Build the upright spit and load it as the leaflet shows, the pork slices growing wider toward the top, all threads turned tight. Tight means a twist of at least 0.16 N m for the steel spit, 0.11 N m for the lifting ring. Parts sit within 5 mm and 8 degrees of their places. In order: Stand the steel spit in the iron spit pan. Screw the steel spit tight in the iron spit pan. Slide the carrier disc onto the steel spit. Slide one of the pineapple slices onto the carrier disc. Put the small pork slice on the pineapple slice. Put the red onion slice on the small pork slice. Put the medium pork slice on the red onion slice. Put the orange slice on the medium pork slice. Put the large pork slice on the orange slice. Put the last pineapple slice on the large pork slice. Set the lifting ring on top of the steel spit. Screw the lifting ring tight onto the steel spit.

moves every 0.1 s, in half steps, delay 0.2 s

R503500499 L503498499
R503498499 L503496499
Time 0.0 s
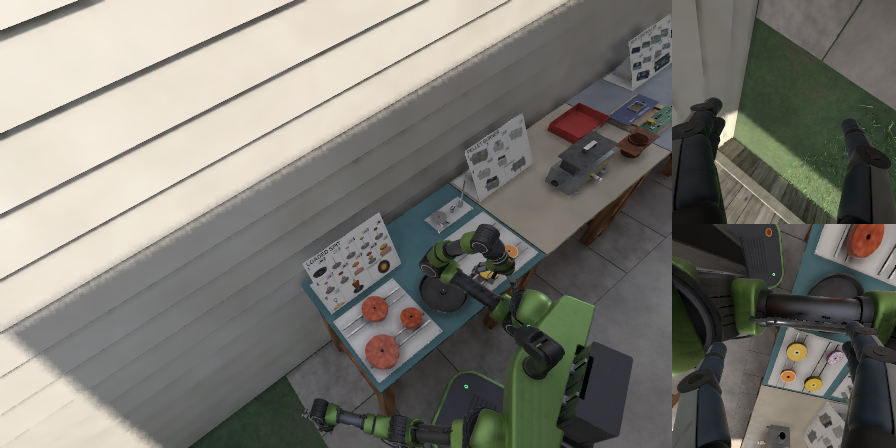C552 R599809408500600500416500554126t500425646i512574647m488574647e555829443 L409973323453588510573545449126t500575645i512426647m488426647e506911305

R503492499e498498499 L503492499e497490501
R503486499e498490499 L500484500e497482501
R503476499e498482499 L500476500e497474501
R503470499e500474500 L500468500e497466501
R503460499e500464500 L503460499e497458501
R503452499e500458500 L503450499e497450501
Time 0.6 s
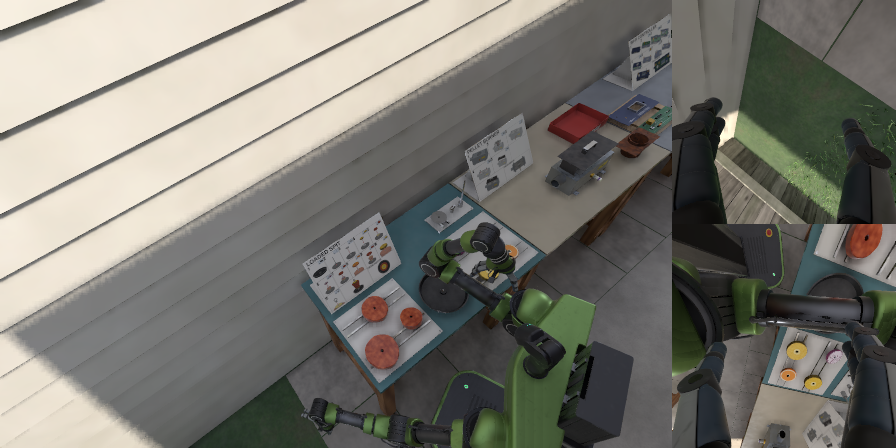C552 R599806408500600500416500554126t500425646i512574647m488574647e555826443 L409970323453588510573545449126t500575645i512426647m488426647e506907305

R503446499e498450499 L503444499e497446501
R503438499e498444499 L503436499e497444501
R503436499e498442499 L503436499e497444501
R503438499e500444500 L503436499e497444501
R503444499e500448500 L500442500e497444501
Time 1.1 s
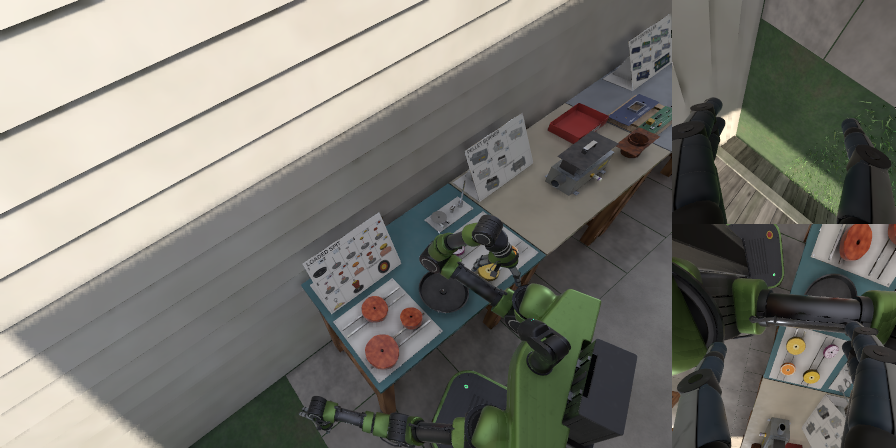C552 R599796408500600500416500554126t500425646i512574647m488574647e555817443 L409959323453588510573545449126t500575645i512426647m488426647e506899305

R503446499e500452500 L500444500e497444501
R503448499e498452499 L500446500e497444501
R503446499e498450499 L503444499e497444501
R503448499e498452499 L503446499e497444501
R503446499e498450499 L503444499e497444501
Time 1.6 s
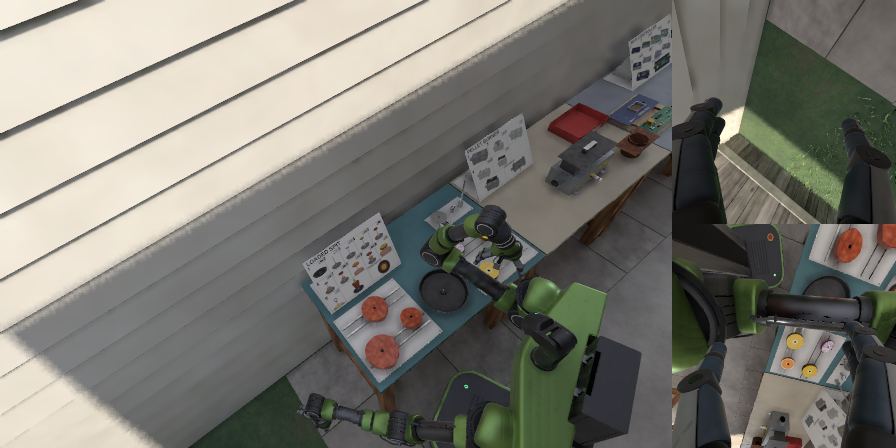C552 R599784408500600500416500554126t500425646i512574647m488574647e555806443 L409948323453588510573545449126t500575645i512426647m488426647e506888305

R503448499e498452499 L503446499e497444501
R503444499e500450500 L502444501e497442501
R503446499e500450500 L502446501e497442501
R503446499e500452500 L500446500e496442503
R503448499e498454499 L501446498e497444501
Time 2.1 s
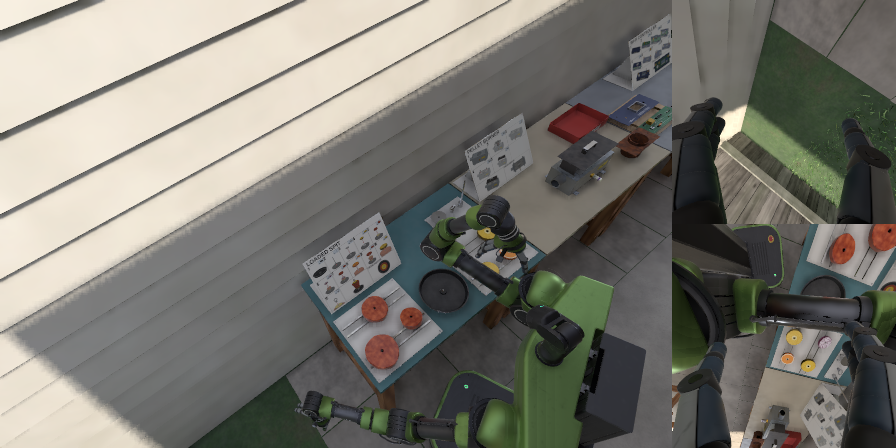C552 R599772408500600500416500554126t500425646i512574647m488574647e555792443 L409936323453588510573545449126t500575645i512426647m488426647e506875305

R503448499e498454499 L501446498e497444501
R503448499e498452499 L503446499e497444501
R503446499e500450500 L503442499e497444501
R504446500e500450500 L503442499e497444501
R504446500e500450500 L503444499e497444501
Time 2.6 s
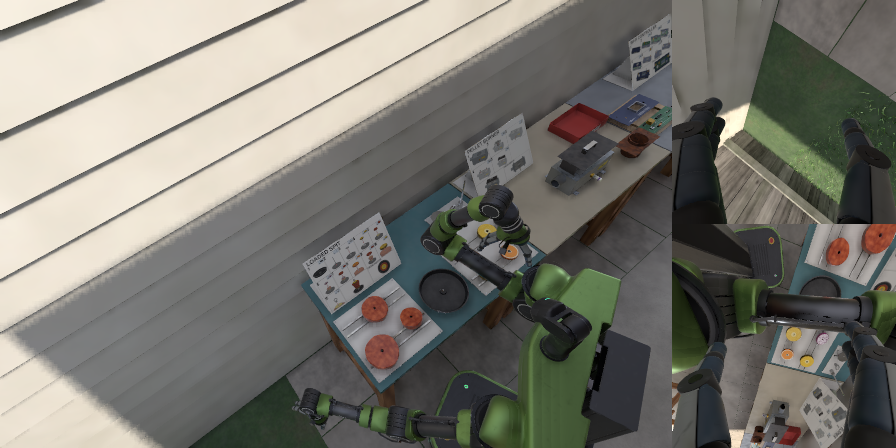C552 R599761408500600500416500554126t500425646i512574647m488574647e555781443 L409925323453588510573545449126t500575645i512426647m488426647e506864304

R503446499e498450499 L503446499e497444501
R503448499e498452499 L502446501e496442503
R503444499e498450499 L502444501e496442503
R503446499e498450499 L502444501e496442503
R503446499e498452499 L503446499e497442501
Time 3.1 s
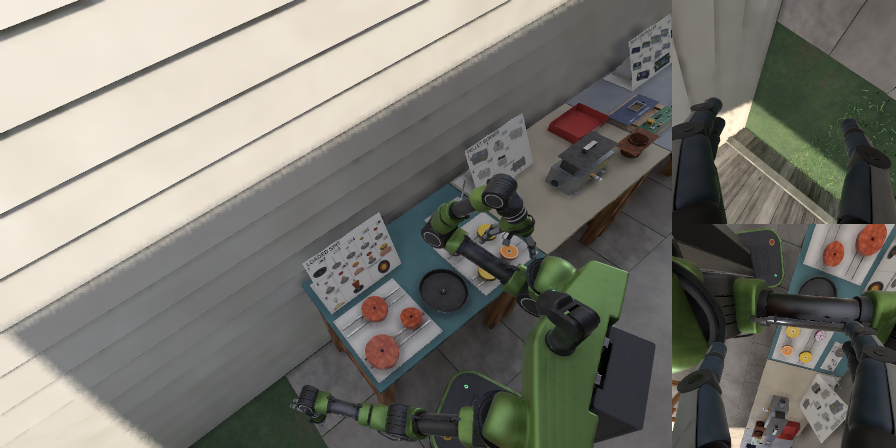C552 R599750408500600500416500554126t500425646i512574647m488574647e556770443 L409913323453588510573545449126t500575645i512426647m488426647e506853305

R503446499e498450499 L503444499e497442501
R503444499e498448499 L501442498e497442501
R503446499e498450499 L501444498e496442500
R503446499e498452499 L501444498e495442502
R504448497e498452499 L503446499e497442501
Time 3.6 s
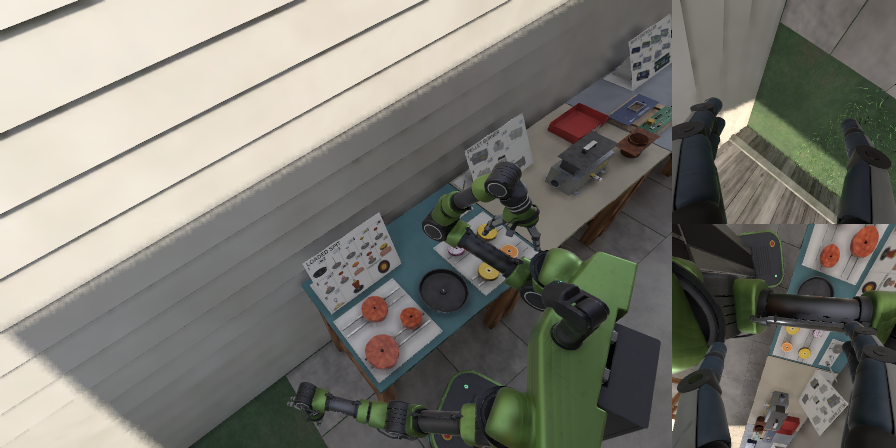C552 R599738408500600500416500554126t500425646i512574647m488574647e555759443 L409902323453588510573545449126t500575645i512426647m488426647e506842304

R505444498e498448499 L503442499e497442501
R504446500e500450500 L503444499e497442501
R504446500e500450500 L503444499e496442503
R503446499e498452499 L503446499e496442503
R503446499e498450499 L502444501e496442503
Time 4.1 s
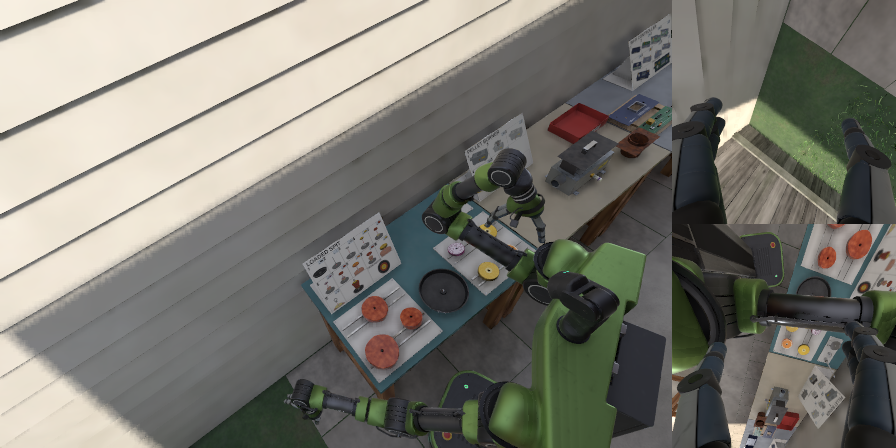C552 R599727408500600500416500554126t500425646i512574647m488574647e556748443 L409891323453588510573545449126t500575645i512426647m488426647e506831304

R503446499e498452499 L502446501e496442503
R503446499e498450499 L503444499e496442503
R503446499e498452499 L503446499e497442501
R503450499e498456499 L503448499e497442501
R503458499e497462501 L503456499e495442502
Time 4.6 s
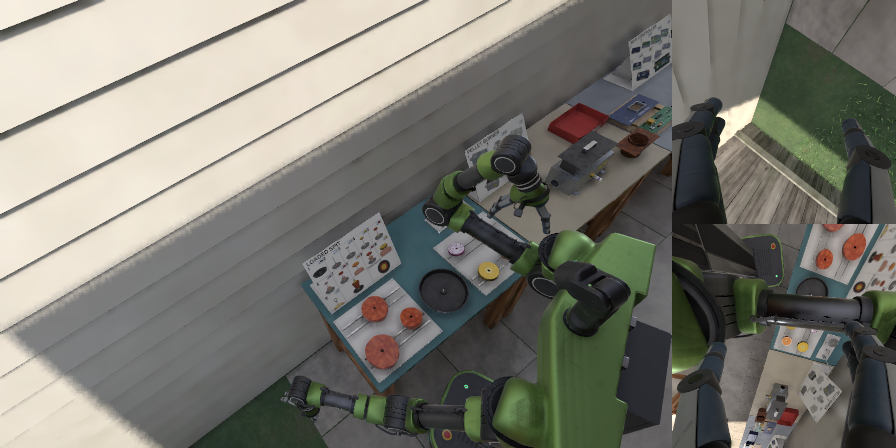C552 R599716408500600500416500554126t500425646i512574647m488574647e556736443 L409880323453588510573545449126t500575645i512426647m488426647e506819304

R503466499e497470501 L503464499e495452502
R504474500 L503472499e495464502
L503482499e496478503
hold
R504496497
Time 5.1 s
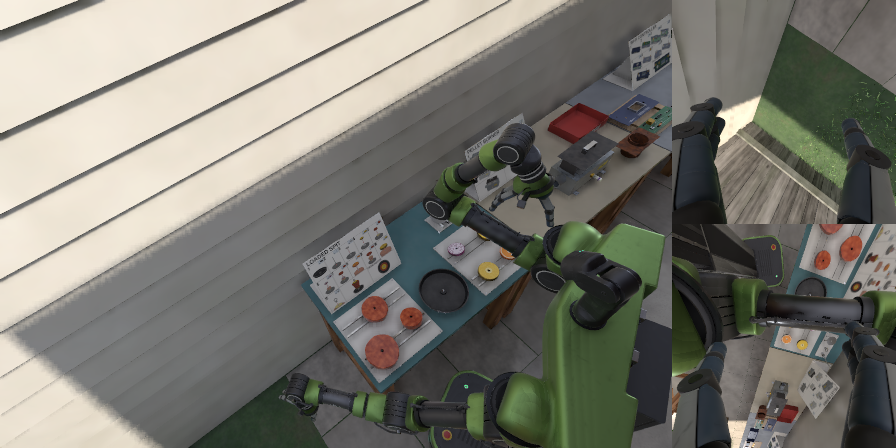C552 R599710408500600500416500554126t500425646i512574647m488574647e555730443 L409873323453588510573545449126t500575645i512426647m488426647e506811304

hold
hold
hold
hold
R503492499e498496499 L503490499e496488503
R503478499e500484500 L503476499e496474503
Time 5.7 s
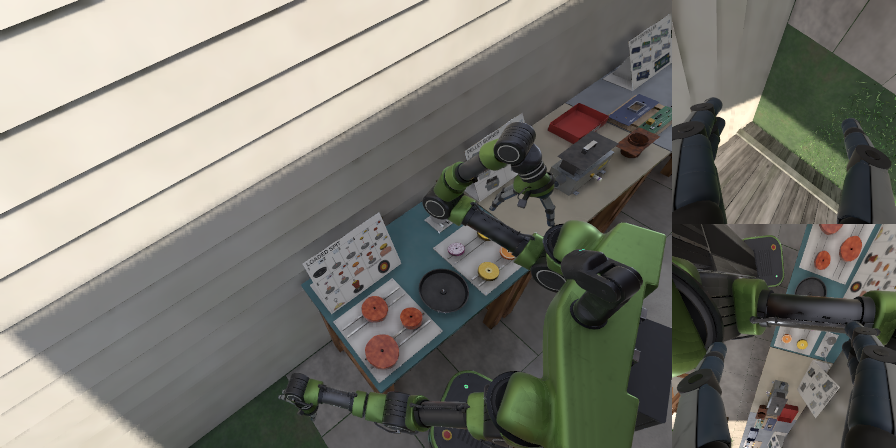C552 R599709408500600500416500554126t500425646i512574647m488574647e555729443 L409873323453588510573545449126t500575645i512426647m488426647e506811304

R504460500e500464500 L503458499e496458503
R504442500e500448500 L503442499e496448503
R504434500e501440498 L503432499e496444503
R503438499e499444497 L503436499e495444502
R503444499e498450499 L503442499e495444502
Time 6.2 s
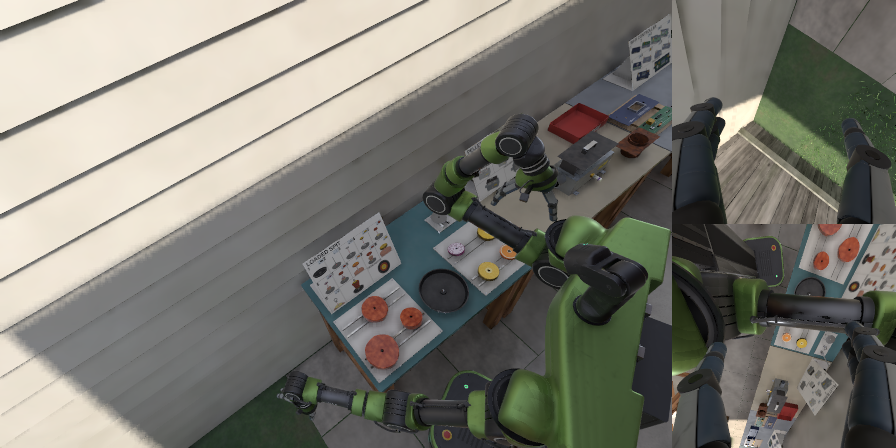C552 R599701408500600500416500554126t500425646i512574647m488574647e556721443 L409865323453588510573545449126t500575645i512426647m488426647e506804304

R503448499e498454499 L503448499e495444502
R503448499e498452499 L502446501e496442503
R503454499e498458499 L503452499e495442502
R505466498e497470501 L503464499e495448502
hold
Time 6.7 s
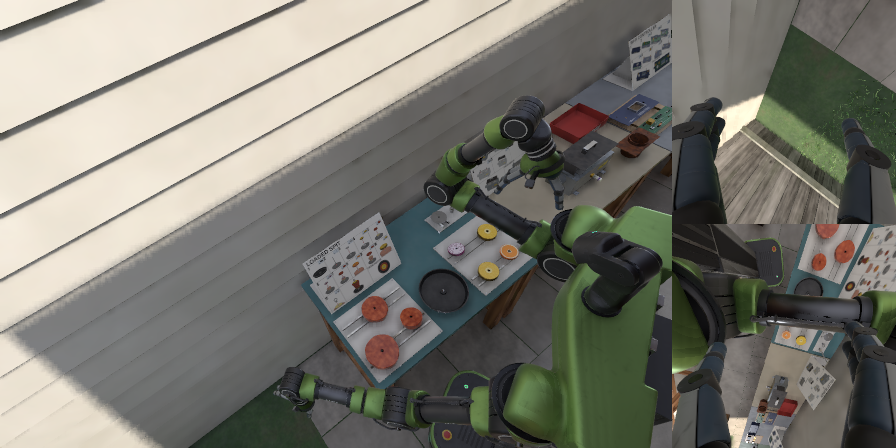C552 R599690408500600500416500554126t500425646i512574647m488574647e556710443 L409853323453588510573545449126t500575645i512426647m488426647e506793304

hold
R503498499
hold
hold
hold
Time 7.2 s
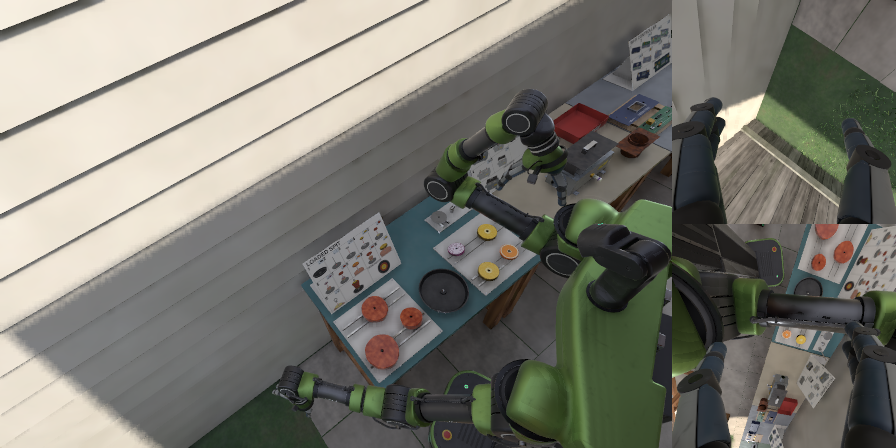C552 R599688408500600500416500554126t500425646i512574647m488574647e555708443 L409851323453588510573545449126t500575645i512426647m488426647e506789304

hold
B500494497
B499484491
B499473484
B498463478
B498453473
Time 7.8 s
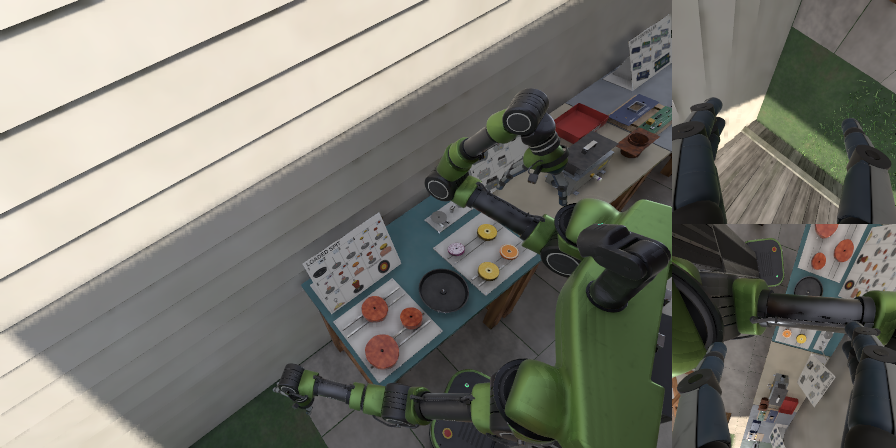C552 R601687410500600501417500555126t500425646i512574647m488574647e563708450 L410852329454588512573545448126t500575645i512426647m488426647e509789312

B497446469
B497442466
B496440465
B496440465
B497442466
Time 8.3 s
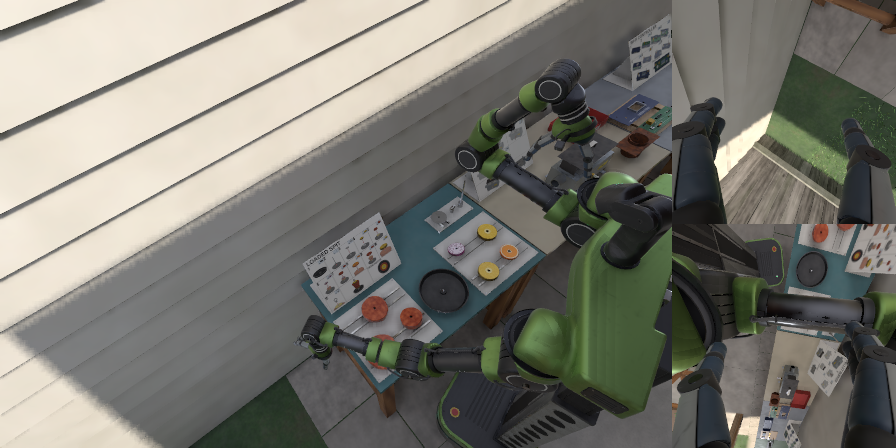C552 R630688436500600500424500565126t500425646i512574647m488574647e595708479 L430851376455588516566545439126t500575645i512426647m488426647e526789348

B497445468
B497451471
B498459475
B499469481
B499479488
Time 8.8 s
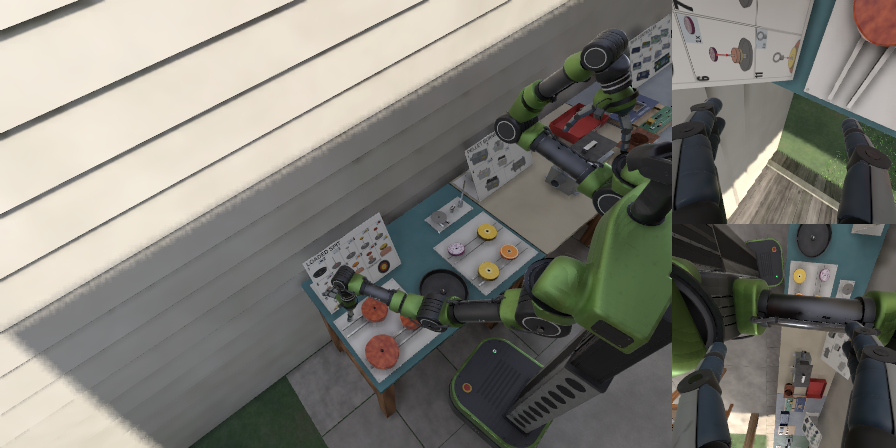C552 R662688456499600500432500573126t500425646i512574647m488574647e630708502 L456851421457588521558545432126t500575645i512426647m488426647e546789381

B500490495
hold
hold
hold
hold
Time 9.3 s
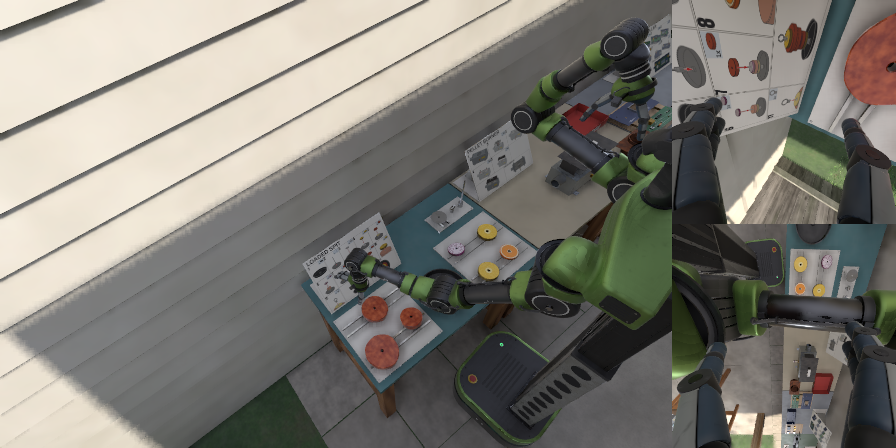C552 R669688460500600500434500575126t500425646i512574647m488574647e636708505 L463851432458588523556545430126t500575645i512426647m488426647e551789387

hold
hold
hold
hold
hold
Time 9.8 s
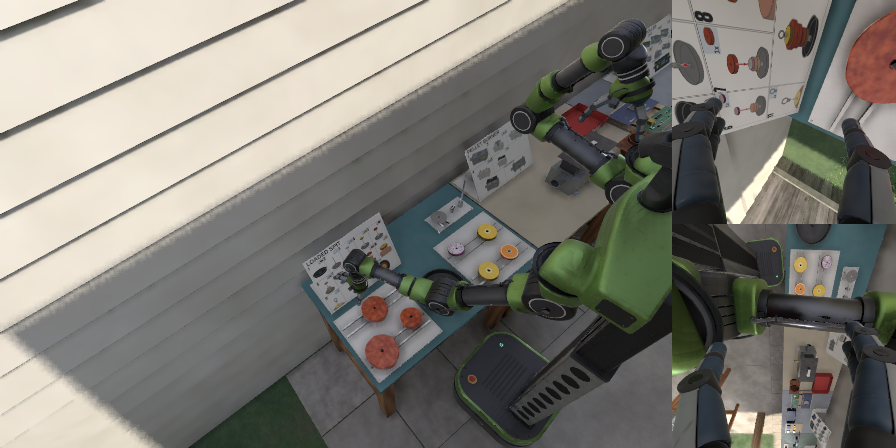C552 R669688461500600500434500575126t500425646i512574647m488574647e637708506 L463851432458588523556545430126t500575645i512426647m488426647e551789387

hold
hold
hold
hold
E514506
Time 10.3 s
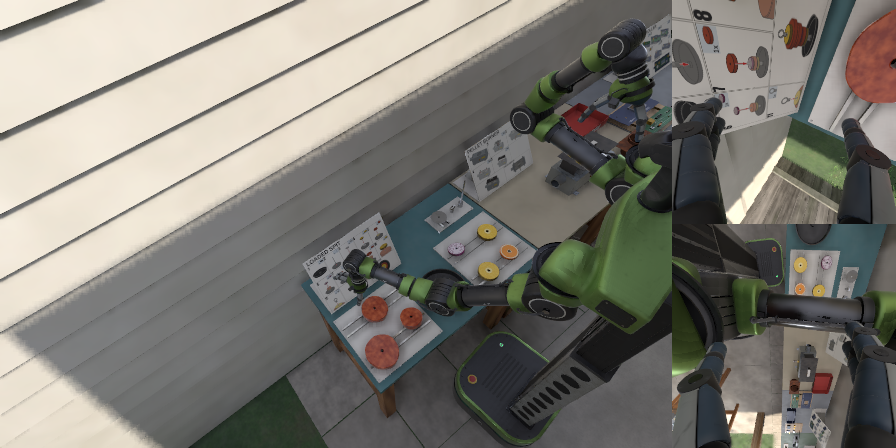C552 R669688460500600500434500575126t500425646i512574647m488574647e637708506 L462851431458588523556545431126t500575645i512426647m488426647e551789387

E541518
E575533
E605545
E622553
E623553
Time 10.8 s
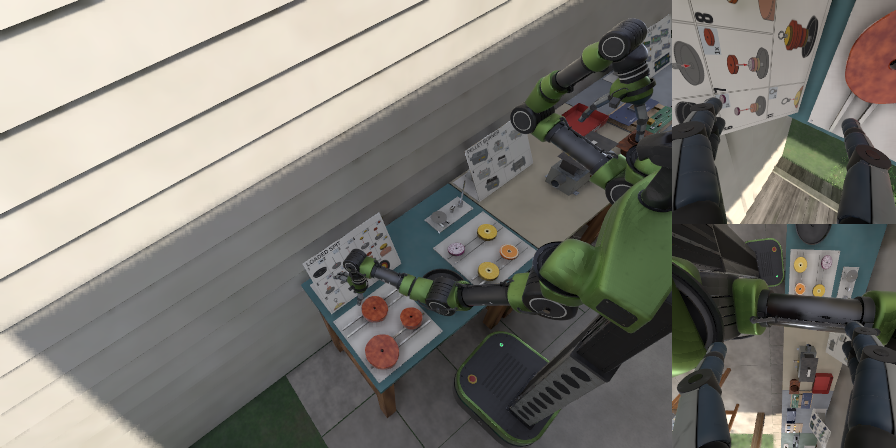C552 R669688460500600500434500575126t500425646i512574647m488574647e637708506 L463851432458588523556545430126t500575645i512426647m488426647e551789387

E607546
E575532
hold
hold
hold
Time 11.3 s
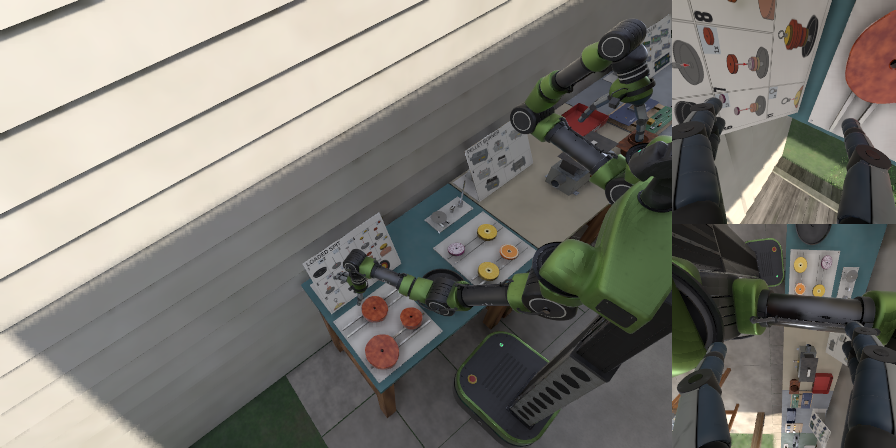C552 R669688460500600500434500575126t500425646i512574647m488574647e637708506 L463851432458588523556545430126t500575645i512426647m488426647e551789387

hold
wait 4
R503500498497500499500
R505500497495498496500
R507500496490496492500
R508498494485494488500
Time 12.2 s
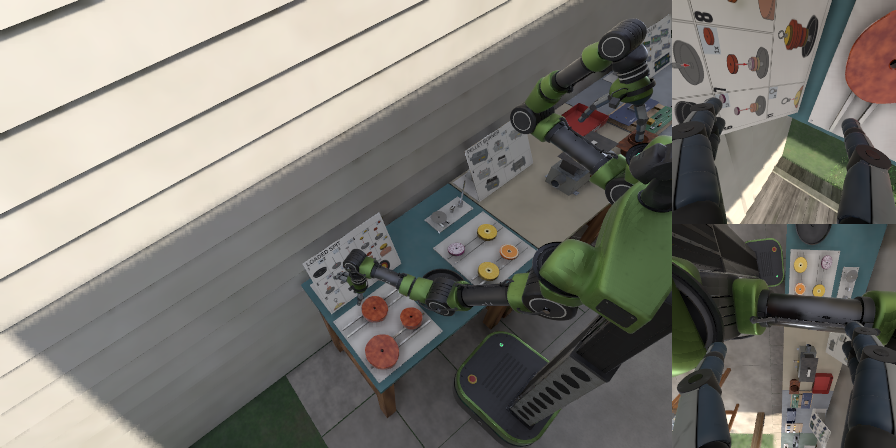C552 R669688460500600499434500575126t500425646i512574647m488574647e637708506 L463851432458588523556545430126t500575645i512426647m488426647e551789387

R510496493478492486500
R511494495472490483500
R513492494468488481500
R514490496463486477500
R517486496458484473500
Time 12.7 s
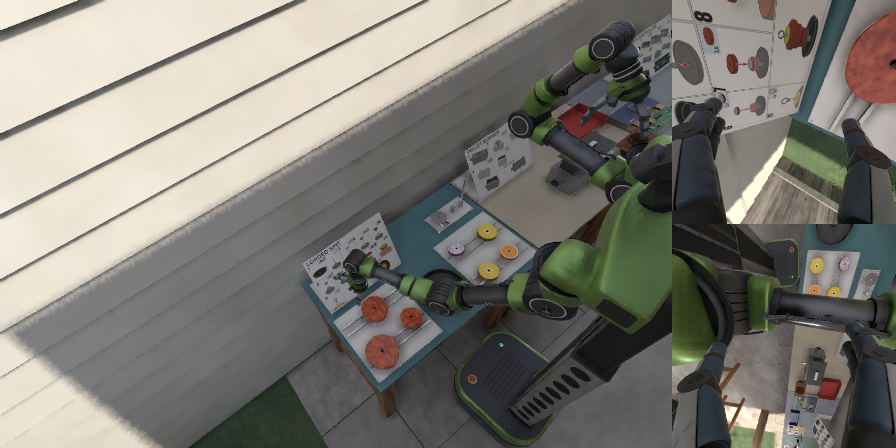C552 R670687459508599488431514571126t500425646i512574647m488574647e636713506 L463851432458588523556545430126t500575645i512426647m488426647e551789387

R519480499453484469500
R523476502446482466500
R528470503441480465500
R536464507433480465500
R541456511425482464500
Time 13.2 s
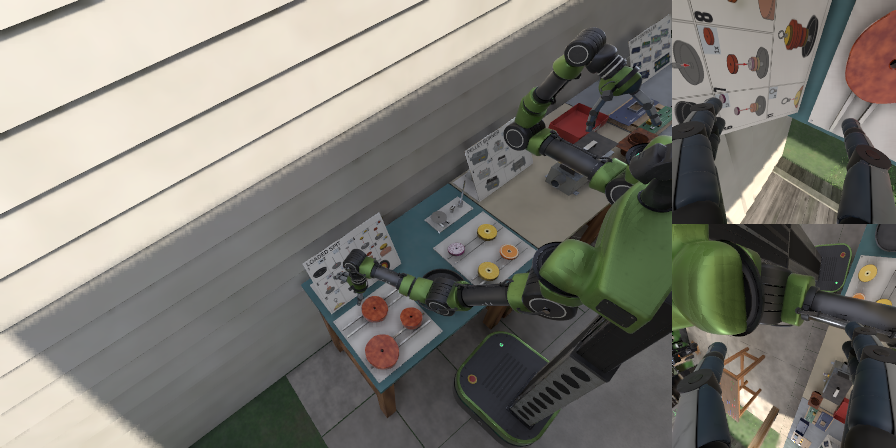C552 R674683458532585458431552551126t500425646i512574647m488574647e635731505 L463851432458588523556545430126t500575645i512426647m488426647e551789387

R546448518419484462500
R544438526414486459500
R537432538412490455500
R525430551410494452500
R510430565407498447500
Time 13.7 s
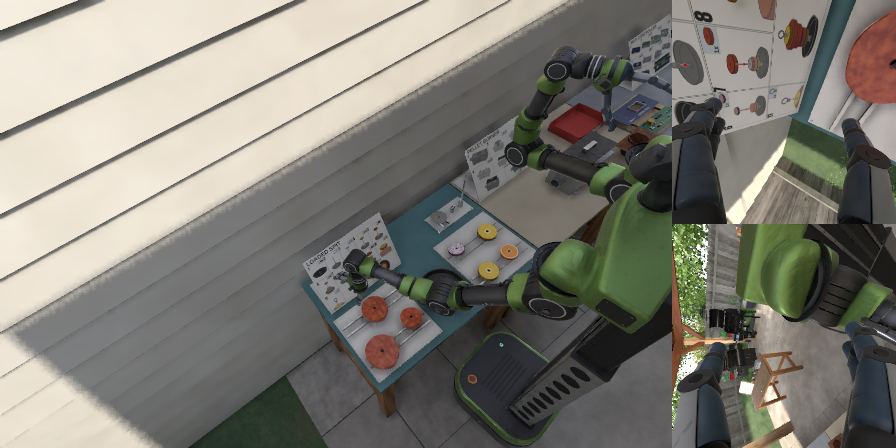C552 R683672461556540428446584504126t500425646i512574647m488574647e643753503 L463851432458588523556545430126t500575645i512426647m488426647e551789387

R493434579406504443500
R472444591409508436500
R453460602413510431500
R433482605417512426500
R416508604422514420500
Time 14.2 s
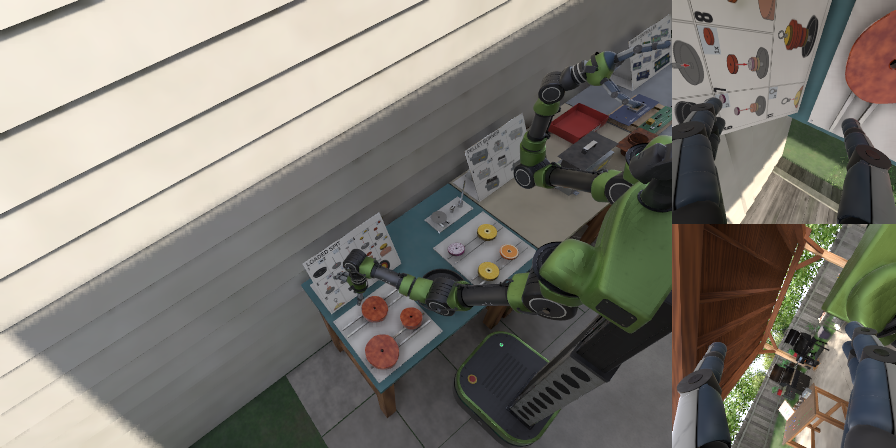C552 R682656476556465425479582447126t500425646i512574647m488574647e656777494 L463851432458588523556545430126t500575645i512426647m488426647e551789387

R400536598430512414500
R388564587440504410500
R381586567452492410500
R380598540463474412500
R381602502478460416500
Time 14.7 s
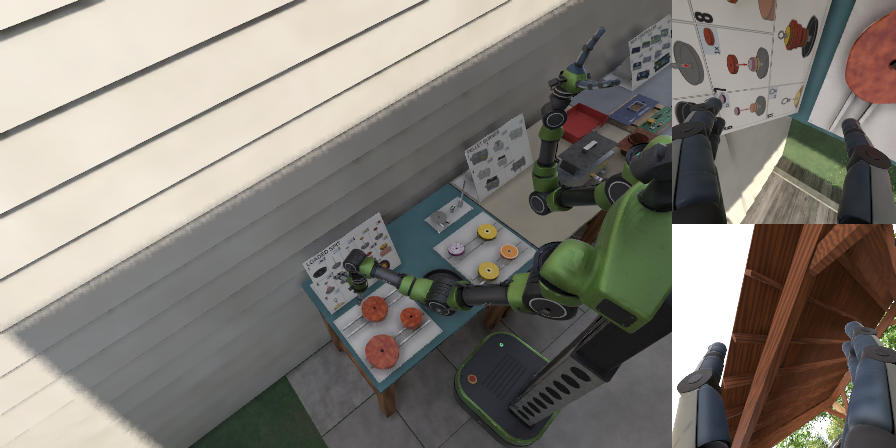C552 R662660498513411455513546412126t500425646i512574647m488574647e670799475 L463851432458588523556545430126t500575645i512426647m488426647e551789387

R388598466495452421500
R399594440509454424500
R411594425522462425500
R417604426535478423500
R414622447554502418500
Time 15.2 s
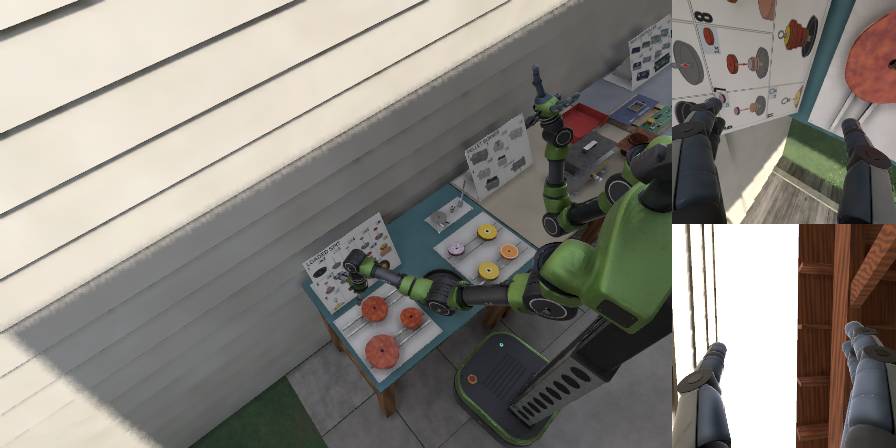C552 R637680497470412462555516418126t500425646i512574647m488574647e677806461 L463851432458588523556545430126t500575645i512426647m488426647e551789387

R413644486574528412500
R421660533590546408500
R442670579596552407500
R472670610596550407500
R506664628590544408500
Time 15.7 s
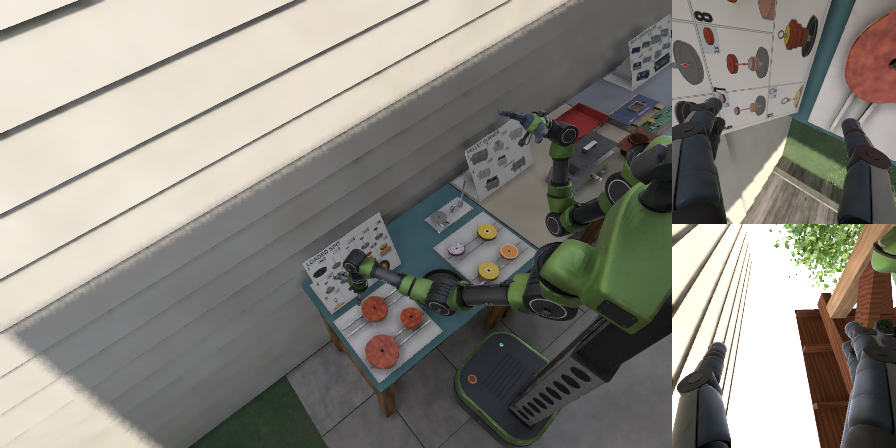C552 R619706490429458443557515419126t500425646i512574647m488574647e679805464 L463851432458588523556545430126t500575645i512426647m488426647e551789387

R540658635582538407500
R566656639569534406500
R575658630550532409500
R568660609527532422500
R545660578505534439500
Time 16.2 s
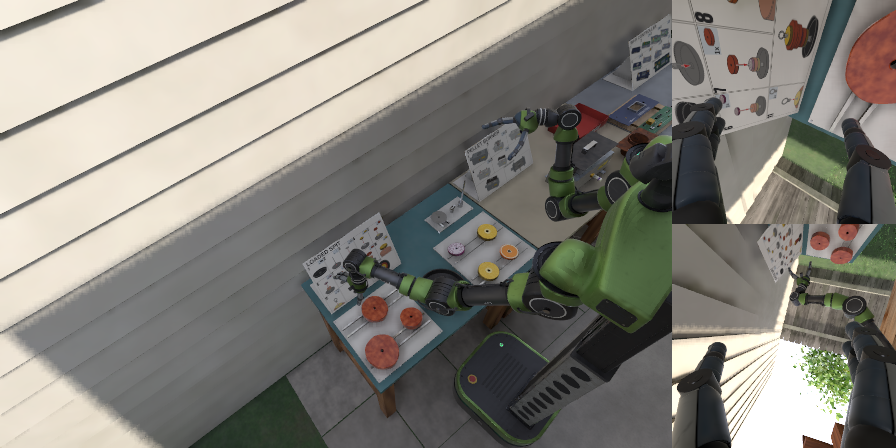C552 R619743517415543469547533418126t500425646i512574647m488574647e681799477 L463851432458588523556545430126t500575645i512426647m488426647e551789387

R523662549493536454500
R511660527487538463500
R508654509486536468500
R511648498487534470500
R518638491490530471500
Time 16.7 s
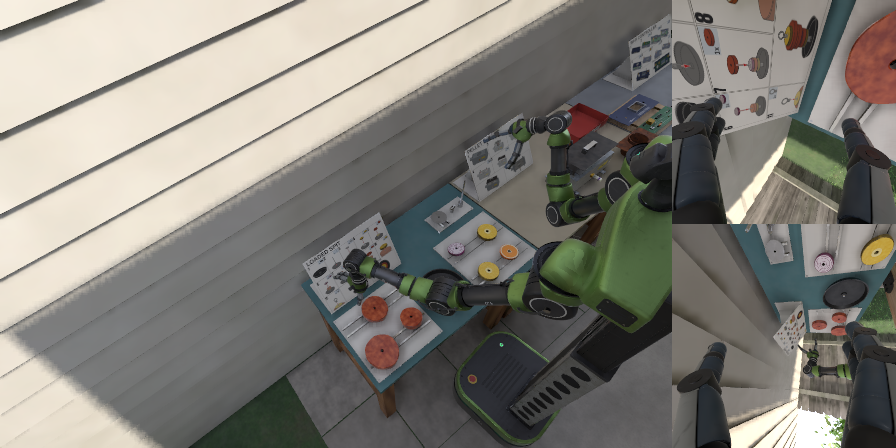C552 R629780535439579490537517409126t500425646i512574647m488574647e680805466 L463851432458588523556545430126t500575645i512426647m488426647e551789387

R523628484493526471500
R525616481494522470500
R527602479496518472500
R529588478497516473500
R529576478497512478500
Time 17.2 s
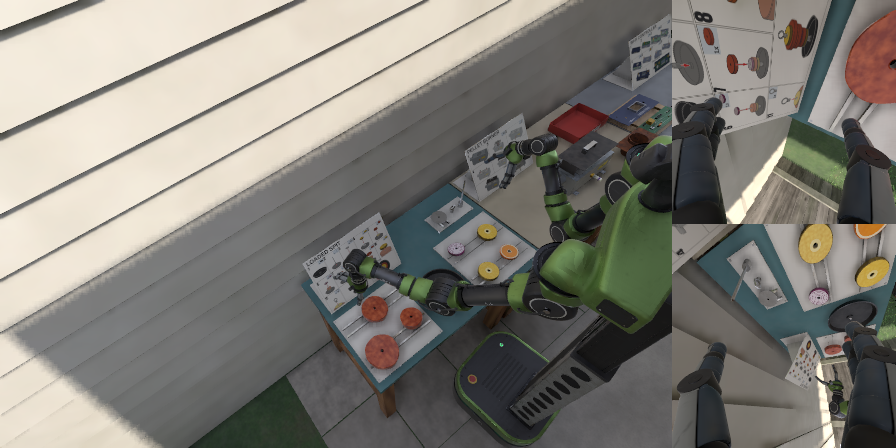C552 R633808533455589495520504402126t500425646i512574647m488574647e681810450 L463851432458588523556545430126t500575645i512426647m488426647e551789387

R525562481499510481500
R522548483499506484500
R519536485499506488500
R512524489499504491500
R507514493
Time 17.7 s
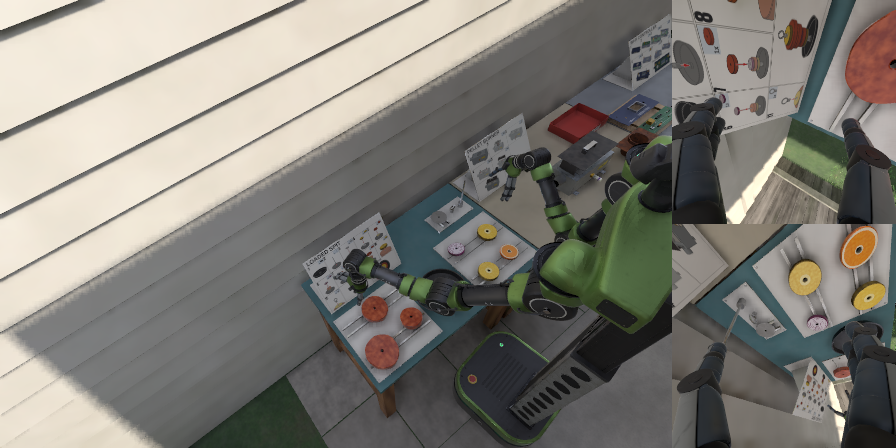C552 R638822529468595496513500401126t500425646i512574647m488574647e683812442 L463851432458588523556545430126t500575645i512426647m488426647e551789387

R505506497
hold
hold
hold
hold
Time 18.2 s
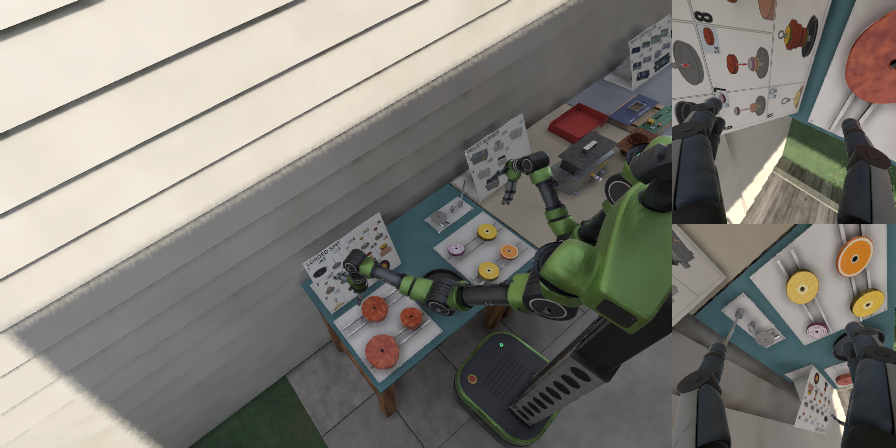C552 R640825528471596496511500401126t500425646i512574647m488574647e683812441 L463851432458588523556545430126t500575645i512426647m488426647e551789387

hold
R502498496
hold
hold
R503498498
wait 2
R496510512t500508500i500492500m500492500 L504502499504512499500
R487526528t500512500i500488500m500488500 L507504500507524500500
R477546549t500511500i500489500m500489500 L513510501513542501500
R467564563t500511499i500490499m500490499 L518510502517556503500
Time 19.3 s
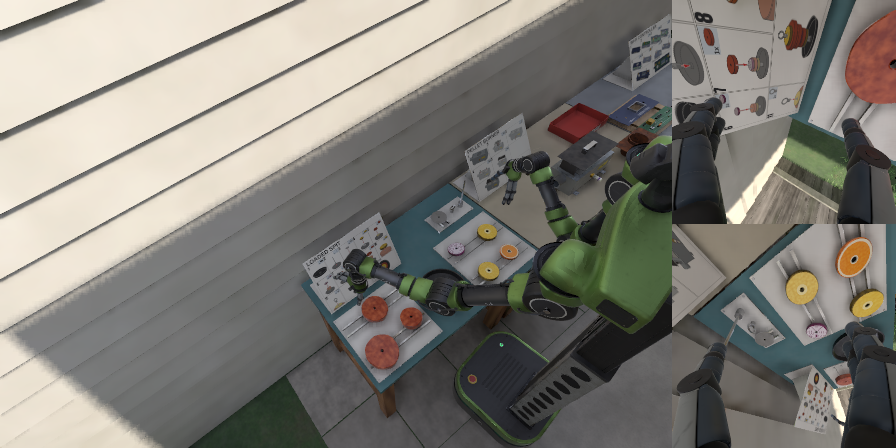C552 R639826529471596496511500401124t500429646i512569647m488569647e683812442 L463852432459588525554546429126t500575645i512426647m488426647e551790386

R459582576t500511500i500489500m500489500 L525510498519570507500
R455596583t500511500i500489500m500489500 L531508489518578509500
R452606583t500512500i500488500m500488500 L538508482515584512500
R452614580503502501500t500511500i500489500m500489500 L540506473513584516500
R452618573t500511500i500489500m500489500 L543504467511586519500
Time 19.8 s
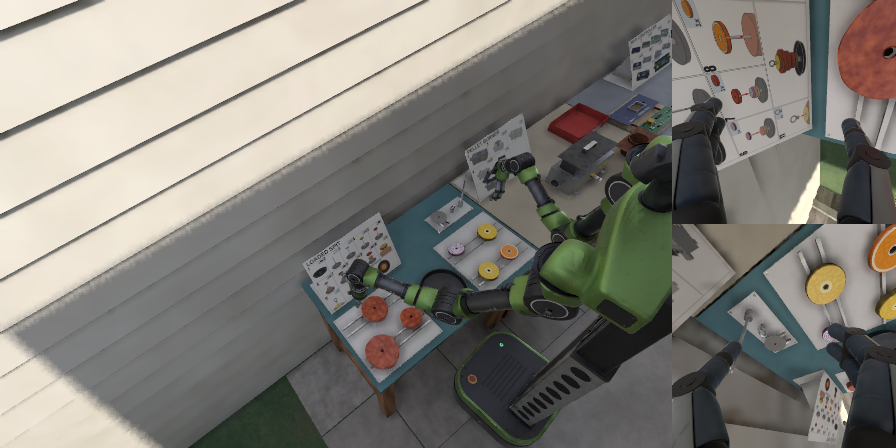C552 R631841544471596495512499401089t500447646i512552647m488552647e679810451 L468854432473582550518556419126t500575645i512426647m488426647e557797378

R454620564t500512500i500488500m500488500 L544504458506584523500
R460612551t500512500i500488500m500488500 L546504450501584526500
R466600539503500501500t500504500i500498500m500498500 L546504443498582530500
R475578527t500509498i500493499m500493499 L543506435493582533500
R482558517t500503500i500496500m500496500 L541506429490580536500
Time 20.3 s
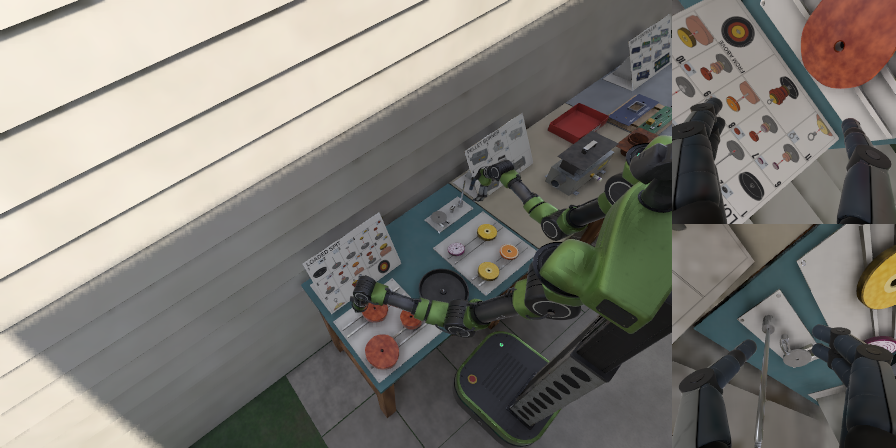C552 R622865558471596496511499401055t500464646i512535647m488535647e673805464 L477855425497577563461557428126t500575645i512426647m488426647e567804369

R490534507t500509498i500493499m500493499 L537506422485576539500
Rt500519495i500484497m500484497 L532504418479574541500
Rt500503500i500497500m500497500 L526504413476572543500
Rt500495502i500502501m500502501 L520502412472568545500
L515500415471562543500
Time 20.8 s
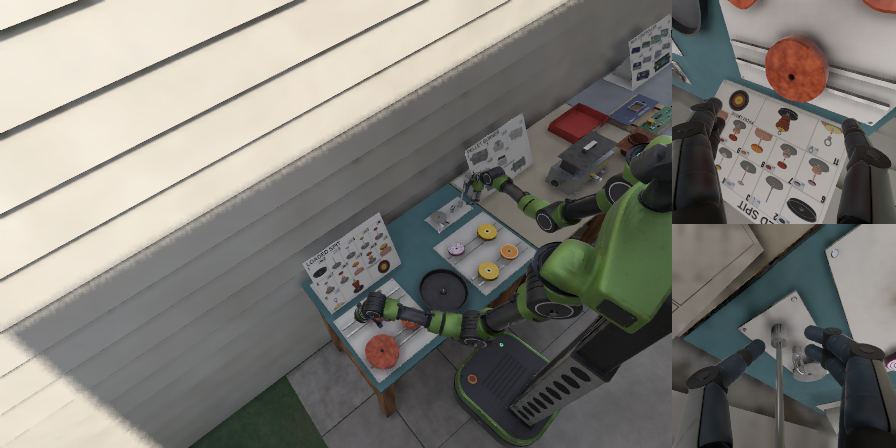C552 R618875561471596497511500401030t500478643i512525645m488525645e670803467 L484856410510584553416535459126t500575645i512426647m488426647e578809362

L511496423471552539500
L507494438475540531500
L503494455481528522500
L501496473489516512500
L501498487494508506500
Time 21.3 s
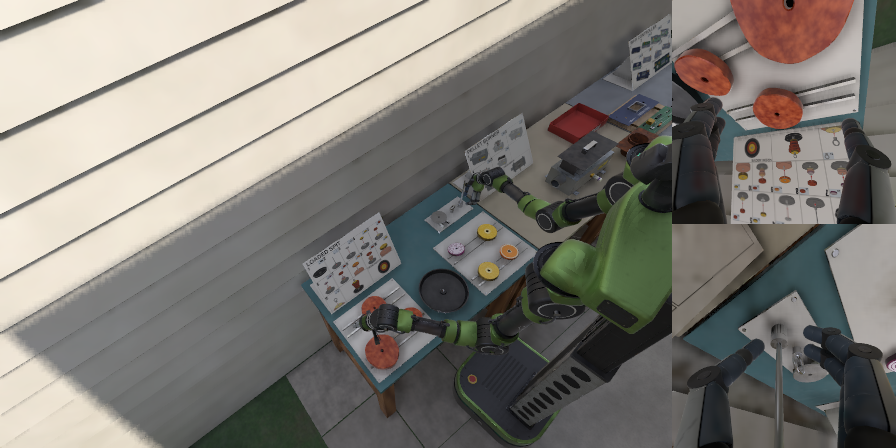C552 R618875561471596497511500401043t500469646i512530647m488530647e670803467 L487856394502594533400505492126t500575645i512426647m488426647e588812358

hold
hold
R502498499
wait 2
L503498498
hold
L504498495
hold
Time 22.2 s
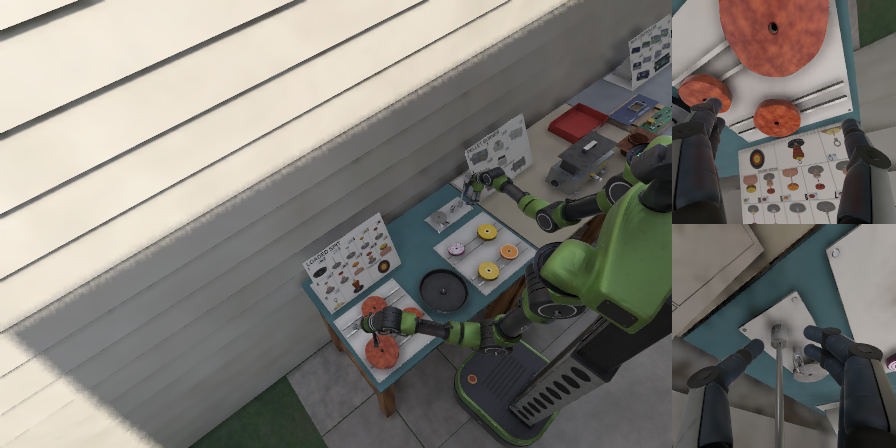C552 R618875561471596497511500401044t500469646i512530647m488530647e670803467 L487856391500596529400500498126t500575645i512426647m488426647e589812358

hold
L502498499
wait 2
R489512502
R479524504
R468538509
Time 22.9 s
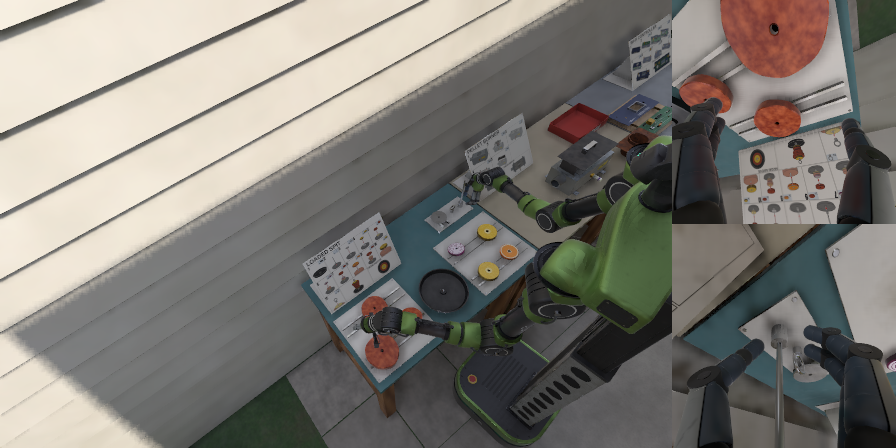C552 R618875561471596497511500401044t500469646i512530647m488530647e670802468 L487856391500596529400501498126t500575645i512426647m488426647e589812358

R463544510
R470542506
R479536502
R490522499
hold
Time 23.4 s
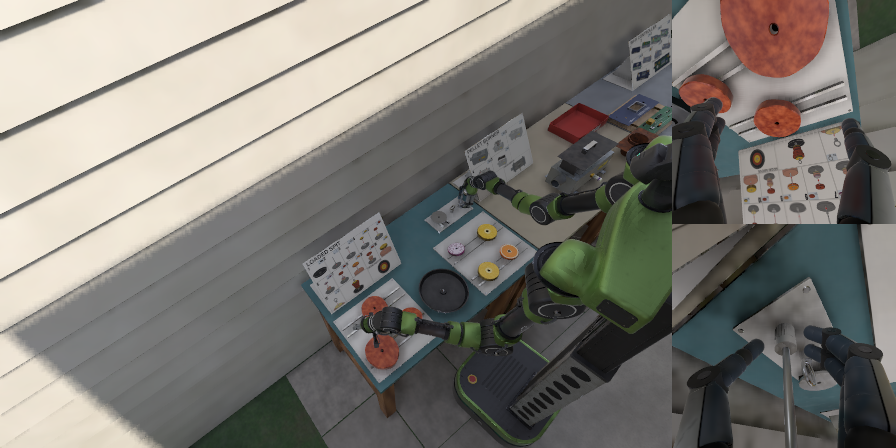C552 R611884563471596496511500401044t500469646i512530647m488530647e665797475 L487856391500596529400501498126t500575645i512426647m488426647e589812358

hold
hold
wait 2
Rt500509500i500491500m500491500
Rt500512500i500488500m500488500
Rt500513500i500488500m500488500
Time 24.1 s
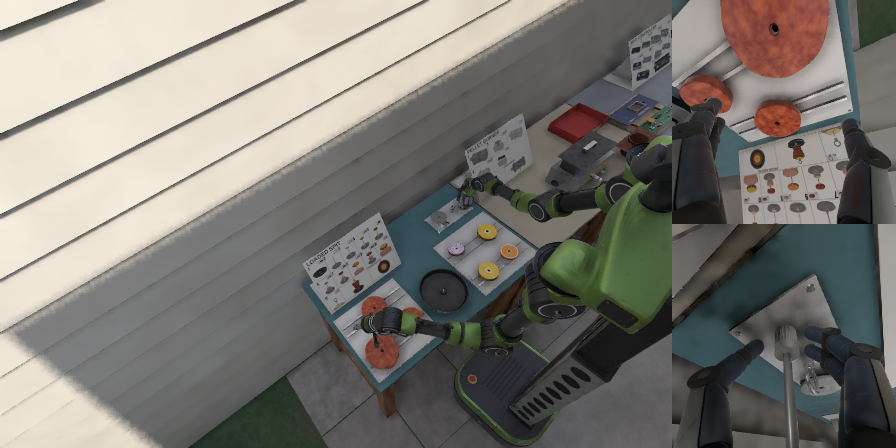C552 R611885563471596497511500401044t500469646i512530647m488530647e664796476 L487856391500596529400501498126t500575645i512426647m488426647e589812358

Rt500503500i500498500m500498500
Rt500508497i500493498m500494498
Rt500517492i500486495m500487495
Rt500529485i500476490m500476490
Rt500524488i500479491m500481492
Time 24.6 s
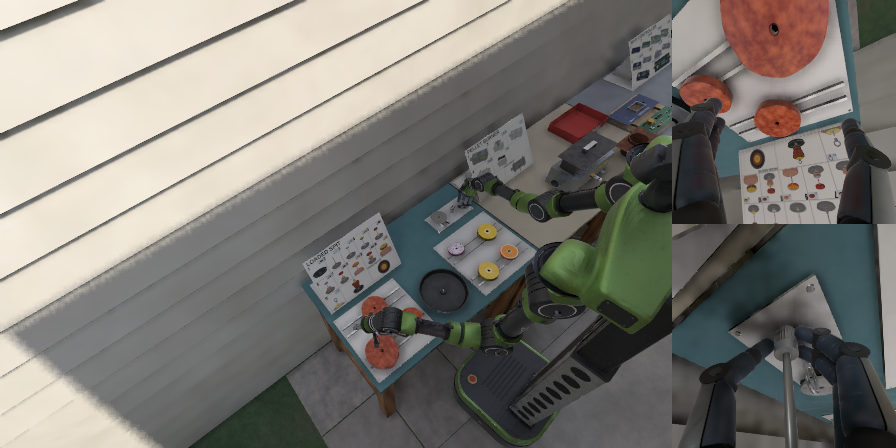C552 R611885563471596497511500401019t500483645i512519646m488518646e664796476 L487856391500596529400501498126t500575645i512426647m488426647e589812358

Rt500521490i500478491m500483493
Rm500483493
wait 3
R501496497
hold
hold
R501476497
R500458493
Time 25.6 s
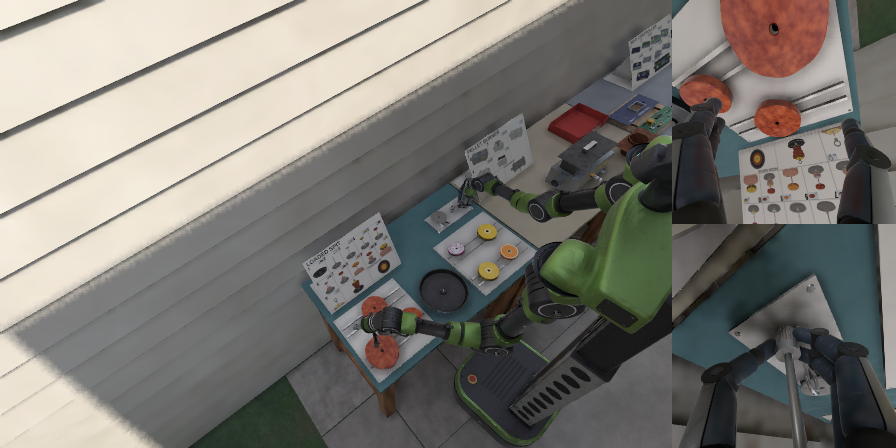C552 R611886563471596497511500401013t500486643i512518646m488515645e664796476 L487856391500596529400501498126t500575645i512426647m488426647e589812358

R493438476500494500500
R484428451500488500500t500523488i500476489m500480491
R472422418497480499500t500524487i500475489m500479491
R462420393497474499500
R455436371497468499500
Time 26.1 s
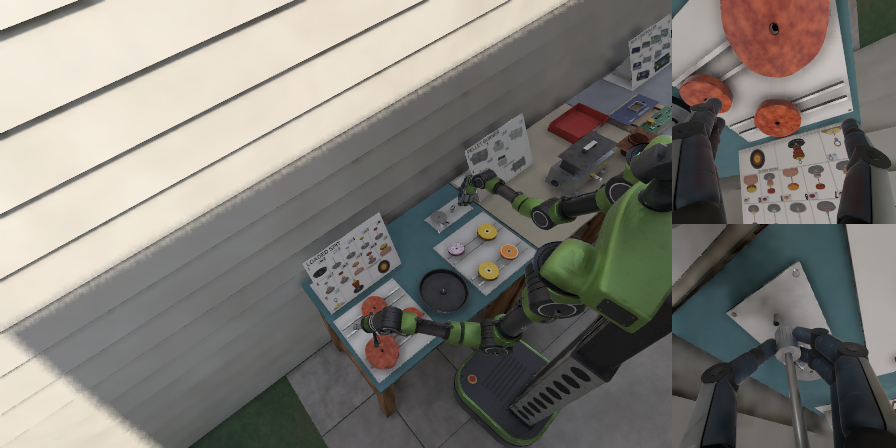C552 R608874557471596495517500401013t500486643i512517646m488515645e667802467 L487856391500596529400501498126t500575645i512426647m488426647e589812358

R450456358497466499500
R448476350496464498500
R446488348496462498500
R445496346496462498500
R447498345496462498500
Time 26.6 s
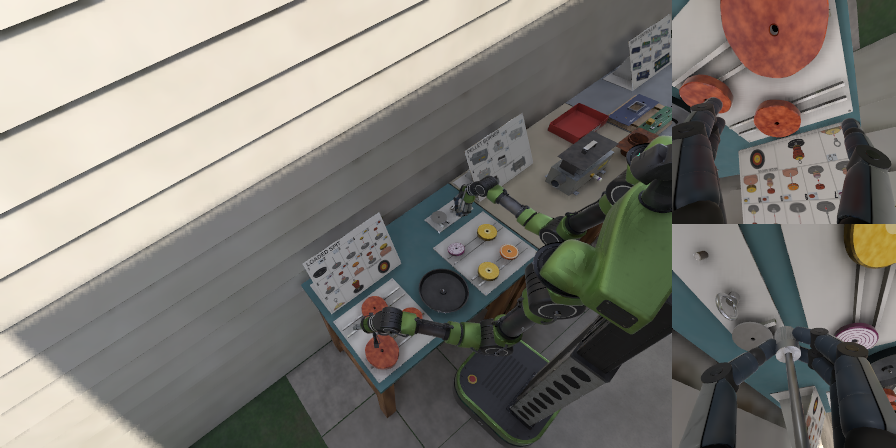C552 R598865528475596488539498408013t500486643i512517646m488514645e671809449 L487856391500596529400501498126t500575645i512426647m488426647e589812358

R447498345496462498500
R446498344496462498500
R447500345496462498500
R447500345496462498500
R447498345496462498500
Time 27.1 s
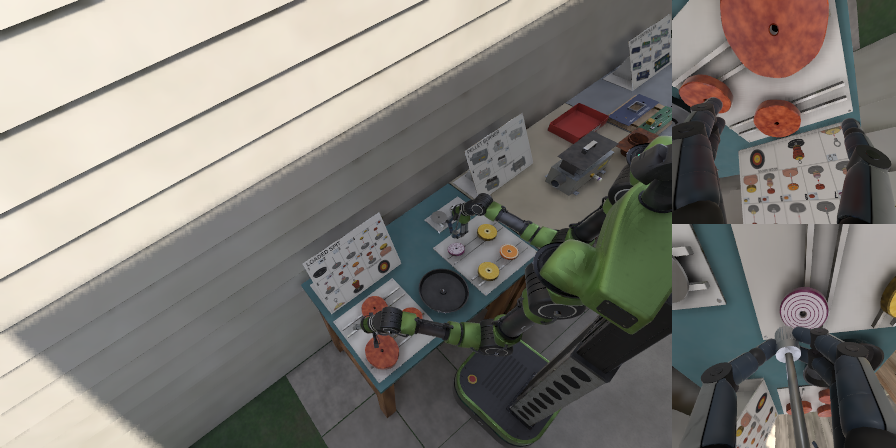C552 R586865496481596480562496422013t500486643i512517646m488514645e675812438 L487856391500596529400501498126t500575645i512426647m488426647e589812358

R445498346496462498500
R448502350497464499500
R449506356497466499500
R454516367497468499500
R458526379496470498500
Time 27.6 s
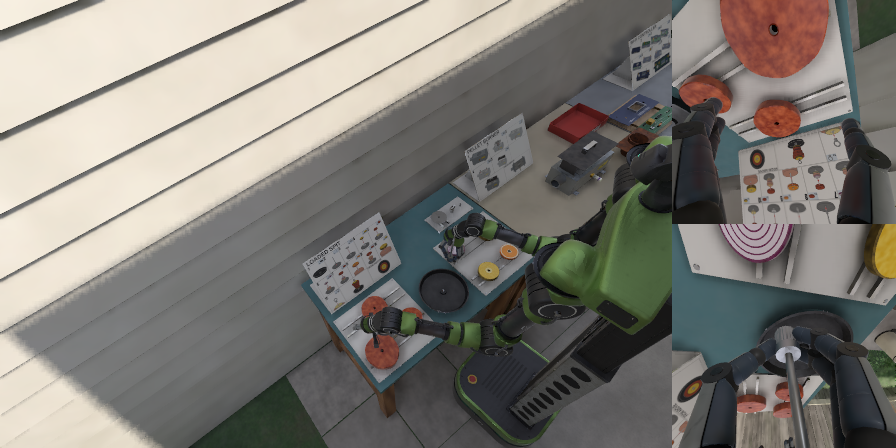C552 R575866465489596475580494441013t500486643i512517646m488514645e675812433 L487856391500596529400501498126t500575645i512426647m488426647e589812358

R464540396497474499500t500523488i500475488m500479490
R471550414497478499500
R480552438
R489546462500492500500
R497532481500496500500
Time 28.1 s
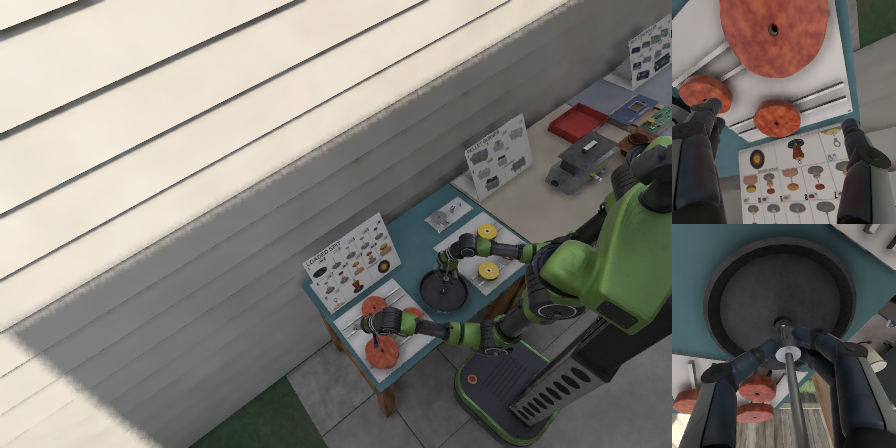C552 R567874444495596472589492456013t500486643i512517646m488514645e670812432 L487856391500596529400501498126t500575645i512426647m488426647e589812358

hold
hold
hold
hold
hold
hold
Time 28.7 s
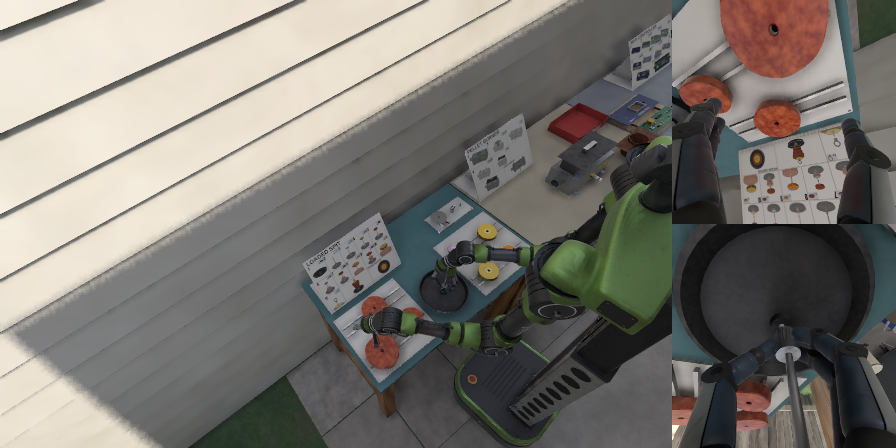C552 R567879441496596472590492458013t500486643i512517646m488514645e669811431 L487856391500596529400501498126t500575645i512426647m488426647e589812358

R503500501
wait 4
R503498501t500523489
R501498502503500501500
R501498502504500499500
R500500500506500498500
hold
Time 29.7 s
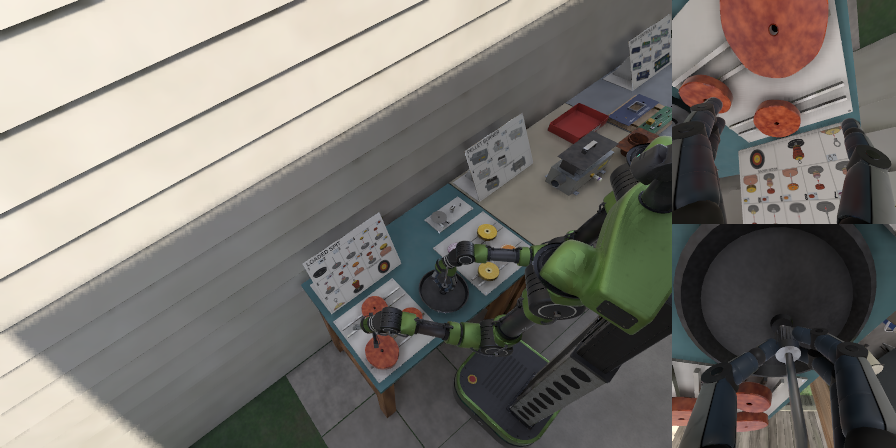C552 R567879441496596473590492458013t500486643i512517646m488514645e669811431 L487856391500596529400501498126t500575645i512426647m488426647e589812358

R500502500504500499500
R501504502
R503508501
R503512501
R503512501
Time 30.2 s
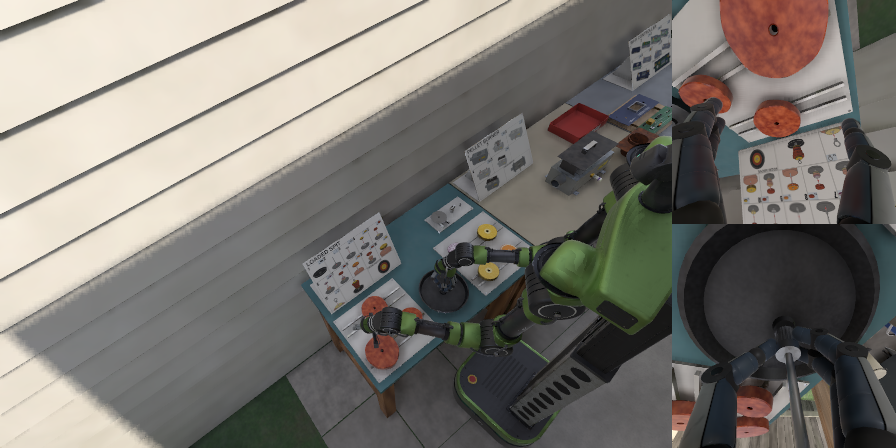C552 R566880442497597476590493457013t500486643i512517646m488514645e668811431 L487856391500596529400501498126t500575645i512426647m488426647e589812358

hold
hold
hold
Rt500522490m500478489
hold
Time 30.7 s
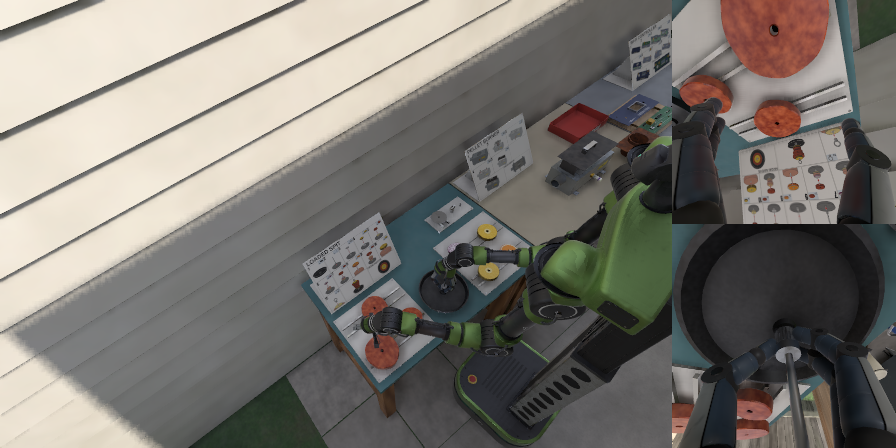C552 R566881442497597476590493457013t500486643i512517646m488514645e668811431 L487856391500596529400501498126t500575645i512426647m488426647e589812358

hold
hold
R503500498
R503498498502500499500
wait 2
R503502498
R503506498
R504510499
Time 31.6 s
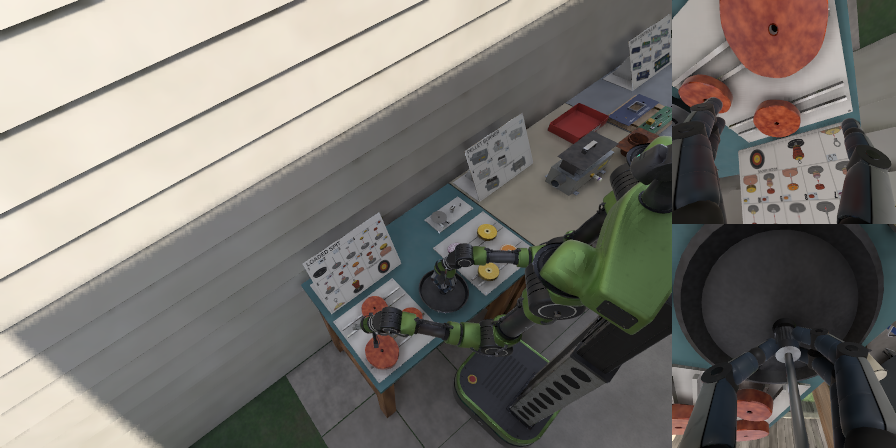C552 R566881442497597477590492457013t500486643i512517646m488514645e668811431 L487856391500596529400501498126t500575645i512426647m488426647e589812358

R504510499
hold
R502498499
hold
hold
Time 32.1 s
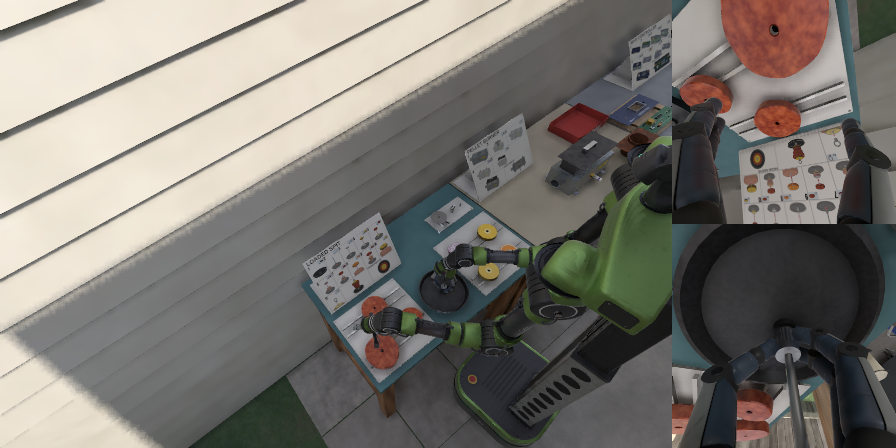C552 R566881442497597477590493457013t500486643i512517646m488514645e668811431 L487856391500596529400501498126t500575645i512426647m488426647e589812358

hold
hold
hold
R504490499
R504482499
hold
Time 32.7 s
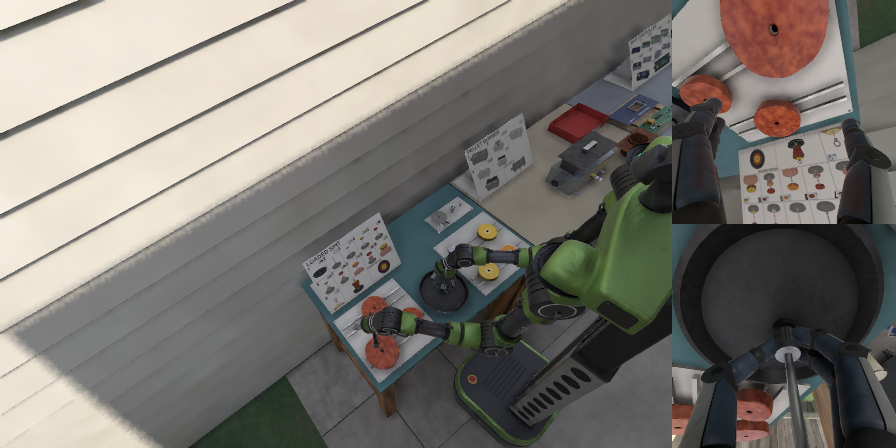C552 R566881441497597477590492457013t500486643i512517646m488514645e668811431 L487856391500596529400501498126t500575645i512426647m488426647e589812358

R503488501
hold
hold
hold
R502498499
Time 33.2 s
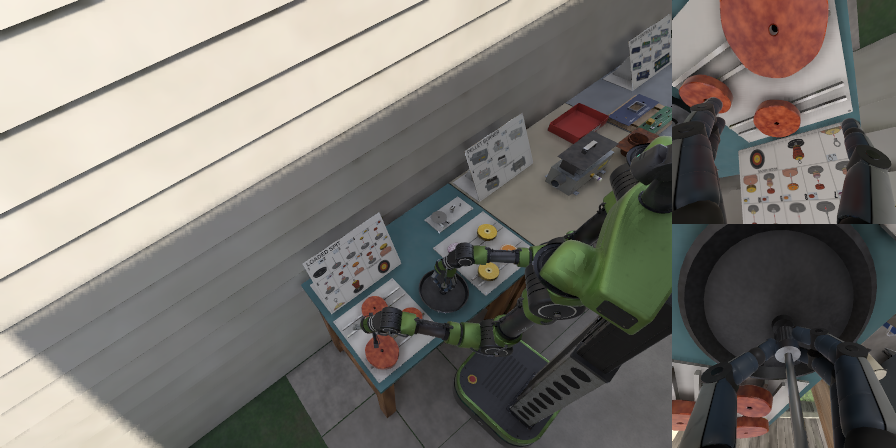C552 R566879441497597477590492457013t500486643i512517646m488514645e668811431 L487856391500596529400501498126t500575645i512426647m488426647e589812358

R502502499
R503504498
R504508499501500502500
R503510501
R503510501
R503510501
hold
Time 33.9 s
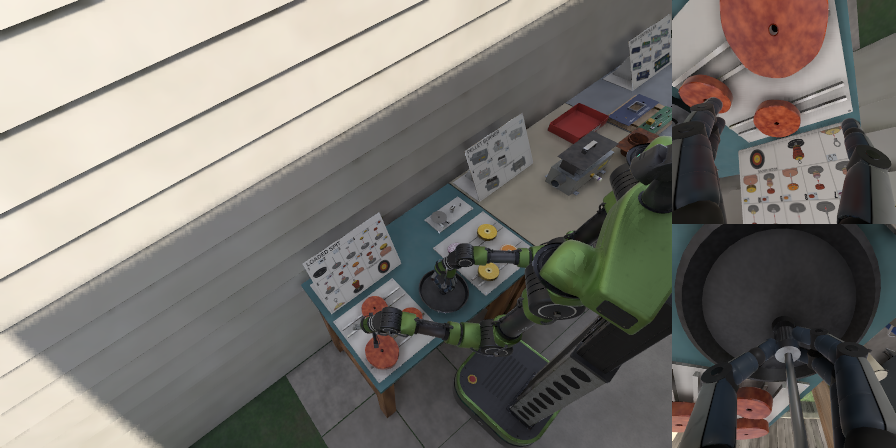C552 R566881441497597477590493457013t500486643i512517646m488514645e668811431 L487856391500596529400501498126t500575645i512426647m488426647e589812358

hold
hold
hold
R506504501500534500500
R508504502500568500500
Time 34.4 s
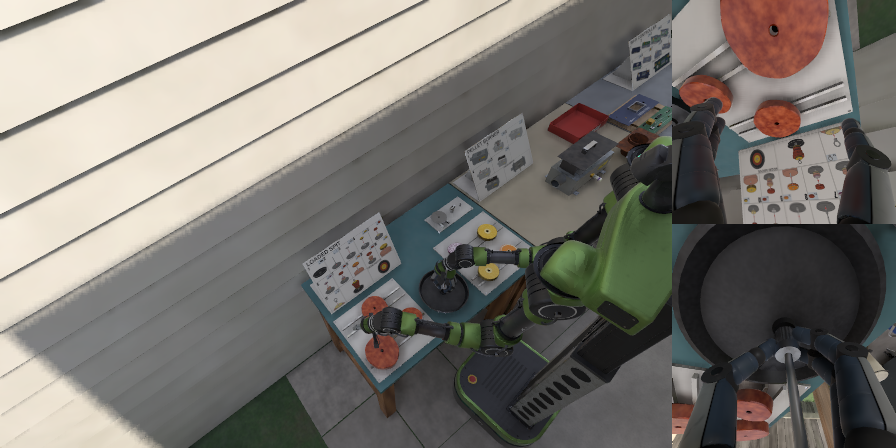C552 R566881441496597477590493457013t500486643i512517646m488514645e668811431 L487856391500596529400501497126t500575645i512426647m488426647e589812358

R510504501500600500500
R510504501502616499500
R510504501502628499500
R510500501503638498500
R509500499503644498500
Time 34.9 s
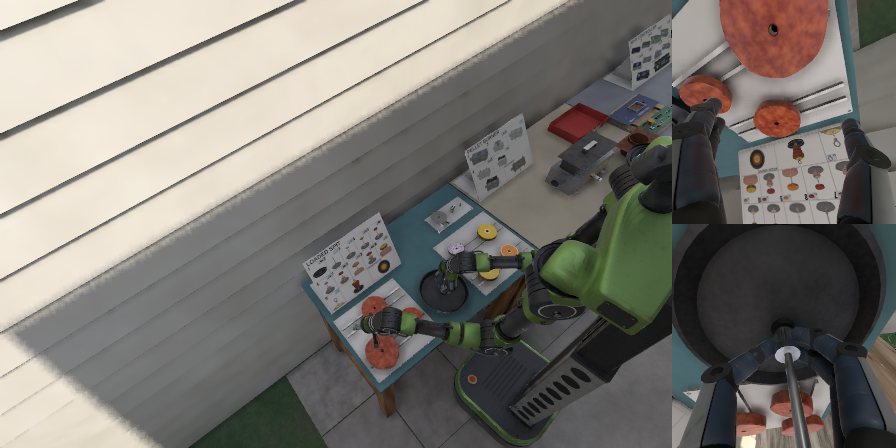C552 R567882441484597482546492412013t500485644i512516646m488514645e669811429 L487856391500596529400501498126t500575645i512426647m488426647e589812358

R509500499503648498500
R508500497503648498500
R507500496503648498500
R505498497502634496500
R505498497501614497500
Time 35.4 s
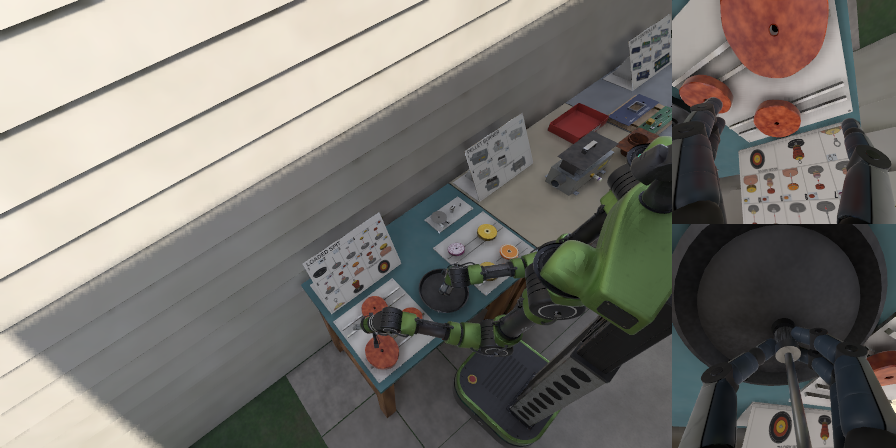C552 R567882441476597503456492411013t500485644i512516646m488514645e660809427 L487856391500596529400501498126t500575645i512426647m488426647e589812358

R504498499501580497500
R504498499
hold
hold
R504498502499502498500
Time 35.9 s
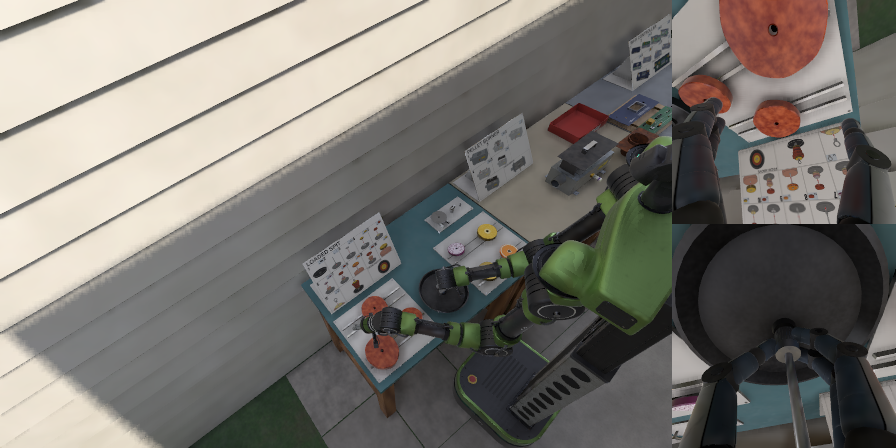C552 R568882441483597518411493455013t500486644i512516646m488514645e645803426 L487856391500596529400501498126t500575645i512426647m488426647e589812358

hold
hold
R503500501499498498500t500514494i500483493m500485493
R503500501499496498500t500503499i500496499m500496499
R503500501500492500500t500499500i500501500m500501500
R504500502498482501500t500498500i500502500m500502500
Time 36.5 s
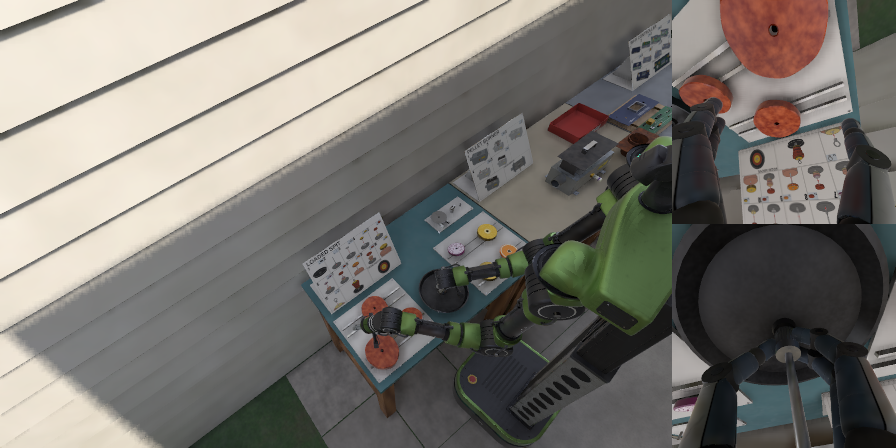C552 R568882441483597517411493455014t500486644i512517646m488515645e645803426 L487856391500596529400501498126t500575645i512426647m488426647e589812358

R504500502498458504500t500497500i500502500m500503500
R504500502497430507500t500494501i500504500m500505500
R504500502496400512500t500491501i500506500m500508500
R503498505493378514500
R504498507491364516500t500495501i500503500
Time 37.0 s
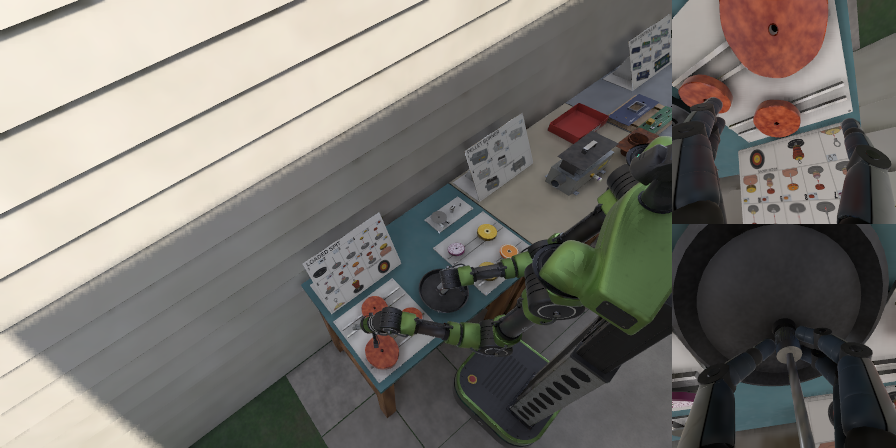C552 R567883441475597508432489428025t500479644i512522646m488521646e654807426 L487856391500596529400501498126t500575645i512426647m488426647e589812358

R503496508490360514500t500497501m500502501
R500498507487360513500
R497498507486362512500
R496498508485366510500
R493496507486372507500
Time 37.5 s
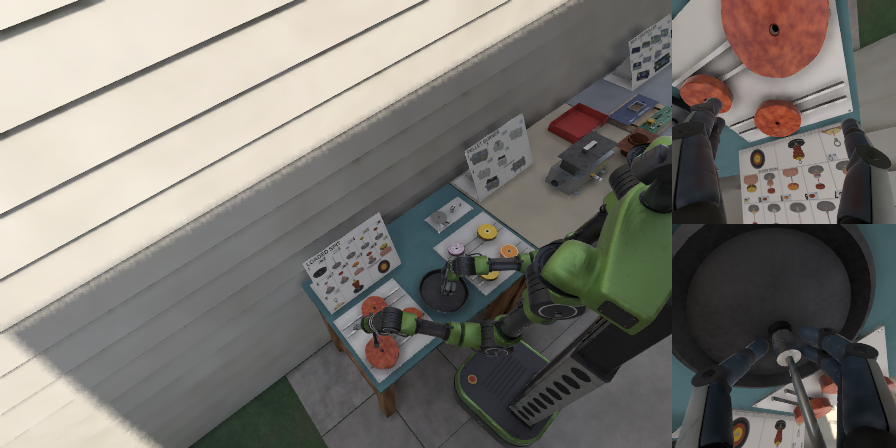C552 R568883441478594472523477405035t500474646i512525646m488526647e669811430 L487856391500596529400501498126t500575645i512426647m488426647e589812358

R491496508486382504500
R492496506488396503500
R493496504491422501500
hold
R501496502498480501500
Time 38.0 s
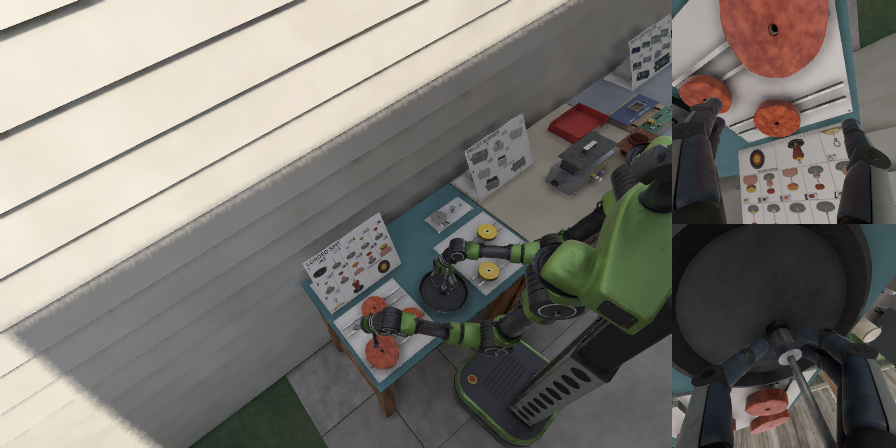C552 R566883442507590456583471453035t500474646i512525646m488525647e659809435 L487856391500596529400501498126t500575645i512426647m488426647e589812358

R504498499
R504498499
hold
Rt500505500i500496500m500494500
Ri500490500
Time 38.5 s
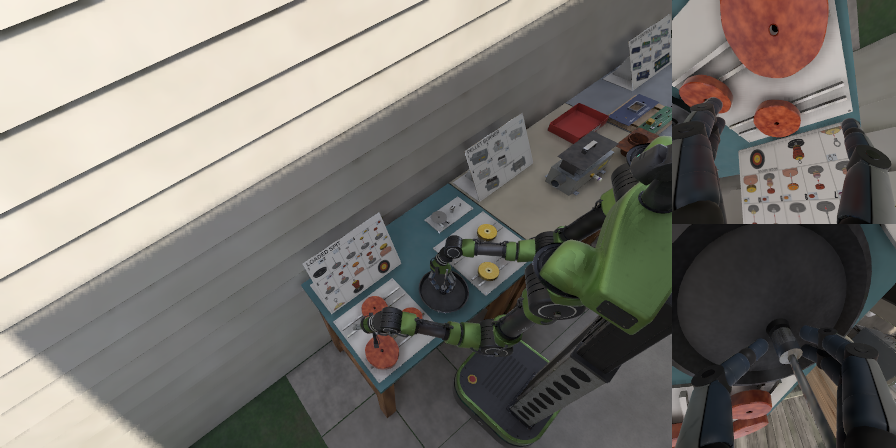C552 R566882442510589456587471461035t500474646i512525646m488525647e658808436 L487856391500596529400501498126t500575645i512426647m488426647e589812358

R503498501500502500500t500505500i500494500
Rt500505500i500495500m500494500
R504498499500506500500t500501500i500501500m500499500
R504498499500512500500t500508497i500494498m500493497
R504500499500522500500t500515493i500488496m500487495
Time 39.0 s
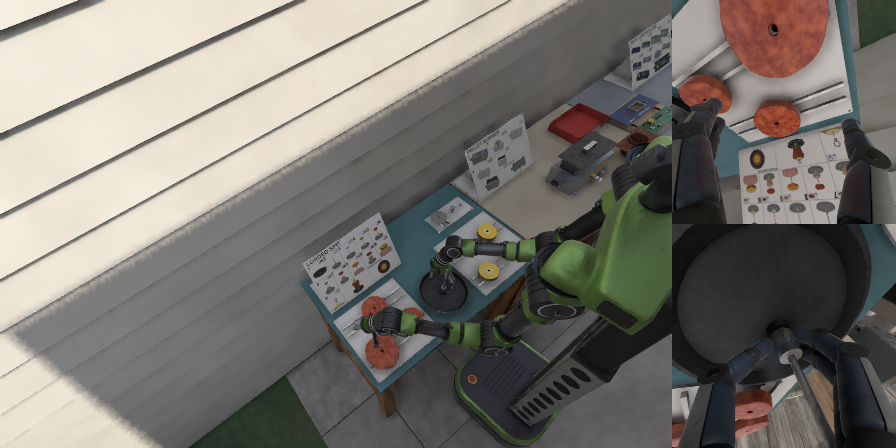C552 R566882442510589456587471460022t500480646i512518646m488520647e658808436 L487856391500596529400501498126t500575645i512426647m488426647e589812358

R506500501500548500500t500511495i500492497m500490496
R508500502500576500500m500491497
R512498499500602500500t500511496i500492497m500488496
R513498498502620499500t500516493i500488495m500484494
R512498497502630499500t500519492i500486495m500482493
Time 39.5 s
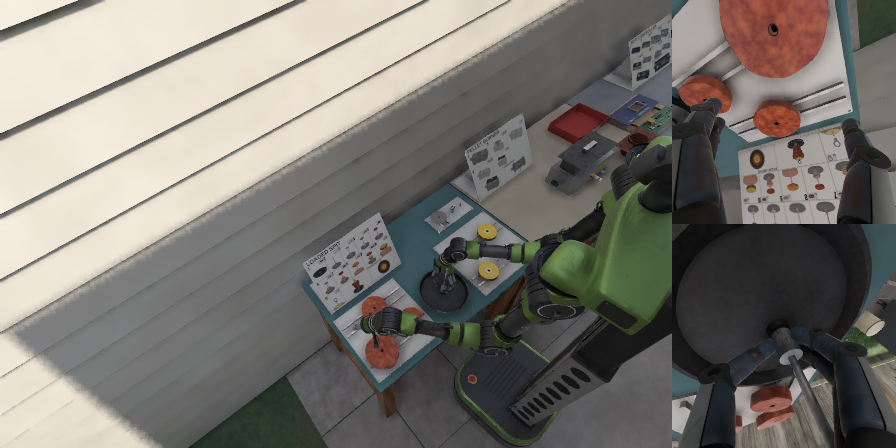C552 R567883442496589455570470435017t500483644i512515645m488518646e662810434 L487856391500596529400501498126t500575645i512426647m488426647e589812358

R511500495502636499500t500523489i500484494m500480492
R510500493503640501500t500522489i500486494m500481492
R509500492503644501500t500522490
R507498493503646501500t500520490m500482492
R506498491502646499500
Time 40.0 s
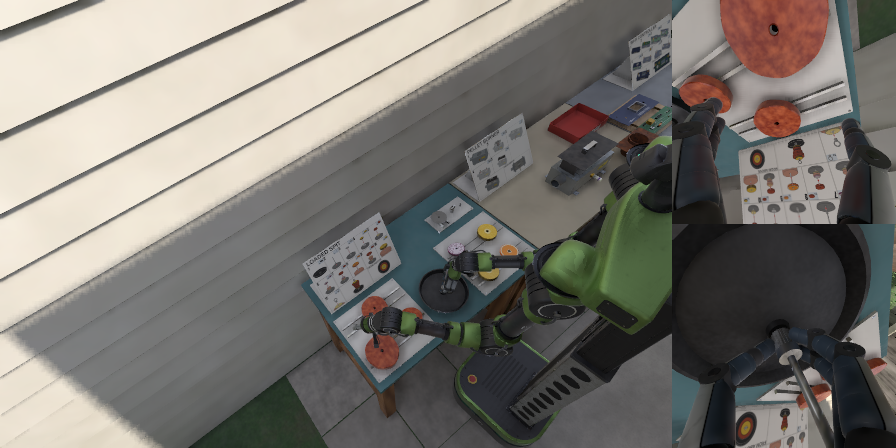C552 R568883441459589481479470407015t500483643i512513645m488517646e672812429 L487856391500596529400501498126t500575645i512426647m488426647e589812358

R503498491502646499500
R501498490501646497500
R499498491501646497500
R497498492499646498500t500521491i500485494m500480492
R496498493499646498500t500521490i500484493
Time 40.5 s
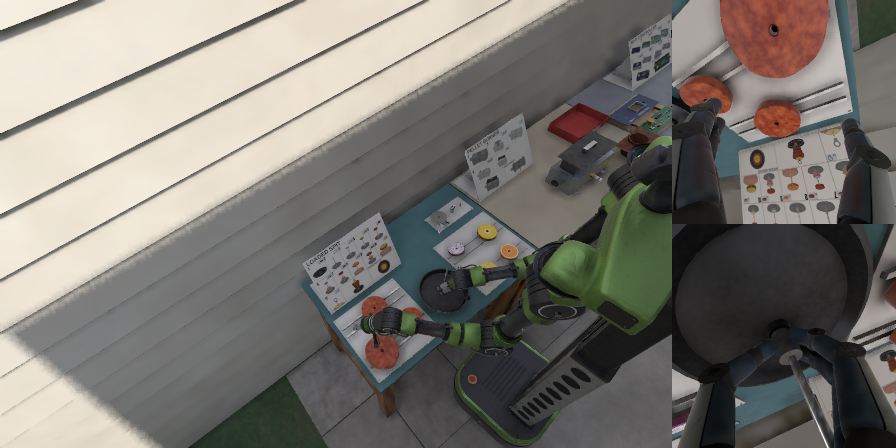C552 R568883440463589526409470471015t500484643i512514645m488517646e657808426 L487856391500596529400501497126t500575645i512426647m488426647e589812358

R494498494499646498500
R493498497499646498500
R493498500499646498500
R492496503497646499500
R493496504497648499500
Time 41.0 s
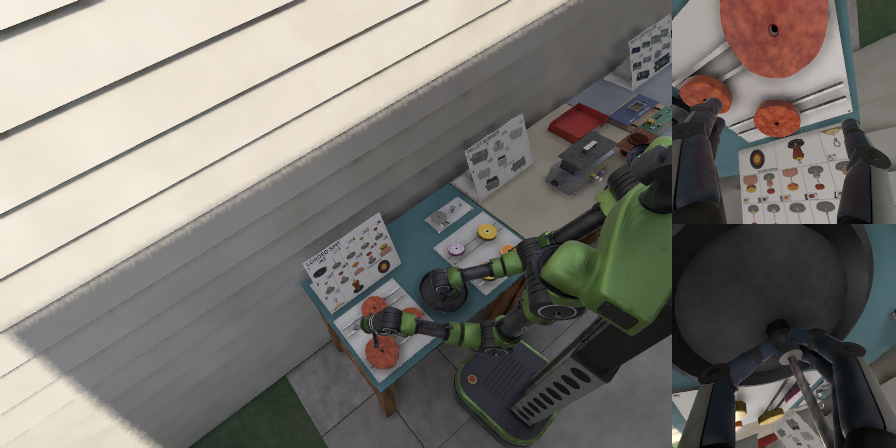C552 R567883440503589546429470563015t500484643i512514644m488517646e633796427 L487856391500596529400501497126t500575645i512426647m488426647e589812358

R494496506498648501500
R496496508498646501500
R496498508498632501500
R498498508498614501500
R499496506498578501500
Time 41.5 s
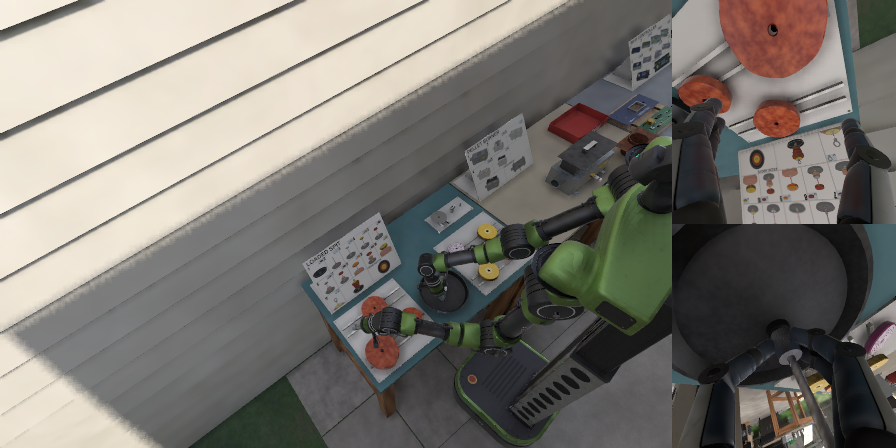C552 R566883440541589521517470594015t500483643i512513644m488517646e623787435 L486856391500596529400501498126t500575645i512426647m488426647e589812358

hold
hold
hold
Rt500520492i500486494m500481492
Rt500514495i500490496m500486494
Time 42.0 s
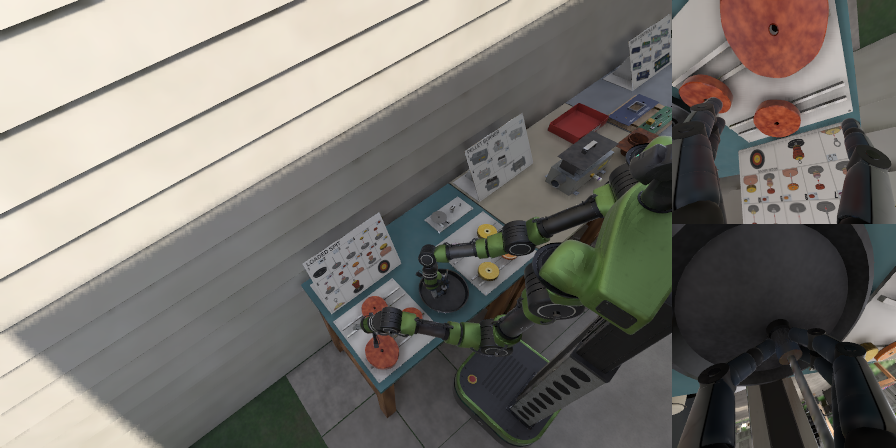C552 R566883440545589506548471583015t500484643i512513644m488517646e626789438 L487856391500596529400501498126t500575645i512426647m488426647e589812358

Rt500513496i500491497
hold
Rm500487495
R503496501
hold
Rt500515494i500489496m500485494
Rt500511496i500492497m500488495
hold
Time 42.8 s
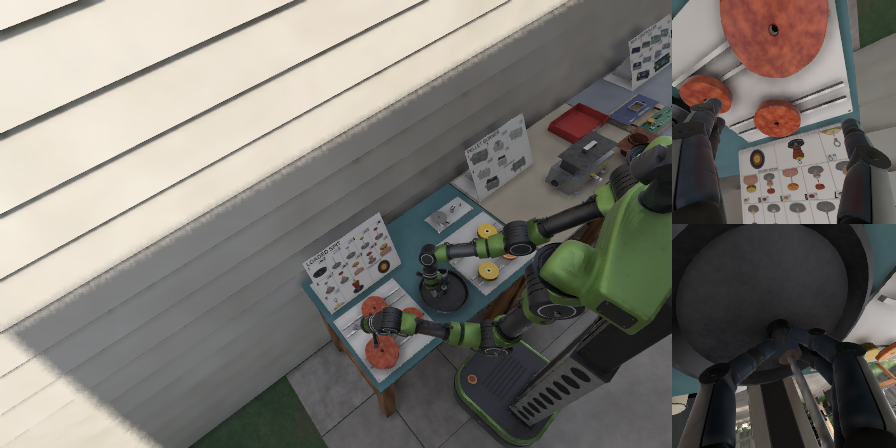C552 R566883440545589505548471583016t500483644i512514645m488517646e626790438 L487856391500596529400501498126t500575645i512426647m488426647e589812358

Ri500493497
Rt500507498i500496499m500493498
Rt500501500i500499500m500499500
R503496501500496500500t500499500i500501500m500501500
R503496501500492500500t500498500i500502500m500502500
R503498498500476500500t500497500i500504500m500503500
R507498496500448500500t500495500i500507500m500506499
R507498493500418500500t500493501i500508501
R509496492501388502500t500495501m500504500
R512496492500370500500i500504501
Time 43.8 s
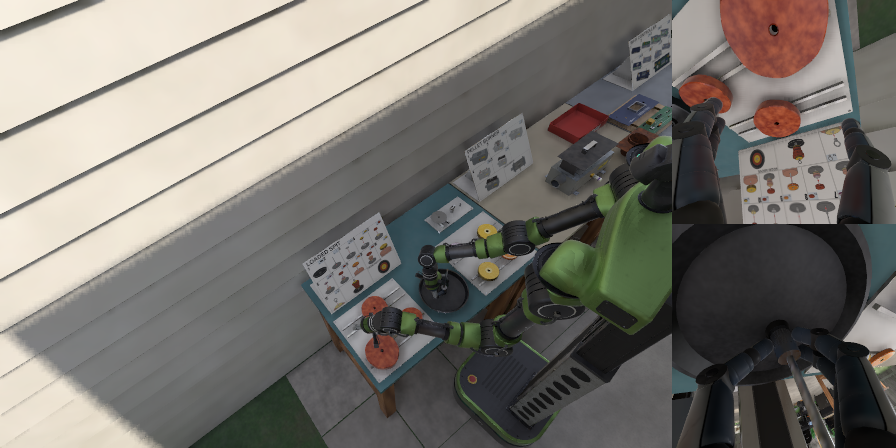C552 R566883441543589513532471590027t500477645i512519645m488523646e623787437 L487856391500596529400501498126t500575645i512426647m488426647e589812358

R514496493500358500500i500503501
R516496494500356500500
R515496497500354500500
R514496500500354500500
R514498500501354497500
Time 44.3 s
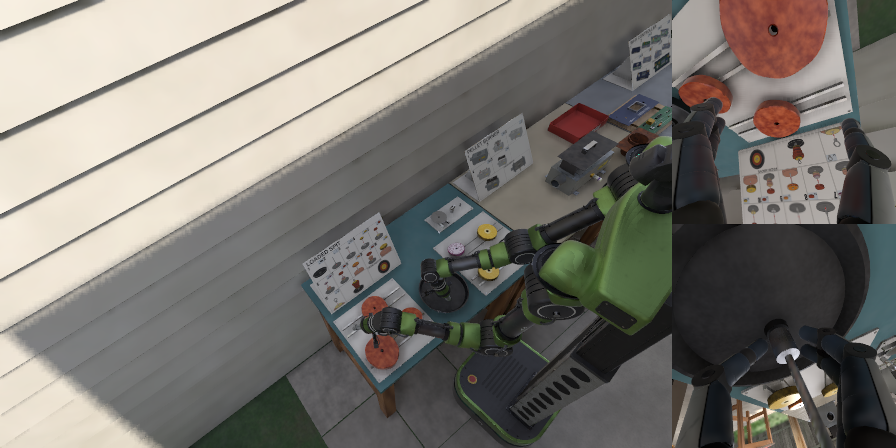C552 R566882440517589541454470584035t500474646i512525647m488526647e628792429 L487856391500596529400501498126t500575645i512426647m488426647e589812358

R514498503502356499500
R512500504502354499500
R512498507502354499500
R509498506502354499500
R507498507503354501500
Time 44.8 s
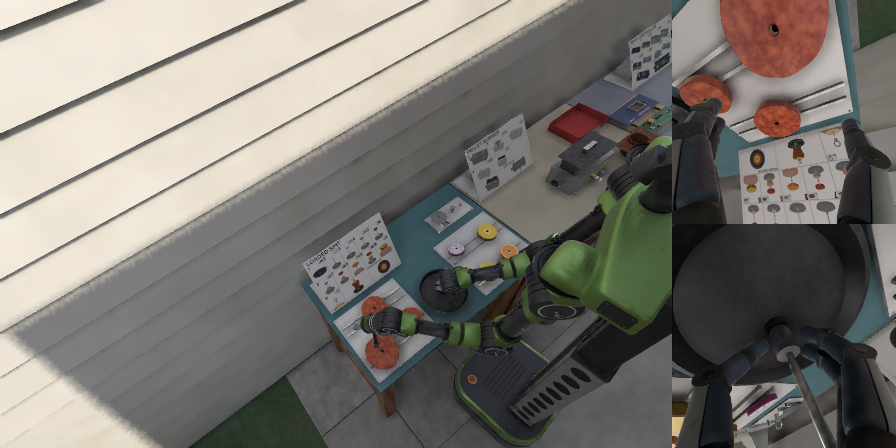C552 R567882441469589532405470492035t500474646i512525647m488526647e654807426 L487856391500596529400501498126t500575645i512426647m488426647e589812358

R506498508501354502500
R504498509501352502500
R502498511501352502500
R501498509501354502500
R498498508502358503500
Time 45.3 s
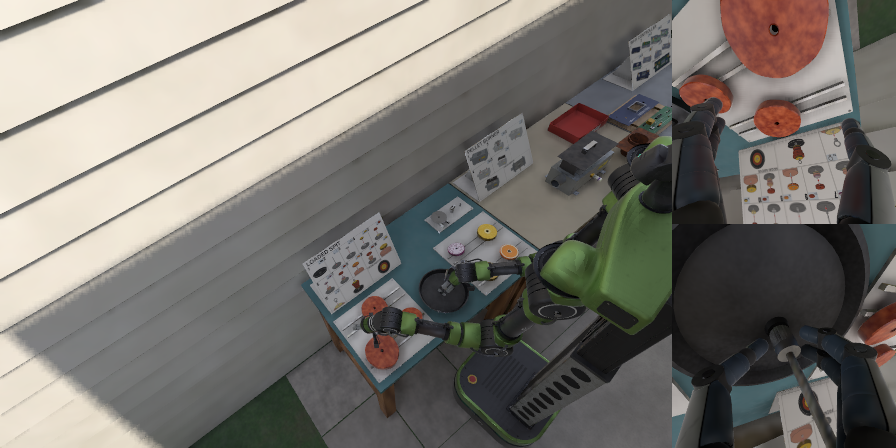C552 R567882441457589489460470413035t500474646i512525647m488526647e670812429 L487856391500596529400501498126t500575645i512426647m488426647e589812358

R496498508501360504500
R493498507501362504500
R492498506501368504500
R493496504501380504500
R495496503501400504500
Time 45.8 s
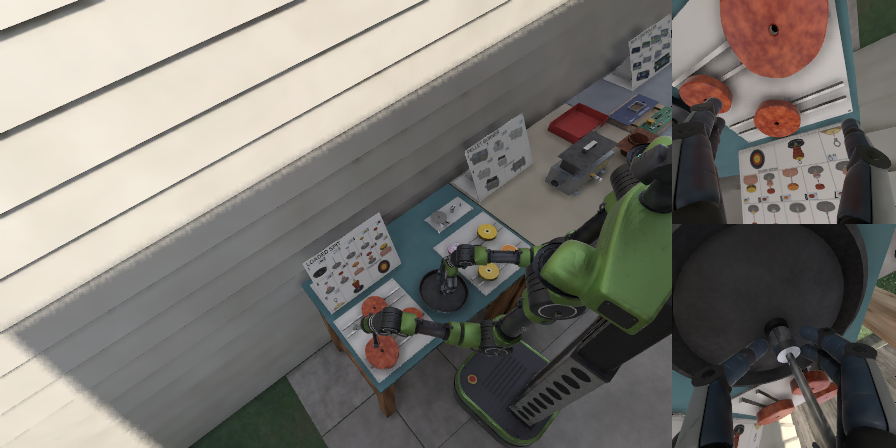C552 R567882441487589457553469421035t500474646i512525647m488526647e665810433 L487856391500596529400501498126t500575645i512426647m488426647e589812358

R498496501501432504500
hold
hold
hold
hold
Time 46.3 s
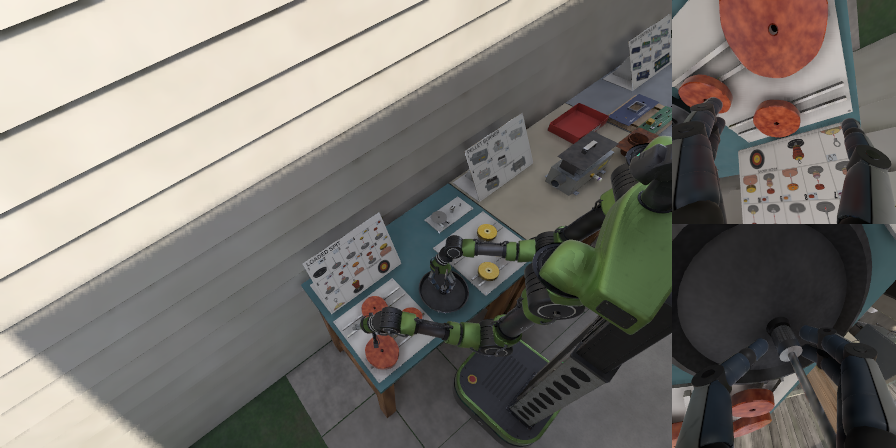C552 R566882442510589456587471460035t500474646i512525647m488526647e658808436 L487856391500596529400501498126t500575645i512426647m488426647e589812358

hold
hold
R503500501
R503502501
hold
hold
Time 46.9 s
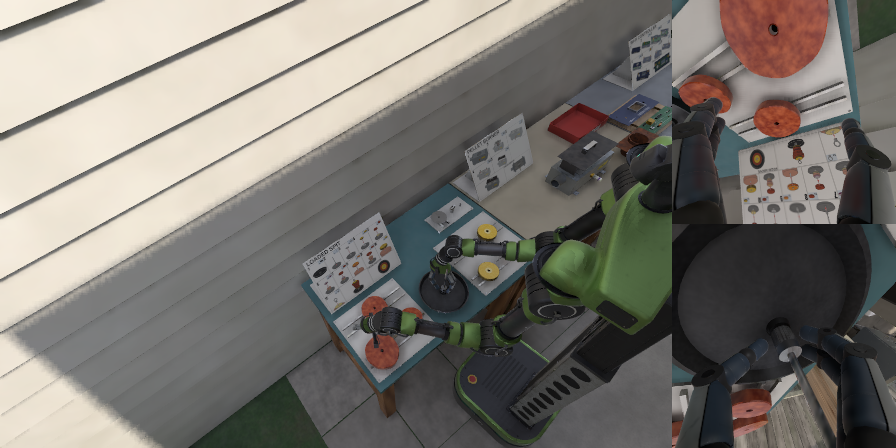C552 R566882442510589456587471461035t500474646i512525647m488526647e658808436 L487856391500596529400501498126t500575645i512426647m488426647e589812358

hold
Rt500505500i500495500m500496500
R504498499500502500500m500495500
Rt500505500i500494500m500495500
R504498499500504500500t500505500i500494500m500495500
R503498501500510500500t500505500i500495500m500495500
R503498501500520500500t500503499i500497499m500498499
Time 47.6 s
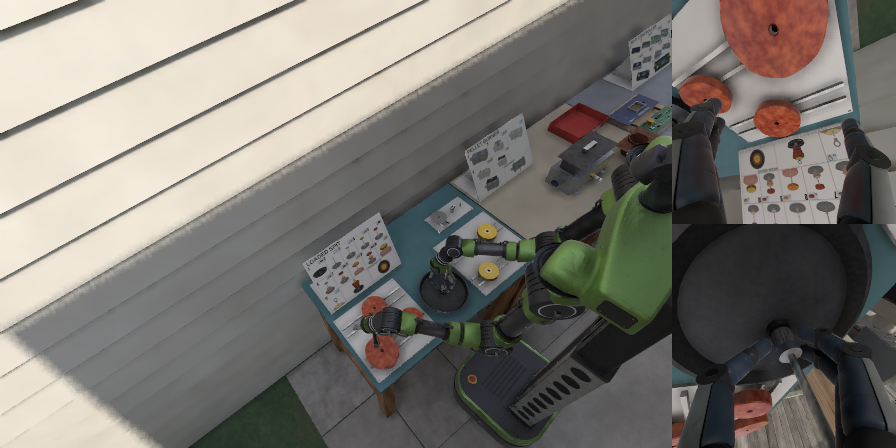C552 R566882442510589456587471460025t500479646i512520647m488521647e658808436 L487856391500596529400501498126t500575645i512426647m488426647e589812358

R506500501500546500500t500509496i500493497m500492497
R509500499502574499500t500509496
R512500499502600499500t500509496i500493497m500490497
R512498497500618500500t500512495i500491497m500488496
R512498497500630500500t500516493i500489496m500485495
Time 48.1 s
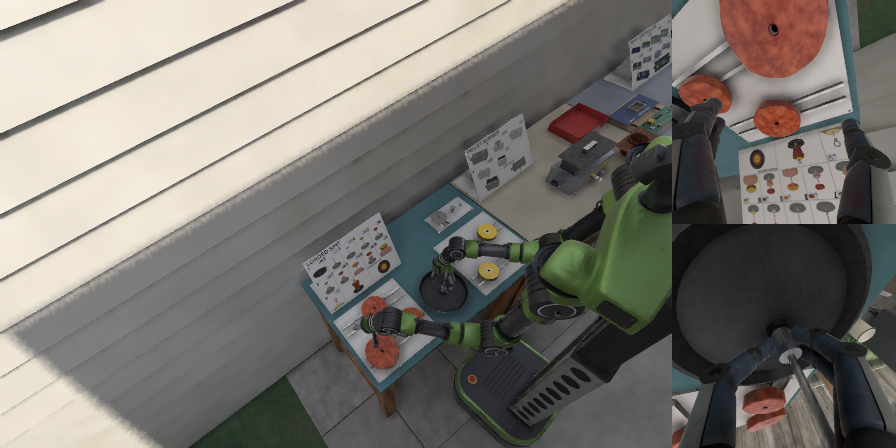C552 R567882442497589455571470436018t500483644i512516646m488519646e665810433 L487856391500596529400501498126t500575645i512426647m488426647e589812358

R511500495500636500500t500520491i500487495m500484494
R510500493502640499500m500484494
R509498492503642501500
R506498491502644499500t500519492
R506498491502646499500
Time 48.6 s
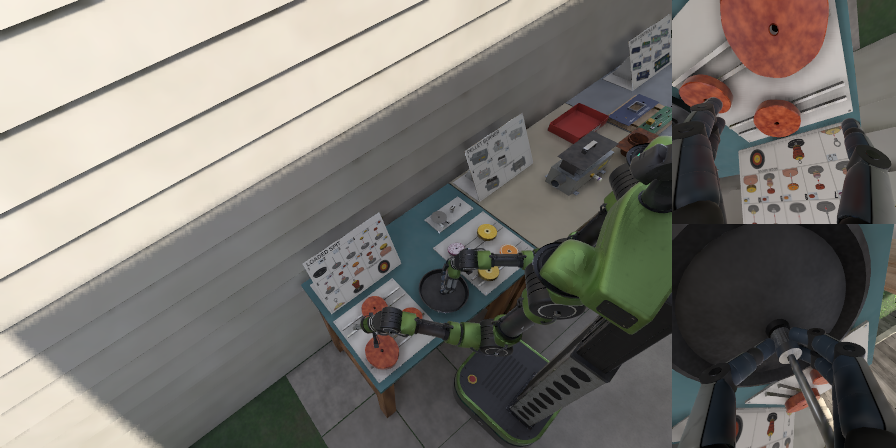C552 R568882441465589471501470405015t500483644i512514645m488518646e672812430 L487856391500596529400501498126t500575645i512426647m488426647e589812358

R503498491502646499500
R501498490501646497500
R499498491501646497500t500517493i500489496
R497498492501646497500
R496498493501646497500
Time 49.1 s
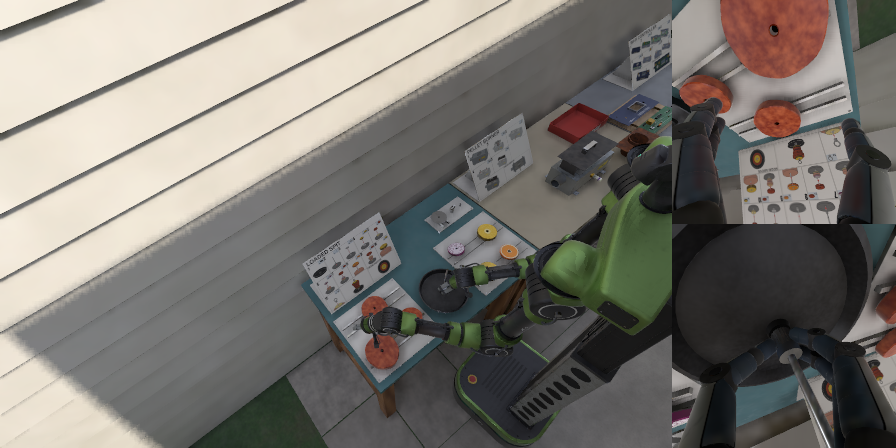C552 R568883440459589521414470459015t500484644i512514645m488518646e658808426 L487856391500596529400501497126t500575645i512426647m488426647e589812358

R494498494499646498500
R493498497499648498500
R493498500497648499500
R492498503497648499500
R493498504497646499500
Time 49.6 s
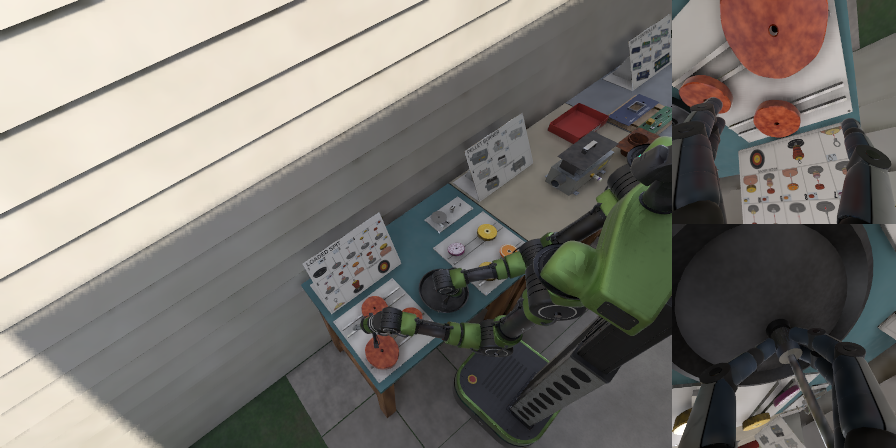C552 R567883439497589546421469554015t500484644i512514645m488518646e634796426 L487856391500596529400501497126t500575645i512426647m488426647e589812358

R494496506497648499500
R496496508497646499500
R498498508498634501500
R498498508498616501500
R501498504498580501500
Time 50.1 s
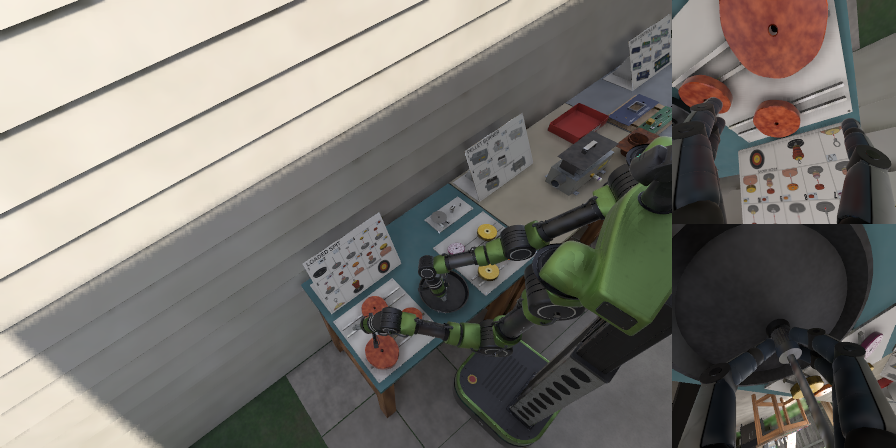C552 R566883440538589525507470595015t500483644i512514645m488518646e622786435 L486856391500596529400501498126t500575645i512426647m488426647e589812358

R502498503498546501500
Rt500516494i500490497m500485494
hold
hold
hold
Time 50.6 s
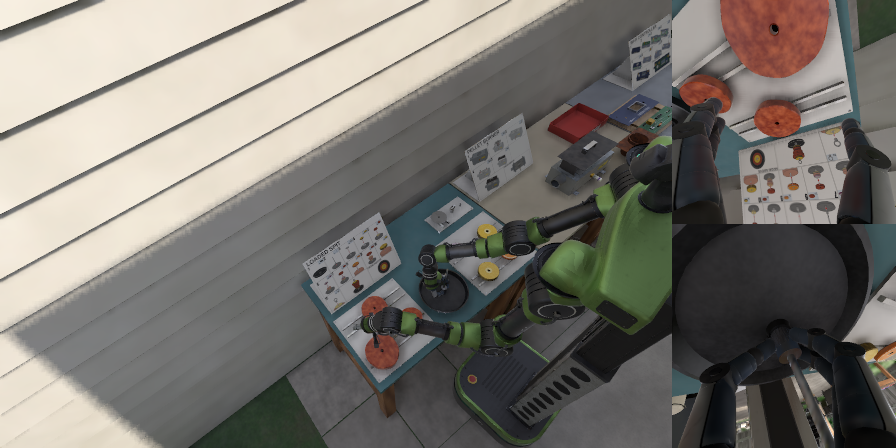C552 R566883440545589505548471583016t500483644i512514645m488518646e626789438 L487856391500596529400501498126t500575645i512426647m488426647e589812358

hold
R504498499500498500500t500513495i500492497m500487495
R504498499500496500500t500506498i500496499m500494498
R504498499500492500500t500499500i500501500m500501500
R504498499500484500500t500498500i500502500m500502500
R505498497500458500500t500497500i500503500m500503500
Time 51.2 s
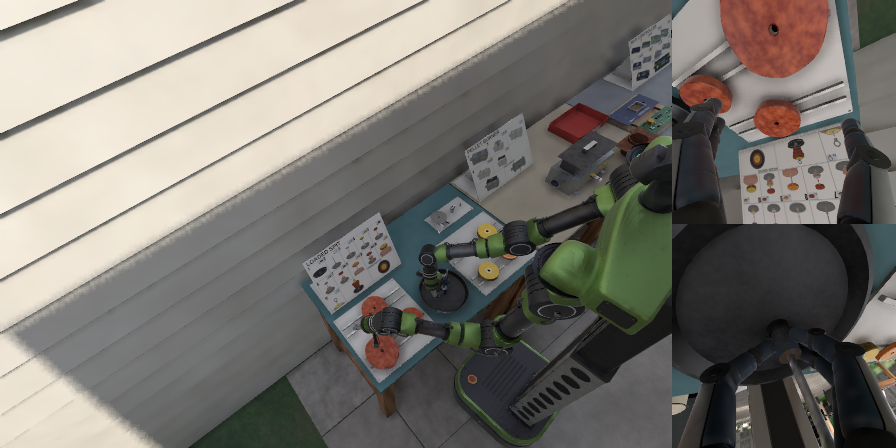C552 R566883440545589506547471583017t500483644i512514646m488518646e626789438 L487856391500596529400501498126t500575645i512426647m488426647e589812358

R508496494500428500500t500497500i500504500m500504500
R509496492501394502500t500494500i500508500m500505500
R512496492500372500500t500493501i500508501
R512496492500360500500t500495501m500503500
R513496494500356500500t500498501
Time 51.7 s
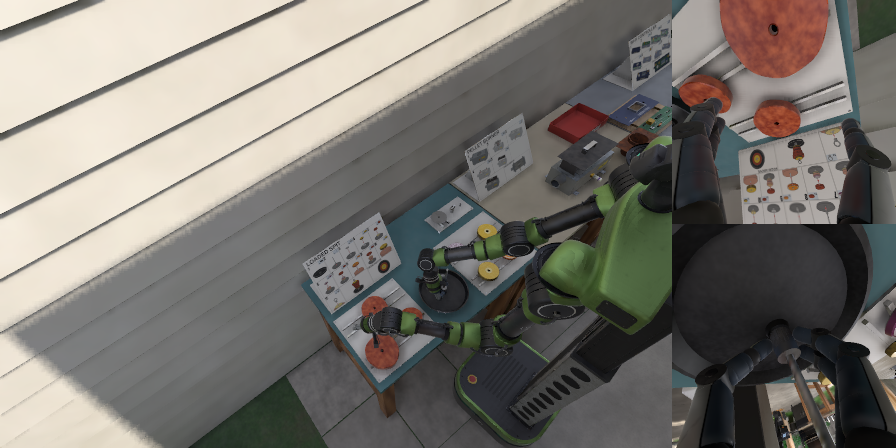C552 R566883440537589525506471595028t500477645i512520646m488523646e623788434 L487856391500596529400501498126t500575645i512426647m488426647e589812358

R514496496500356500500
R516498499499356498500i500501500
R516498502499356498500
R514498503499354498500
R512498504500354500500
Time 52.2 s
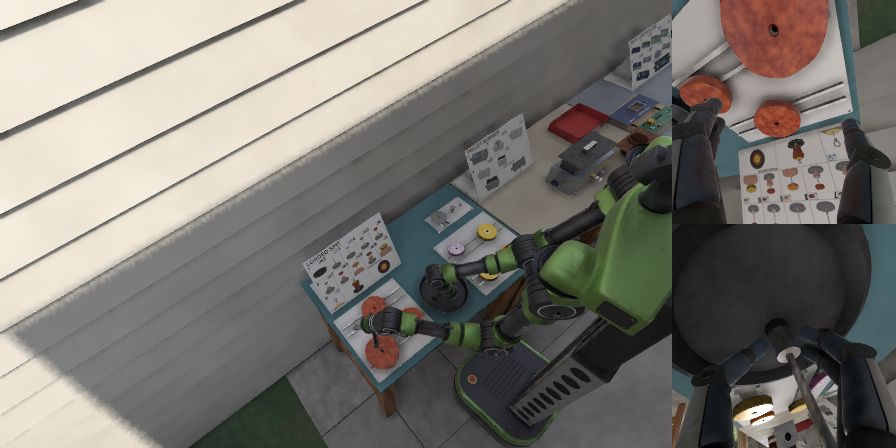C552 R567882440497589545421470554035t500474646i512525647m488525646e639800426 L487856391500596529400501498126t500575645i512426647m488426647e589812358

R511498505502354499500
R509500506503354501500
R507498507503354501500
R507498510501352502500
R504498509501352502500
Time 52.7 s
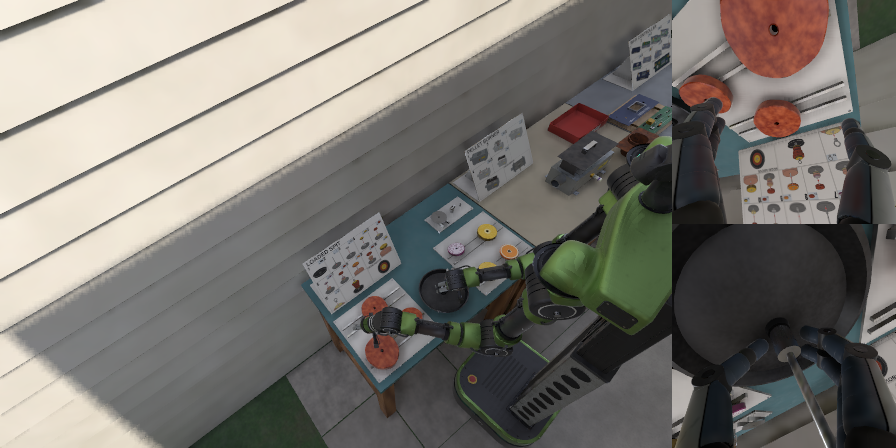C552 R567882441460589520414470459035t500474646i512525647m488525646e661810426 L487856391500596529400501498126t500575645i512426647m488426647e589812358

R504498509501352502500
R501498509501354502500
R498498508502356503500
R496498508502358503500
R494498506501362504500
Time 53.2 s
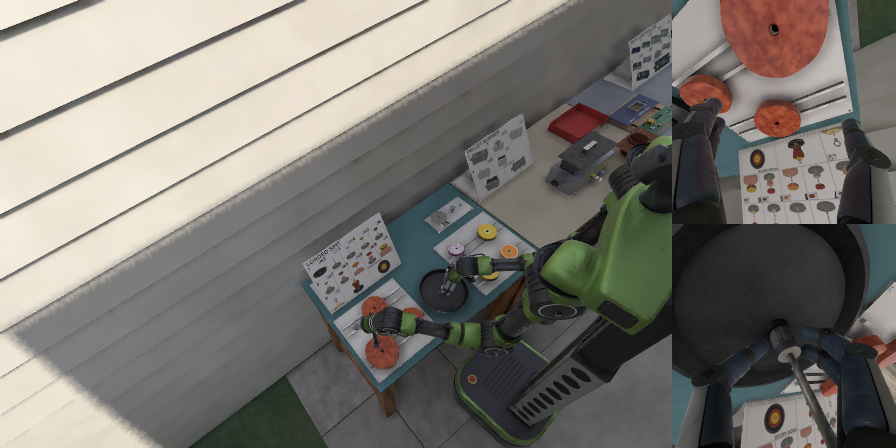C552 R567882441464589474493469405035t500474646i512525647m488525646e671812430 L487856391500596529400501498126t500575645i512426647m488426647e589812358

R494498506501366504500
R493498504501376504500
R495496503501392504500
R497496502501422504500
hold
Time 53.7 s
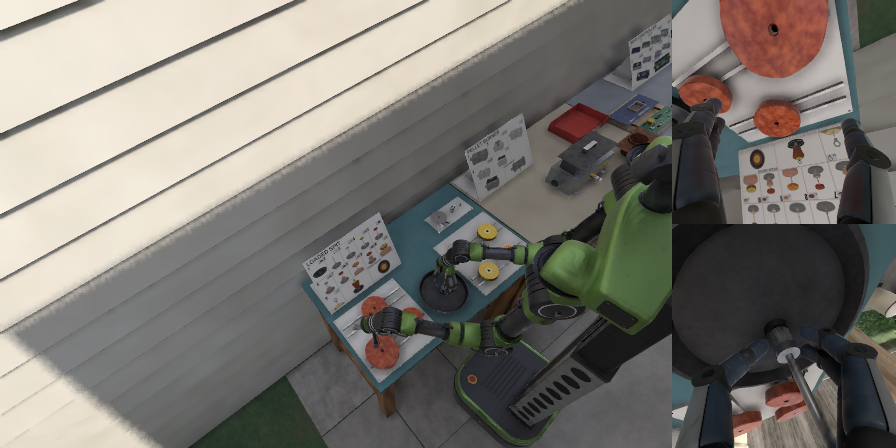C552 R567883441500589455574470440035t500474646i512525647m488525646e661809435 L487856391500596529400501498126t500575645i512426647m488426647e589812358

R503498501501482502500
hold
hold
hold
Rt500505500i500495500m500495500
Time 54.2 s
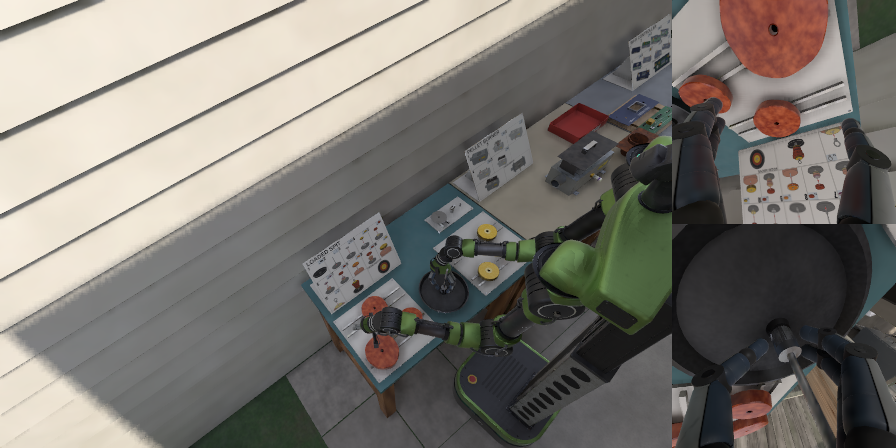C552 R566882442510589456587471461035t500474646i512525647m488525646e658808436 L487856391500596529400501498126t500575645i512426647m488426647e589812358

R503500501500502500500
Rt500505500i500495500
R504498499500504500500t500505500i500495500m500495500
R504498499500510500500t500505500i500495500m500495500
R504498499500522500500m500495500
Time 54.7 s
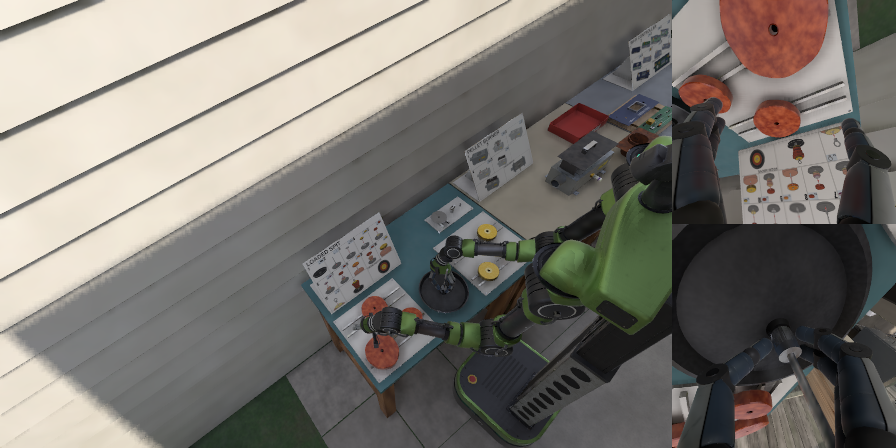C552 R566882442510589456587471460024t500479646i512520647m488520646e658808436 L487856391500596529400501498126t500575645i512426647m488426647e589812358

R506500501500546500500t500506498i500496499m500496499
R508500502500574500500t500511495i500493497m500492497
R512500499500602500500t500511495i500493497m500491496
R513500498500622500500t500511496i500492498m500490497
R512498497502632499500t500512495i500492497m500489496
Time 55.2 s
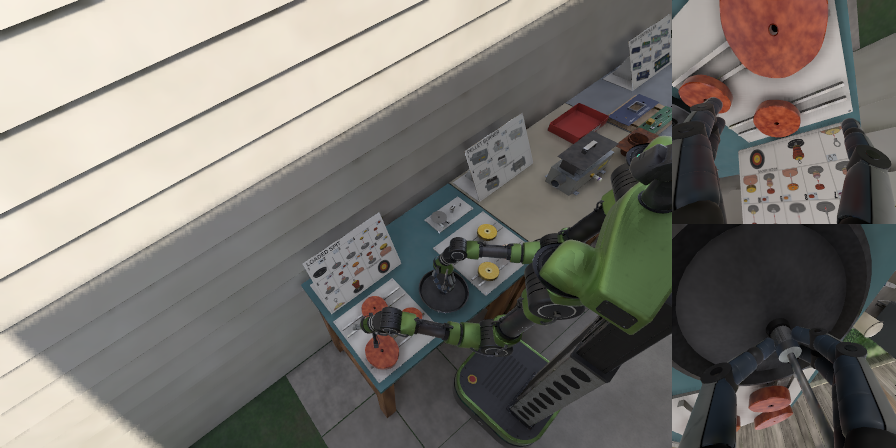C552 R567883442493589455566470431017t500483645i512516646m488518646e665810433 L487856391500596529400501498126t500575645i512426647m488426647e589812358

R511498495502638499500t500517493i500489496m500487495
R510500493502640499500
R510500493503644501500t500516494i500491497
R507498493502646499500m500488496
R506498491502646499500
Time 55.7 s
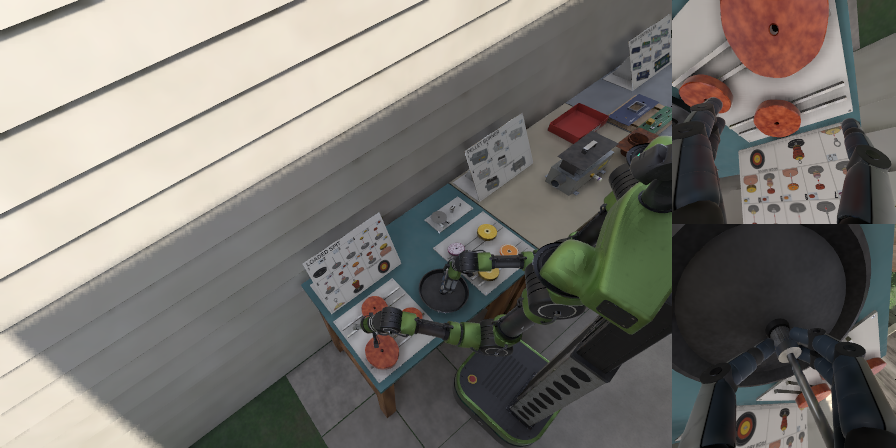C552 R567883441459589480480470407016t500483645i512515646m488517646e672812429 L487856391500596529400501498126t500575645i512426647m488426647e589812358

R503498491502646499500
R501498490502646499500t500514495
R499498491501646497500i500491497
R497498492501646497500t500513495m500488496
R496498493499646498500
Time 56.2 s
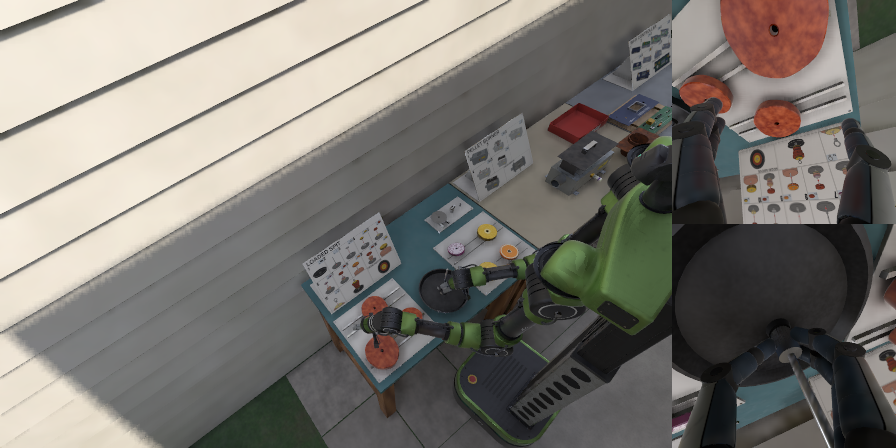C552 R568883440462589526409470471016t500483645i512515646m488517646e657808426 L487856391500596529400501497126t500575645i512426647m488426647e589812358

R494498494499646498500i500492497m500489496
R493498497499646498500t500512495
R493498500497646499500
R492498503497646499500t500513495
R492498503497648499500
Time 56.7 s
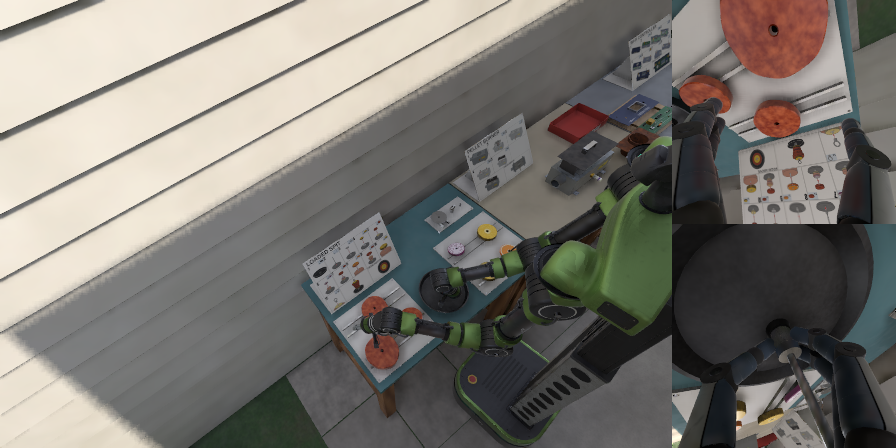C552 R567883440503589546429470563016t500483645i512515646m488517646e634796427 L487856391500596529400501497126t500575645i512426647m488426647e589812358

R493496504497648499500t500515494i500491497m500488495
R496496508498646501500t500516494m500487495
R496496508498632501500
R497498507498612501500
R501498504498578501500
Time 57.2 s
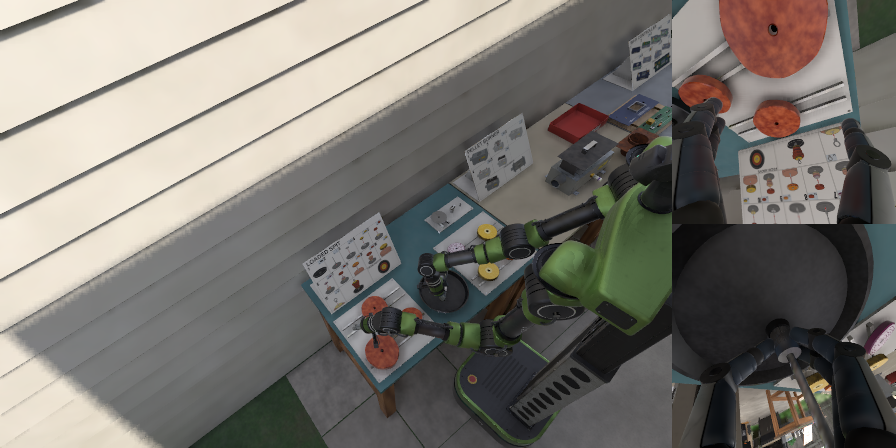C552 R566883440541589521517470594016t500483645i512515646m488517646e623787435 L486856391500596529400501498126t500575645i512426647m488426647e589812358

hold
hold
hold
hold
R503496501t500511496i500494498m500490496
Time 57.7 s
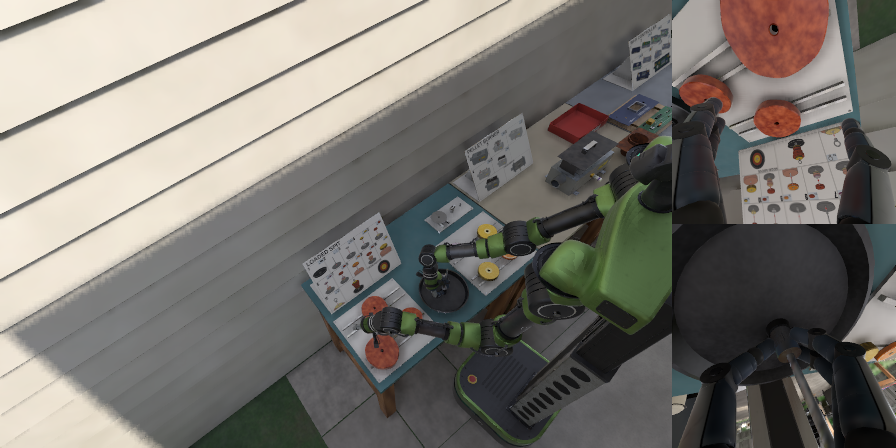C552 R566883440545589506548471583016t500483645i512515646m488517646e626790438 L487856391500596529400501498126t500575645i512426647m488426647e589812358

Rt500510497i500495499m500491497
hold
Rt500506498i500497499m500495498
R503498501t500501500i500499500m500499500
R503498501501496502500t500499500i500501500m500501500
R503498501501492502500t500498500i500502500m500502500
R504498499500476500500t500497499i500504499m500503499
R505498497500448500500t500494500i500508500m500506500
R507498493500418500500t500493500i500508500
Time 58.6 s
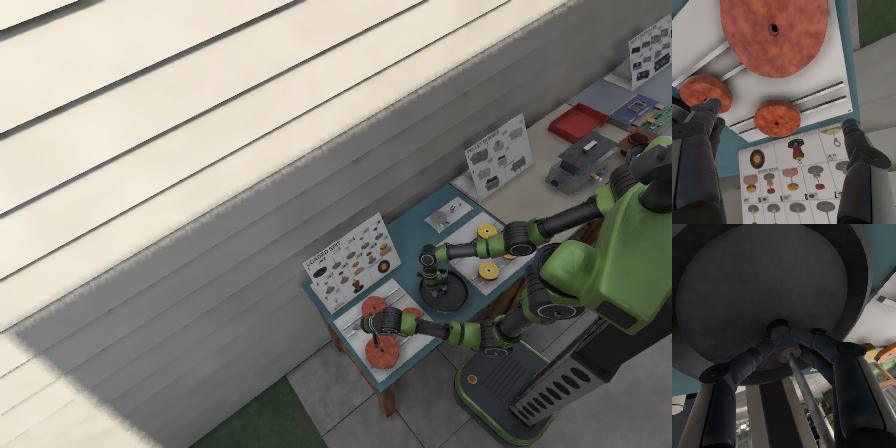C552 R566883440544589507545471584021t500481645i512517646m488519647e626789438 L487856391500596529400501498126t500575645i512426647m488426647e589812358

R509498492500388500500i500506501
R512496492500370500500
R513496494500358500500
R514498496500356500500i500501500
R515498497499354498500
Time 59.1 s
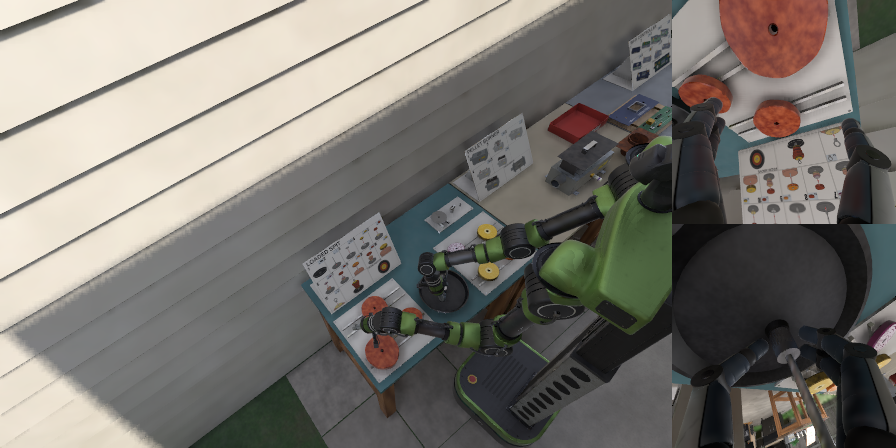C552 R566883440529589534482470594034t500473645i512525647m488525647e626790431 L486856391500596529400501498126t500575645i512426647m488426647e589812358

R513498498499354498500
R513498501500354500500
R514498503500354500500
R512498504502354499500
R512498507502354499500
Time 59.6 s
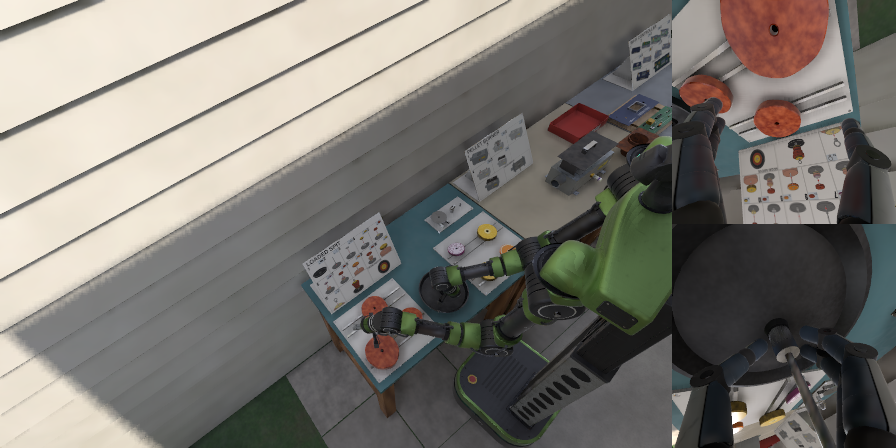C552 R567883440485590542410470531035t500473645i512525647m488525647e645803426 L487856391500596529400501498126t500575645i512426647m488426647e589812358

R509498506503354501500
R508500509503354501500
R506498508501354502500
R504498509501354502500
R501498509501354502500
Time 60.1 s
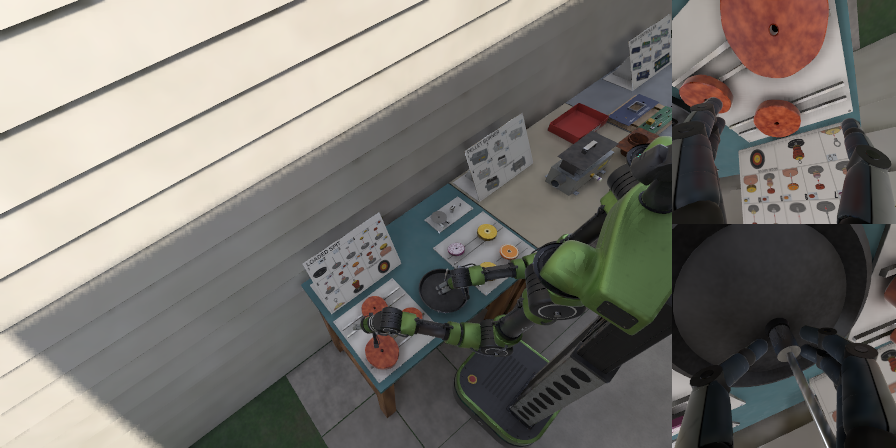C552 R567883441456589508428470437035t500473645i512525647m488525647e666811427 L487856391500596529400501498126t500575645i512426647m488426647e589812358

R500498507502354503500
R498498508502356503500
R496498508502358503500
R494498506502362503500
R494498506501368504500
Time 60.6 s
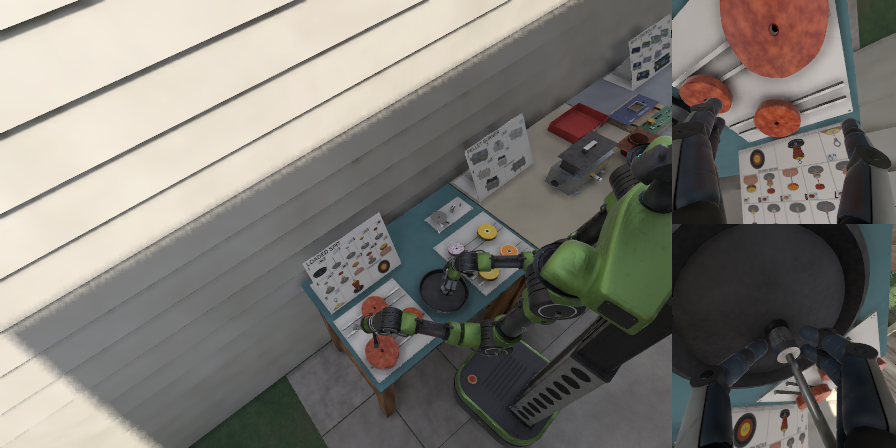C552 R567883441471589465518469407035t500473645i512525647m488525647e670812431 L487856391500596529400501498126t500575645i512426647m488426647e589812358

R493496504501382504500
R495496503501400504500
R497496502499432503500
hold
hold
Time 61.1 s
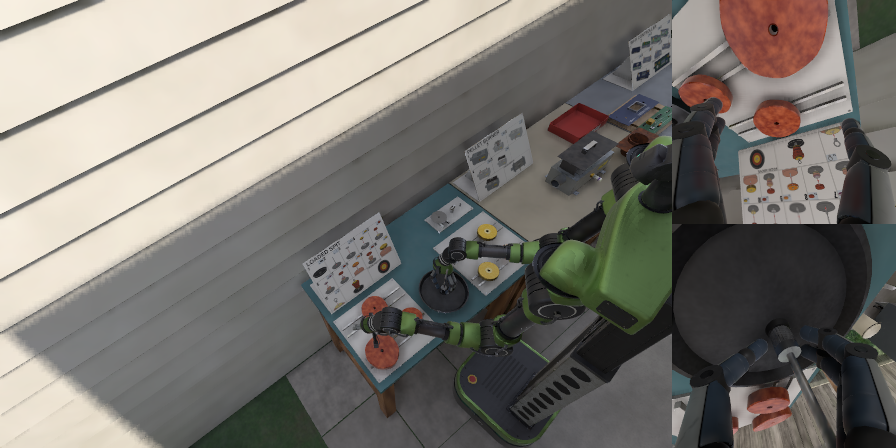C552 R566883441506589455583470453035t500473645i512525647m488525647e658808436 L487856391500596529400501498126t500575645i512426647m488426647e589812358

hold
hold
hold
Rt500507500i500495500m500495500
Rt500510500
R504500499500502500500t500506500m500495500
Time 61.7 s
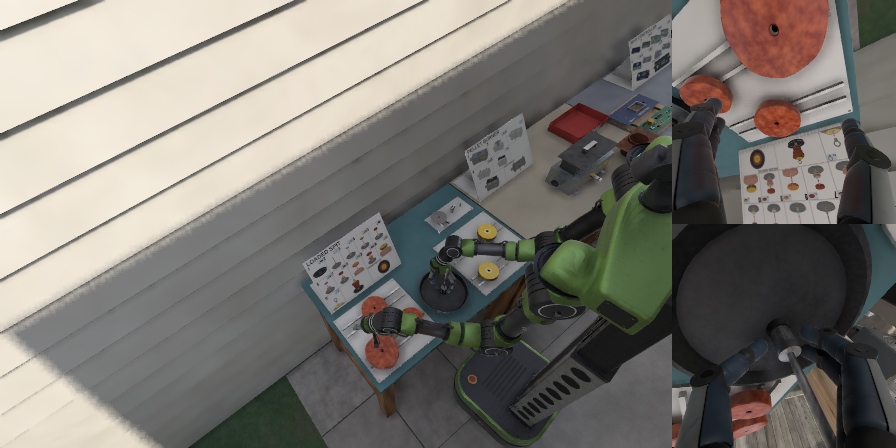C552 R566882442511589456587470461035t500473645i512525647m488525647e657808436 L487856391500596529400501498126t500575645i512426647m488426647e589812358

R504500499500504500500t500504500i500495500m500495500
R504500499501512502500t500502500i500495500m500495500
R504498499501522502500i500495500m500499500
R507498500500546500500t500507497i500495498m500493497
R508498502502574499500t500511495i500493497m500490496
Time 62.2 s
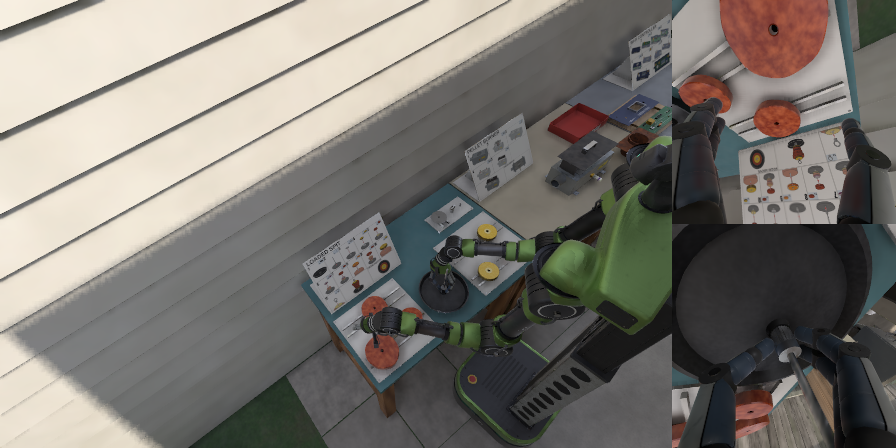C552 R566883442509589456586471458020t500481645i512518647m488519647e659808436 L487856391500596529400501498126t500575645i512426647m488426647e589812358

R510500501502600499500t500512495
R512500499502618499500t500513495i500493497m500489496
R512498497500628500500t500515494i500491497m500487495
R512498497500634500500t500517493i500490496m500485495
R511498495501640502500t500519492i500489496m500484494
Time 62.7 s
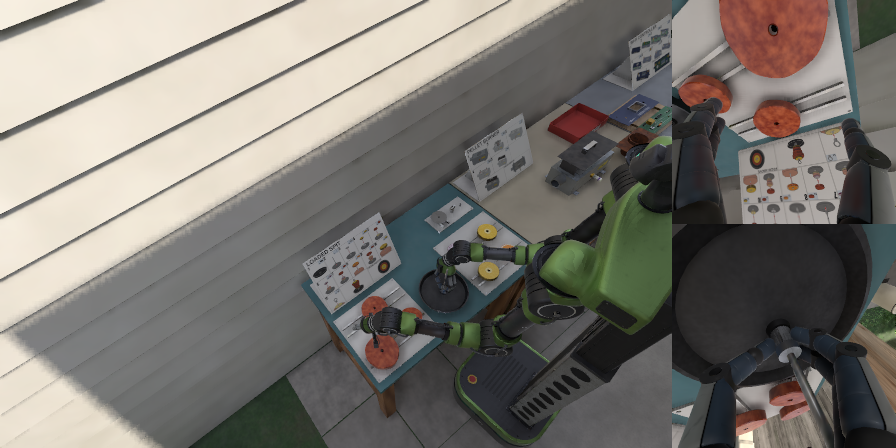C552 R567883442483589459546470416016t500483644i512515645m488518646e669811431 L487856391500596529400501498126t500575645i512426647m488426647e589812358

R510498493503644501500
R509498492502646499500t500518492
R506498491502646499500t500517492i500490496m500485494
R503498491502646499500t500516493
R501498490501646497500
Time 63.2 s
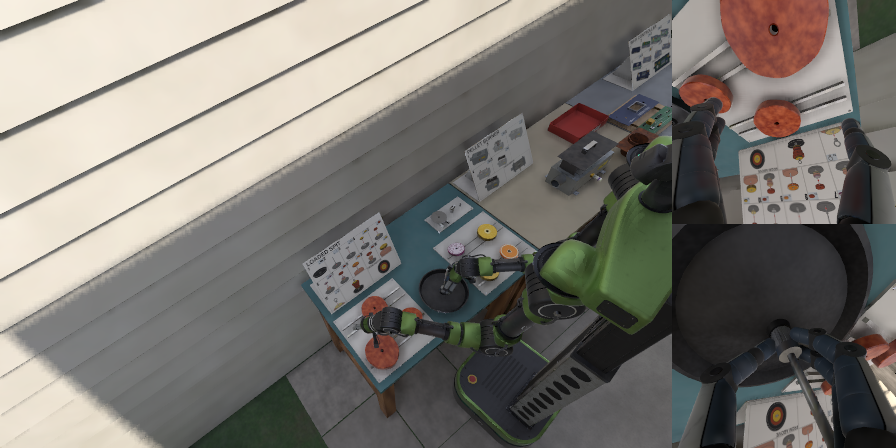C552 R568883441455589493454470416015t500484644i512515645m488518646e669811428 L487856391500596529400501498126t500575645i512426647m488426647e589812358

R499498491501646497500
R497498492499646498500
R496498493499646498500
R494498494499646498500
R493498497499646498500
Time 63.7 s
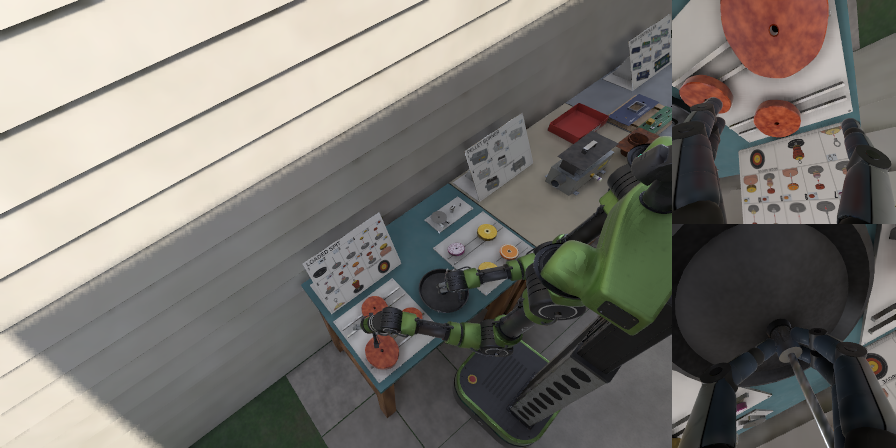C552 R568883440471589535405470498015t500484644i512515645m488518646e648805425 L487856391500596529400501497126t500575645i512426647m488426647e589812358

R492498498499646498500
R491496501497648499500
R492496503497648499500t500517492m500484494
R494496506498648501500
R496496508498646501500
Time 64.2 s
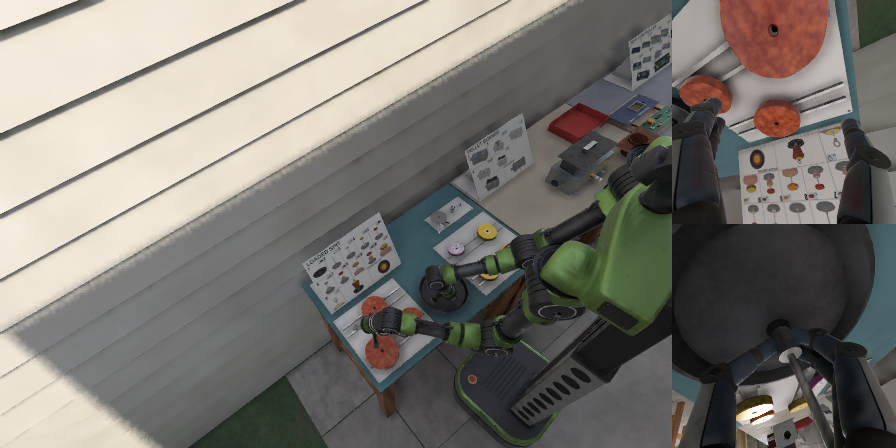C552 R567883440516589543450470581015t500484644i512515645m488517646e626790429 L487856391500596529400501497126t500575645i512426647m488426647e589812358

R496496508498634501500
R498498508498616501500t500519492i500489496m500484493
R499496506498580501500
R501496504499546503500
hold
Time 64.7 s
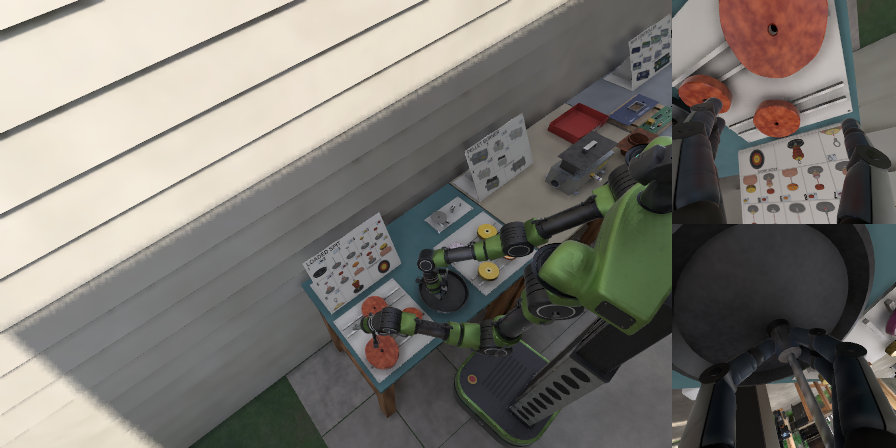C552 R566883440543589515530470591015t500484644i512515645m488517646e624788437 L487856391500596529400501498126t500575645i512426647m488426647e589812358

hold
hold
hold
R503496501500498500500t500512495i500493498m500489496
Rt500503499i500498499m500497499
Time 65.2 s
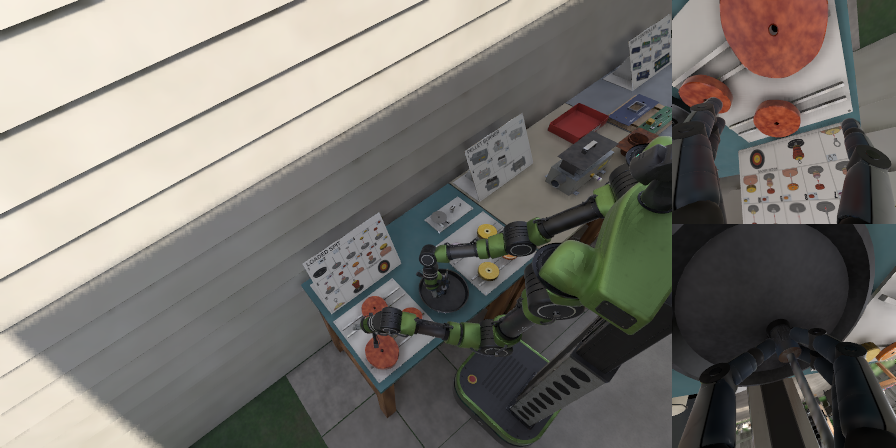C552 R566883440545589506548471583015t500484644i512515645m488517646e627790438 L487856391500596529400501498126t500575645i512426647m488426647e589812358

R503498501500492500500t500499500i500501500m500501500
R503498501500484500500t500498500i500502500m500502500
R505498497500458500500t500497500i500504500m500503500
R507498496500430500500t500495500i500506500m500506500
R507496493500400500500t500493501i500507501m500506500
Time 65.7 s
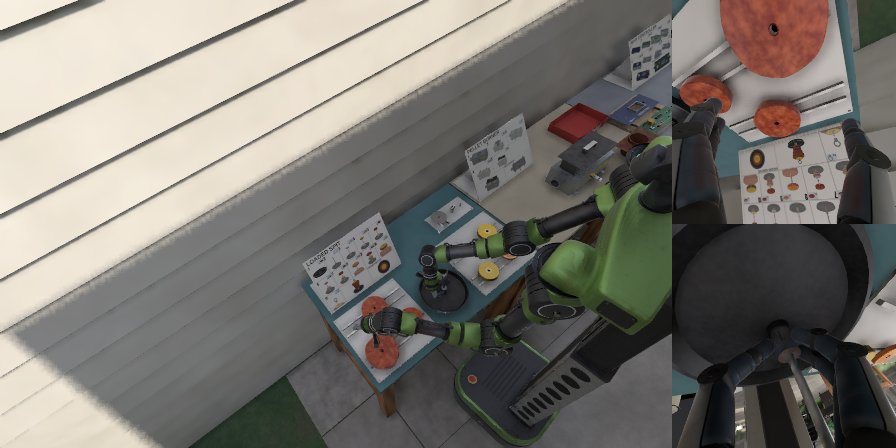C552 R566883440544589508543471585020t500481644i512516645m488519646e626789438 L487856391500596529400501498126t500575645i512426647m488426647e589812358

R510496493500380500500t500494501i500506501
R512496492498368501500i500504501
R513498494498362501500
R515498497500360500500i500502500
R515498497500360500500
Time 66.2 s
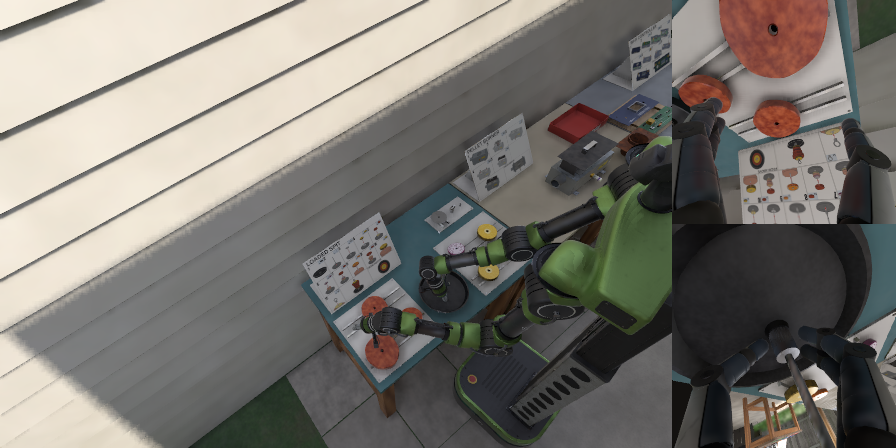C552 R566883440521590539463471588034t500474645i512524646m488525646e627791430 L487856391500596529400501498126t500575645i512426647m488426647e589812358

R514498500502362499500i500501500
R513498501502362499500
R512498504502362499500
R511498505502360499500
R512498507502360499500
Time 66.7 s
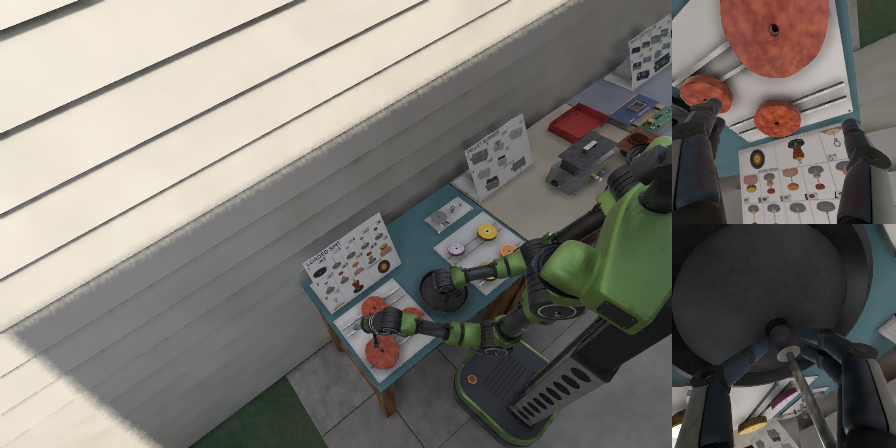C552 R567883440478589539406470516035t500473645i512525646m488525646e646804425 L487856391500596529400501498126t500575645i512426647m488426647e589812358

R509498506502360499500
R507500507502360499500
R506500508501364502500
R506498508501378502500
R504498507501400502500
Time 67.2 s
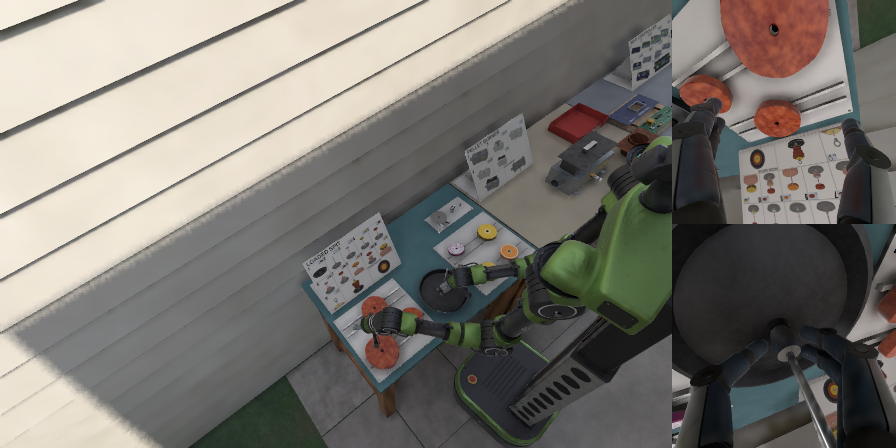C552 R567883441456590503436470429035t500473645i512525646m488525646e666811427 L487856391500596529400501498126t500575645i512426647m488426647e589812358

R503498505503434501500
hold
hold
hold
hold
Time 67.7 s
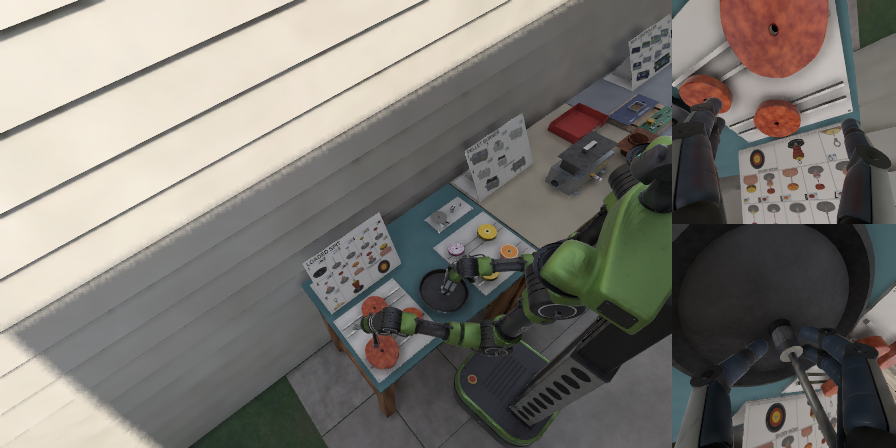C552 R568883442459590484474471408035t500473645i512525646m488525646e671812429 L487856391500596529400501498126t500575645i512426647m488426647e589812358

hold
Rt500508500i500492500m500492500
Rt500503500i500498500m500498500
R502498499500502500500t500512496i500491497m500490497
R502498499500504500500t500504500i500496500m500495500
R503498498500510500500t500503501m500501501
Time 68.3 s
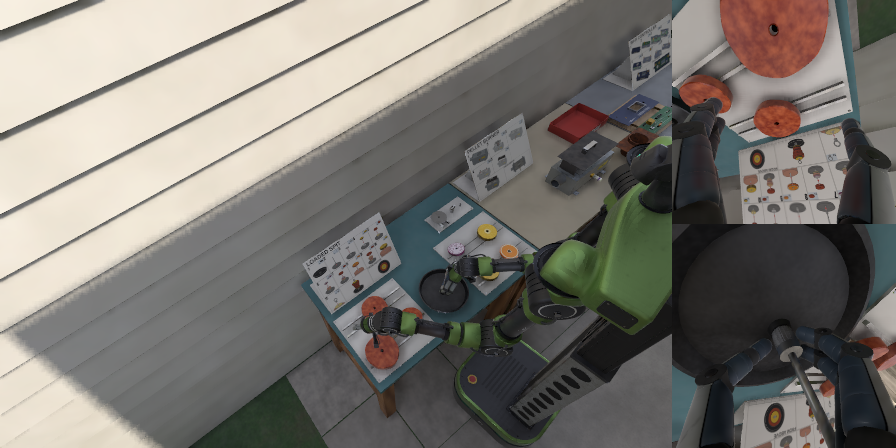C552 R568883442459590484474471408025t500479645i512521646m488521646e671812429 L487856391500596529400501498126t500575645i512426647m488426647e589812358

R504498499500522500500t500495502m500502501
R505500497500546500500t500501500m500497499
R504500495500572500500t500513495i500491497m500487496
R503500493500600500500t500525488i500483493m500479492
R503500491500620500500t500526486i500480491m500477490
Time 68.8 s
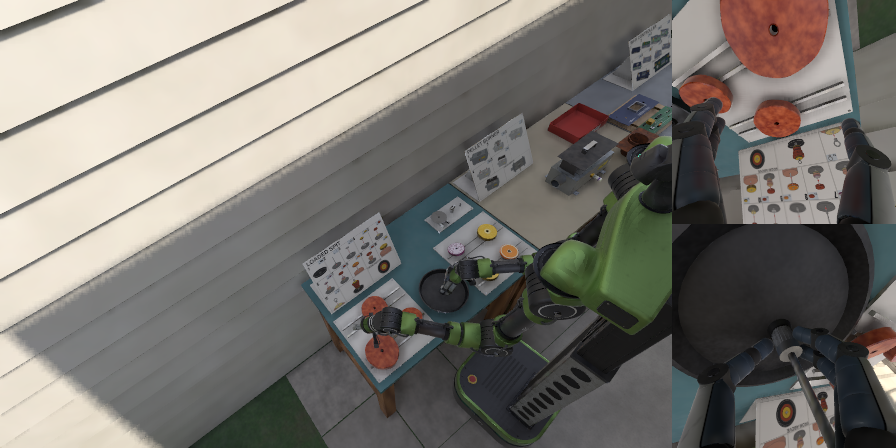C552 R568883441456590491459471414022t500481645i512518646m488520647e670812428 L487856391500596529400501498126t500575645i512426647m488426647e589812358

R501498490500632500500t500522489i500483493m500480492
R498496489502636499500t500521490i500483493m500479492
R496496491502638499500t500520491m500480492
R494496492501638497500
R494496494499638498500t500520491i500484494
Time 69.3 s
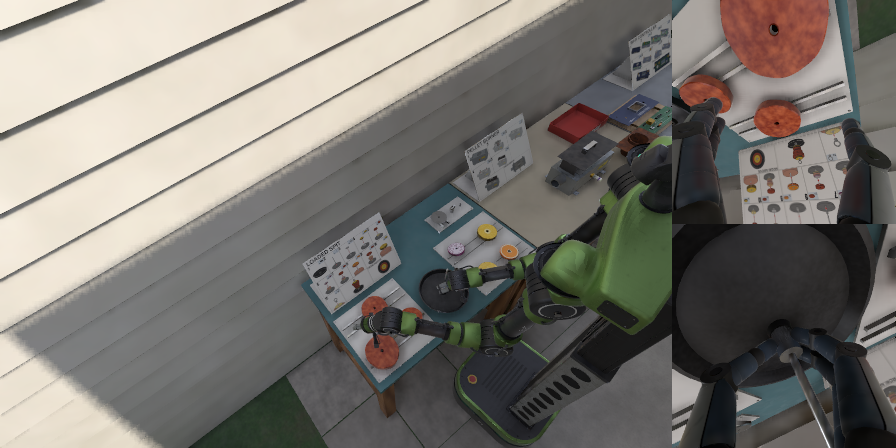C552 R568883440467589531406471485014t500485643i512515645m488518646e653807425 L487856391500596529400501498126t500575645i512426647m488426647e589812358

R492496496499638498500
R492496498500640500500t500519491i500485494m500482493
R490496499500640500500t500519492
R491496501498640501500t500518492i500486495
R491496504498640501500
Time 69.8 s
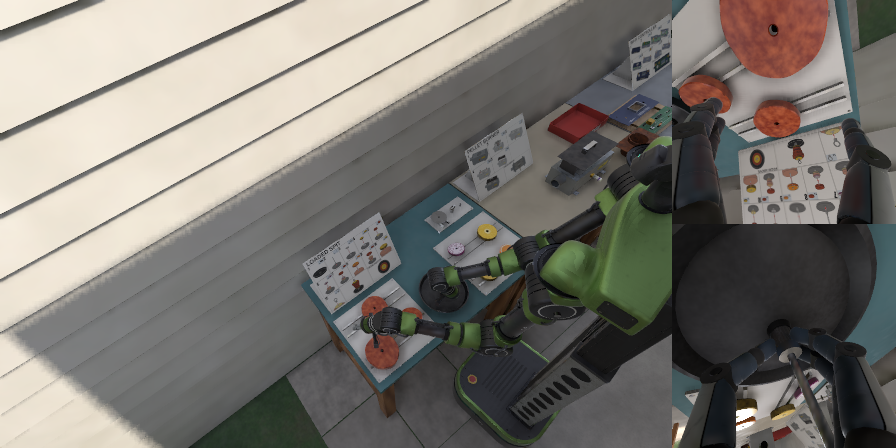C552 R567883439504589545429471564015t500485643i512515645m488518646e635797426 L487856391500596529400501497126t500575645i512426647m488426647e589812358

R493496507499640503500
R494496509501638502500
R496496508499624503500t500517493i500488495m500484494
R497496507498602501500
R499496506499566503500
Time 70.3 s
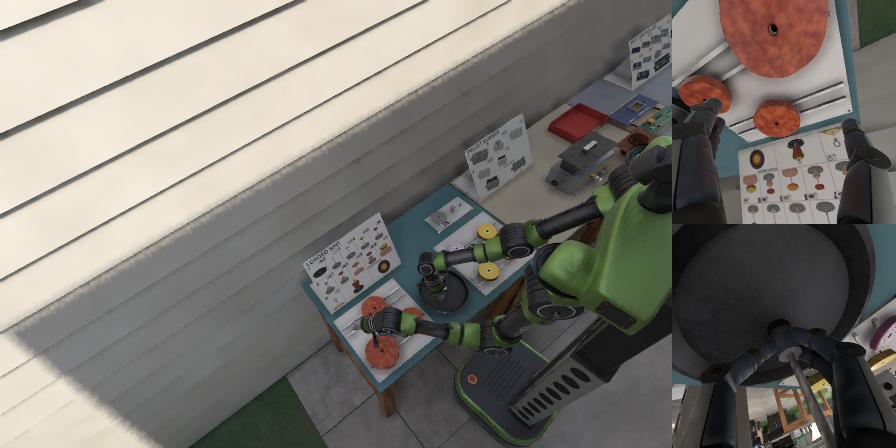C552 R566883440540589522514470594015t500484644i512515645m488518646e622786434 L486856391500596529400501498126t500575645i512426647m488426647e589812358

Rt500516494
R501498502501512502500
Ri500489496m500485494
Rt500515493i500490496
Rt500515494m500486494
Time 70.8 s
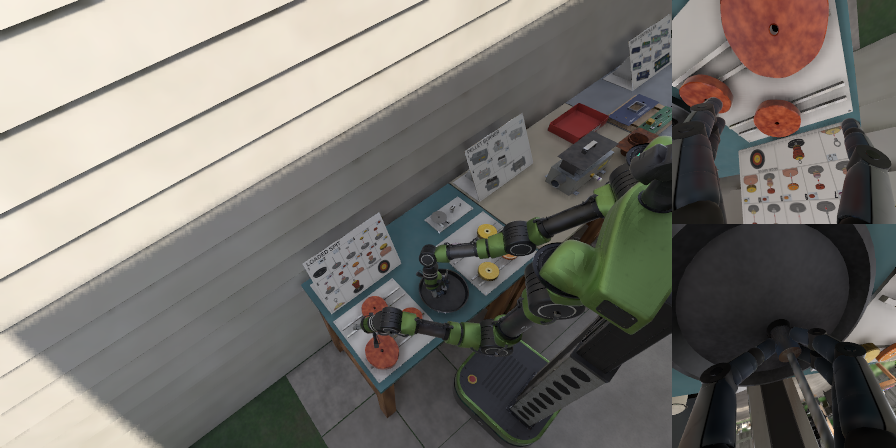C552 R566883440544589505548471583015t500484644i512515645m488518646e626790438 L487856391500596529400501498126t500575645i512426647m488426647e589812358

Rt500507497i500495498m500493497
R503496501500498500500t500500501i500499500m500499500
R503496501500494500500t500498500i500501500m500501500
R503498501500490500500t500497500i500502500m500502500
R503498498500472500500t500497500i500504500m500504500
R507498496500442500500t500494500i500508500m500506500
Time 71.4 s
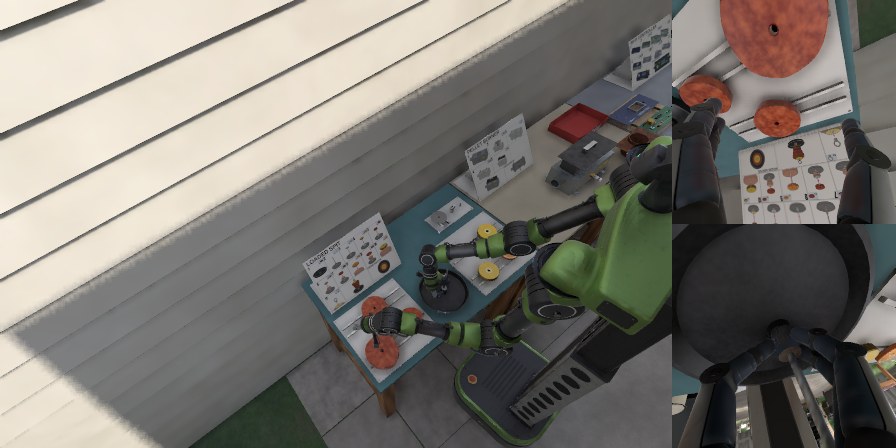C552 R566883440544589506546471584020t500482644i512516646m488520647e626789438 L487856391500596529400501498126t500575645i512426647m488426647e589812358

R507496493500410500500t500492501
R510496493500382500500t500494501
R512496492500366500500i500503501
R513496494500358500500
R516498494500354500500
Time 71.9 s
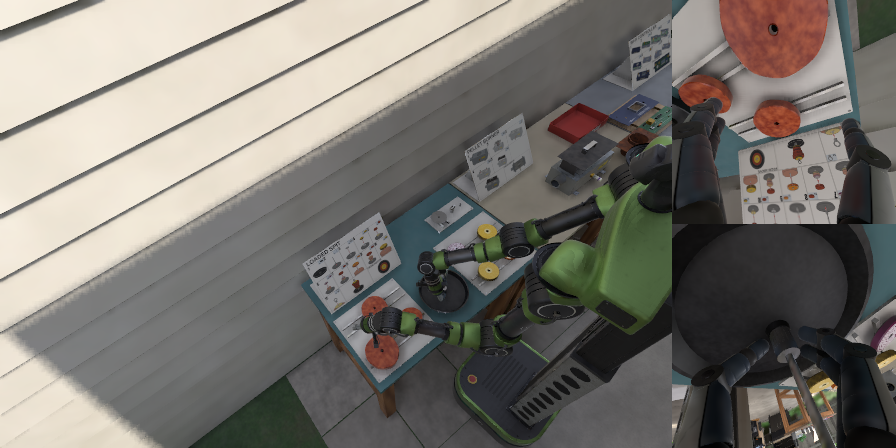C552 R566883440531589532487471595034t500474645i512524646m488526647e623787433 L487856391500596529400501498126t500575645i512426647m488426647e589812358

R516498499500354500500
R516498499500354500500
R514498503502354499500
R512498504502354499500
R511498505502354499500
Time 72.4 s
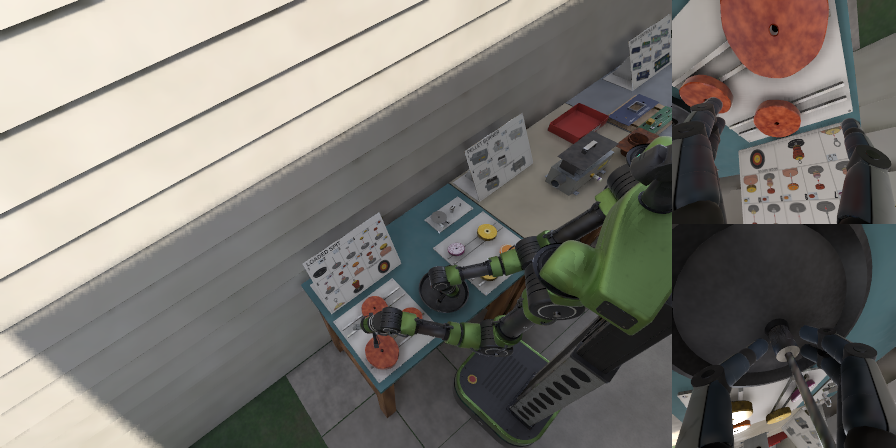C552 R567883440487589543412470536035t500474645i512525647m488526647e641801426 L487856391500596529400501498126t500575645i512426647m488426647e589812358

R511498505502354499500
R510498508502352499500
R508498509503352501500
R507498510501352502500
R504498509501352502500
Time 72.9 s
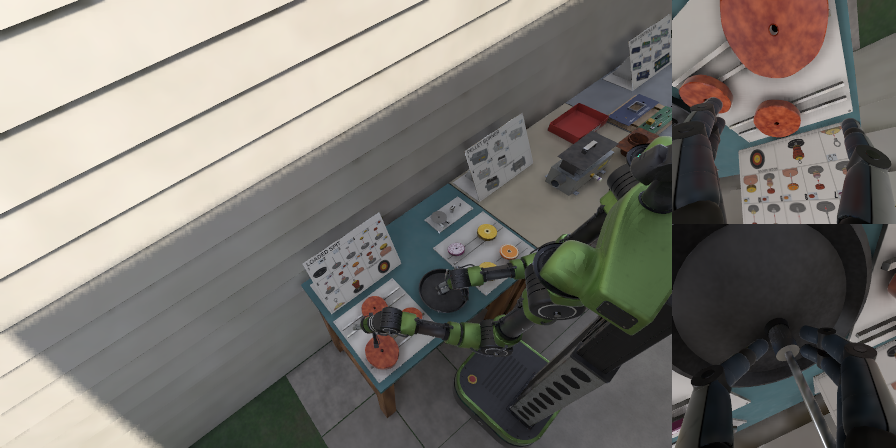C552 R567883441456589510425470441035t500474645i512525647m488526647e663810427 L487856391500596529400501498126t500575645i512426647m488426647e589812358

R501498509501352502500
R498498508502364503500
R497498507502382503500
R497498507502414503500
R501498504502450503500
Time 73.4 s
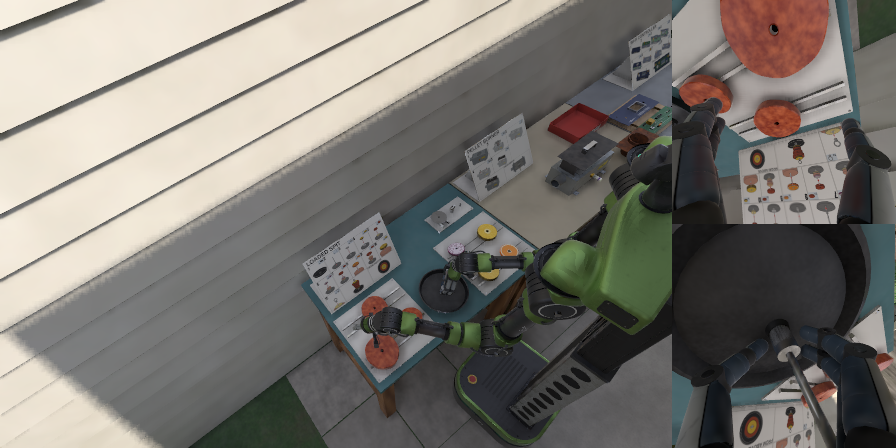C552 R567883441468589468510470405035t500474645i512525647m488526647e671812430 L487856391500596529400501498126t500575645i512426647m488426647e589812358

hold
hold
R504498499500498500500
hold
hold
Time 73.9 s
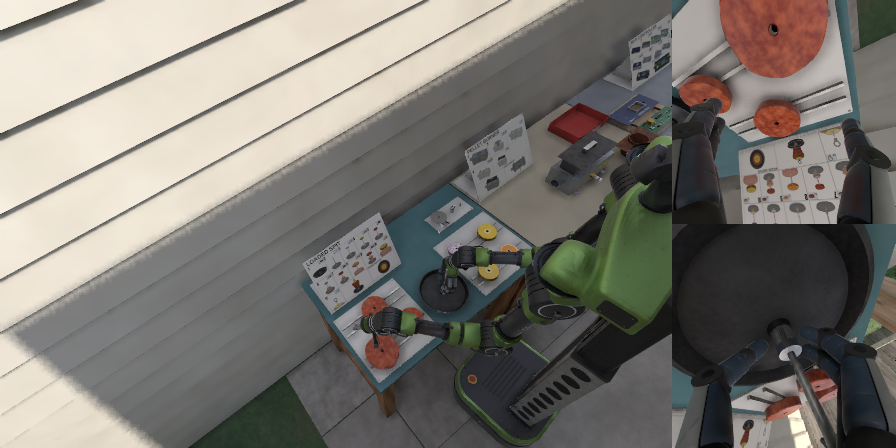C552 R567883442475589463531471409035t500474645i512525647m488526647e671812431 L487856391500596529400501498126t500575645i512426647m488426647e589812358

Rt500504500i500495500m500495500
Rt500511500i500489500m500489500
Rt500508498i500494498m500494498
Rt500502500i500497500m500497500
Rt500502499i500498499m500497499
Rt500513496i500489497m500488497
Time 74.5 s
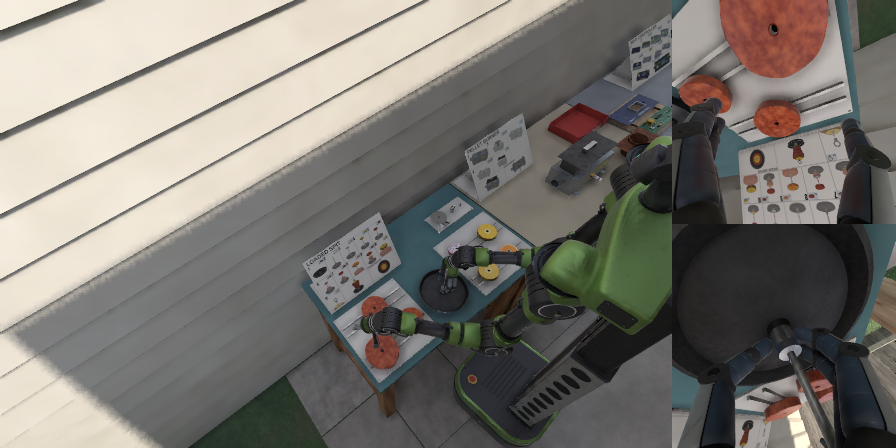C552 R567883442475589463531471409020t500482645i512518646m488520647e670812431 L487856391500596529400501498126t500575645i512426647m488426647e589812358

Rt500525489i500480492m500479492
Rt500528485i500476490m500475489
Ri500478490
Rt500521490i500482493m500480492
Rt500516494i500486495m500483494
hold
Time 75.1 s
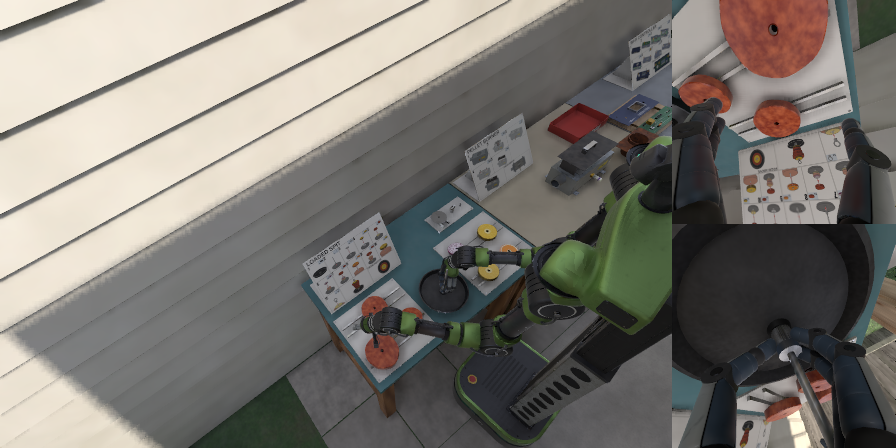C552 R567883442475589463531471409015t500484644i512515646m488518647e670812431 L487856391500596529400501498126t500575645i512426647m488426647e589812358

Rt500516494m500484494
hold
Rt500515493i500488495m500485494
R503498501498508501500t500514494
R504498499498524501500m500486494
R506498498500538500500i500488496
R506498498500548500500
R506498498500550500500
R505498497500550500500
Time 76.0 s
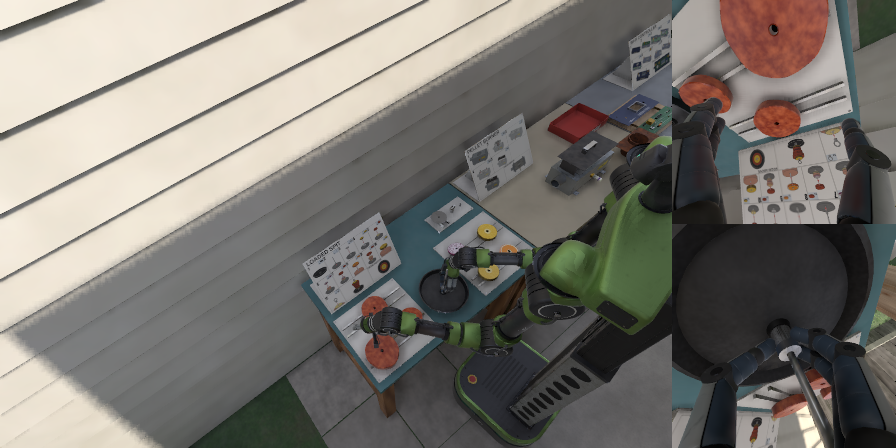C552 R567883442470589467518471406015t500484644i512515646m488518647e672812430 L487856391500596529400501498126t500575645i512426647m488426647e589812358

R505498497500550500500
R505498497500550500500
R505498497500552500500
R505498497500552500500
R505498497500552500500
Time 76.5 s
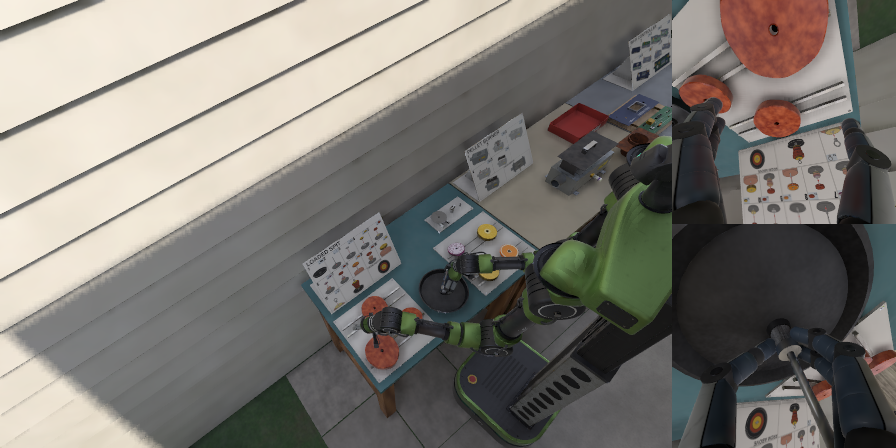C552 R568883441460589480483471406015t500484644i512515646m488518646e672812429 L487856391500596529400501498126t500575645i512426647m488426647e589812358

R505498497500550500500
R503498498500550500500t500517493i500487495m500483494
R503498498500550500500t500519492i500485494m500482493
R503498498500552500500t500521490i500483493m500480492
R502498496500552500500
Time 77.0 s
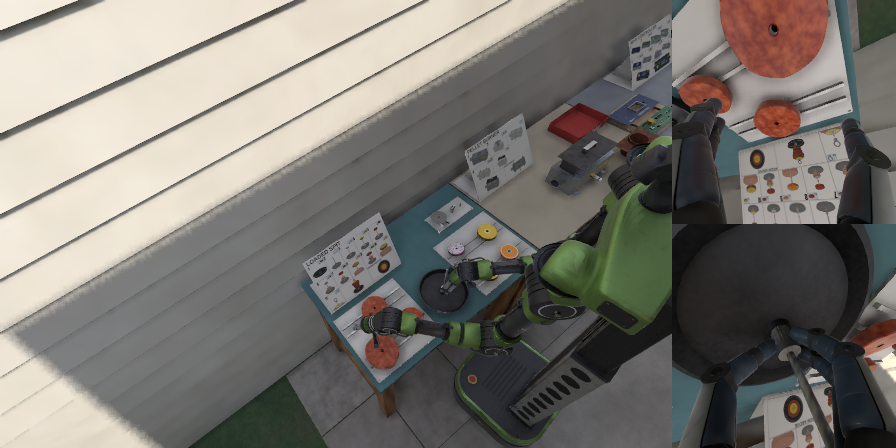C552 R568883441455589496450471418015t500484644i512515646m488518646e669811428 L487856391500596529400501498126t500575645i512426647m488426647e589812358

R502498496500546500500i500484493
R503498498498536501500
R503498501500486500500
hold
hold
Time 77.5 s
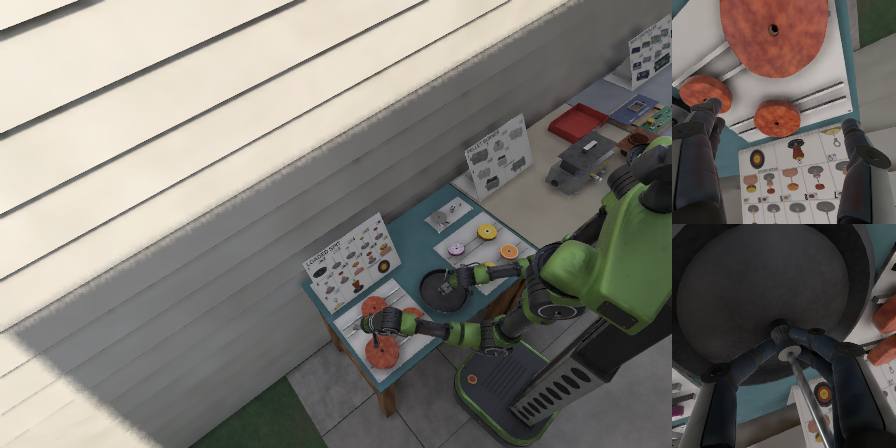C552 R568883441456589510428471437014t500484644i512514645m488517646e665811427 L487856391500596529400501498126t500575645i512426647m488426647e589812358

R503498501
hold
Rt500510496i500492497m500490496
Rt500499500i500499500m500499500
Rt500498500i500501500m500501500
Rt500498500i500503500m500503500
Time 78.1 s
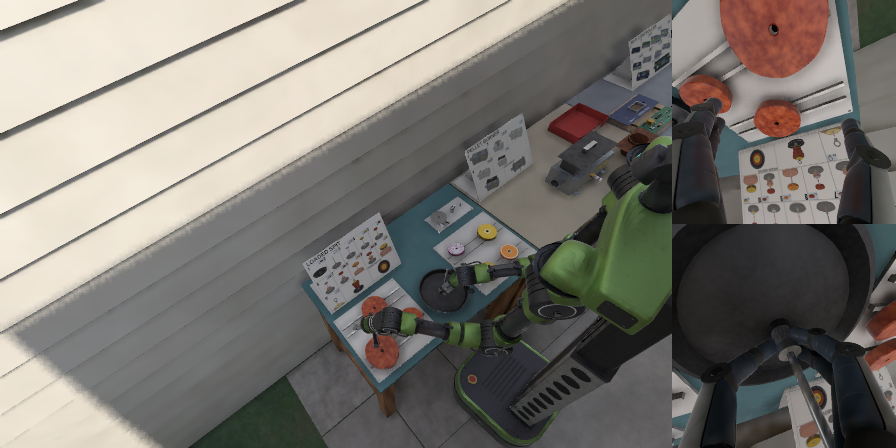C552 R568883441455589505436472429017t500483644i512516646m488518647e666811427 L487856391500596529400501498126t500575645i512426647m488426647e589812358

Rt500497500i500504500m500504500
Rt500492500i500510500m500508499
Rt500481501i500520500m500516500
Rt500476501i500525500m500522500
Rt500472501i500527500m500526500
Rt500478500i500522500m500522500
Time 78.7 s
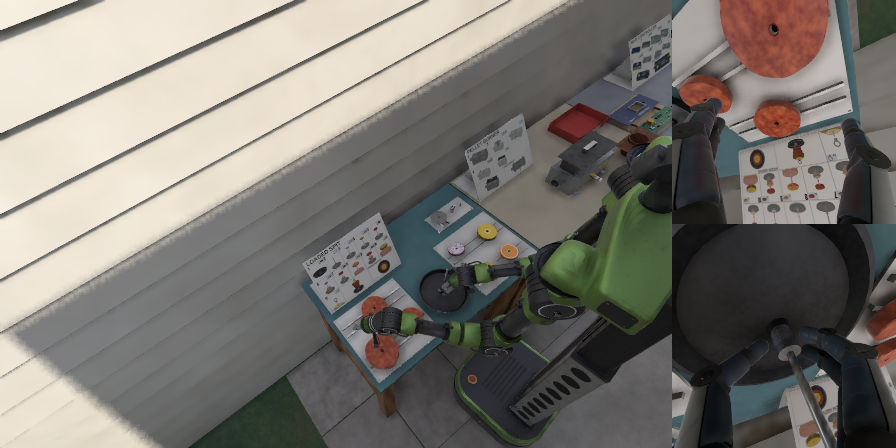C552 R568883441455589505436472429050t500466645i512533646m488533647e667811427 L487856391500596529400501498126t500575645i512426647m488426647e589812358

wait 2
Ri500502500
Rt500498500
Rt500498500
Rt500497500
R509492499500494500500
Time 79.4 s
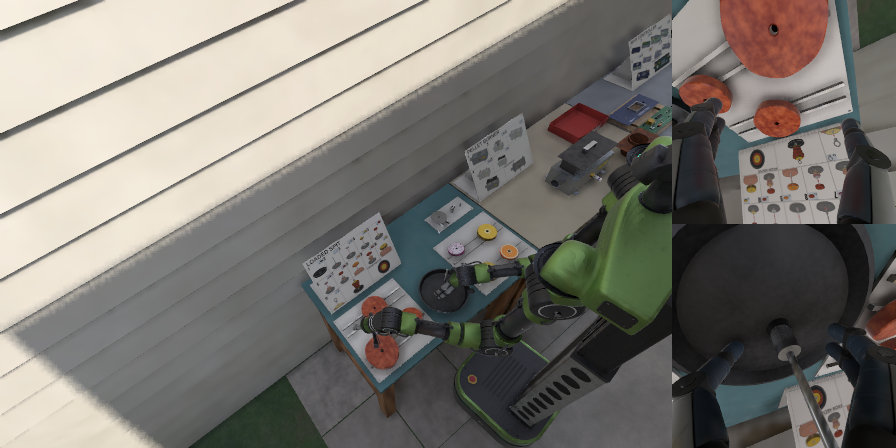C552 R568882441455589505436472429093t500445645i512555647m488555647e667811427 L487856391500596529400501498126t500575645i512426647m488426647e589812358

R521476496504480499500
R537454494509460499500t500499500
R553432496514440500500t500501500
R562424524519434499500
R560430568519440499500
R546448611517456501500
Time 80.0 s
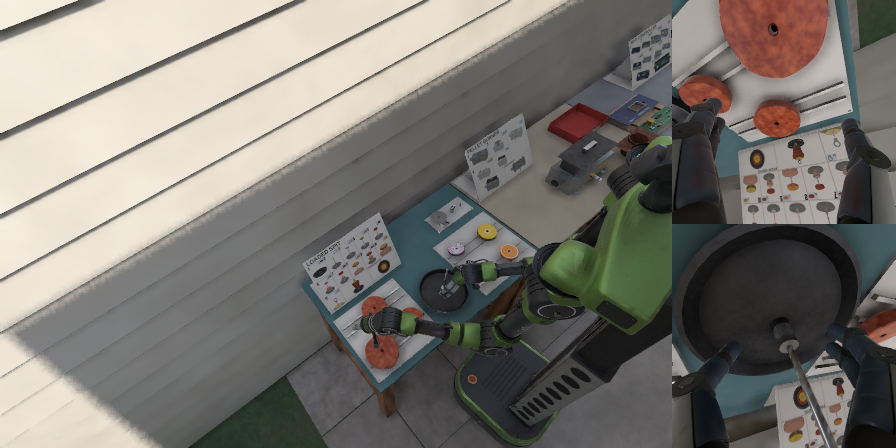C552 R574875440456590499455476414095t500443645i512555647m488555647e679813427 L487856391500596529400501498126t500575645i512426647m488426647e589812358

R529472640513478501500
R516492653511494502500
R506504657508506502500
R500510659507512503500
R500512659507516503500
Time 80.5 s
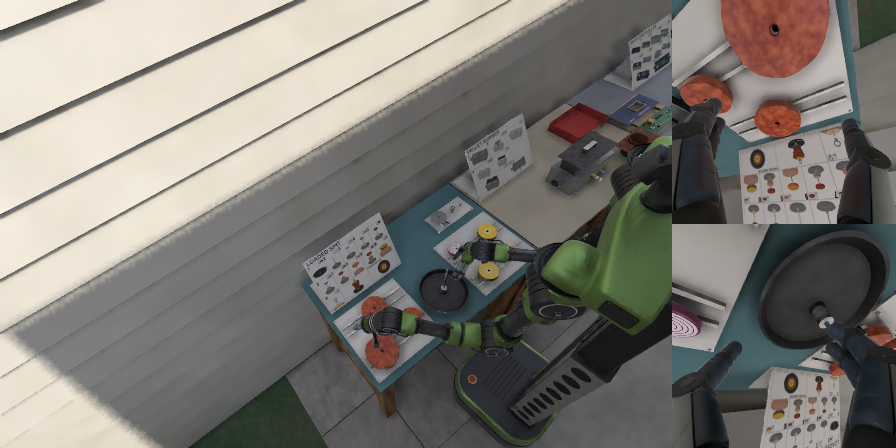C552 R581867461456590496476485404094t500443645i512555647m488555647e685813428 L487856391500596529400501498126t500575645i512426647m488426647e589812358

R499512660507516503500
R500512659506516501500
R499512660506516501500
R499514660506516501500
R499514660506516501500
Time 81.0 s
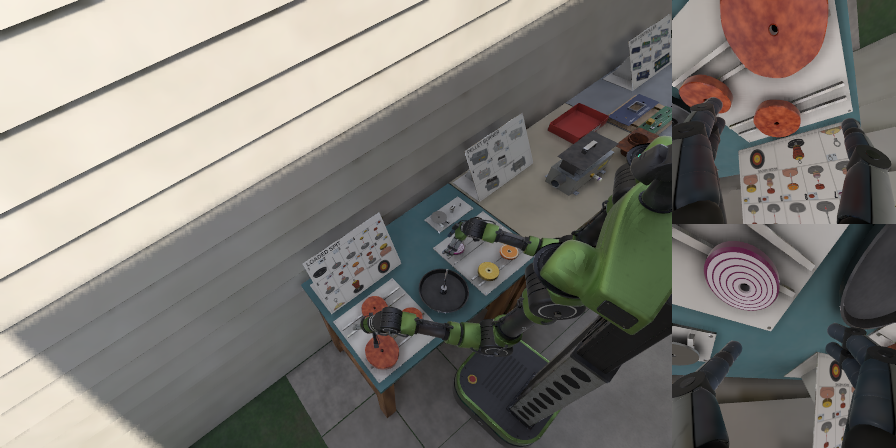C552 R580870497455589504467488406094t500444645i512555647m488555647e673812436 L487856391500596529400501498126t500575645i512426647m488426647e589812358

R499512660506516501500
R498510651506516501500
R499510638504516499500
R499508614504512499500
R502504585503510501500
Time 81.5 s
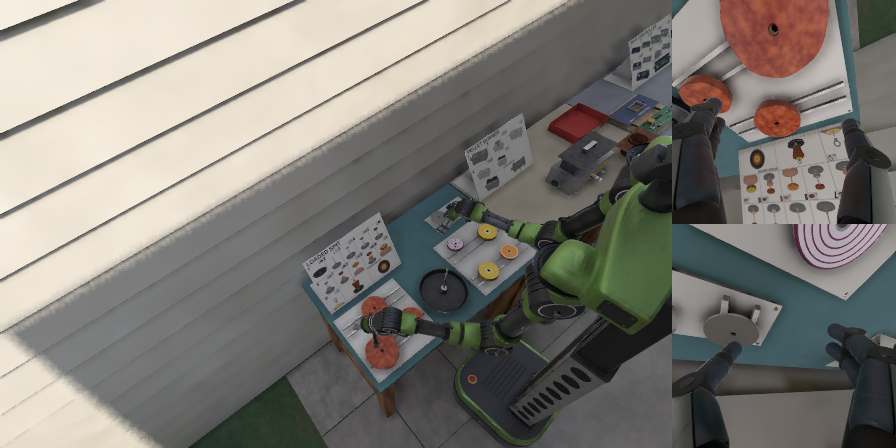C552 R579873530456589511458491410094t500444645i512555647m488555647e660805453 L487856391500596529400501498126t500575645i512426647m488426647e589812358

R502502554503506501500
R502500528
hold
hold
hold
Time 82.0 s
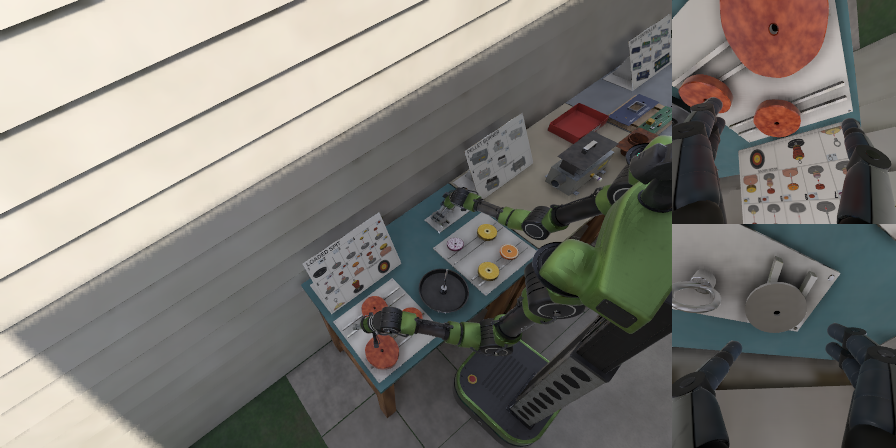C552 R579874545457589515454492412094t500444645i512555647m488555647e654801461 L487856391500596529400501498126t500575645i512426647m488426647e589812358

hold
hold
R504516499500506500500
R504532499500512500500
R506544498500514500500
R506546498
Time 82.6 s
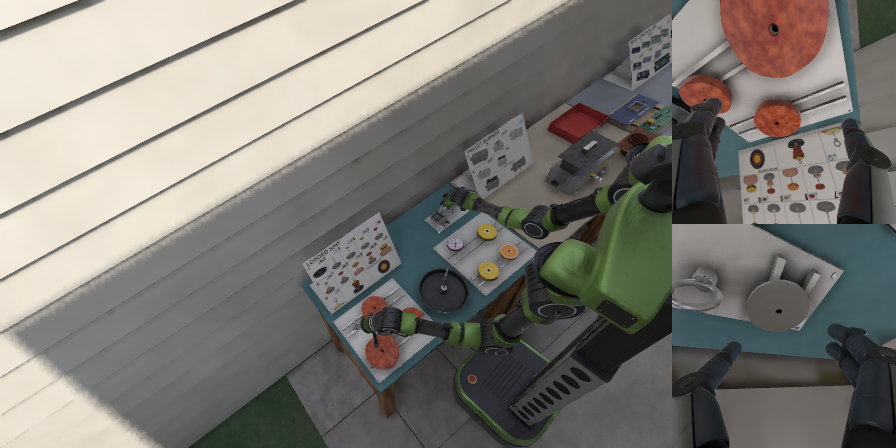C552 R579875545457589516452493413094t500444645i512555647m488555647e653800462 L487856391500596529400501498126t500575645i512426647m488426647e589812358

R504542499500506500500
R503534501
R503522498
R503510498
hold
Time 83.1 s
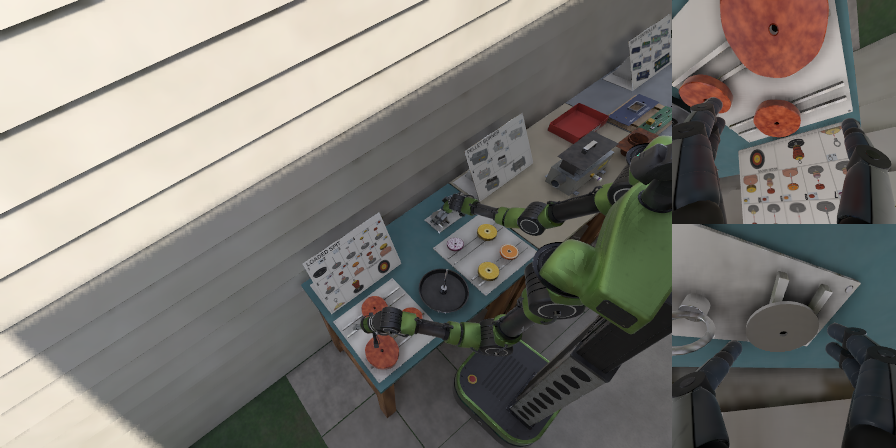C552 R579884545458589518447492416094t500444645i512555647m488555647e650797465 L487856391500596529400501498126t500575645i512426647m488426647e589812358

hold
hold
hold
Rt500511500i500491500
Ri500478500
hold
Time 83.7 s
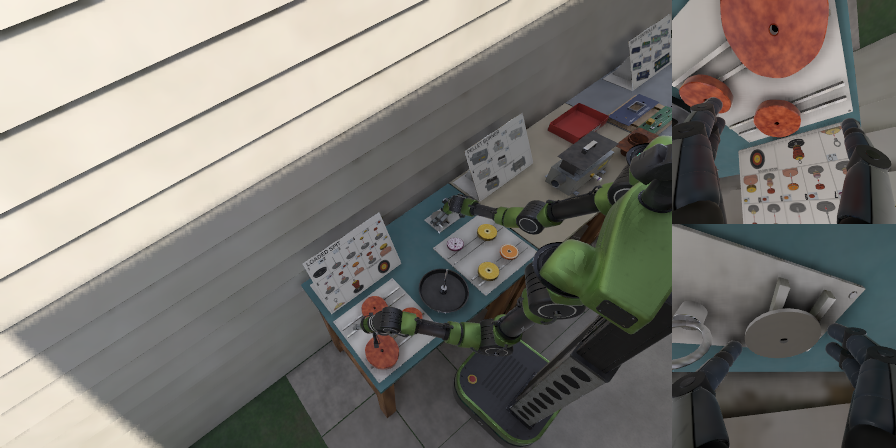C552 R579885545458589518447492416092t500445645i512554647m488555647e650797465 L487856391500596529400501498126t500575645i512426647m488426647e589812358

Ri500484500
Rt500506500i500480498
R503498501t500510500i500478497
Rt500514500
Rt500518500
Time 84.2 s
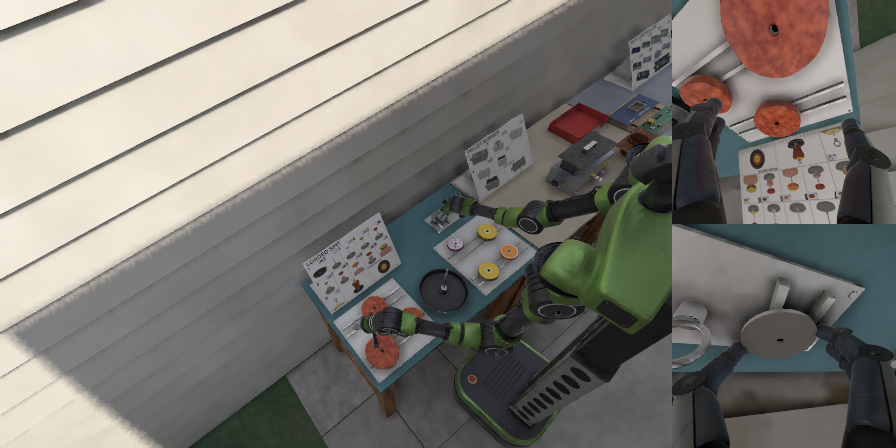C552 R579885545458589518447492416081t500450645i512540647m488555647e650797465 L487856391500596529400501498126t500575645i512426647m488426647e589812358

Rt500522499
Rt500525498
hold
hold
hold
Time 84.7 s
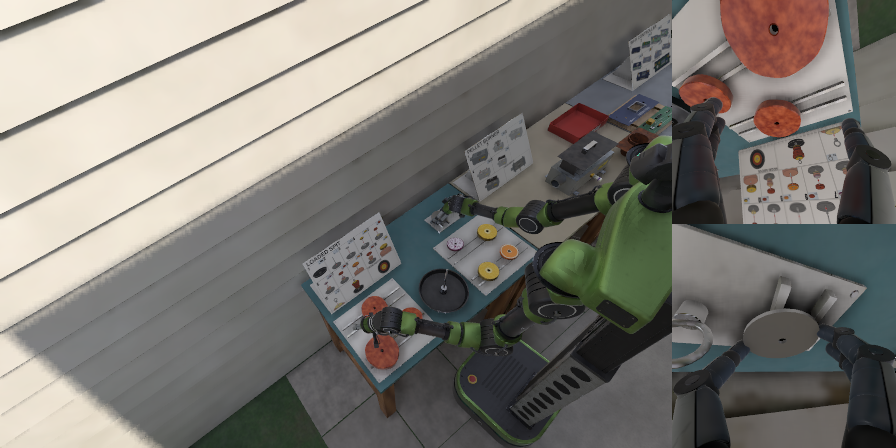C552 R580885545458589518447492416078t500455646i512545647m488555647e649797465 L487856391500596529400501498126t500575645i512426647m488426647e589812358

hold
hold
hold
R502496496
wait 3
R503476498
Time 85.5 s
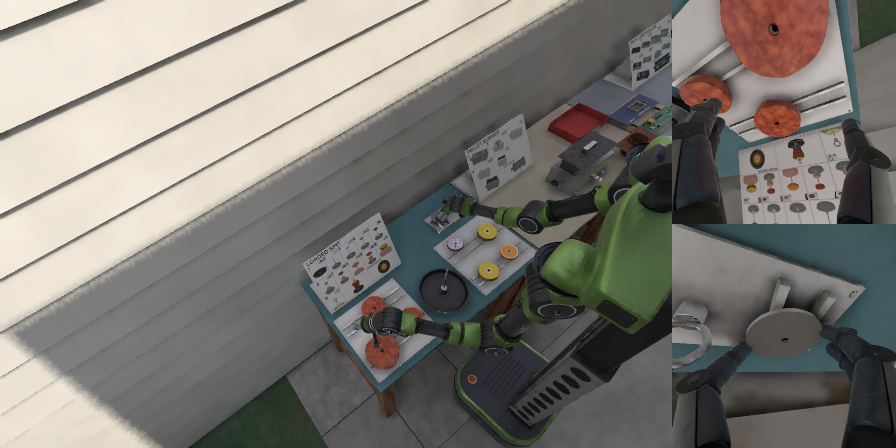C552 R579885545458589518447492416077t500456646i512546647m488555647e650797465 L487856391500596529400501498126t500575645i512426647m488426647e589812358

R501452494
R500422478500498500500
R497400459500496500500
R495390431500494500500
R491388407500490500500
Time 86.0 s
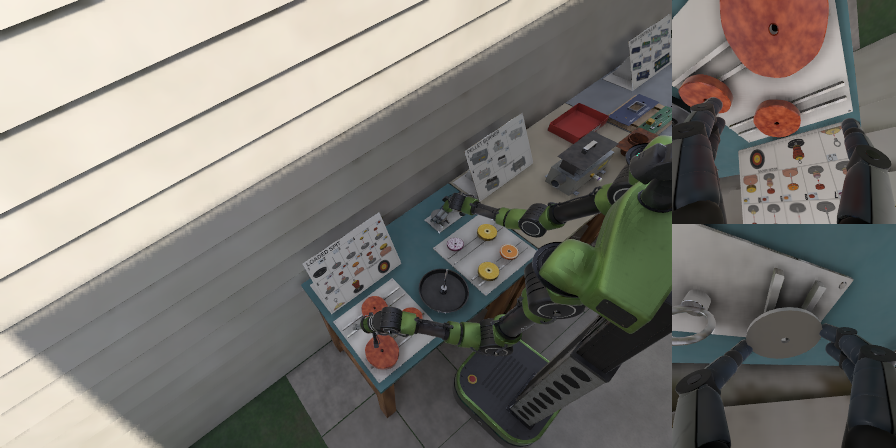C552 R579877543458589518447493415077t500456646i512546647m488555647e654801459 L487856391500596529400501498126t500575645i512426647m488426647e589812358

R488398385500490500500
R485408373498488501500
R484420364498488501500
R484426361498486501500
R485430359498486501500
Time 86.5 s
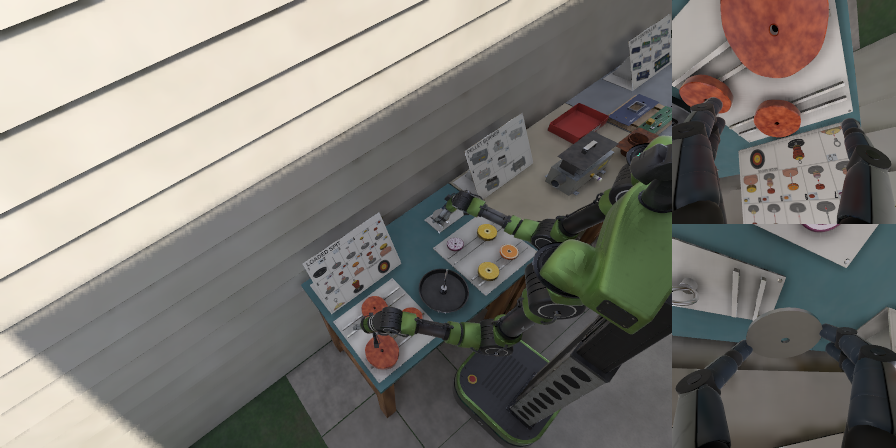C552 R577856522457589516453493412077t500456646i512546647m488555647e663808445 L487856391500596529400501498126t500575645i512426647m488426647e589812358

R485430359498486501500
R484430357498486501500
R484432357500488500500
R485438359499488498500
R485448363497488499500
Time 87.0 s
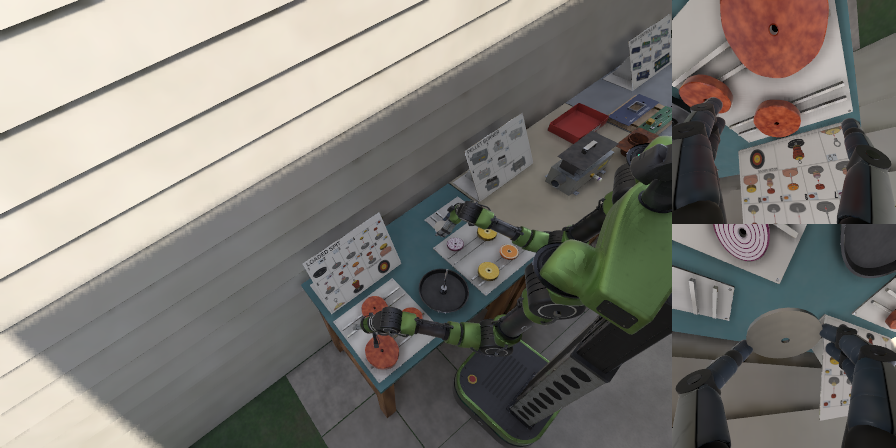C552 R573842493455588512461492408077t500457646i512546647m488555647e669811435 L487856391500596529400501498126t500575645i512426647m488426647e589812358

R486458367497488499500
R486470372498490501500
R488482378500492500500
R488492385500492500500
R488502392
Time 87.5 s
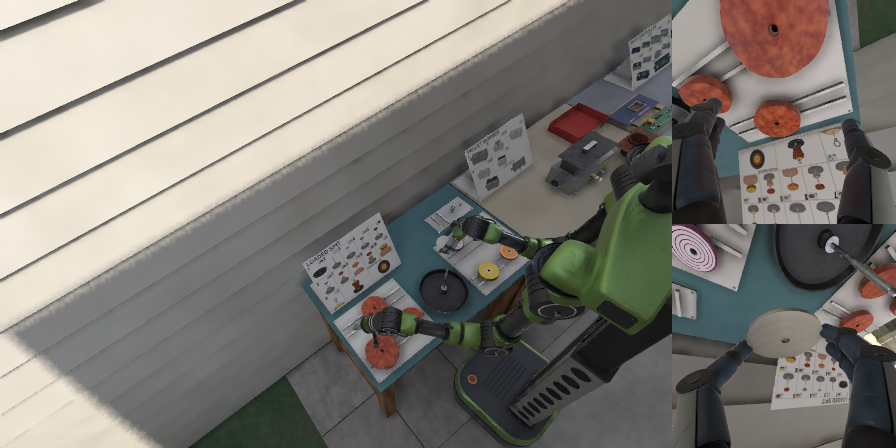C552 R570832465454589508468492406077t500457646i512546647m488555647e670811430 L487856391500596529400501498126t500575645i512426647m488426647e589812358

R490506403498494501500
R493510418
R497510437497496499500
R499506462
hold
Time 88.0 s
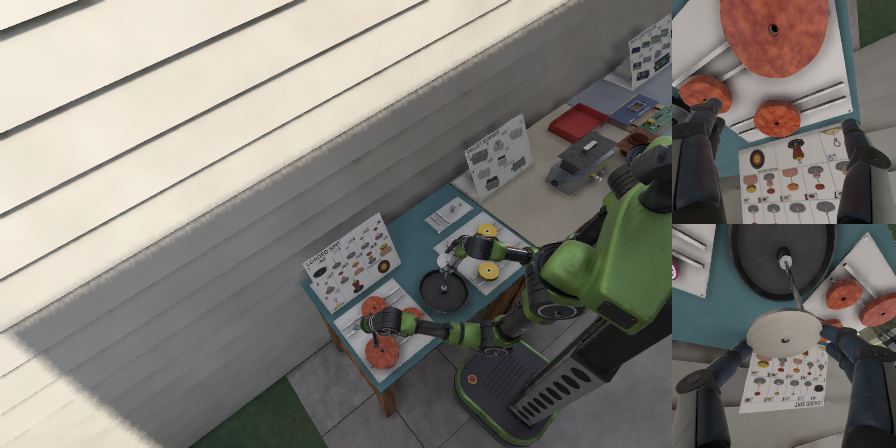C552 R567833445454589507471492404077t500457646i512546647m488555647e669811427 L487856391500596529400501498126t500575645i512426647m488426647e589812358

hold
hold
hold
R504506499
R504516499499498498500
R504522499
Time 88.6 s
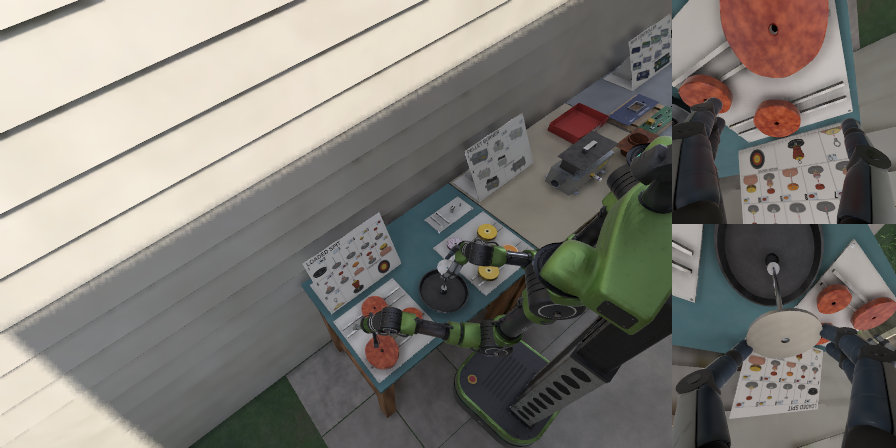C552 R566834441454589505472491404077t500457646i512546647m488555647e669811426 L487856391500596529400501498126t500575645i512426647m488426647e589812358

R503522501
R503522501500500500500
R504524499
R504536499
R503552498
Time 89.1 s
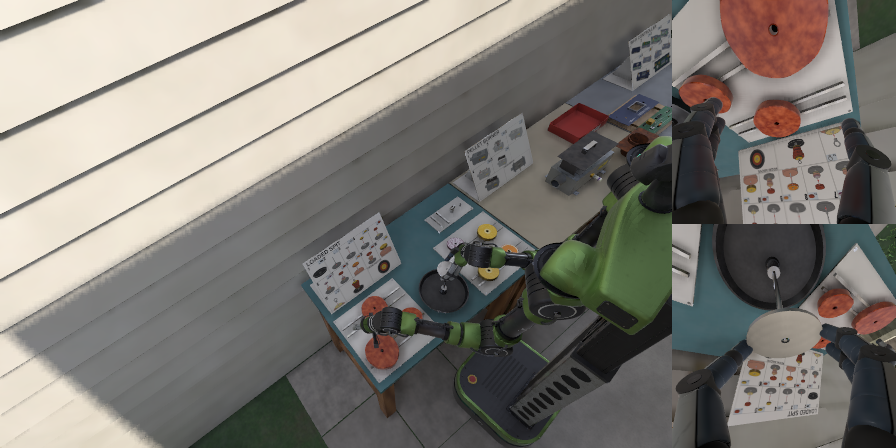C552 R566839441455589505473491404077t500457646i512546647m488555647e670812426 L487856391500596529400501498126t500575645i512426647m488426647e589812358

R504574499
R504592499
R504604499
R504610499
R504608499
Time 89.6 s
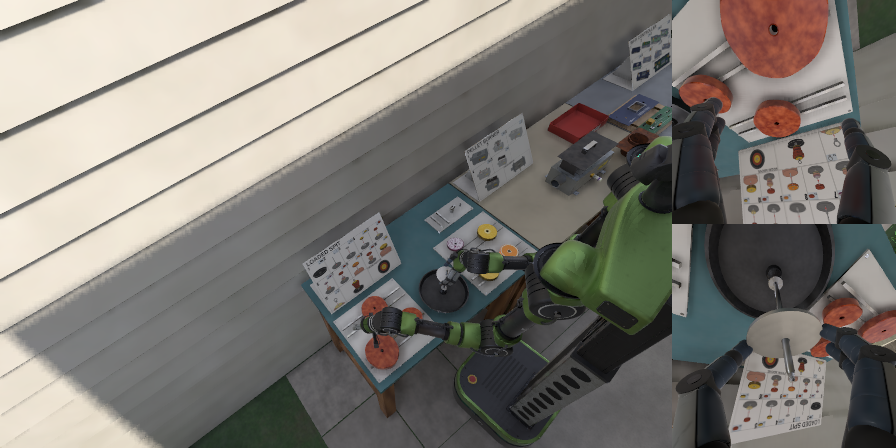C552 R566853441455589505473491404077t500457646i512546647m488555647e673812427 L487856391500596529400501498126t500575645i512426647m488426647e589812358

R504602499
R504584499
R504562499
R504536499
hold
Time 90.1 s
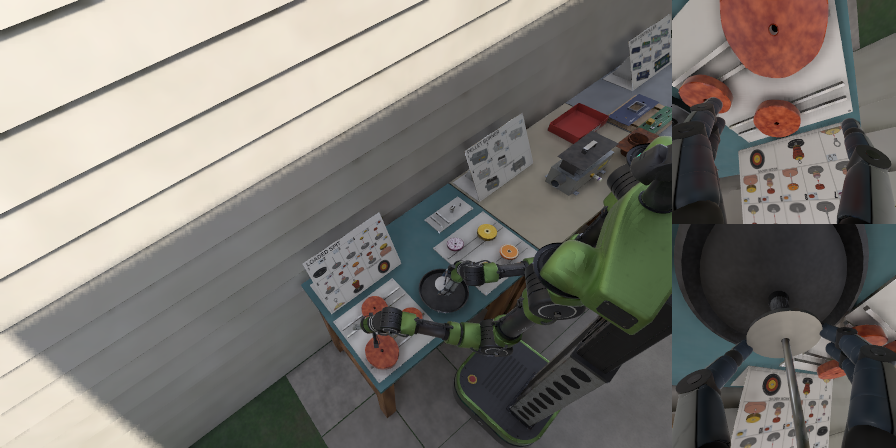C552 R566872441455589505473491404077t500457646i512546647m488555647e673812427 L487856391500596529400501498126t500575645i512426647m488426647e589812358

hold
hold
R503498501
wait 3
R503498501
hold
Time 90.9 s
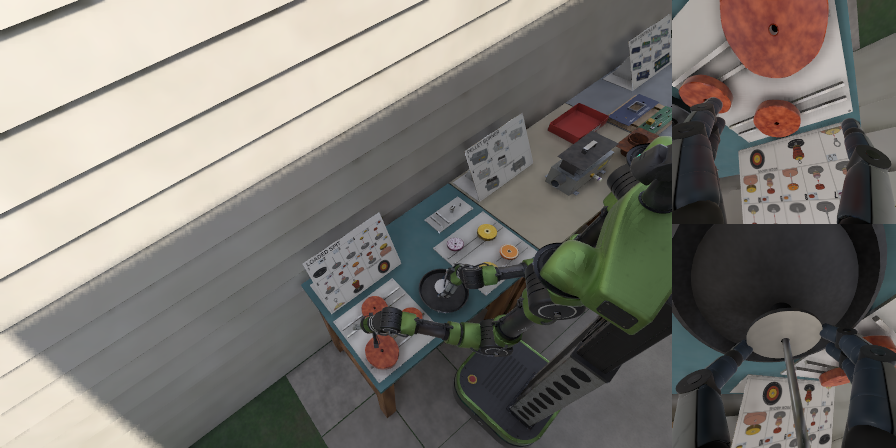C552 R566877441455589505473491404077t500457646i512546647m488555647e672812427 L487856391500596529400501498126t500575645i512426647m488426647e589812358

hold
R503498501t500499500i500487499
Rt500501500i500500501
Rt500499500i500502500m500502500
Rt500499500i500503500m500503500
Rt500497500i500503500m500505500
Rt500488500i500508500m500508500
Rt500486500i500510500m500508500
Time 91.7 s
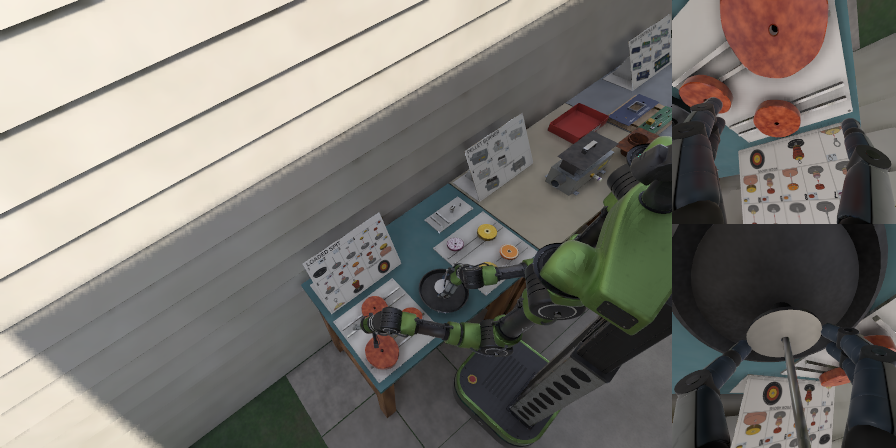C552 R566877442455589505473491404081t500454646i512549648m488556647e672812427 L487856391500596529400501498126t500575645i512426647m488426647e589812358

Ri500508499m500504500
Rm500499500
Rm500496500
R511496498m500496500
R527492494502500499500
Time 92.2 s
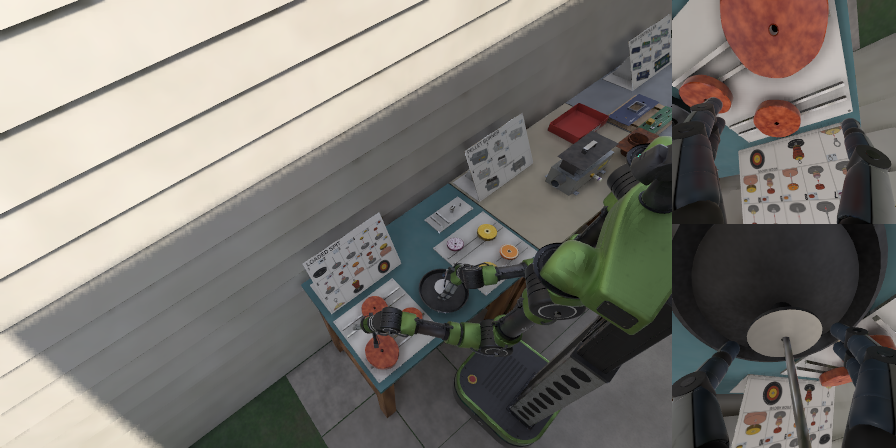C552 R566877442455589505473491404103t500440646i512559647m488562647e672812427 L487856391500596529400501498126t500575645i512426647m488426647e589812358

R554484490501496497500
R579480493501494494500
R602478501500490493500
R618480515502488492500
R627484531503486491500
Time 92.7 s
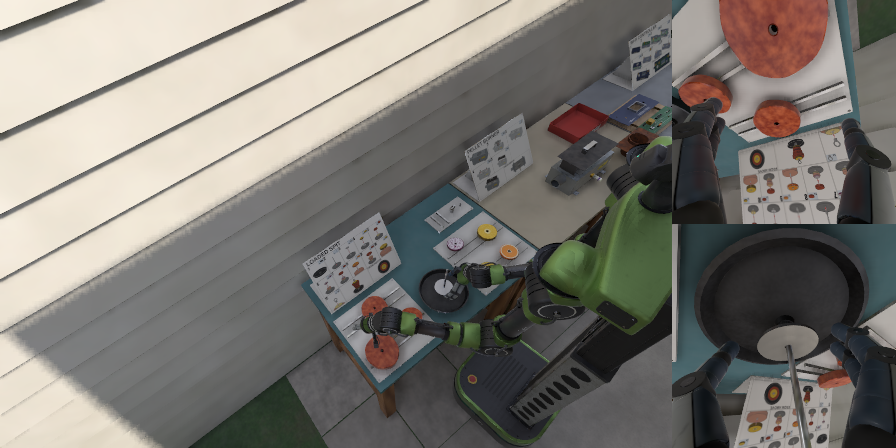C552 R577875440457590504476493403102t500440646i512559647m488560647e683813427 L487856391500596529400501498126t500575645i512426647m488426647e589812358

R628488544504486488500
R627494557504484488500
R626498562506484487500
R618498561507484488500
R606498554505486489500
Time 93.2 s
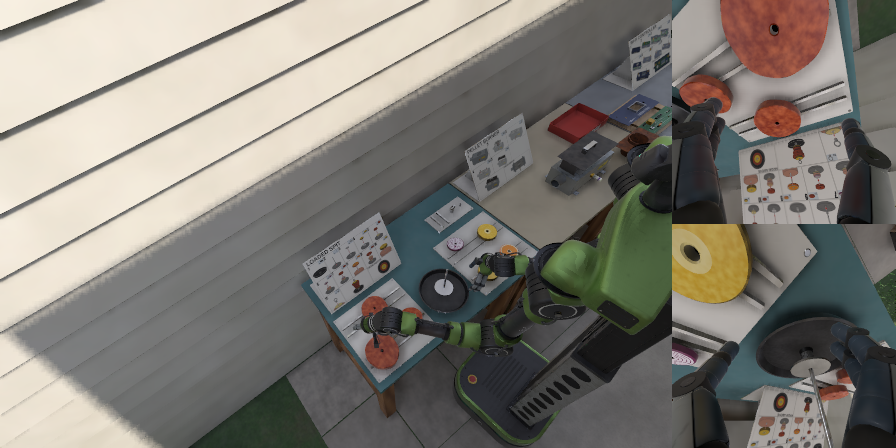C552 R604873450465593501486496401103t500440646i512559647m488560647e707811426 L487856391500596529400501498126t500575645i512426647m488426647e589812358

R585498544504490492500
R566500533503492493500
R543500522
hold
R511500505
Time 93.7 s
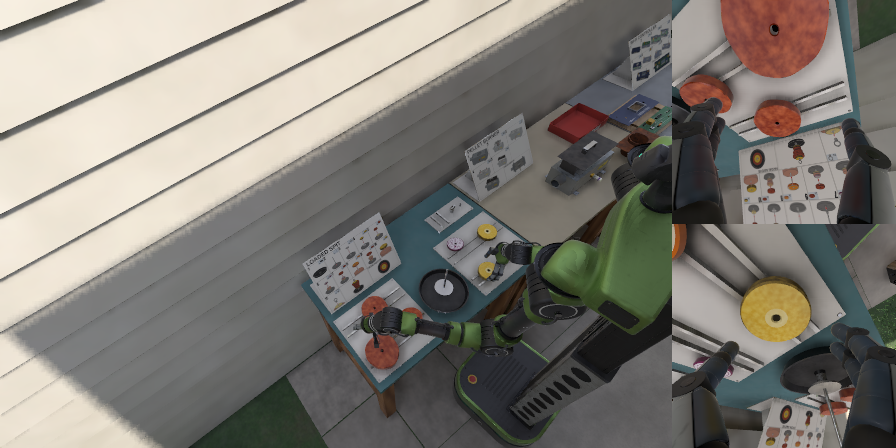C552 R621872459470595501494499400103t500440646i512559647m488560647e719808420 L487856391500596529400501498126t500575645i512426647m488426647e589812358

hold
hold
hold
R502514499
R501530502502500499500
R501544502
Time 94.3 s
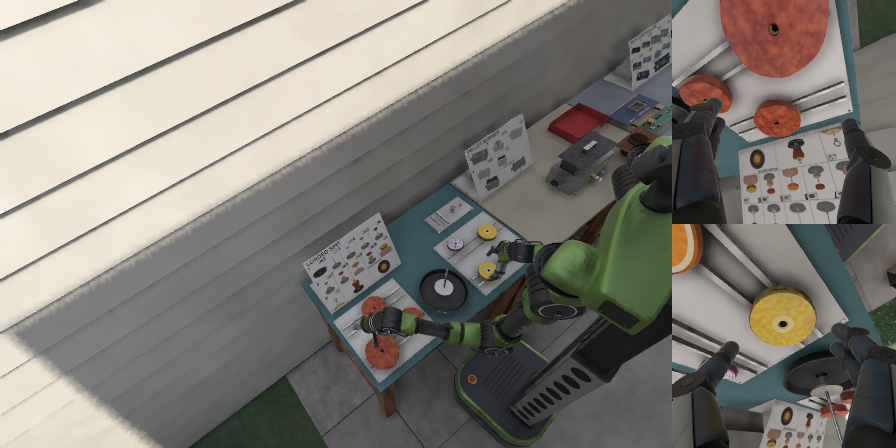C552 R622873460470596501494499400103t500440646i512559647m488560647e720807419 L487856391500596529400501498126t500575645i512426647m488426647e589812358

R501548502
R500546500
R502538499
R503524498
hold
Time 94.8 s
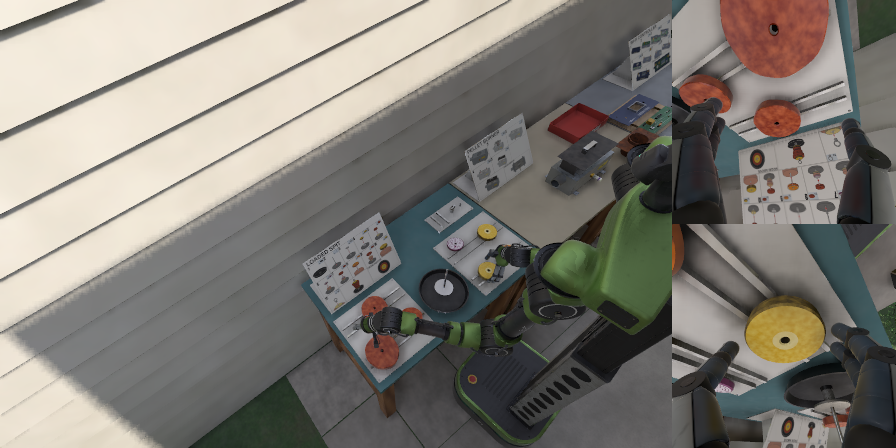C552 R621882460471596502494500400103t500440646i512559647m488560647e717808420 L487856391500596529400501498126t500575645i512426647m488426647e589812358

hold
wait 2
Rt500508500i500492500m500493500 Lt500492500i500509500m500509500
Rt500511500i500488500m500489500 Lt500488500i500512500m500512500
Rt500511500i500488500m500489500 Lt500488500i500511500m500511500
Rt500509500i500495500m500489500 Lt500498500i500501500m500501500
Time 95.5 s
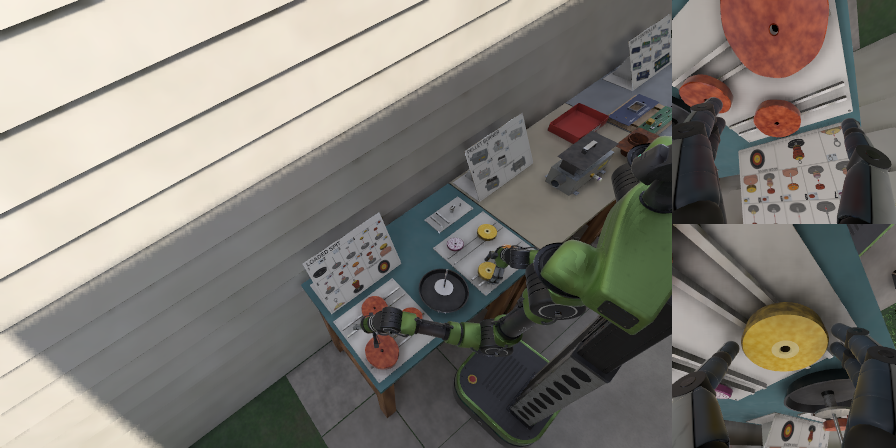C552 R621884460471596502494500400096t500443646i512555647m488557647e717808420 L487856391500596529400501498124t500571646i512431647m488431647e589812358

Rt500501500i500499500m500501500 Lt500499500i500502500m500502500
Rt500505500i500496500m500499500 Lt500498500i500502500m500502500
Rt500508500i500493500m500496500 Lt500493501i500506501m500506501
Rm500494500 Lt500498500i500501500m500501500
Rt500510500i500491500m500492500 Lt500499500i500502500m500501500
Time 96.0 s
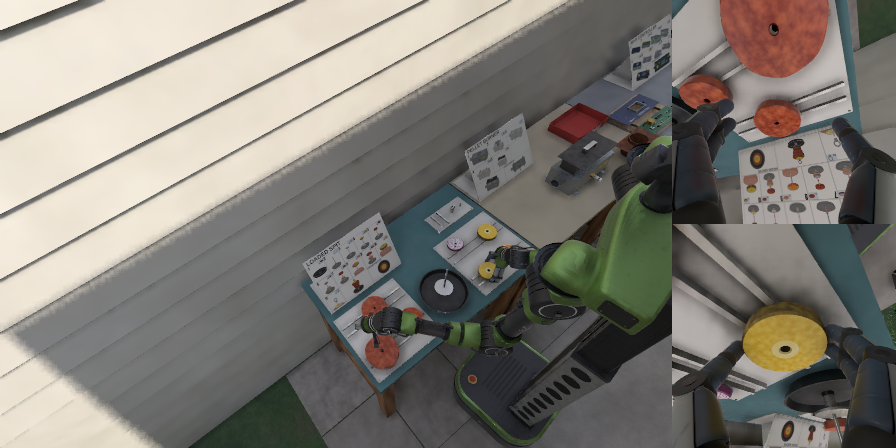C552 R621884460471596502494500400085t500449646i512551647m488552647e717808420 L487856391500596529400501498106t500562646i512439647m488439647e589812358

Ri500490500 Lt500502499i500499499m500499499
R500488500t500510500 L511502502
R500470500 L526508509497498499500
R491442497 L547516519493494497500i500499500m500499500
R480418492 L568524529491492497500
R461398485 L589532539489490495500
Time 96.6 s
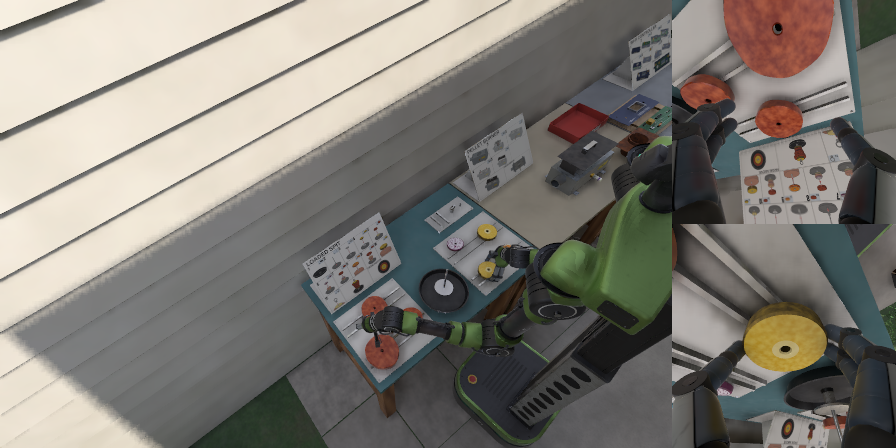C552 R621880460471596502494500400083t500450645i512549646m488550647e718808420 L490857392500596528400501496106t500562645i512440647m488440647e591812358

R442386478 L606540547488488493500
R426380472 L614544551486486493500
R417380469 L617548552486486493500
R410384466 L609544547487486492500
R406388464 L598540543490488492500
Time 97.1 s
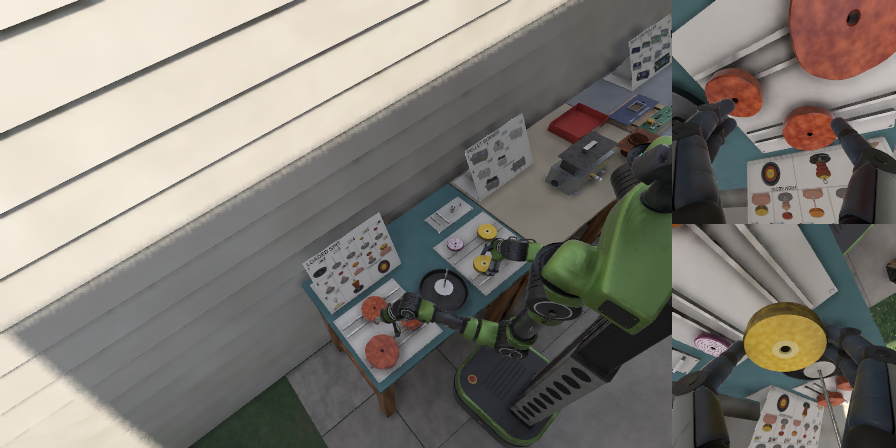C552 R609857456471596502494501400082t500450645i512549646m488550647e709811425 L511866402502598519401505487106t500562645i512439647m488439647e604813355

R405398462 L580530533491490494500
R403410464 L563524525494492494500
R403426464 L542514515495494496500
R403440464
R405456462 L511502502
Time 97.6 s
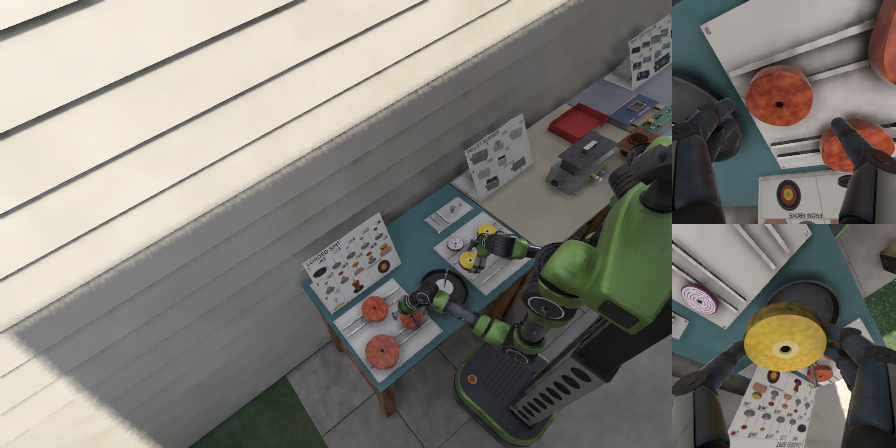C552 R591839449471596502494500400082t500450645i512549646m488550647e690813427 L526872409505599513402507480106t500562645i512439647m488439647e609813352

R409472465498498501500
R420486470
R436494476
R458498485
R480498492
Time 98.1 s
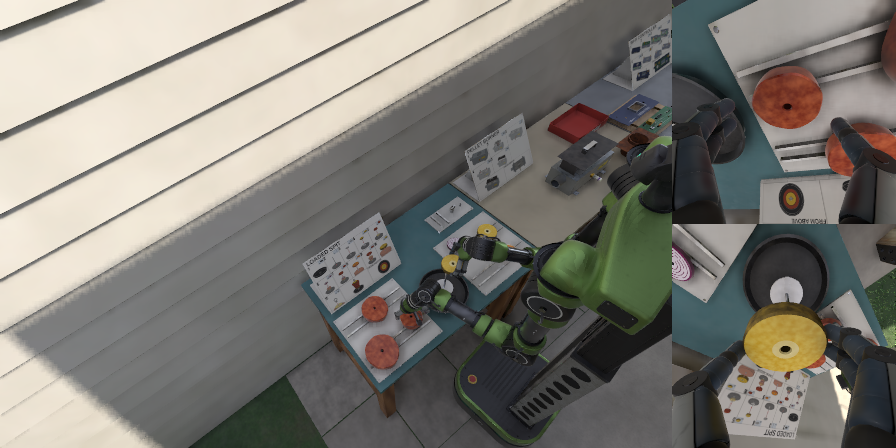C552 R570832442471596501494500400082t500450645i512549646m488550647e666811427 L527873409505599512403508479106t500562645i512439647m488439647e609813351

hold
hold
hold
hold
hold
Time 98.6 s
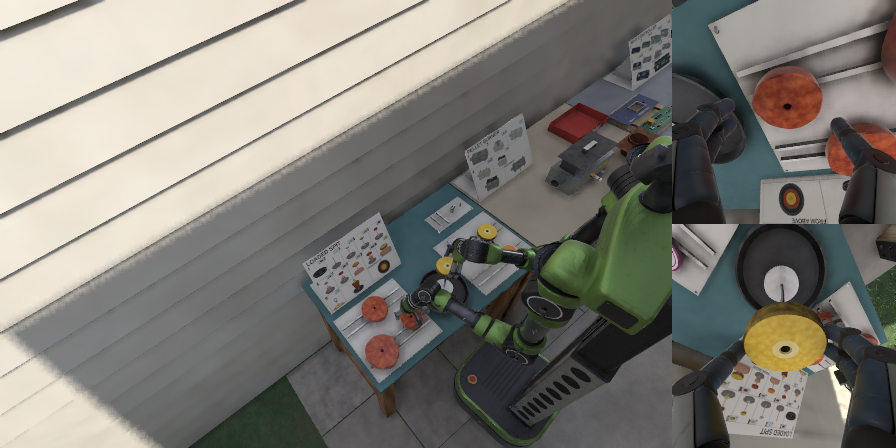C552 R567832441471596501494500400082t500450645i512549646m488550647e663810426 L528873409505599512403508479106t500562645i512439647m488439647e609813351

R503508501 L501514502
R506518501 L499530503
R506526501 L498544501
R506530501 L502548499
R504536499 L504544495
R504546499 L506536494
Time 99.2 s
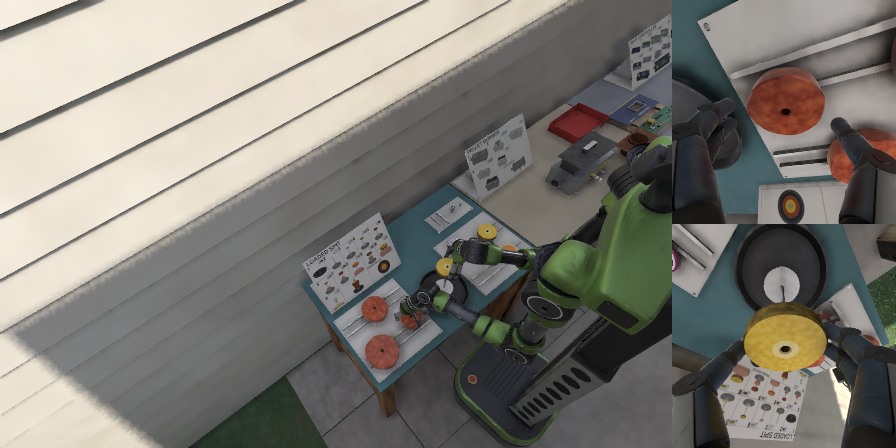C552 R568836441471596501494500400082t500450645i512549646m488550647e665810426 L527879409506599512403508479106t500562645i512439647m488439647e608813352

R502566499 L506524494
R504588499
R504608499 L503502501500500500500
R504620499 L503500501
R504618499 L503498501
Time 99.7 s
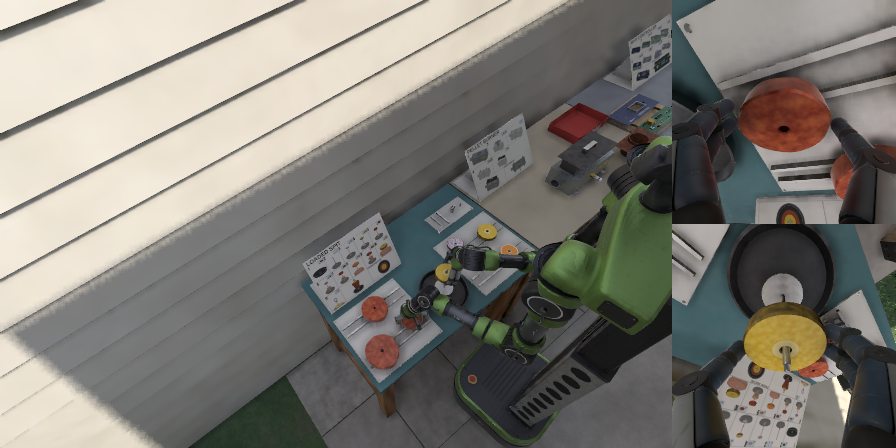C552 R568851441471596501494500400082t500450645i512549646m488550647e668811427 L528884409506599512403508479106t500562645i512439647m488439647e608813352

R504610499501500502500
R504588499
R504564499
R504536499
hold
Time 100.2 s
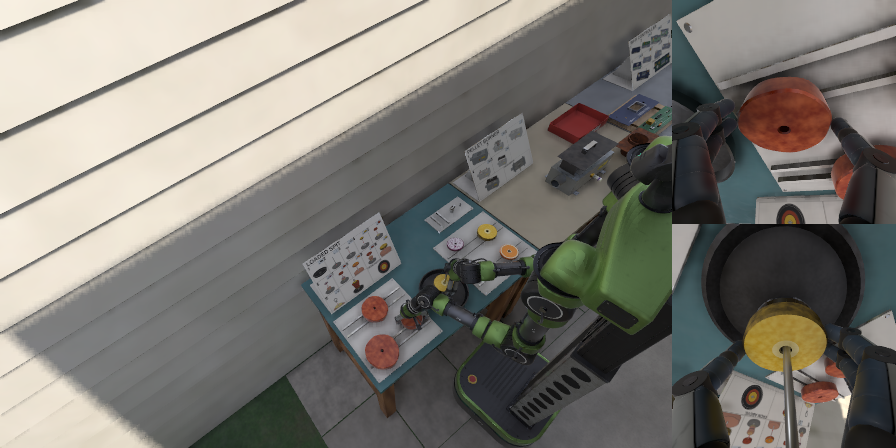C552 R568872441471596502494500400082t500450645i512549646m488550647e669811427 L528884409506599512403508479106t500562645i512439647m488439647e608813352

hold
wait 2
R502498499t500505500i500496500m500497500 Lt500491500i500508500m500508500
Rt500500501i500500501m500500501 Lt500488500i500512500m500512500
Rt500498500i500502500m500502500 Lt500488500i500512500m500512500
Rt500497500i500503500m500503500 Lt500498500i500511500m500511500
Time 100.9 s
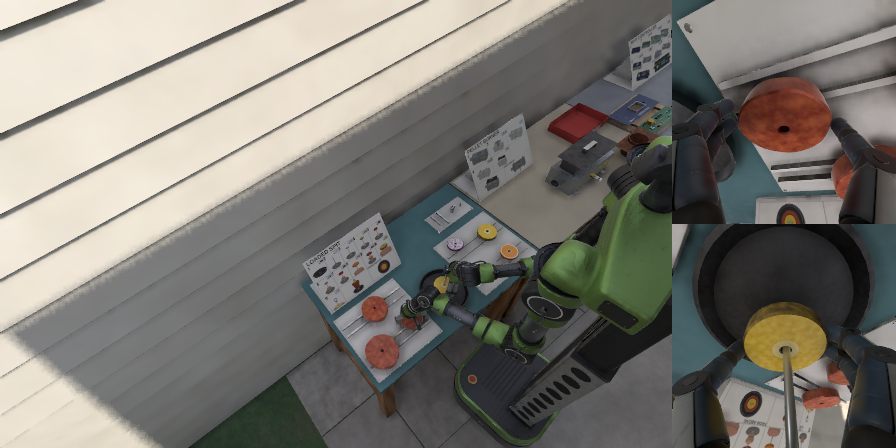C552 R568874441470596502494500400083t500450645i512550646m488550647e669811427 L528884409506599512403508479099t500558646i512443647m488442647e608813352

Rt500496500i500503500m500504500 Lt500497500i500501500m500502500
Rt500492500i500507500m500507500 Lt500493501i500502501m500503501
Ri500506500m500505500 Lt500488501i500502501m500503501
Rt500496500 Lt500490501
Lt500490500i500508500m500509500
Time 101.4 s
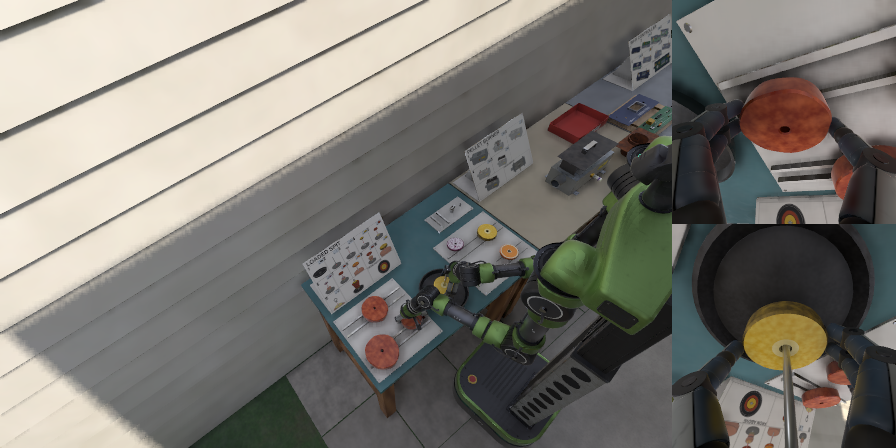C552 R568874441470595502494500400096t500443646i512555647m488556647e669811427 L528884409506599512403508479089t500554645i512448647m488447647e608813352

Lt500492500
R512496499500502500500 L503486501
R531490499500504500500 L504466502
R556480501501508497500 L512434507501500502500
R580472509501514497500 L523404516504500502500t500491500i500507500m500509500
R595470530499524496500 L539380527505500504500
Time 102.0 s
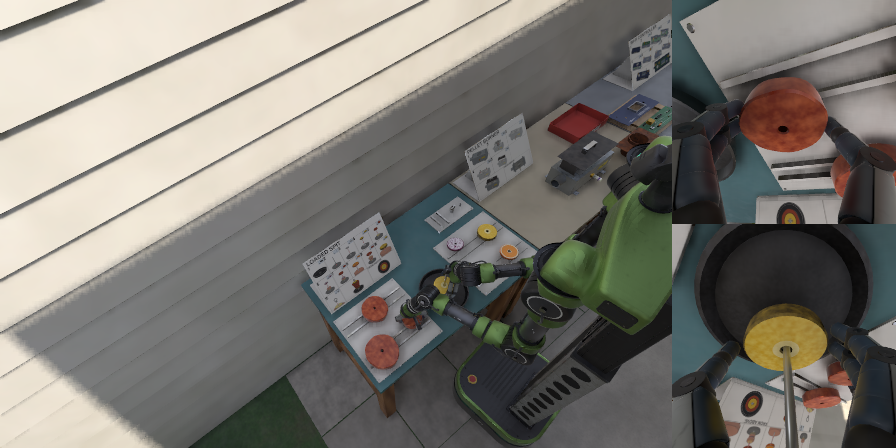C552 R570874441471596502493500400100t500441646i512558647m488558647e673812427 L528881409506599512403508479084t500551646i512450647m488449647e609813351

R598474560498536494500 L554368538509502506500
R583484591497546492500 L564362546510502508500t500490500i500507500
R556498616496552491500 L571364551513500508500
R532508635496554491500 L575370558513500508500
R516514643496556491500 L577382561512500507500
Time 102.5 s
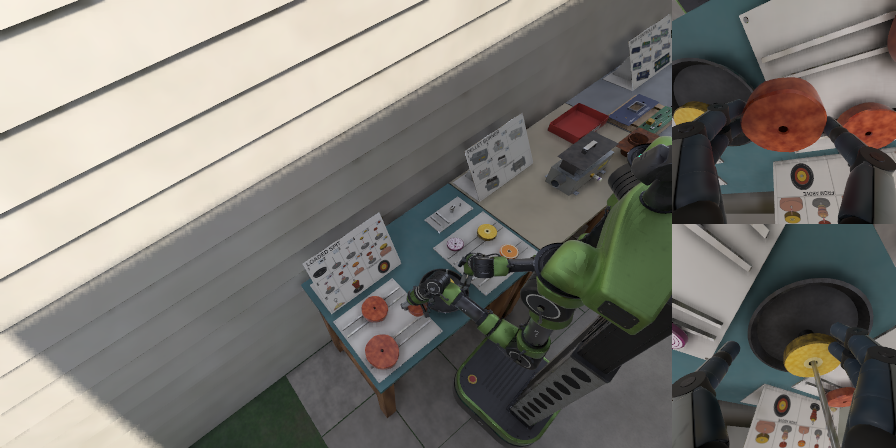C552 R588869452475597507471500404100t500441646i512558647m488558647e683813428 L537856416501598517402505480081t500549646i512451647m488450647e612813347

R511516646496556491500 L584400564512500507500
R510516648496556491500 L588418566511500505500
R509514639496552491500 L588440566509500503500t500491500i500508500m500509500
R510514626496548493500 L587462565507500503500
R509510603497540495500 L578480559507500503500
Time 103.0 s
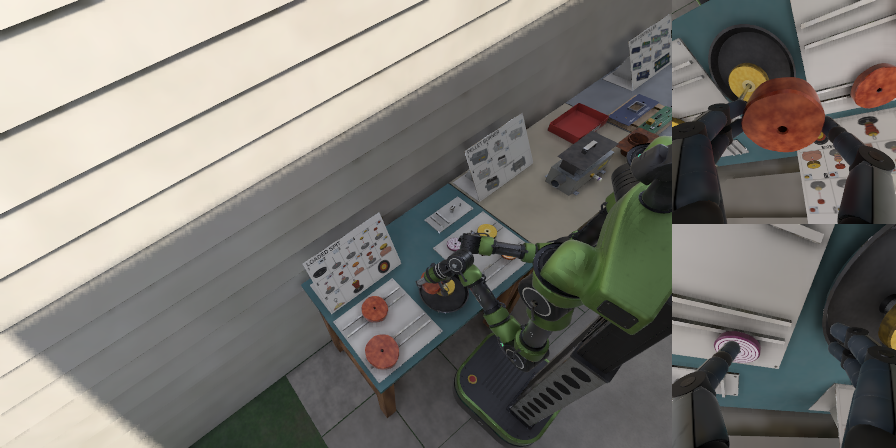C552 R591872481485598511437499423100t500441646i512558647m488558647e668811435 L553835429496597525402501480079t500547646i512452647m488451647e608813347

R506508578498530497500 L564492549
R505504550498520497500 L546498532
L526500517
hold
hold
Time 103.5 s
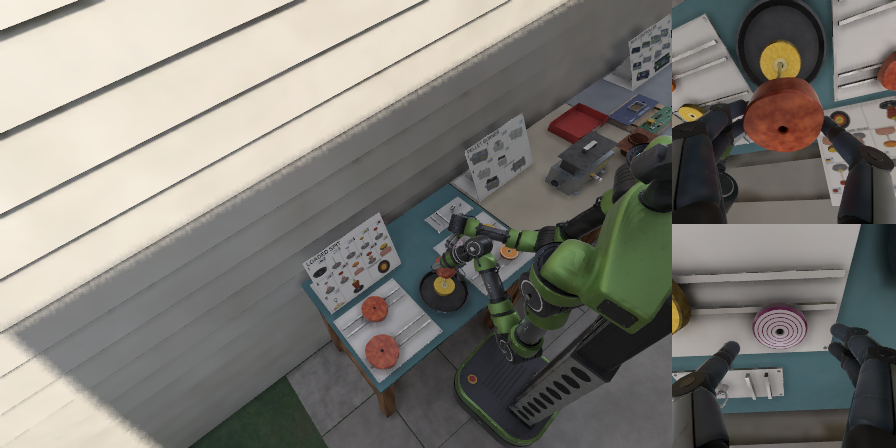C552 R592875500491599511420499440100t500441646i512558647m488558647e659807443 L566832440494596528402500480077t500547646i512454647m488453647e606813351

hold
R502498499 Lt500491499i500507500m500509500
hold
R501506502t500504500i500495500m500496500 L503500498
R498522504 L508504494
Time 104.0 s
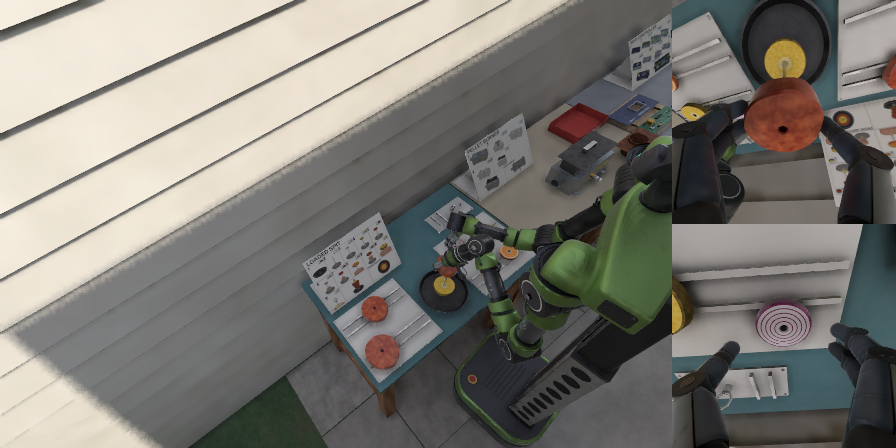C552 R593874500492599511419500441100t500441646i512558647m488558647e659807443 L567832440494596528402500480075t500546646i512454647m488453647e606813351

R498536504t500504500 L509512492
R499546503503500501500 L507520493
R502546499t500506500i500496500m500496500 L504528495
R505542497t500501500i500499500m500499500 L502532496
R504530495t500505500i500496500m500496500 L502542499
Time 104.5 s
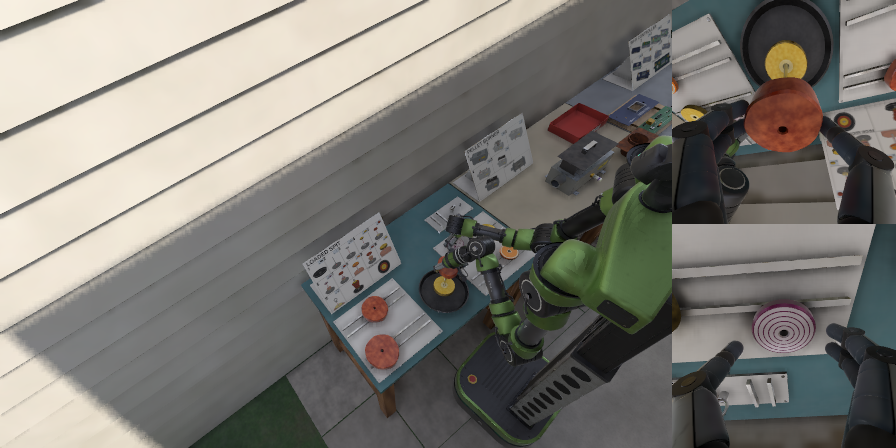C552 R592882501492599511420500441090t500446646i512553647m488554647e657807444 L567835439494596528402500480074t500545645i512455647m488454647e606813349

Rt500498500i500501500m500501500 L502556499
L502578499t500493500m500507500
L503602498t500494500m500506500
R502500499 L503612498i500505500
L503612498
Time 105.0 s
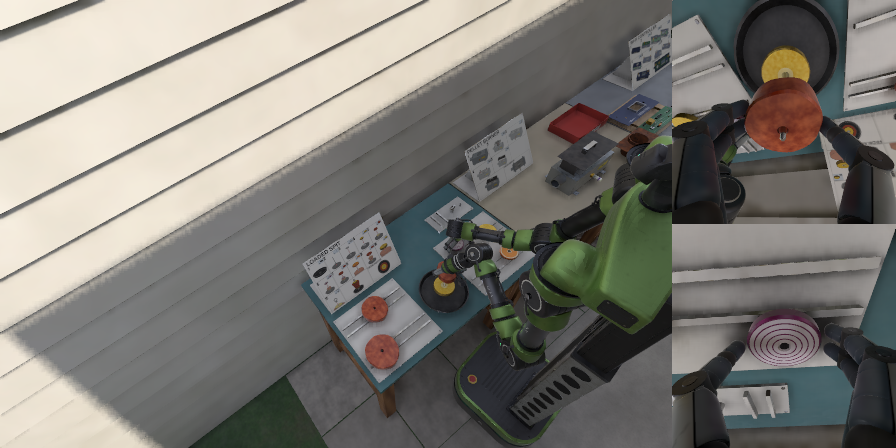C552 R592886501491599512420500441089t500446646i512552647m488553647e656806444 L567849440494596528402500480073t500545645i512455647m488454647e607813345

L503598498
L502576496
L503550498
L502524499
L502508499
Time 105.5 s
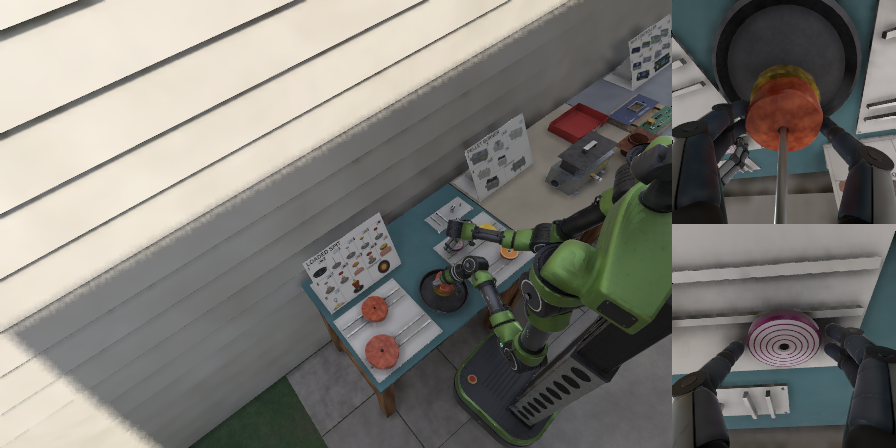C552 R592886501491599512420500441090t500446646i512552647m488553647e656806444 L567868439494596528402500480074t500545645i512455647m488454647e608813343

hold
hold
Rt500503500i500496500m500497500 L502498499t500495500i500504500m500505500
Rt500511500i500488500m500489500 Lt500498500i500501500m500502500
Rt500511500 Lt500501500i500499500m500499500
Rt500511500i500489500m500489500 Lt500502500i500498500m500498500
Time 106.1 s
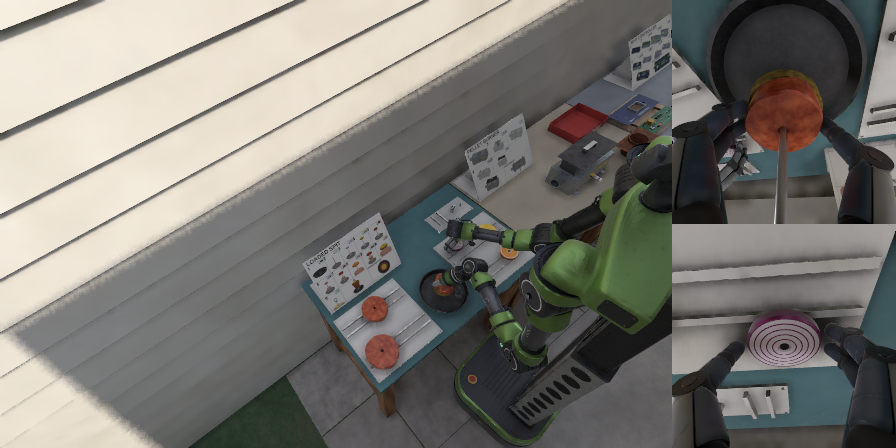C552 R592886501491599512420500441087t500447646i512551647m488552647e656806444 L567869439494596528402500480074t500545645i512455647m488454647e608813343

Rt500500499i500499500m500501500 Lt500503500i500497500m500497500
Rt500504500i500497500m500499500 Lt500504500i500496500m500496500
Rt500507500i500494500m500497500 Lt500513500i500488500m500488500
Rt500509500m500495500 Lt500520500i500481500m500481500
Rt500510499i500491499m500493499 Lt500519500i500479499m500479499
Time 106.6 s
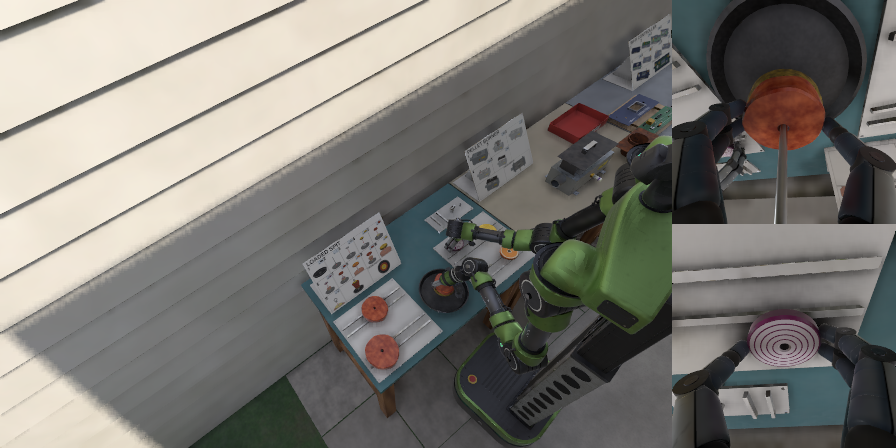C552 R592886501491599512420500441074t500454645i512545647m488545647e656806444 L567869439494596529402500480082t500550646i512451647m488450647e608813343

Rm500493499 Lt500514499i500485499m500486499
Ri500490499m500493499
Lt500503500
R502494499 L502498496
R501476497 L506492479
R500454493500496500500 L508484458500502500500
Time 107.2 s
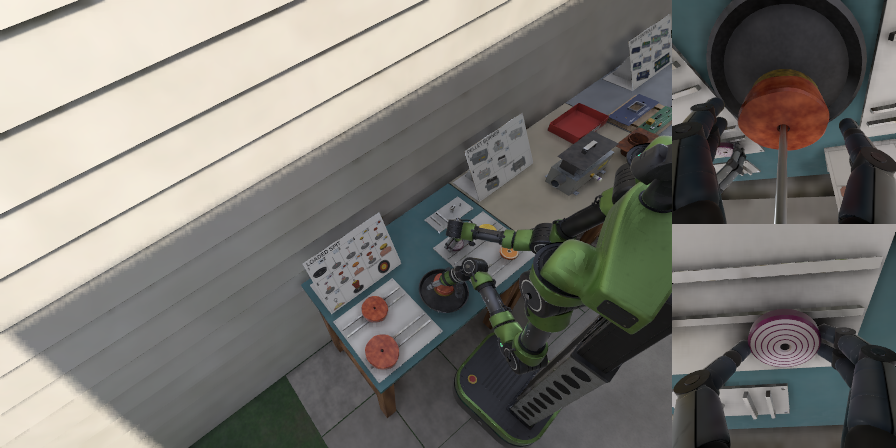C552 R592886501491599512420500441071t500456645i512543646m488544646e656806444 L567869439494596529402500480126t500573645i512428646m488428646e608813343

R496424479501490502500 L507474431
R488402460502482503500 L498468410500504500500
R477386436503472505500 L465466405500506500500
R469384415505464504500 L427470416500506500500
R463386402506458506500 L391480445501508502500
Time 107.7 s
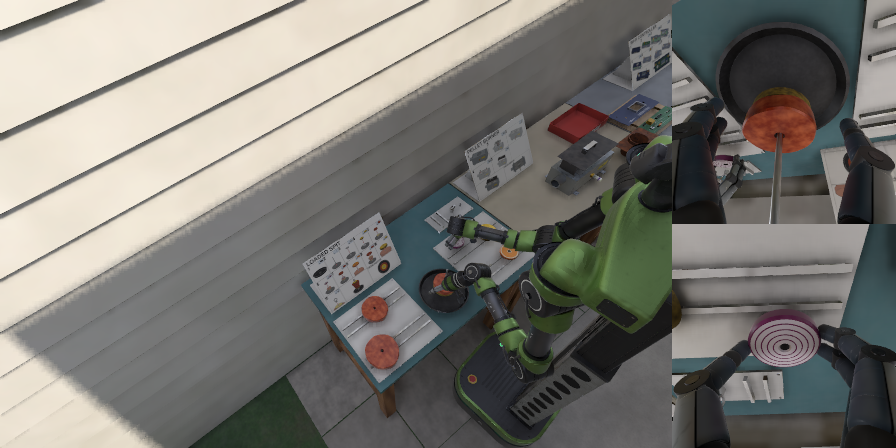C552 R591875498490599512422500437071t500456645i512543646m488544646e660808442 L568866430495596528402500481126t500573645i512428646m488428646e610811334

R460388397506454506500 L367490474501508502500
R460392394504452507500 L354496494499508503500
R459396392504452507500 L348500503499508503500
R460406390503454508500 L346500504499508503500
R460416390503456508500 L347500501499508503500
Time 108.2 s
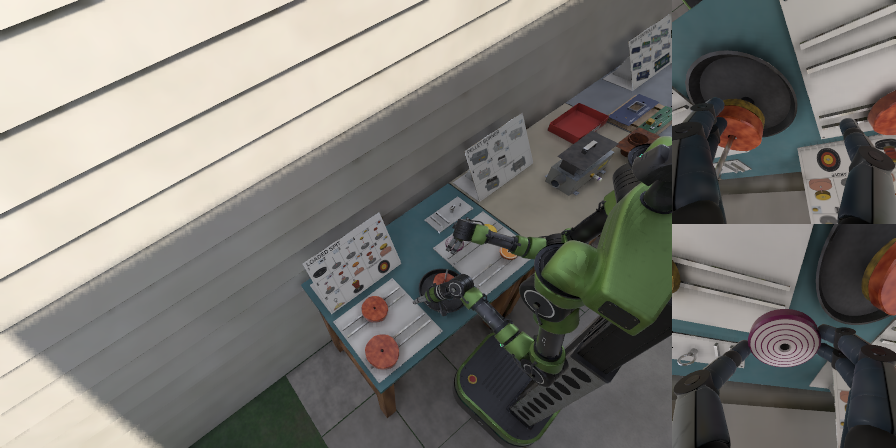C552 R583849477482598512447500415071t500456645i512543646m488544646e666811433 L544862420497596529401501487126t500573645i512428646m488428646e617812341

R460430390503460508500 L347498501499508503500
R461446391502464506500 L348500503501508502500
R463464397500470507500 L349502505501508502500
R465478405499474506500 L355508503501506502500
R471490421499480506500 L377524503499506503500
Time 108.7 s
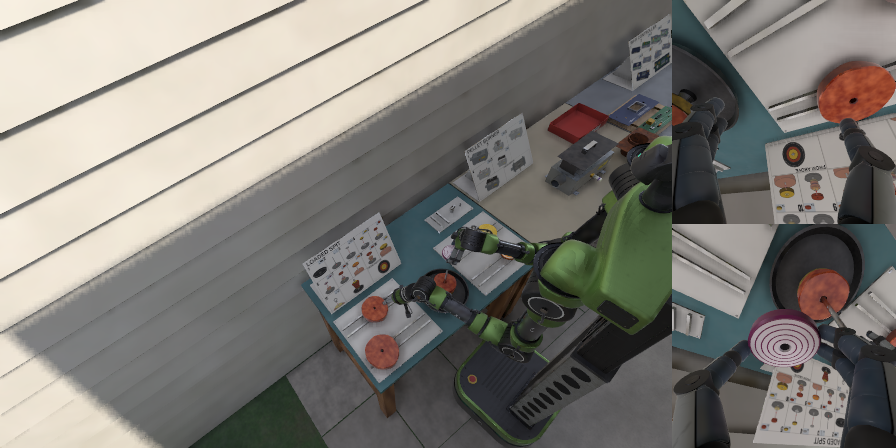C552 R574834454474596508474501403071t500456645i512543646m488544646e664810428 L512863420499596530400501494126t500573645i512428646m488428646e599813358

R479496440499486503500 L403540502
R489500462 L439548502
L469546501
L490530499
L500514500
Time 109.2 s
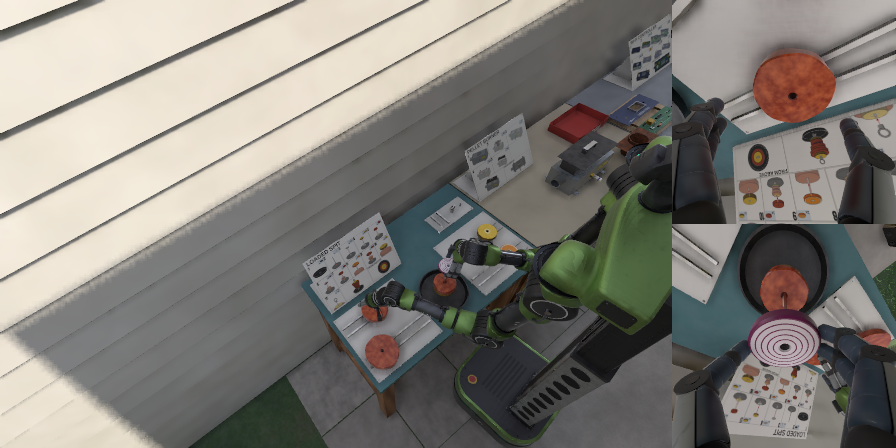C552 R568833440471596505485500401071t500456645i512543646m488544646e662810426 L490870421500596529400501497126t500573645i512428646m488428646e584810365

hold
hold
L503500501500502500500
L502498499
hold
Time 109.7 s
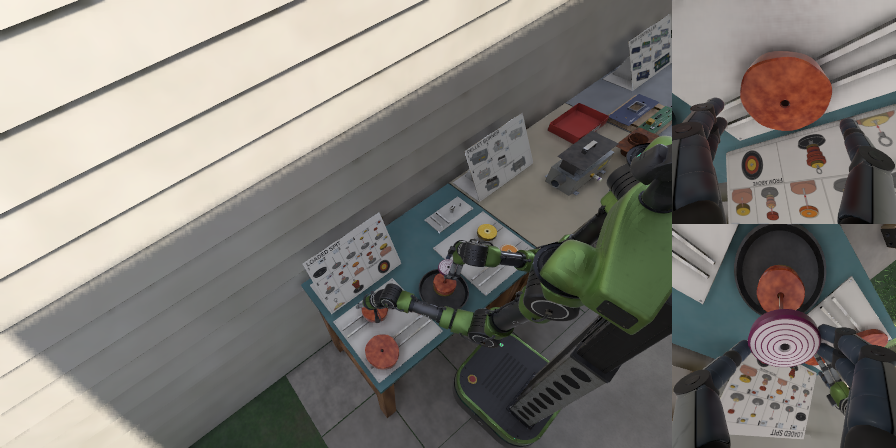C552 R568833440471596504485500401071t500456645i512543646m488544646e662810426 L489873421499596529400500497126t500573645i512428646m488428646e583810366

L503498498500500500500
R504500502 L503506501
R502506506 L503522501
R500514507 L501536502
R501522504 L501544502
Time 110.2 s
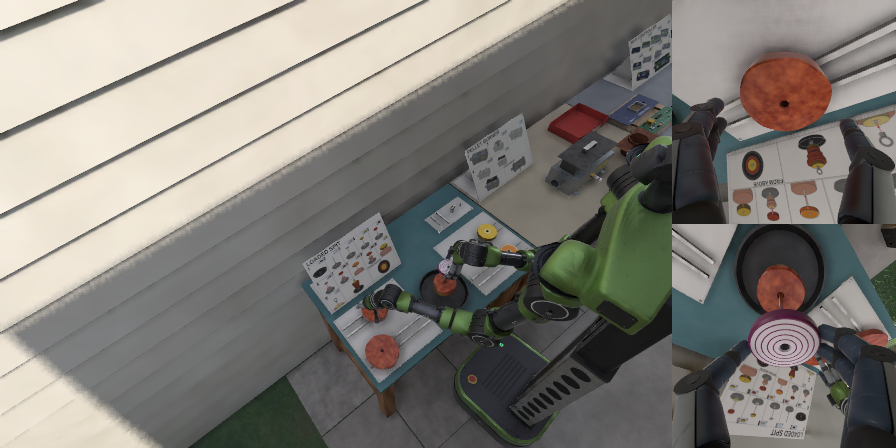C552 R568833440471596504485500401071t500456645i512543646m488544646e662810426 L489874421499596529400500498126t500573645i512428646m488428646e583810366

R501530502 L503544501
R503536501 L503540501
R504550499 L502528499
R504570499 L502516499
R504590499
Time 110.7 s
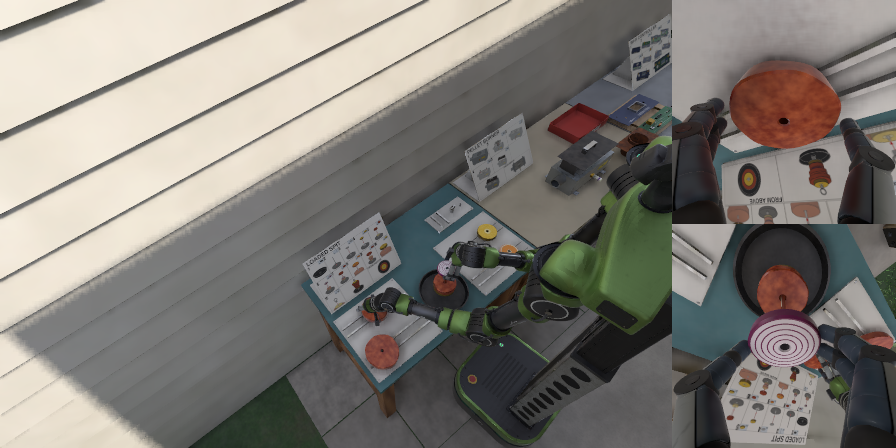C552 R567839441471596504485500401071t500456645i512543646m488544646e664810426 L488883421500596529400500498126t500573645i512428646m488428646e581809367

R504604499
R504600499
R504582499
R504554499
R504528499
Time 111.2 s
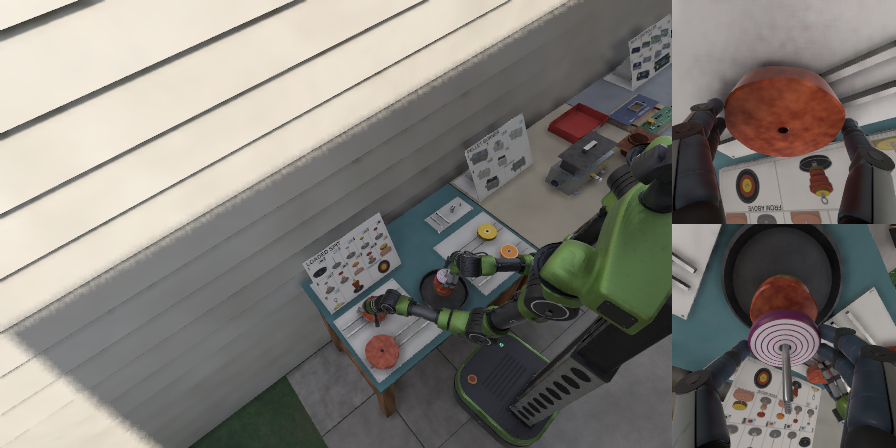C552 R567858441472596504485500401071t500456645i512543646m488544646e667811426 L488884421499596529400500498126t500573645i512428646m488428646e581809367

hold
hold
hold
hold
Rt500506500i500494500m500495500 Lt500496500i500504500m500505500
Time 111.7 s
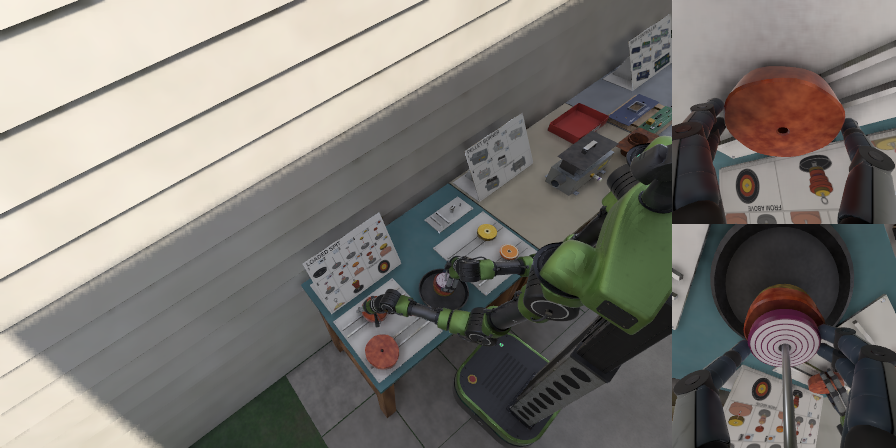C552 R567863441471596504485500401071t500456645i512543646m488543646e668811426 L488884421499596529400500498126t500573645i512428646m488428646e581809367

Rt500502500i500498500m500498500 Lt500488500i500512500m500512500
Rt500499500i500501500m500501500 Lt500488500i500512500m500512500
Rt500498500i500502500m500502500 Lt500489500i500511500m500511500
Rt500497500i500503500m500504500 Lt500499501i500500501m500502501
Rt500496500i500504500m500504500 Lt500495502i500503501m500505502
Rt500491500i500509500m500509500 Lt500491503i500506502m500508502
Rt500493500m500507500 Lt500489502i500508501m500509502
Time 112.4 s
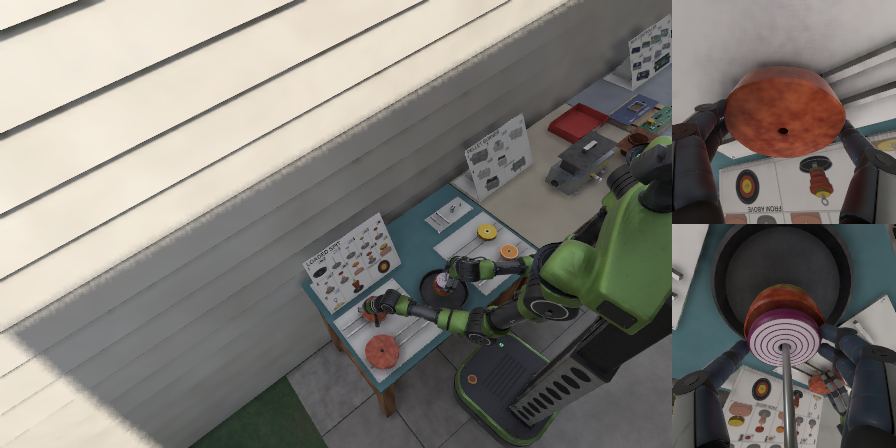C552 R567863441471596504485500401077t500452645i512546646m488546646e668811426 L488885421500596529400500498112t500565645i512437647m488435646e581809367

Ri500505500 Lt500489502i500508502m500510502
Li500508501
R507498500
R523494499
R547488498499498498500 L504494499
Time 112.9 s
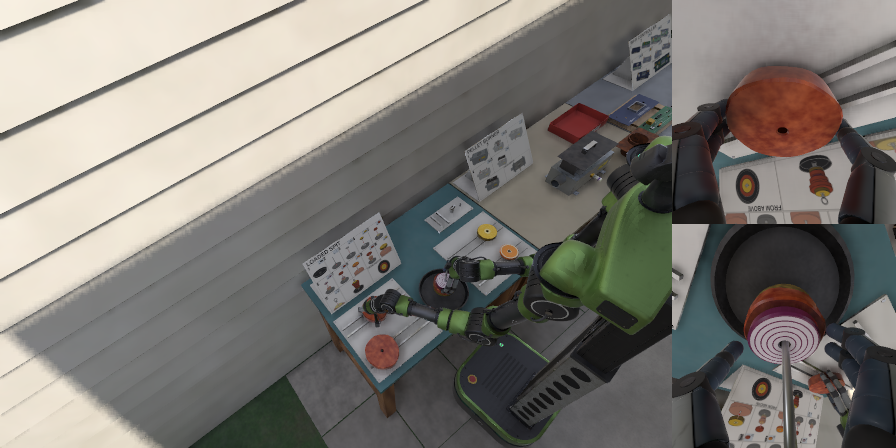C552 R568863441471596504485500401092t500445645i512554647m488554647e668811426 L488884421500596529400500498107t500562646i512439647m488437647e581809367

R580484504499496498500 L506476501
R607484513499494496500 L511452502t500492501i500507501m500509501
R627490531499492496500 L529422507
R637500546499492496500 L551400512
R640510562499492496500 L579388517
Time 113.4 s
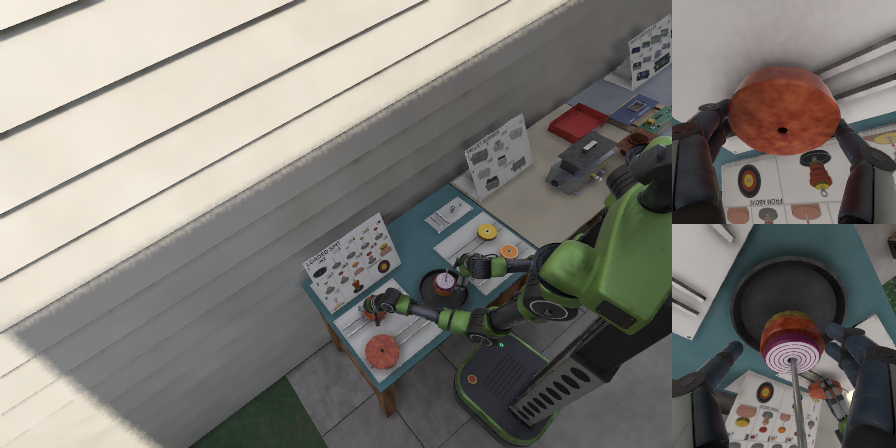C552 R583861443473596503488500401092t500445645i512554647m488554647e683813427 L490879422499596529400500498103t500560647i512441647m488439647e584810366

R638520573500492493500 L599386523
R636524580500492493500 L614392527t500492501i500507501m500508501
R635528583501492494500 L623396529
R635528583501492494500 L627400531
R635528583501492494500 L628402530
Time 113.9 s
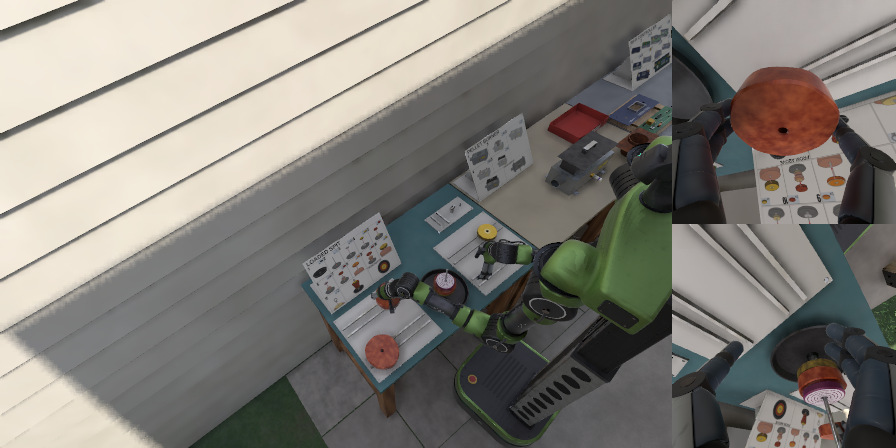C552 R611865458477597501495499400092t500445645i512554647m488554647e708811424 L509857426499596529400499498101t500559647i512442648m488441647e597813360

R633528584501492494500 L628408530
R631526581502492496500 L627414528
R621526576502494496500 L625428529
R607522566502496496500 L623440529
R583518553502496496500 L618454529t500493500i500506500m500508500
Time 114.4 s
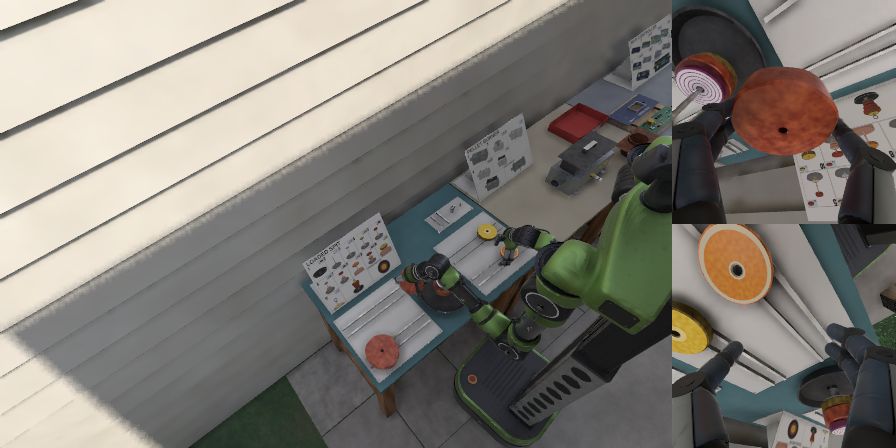C552 R639871475480598499501499400092t500445645i512554647m488554647e716806404 L535838433498596529400499497099t500558647i512443648m488442648e606813354

R560514539 L614468527
R536508524503498498500 L609480526
L602490523t500491500i500506500m500508500
L584496518
L567500513t500491500i500507500m500509500
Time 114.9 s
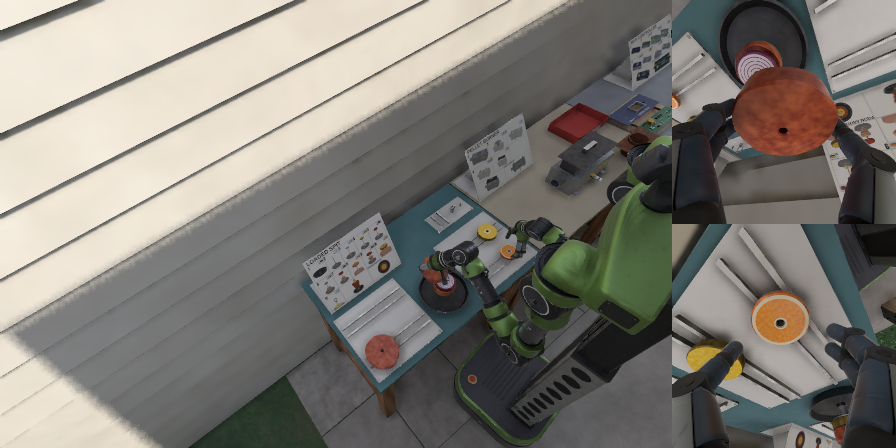C552 R650873483482598499503500400092t500445645i512554647m488554647e710805396 L558832438498596529400499497097t500557646i512444647m488443647e607813349

L542500508
hold
R502498499
hold
hold
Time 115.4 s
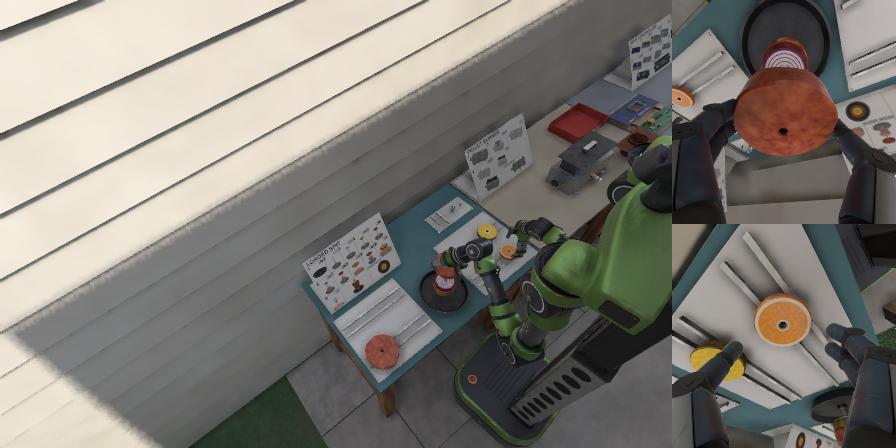C552 R651873483482598500503500400092t500445645i512554647m488554647e710805396 L567832440499596529400500498094t500556645i512446647m488444647e607813348

hold
Lt500489501i500509500m500510501
R501500497
hold
R499500496
hold
R501500497
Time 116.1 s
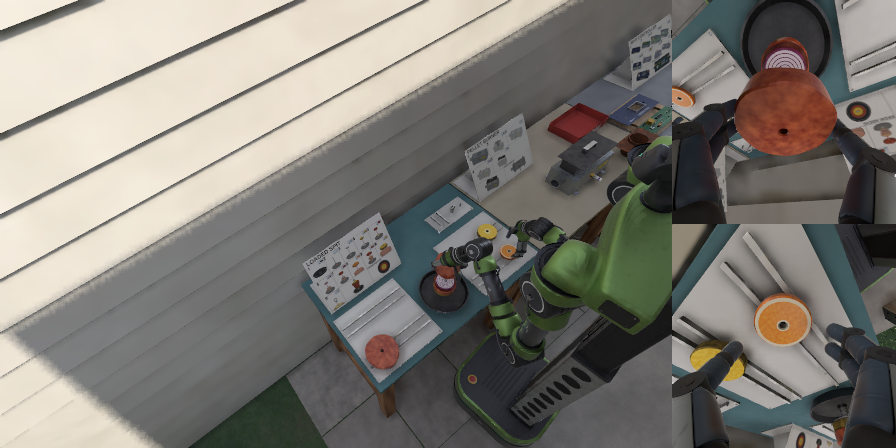C552 R651873483482598500503500400092t500445645i512554647m488554647e710805396 L567832440499596529400500498092t500555646i512447647m488446647e607813348

hold
hold
R503514501 L502506496500498500500
R501530502 L504516495
R501544502 L504524495
R501548502 L502528496
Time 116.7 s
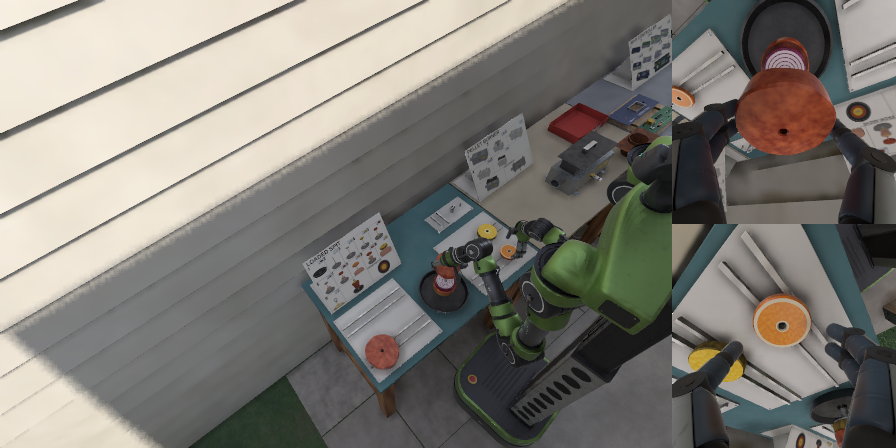C552 R651875483483598500503500400092t500445645i512554647m488554647e710805396 L567833440499596529400500497091t500554646i512447647m488446647e607813348

R503544501 L502530496
R502538499 L502536499
R502524499500500500500 L502554499
L502570499
R502504499 L502586499
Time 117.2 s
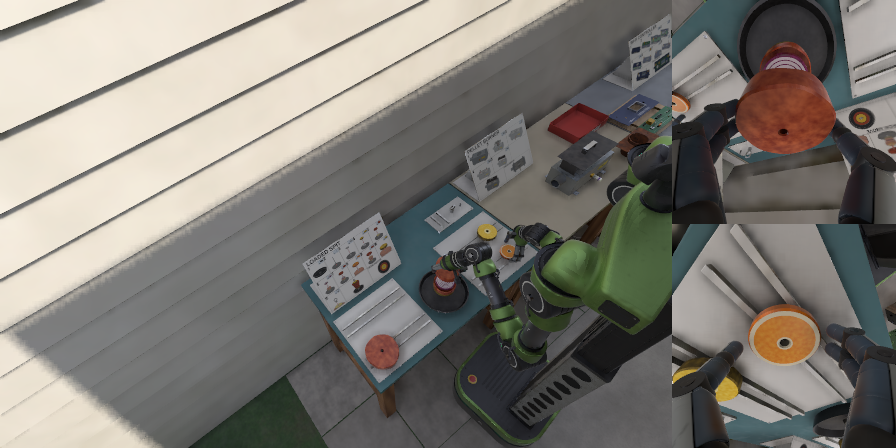C552 R651884484483598500503500400092t500445645i512554647m488554647e708806398 L567841440499596529400500497090t500554646i512448647m488446647e608813345

L502590499
L502578499
L500558500
L502534499
hold
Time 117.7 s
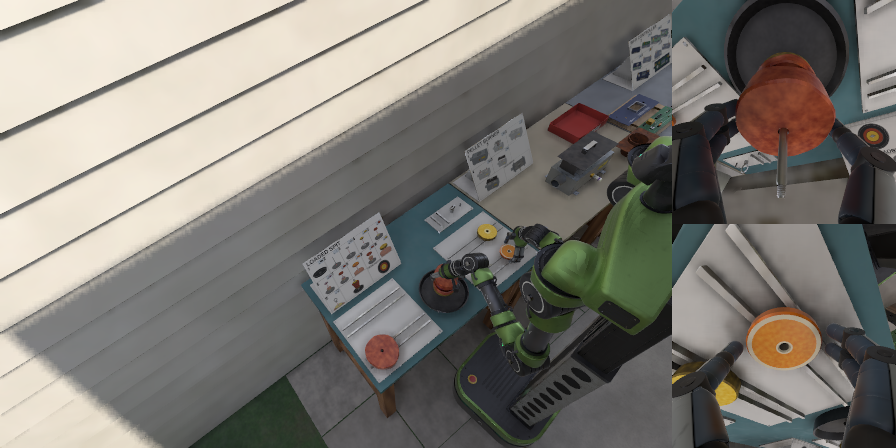C552 R651885484483598500503500400092t500445645i512554647m488554647e708806398 L567858440499596529400500497090t500554646i512448647m488447647e609812342

hold
hold
hold
L501500502t500494500i500503500m500504500
Lt500508499i500489499m500490499
Lt500530493i500474495m500473495
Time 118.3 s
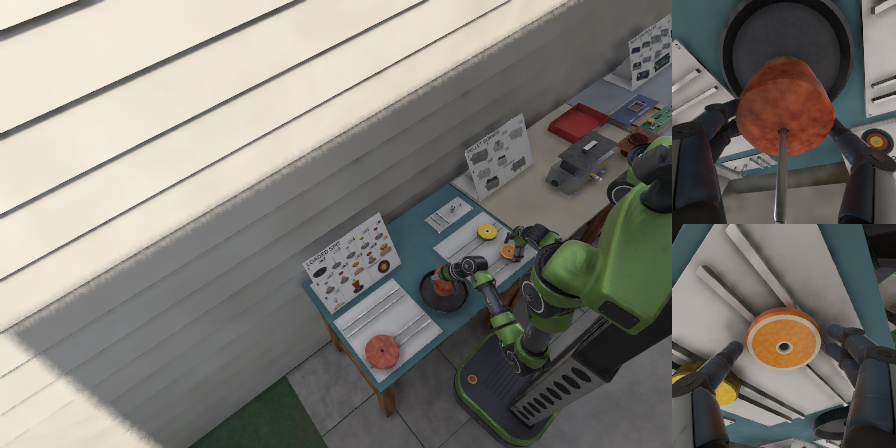C552 R651885484483598500503500400092t500445645i512554647m488554647e708806398 L567860440499596529400500497089t500554646i512448647m488447647e609812341

Lt500541487i500455485m500457486
Lt500540482i500464486m500464485
L501500497i500476488m500478488
Lt500512491i500488491m500487491
Li500493495
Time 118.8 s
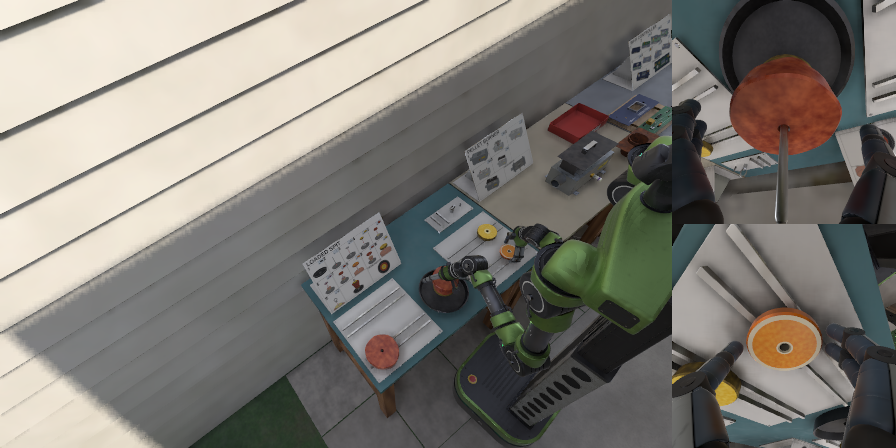C552 R651885484483598499503500400092t500445645i512554647m488554647e708806398 L567860440499596529400500497126t500598630i512404634m488405634e609812341

hold
Rt500509500i500492500m500491500 Lt500490507i500509505m500511506
Rt500513500i500488500m500488500 Lt500487509i500514508m500513508
Rt500513500i500488500m500488500 Lt500487509i500512507m500512507
Rt500502500i500499500m500499500 Lt500490507i500511507m500511507
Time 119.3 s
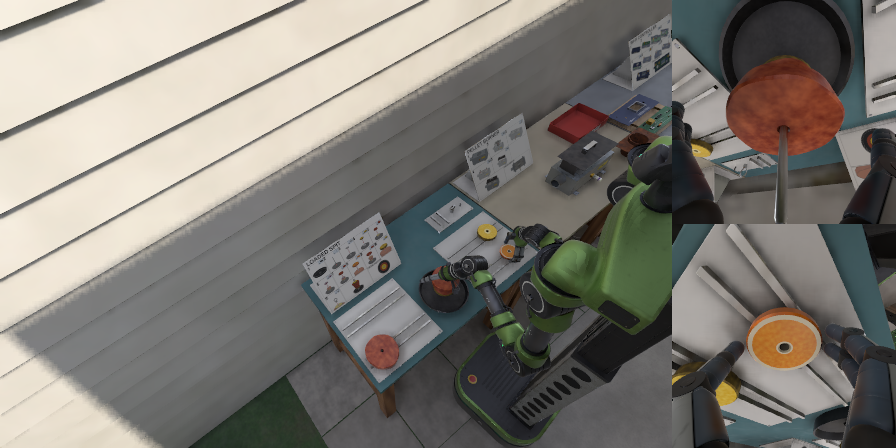C552 R651885484483598500503500400079t500451645i512548647m488547647e708806398 L567860440499596529400500497126t500595633i512406634m488406634e609812341

Rt500504500i500498500m500497500 Lt500495504i500505504m500506504
Rt500507500i500496500m500495500 Lt500496503i500504504m500505504
Rt500509500i500494500m500494500 Lt500498501i500501500m500501500
Rt500510500i500492500m500491500 Lt500494503i500505502m500504502
R499488498 L499496488t500499500i500503501m500501501
R498468497i500492500m500491500 L499490469498500501500i500501501
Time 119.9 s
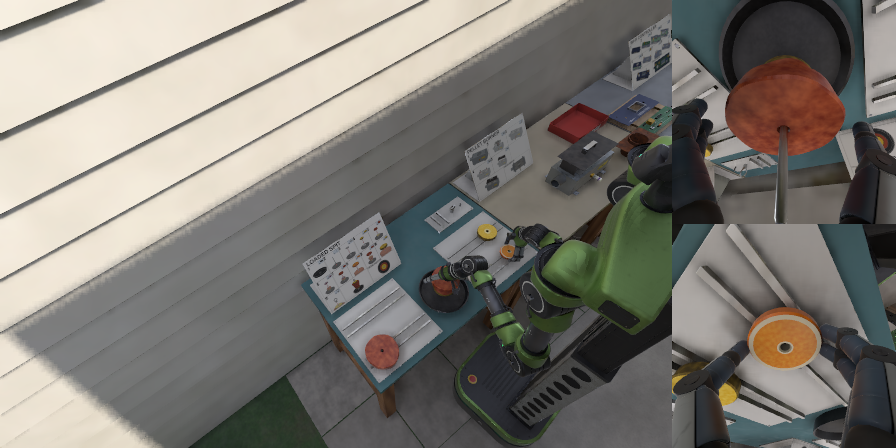C552 R651885484483598499503500400074t500455645i512546647m488546647e708806398 L567860440499596529400500497126t500584640i512415640m488416640e609812341

R486442490 L491486443497498499500t500502499
R469420482 L479484418496498501500
R444406470 L458488401494498499500
R421402457 L435496392493496500500
R401406449 L414506396493496500500
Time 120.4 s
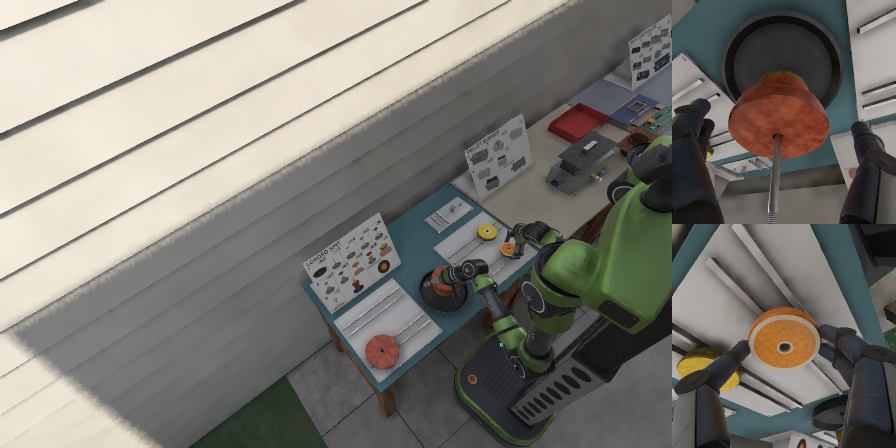C552 R648875482483598500503500400073t500455646i512544647m488545647e712805399 L565858431499596528400500496126t500584640i512417641m488417641e613811334

R389412442 L395516404493496500500
R383418441 L385524411493496500500
R380422439 L377528414494496502500
R378424437 L376530415494496502500
R376424434 L374530413492496503500
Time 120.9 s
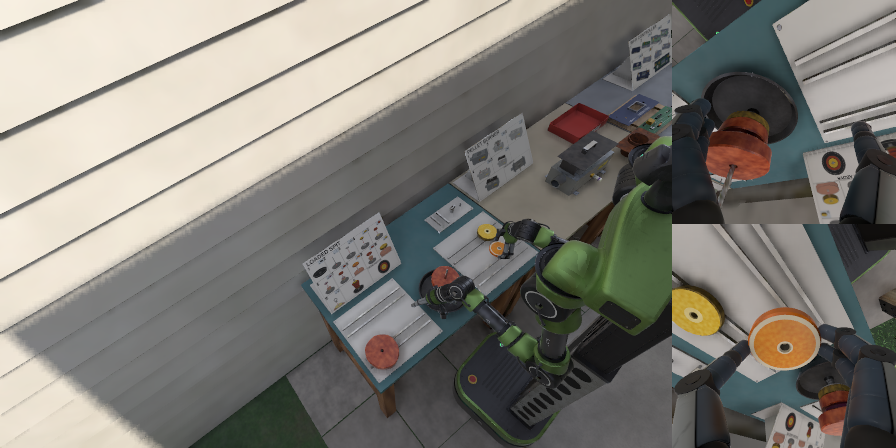C552 R627857471483598500503501400072t500455646i512544647m488545647e712809416 L546860410500597523400501494126t500584640i512417641m488417641e623810337

R376424434 L374530413492496503500
R379426434 L374530413492496503500
R380432436 L374530413493496500500
R386440437 L376528415493496500500
R389450439 L383526419493496500500
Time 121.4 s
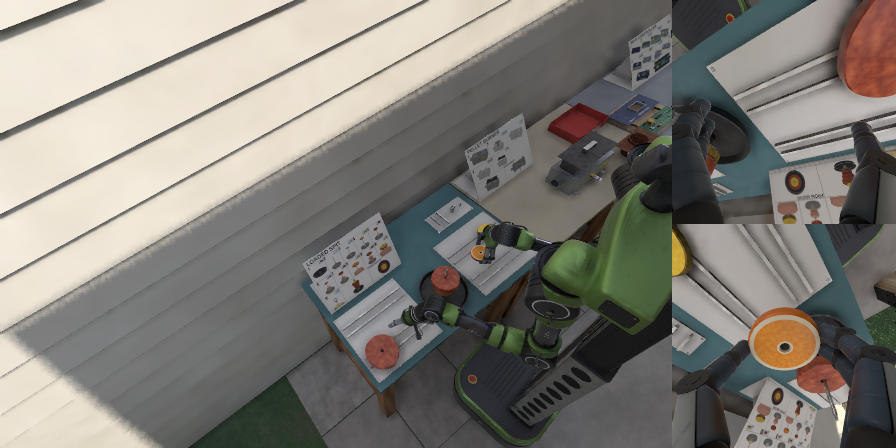C552 R601841458482598500502501400072t500455646i512544647m488545647e690813427 L520867393499598519400501491126t500584640i512417641m488417641e616813350

R396462445 L395522426494496502500
R402474448 L414518440494498502500
R409484450 L436512454
R422492456 L461508471497498502500
R441498465 L480502485
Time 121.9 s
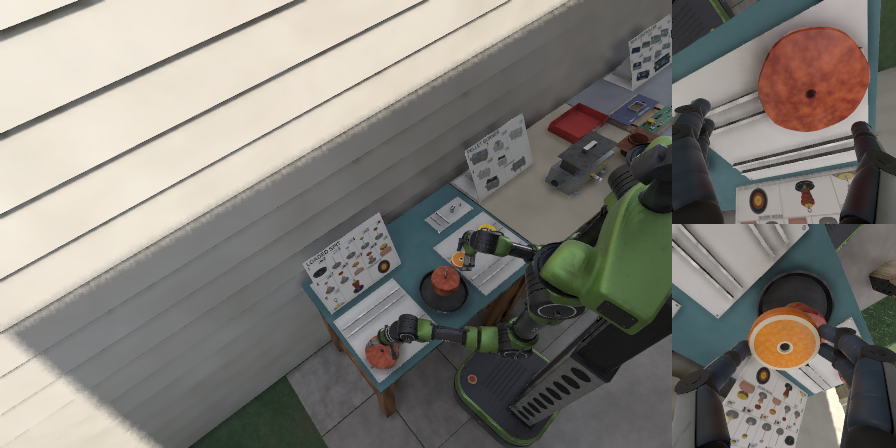C552 R578833446483598500502500400072t500455646i512544647m488545647e667811428 L497872377499599515401501489126t500584640i512417641m488417641e599813355

R461500478 L496500493
R479500487
hold
hold
hold
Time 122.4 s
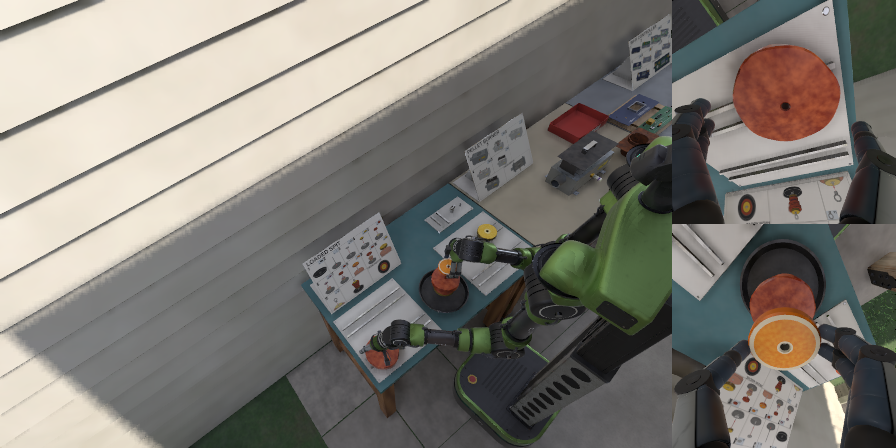C552 R568833441482598500502500400072t500455646i512544647m488545647e659809426 L493873374499599514401500488126t500584640i512417641m488417641e597813356

hold
hold
R506498501
L504496502
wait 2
L503498501
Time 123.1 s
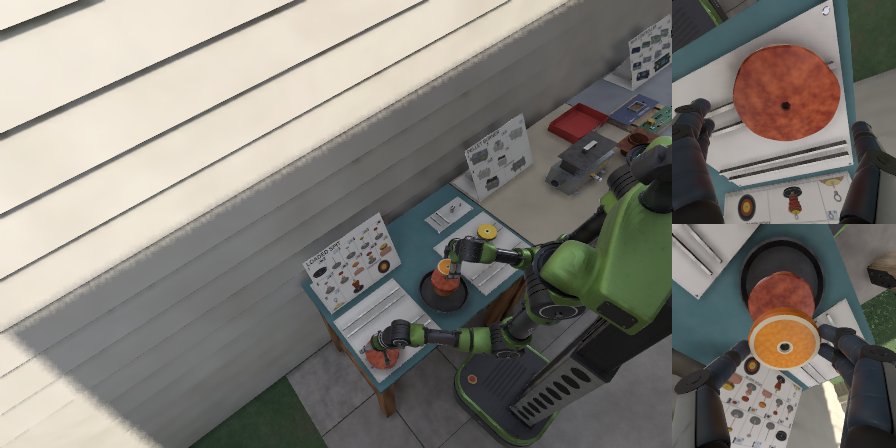C552 R568833441482598499503500400072t500455646i512544647m488545647e659809426 L493873375498599514401500488126t500584640i512417641m488417641e597813356

hold
R503498501
R503500501 L502500499
R501506502 L501514497
R501516502 L499528496
R501524502 L499542496
R501528502 L501546497
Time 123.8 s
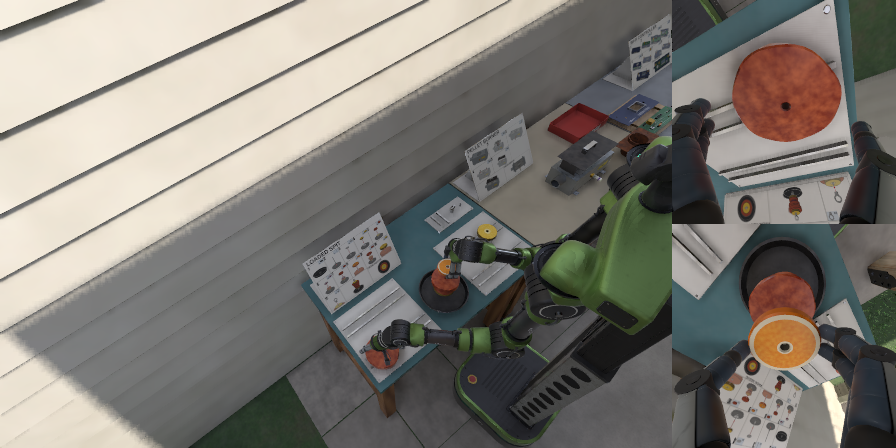C552 R568834441482598499503500400072t500455646i512544647m488545647e659809426 L493875375498599514401500488126t500584640i512417641m488417641e597813356

R503534501500500500500 L502544499
R503542501 L503536501
R504556499 L504522499
R504570499 L504510499
R504568499
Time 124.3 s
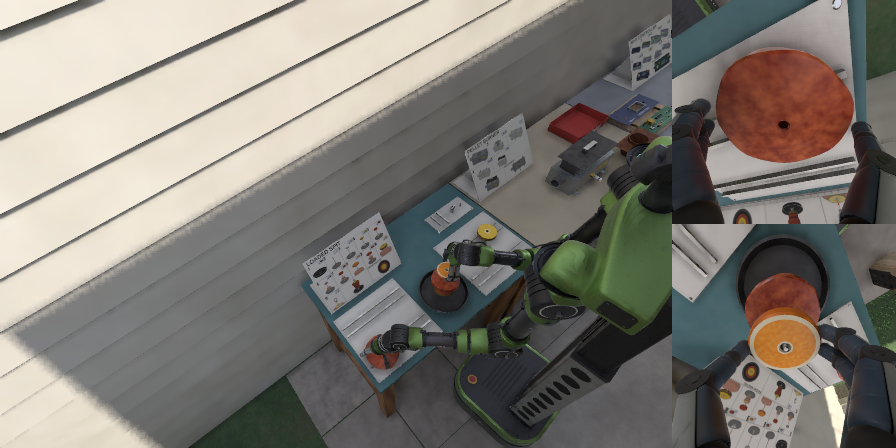C552 R567842441483598499503500400072t500455646i512544647m488545647e661809427 L493884374499599514401500488126t500584640i512417641m488417641e596813356

R503554501
R503532501
hold
hold
hold
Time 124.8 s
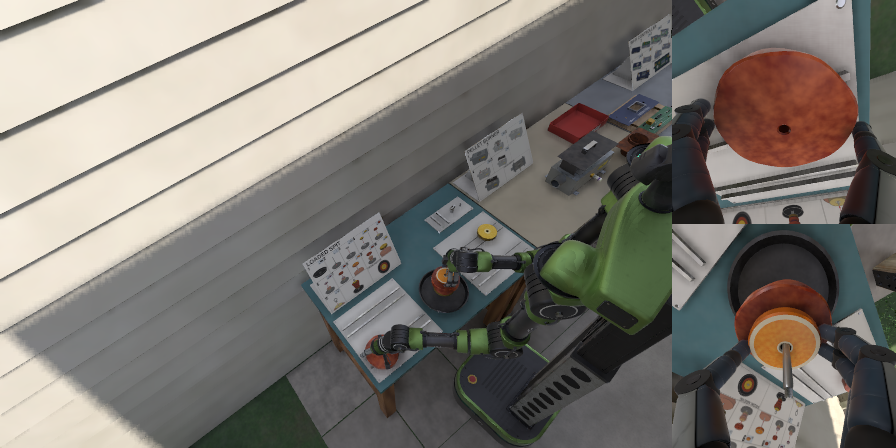C552 R567853441483598499503500400072t500455646i512544647m488545647e663810427 L493884374498599514401500488126t500584640i512417641m488417641e596813356

hold
R503500501t500504500i500497500m500496500 Lt500492505i500508505m500510505
Rt500499500i500499500m500499500 Lt500489505i500512505m500513505
Rt500498500i500502500m500502500 Lt500489505i500512505m500513505
Rt500497500i500503500m500503500 Lt500502498i500511502m500498499
Rt500497500i500504500m500504500 Lt500498501i500498500m500499500
Rt500492500i500508500m500508500 Lt500492504i500500501m500503502
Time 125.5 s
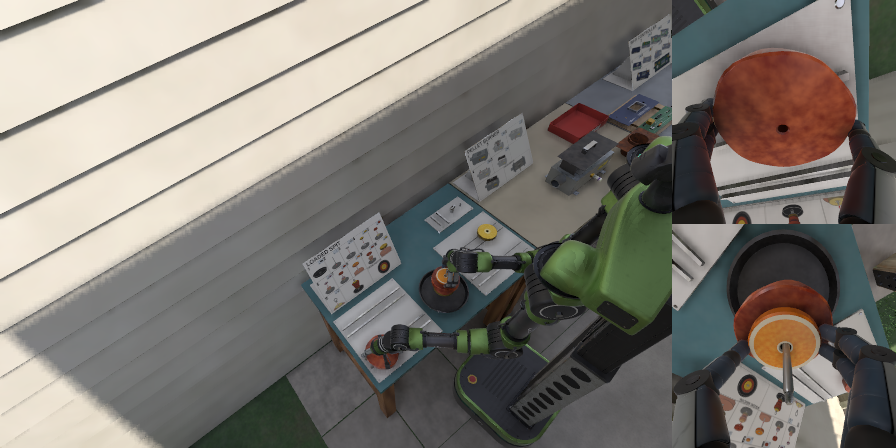C552 R567853441483598499503500400075t500454646i512545647m488546647e663810427 L493884374498599514401500488126t500579643i512425645m488424645e596813356

Rt500488500i500512500m500511500 Lt500484506i500504502m500508503
Lt500486505i500509503m500509503
Lt500485506i500514505m500513505
R504498499 Lt500485506i500515506m500514506
R514496500t500499500 Li500514505
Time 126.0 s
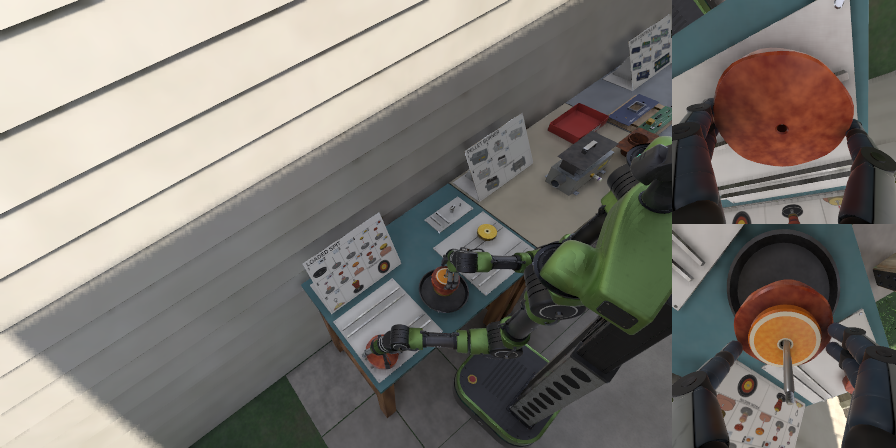C552 R567853441483598499503500400097t500443646i512557647m488556647e663810427 L493884374498599514401500488126t500576644i512425645m488424645e596813356

R533490502m500501500 Li500512504m500512504
R558486512
R582486525501502502500
R599492544499504503500 L503502501
R609502566499504503500
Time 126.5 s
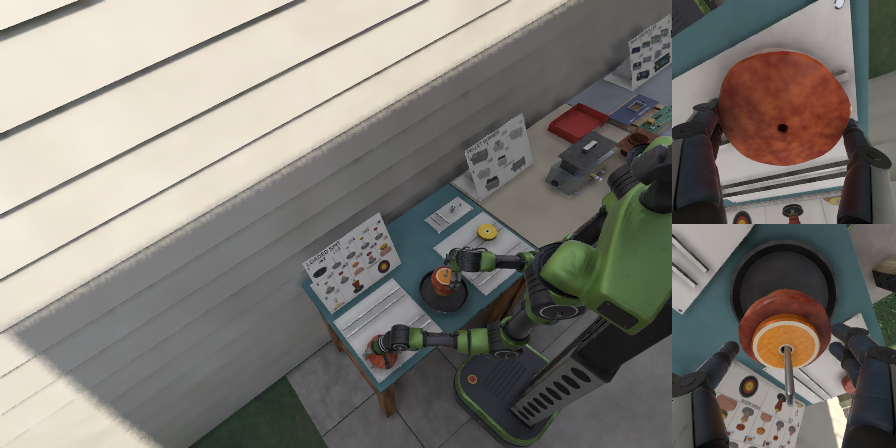C552 R573851442482598499503500400102t500440646i512559647m488559647e670812427 L493884374498599514401500488126t500573646i512430648m488429647e596813356

R607514587499504503500
R600526602501504502500
R593534611501504502500 Lt500489503i500509502
R590538616502504503500
R589540619502504503500
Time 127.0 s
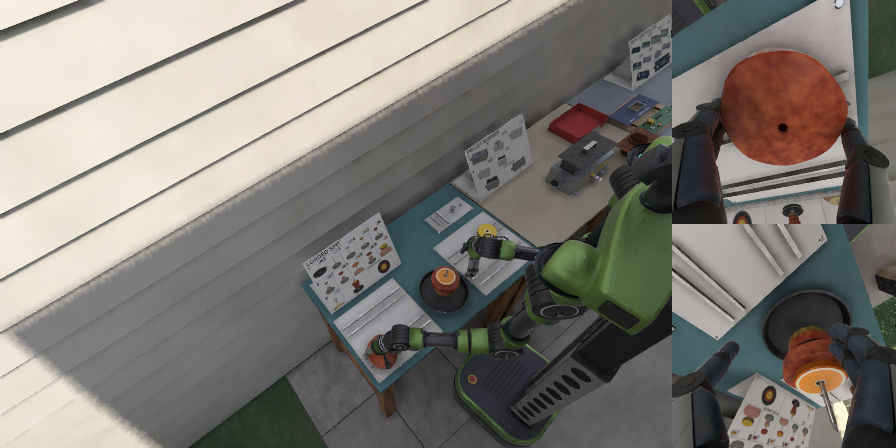C552 R594854458480598499500499400102t500440646i512559647m488559647e690813427 L493884374498599514401499488122t500571647i512432648m488431648e596813356

R588540617502504503500
R586542618502504503500 Lt500490502i500508502m500508502
R586542618502504503500
R587542620502504503500 L504492499
R586540618502504503500 L506472501t500490502i500509501
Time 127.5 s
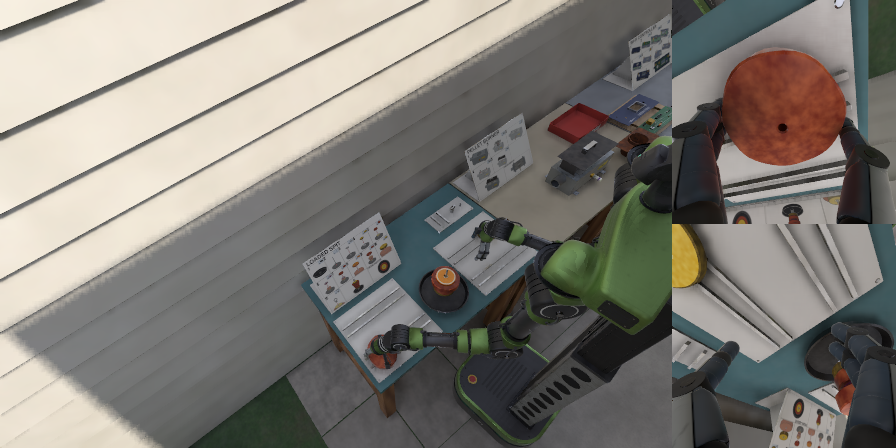C552 R611862483478598500498499400102t500440646i512559647m488559647e698813421 L493884374498599514401500488118t500568647i512434649m488433648e596813356

R582538611502504503500 L515444512
R575534601502504503500 L528414527
R564528585 L552396545t500491502i500509502m500508502
R550522563 L574392564
R533514543503502501500 L592394580
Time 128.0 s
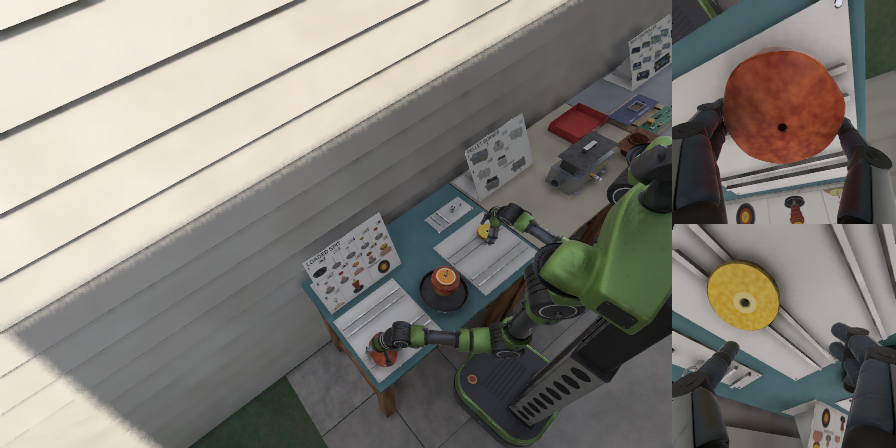C552 R628870506476597500495499400102t500440646i512559647m488559647e693813420 L496875377498599514401500488115t500566647i512435648m488434649e600813355

L603402590
L608408594
L609412595
L609412595
L608414596
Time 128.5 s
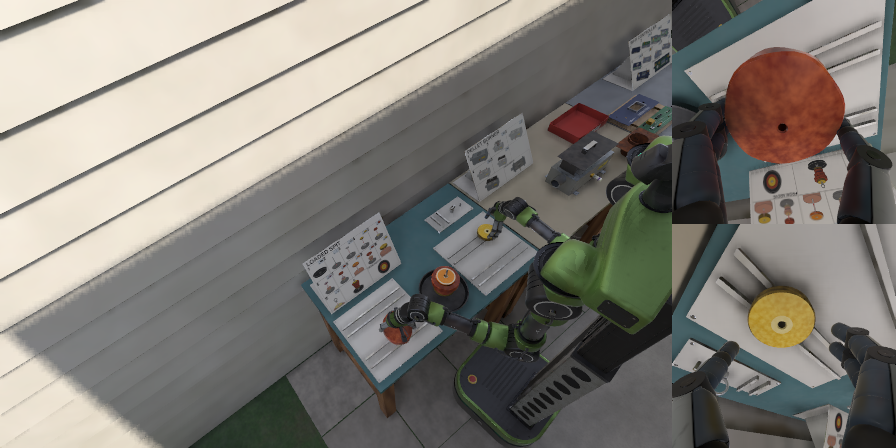C552 R633873513476597501494500400102t500440646i512559647m488559647e692813421 L515855394498599513401499488113t500565647i512437649m488435649e611813351

L609418595
L608424596
L607434595501502497500
L603446592i500508501
L599460587
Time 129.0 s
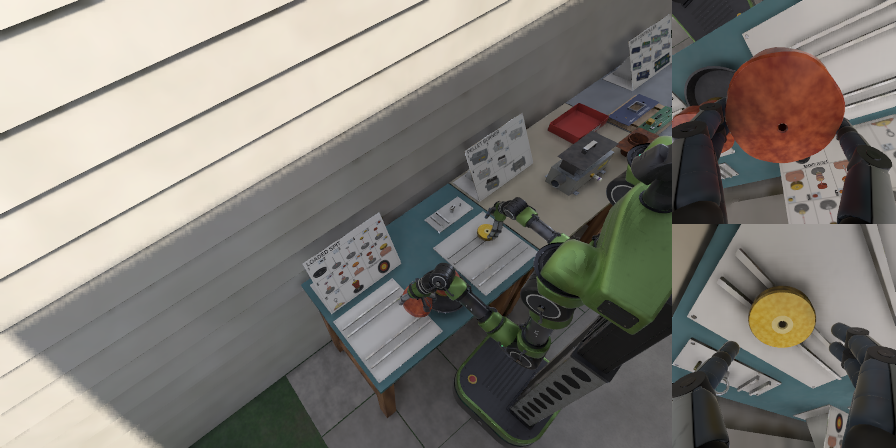C552 R633873513476597502494500400102t500440646i512559647m488559647e692813421 L537839414497599513401499488112t500565648i512437649m488435649e610813349

R502498499 L594472584
L591482579
L585490573
L575494565
L562498553
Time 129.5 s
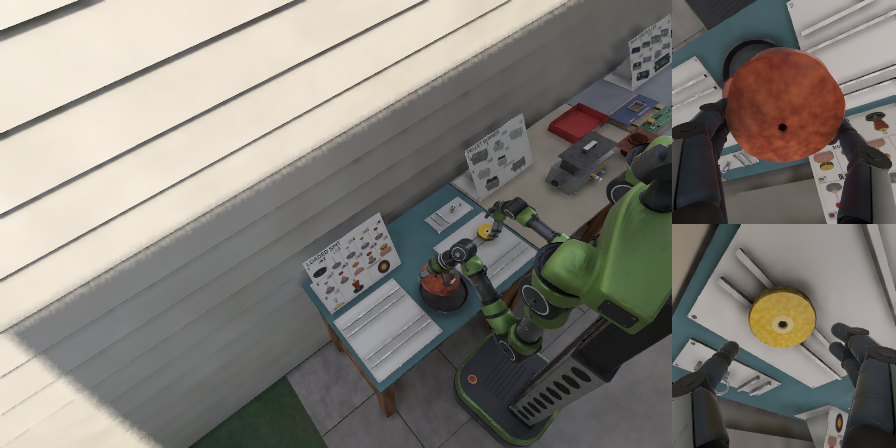C552 R633873513476597502494500400102t500440646i512559647m488559647e692813421 L557832432498599513401500489111t500565648i512438649m488436649e605813355

L543500536
L525500519
hold
hold
hold
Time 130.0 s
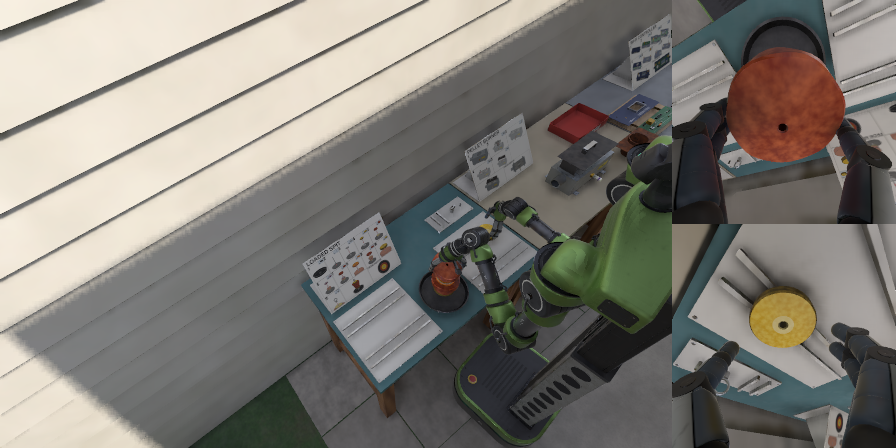C552 R633873513476597502494500400102t500440646i512559647m488559647e692813421 L567833441498599513401500489111t500565648i512438649m488436649e604813359

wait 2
L501496497t500493501i500508501m500506500
R498498497 L499498496
hold
Lt500492501i500509502m500506501
L501496497
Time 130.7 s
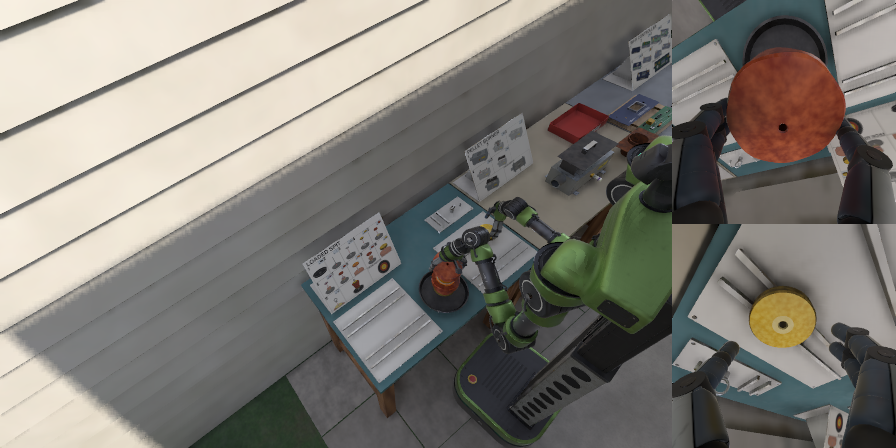C552 R633873513476597502494500400102t500440646i512559647m488559647e692813421 L567833441499599513401500489110t500565647i512438649m488437648e604813359

hold
R502500499 Lt500491501i500510501m500507501
R502502499 L501498497
R503514501 L502504496
R503530501 L504512495t500493501i500509501
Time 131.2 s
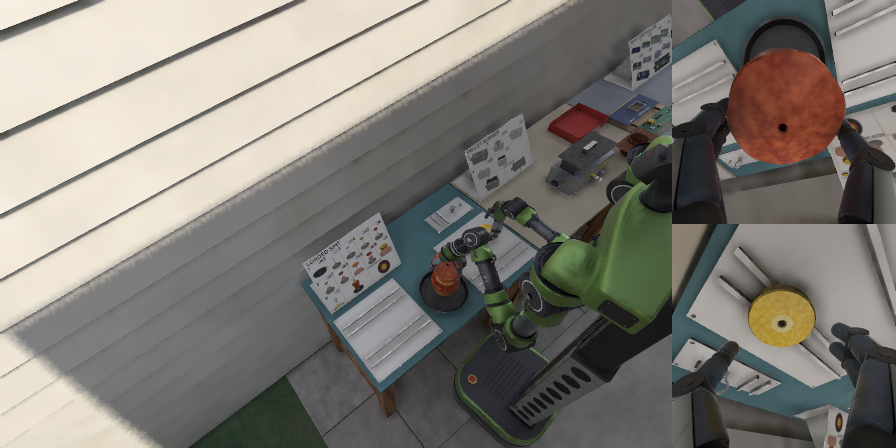C552 R633873513476597502494500400102t500440646i512559647m488559647e692813422 L566833441499599513401500489109t500564647i512439649m488437648e604813359

R504542499 L504520495i500508501m500506500
R504548499 L502524496501500502500
R503544498 L502530496t500492501i500509500
R502538499 L502534499t500491501i500510501m500507501
R501524497 L502546499
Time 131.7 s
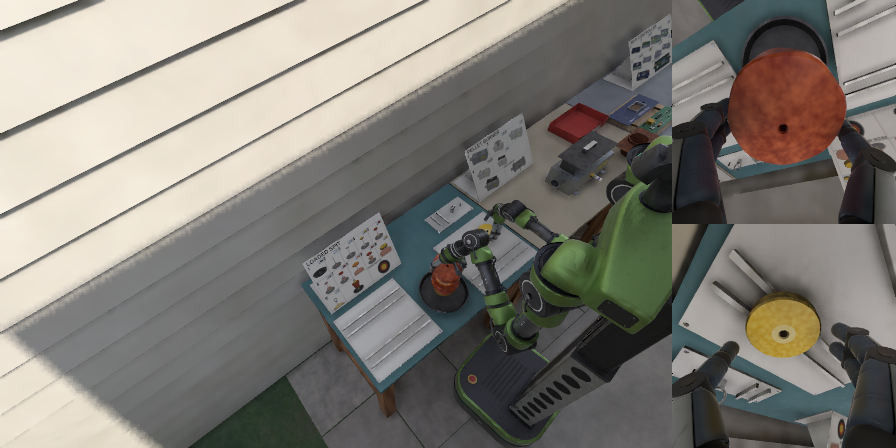C552 R633879513476597501494500400102t500440646i512559647m488559647e691813422 L567836440499599513401500489108t500564646i512439648m488438648e604813357

L501556497
L501554497
L501544497
L502526499
hold
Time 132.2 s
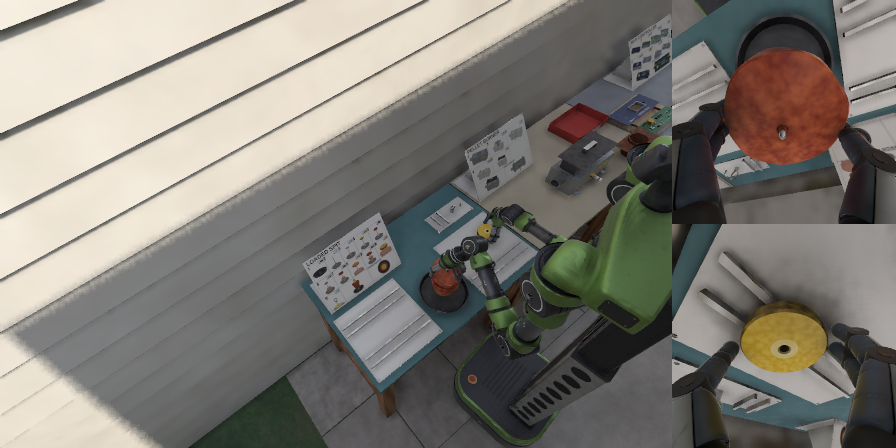C552 R633884513476597502494500400102t500440646i512559647m488559647e691813423 L567846440498599514401500489109t500563646i512439648m488437647e605813354

R502498499
Lt500487503m500511502
L501496497
hold
Rt500508500i500493500m500493500 L501498497t500492503i500509502m500506502
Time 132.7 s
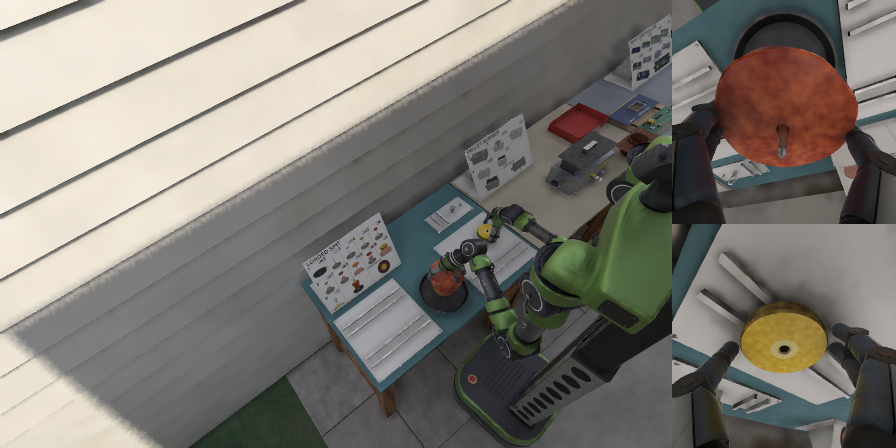C552 R633884513476597502494500400102t500440646i512559647m488559647e691813423 L567850441498599514401500489124t500572643i512432646m488431646e605813353

Rt500511500i500489500m500489500 Lt500499500i500501500m500501500
Rt500511500i500489500m500489500 Lt500500501i500499500m500499500
Rt500505500i500497500m500497500 Lt500501501i500499501m500499501
Rt500501500i500501500 Lt500501501i500498501m500498501
Rt500505500i500498500m500497500 Lt500504501i500495500m500495500
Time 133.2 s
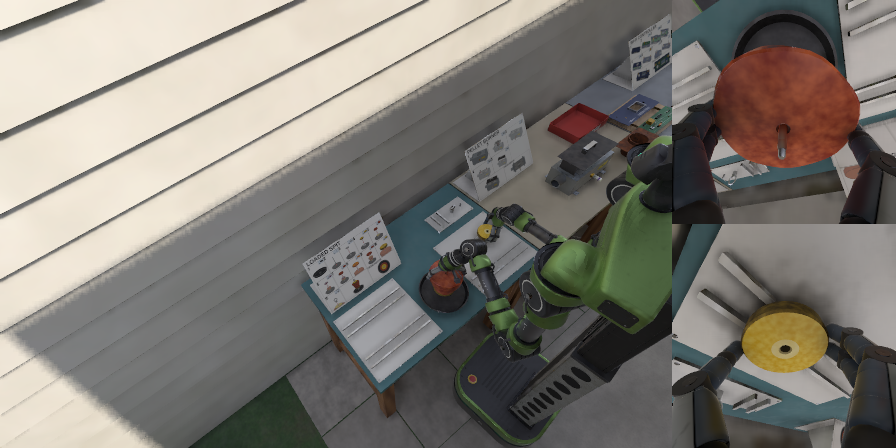C552 R633884513476597502494500400087t500448646i512551647m488551647e691813423 L567850440498599514401500489126t500575642i512429645m488428645e605813353

Rt500508500i500495500m500495500 Lt500510497i500488495m500488495
Li500488494m500488495
Rt500510500i500492500m500491500 Lt500504498i500494497m500495497
Ri500492500 Lt500499500i500500499
Ri500491500m500491500 Lt500497501i500503501m500503501
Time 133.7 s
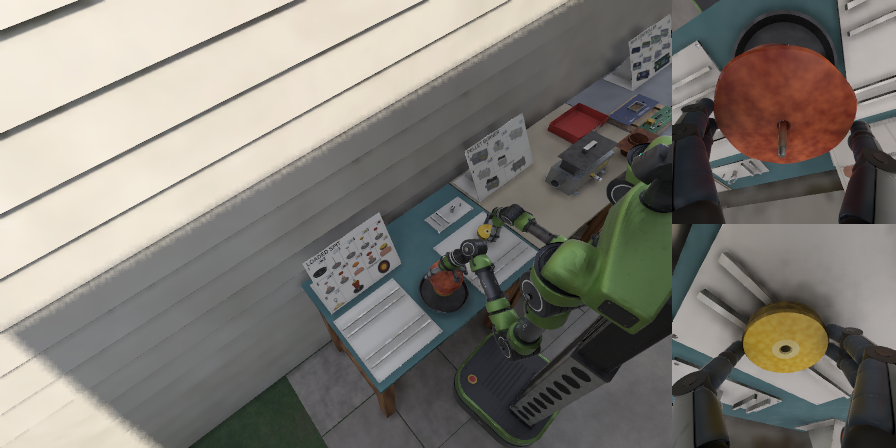C552 R633884513476597502494500400085t500450645i512551647m488551647e691813423 L567850440498599514401500489126t500586640i512416641m488415641e605813353

Li500502501
R501486497t500509500i500492500 L501496487
R497466495 L500490468
R487440484 L493482442503502501500
R473416467 L479476415504502499500
R454402446 L452476400507502500500
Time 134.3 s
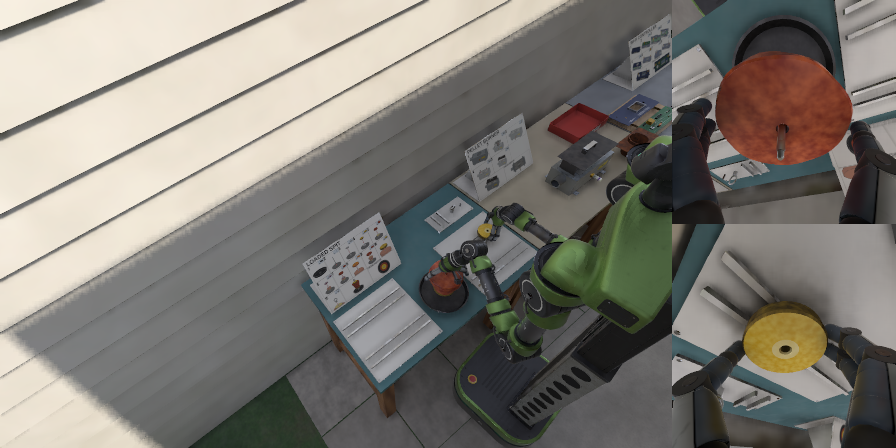C552 R632880513476597502494500400083t500450645i512550646m488550647e691813422 L567848437498599514401500489126t500583641i512418642m488418642e606813349

R435400425 L422480398507502500500
R422406408 L393488408508504502500
R413412402 L373494421507504503500
R408418398 L362500431507504503500
R407420396 L358500436
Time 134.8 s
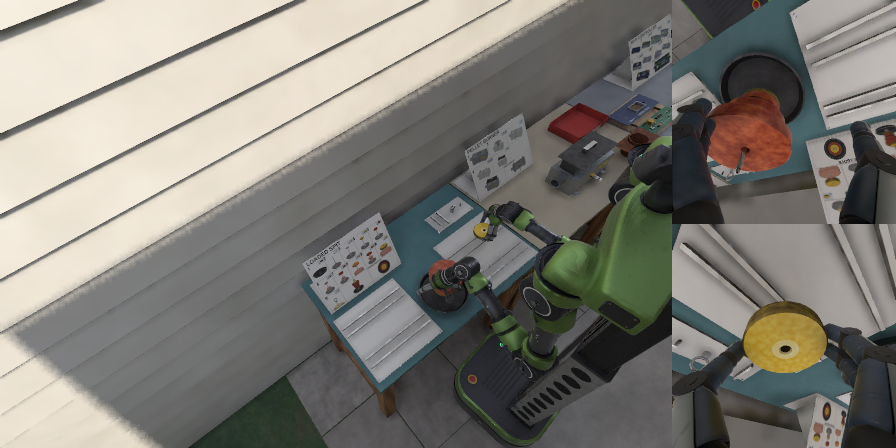C552 R621862500476597502494501400083t500450645i512550646m488550647e695813420 L553845419499598519400501492126t500583641i512418642m488418642e613812339

R405422395 L356502435507502503500
R406422392 L355500434507504503500
R406424392 L356500433507504503500
R406426392 L356500433507504503500
R407432394 L357502434507502503500
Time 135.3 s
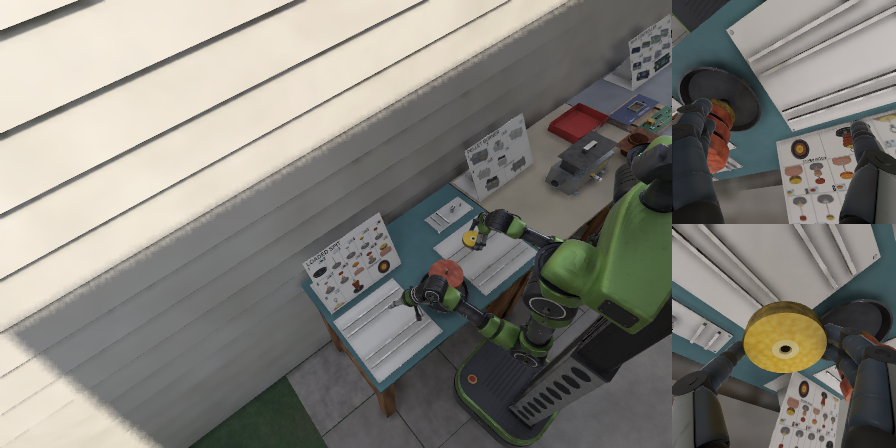C552 R600845477476597502494501400082t500450645i512550646m488550647e690813427 L521845405500597524400501495126t500583641i512418642m488418642e611813351

R409442397 L357506434507502503500
R414454401 L369516441
R419464405 L391534448504502502500
R424474411 L422546463
R430484417 L457550478
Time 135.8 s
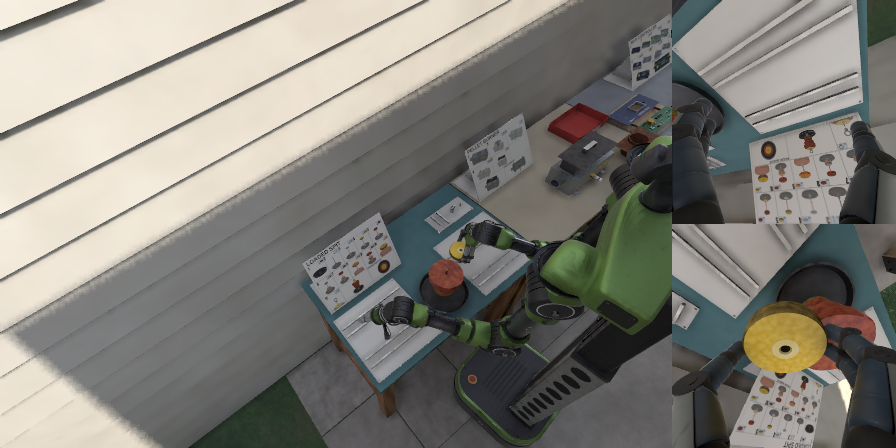C552 R581834456476597502494501400082t500450645i512550646m488550647e674812429 L492848392500596528400501497126t500583641i512418642m488418642e592812357

R439492427 L482538491
R454498442 L496522498
R469500461 L502508499
hold
hold
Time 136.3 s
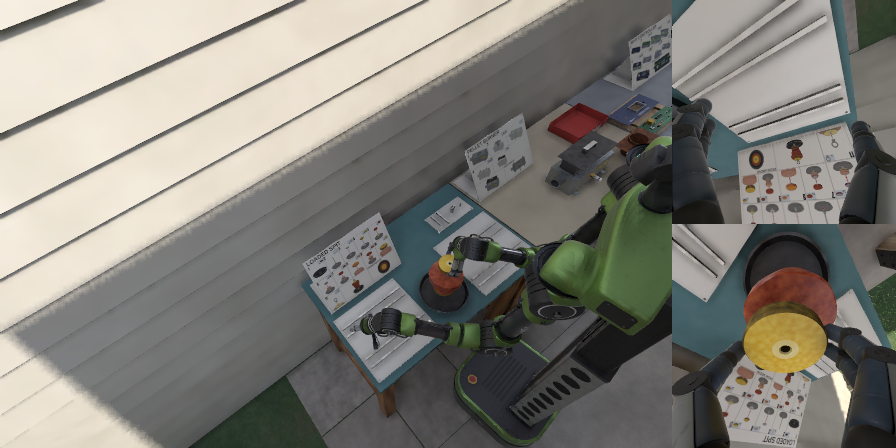C552 R568832441476597502494500400082t500450645i512550646m488550647e662810426 L486856390500596529400500497126t500583641i512418642m488418642e589812358

L503498501
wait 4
R506498501 L506496501
hold
hold
hold
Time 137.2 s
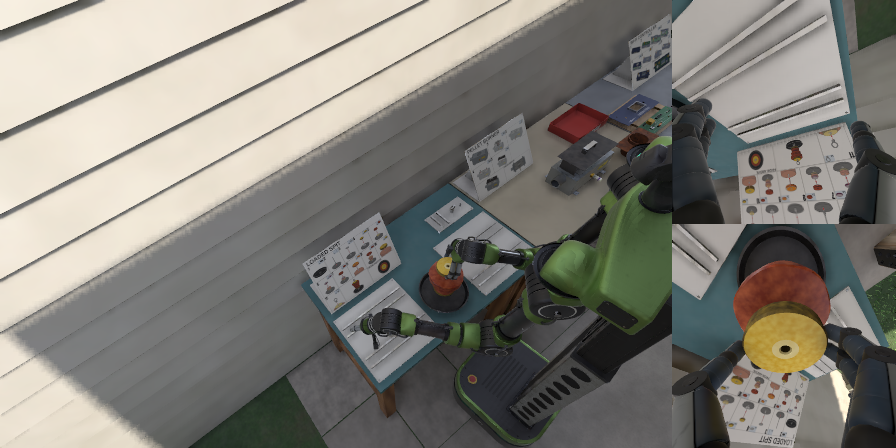C552 R568832440475597501494500400082t500450645i512550646m488550647e661809426 L486856390499596529400500497126t500583641i512418642m488418642e589812358

hold
R501506502
R501514504
R502522503
R504526502
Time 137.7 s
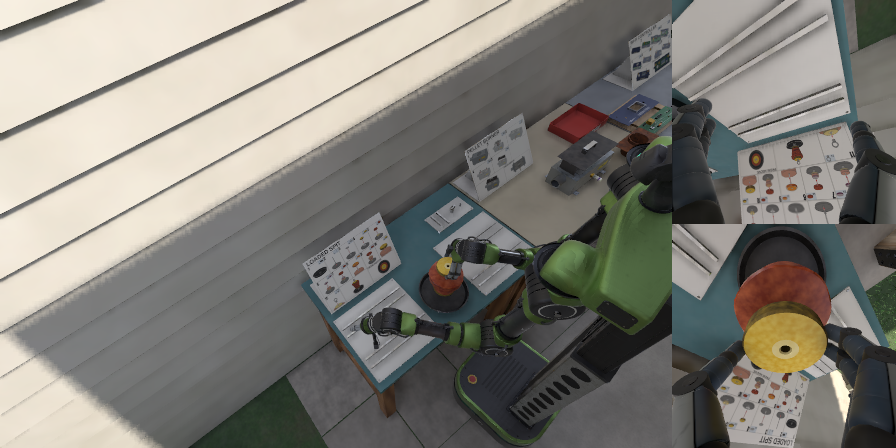C552 R567833441476597501494500400082t500450645i512550646m488550647e661809426 L486856390499596529400500497126t500583641i512418642m488418642e589812358

R503528501500500500500
R503530501
R503532501
R504532499
R504524499
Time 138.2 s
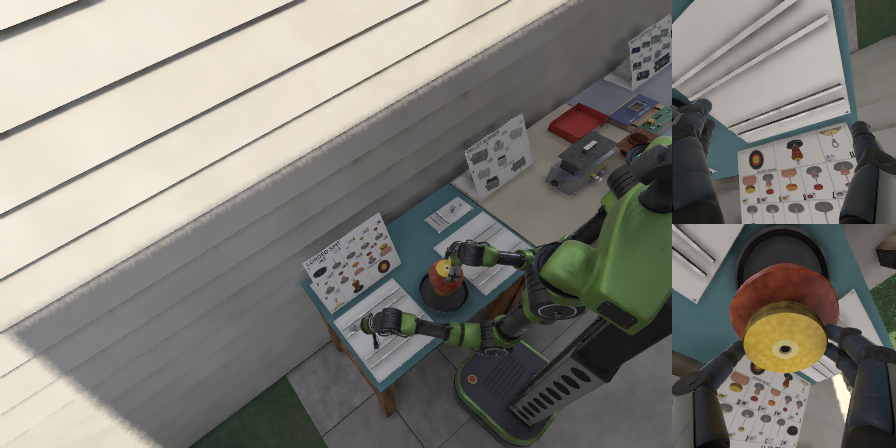C552 R567840441476597501494500400082t500450645i512550646m488550647e663810426 L486856390499596529400500497126t500583641i512418642m488418642e589812358

hold
hold
hold
hold
Rt500505500i500497500m500496500
Rt500499500i500500501m500500501
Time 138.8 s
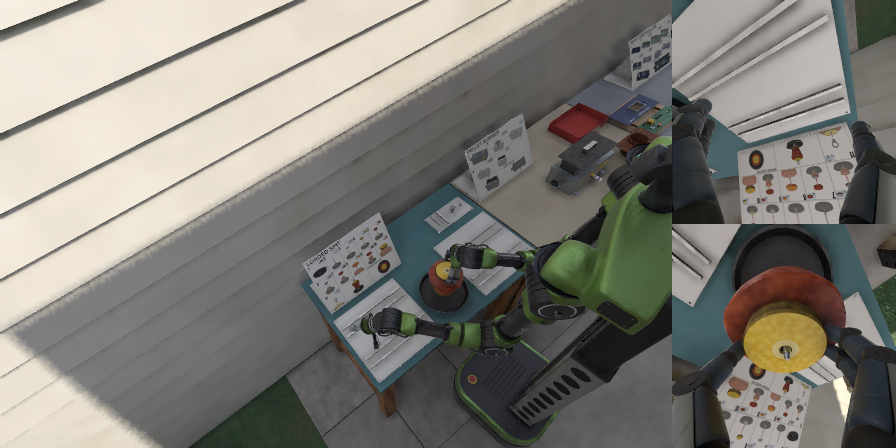C552 R567843441476597501494500400082t500450645i512550646m488550647e664810426 L486856390499596529400500497126t500583641i512418642m488418642e589812358

Rt500498500i500502500m500502500
Rt500497500i500503500m500503500
Rt500497500i500504500m500504500
Rt500492500i500507500m500507500
Rt500493500i500505500m500505500
Rt500495500
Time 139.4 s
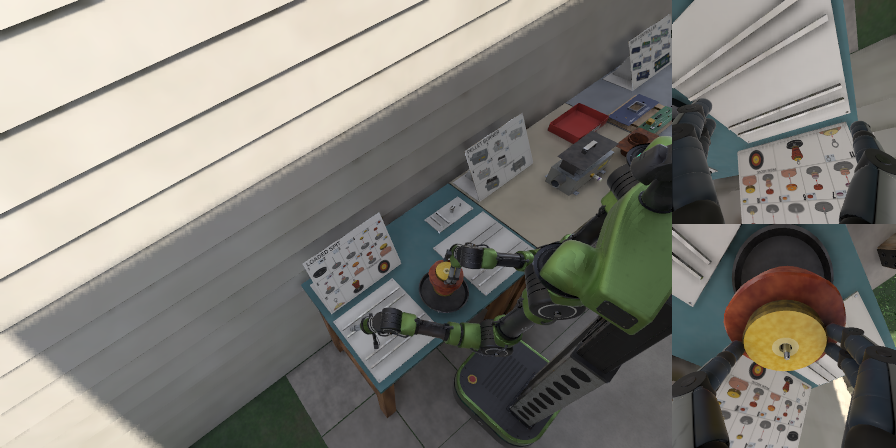C552 R568843441476597501494500400092t500445645i512555647m488555647e664810426 L486856390499596529400500497126t500583641i512418642m488418642e589812358

hold
hold
R514496500
R533488499499500498500
R560482503501498497500
R587474514499494496500
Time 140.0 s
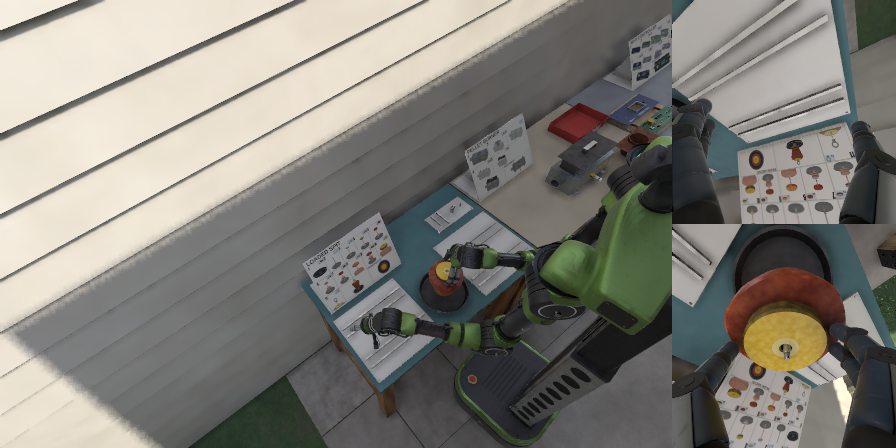C552 R569842441476597501494500400100t500441645i512557647m488557647e665811426 L486856390499596529400500497126t500583641i512418642m488418642e589812358

R603480539501492494500
R601492572500490493500
R582510604499488491500
R554526627499488491500
R532538642502488492500
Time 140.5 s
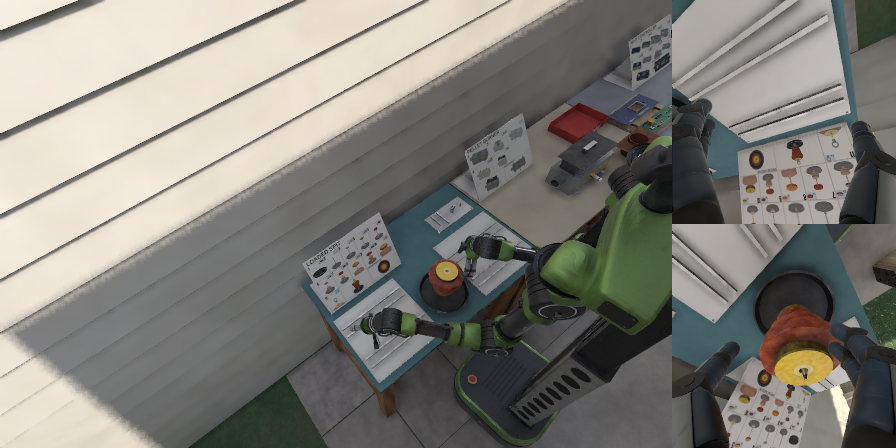C552 R587840451480598500500500400100t500441645i512557647m488557647e680813428 L487856390499596529400500497126t500583641i512418642m488418642e589812358

R521544647502490492500
R516546650502490492500
R515546651503490493500
R515546651503488493500
R516548650503488493500
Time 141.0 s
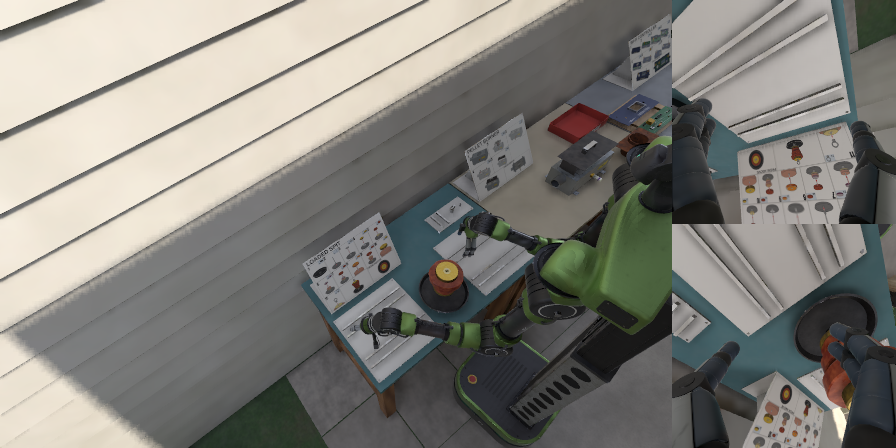C552 R592848478486599498507499400100t500441645i512557647m488557647e680813430 L486856390499596529400500497126t500583641i512418642m488418642e589812358

R515546651504490492500
R515546651504490492500
R513546653504490492500
R513548653503488493500
R513546653503488493500
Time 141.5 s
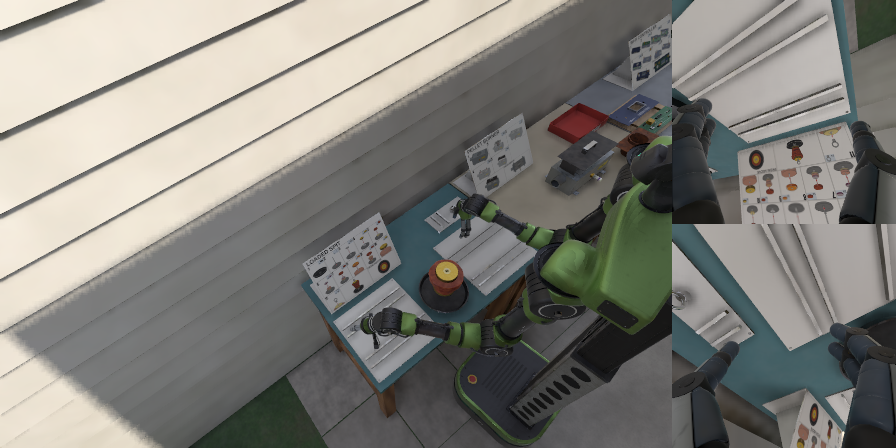C552 R595859513493600498516499401100t500441645i512557647m488558647e669810442 L486856390499596529400500497126t500583641i512418642m488418642e589812358

R514546650503488493500
R514544643504490492500
R512538629506490494500
R511530606504492495500
R507522579
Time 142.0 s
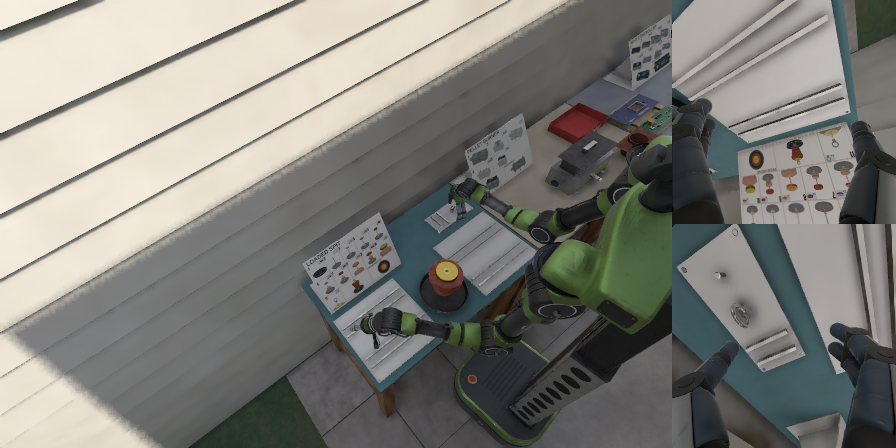C552 R597869543499600499524499403100t500441645i512557647m488558647e659802461 L486856390499596529400500497126t500583641i512418642m488418642e589812358

R506514552
R503506527503498501500
hold
hold
hold
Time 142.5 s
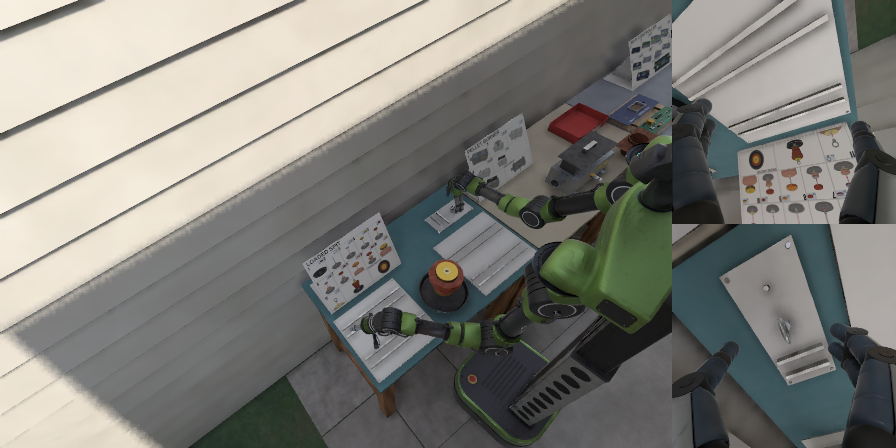C552 R598872554500600500527500404100t500441645i512557647m488558647e655796470 L486856390499596529400500497126t500583641i512418642m488418642e589812358

hold
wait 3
R499498498
hold
hold
hold
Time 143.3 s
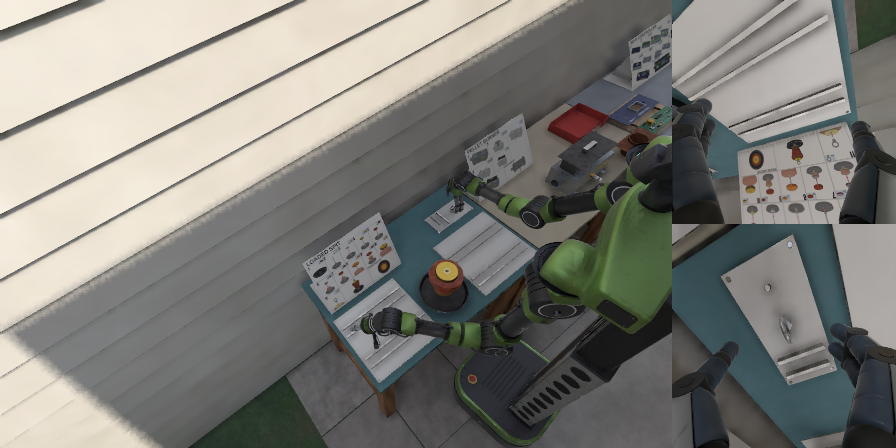C552 R598872554500600500527500404100t500441645i512557647m488558647e655796470 L486856390499596529400500497126t500583641i512418642m488418642e589812358

hold
R503516498t500509500i500492500m500493500
R503532498t500512500i500488500m500489500
R503544498t500512500m500489500
R502546499500500500500t500512500i500488500m500489500
R502544499t500512500i500488500m500489500
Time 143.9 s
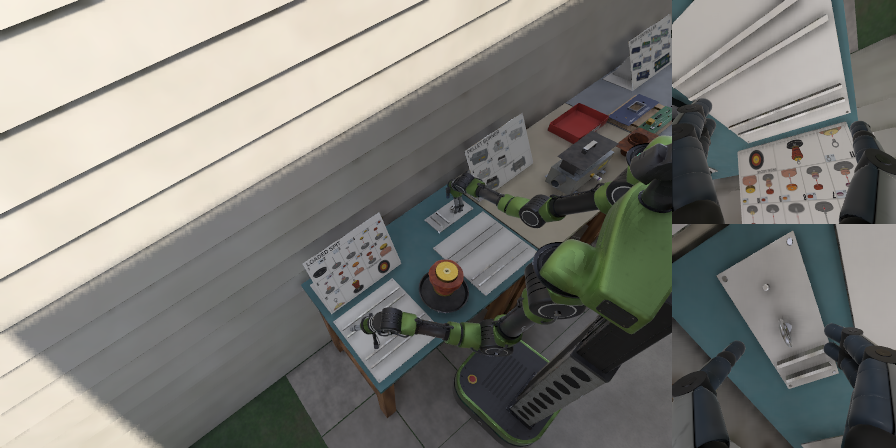C552 R598876554500600500527500404081t500451645i512548647m488549647e654795472 L486856390499596529400500497126t500583641i512418642m488418642e589812358

R502540499t500512500i500488500m500488500
R502534499t500512500i500488500m500488500
R503530498t500511500i500489500m500488500
R503520498t500503500i500497500m500498500
Rt500506499i500495499m500495499
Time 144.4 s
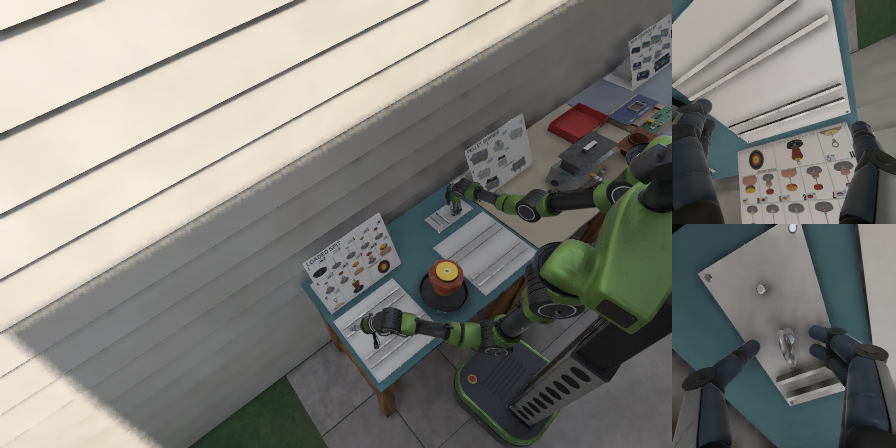C552 R598885554500600500527500404047t500468646i512532647m488533647e650791476 L486856390499596529400500497126t500583641i512418642m488418642e589812358

Rt500501500i500499500m500498500
Rt500505499i500496499m500495499
Rt500501500i500498500m500497500
Rt500503500i500498500
Rt500499500i500500501
hold
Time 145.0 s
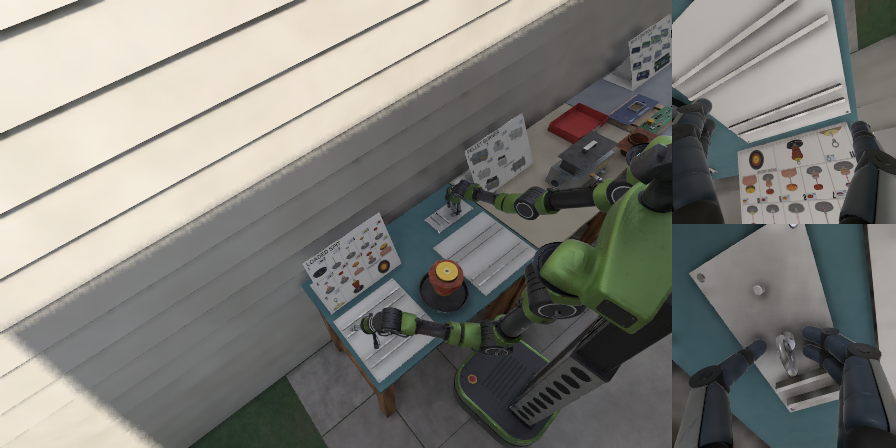C552 R598886554500600500527500404037t500473645i512527647m488527646e650790477 L486856390499596529400500497126t500583641i512418642m488418642e589812358

R503496498t500498500
hold
R505496497
hold
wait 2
Rt500503500i500495499m500496500
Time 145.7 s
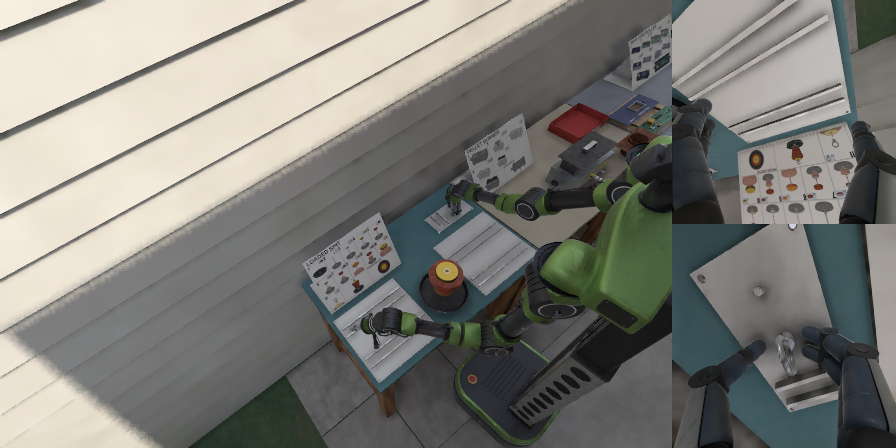C552 R598886554500600500527500404038t500472645i512527647m488527646e650791476 L486856390499596529400500497126t500583641i512418642m488418642e589812358

Rt500504500i500494499m500495500
hold
Rt500504500i500495500m500495500
Rt500504500i500496500m500495500
Ri500496500
Rt500504500i500495500m500495500
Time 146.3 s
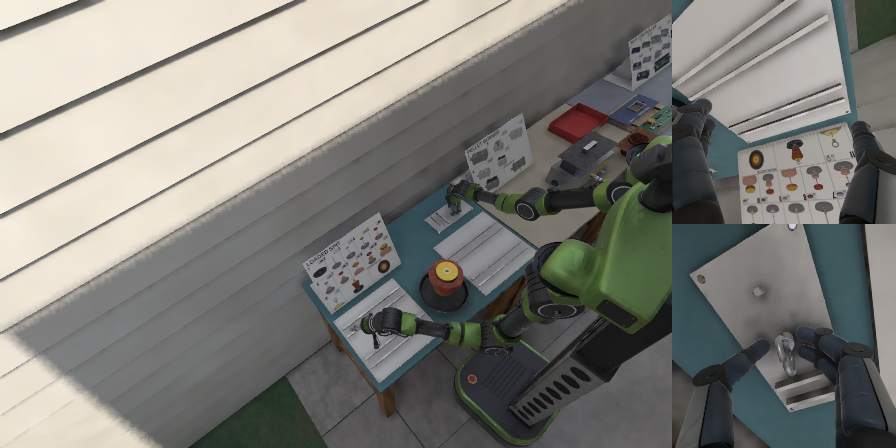C552 R598886554500600500527500404026t500477645i512520646m488520646e650791476 L486856390499596529400500497126t500583641i512418642m488418642e589812358

Rt500504500m500495500
Ri500496500m500495500
Rt500504500i500495500m500495500
Rt500504500m500495500
Ri500495500m500495500
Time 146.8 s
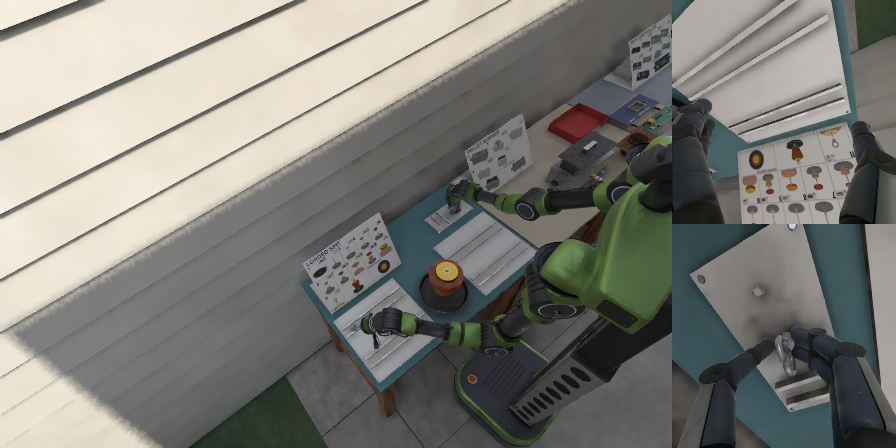C552 R598886554500600500527500404015t500482645i512515646m488514647e650791476 L486856390499596529400500497126t500583641i512418642m488418642e589812358

Rt500504501i500495500m500499500
Rt500501500i500498499m500498499
Rt500507497i500495497m500494497
Rt500512494i500491495m500489495
Ri500491496m500490496
Ri500491496m500490496
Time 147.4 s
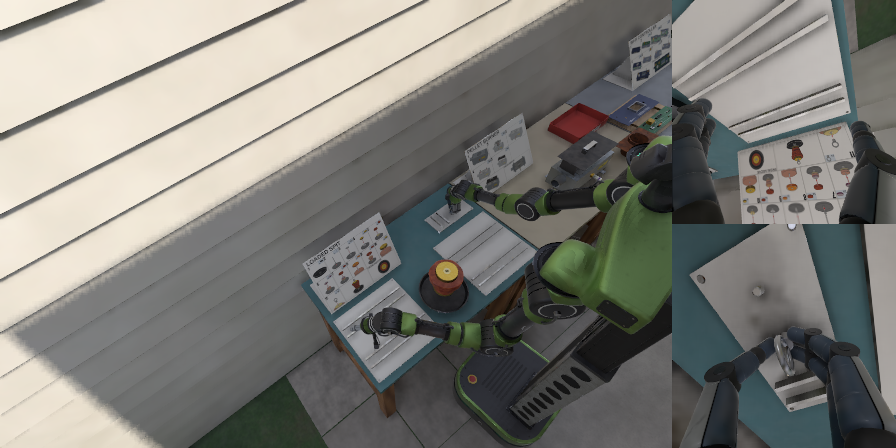C552 R598886554500600500527500404009t500486645i512512646m488511646e650791476 L486856390499596529400500497126t500583641i512418642m488418642e589812358

Ri500490497
Rm500489496
Rt500511495i500490496
hold
Ri500489495
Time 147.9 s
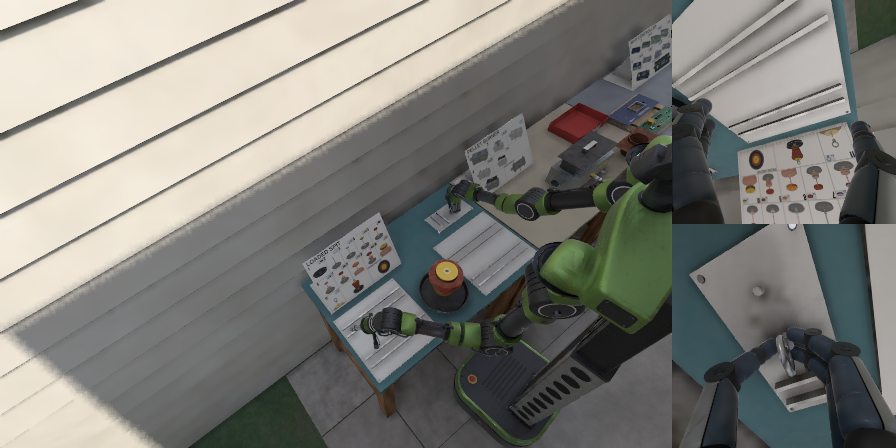C552 R598886554500600500527500404007t500487644i512511646m488510646e650791476 L486856390499596529400500497126t500583641i512418642m488418642e589812358

Rt500512495
hold
hold
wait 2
R501476497
R499450488
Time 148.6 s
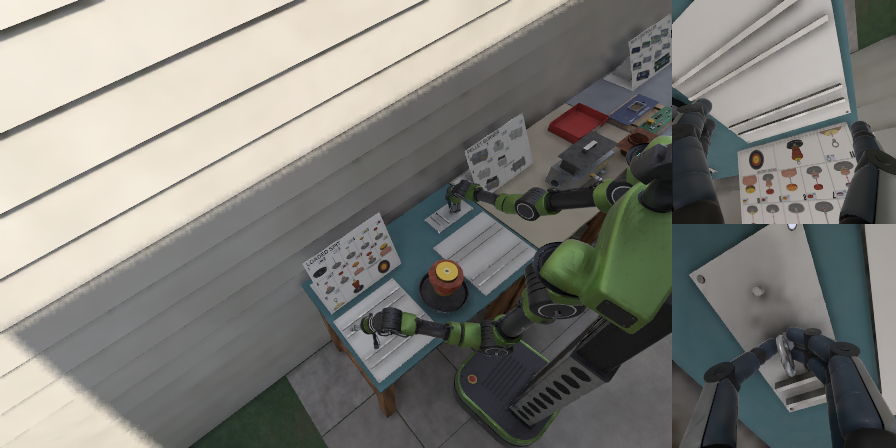C552 R598886554500600500527500404007t500487644i512511646m488510646e650791476 L486856390499596529400500497126t500583641i512418642m488418642e589812358

R492422467500498500500
R487406437500496500500
R477400405500494500500
R470404380498494501500
R465412365497492499500
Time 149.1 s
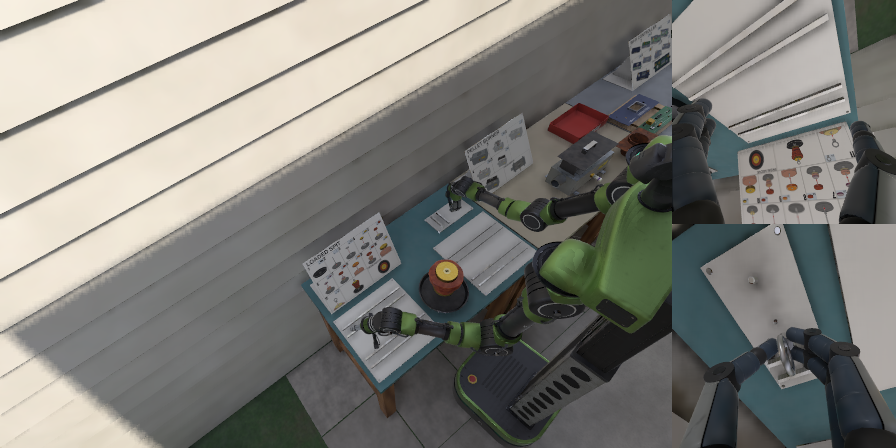C552 R596872546500600501528501404007t500487644i512511646m488510646e657800464 L487856390499596529400500497126t500583641i512418642m488418642e589812358

R464420356497492499500
R461424353497492499500
R461428353497492499500
R461430353497492499500
R461430353497492499500
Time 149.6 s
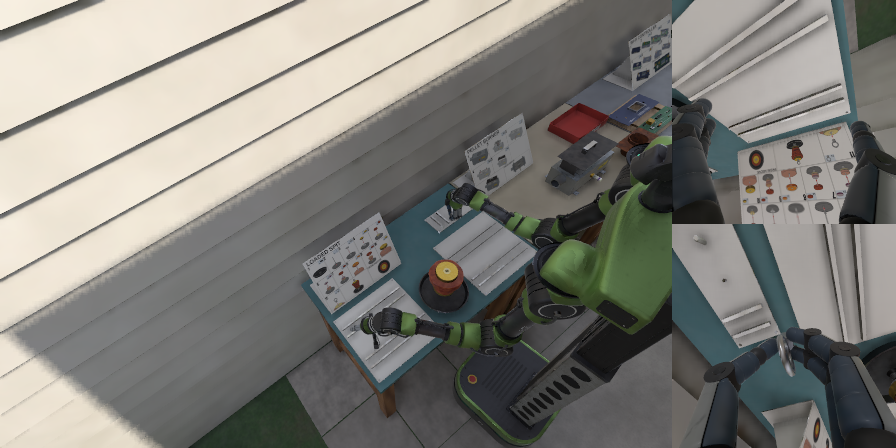C552 R588855517499600500533500406007t500487644i512511646m488510646e662808447 L486856390499596529400500497126t500583641i512418642m488418642e589812358

R460430351498492501500
R462430350498492501500
R461434353497492499500
R463438354497494499500
R464448360497494499500
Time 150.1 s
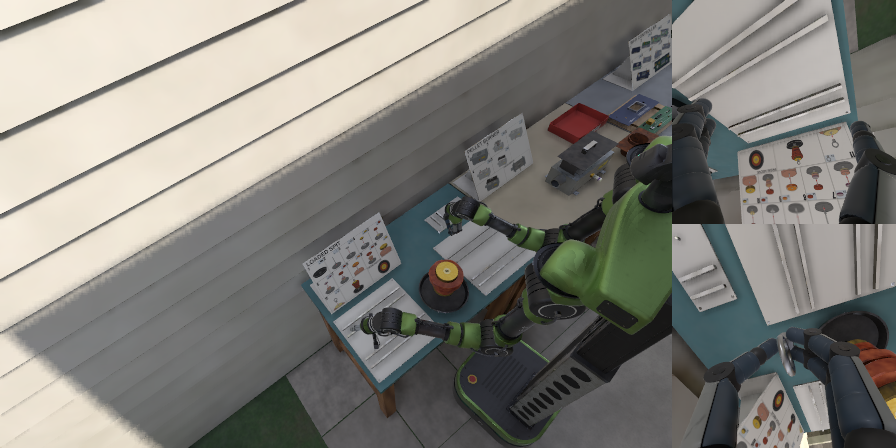C552 R579840487499600500539500408007t500487644i512511646m488510646e663809438 L486856390499596529400500497126t500583641i512418642m488418642e589812358

R465458365497494499500
R468470372497494499500
R468478380
R470488387498496501500
R474494397500496500500
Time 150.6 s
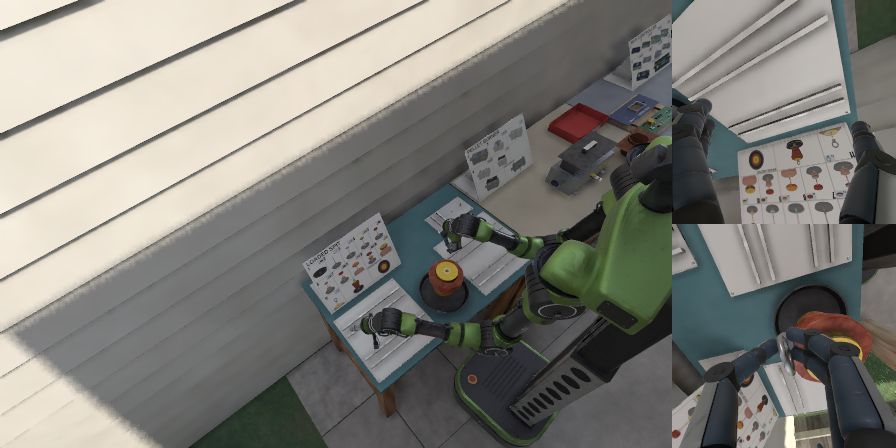C552 R572832459499600499543499409007t500487644i512511646m488510646e659809432 L486856390499596529400500497126t500583641i512418642m488418642e589812358

R480500412
R484502433
R491502458498498501500
hold
hold
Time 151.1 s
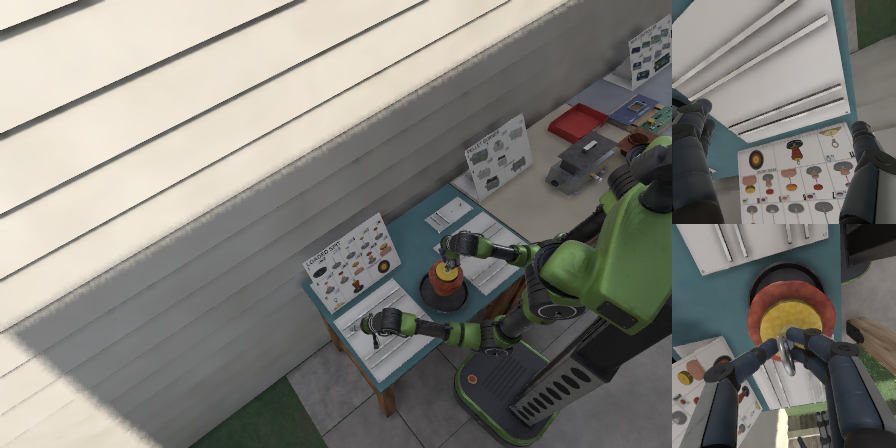C552 R567832442499600499544500410007t500487644i512511646m488510646e656808427 L486856390499596529400500497126t500583641i512418642m488418642e589812358

hold
hold
hold
hold
R503500501
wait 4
R503500501498500501500
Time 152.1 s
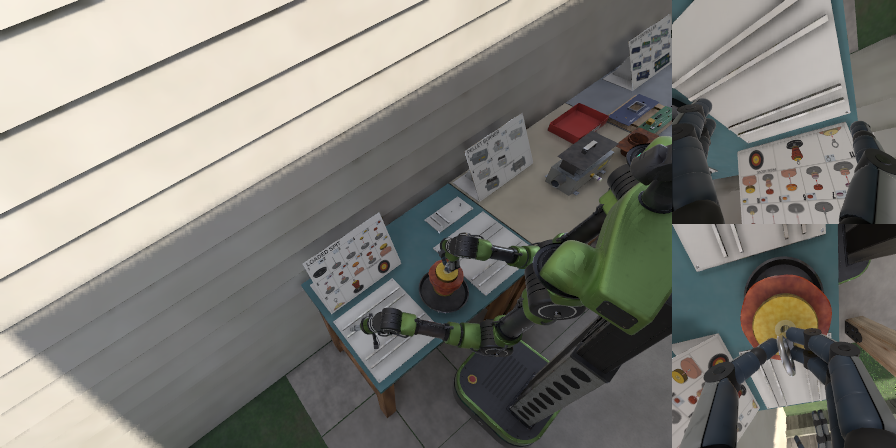C552 R566832441499600498545499411007t500487644i512511646m488510646e656808427 L486856390499596529400500497126t500583641i512418642m488418642e589812358

R504502502497500502500
R504504502495500503500
R506506501495500503500
R504508499
R504508499
R502510499
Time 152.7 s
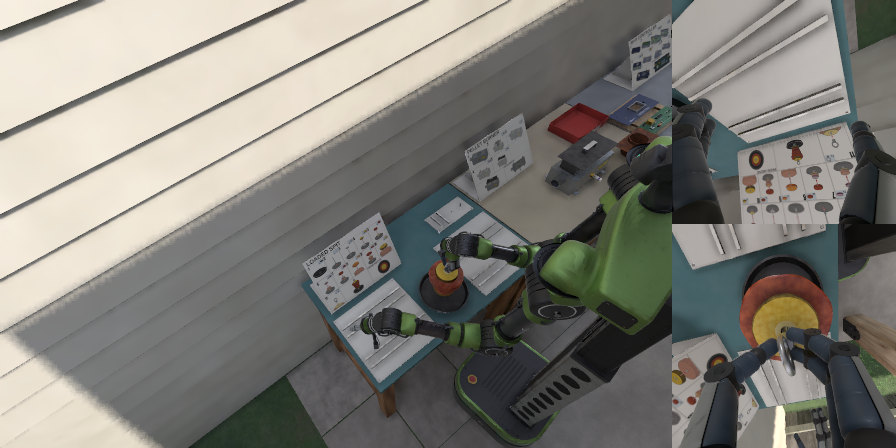C552 R567834442497600496545497411007t500487644i512511646m488510646e657808428 L486856390499596529400500497126t500583641i512418642m488418642e589812358

R503510501
hold
R504498499
hold
hold
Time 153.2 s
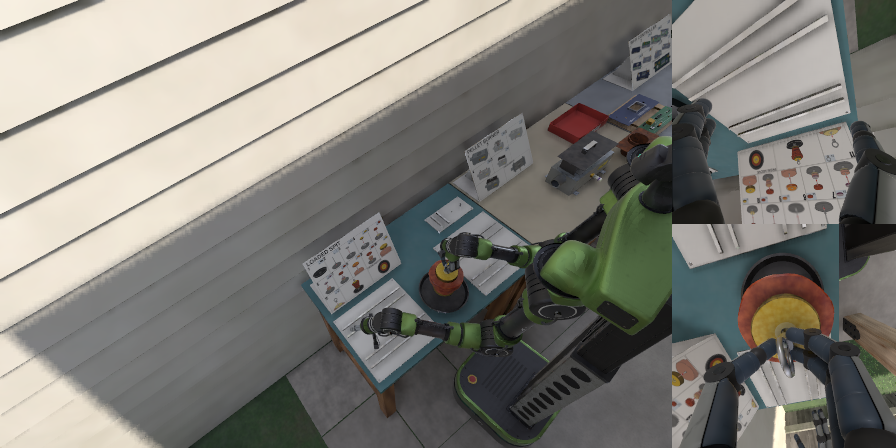C552 R566835442497600496545497411007t500487644i512511646m488510646e657808428 L486856390499596529400500497126t500583641i512418642m488418642e589812358

hold
hold
hold
R503490501
R503482501
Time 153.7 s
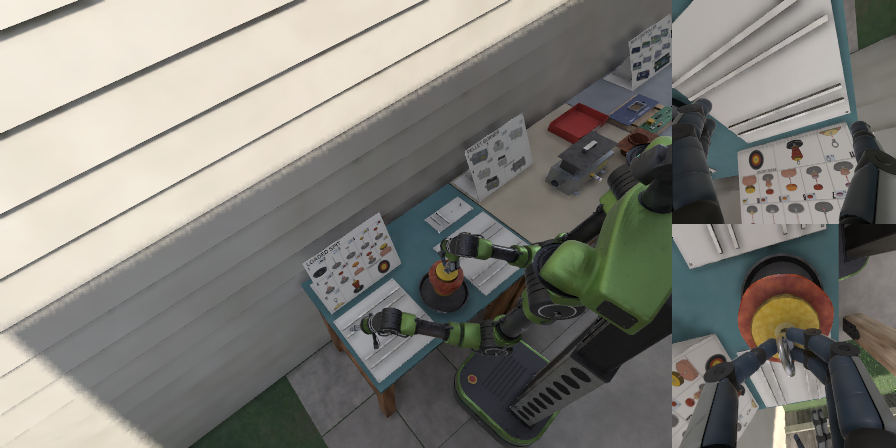C552 R567835442497600495545497411007t500487644i512511646m488510646e657808428 L486856390499596529400500497126t500583641i512418642m488418642e589812358

R503480501
hold
hold
hold
hold
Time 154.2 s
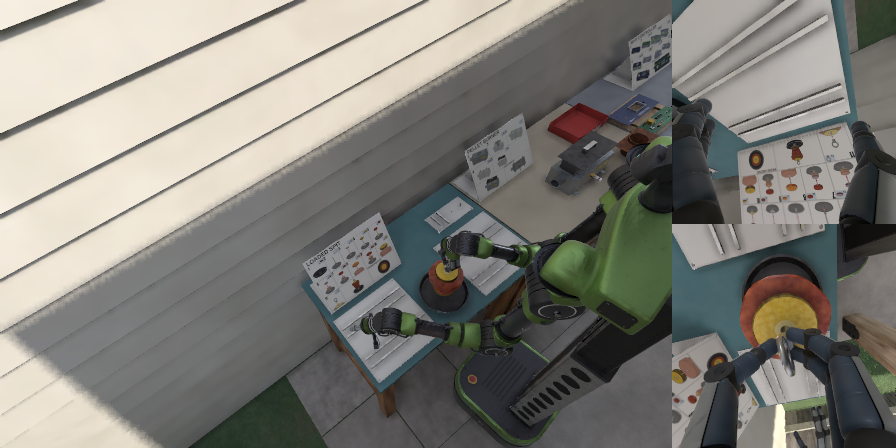C552 R567832442497600495545497411007t500487644i512511646m488510646e657808428 L486856390499596529400500497126t500583641i512418642m488418642e589812358

hold
R502500499498500501500
R502504499498500504500
R503506498
R504508499499500506500
R504510499
R504510499
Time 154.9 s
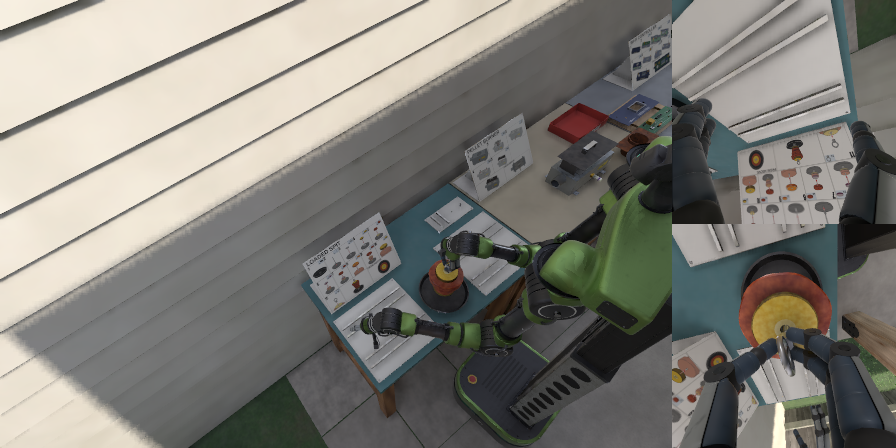C552 R566833442496600495545497411007t500487644i512511646m488510646e657808428 L486856390499596529400500497126t500583641i512418642m488418642e589812358

R504510499
R504510499
hold
R503498501
hold
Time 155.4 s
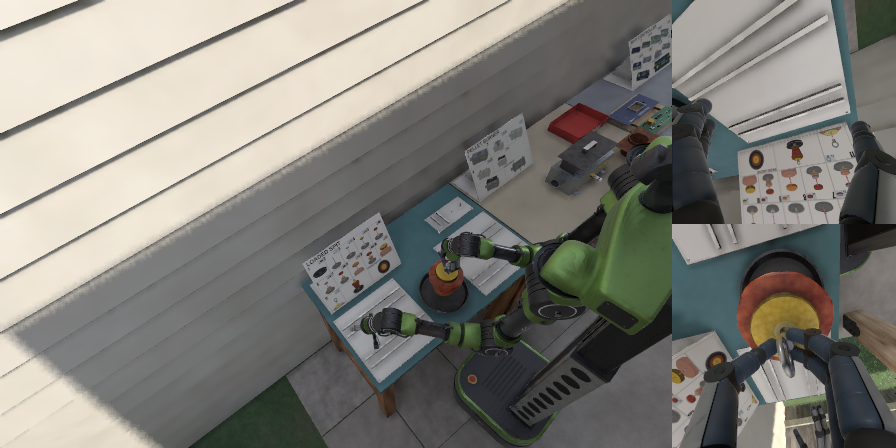C552 R566835441494600494545498411007t500487644i512511646m488510646e659809428 L486856390499596529400500497126t500583641i512418642m488418642e589812358

hold
hold
hold
hold
R504490499
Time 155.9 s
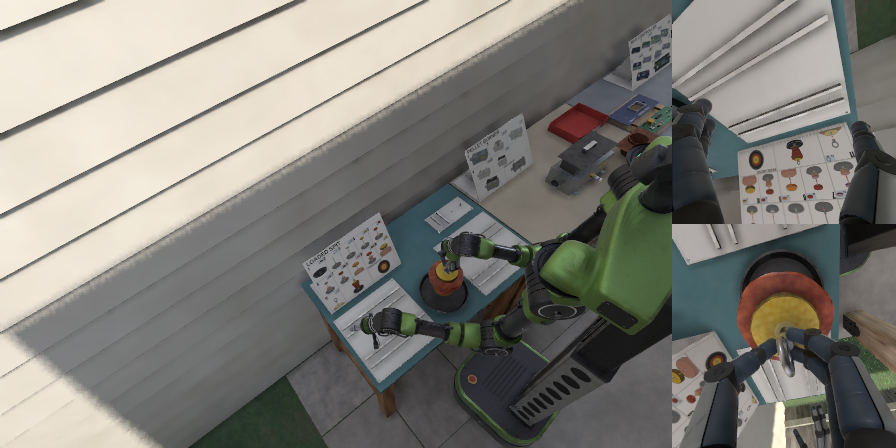C552 R566835442494600494545497411007t500487644i512511646m488510646e659809428 L486856390499596529400500497126t500583641i512418642m488418642e589812358

R504482499
R503480501
hold
hold
hold
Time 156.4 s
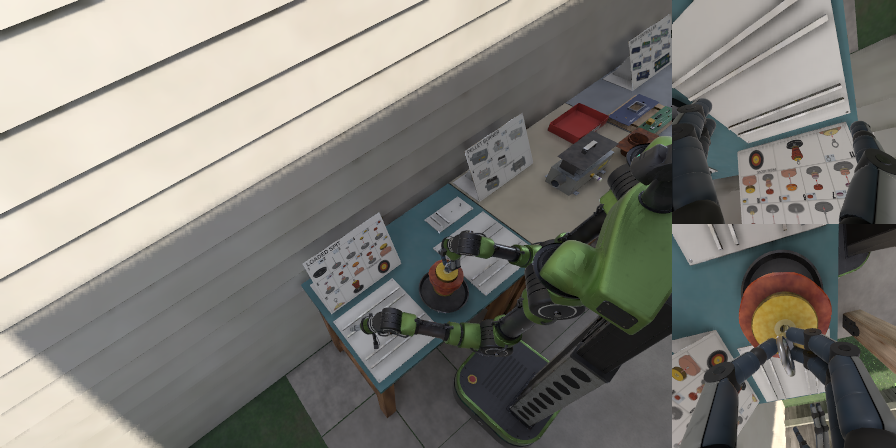C552 R566832442494600494545498411007t500487644i512511646m488510646e658808428 L486856390499596529400500497126t500583641i512418642m488418642e589812358

hold
R503502498
R504506499
R504510499499500498500
R504512499
R504512499
R503512501
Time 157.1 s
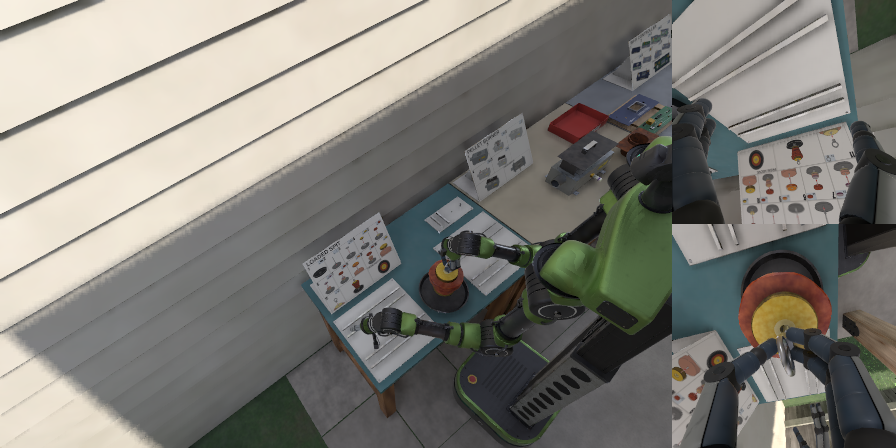C552 R567833441495600494545497411007t500487644i512511646m488510646e658809428 L486856390499596529400500497126t500583641i512418642m488418642e589812358

R503510501
hold
R503496501t500511496m500488495
hold
hold
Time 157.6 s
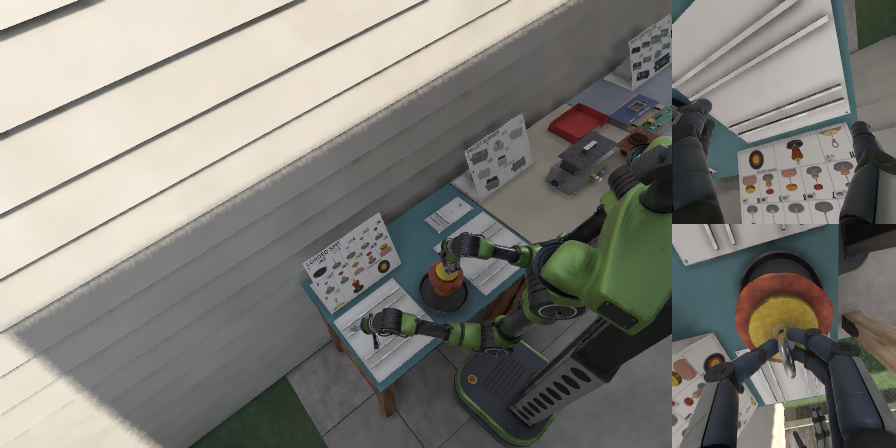C552 R567835441495600494545497411007t500487644i512511646m488510647e659809428 L486856390499596529400500497126t500583641i512418642m488418642e589812358

hold
hold
hold
R503496501501516502500
R503498501500536500500
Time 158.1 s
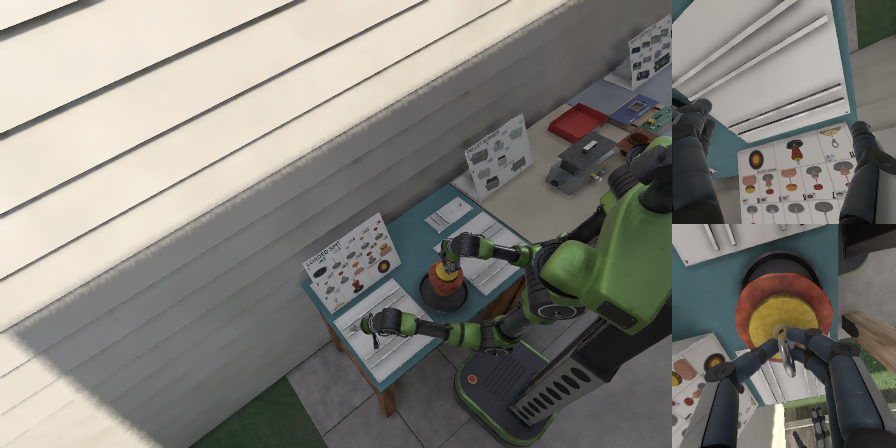C552 R567835441495600494545497411007t500487644i512511646m488511647e659809428 L486856390499596529400500497126t500583641i512418642m488418642e589812358

R503498501500554500500
R504498502500564500500
R503498501500564500500
R503498501502558499500
R503496501502540499500
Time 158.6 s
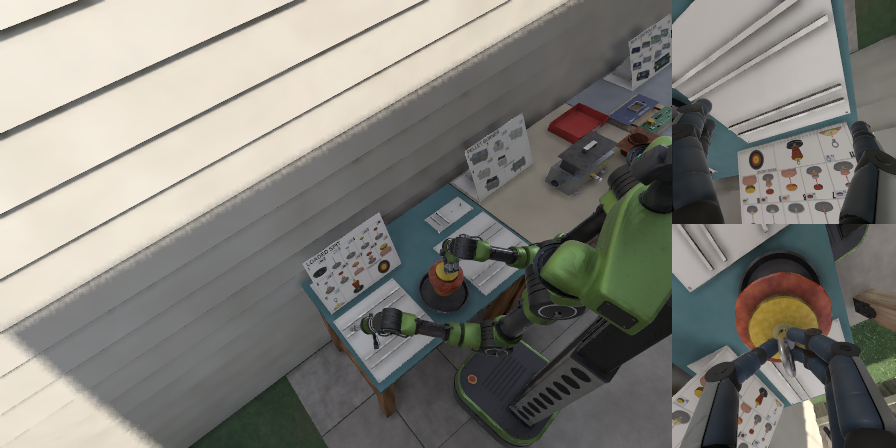C552 R567835441494600496512497401007t500487644i512511646m488511647e655807427 L486856390499596529400500497126t500583641i512418642m488418642e589812358

hold
hold
hold
hold
Rt500508497i500491497m500490496
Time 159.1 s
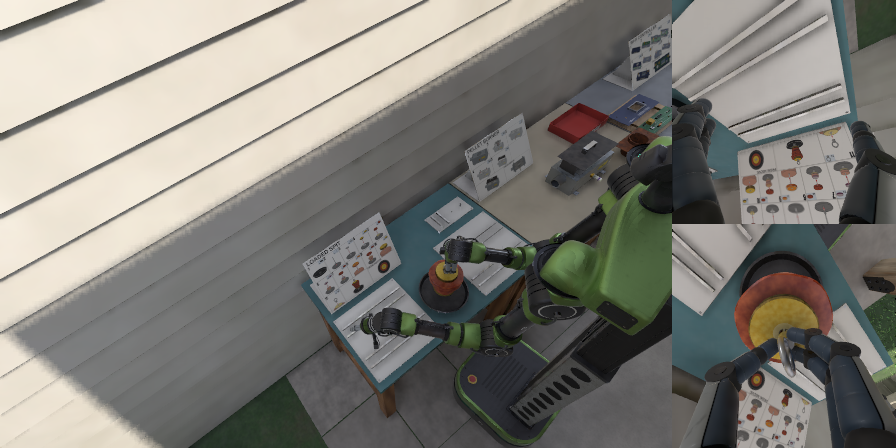C552 R567835441494600498495497400007t500487644i512512646m488511647e652806427 L486856390499596529400500497126t500583641i512418642m488418642e589812358

R503498501t500503499i500497499m500497499
Rt500499500i500501500m500501500
Rt500498500i500502500m500502500
Rt500497500i500503500m500503500
Rt500496500i500504500m500504500
Rt500487501i500509500m500515499
Rt500480501i500518500m500522499
Rt500473500i500522500m500527499
Rt500476501i500527500m500522501
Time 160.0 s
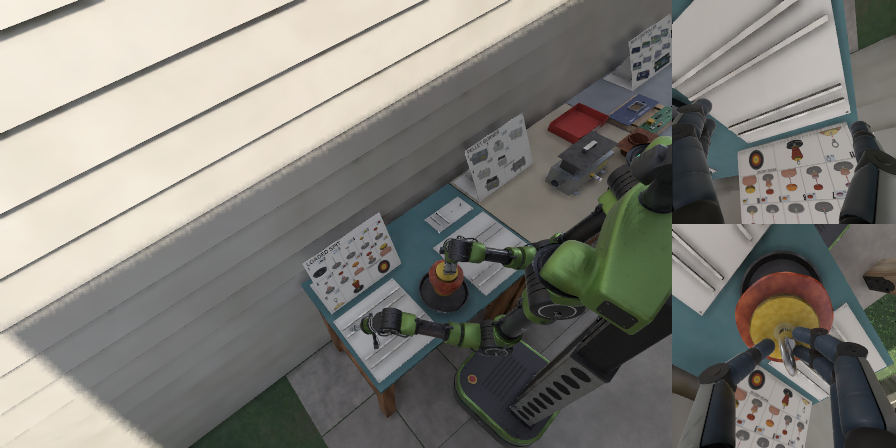C552 R567835441494600498495497400032t500475645i512522647m488524647e652806427 L486856390499596529400500497126t500583641i512418642m488418642e589812358

Rt500474500i500524501m500524500
Rt500471500i500532500m500529500
Rt500475500i500528499m500527499
Ri500520499
R503498501t500494500i500510499m500509499
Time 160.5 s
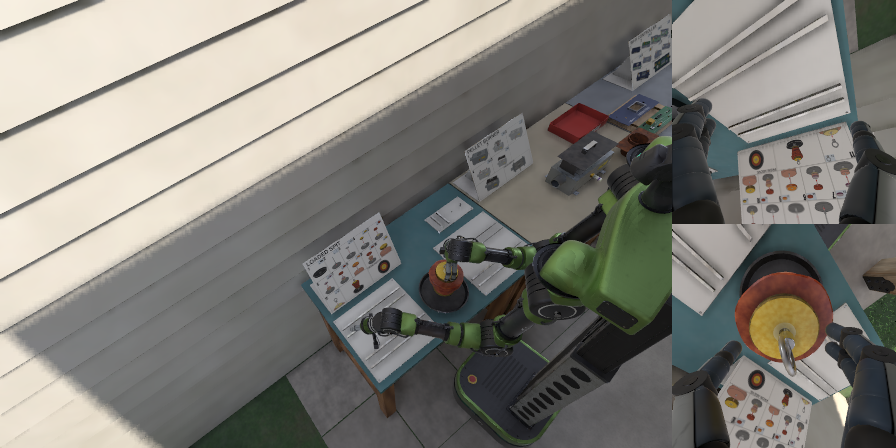C552 R567835441494600498495497400114t500433646i512564648m488565648e652806427 L486856390499596529400500497126t500583641i512418642m488418642e589812358

Rt500497499
R511494488500488500500
R519488471501474497500
R527482453504460495500t500499500
R533476444506454494500
R535476448506452494500
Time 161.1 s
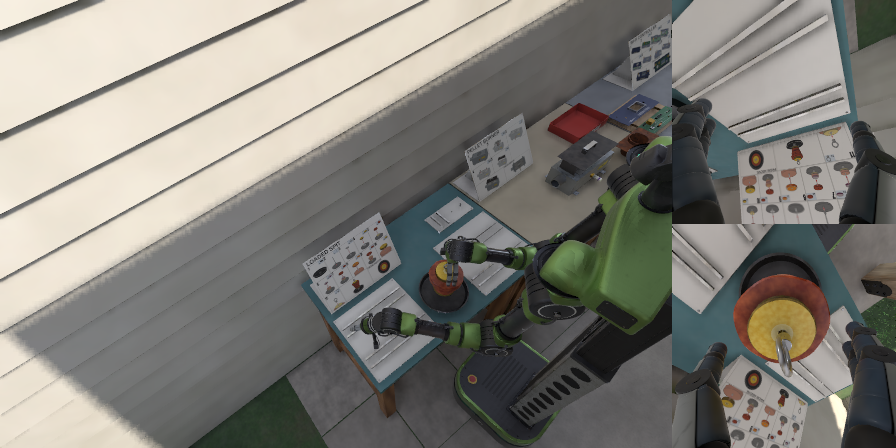C552 R568834439495600497503497400126t500425645i512574647m488574647e654807426 L486856390499596529400500497126t500583641i512418642m488418642e589812358

R538480456504452495500
R542486469502452496500
R546492479502452499500
R550494485502452499500
R550498485500452500500
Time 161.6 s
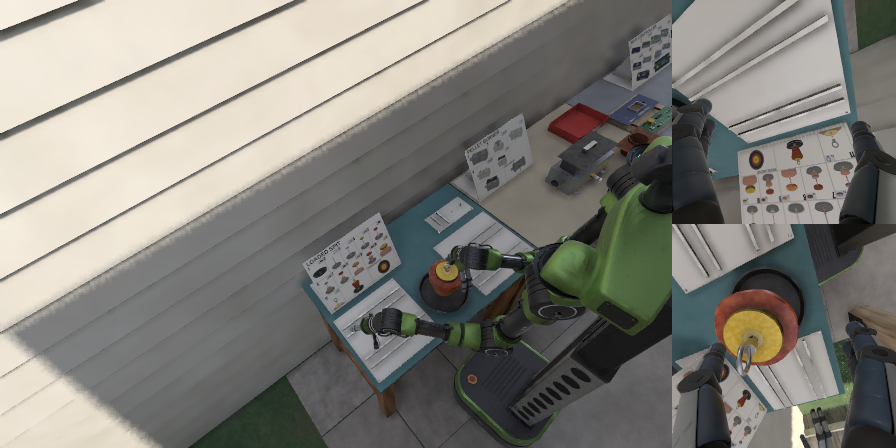C552 R575830430499600500534500406126t500425646i512574647m488574647e660809424 L486856390499596529400500497126t500583641i512418642m488418642e589812358

R544498483500452500500
R532500479500452500500
R515500476500460500500
R496498476500472500500
R481498482t500502501
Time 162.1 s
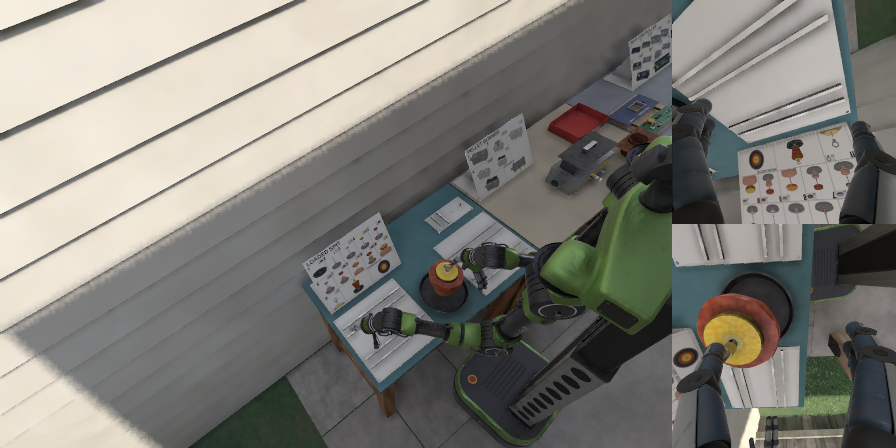C552 R584830426499600500566501425126t500423645i512574647m488574647e673812425 L486856390499596529400500497126t500583641i512418642m488418642e589812358

R469498490
R467500501t500501500
R465500509498498501500
R468500517
R472502523
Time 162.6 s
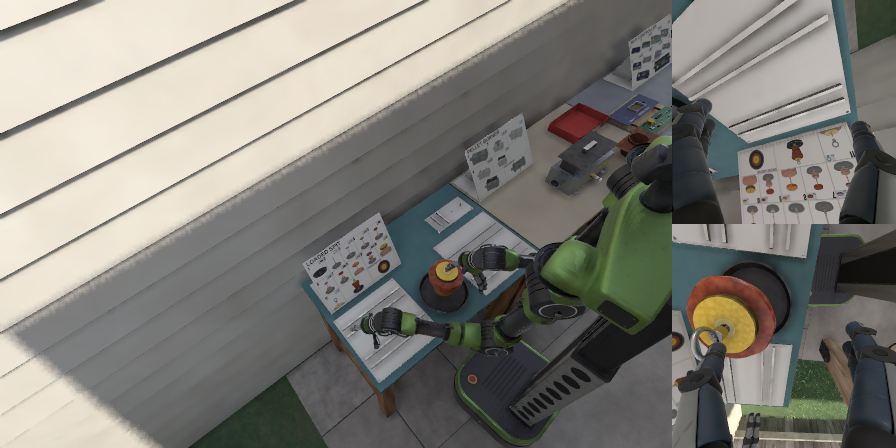C552 R580830424500600501571501430126t500425646i512574647m488574647e670811424 L487856390499596529400500497126t500583641i512418642m488418642e589812358

R487500535t500497499
R502502539t500493498
R518504538t500492497
R531500532
R541498518t500497498
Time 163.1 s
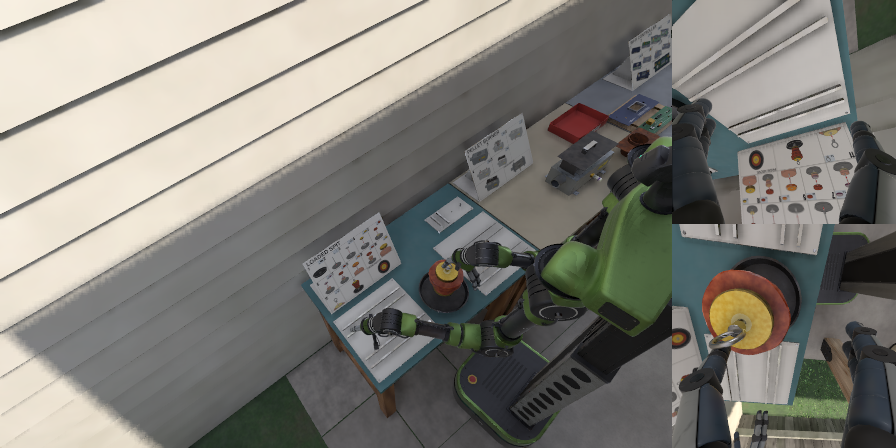C552 R576830430500600500573500431126t500426646i512574647m488574647e668811426 L486856389499596529400500497126t500583641i512418642m488418642e589812358

R545498503
R543500488
R535500477t500502501
R524500467t500504502
R513500462
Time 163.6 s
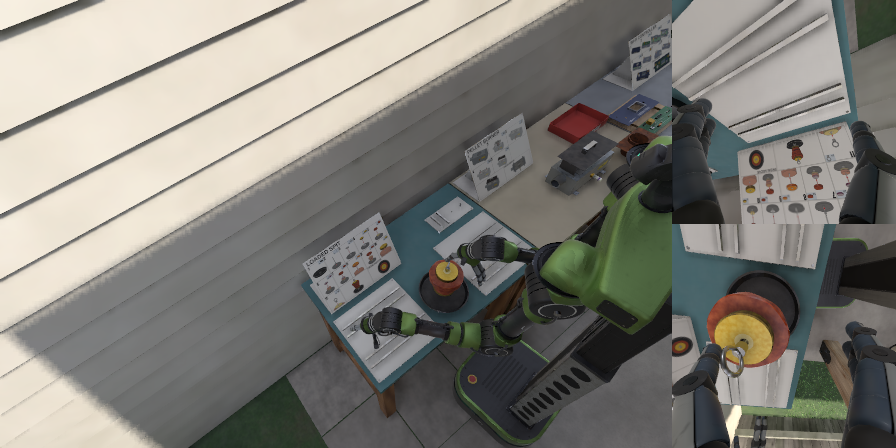C552 R583830432499600500573501431126t500420643i512574647m488574647e675812426 L487856390499596529400500497126t500583641i512418642m488418642e589812358

R500500461t500505503
R490500463t500505503
R478498471
R469498480t500504502
R464498493
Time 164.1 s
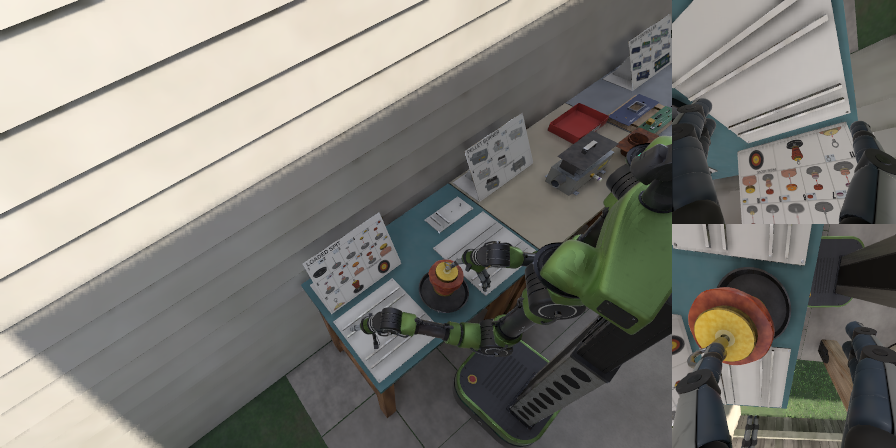C552 R584830425500600500572500431126t500425646i512574647m488574647e673812425 L486856390499596529400500497126t500583641i512418642m488418642e589812358

R463500506t500502500
R467500515
R476500528t500498499
R488498537t500495498
R502500539t500494498
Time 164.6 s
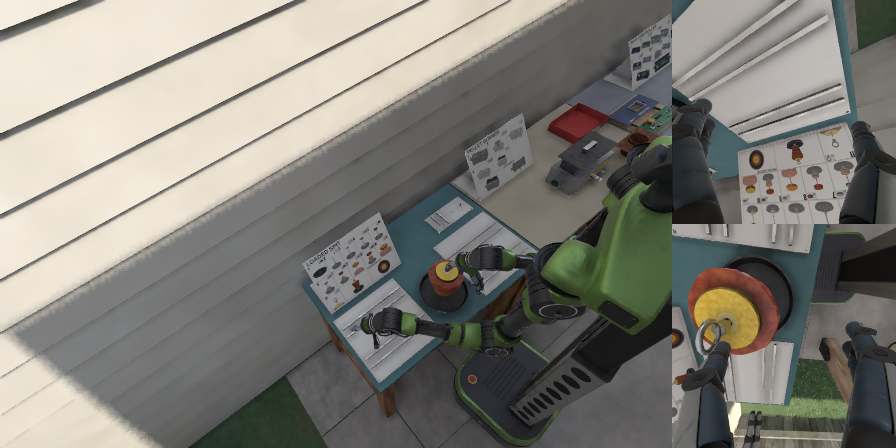C552 R577830425500600500572500431126t500431648i512574647m488574647e667811424 L486856390499596529400500497126t500583641i512418642m488418642e589812358

R518498538t500495498
R528500532t500495498
R538500520
R542500508
R542500494t500501500
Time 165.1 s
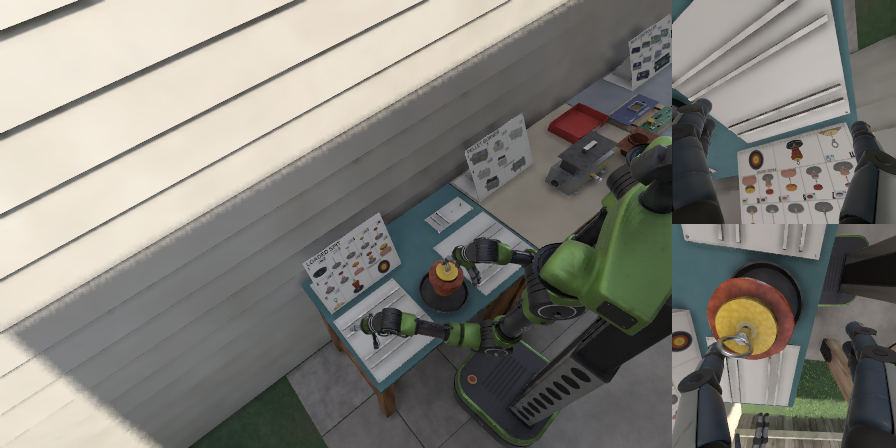C552 R578830432500600500573500432126t500423645i512574647m488574647e670812426 L486856390499596529400500497126t500583641i512418642m488418642e589812358

R538498482
R529500471t500503501
R520500465t500504502
R512500471t500505502
Rt500505502
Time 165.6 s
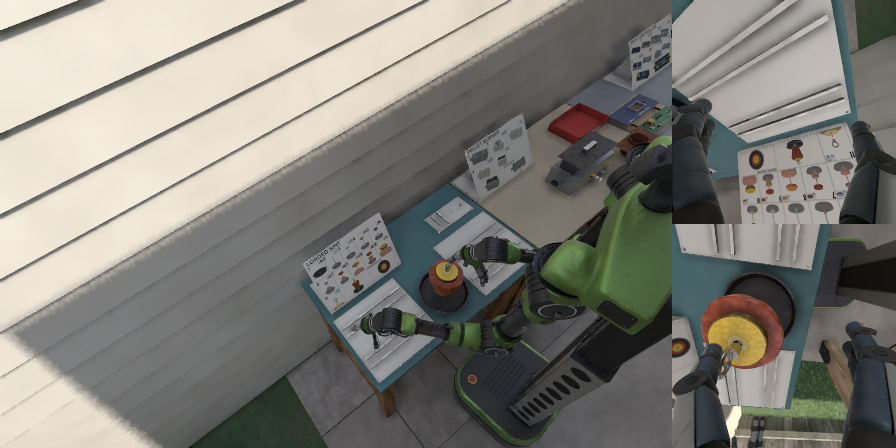C552 R584830431499600500573501431126t500421644i512574647m488574647e675812426 L486856390499596529400500497126t500583641i512418642m488418642e589812358

Rt500504502
hold
Rt500502501
Rt500502501
R501498494
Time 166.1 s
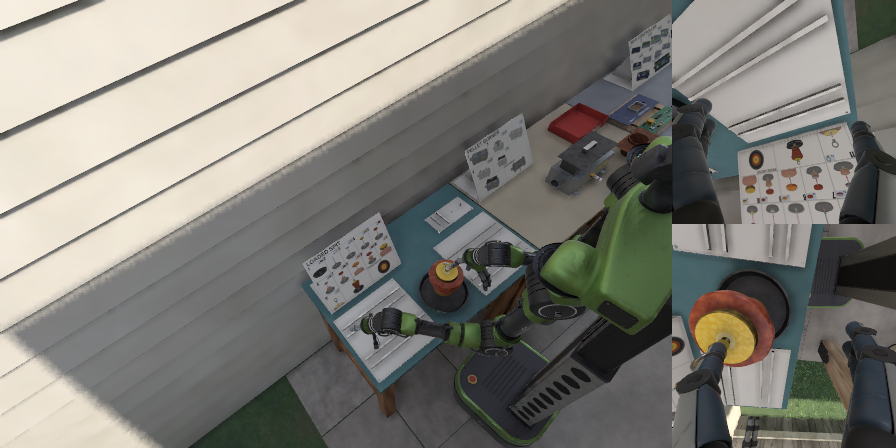C552 R585830427500600500572500431126t500425646i512574647m488574647e676812426 L486856390499596529400500497126t500583641i512418642m488418642e589812358

R494498484
R484500477t500501500
R474500476
R467500483t500499500
R465498495t500499500
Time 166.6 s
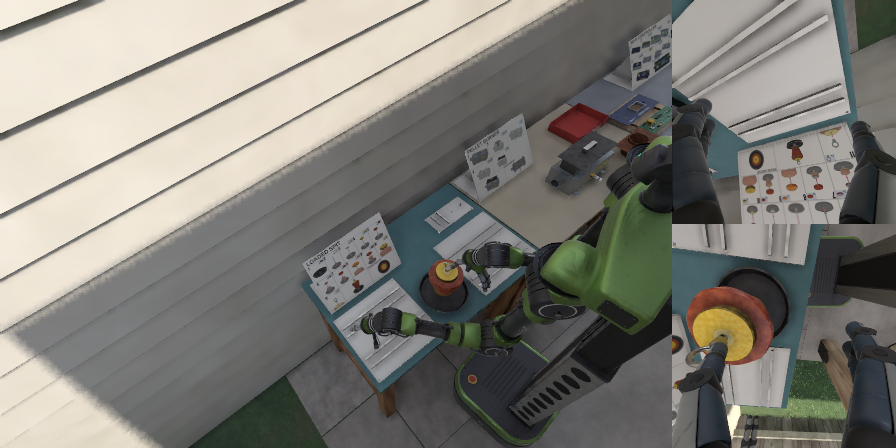C552 R584831425500600500572500431126t500427646i512574647m488574647e673812425 L486856390499596529400500497126t500583641i512418642m488418642e589812358

R466498506
R470498520t500499499
R480500531t500497499
R491500537t500496498
R505500540t500496498
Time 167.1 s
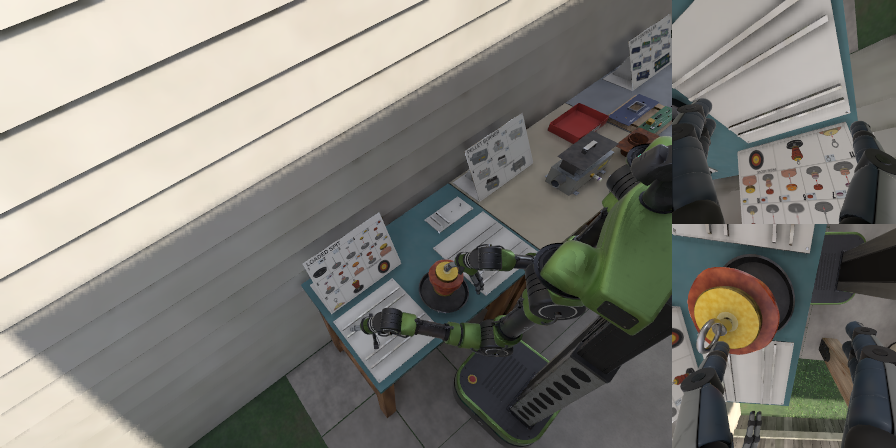C552 R577830425500600500572500431126t500429647i512574647m488574647e668811424 L486856390499596529400500497126t500583641i512418642m488418642e589812358

R517498537t500496498
R529498529
R538500518
R542500505
R542500494t500501501
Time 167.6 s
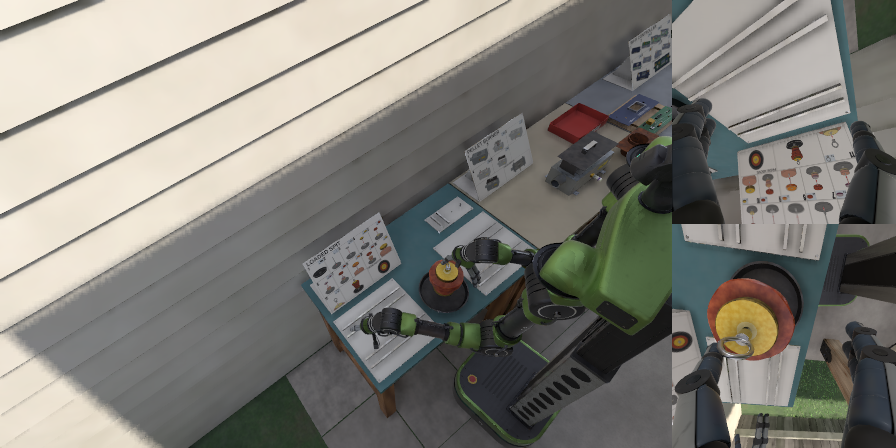C552 R578830432500600500573500431126t500422644i512574647m488574647e670812426 L486856390499596529400500497126t500583641i512418642m488418642e589812358

R535500481t500503501
R529500471t500504502
R517500464t500505502
R505500461
R492500462t500504502
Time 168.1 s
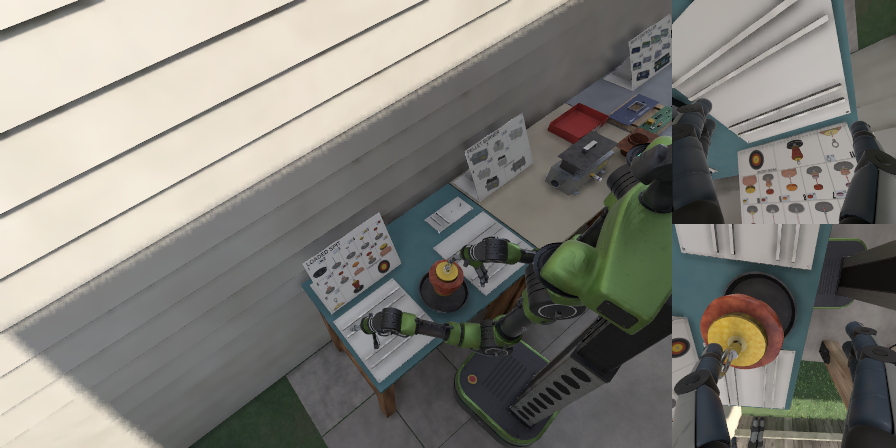C552 R585831430499600500573501431126t500422644i512574647m488574647e676812426 L486856390499596529400500497126t500583641i512418642m488418642e589812358

R479498468t500504502
R470498477
R464498490
R465500502
R466500513
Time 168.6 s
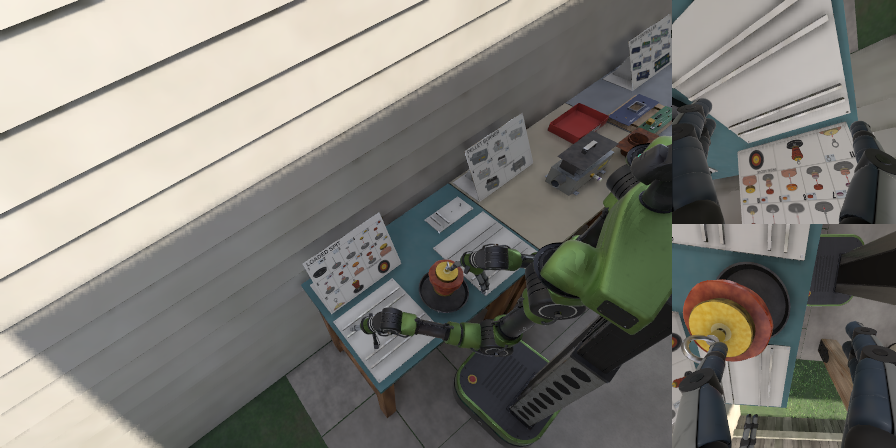C552 R582831424500600500572500431126t500426646i512574647m488574647e671812425 L486856390499596529400500497126t500583641i512418642m488418642e589812358

R475500527t500498499
R486498536
R500500539t500496498
R511498538t500495498
R520498530
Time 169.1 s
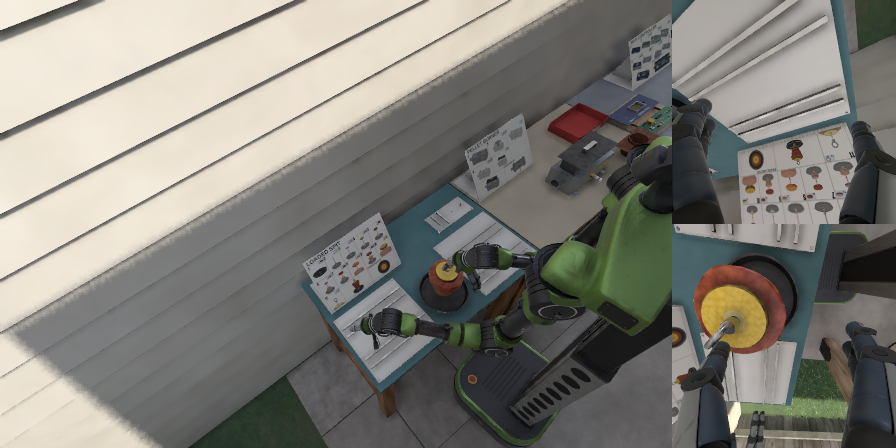C552 R575831427500600500573500431126t500428647i512574647m488574647e667811425 L486856390499596529400500497126t500583641i512418642m488418642e589812358

R522498522t500496498
R521500513
R514500507
Rt500501501
Rt500502501
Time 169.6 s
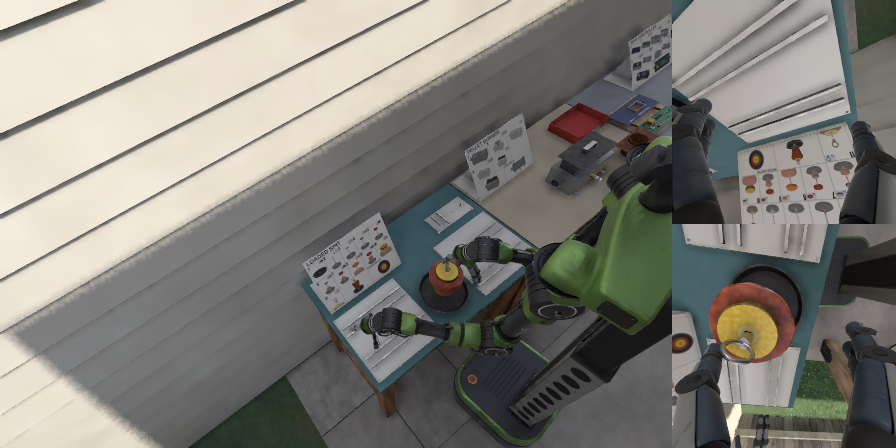C552 R578831433499600500573500431126t500422644i512574647m488574647e670812426 L486856390499596529400500497126t500583641i512418642m488418642e589812358

Rt500503502
Rt500504502
Rt500504502
Rt500504502
Rt500505502
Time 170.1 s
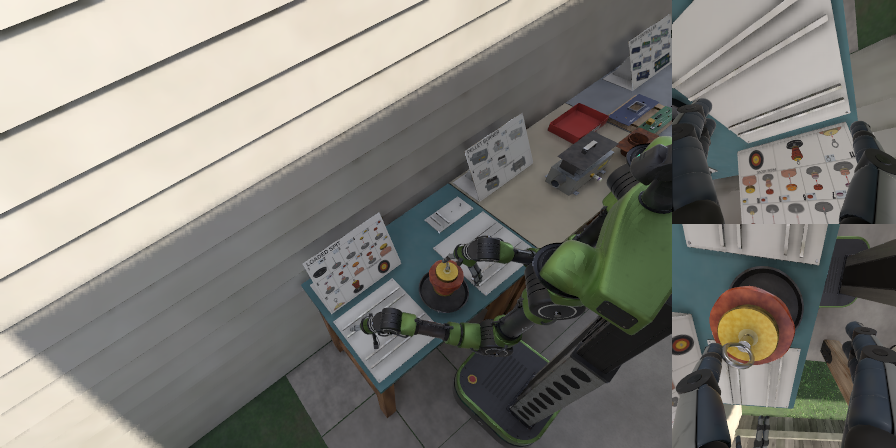C552 R578831433499600500573500431126t500422645i512574647m488574647e670812426 L486856390499596529400500497126t500583641i512418642m488418642e589812358

hold
Rt500504501i500498500m500498500
R500500507t500502500i500490500m500490500
R494502516498498501500t500501500i500488500m500488500
R490502528495496503500i500489499m500489499
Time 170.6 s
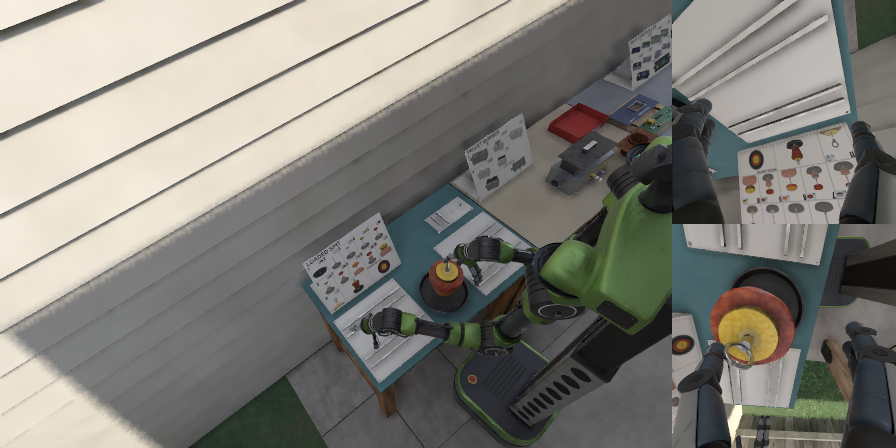C552 R579831433499600500573501431126t500424645i512573647m488572647e670812426 L486856390499596529400500497126t500583641i512418642m488418642e589812358

R488500537492496506500i500490499m500489499
R486500541489494509500i500489500m500489500
R485498539488494511500i500488500m500487500
R481500537489492512500i500488500m500487500
R478498532487492513500i500488500m500488500
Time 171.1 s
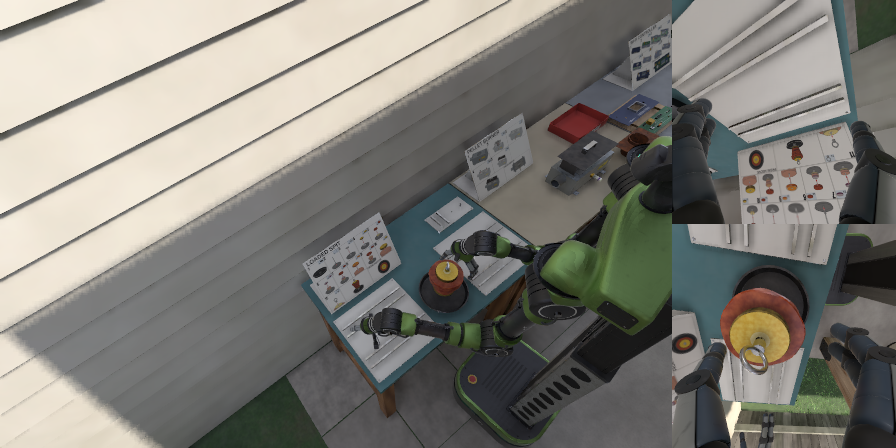C552 R576831439496600495575500433112t500425645i512555647m488554646e670812428 L486856390499596529400500497126t500583641i512418642m488418642e589812358

R478500522487492513500i500488500m500488500
R479498509484494513500i500488500m500488500
R483500499486494512500i500488500m500488500
R486500493488494511500i500488500m500488500
R489500491491494508500i500488500m500488500
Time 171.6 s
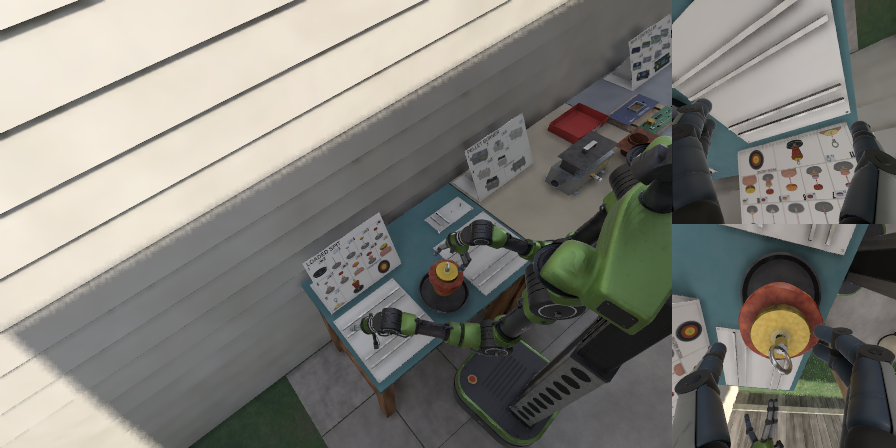C552 R571831444489598485578500437094t500425645i512537647m488536646e669811430 L486856390499596529400500497126t500583641i512418642m488418642e589812358

R493500490494496506500i500488500m500488500
R497498492495498503500t500503501i500499500m500499500
Rt500515503i500494498m500495498
Rt500505500i500495500m500496500
Rt500510499i500495500m500496500
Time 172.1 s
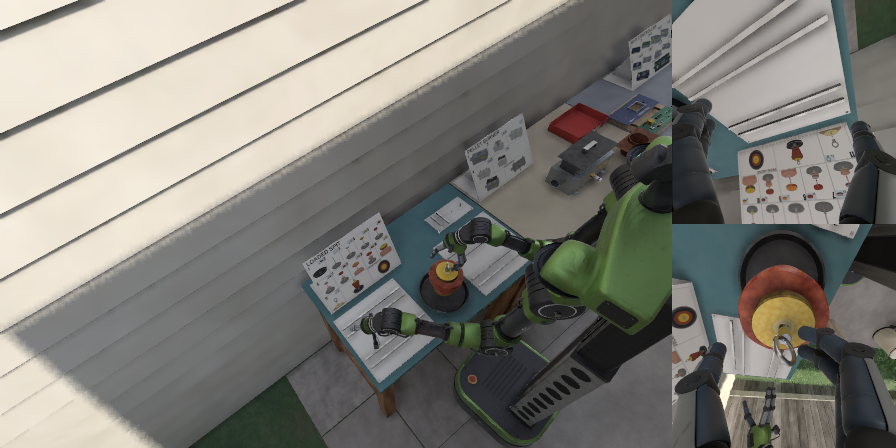C552 R568831442485597480580500440080t500427646i512524647m488523647e669811430 L486856390499596529400500497126t500583641i512418642m488418642e589812358

Rt500507498i500497501m500497501
Rt500510499
Rt500511499
Rt500512500
Rt500512500
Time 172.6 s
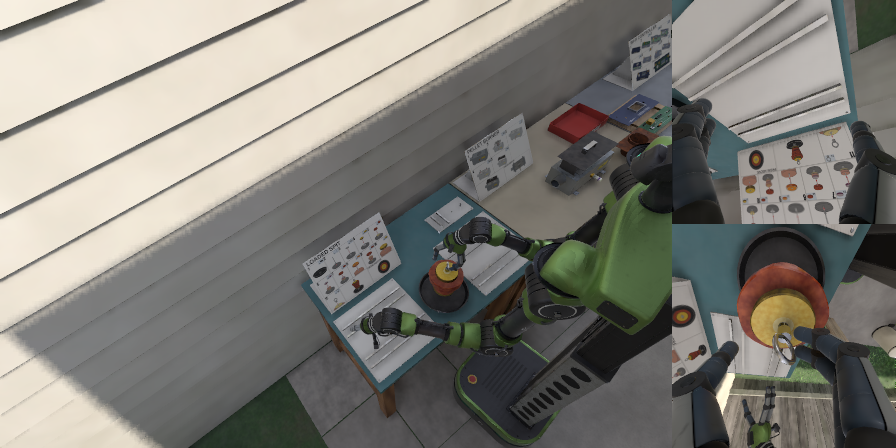C552 R568831442485597479580500440059t500442646i512519647m488518646e669811430 L486856390499596529400500497126t500583641i512418642m488418642e589812358

Rt500513500
Rt500512500
Rt500512500
Rt500512500
Rt500512500
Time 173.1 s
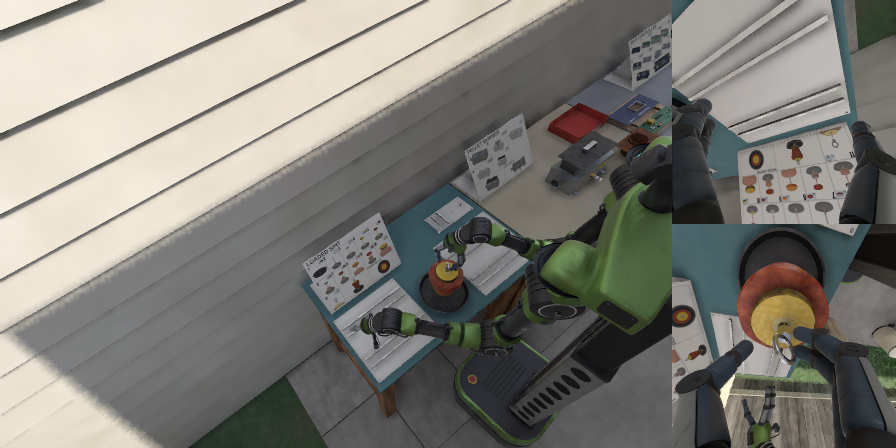C552 R568831442485597479580500440041t500460645i512518647m488518647e669811430 L486856390499596529400500497126t500583641i512418642m488418642e589812358

Rt500512500
Rt500512500
Rt500510497i500491497m500491497
Rt500499500i500499500m500501500
Rt500503499i500497499m500498499
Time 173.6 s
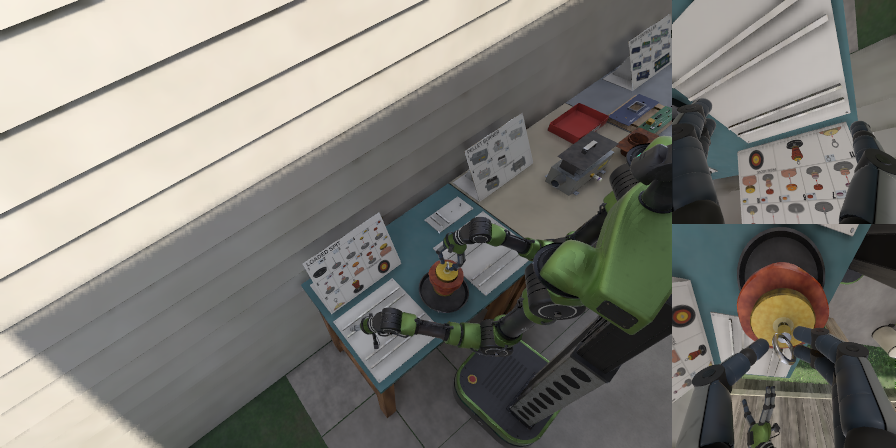C552 R568831442485597479580500440023t500478645i512518647m488518646e669811430 L486856390499596529400500497126t500583641i512418642m488418642e589812358

Rt500500501i500504501m500504501
Rt500502501
Rm500502501
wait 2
R503500501500502500500
R504500499501514502500
R504500499501528502500
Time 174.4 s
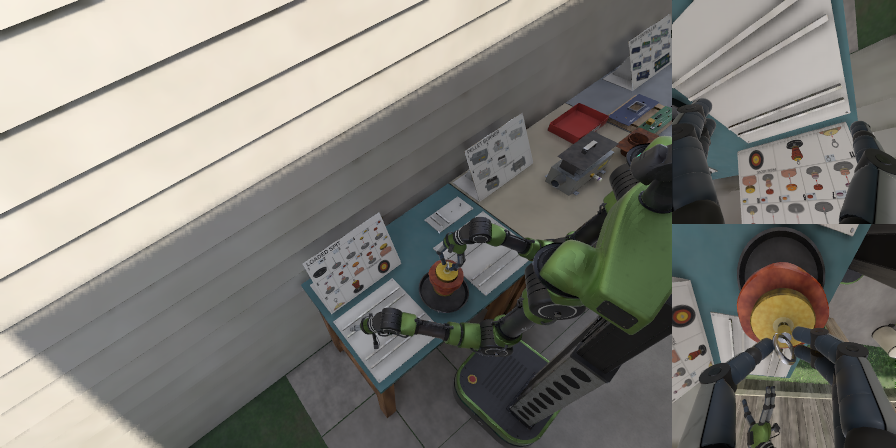C552 R568831442485597479580500440020t500481646i512518646m488518647e669811430 L486856390499596529400500497126t500583641i512418642m488418642e589812358

R508498497501546502500
R507498496502560499500
R506498494502568499500
R504500495502570499500
R504500495500566500500
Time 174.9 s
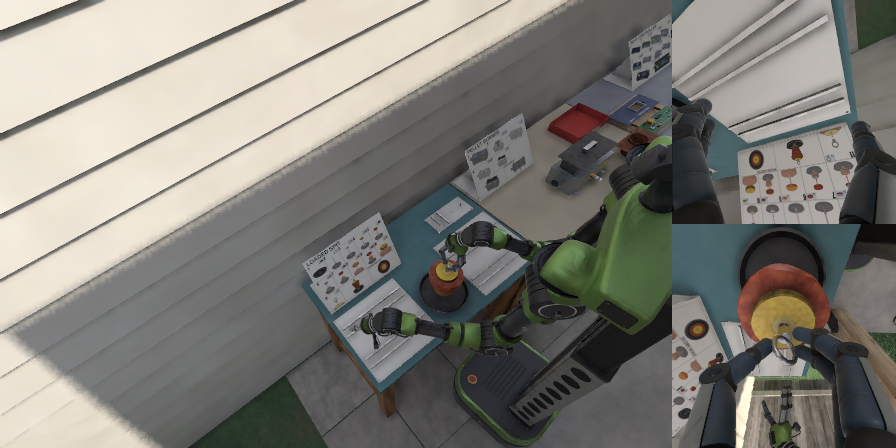C552 R569831442479597484561500421021t500480646i512518646m488519647e670812429 L486856390499596529400500497126t500583641i512418642m488418642e589812358

R504498495500560500500
R504498495500552500500m500499499
R503498498500544500500t500501499m500498499
R503498498500536500500t500502499
R503498498502530499500
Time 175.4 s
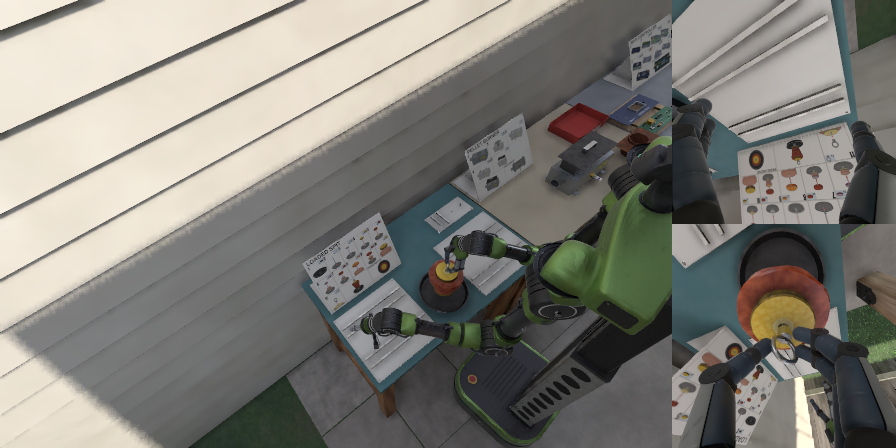C552 R569831441475597494521500402022t500480646i512518646m488520647e666811427 L486856390499596529400500497126t500583641i512418642m488418642e589812358

R502498496502526499500m500498499
R501498497500522500500t500505499i500497500m500496499
R502498499500520500500t500508497i500495498m500493498
R502498499500518500500t500511496i500493497m500491497
R502498499500514500500t500509497i500495498m500492498
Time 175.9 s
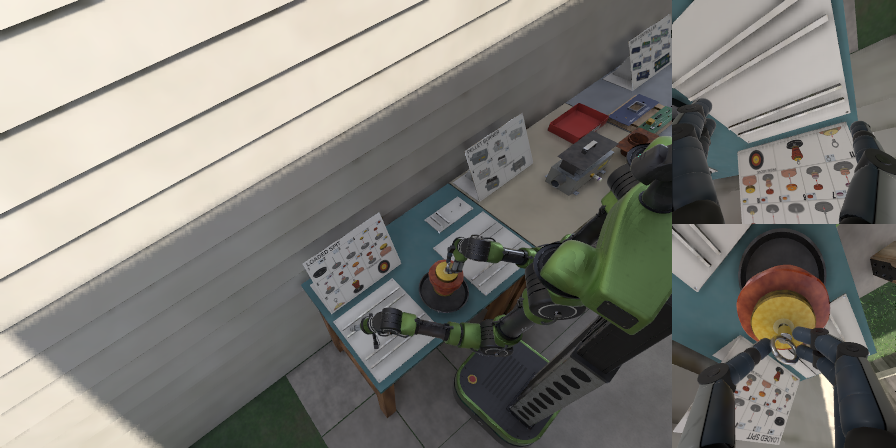C552 R569831441474597500501500400022t500480646i512517646m488521647e664810426 L486856390499596529400500497126t500583641i512418642m488418642e589812358

R502498499500512500500i500498500
R503498498500508500500t500507498m500492498
R503498498500508500500t500506498m500493498
R501498497500506500500t500505498i500501500
R502498499500506500500t500504499i500502501m500494499
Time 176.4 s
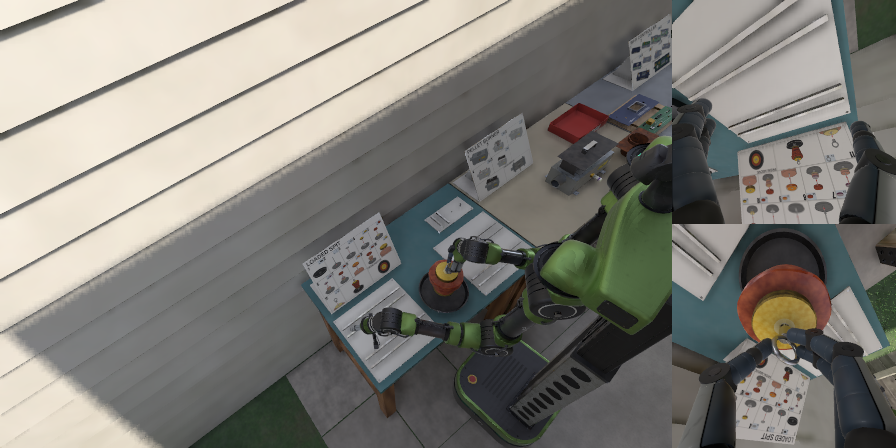C552 R569832441474597502493501400018t500482645i512512645m488520647e662810426 L486856390499596529400500497126t500583641i512418642m488418642e589812358

R502498499500506500500t500503499i500503501m500495499
hold
R502498499500504500500
hold
hold
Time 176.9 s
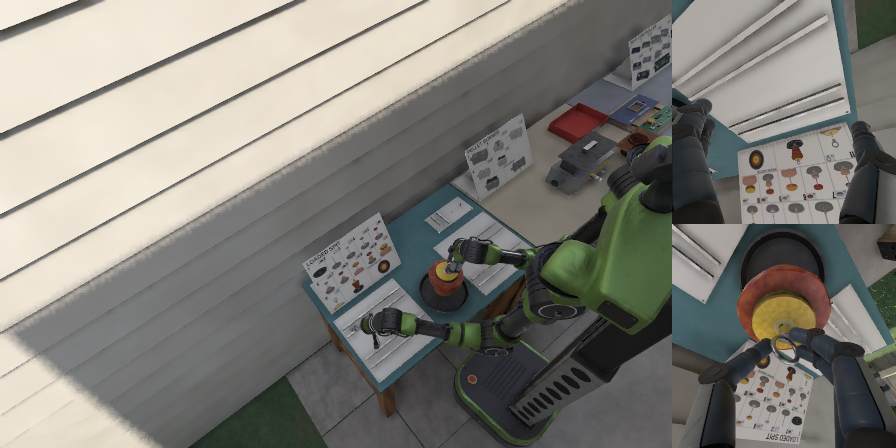C552 R569831441475597503489501401020t500480645i512514646m488521647e661810426 L486856390499596529400500497126t500583641i512418642m488418642e589812358

R502500499500504500500t500505498i500499499m500494498
Rt500506498m500493498
hold
Rt500508498i500499500m500492498
R503498501t500509497i500498500m500491498
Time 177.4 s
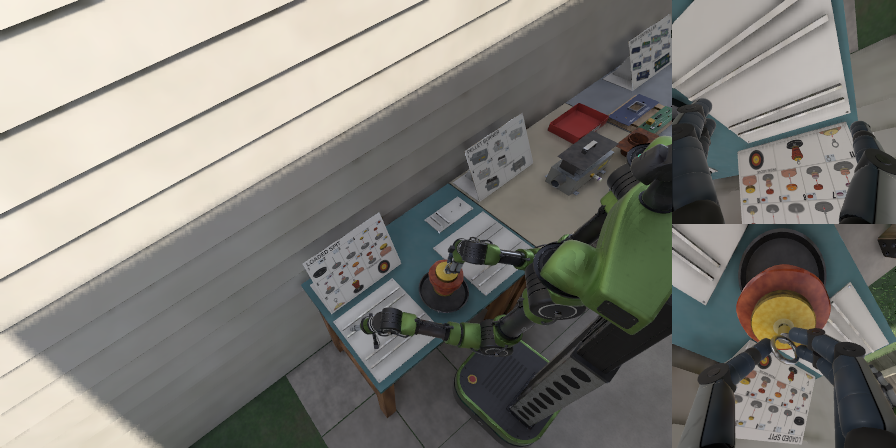C552 R569832441475597504487500401020t500480645i512513645m488520646e661809426 L486856390499596529400500497126t500583641i512418642m488418642e589812358

hold
Rm500492498
Rt500506498i500501500m500493498
Rt500505498m500494498
R502498499500498500500t500502499i500501500m500497499
R502498499500494500500t500501500i500499500m500499500
R503498501500490500500t500499500i500501500m500502500
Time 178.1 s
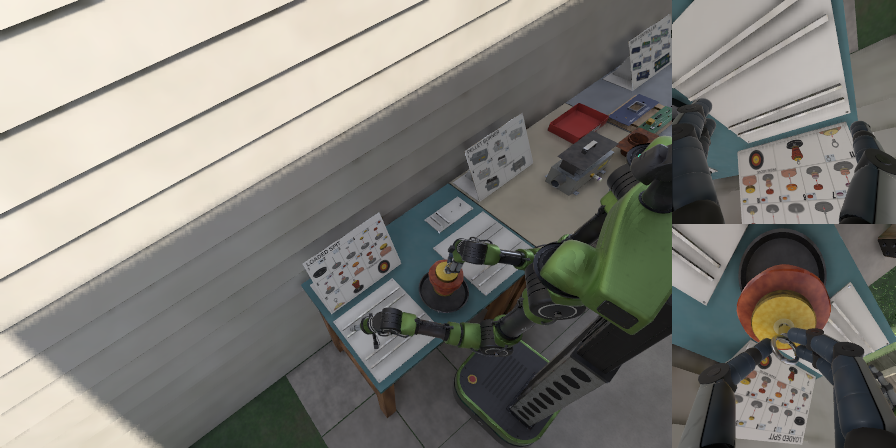C552 R569832441475597504488500401019t500481645i512513645m488520647e661809426 L486856390499596529400500497126t500583641i512418642m488418642e589812358

R503496501500486500500t500498500i500502500m500503500
R503496501500484500500t500496500i500504500m500504500
R503494501500482500500t500492500i500512501m500508500
R504486502499482503500t500484500i500520501m500515500
R504472502499486506500t500480500i500526501m500520500
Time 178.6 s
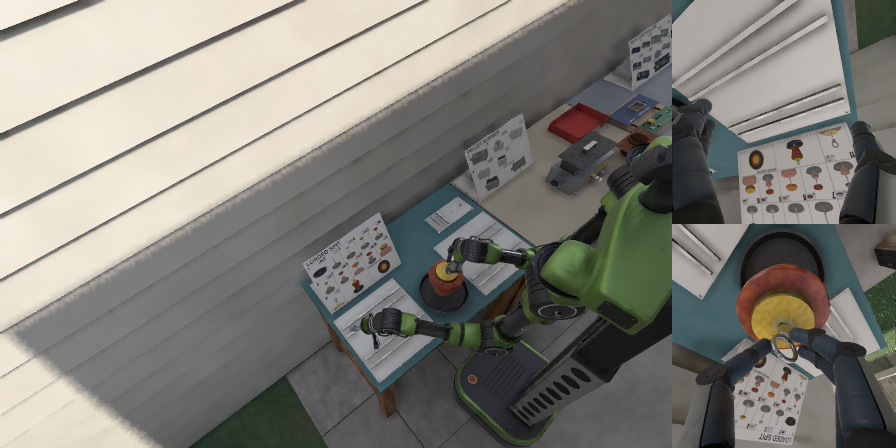C552 R569831441475597501498500400027t500476645i512516645m488524647e662810426 L486856390499596529400500497126t500583641i512418642m488418642e589812358

R508454504498490508500i500520501m500514500
R514436510499496510500m500508500
R532436529499498510500
R557452556501500504500i500502500
R579474579
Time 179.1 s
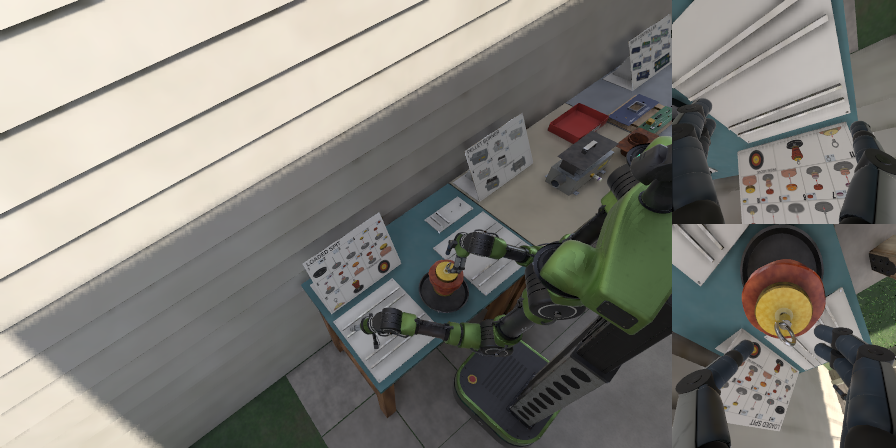C552 R570822442470595499504500400068t500457645i512542647m488542647e664810427 L486856390499596529400500497126t500583641i512418642m488418642e589812358

R591488593501502497500
R596494597499502496500
R597496599501502494500
R595498595501502494500
R589498590501502494500
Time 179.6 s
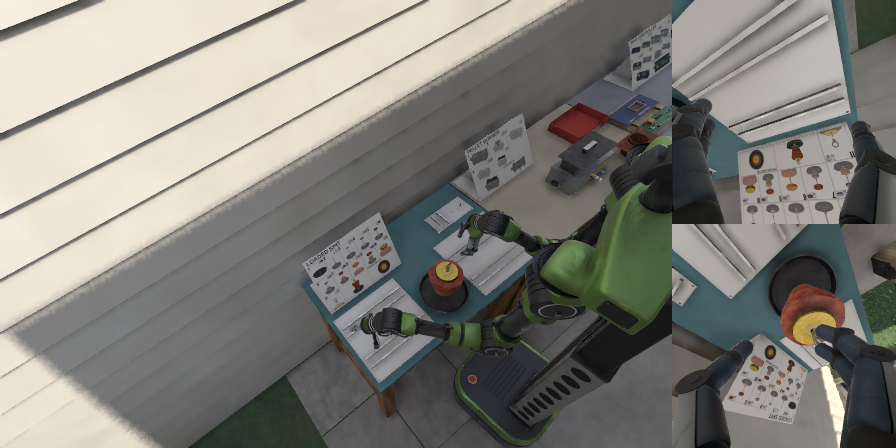C552 R588818461471596498504499400069t500456645i512542647m488542647e675812430 L487856390499596529400500497126t500583641i512418642m488418642e589812358

R577500576
R562500560502500496500
R541498540
R523500520
hold
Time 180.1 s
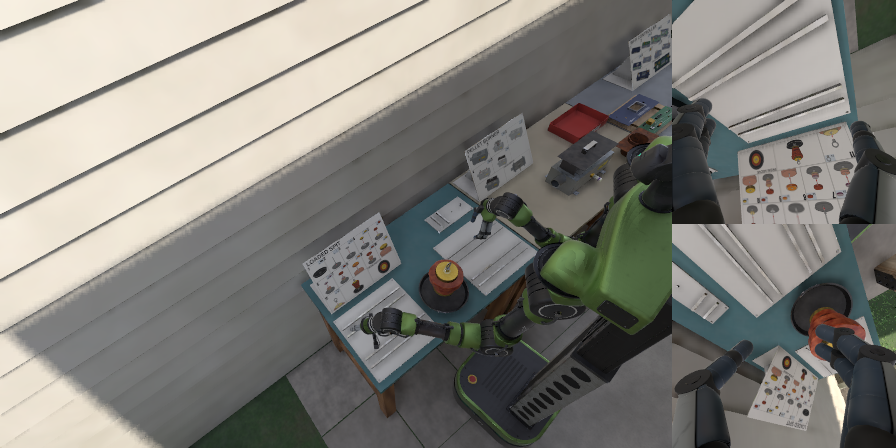C552 R602818476474596499503500400069t500456645i512542647m488542647e683813430 L486856390499596529400500497126t500583641i512418642m488418642e589812358

hold
R503498501
hold
hold
hold
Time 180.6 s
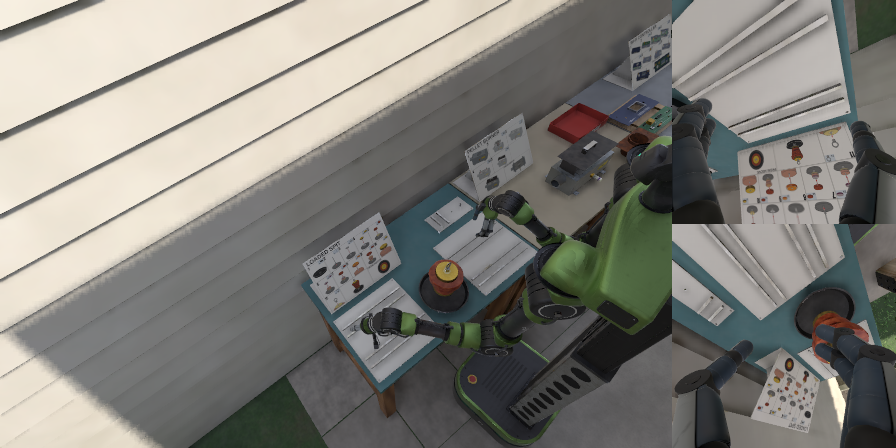C552 R603818477474597500503500400069t500456645i512542647m488542647e683813430 L486856390499596529400500497126t500583641i512418642m488418642e589812358

hold
hold
hold
hold
hold
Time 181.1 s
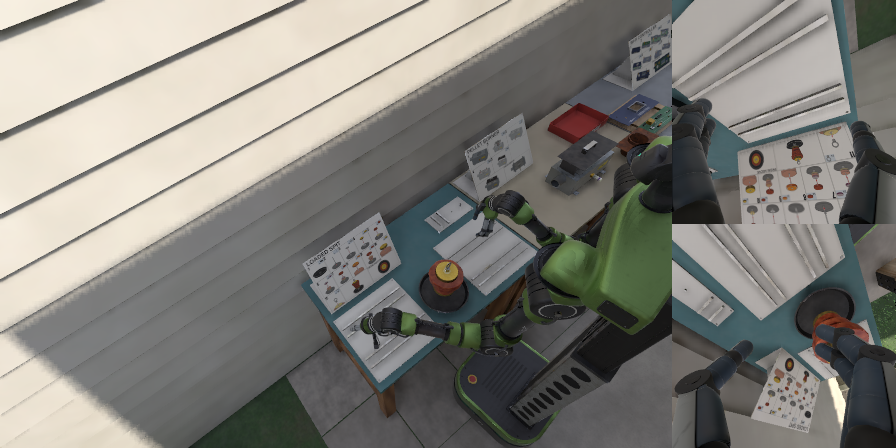C552 R603818477474597500503500400069t500456645i512542647m488542647e683813430 L486856390499596529400500497126t500583641i512418642m488418642e589812358

done
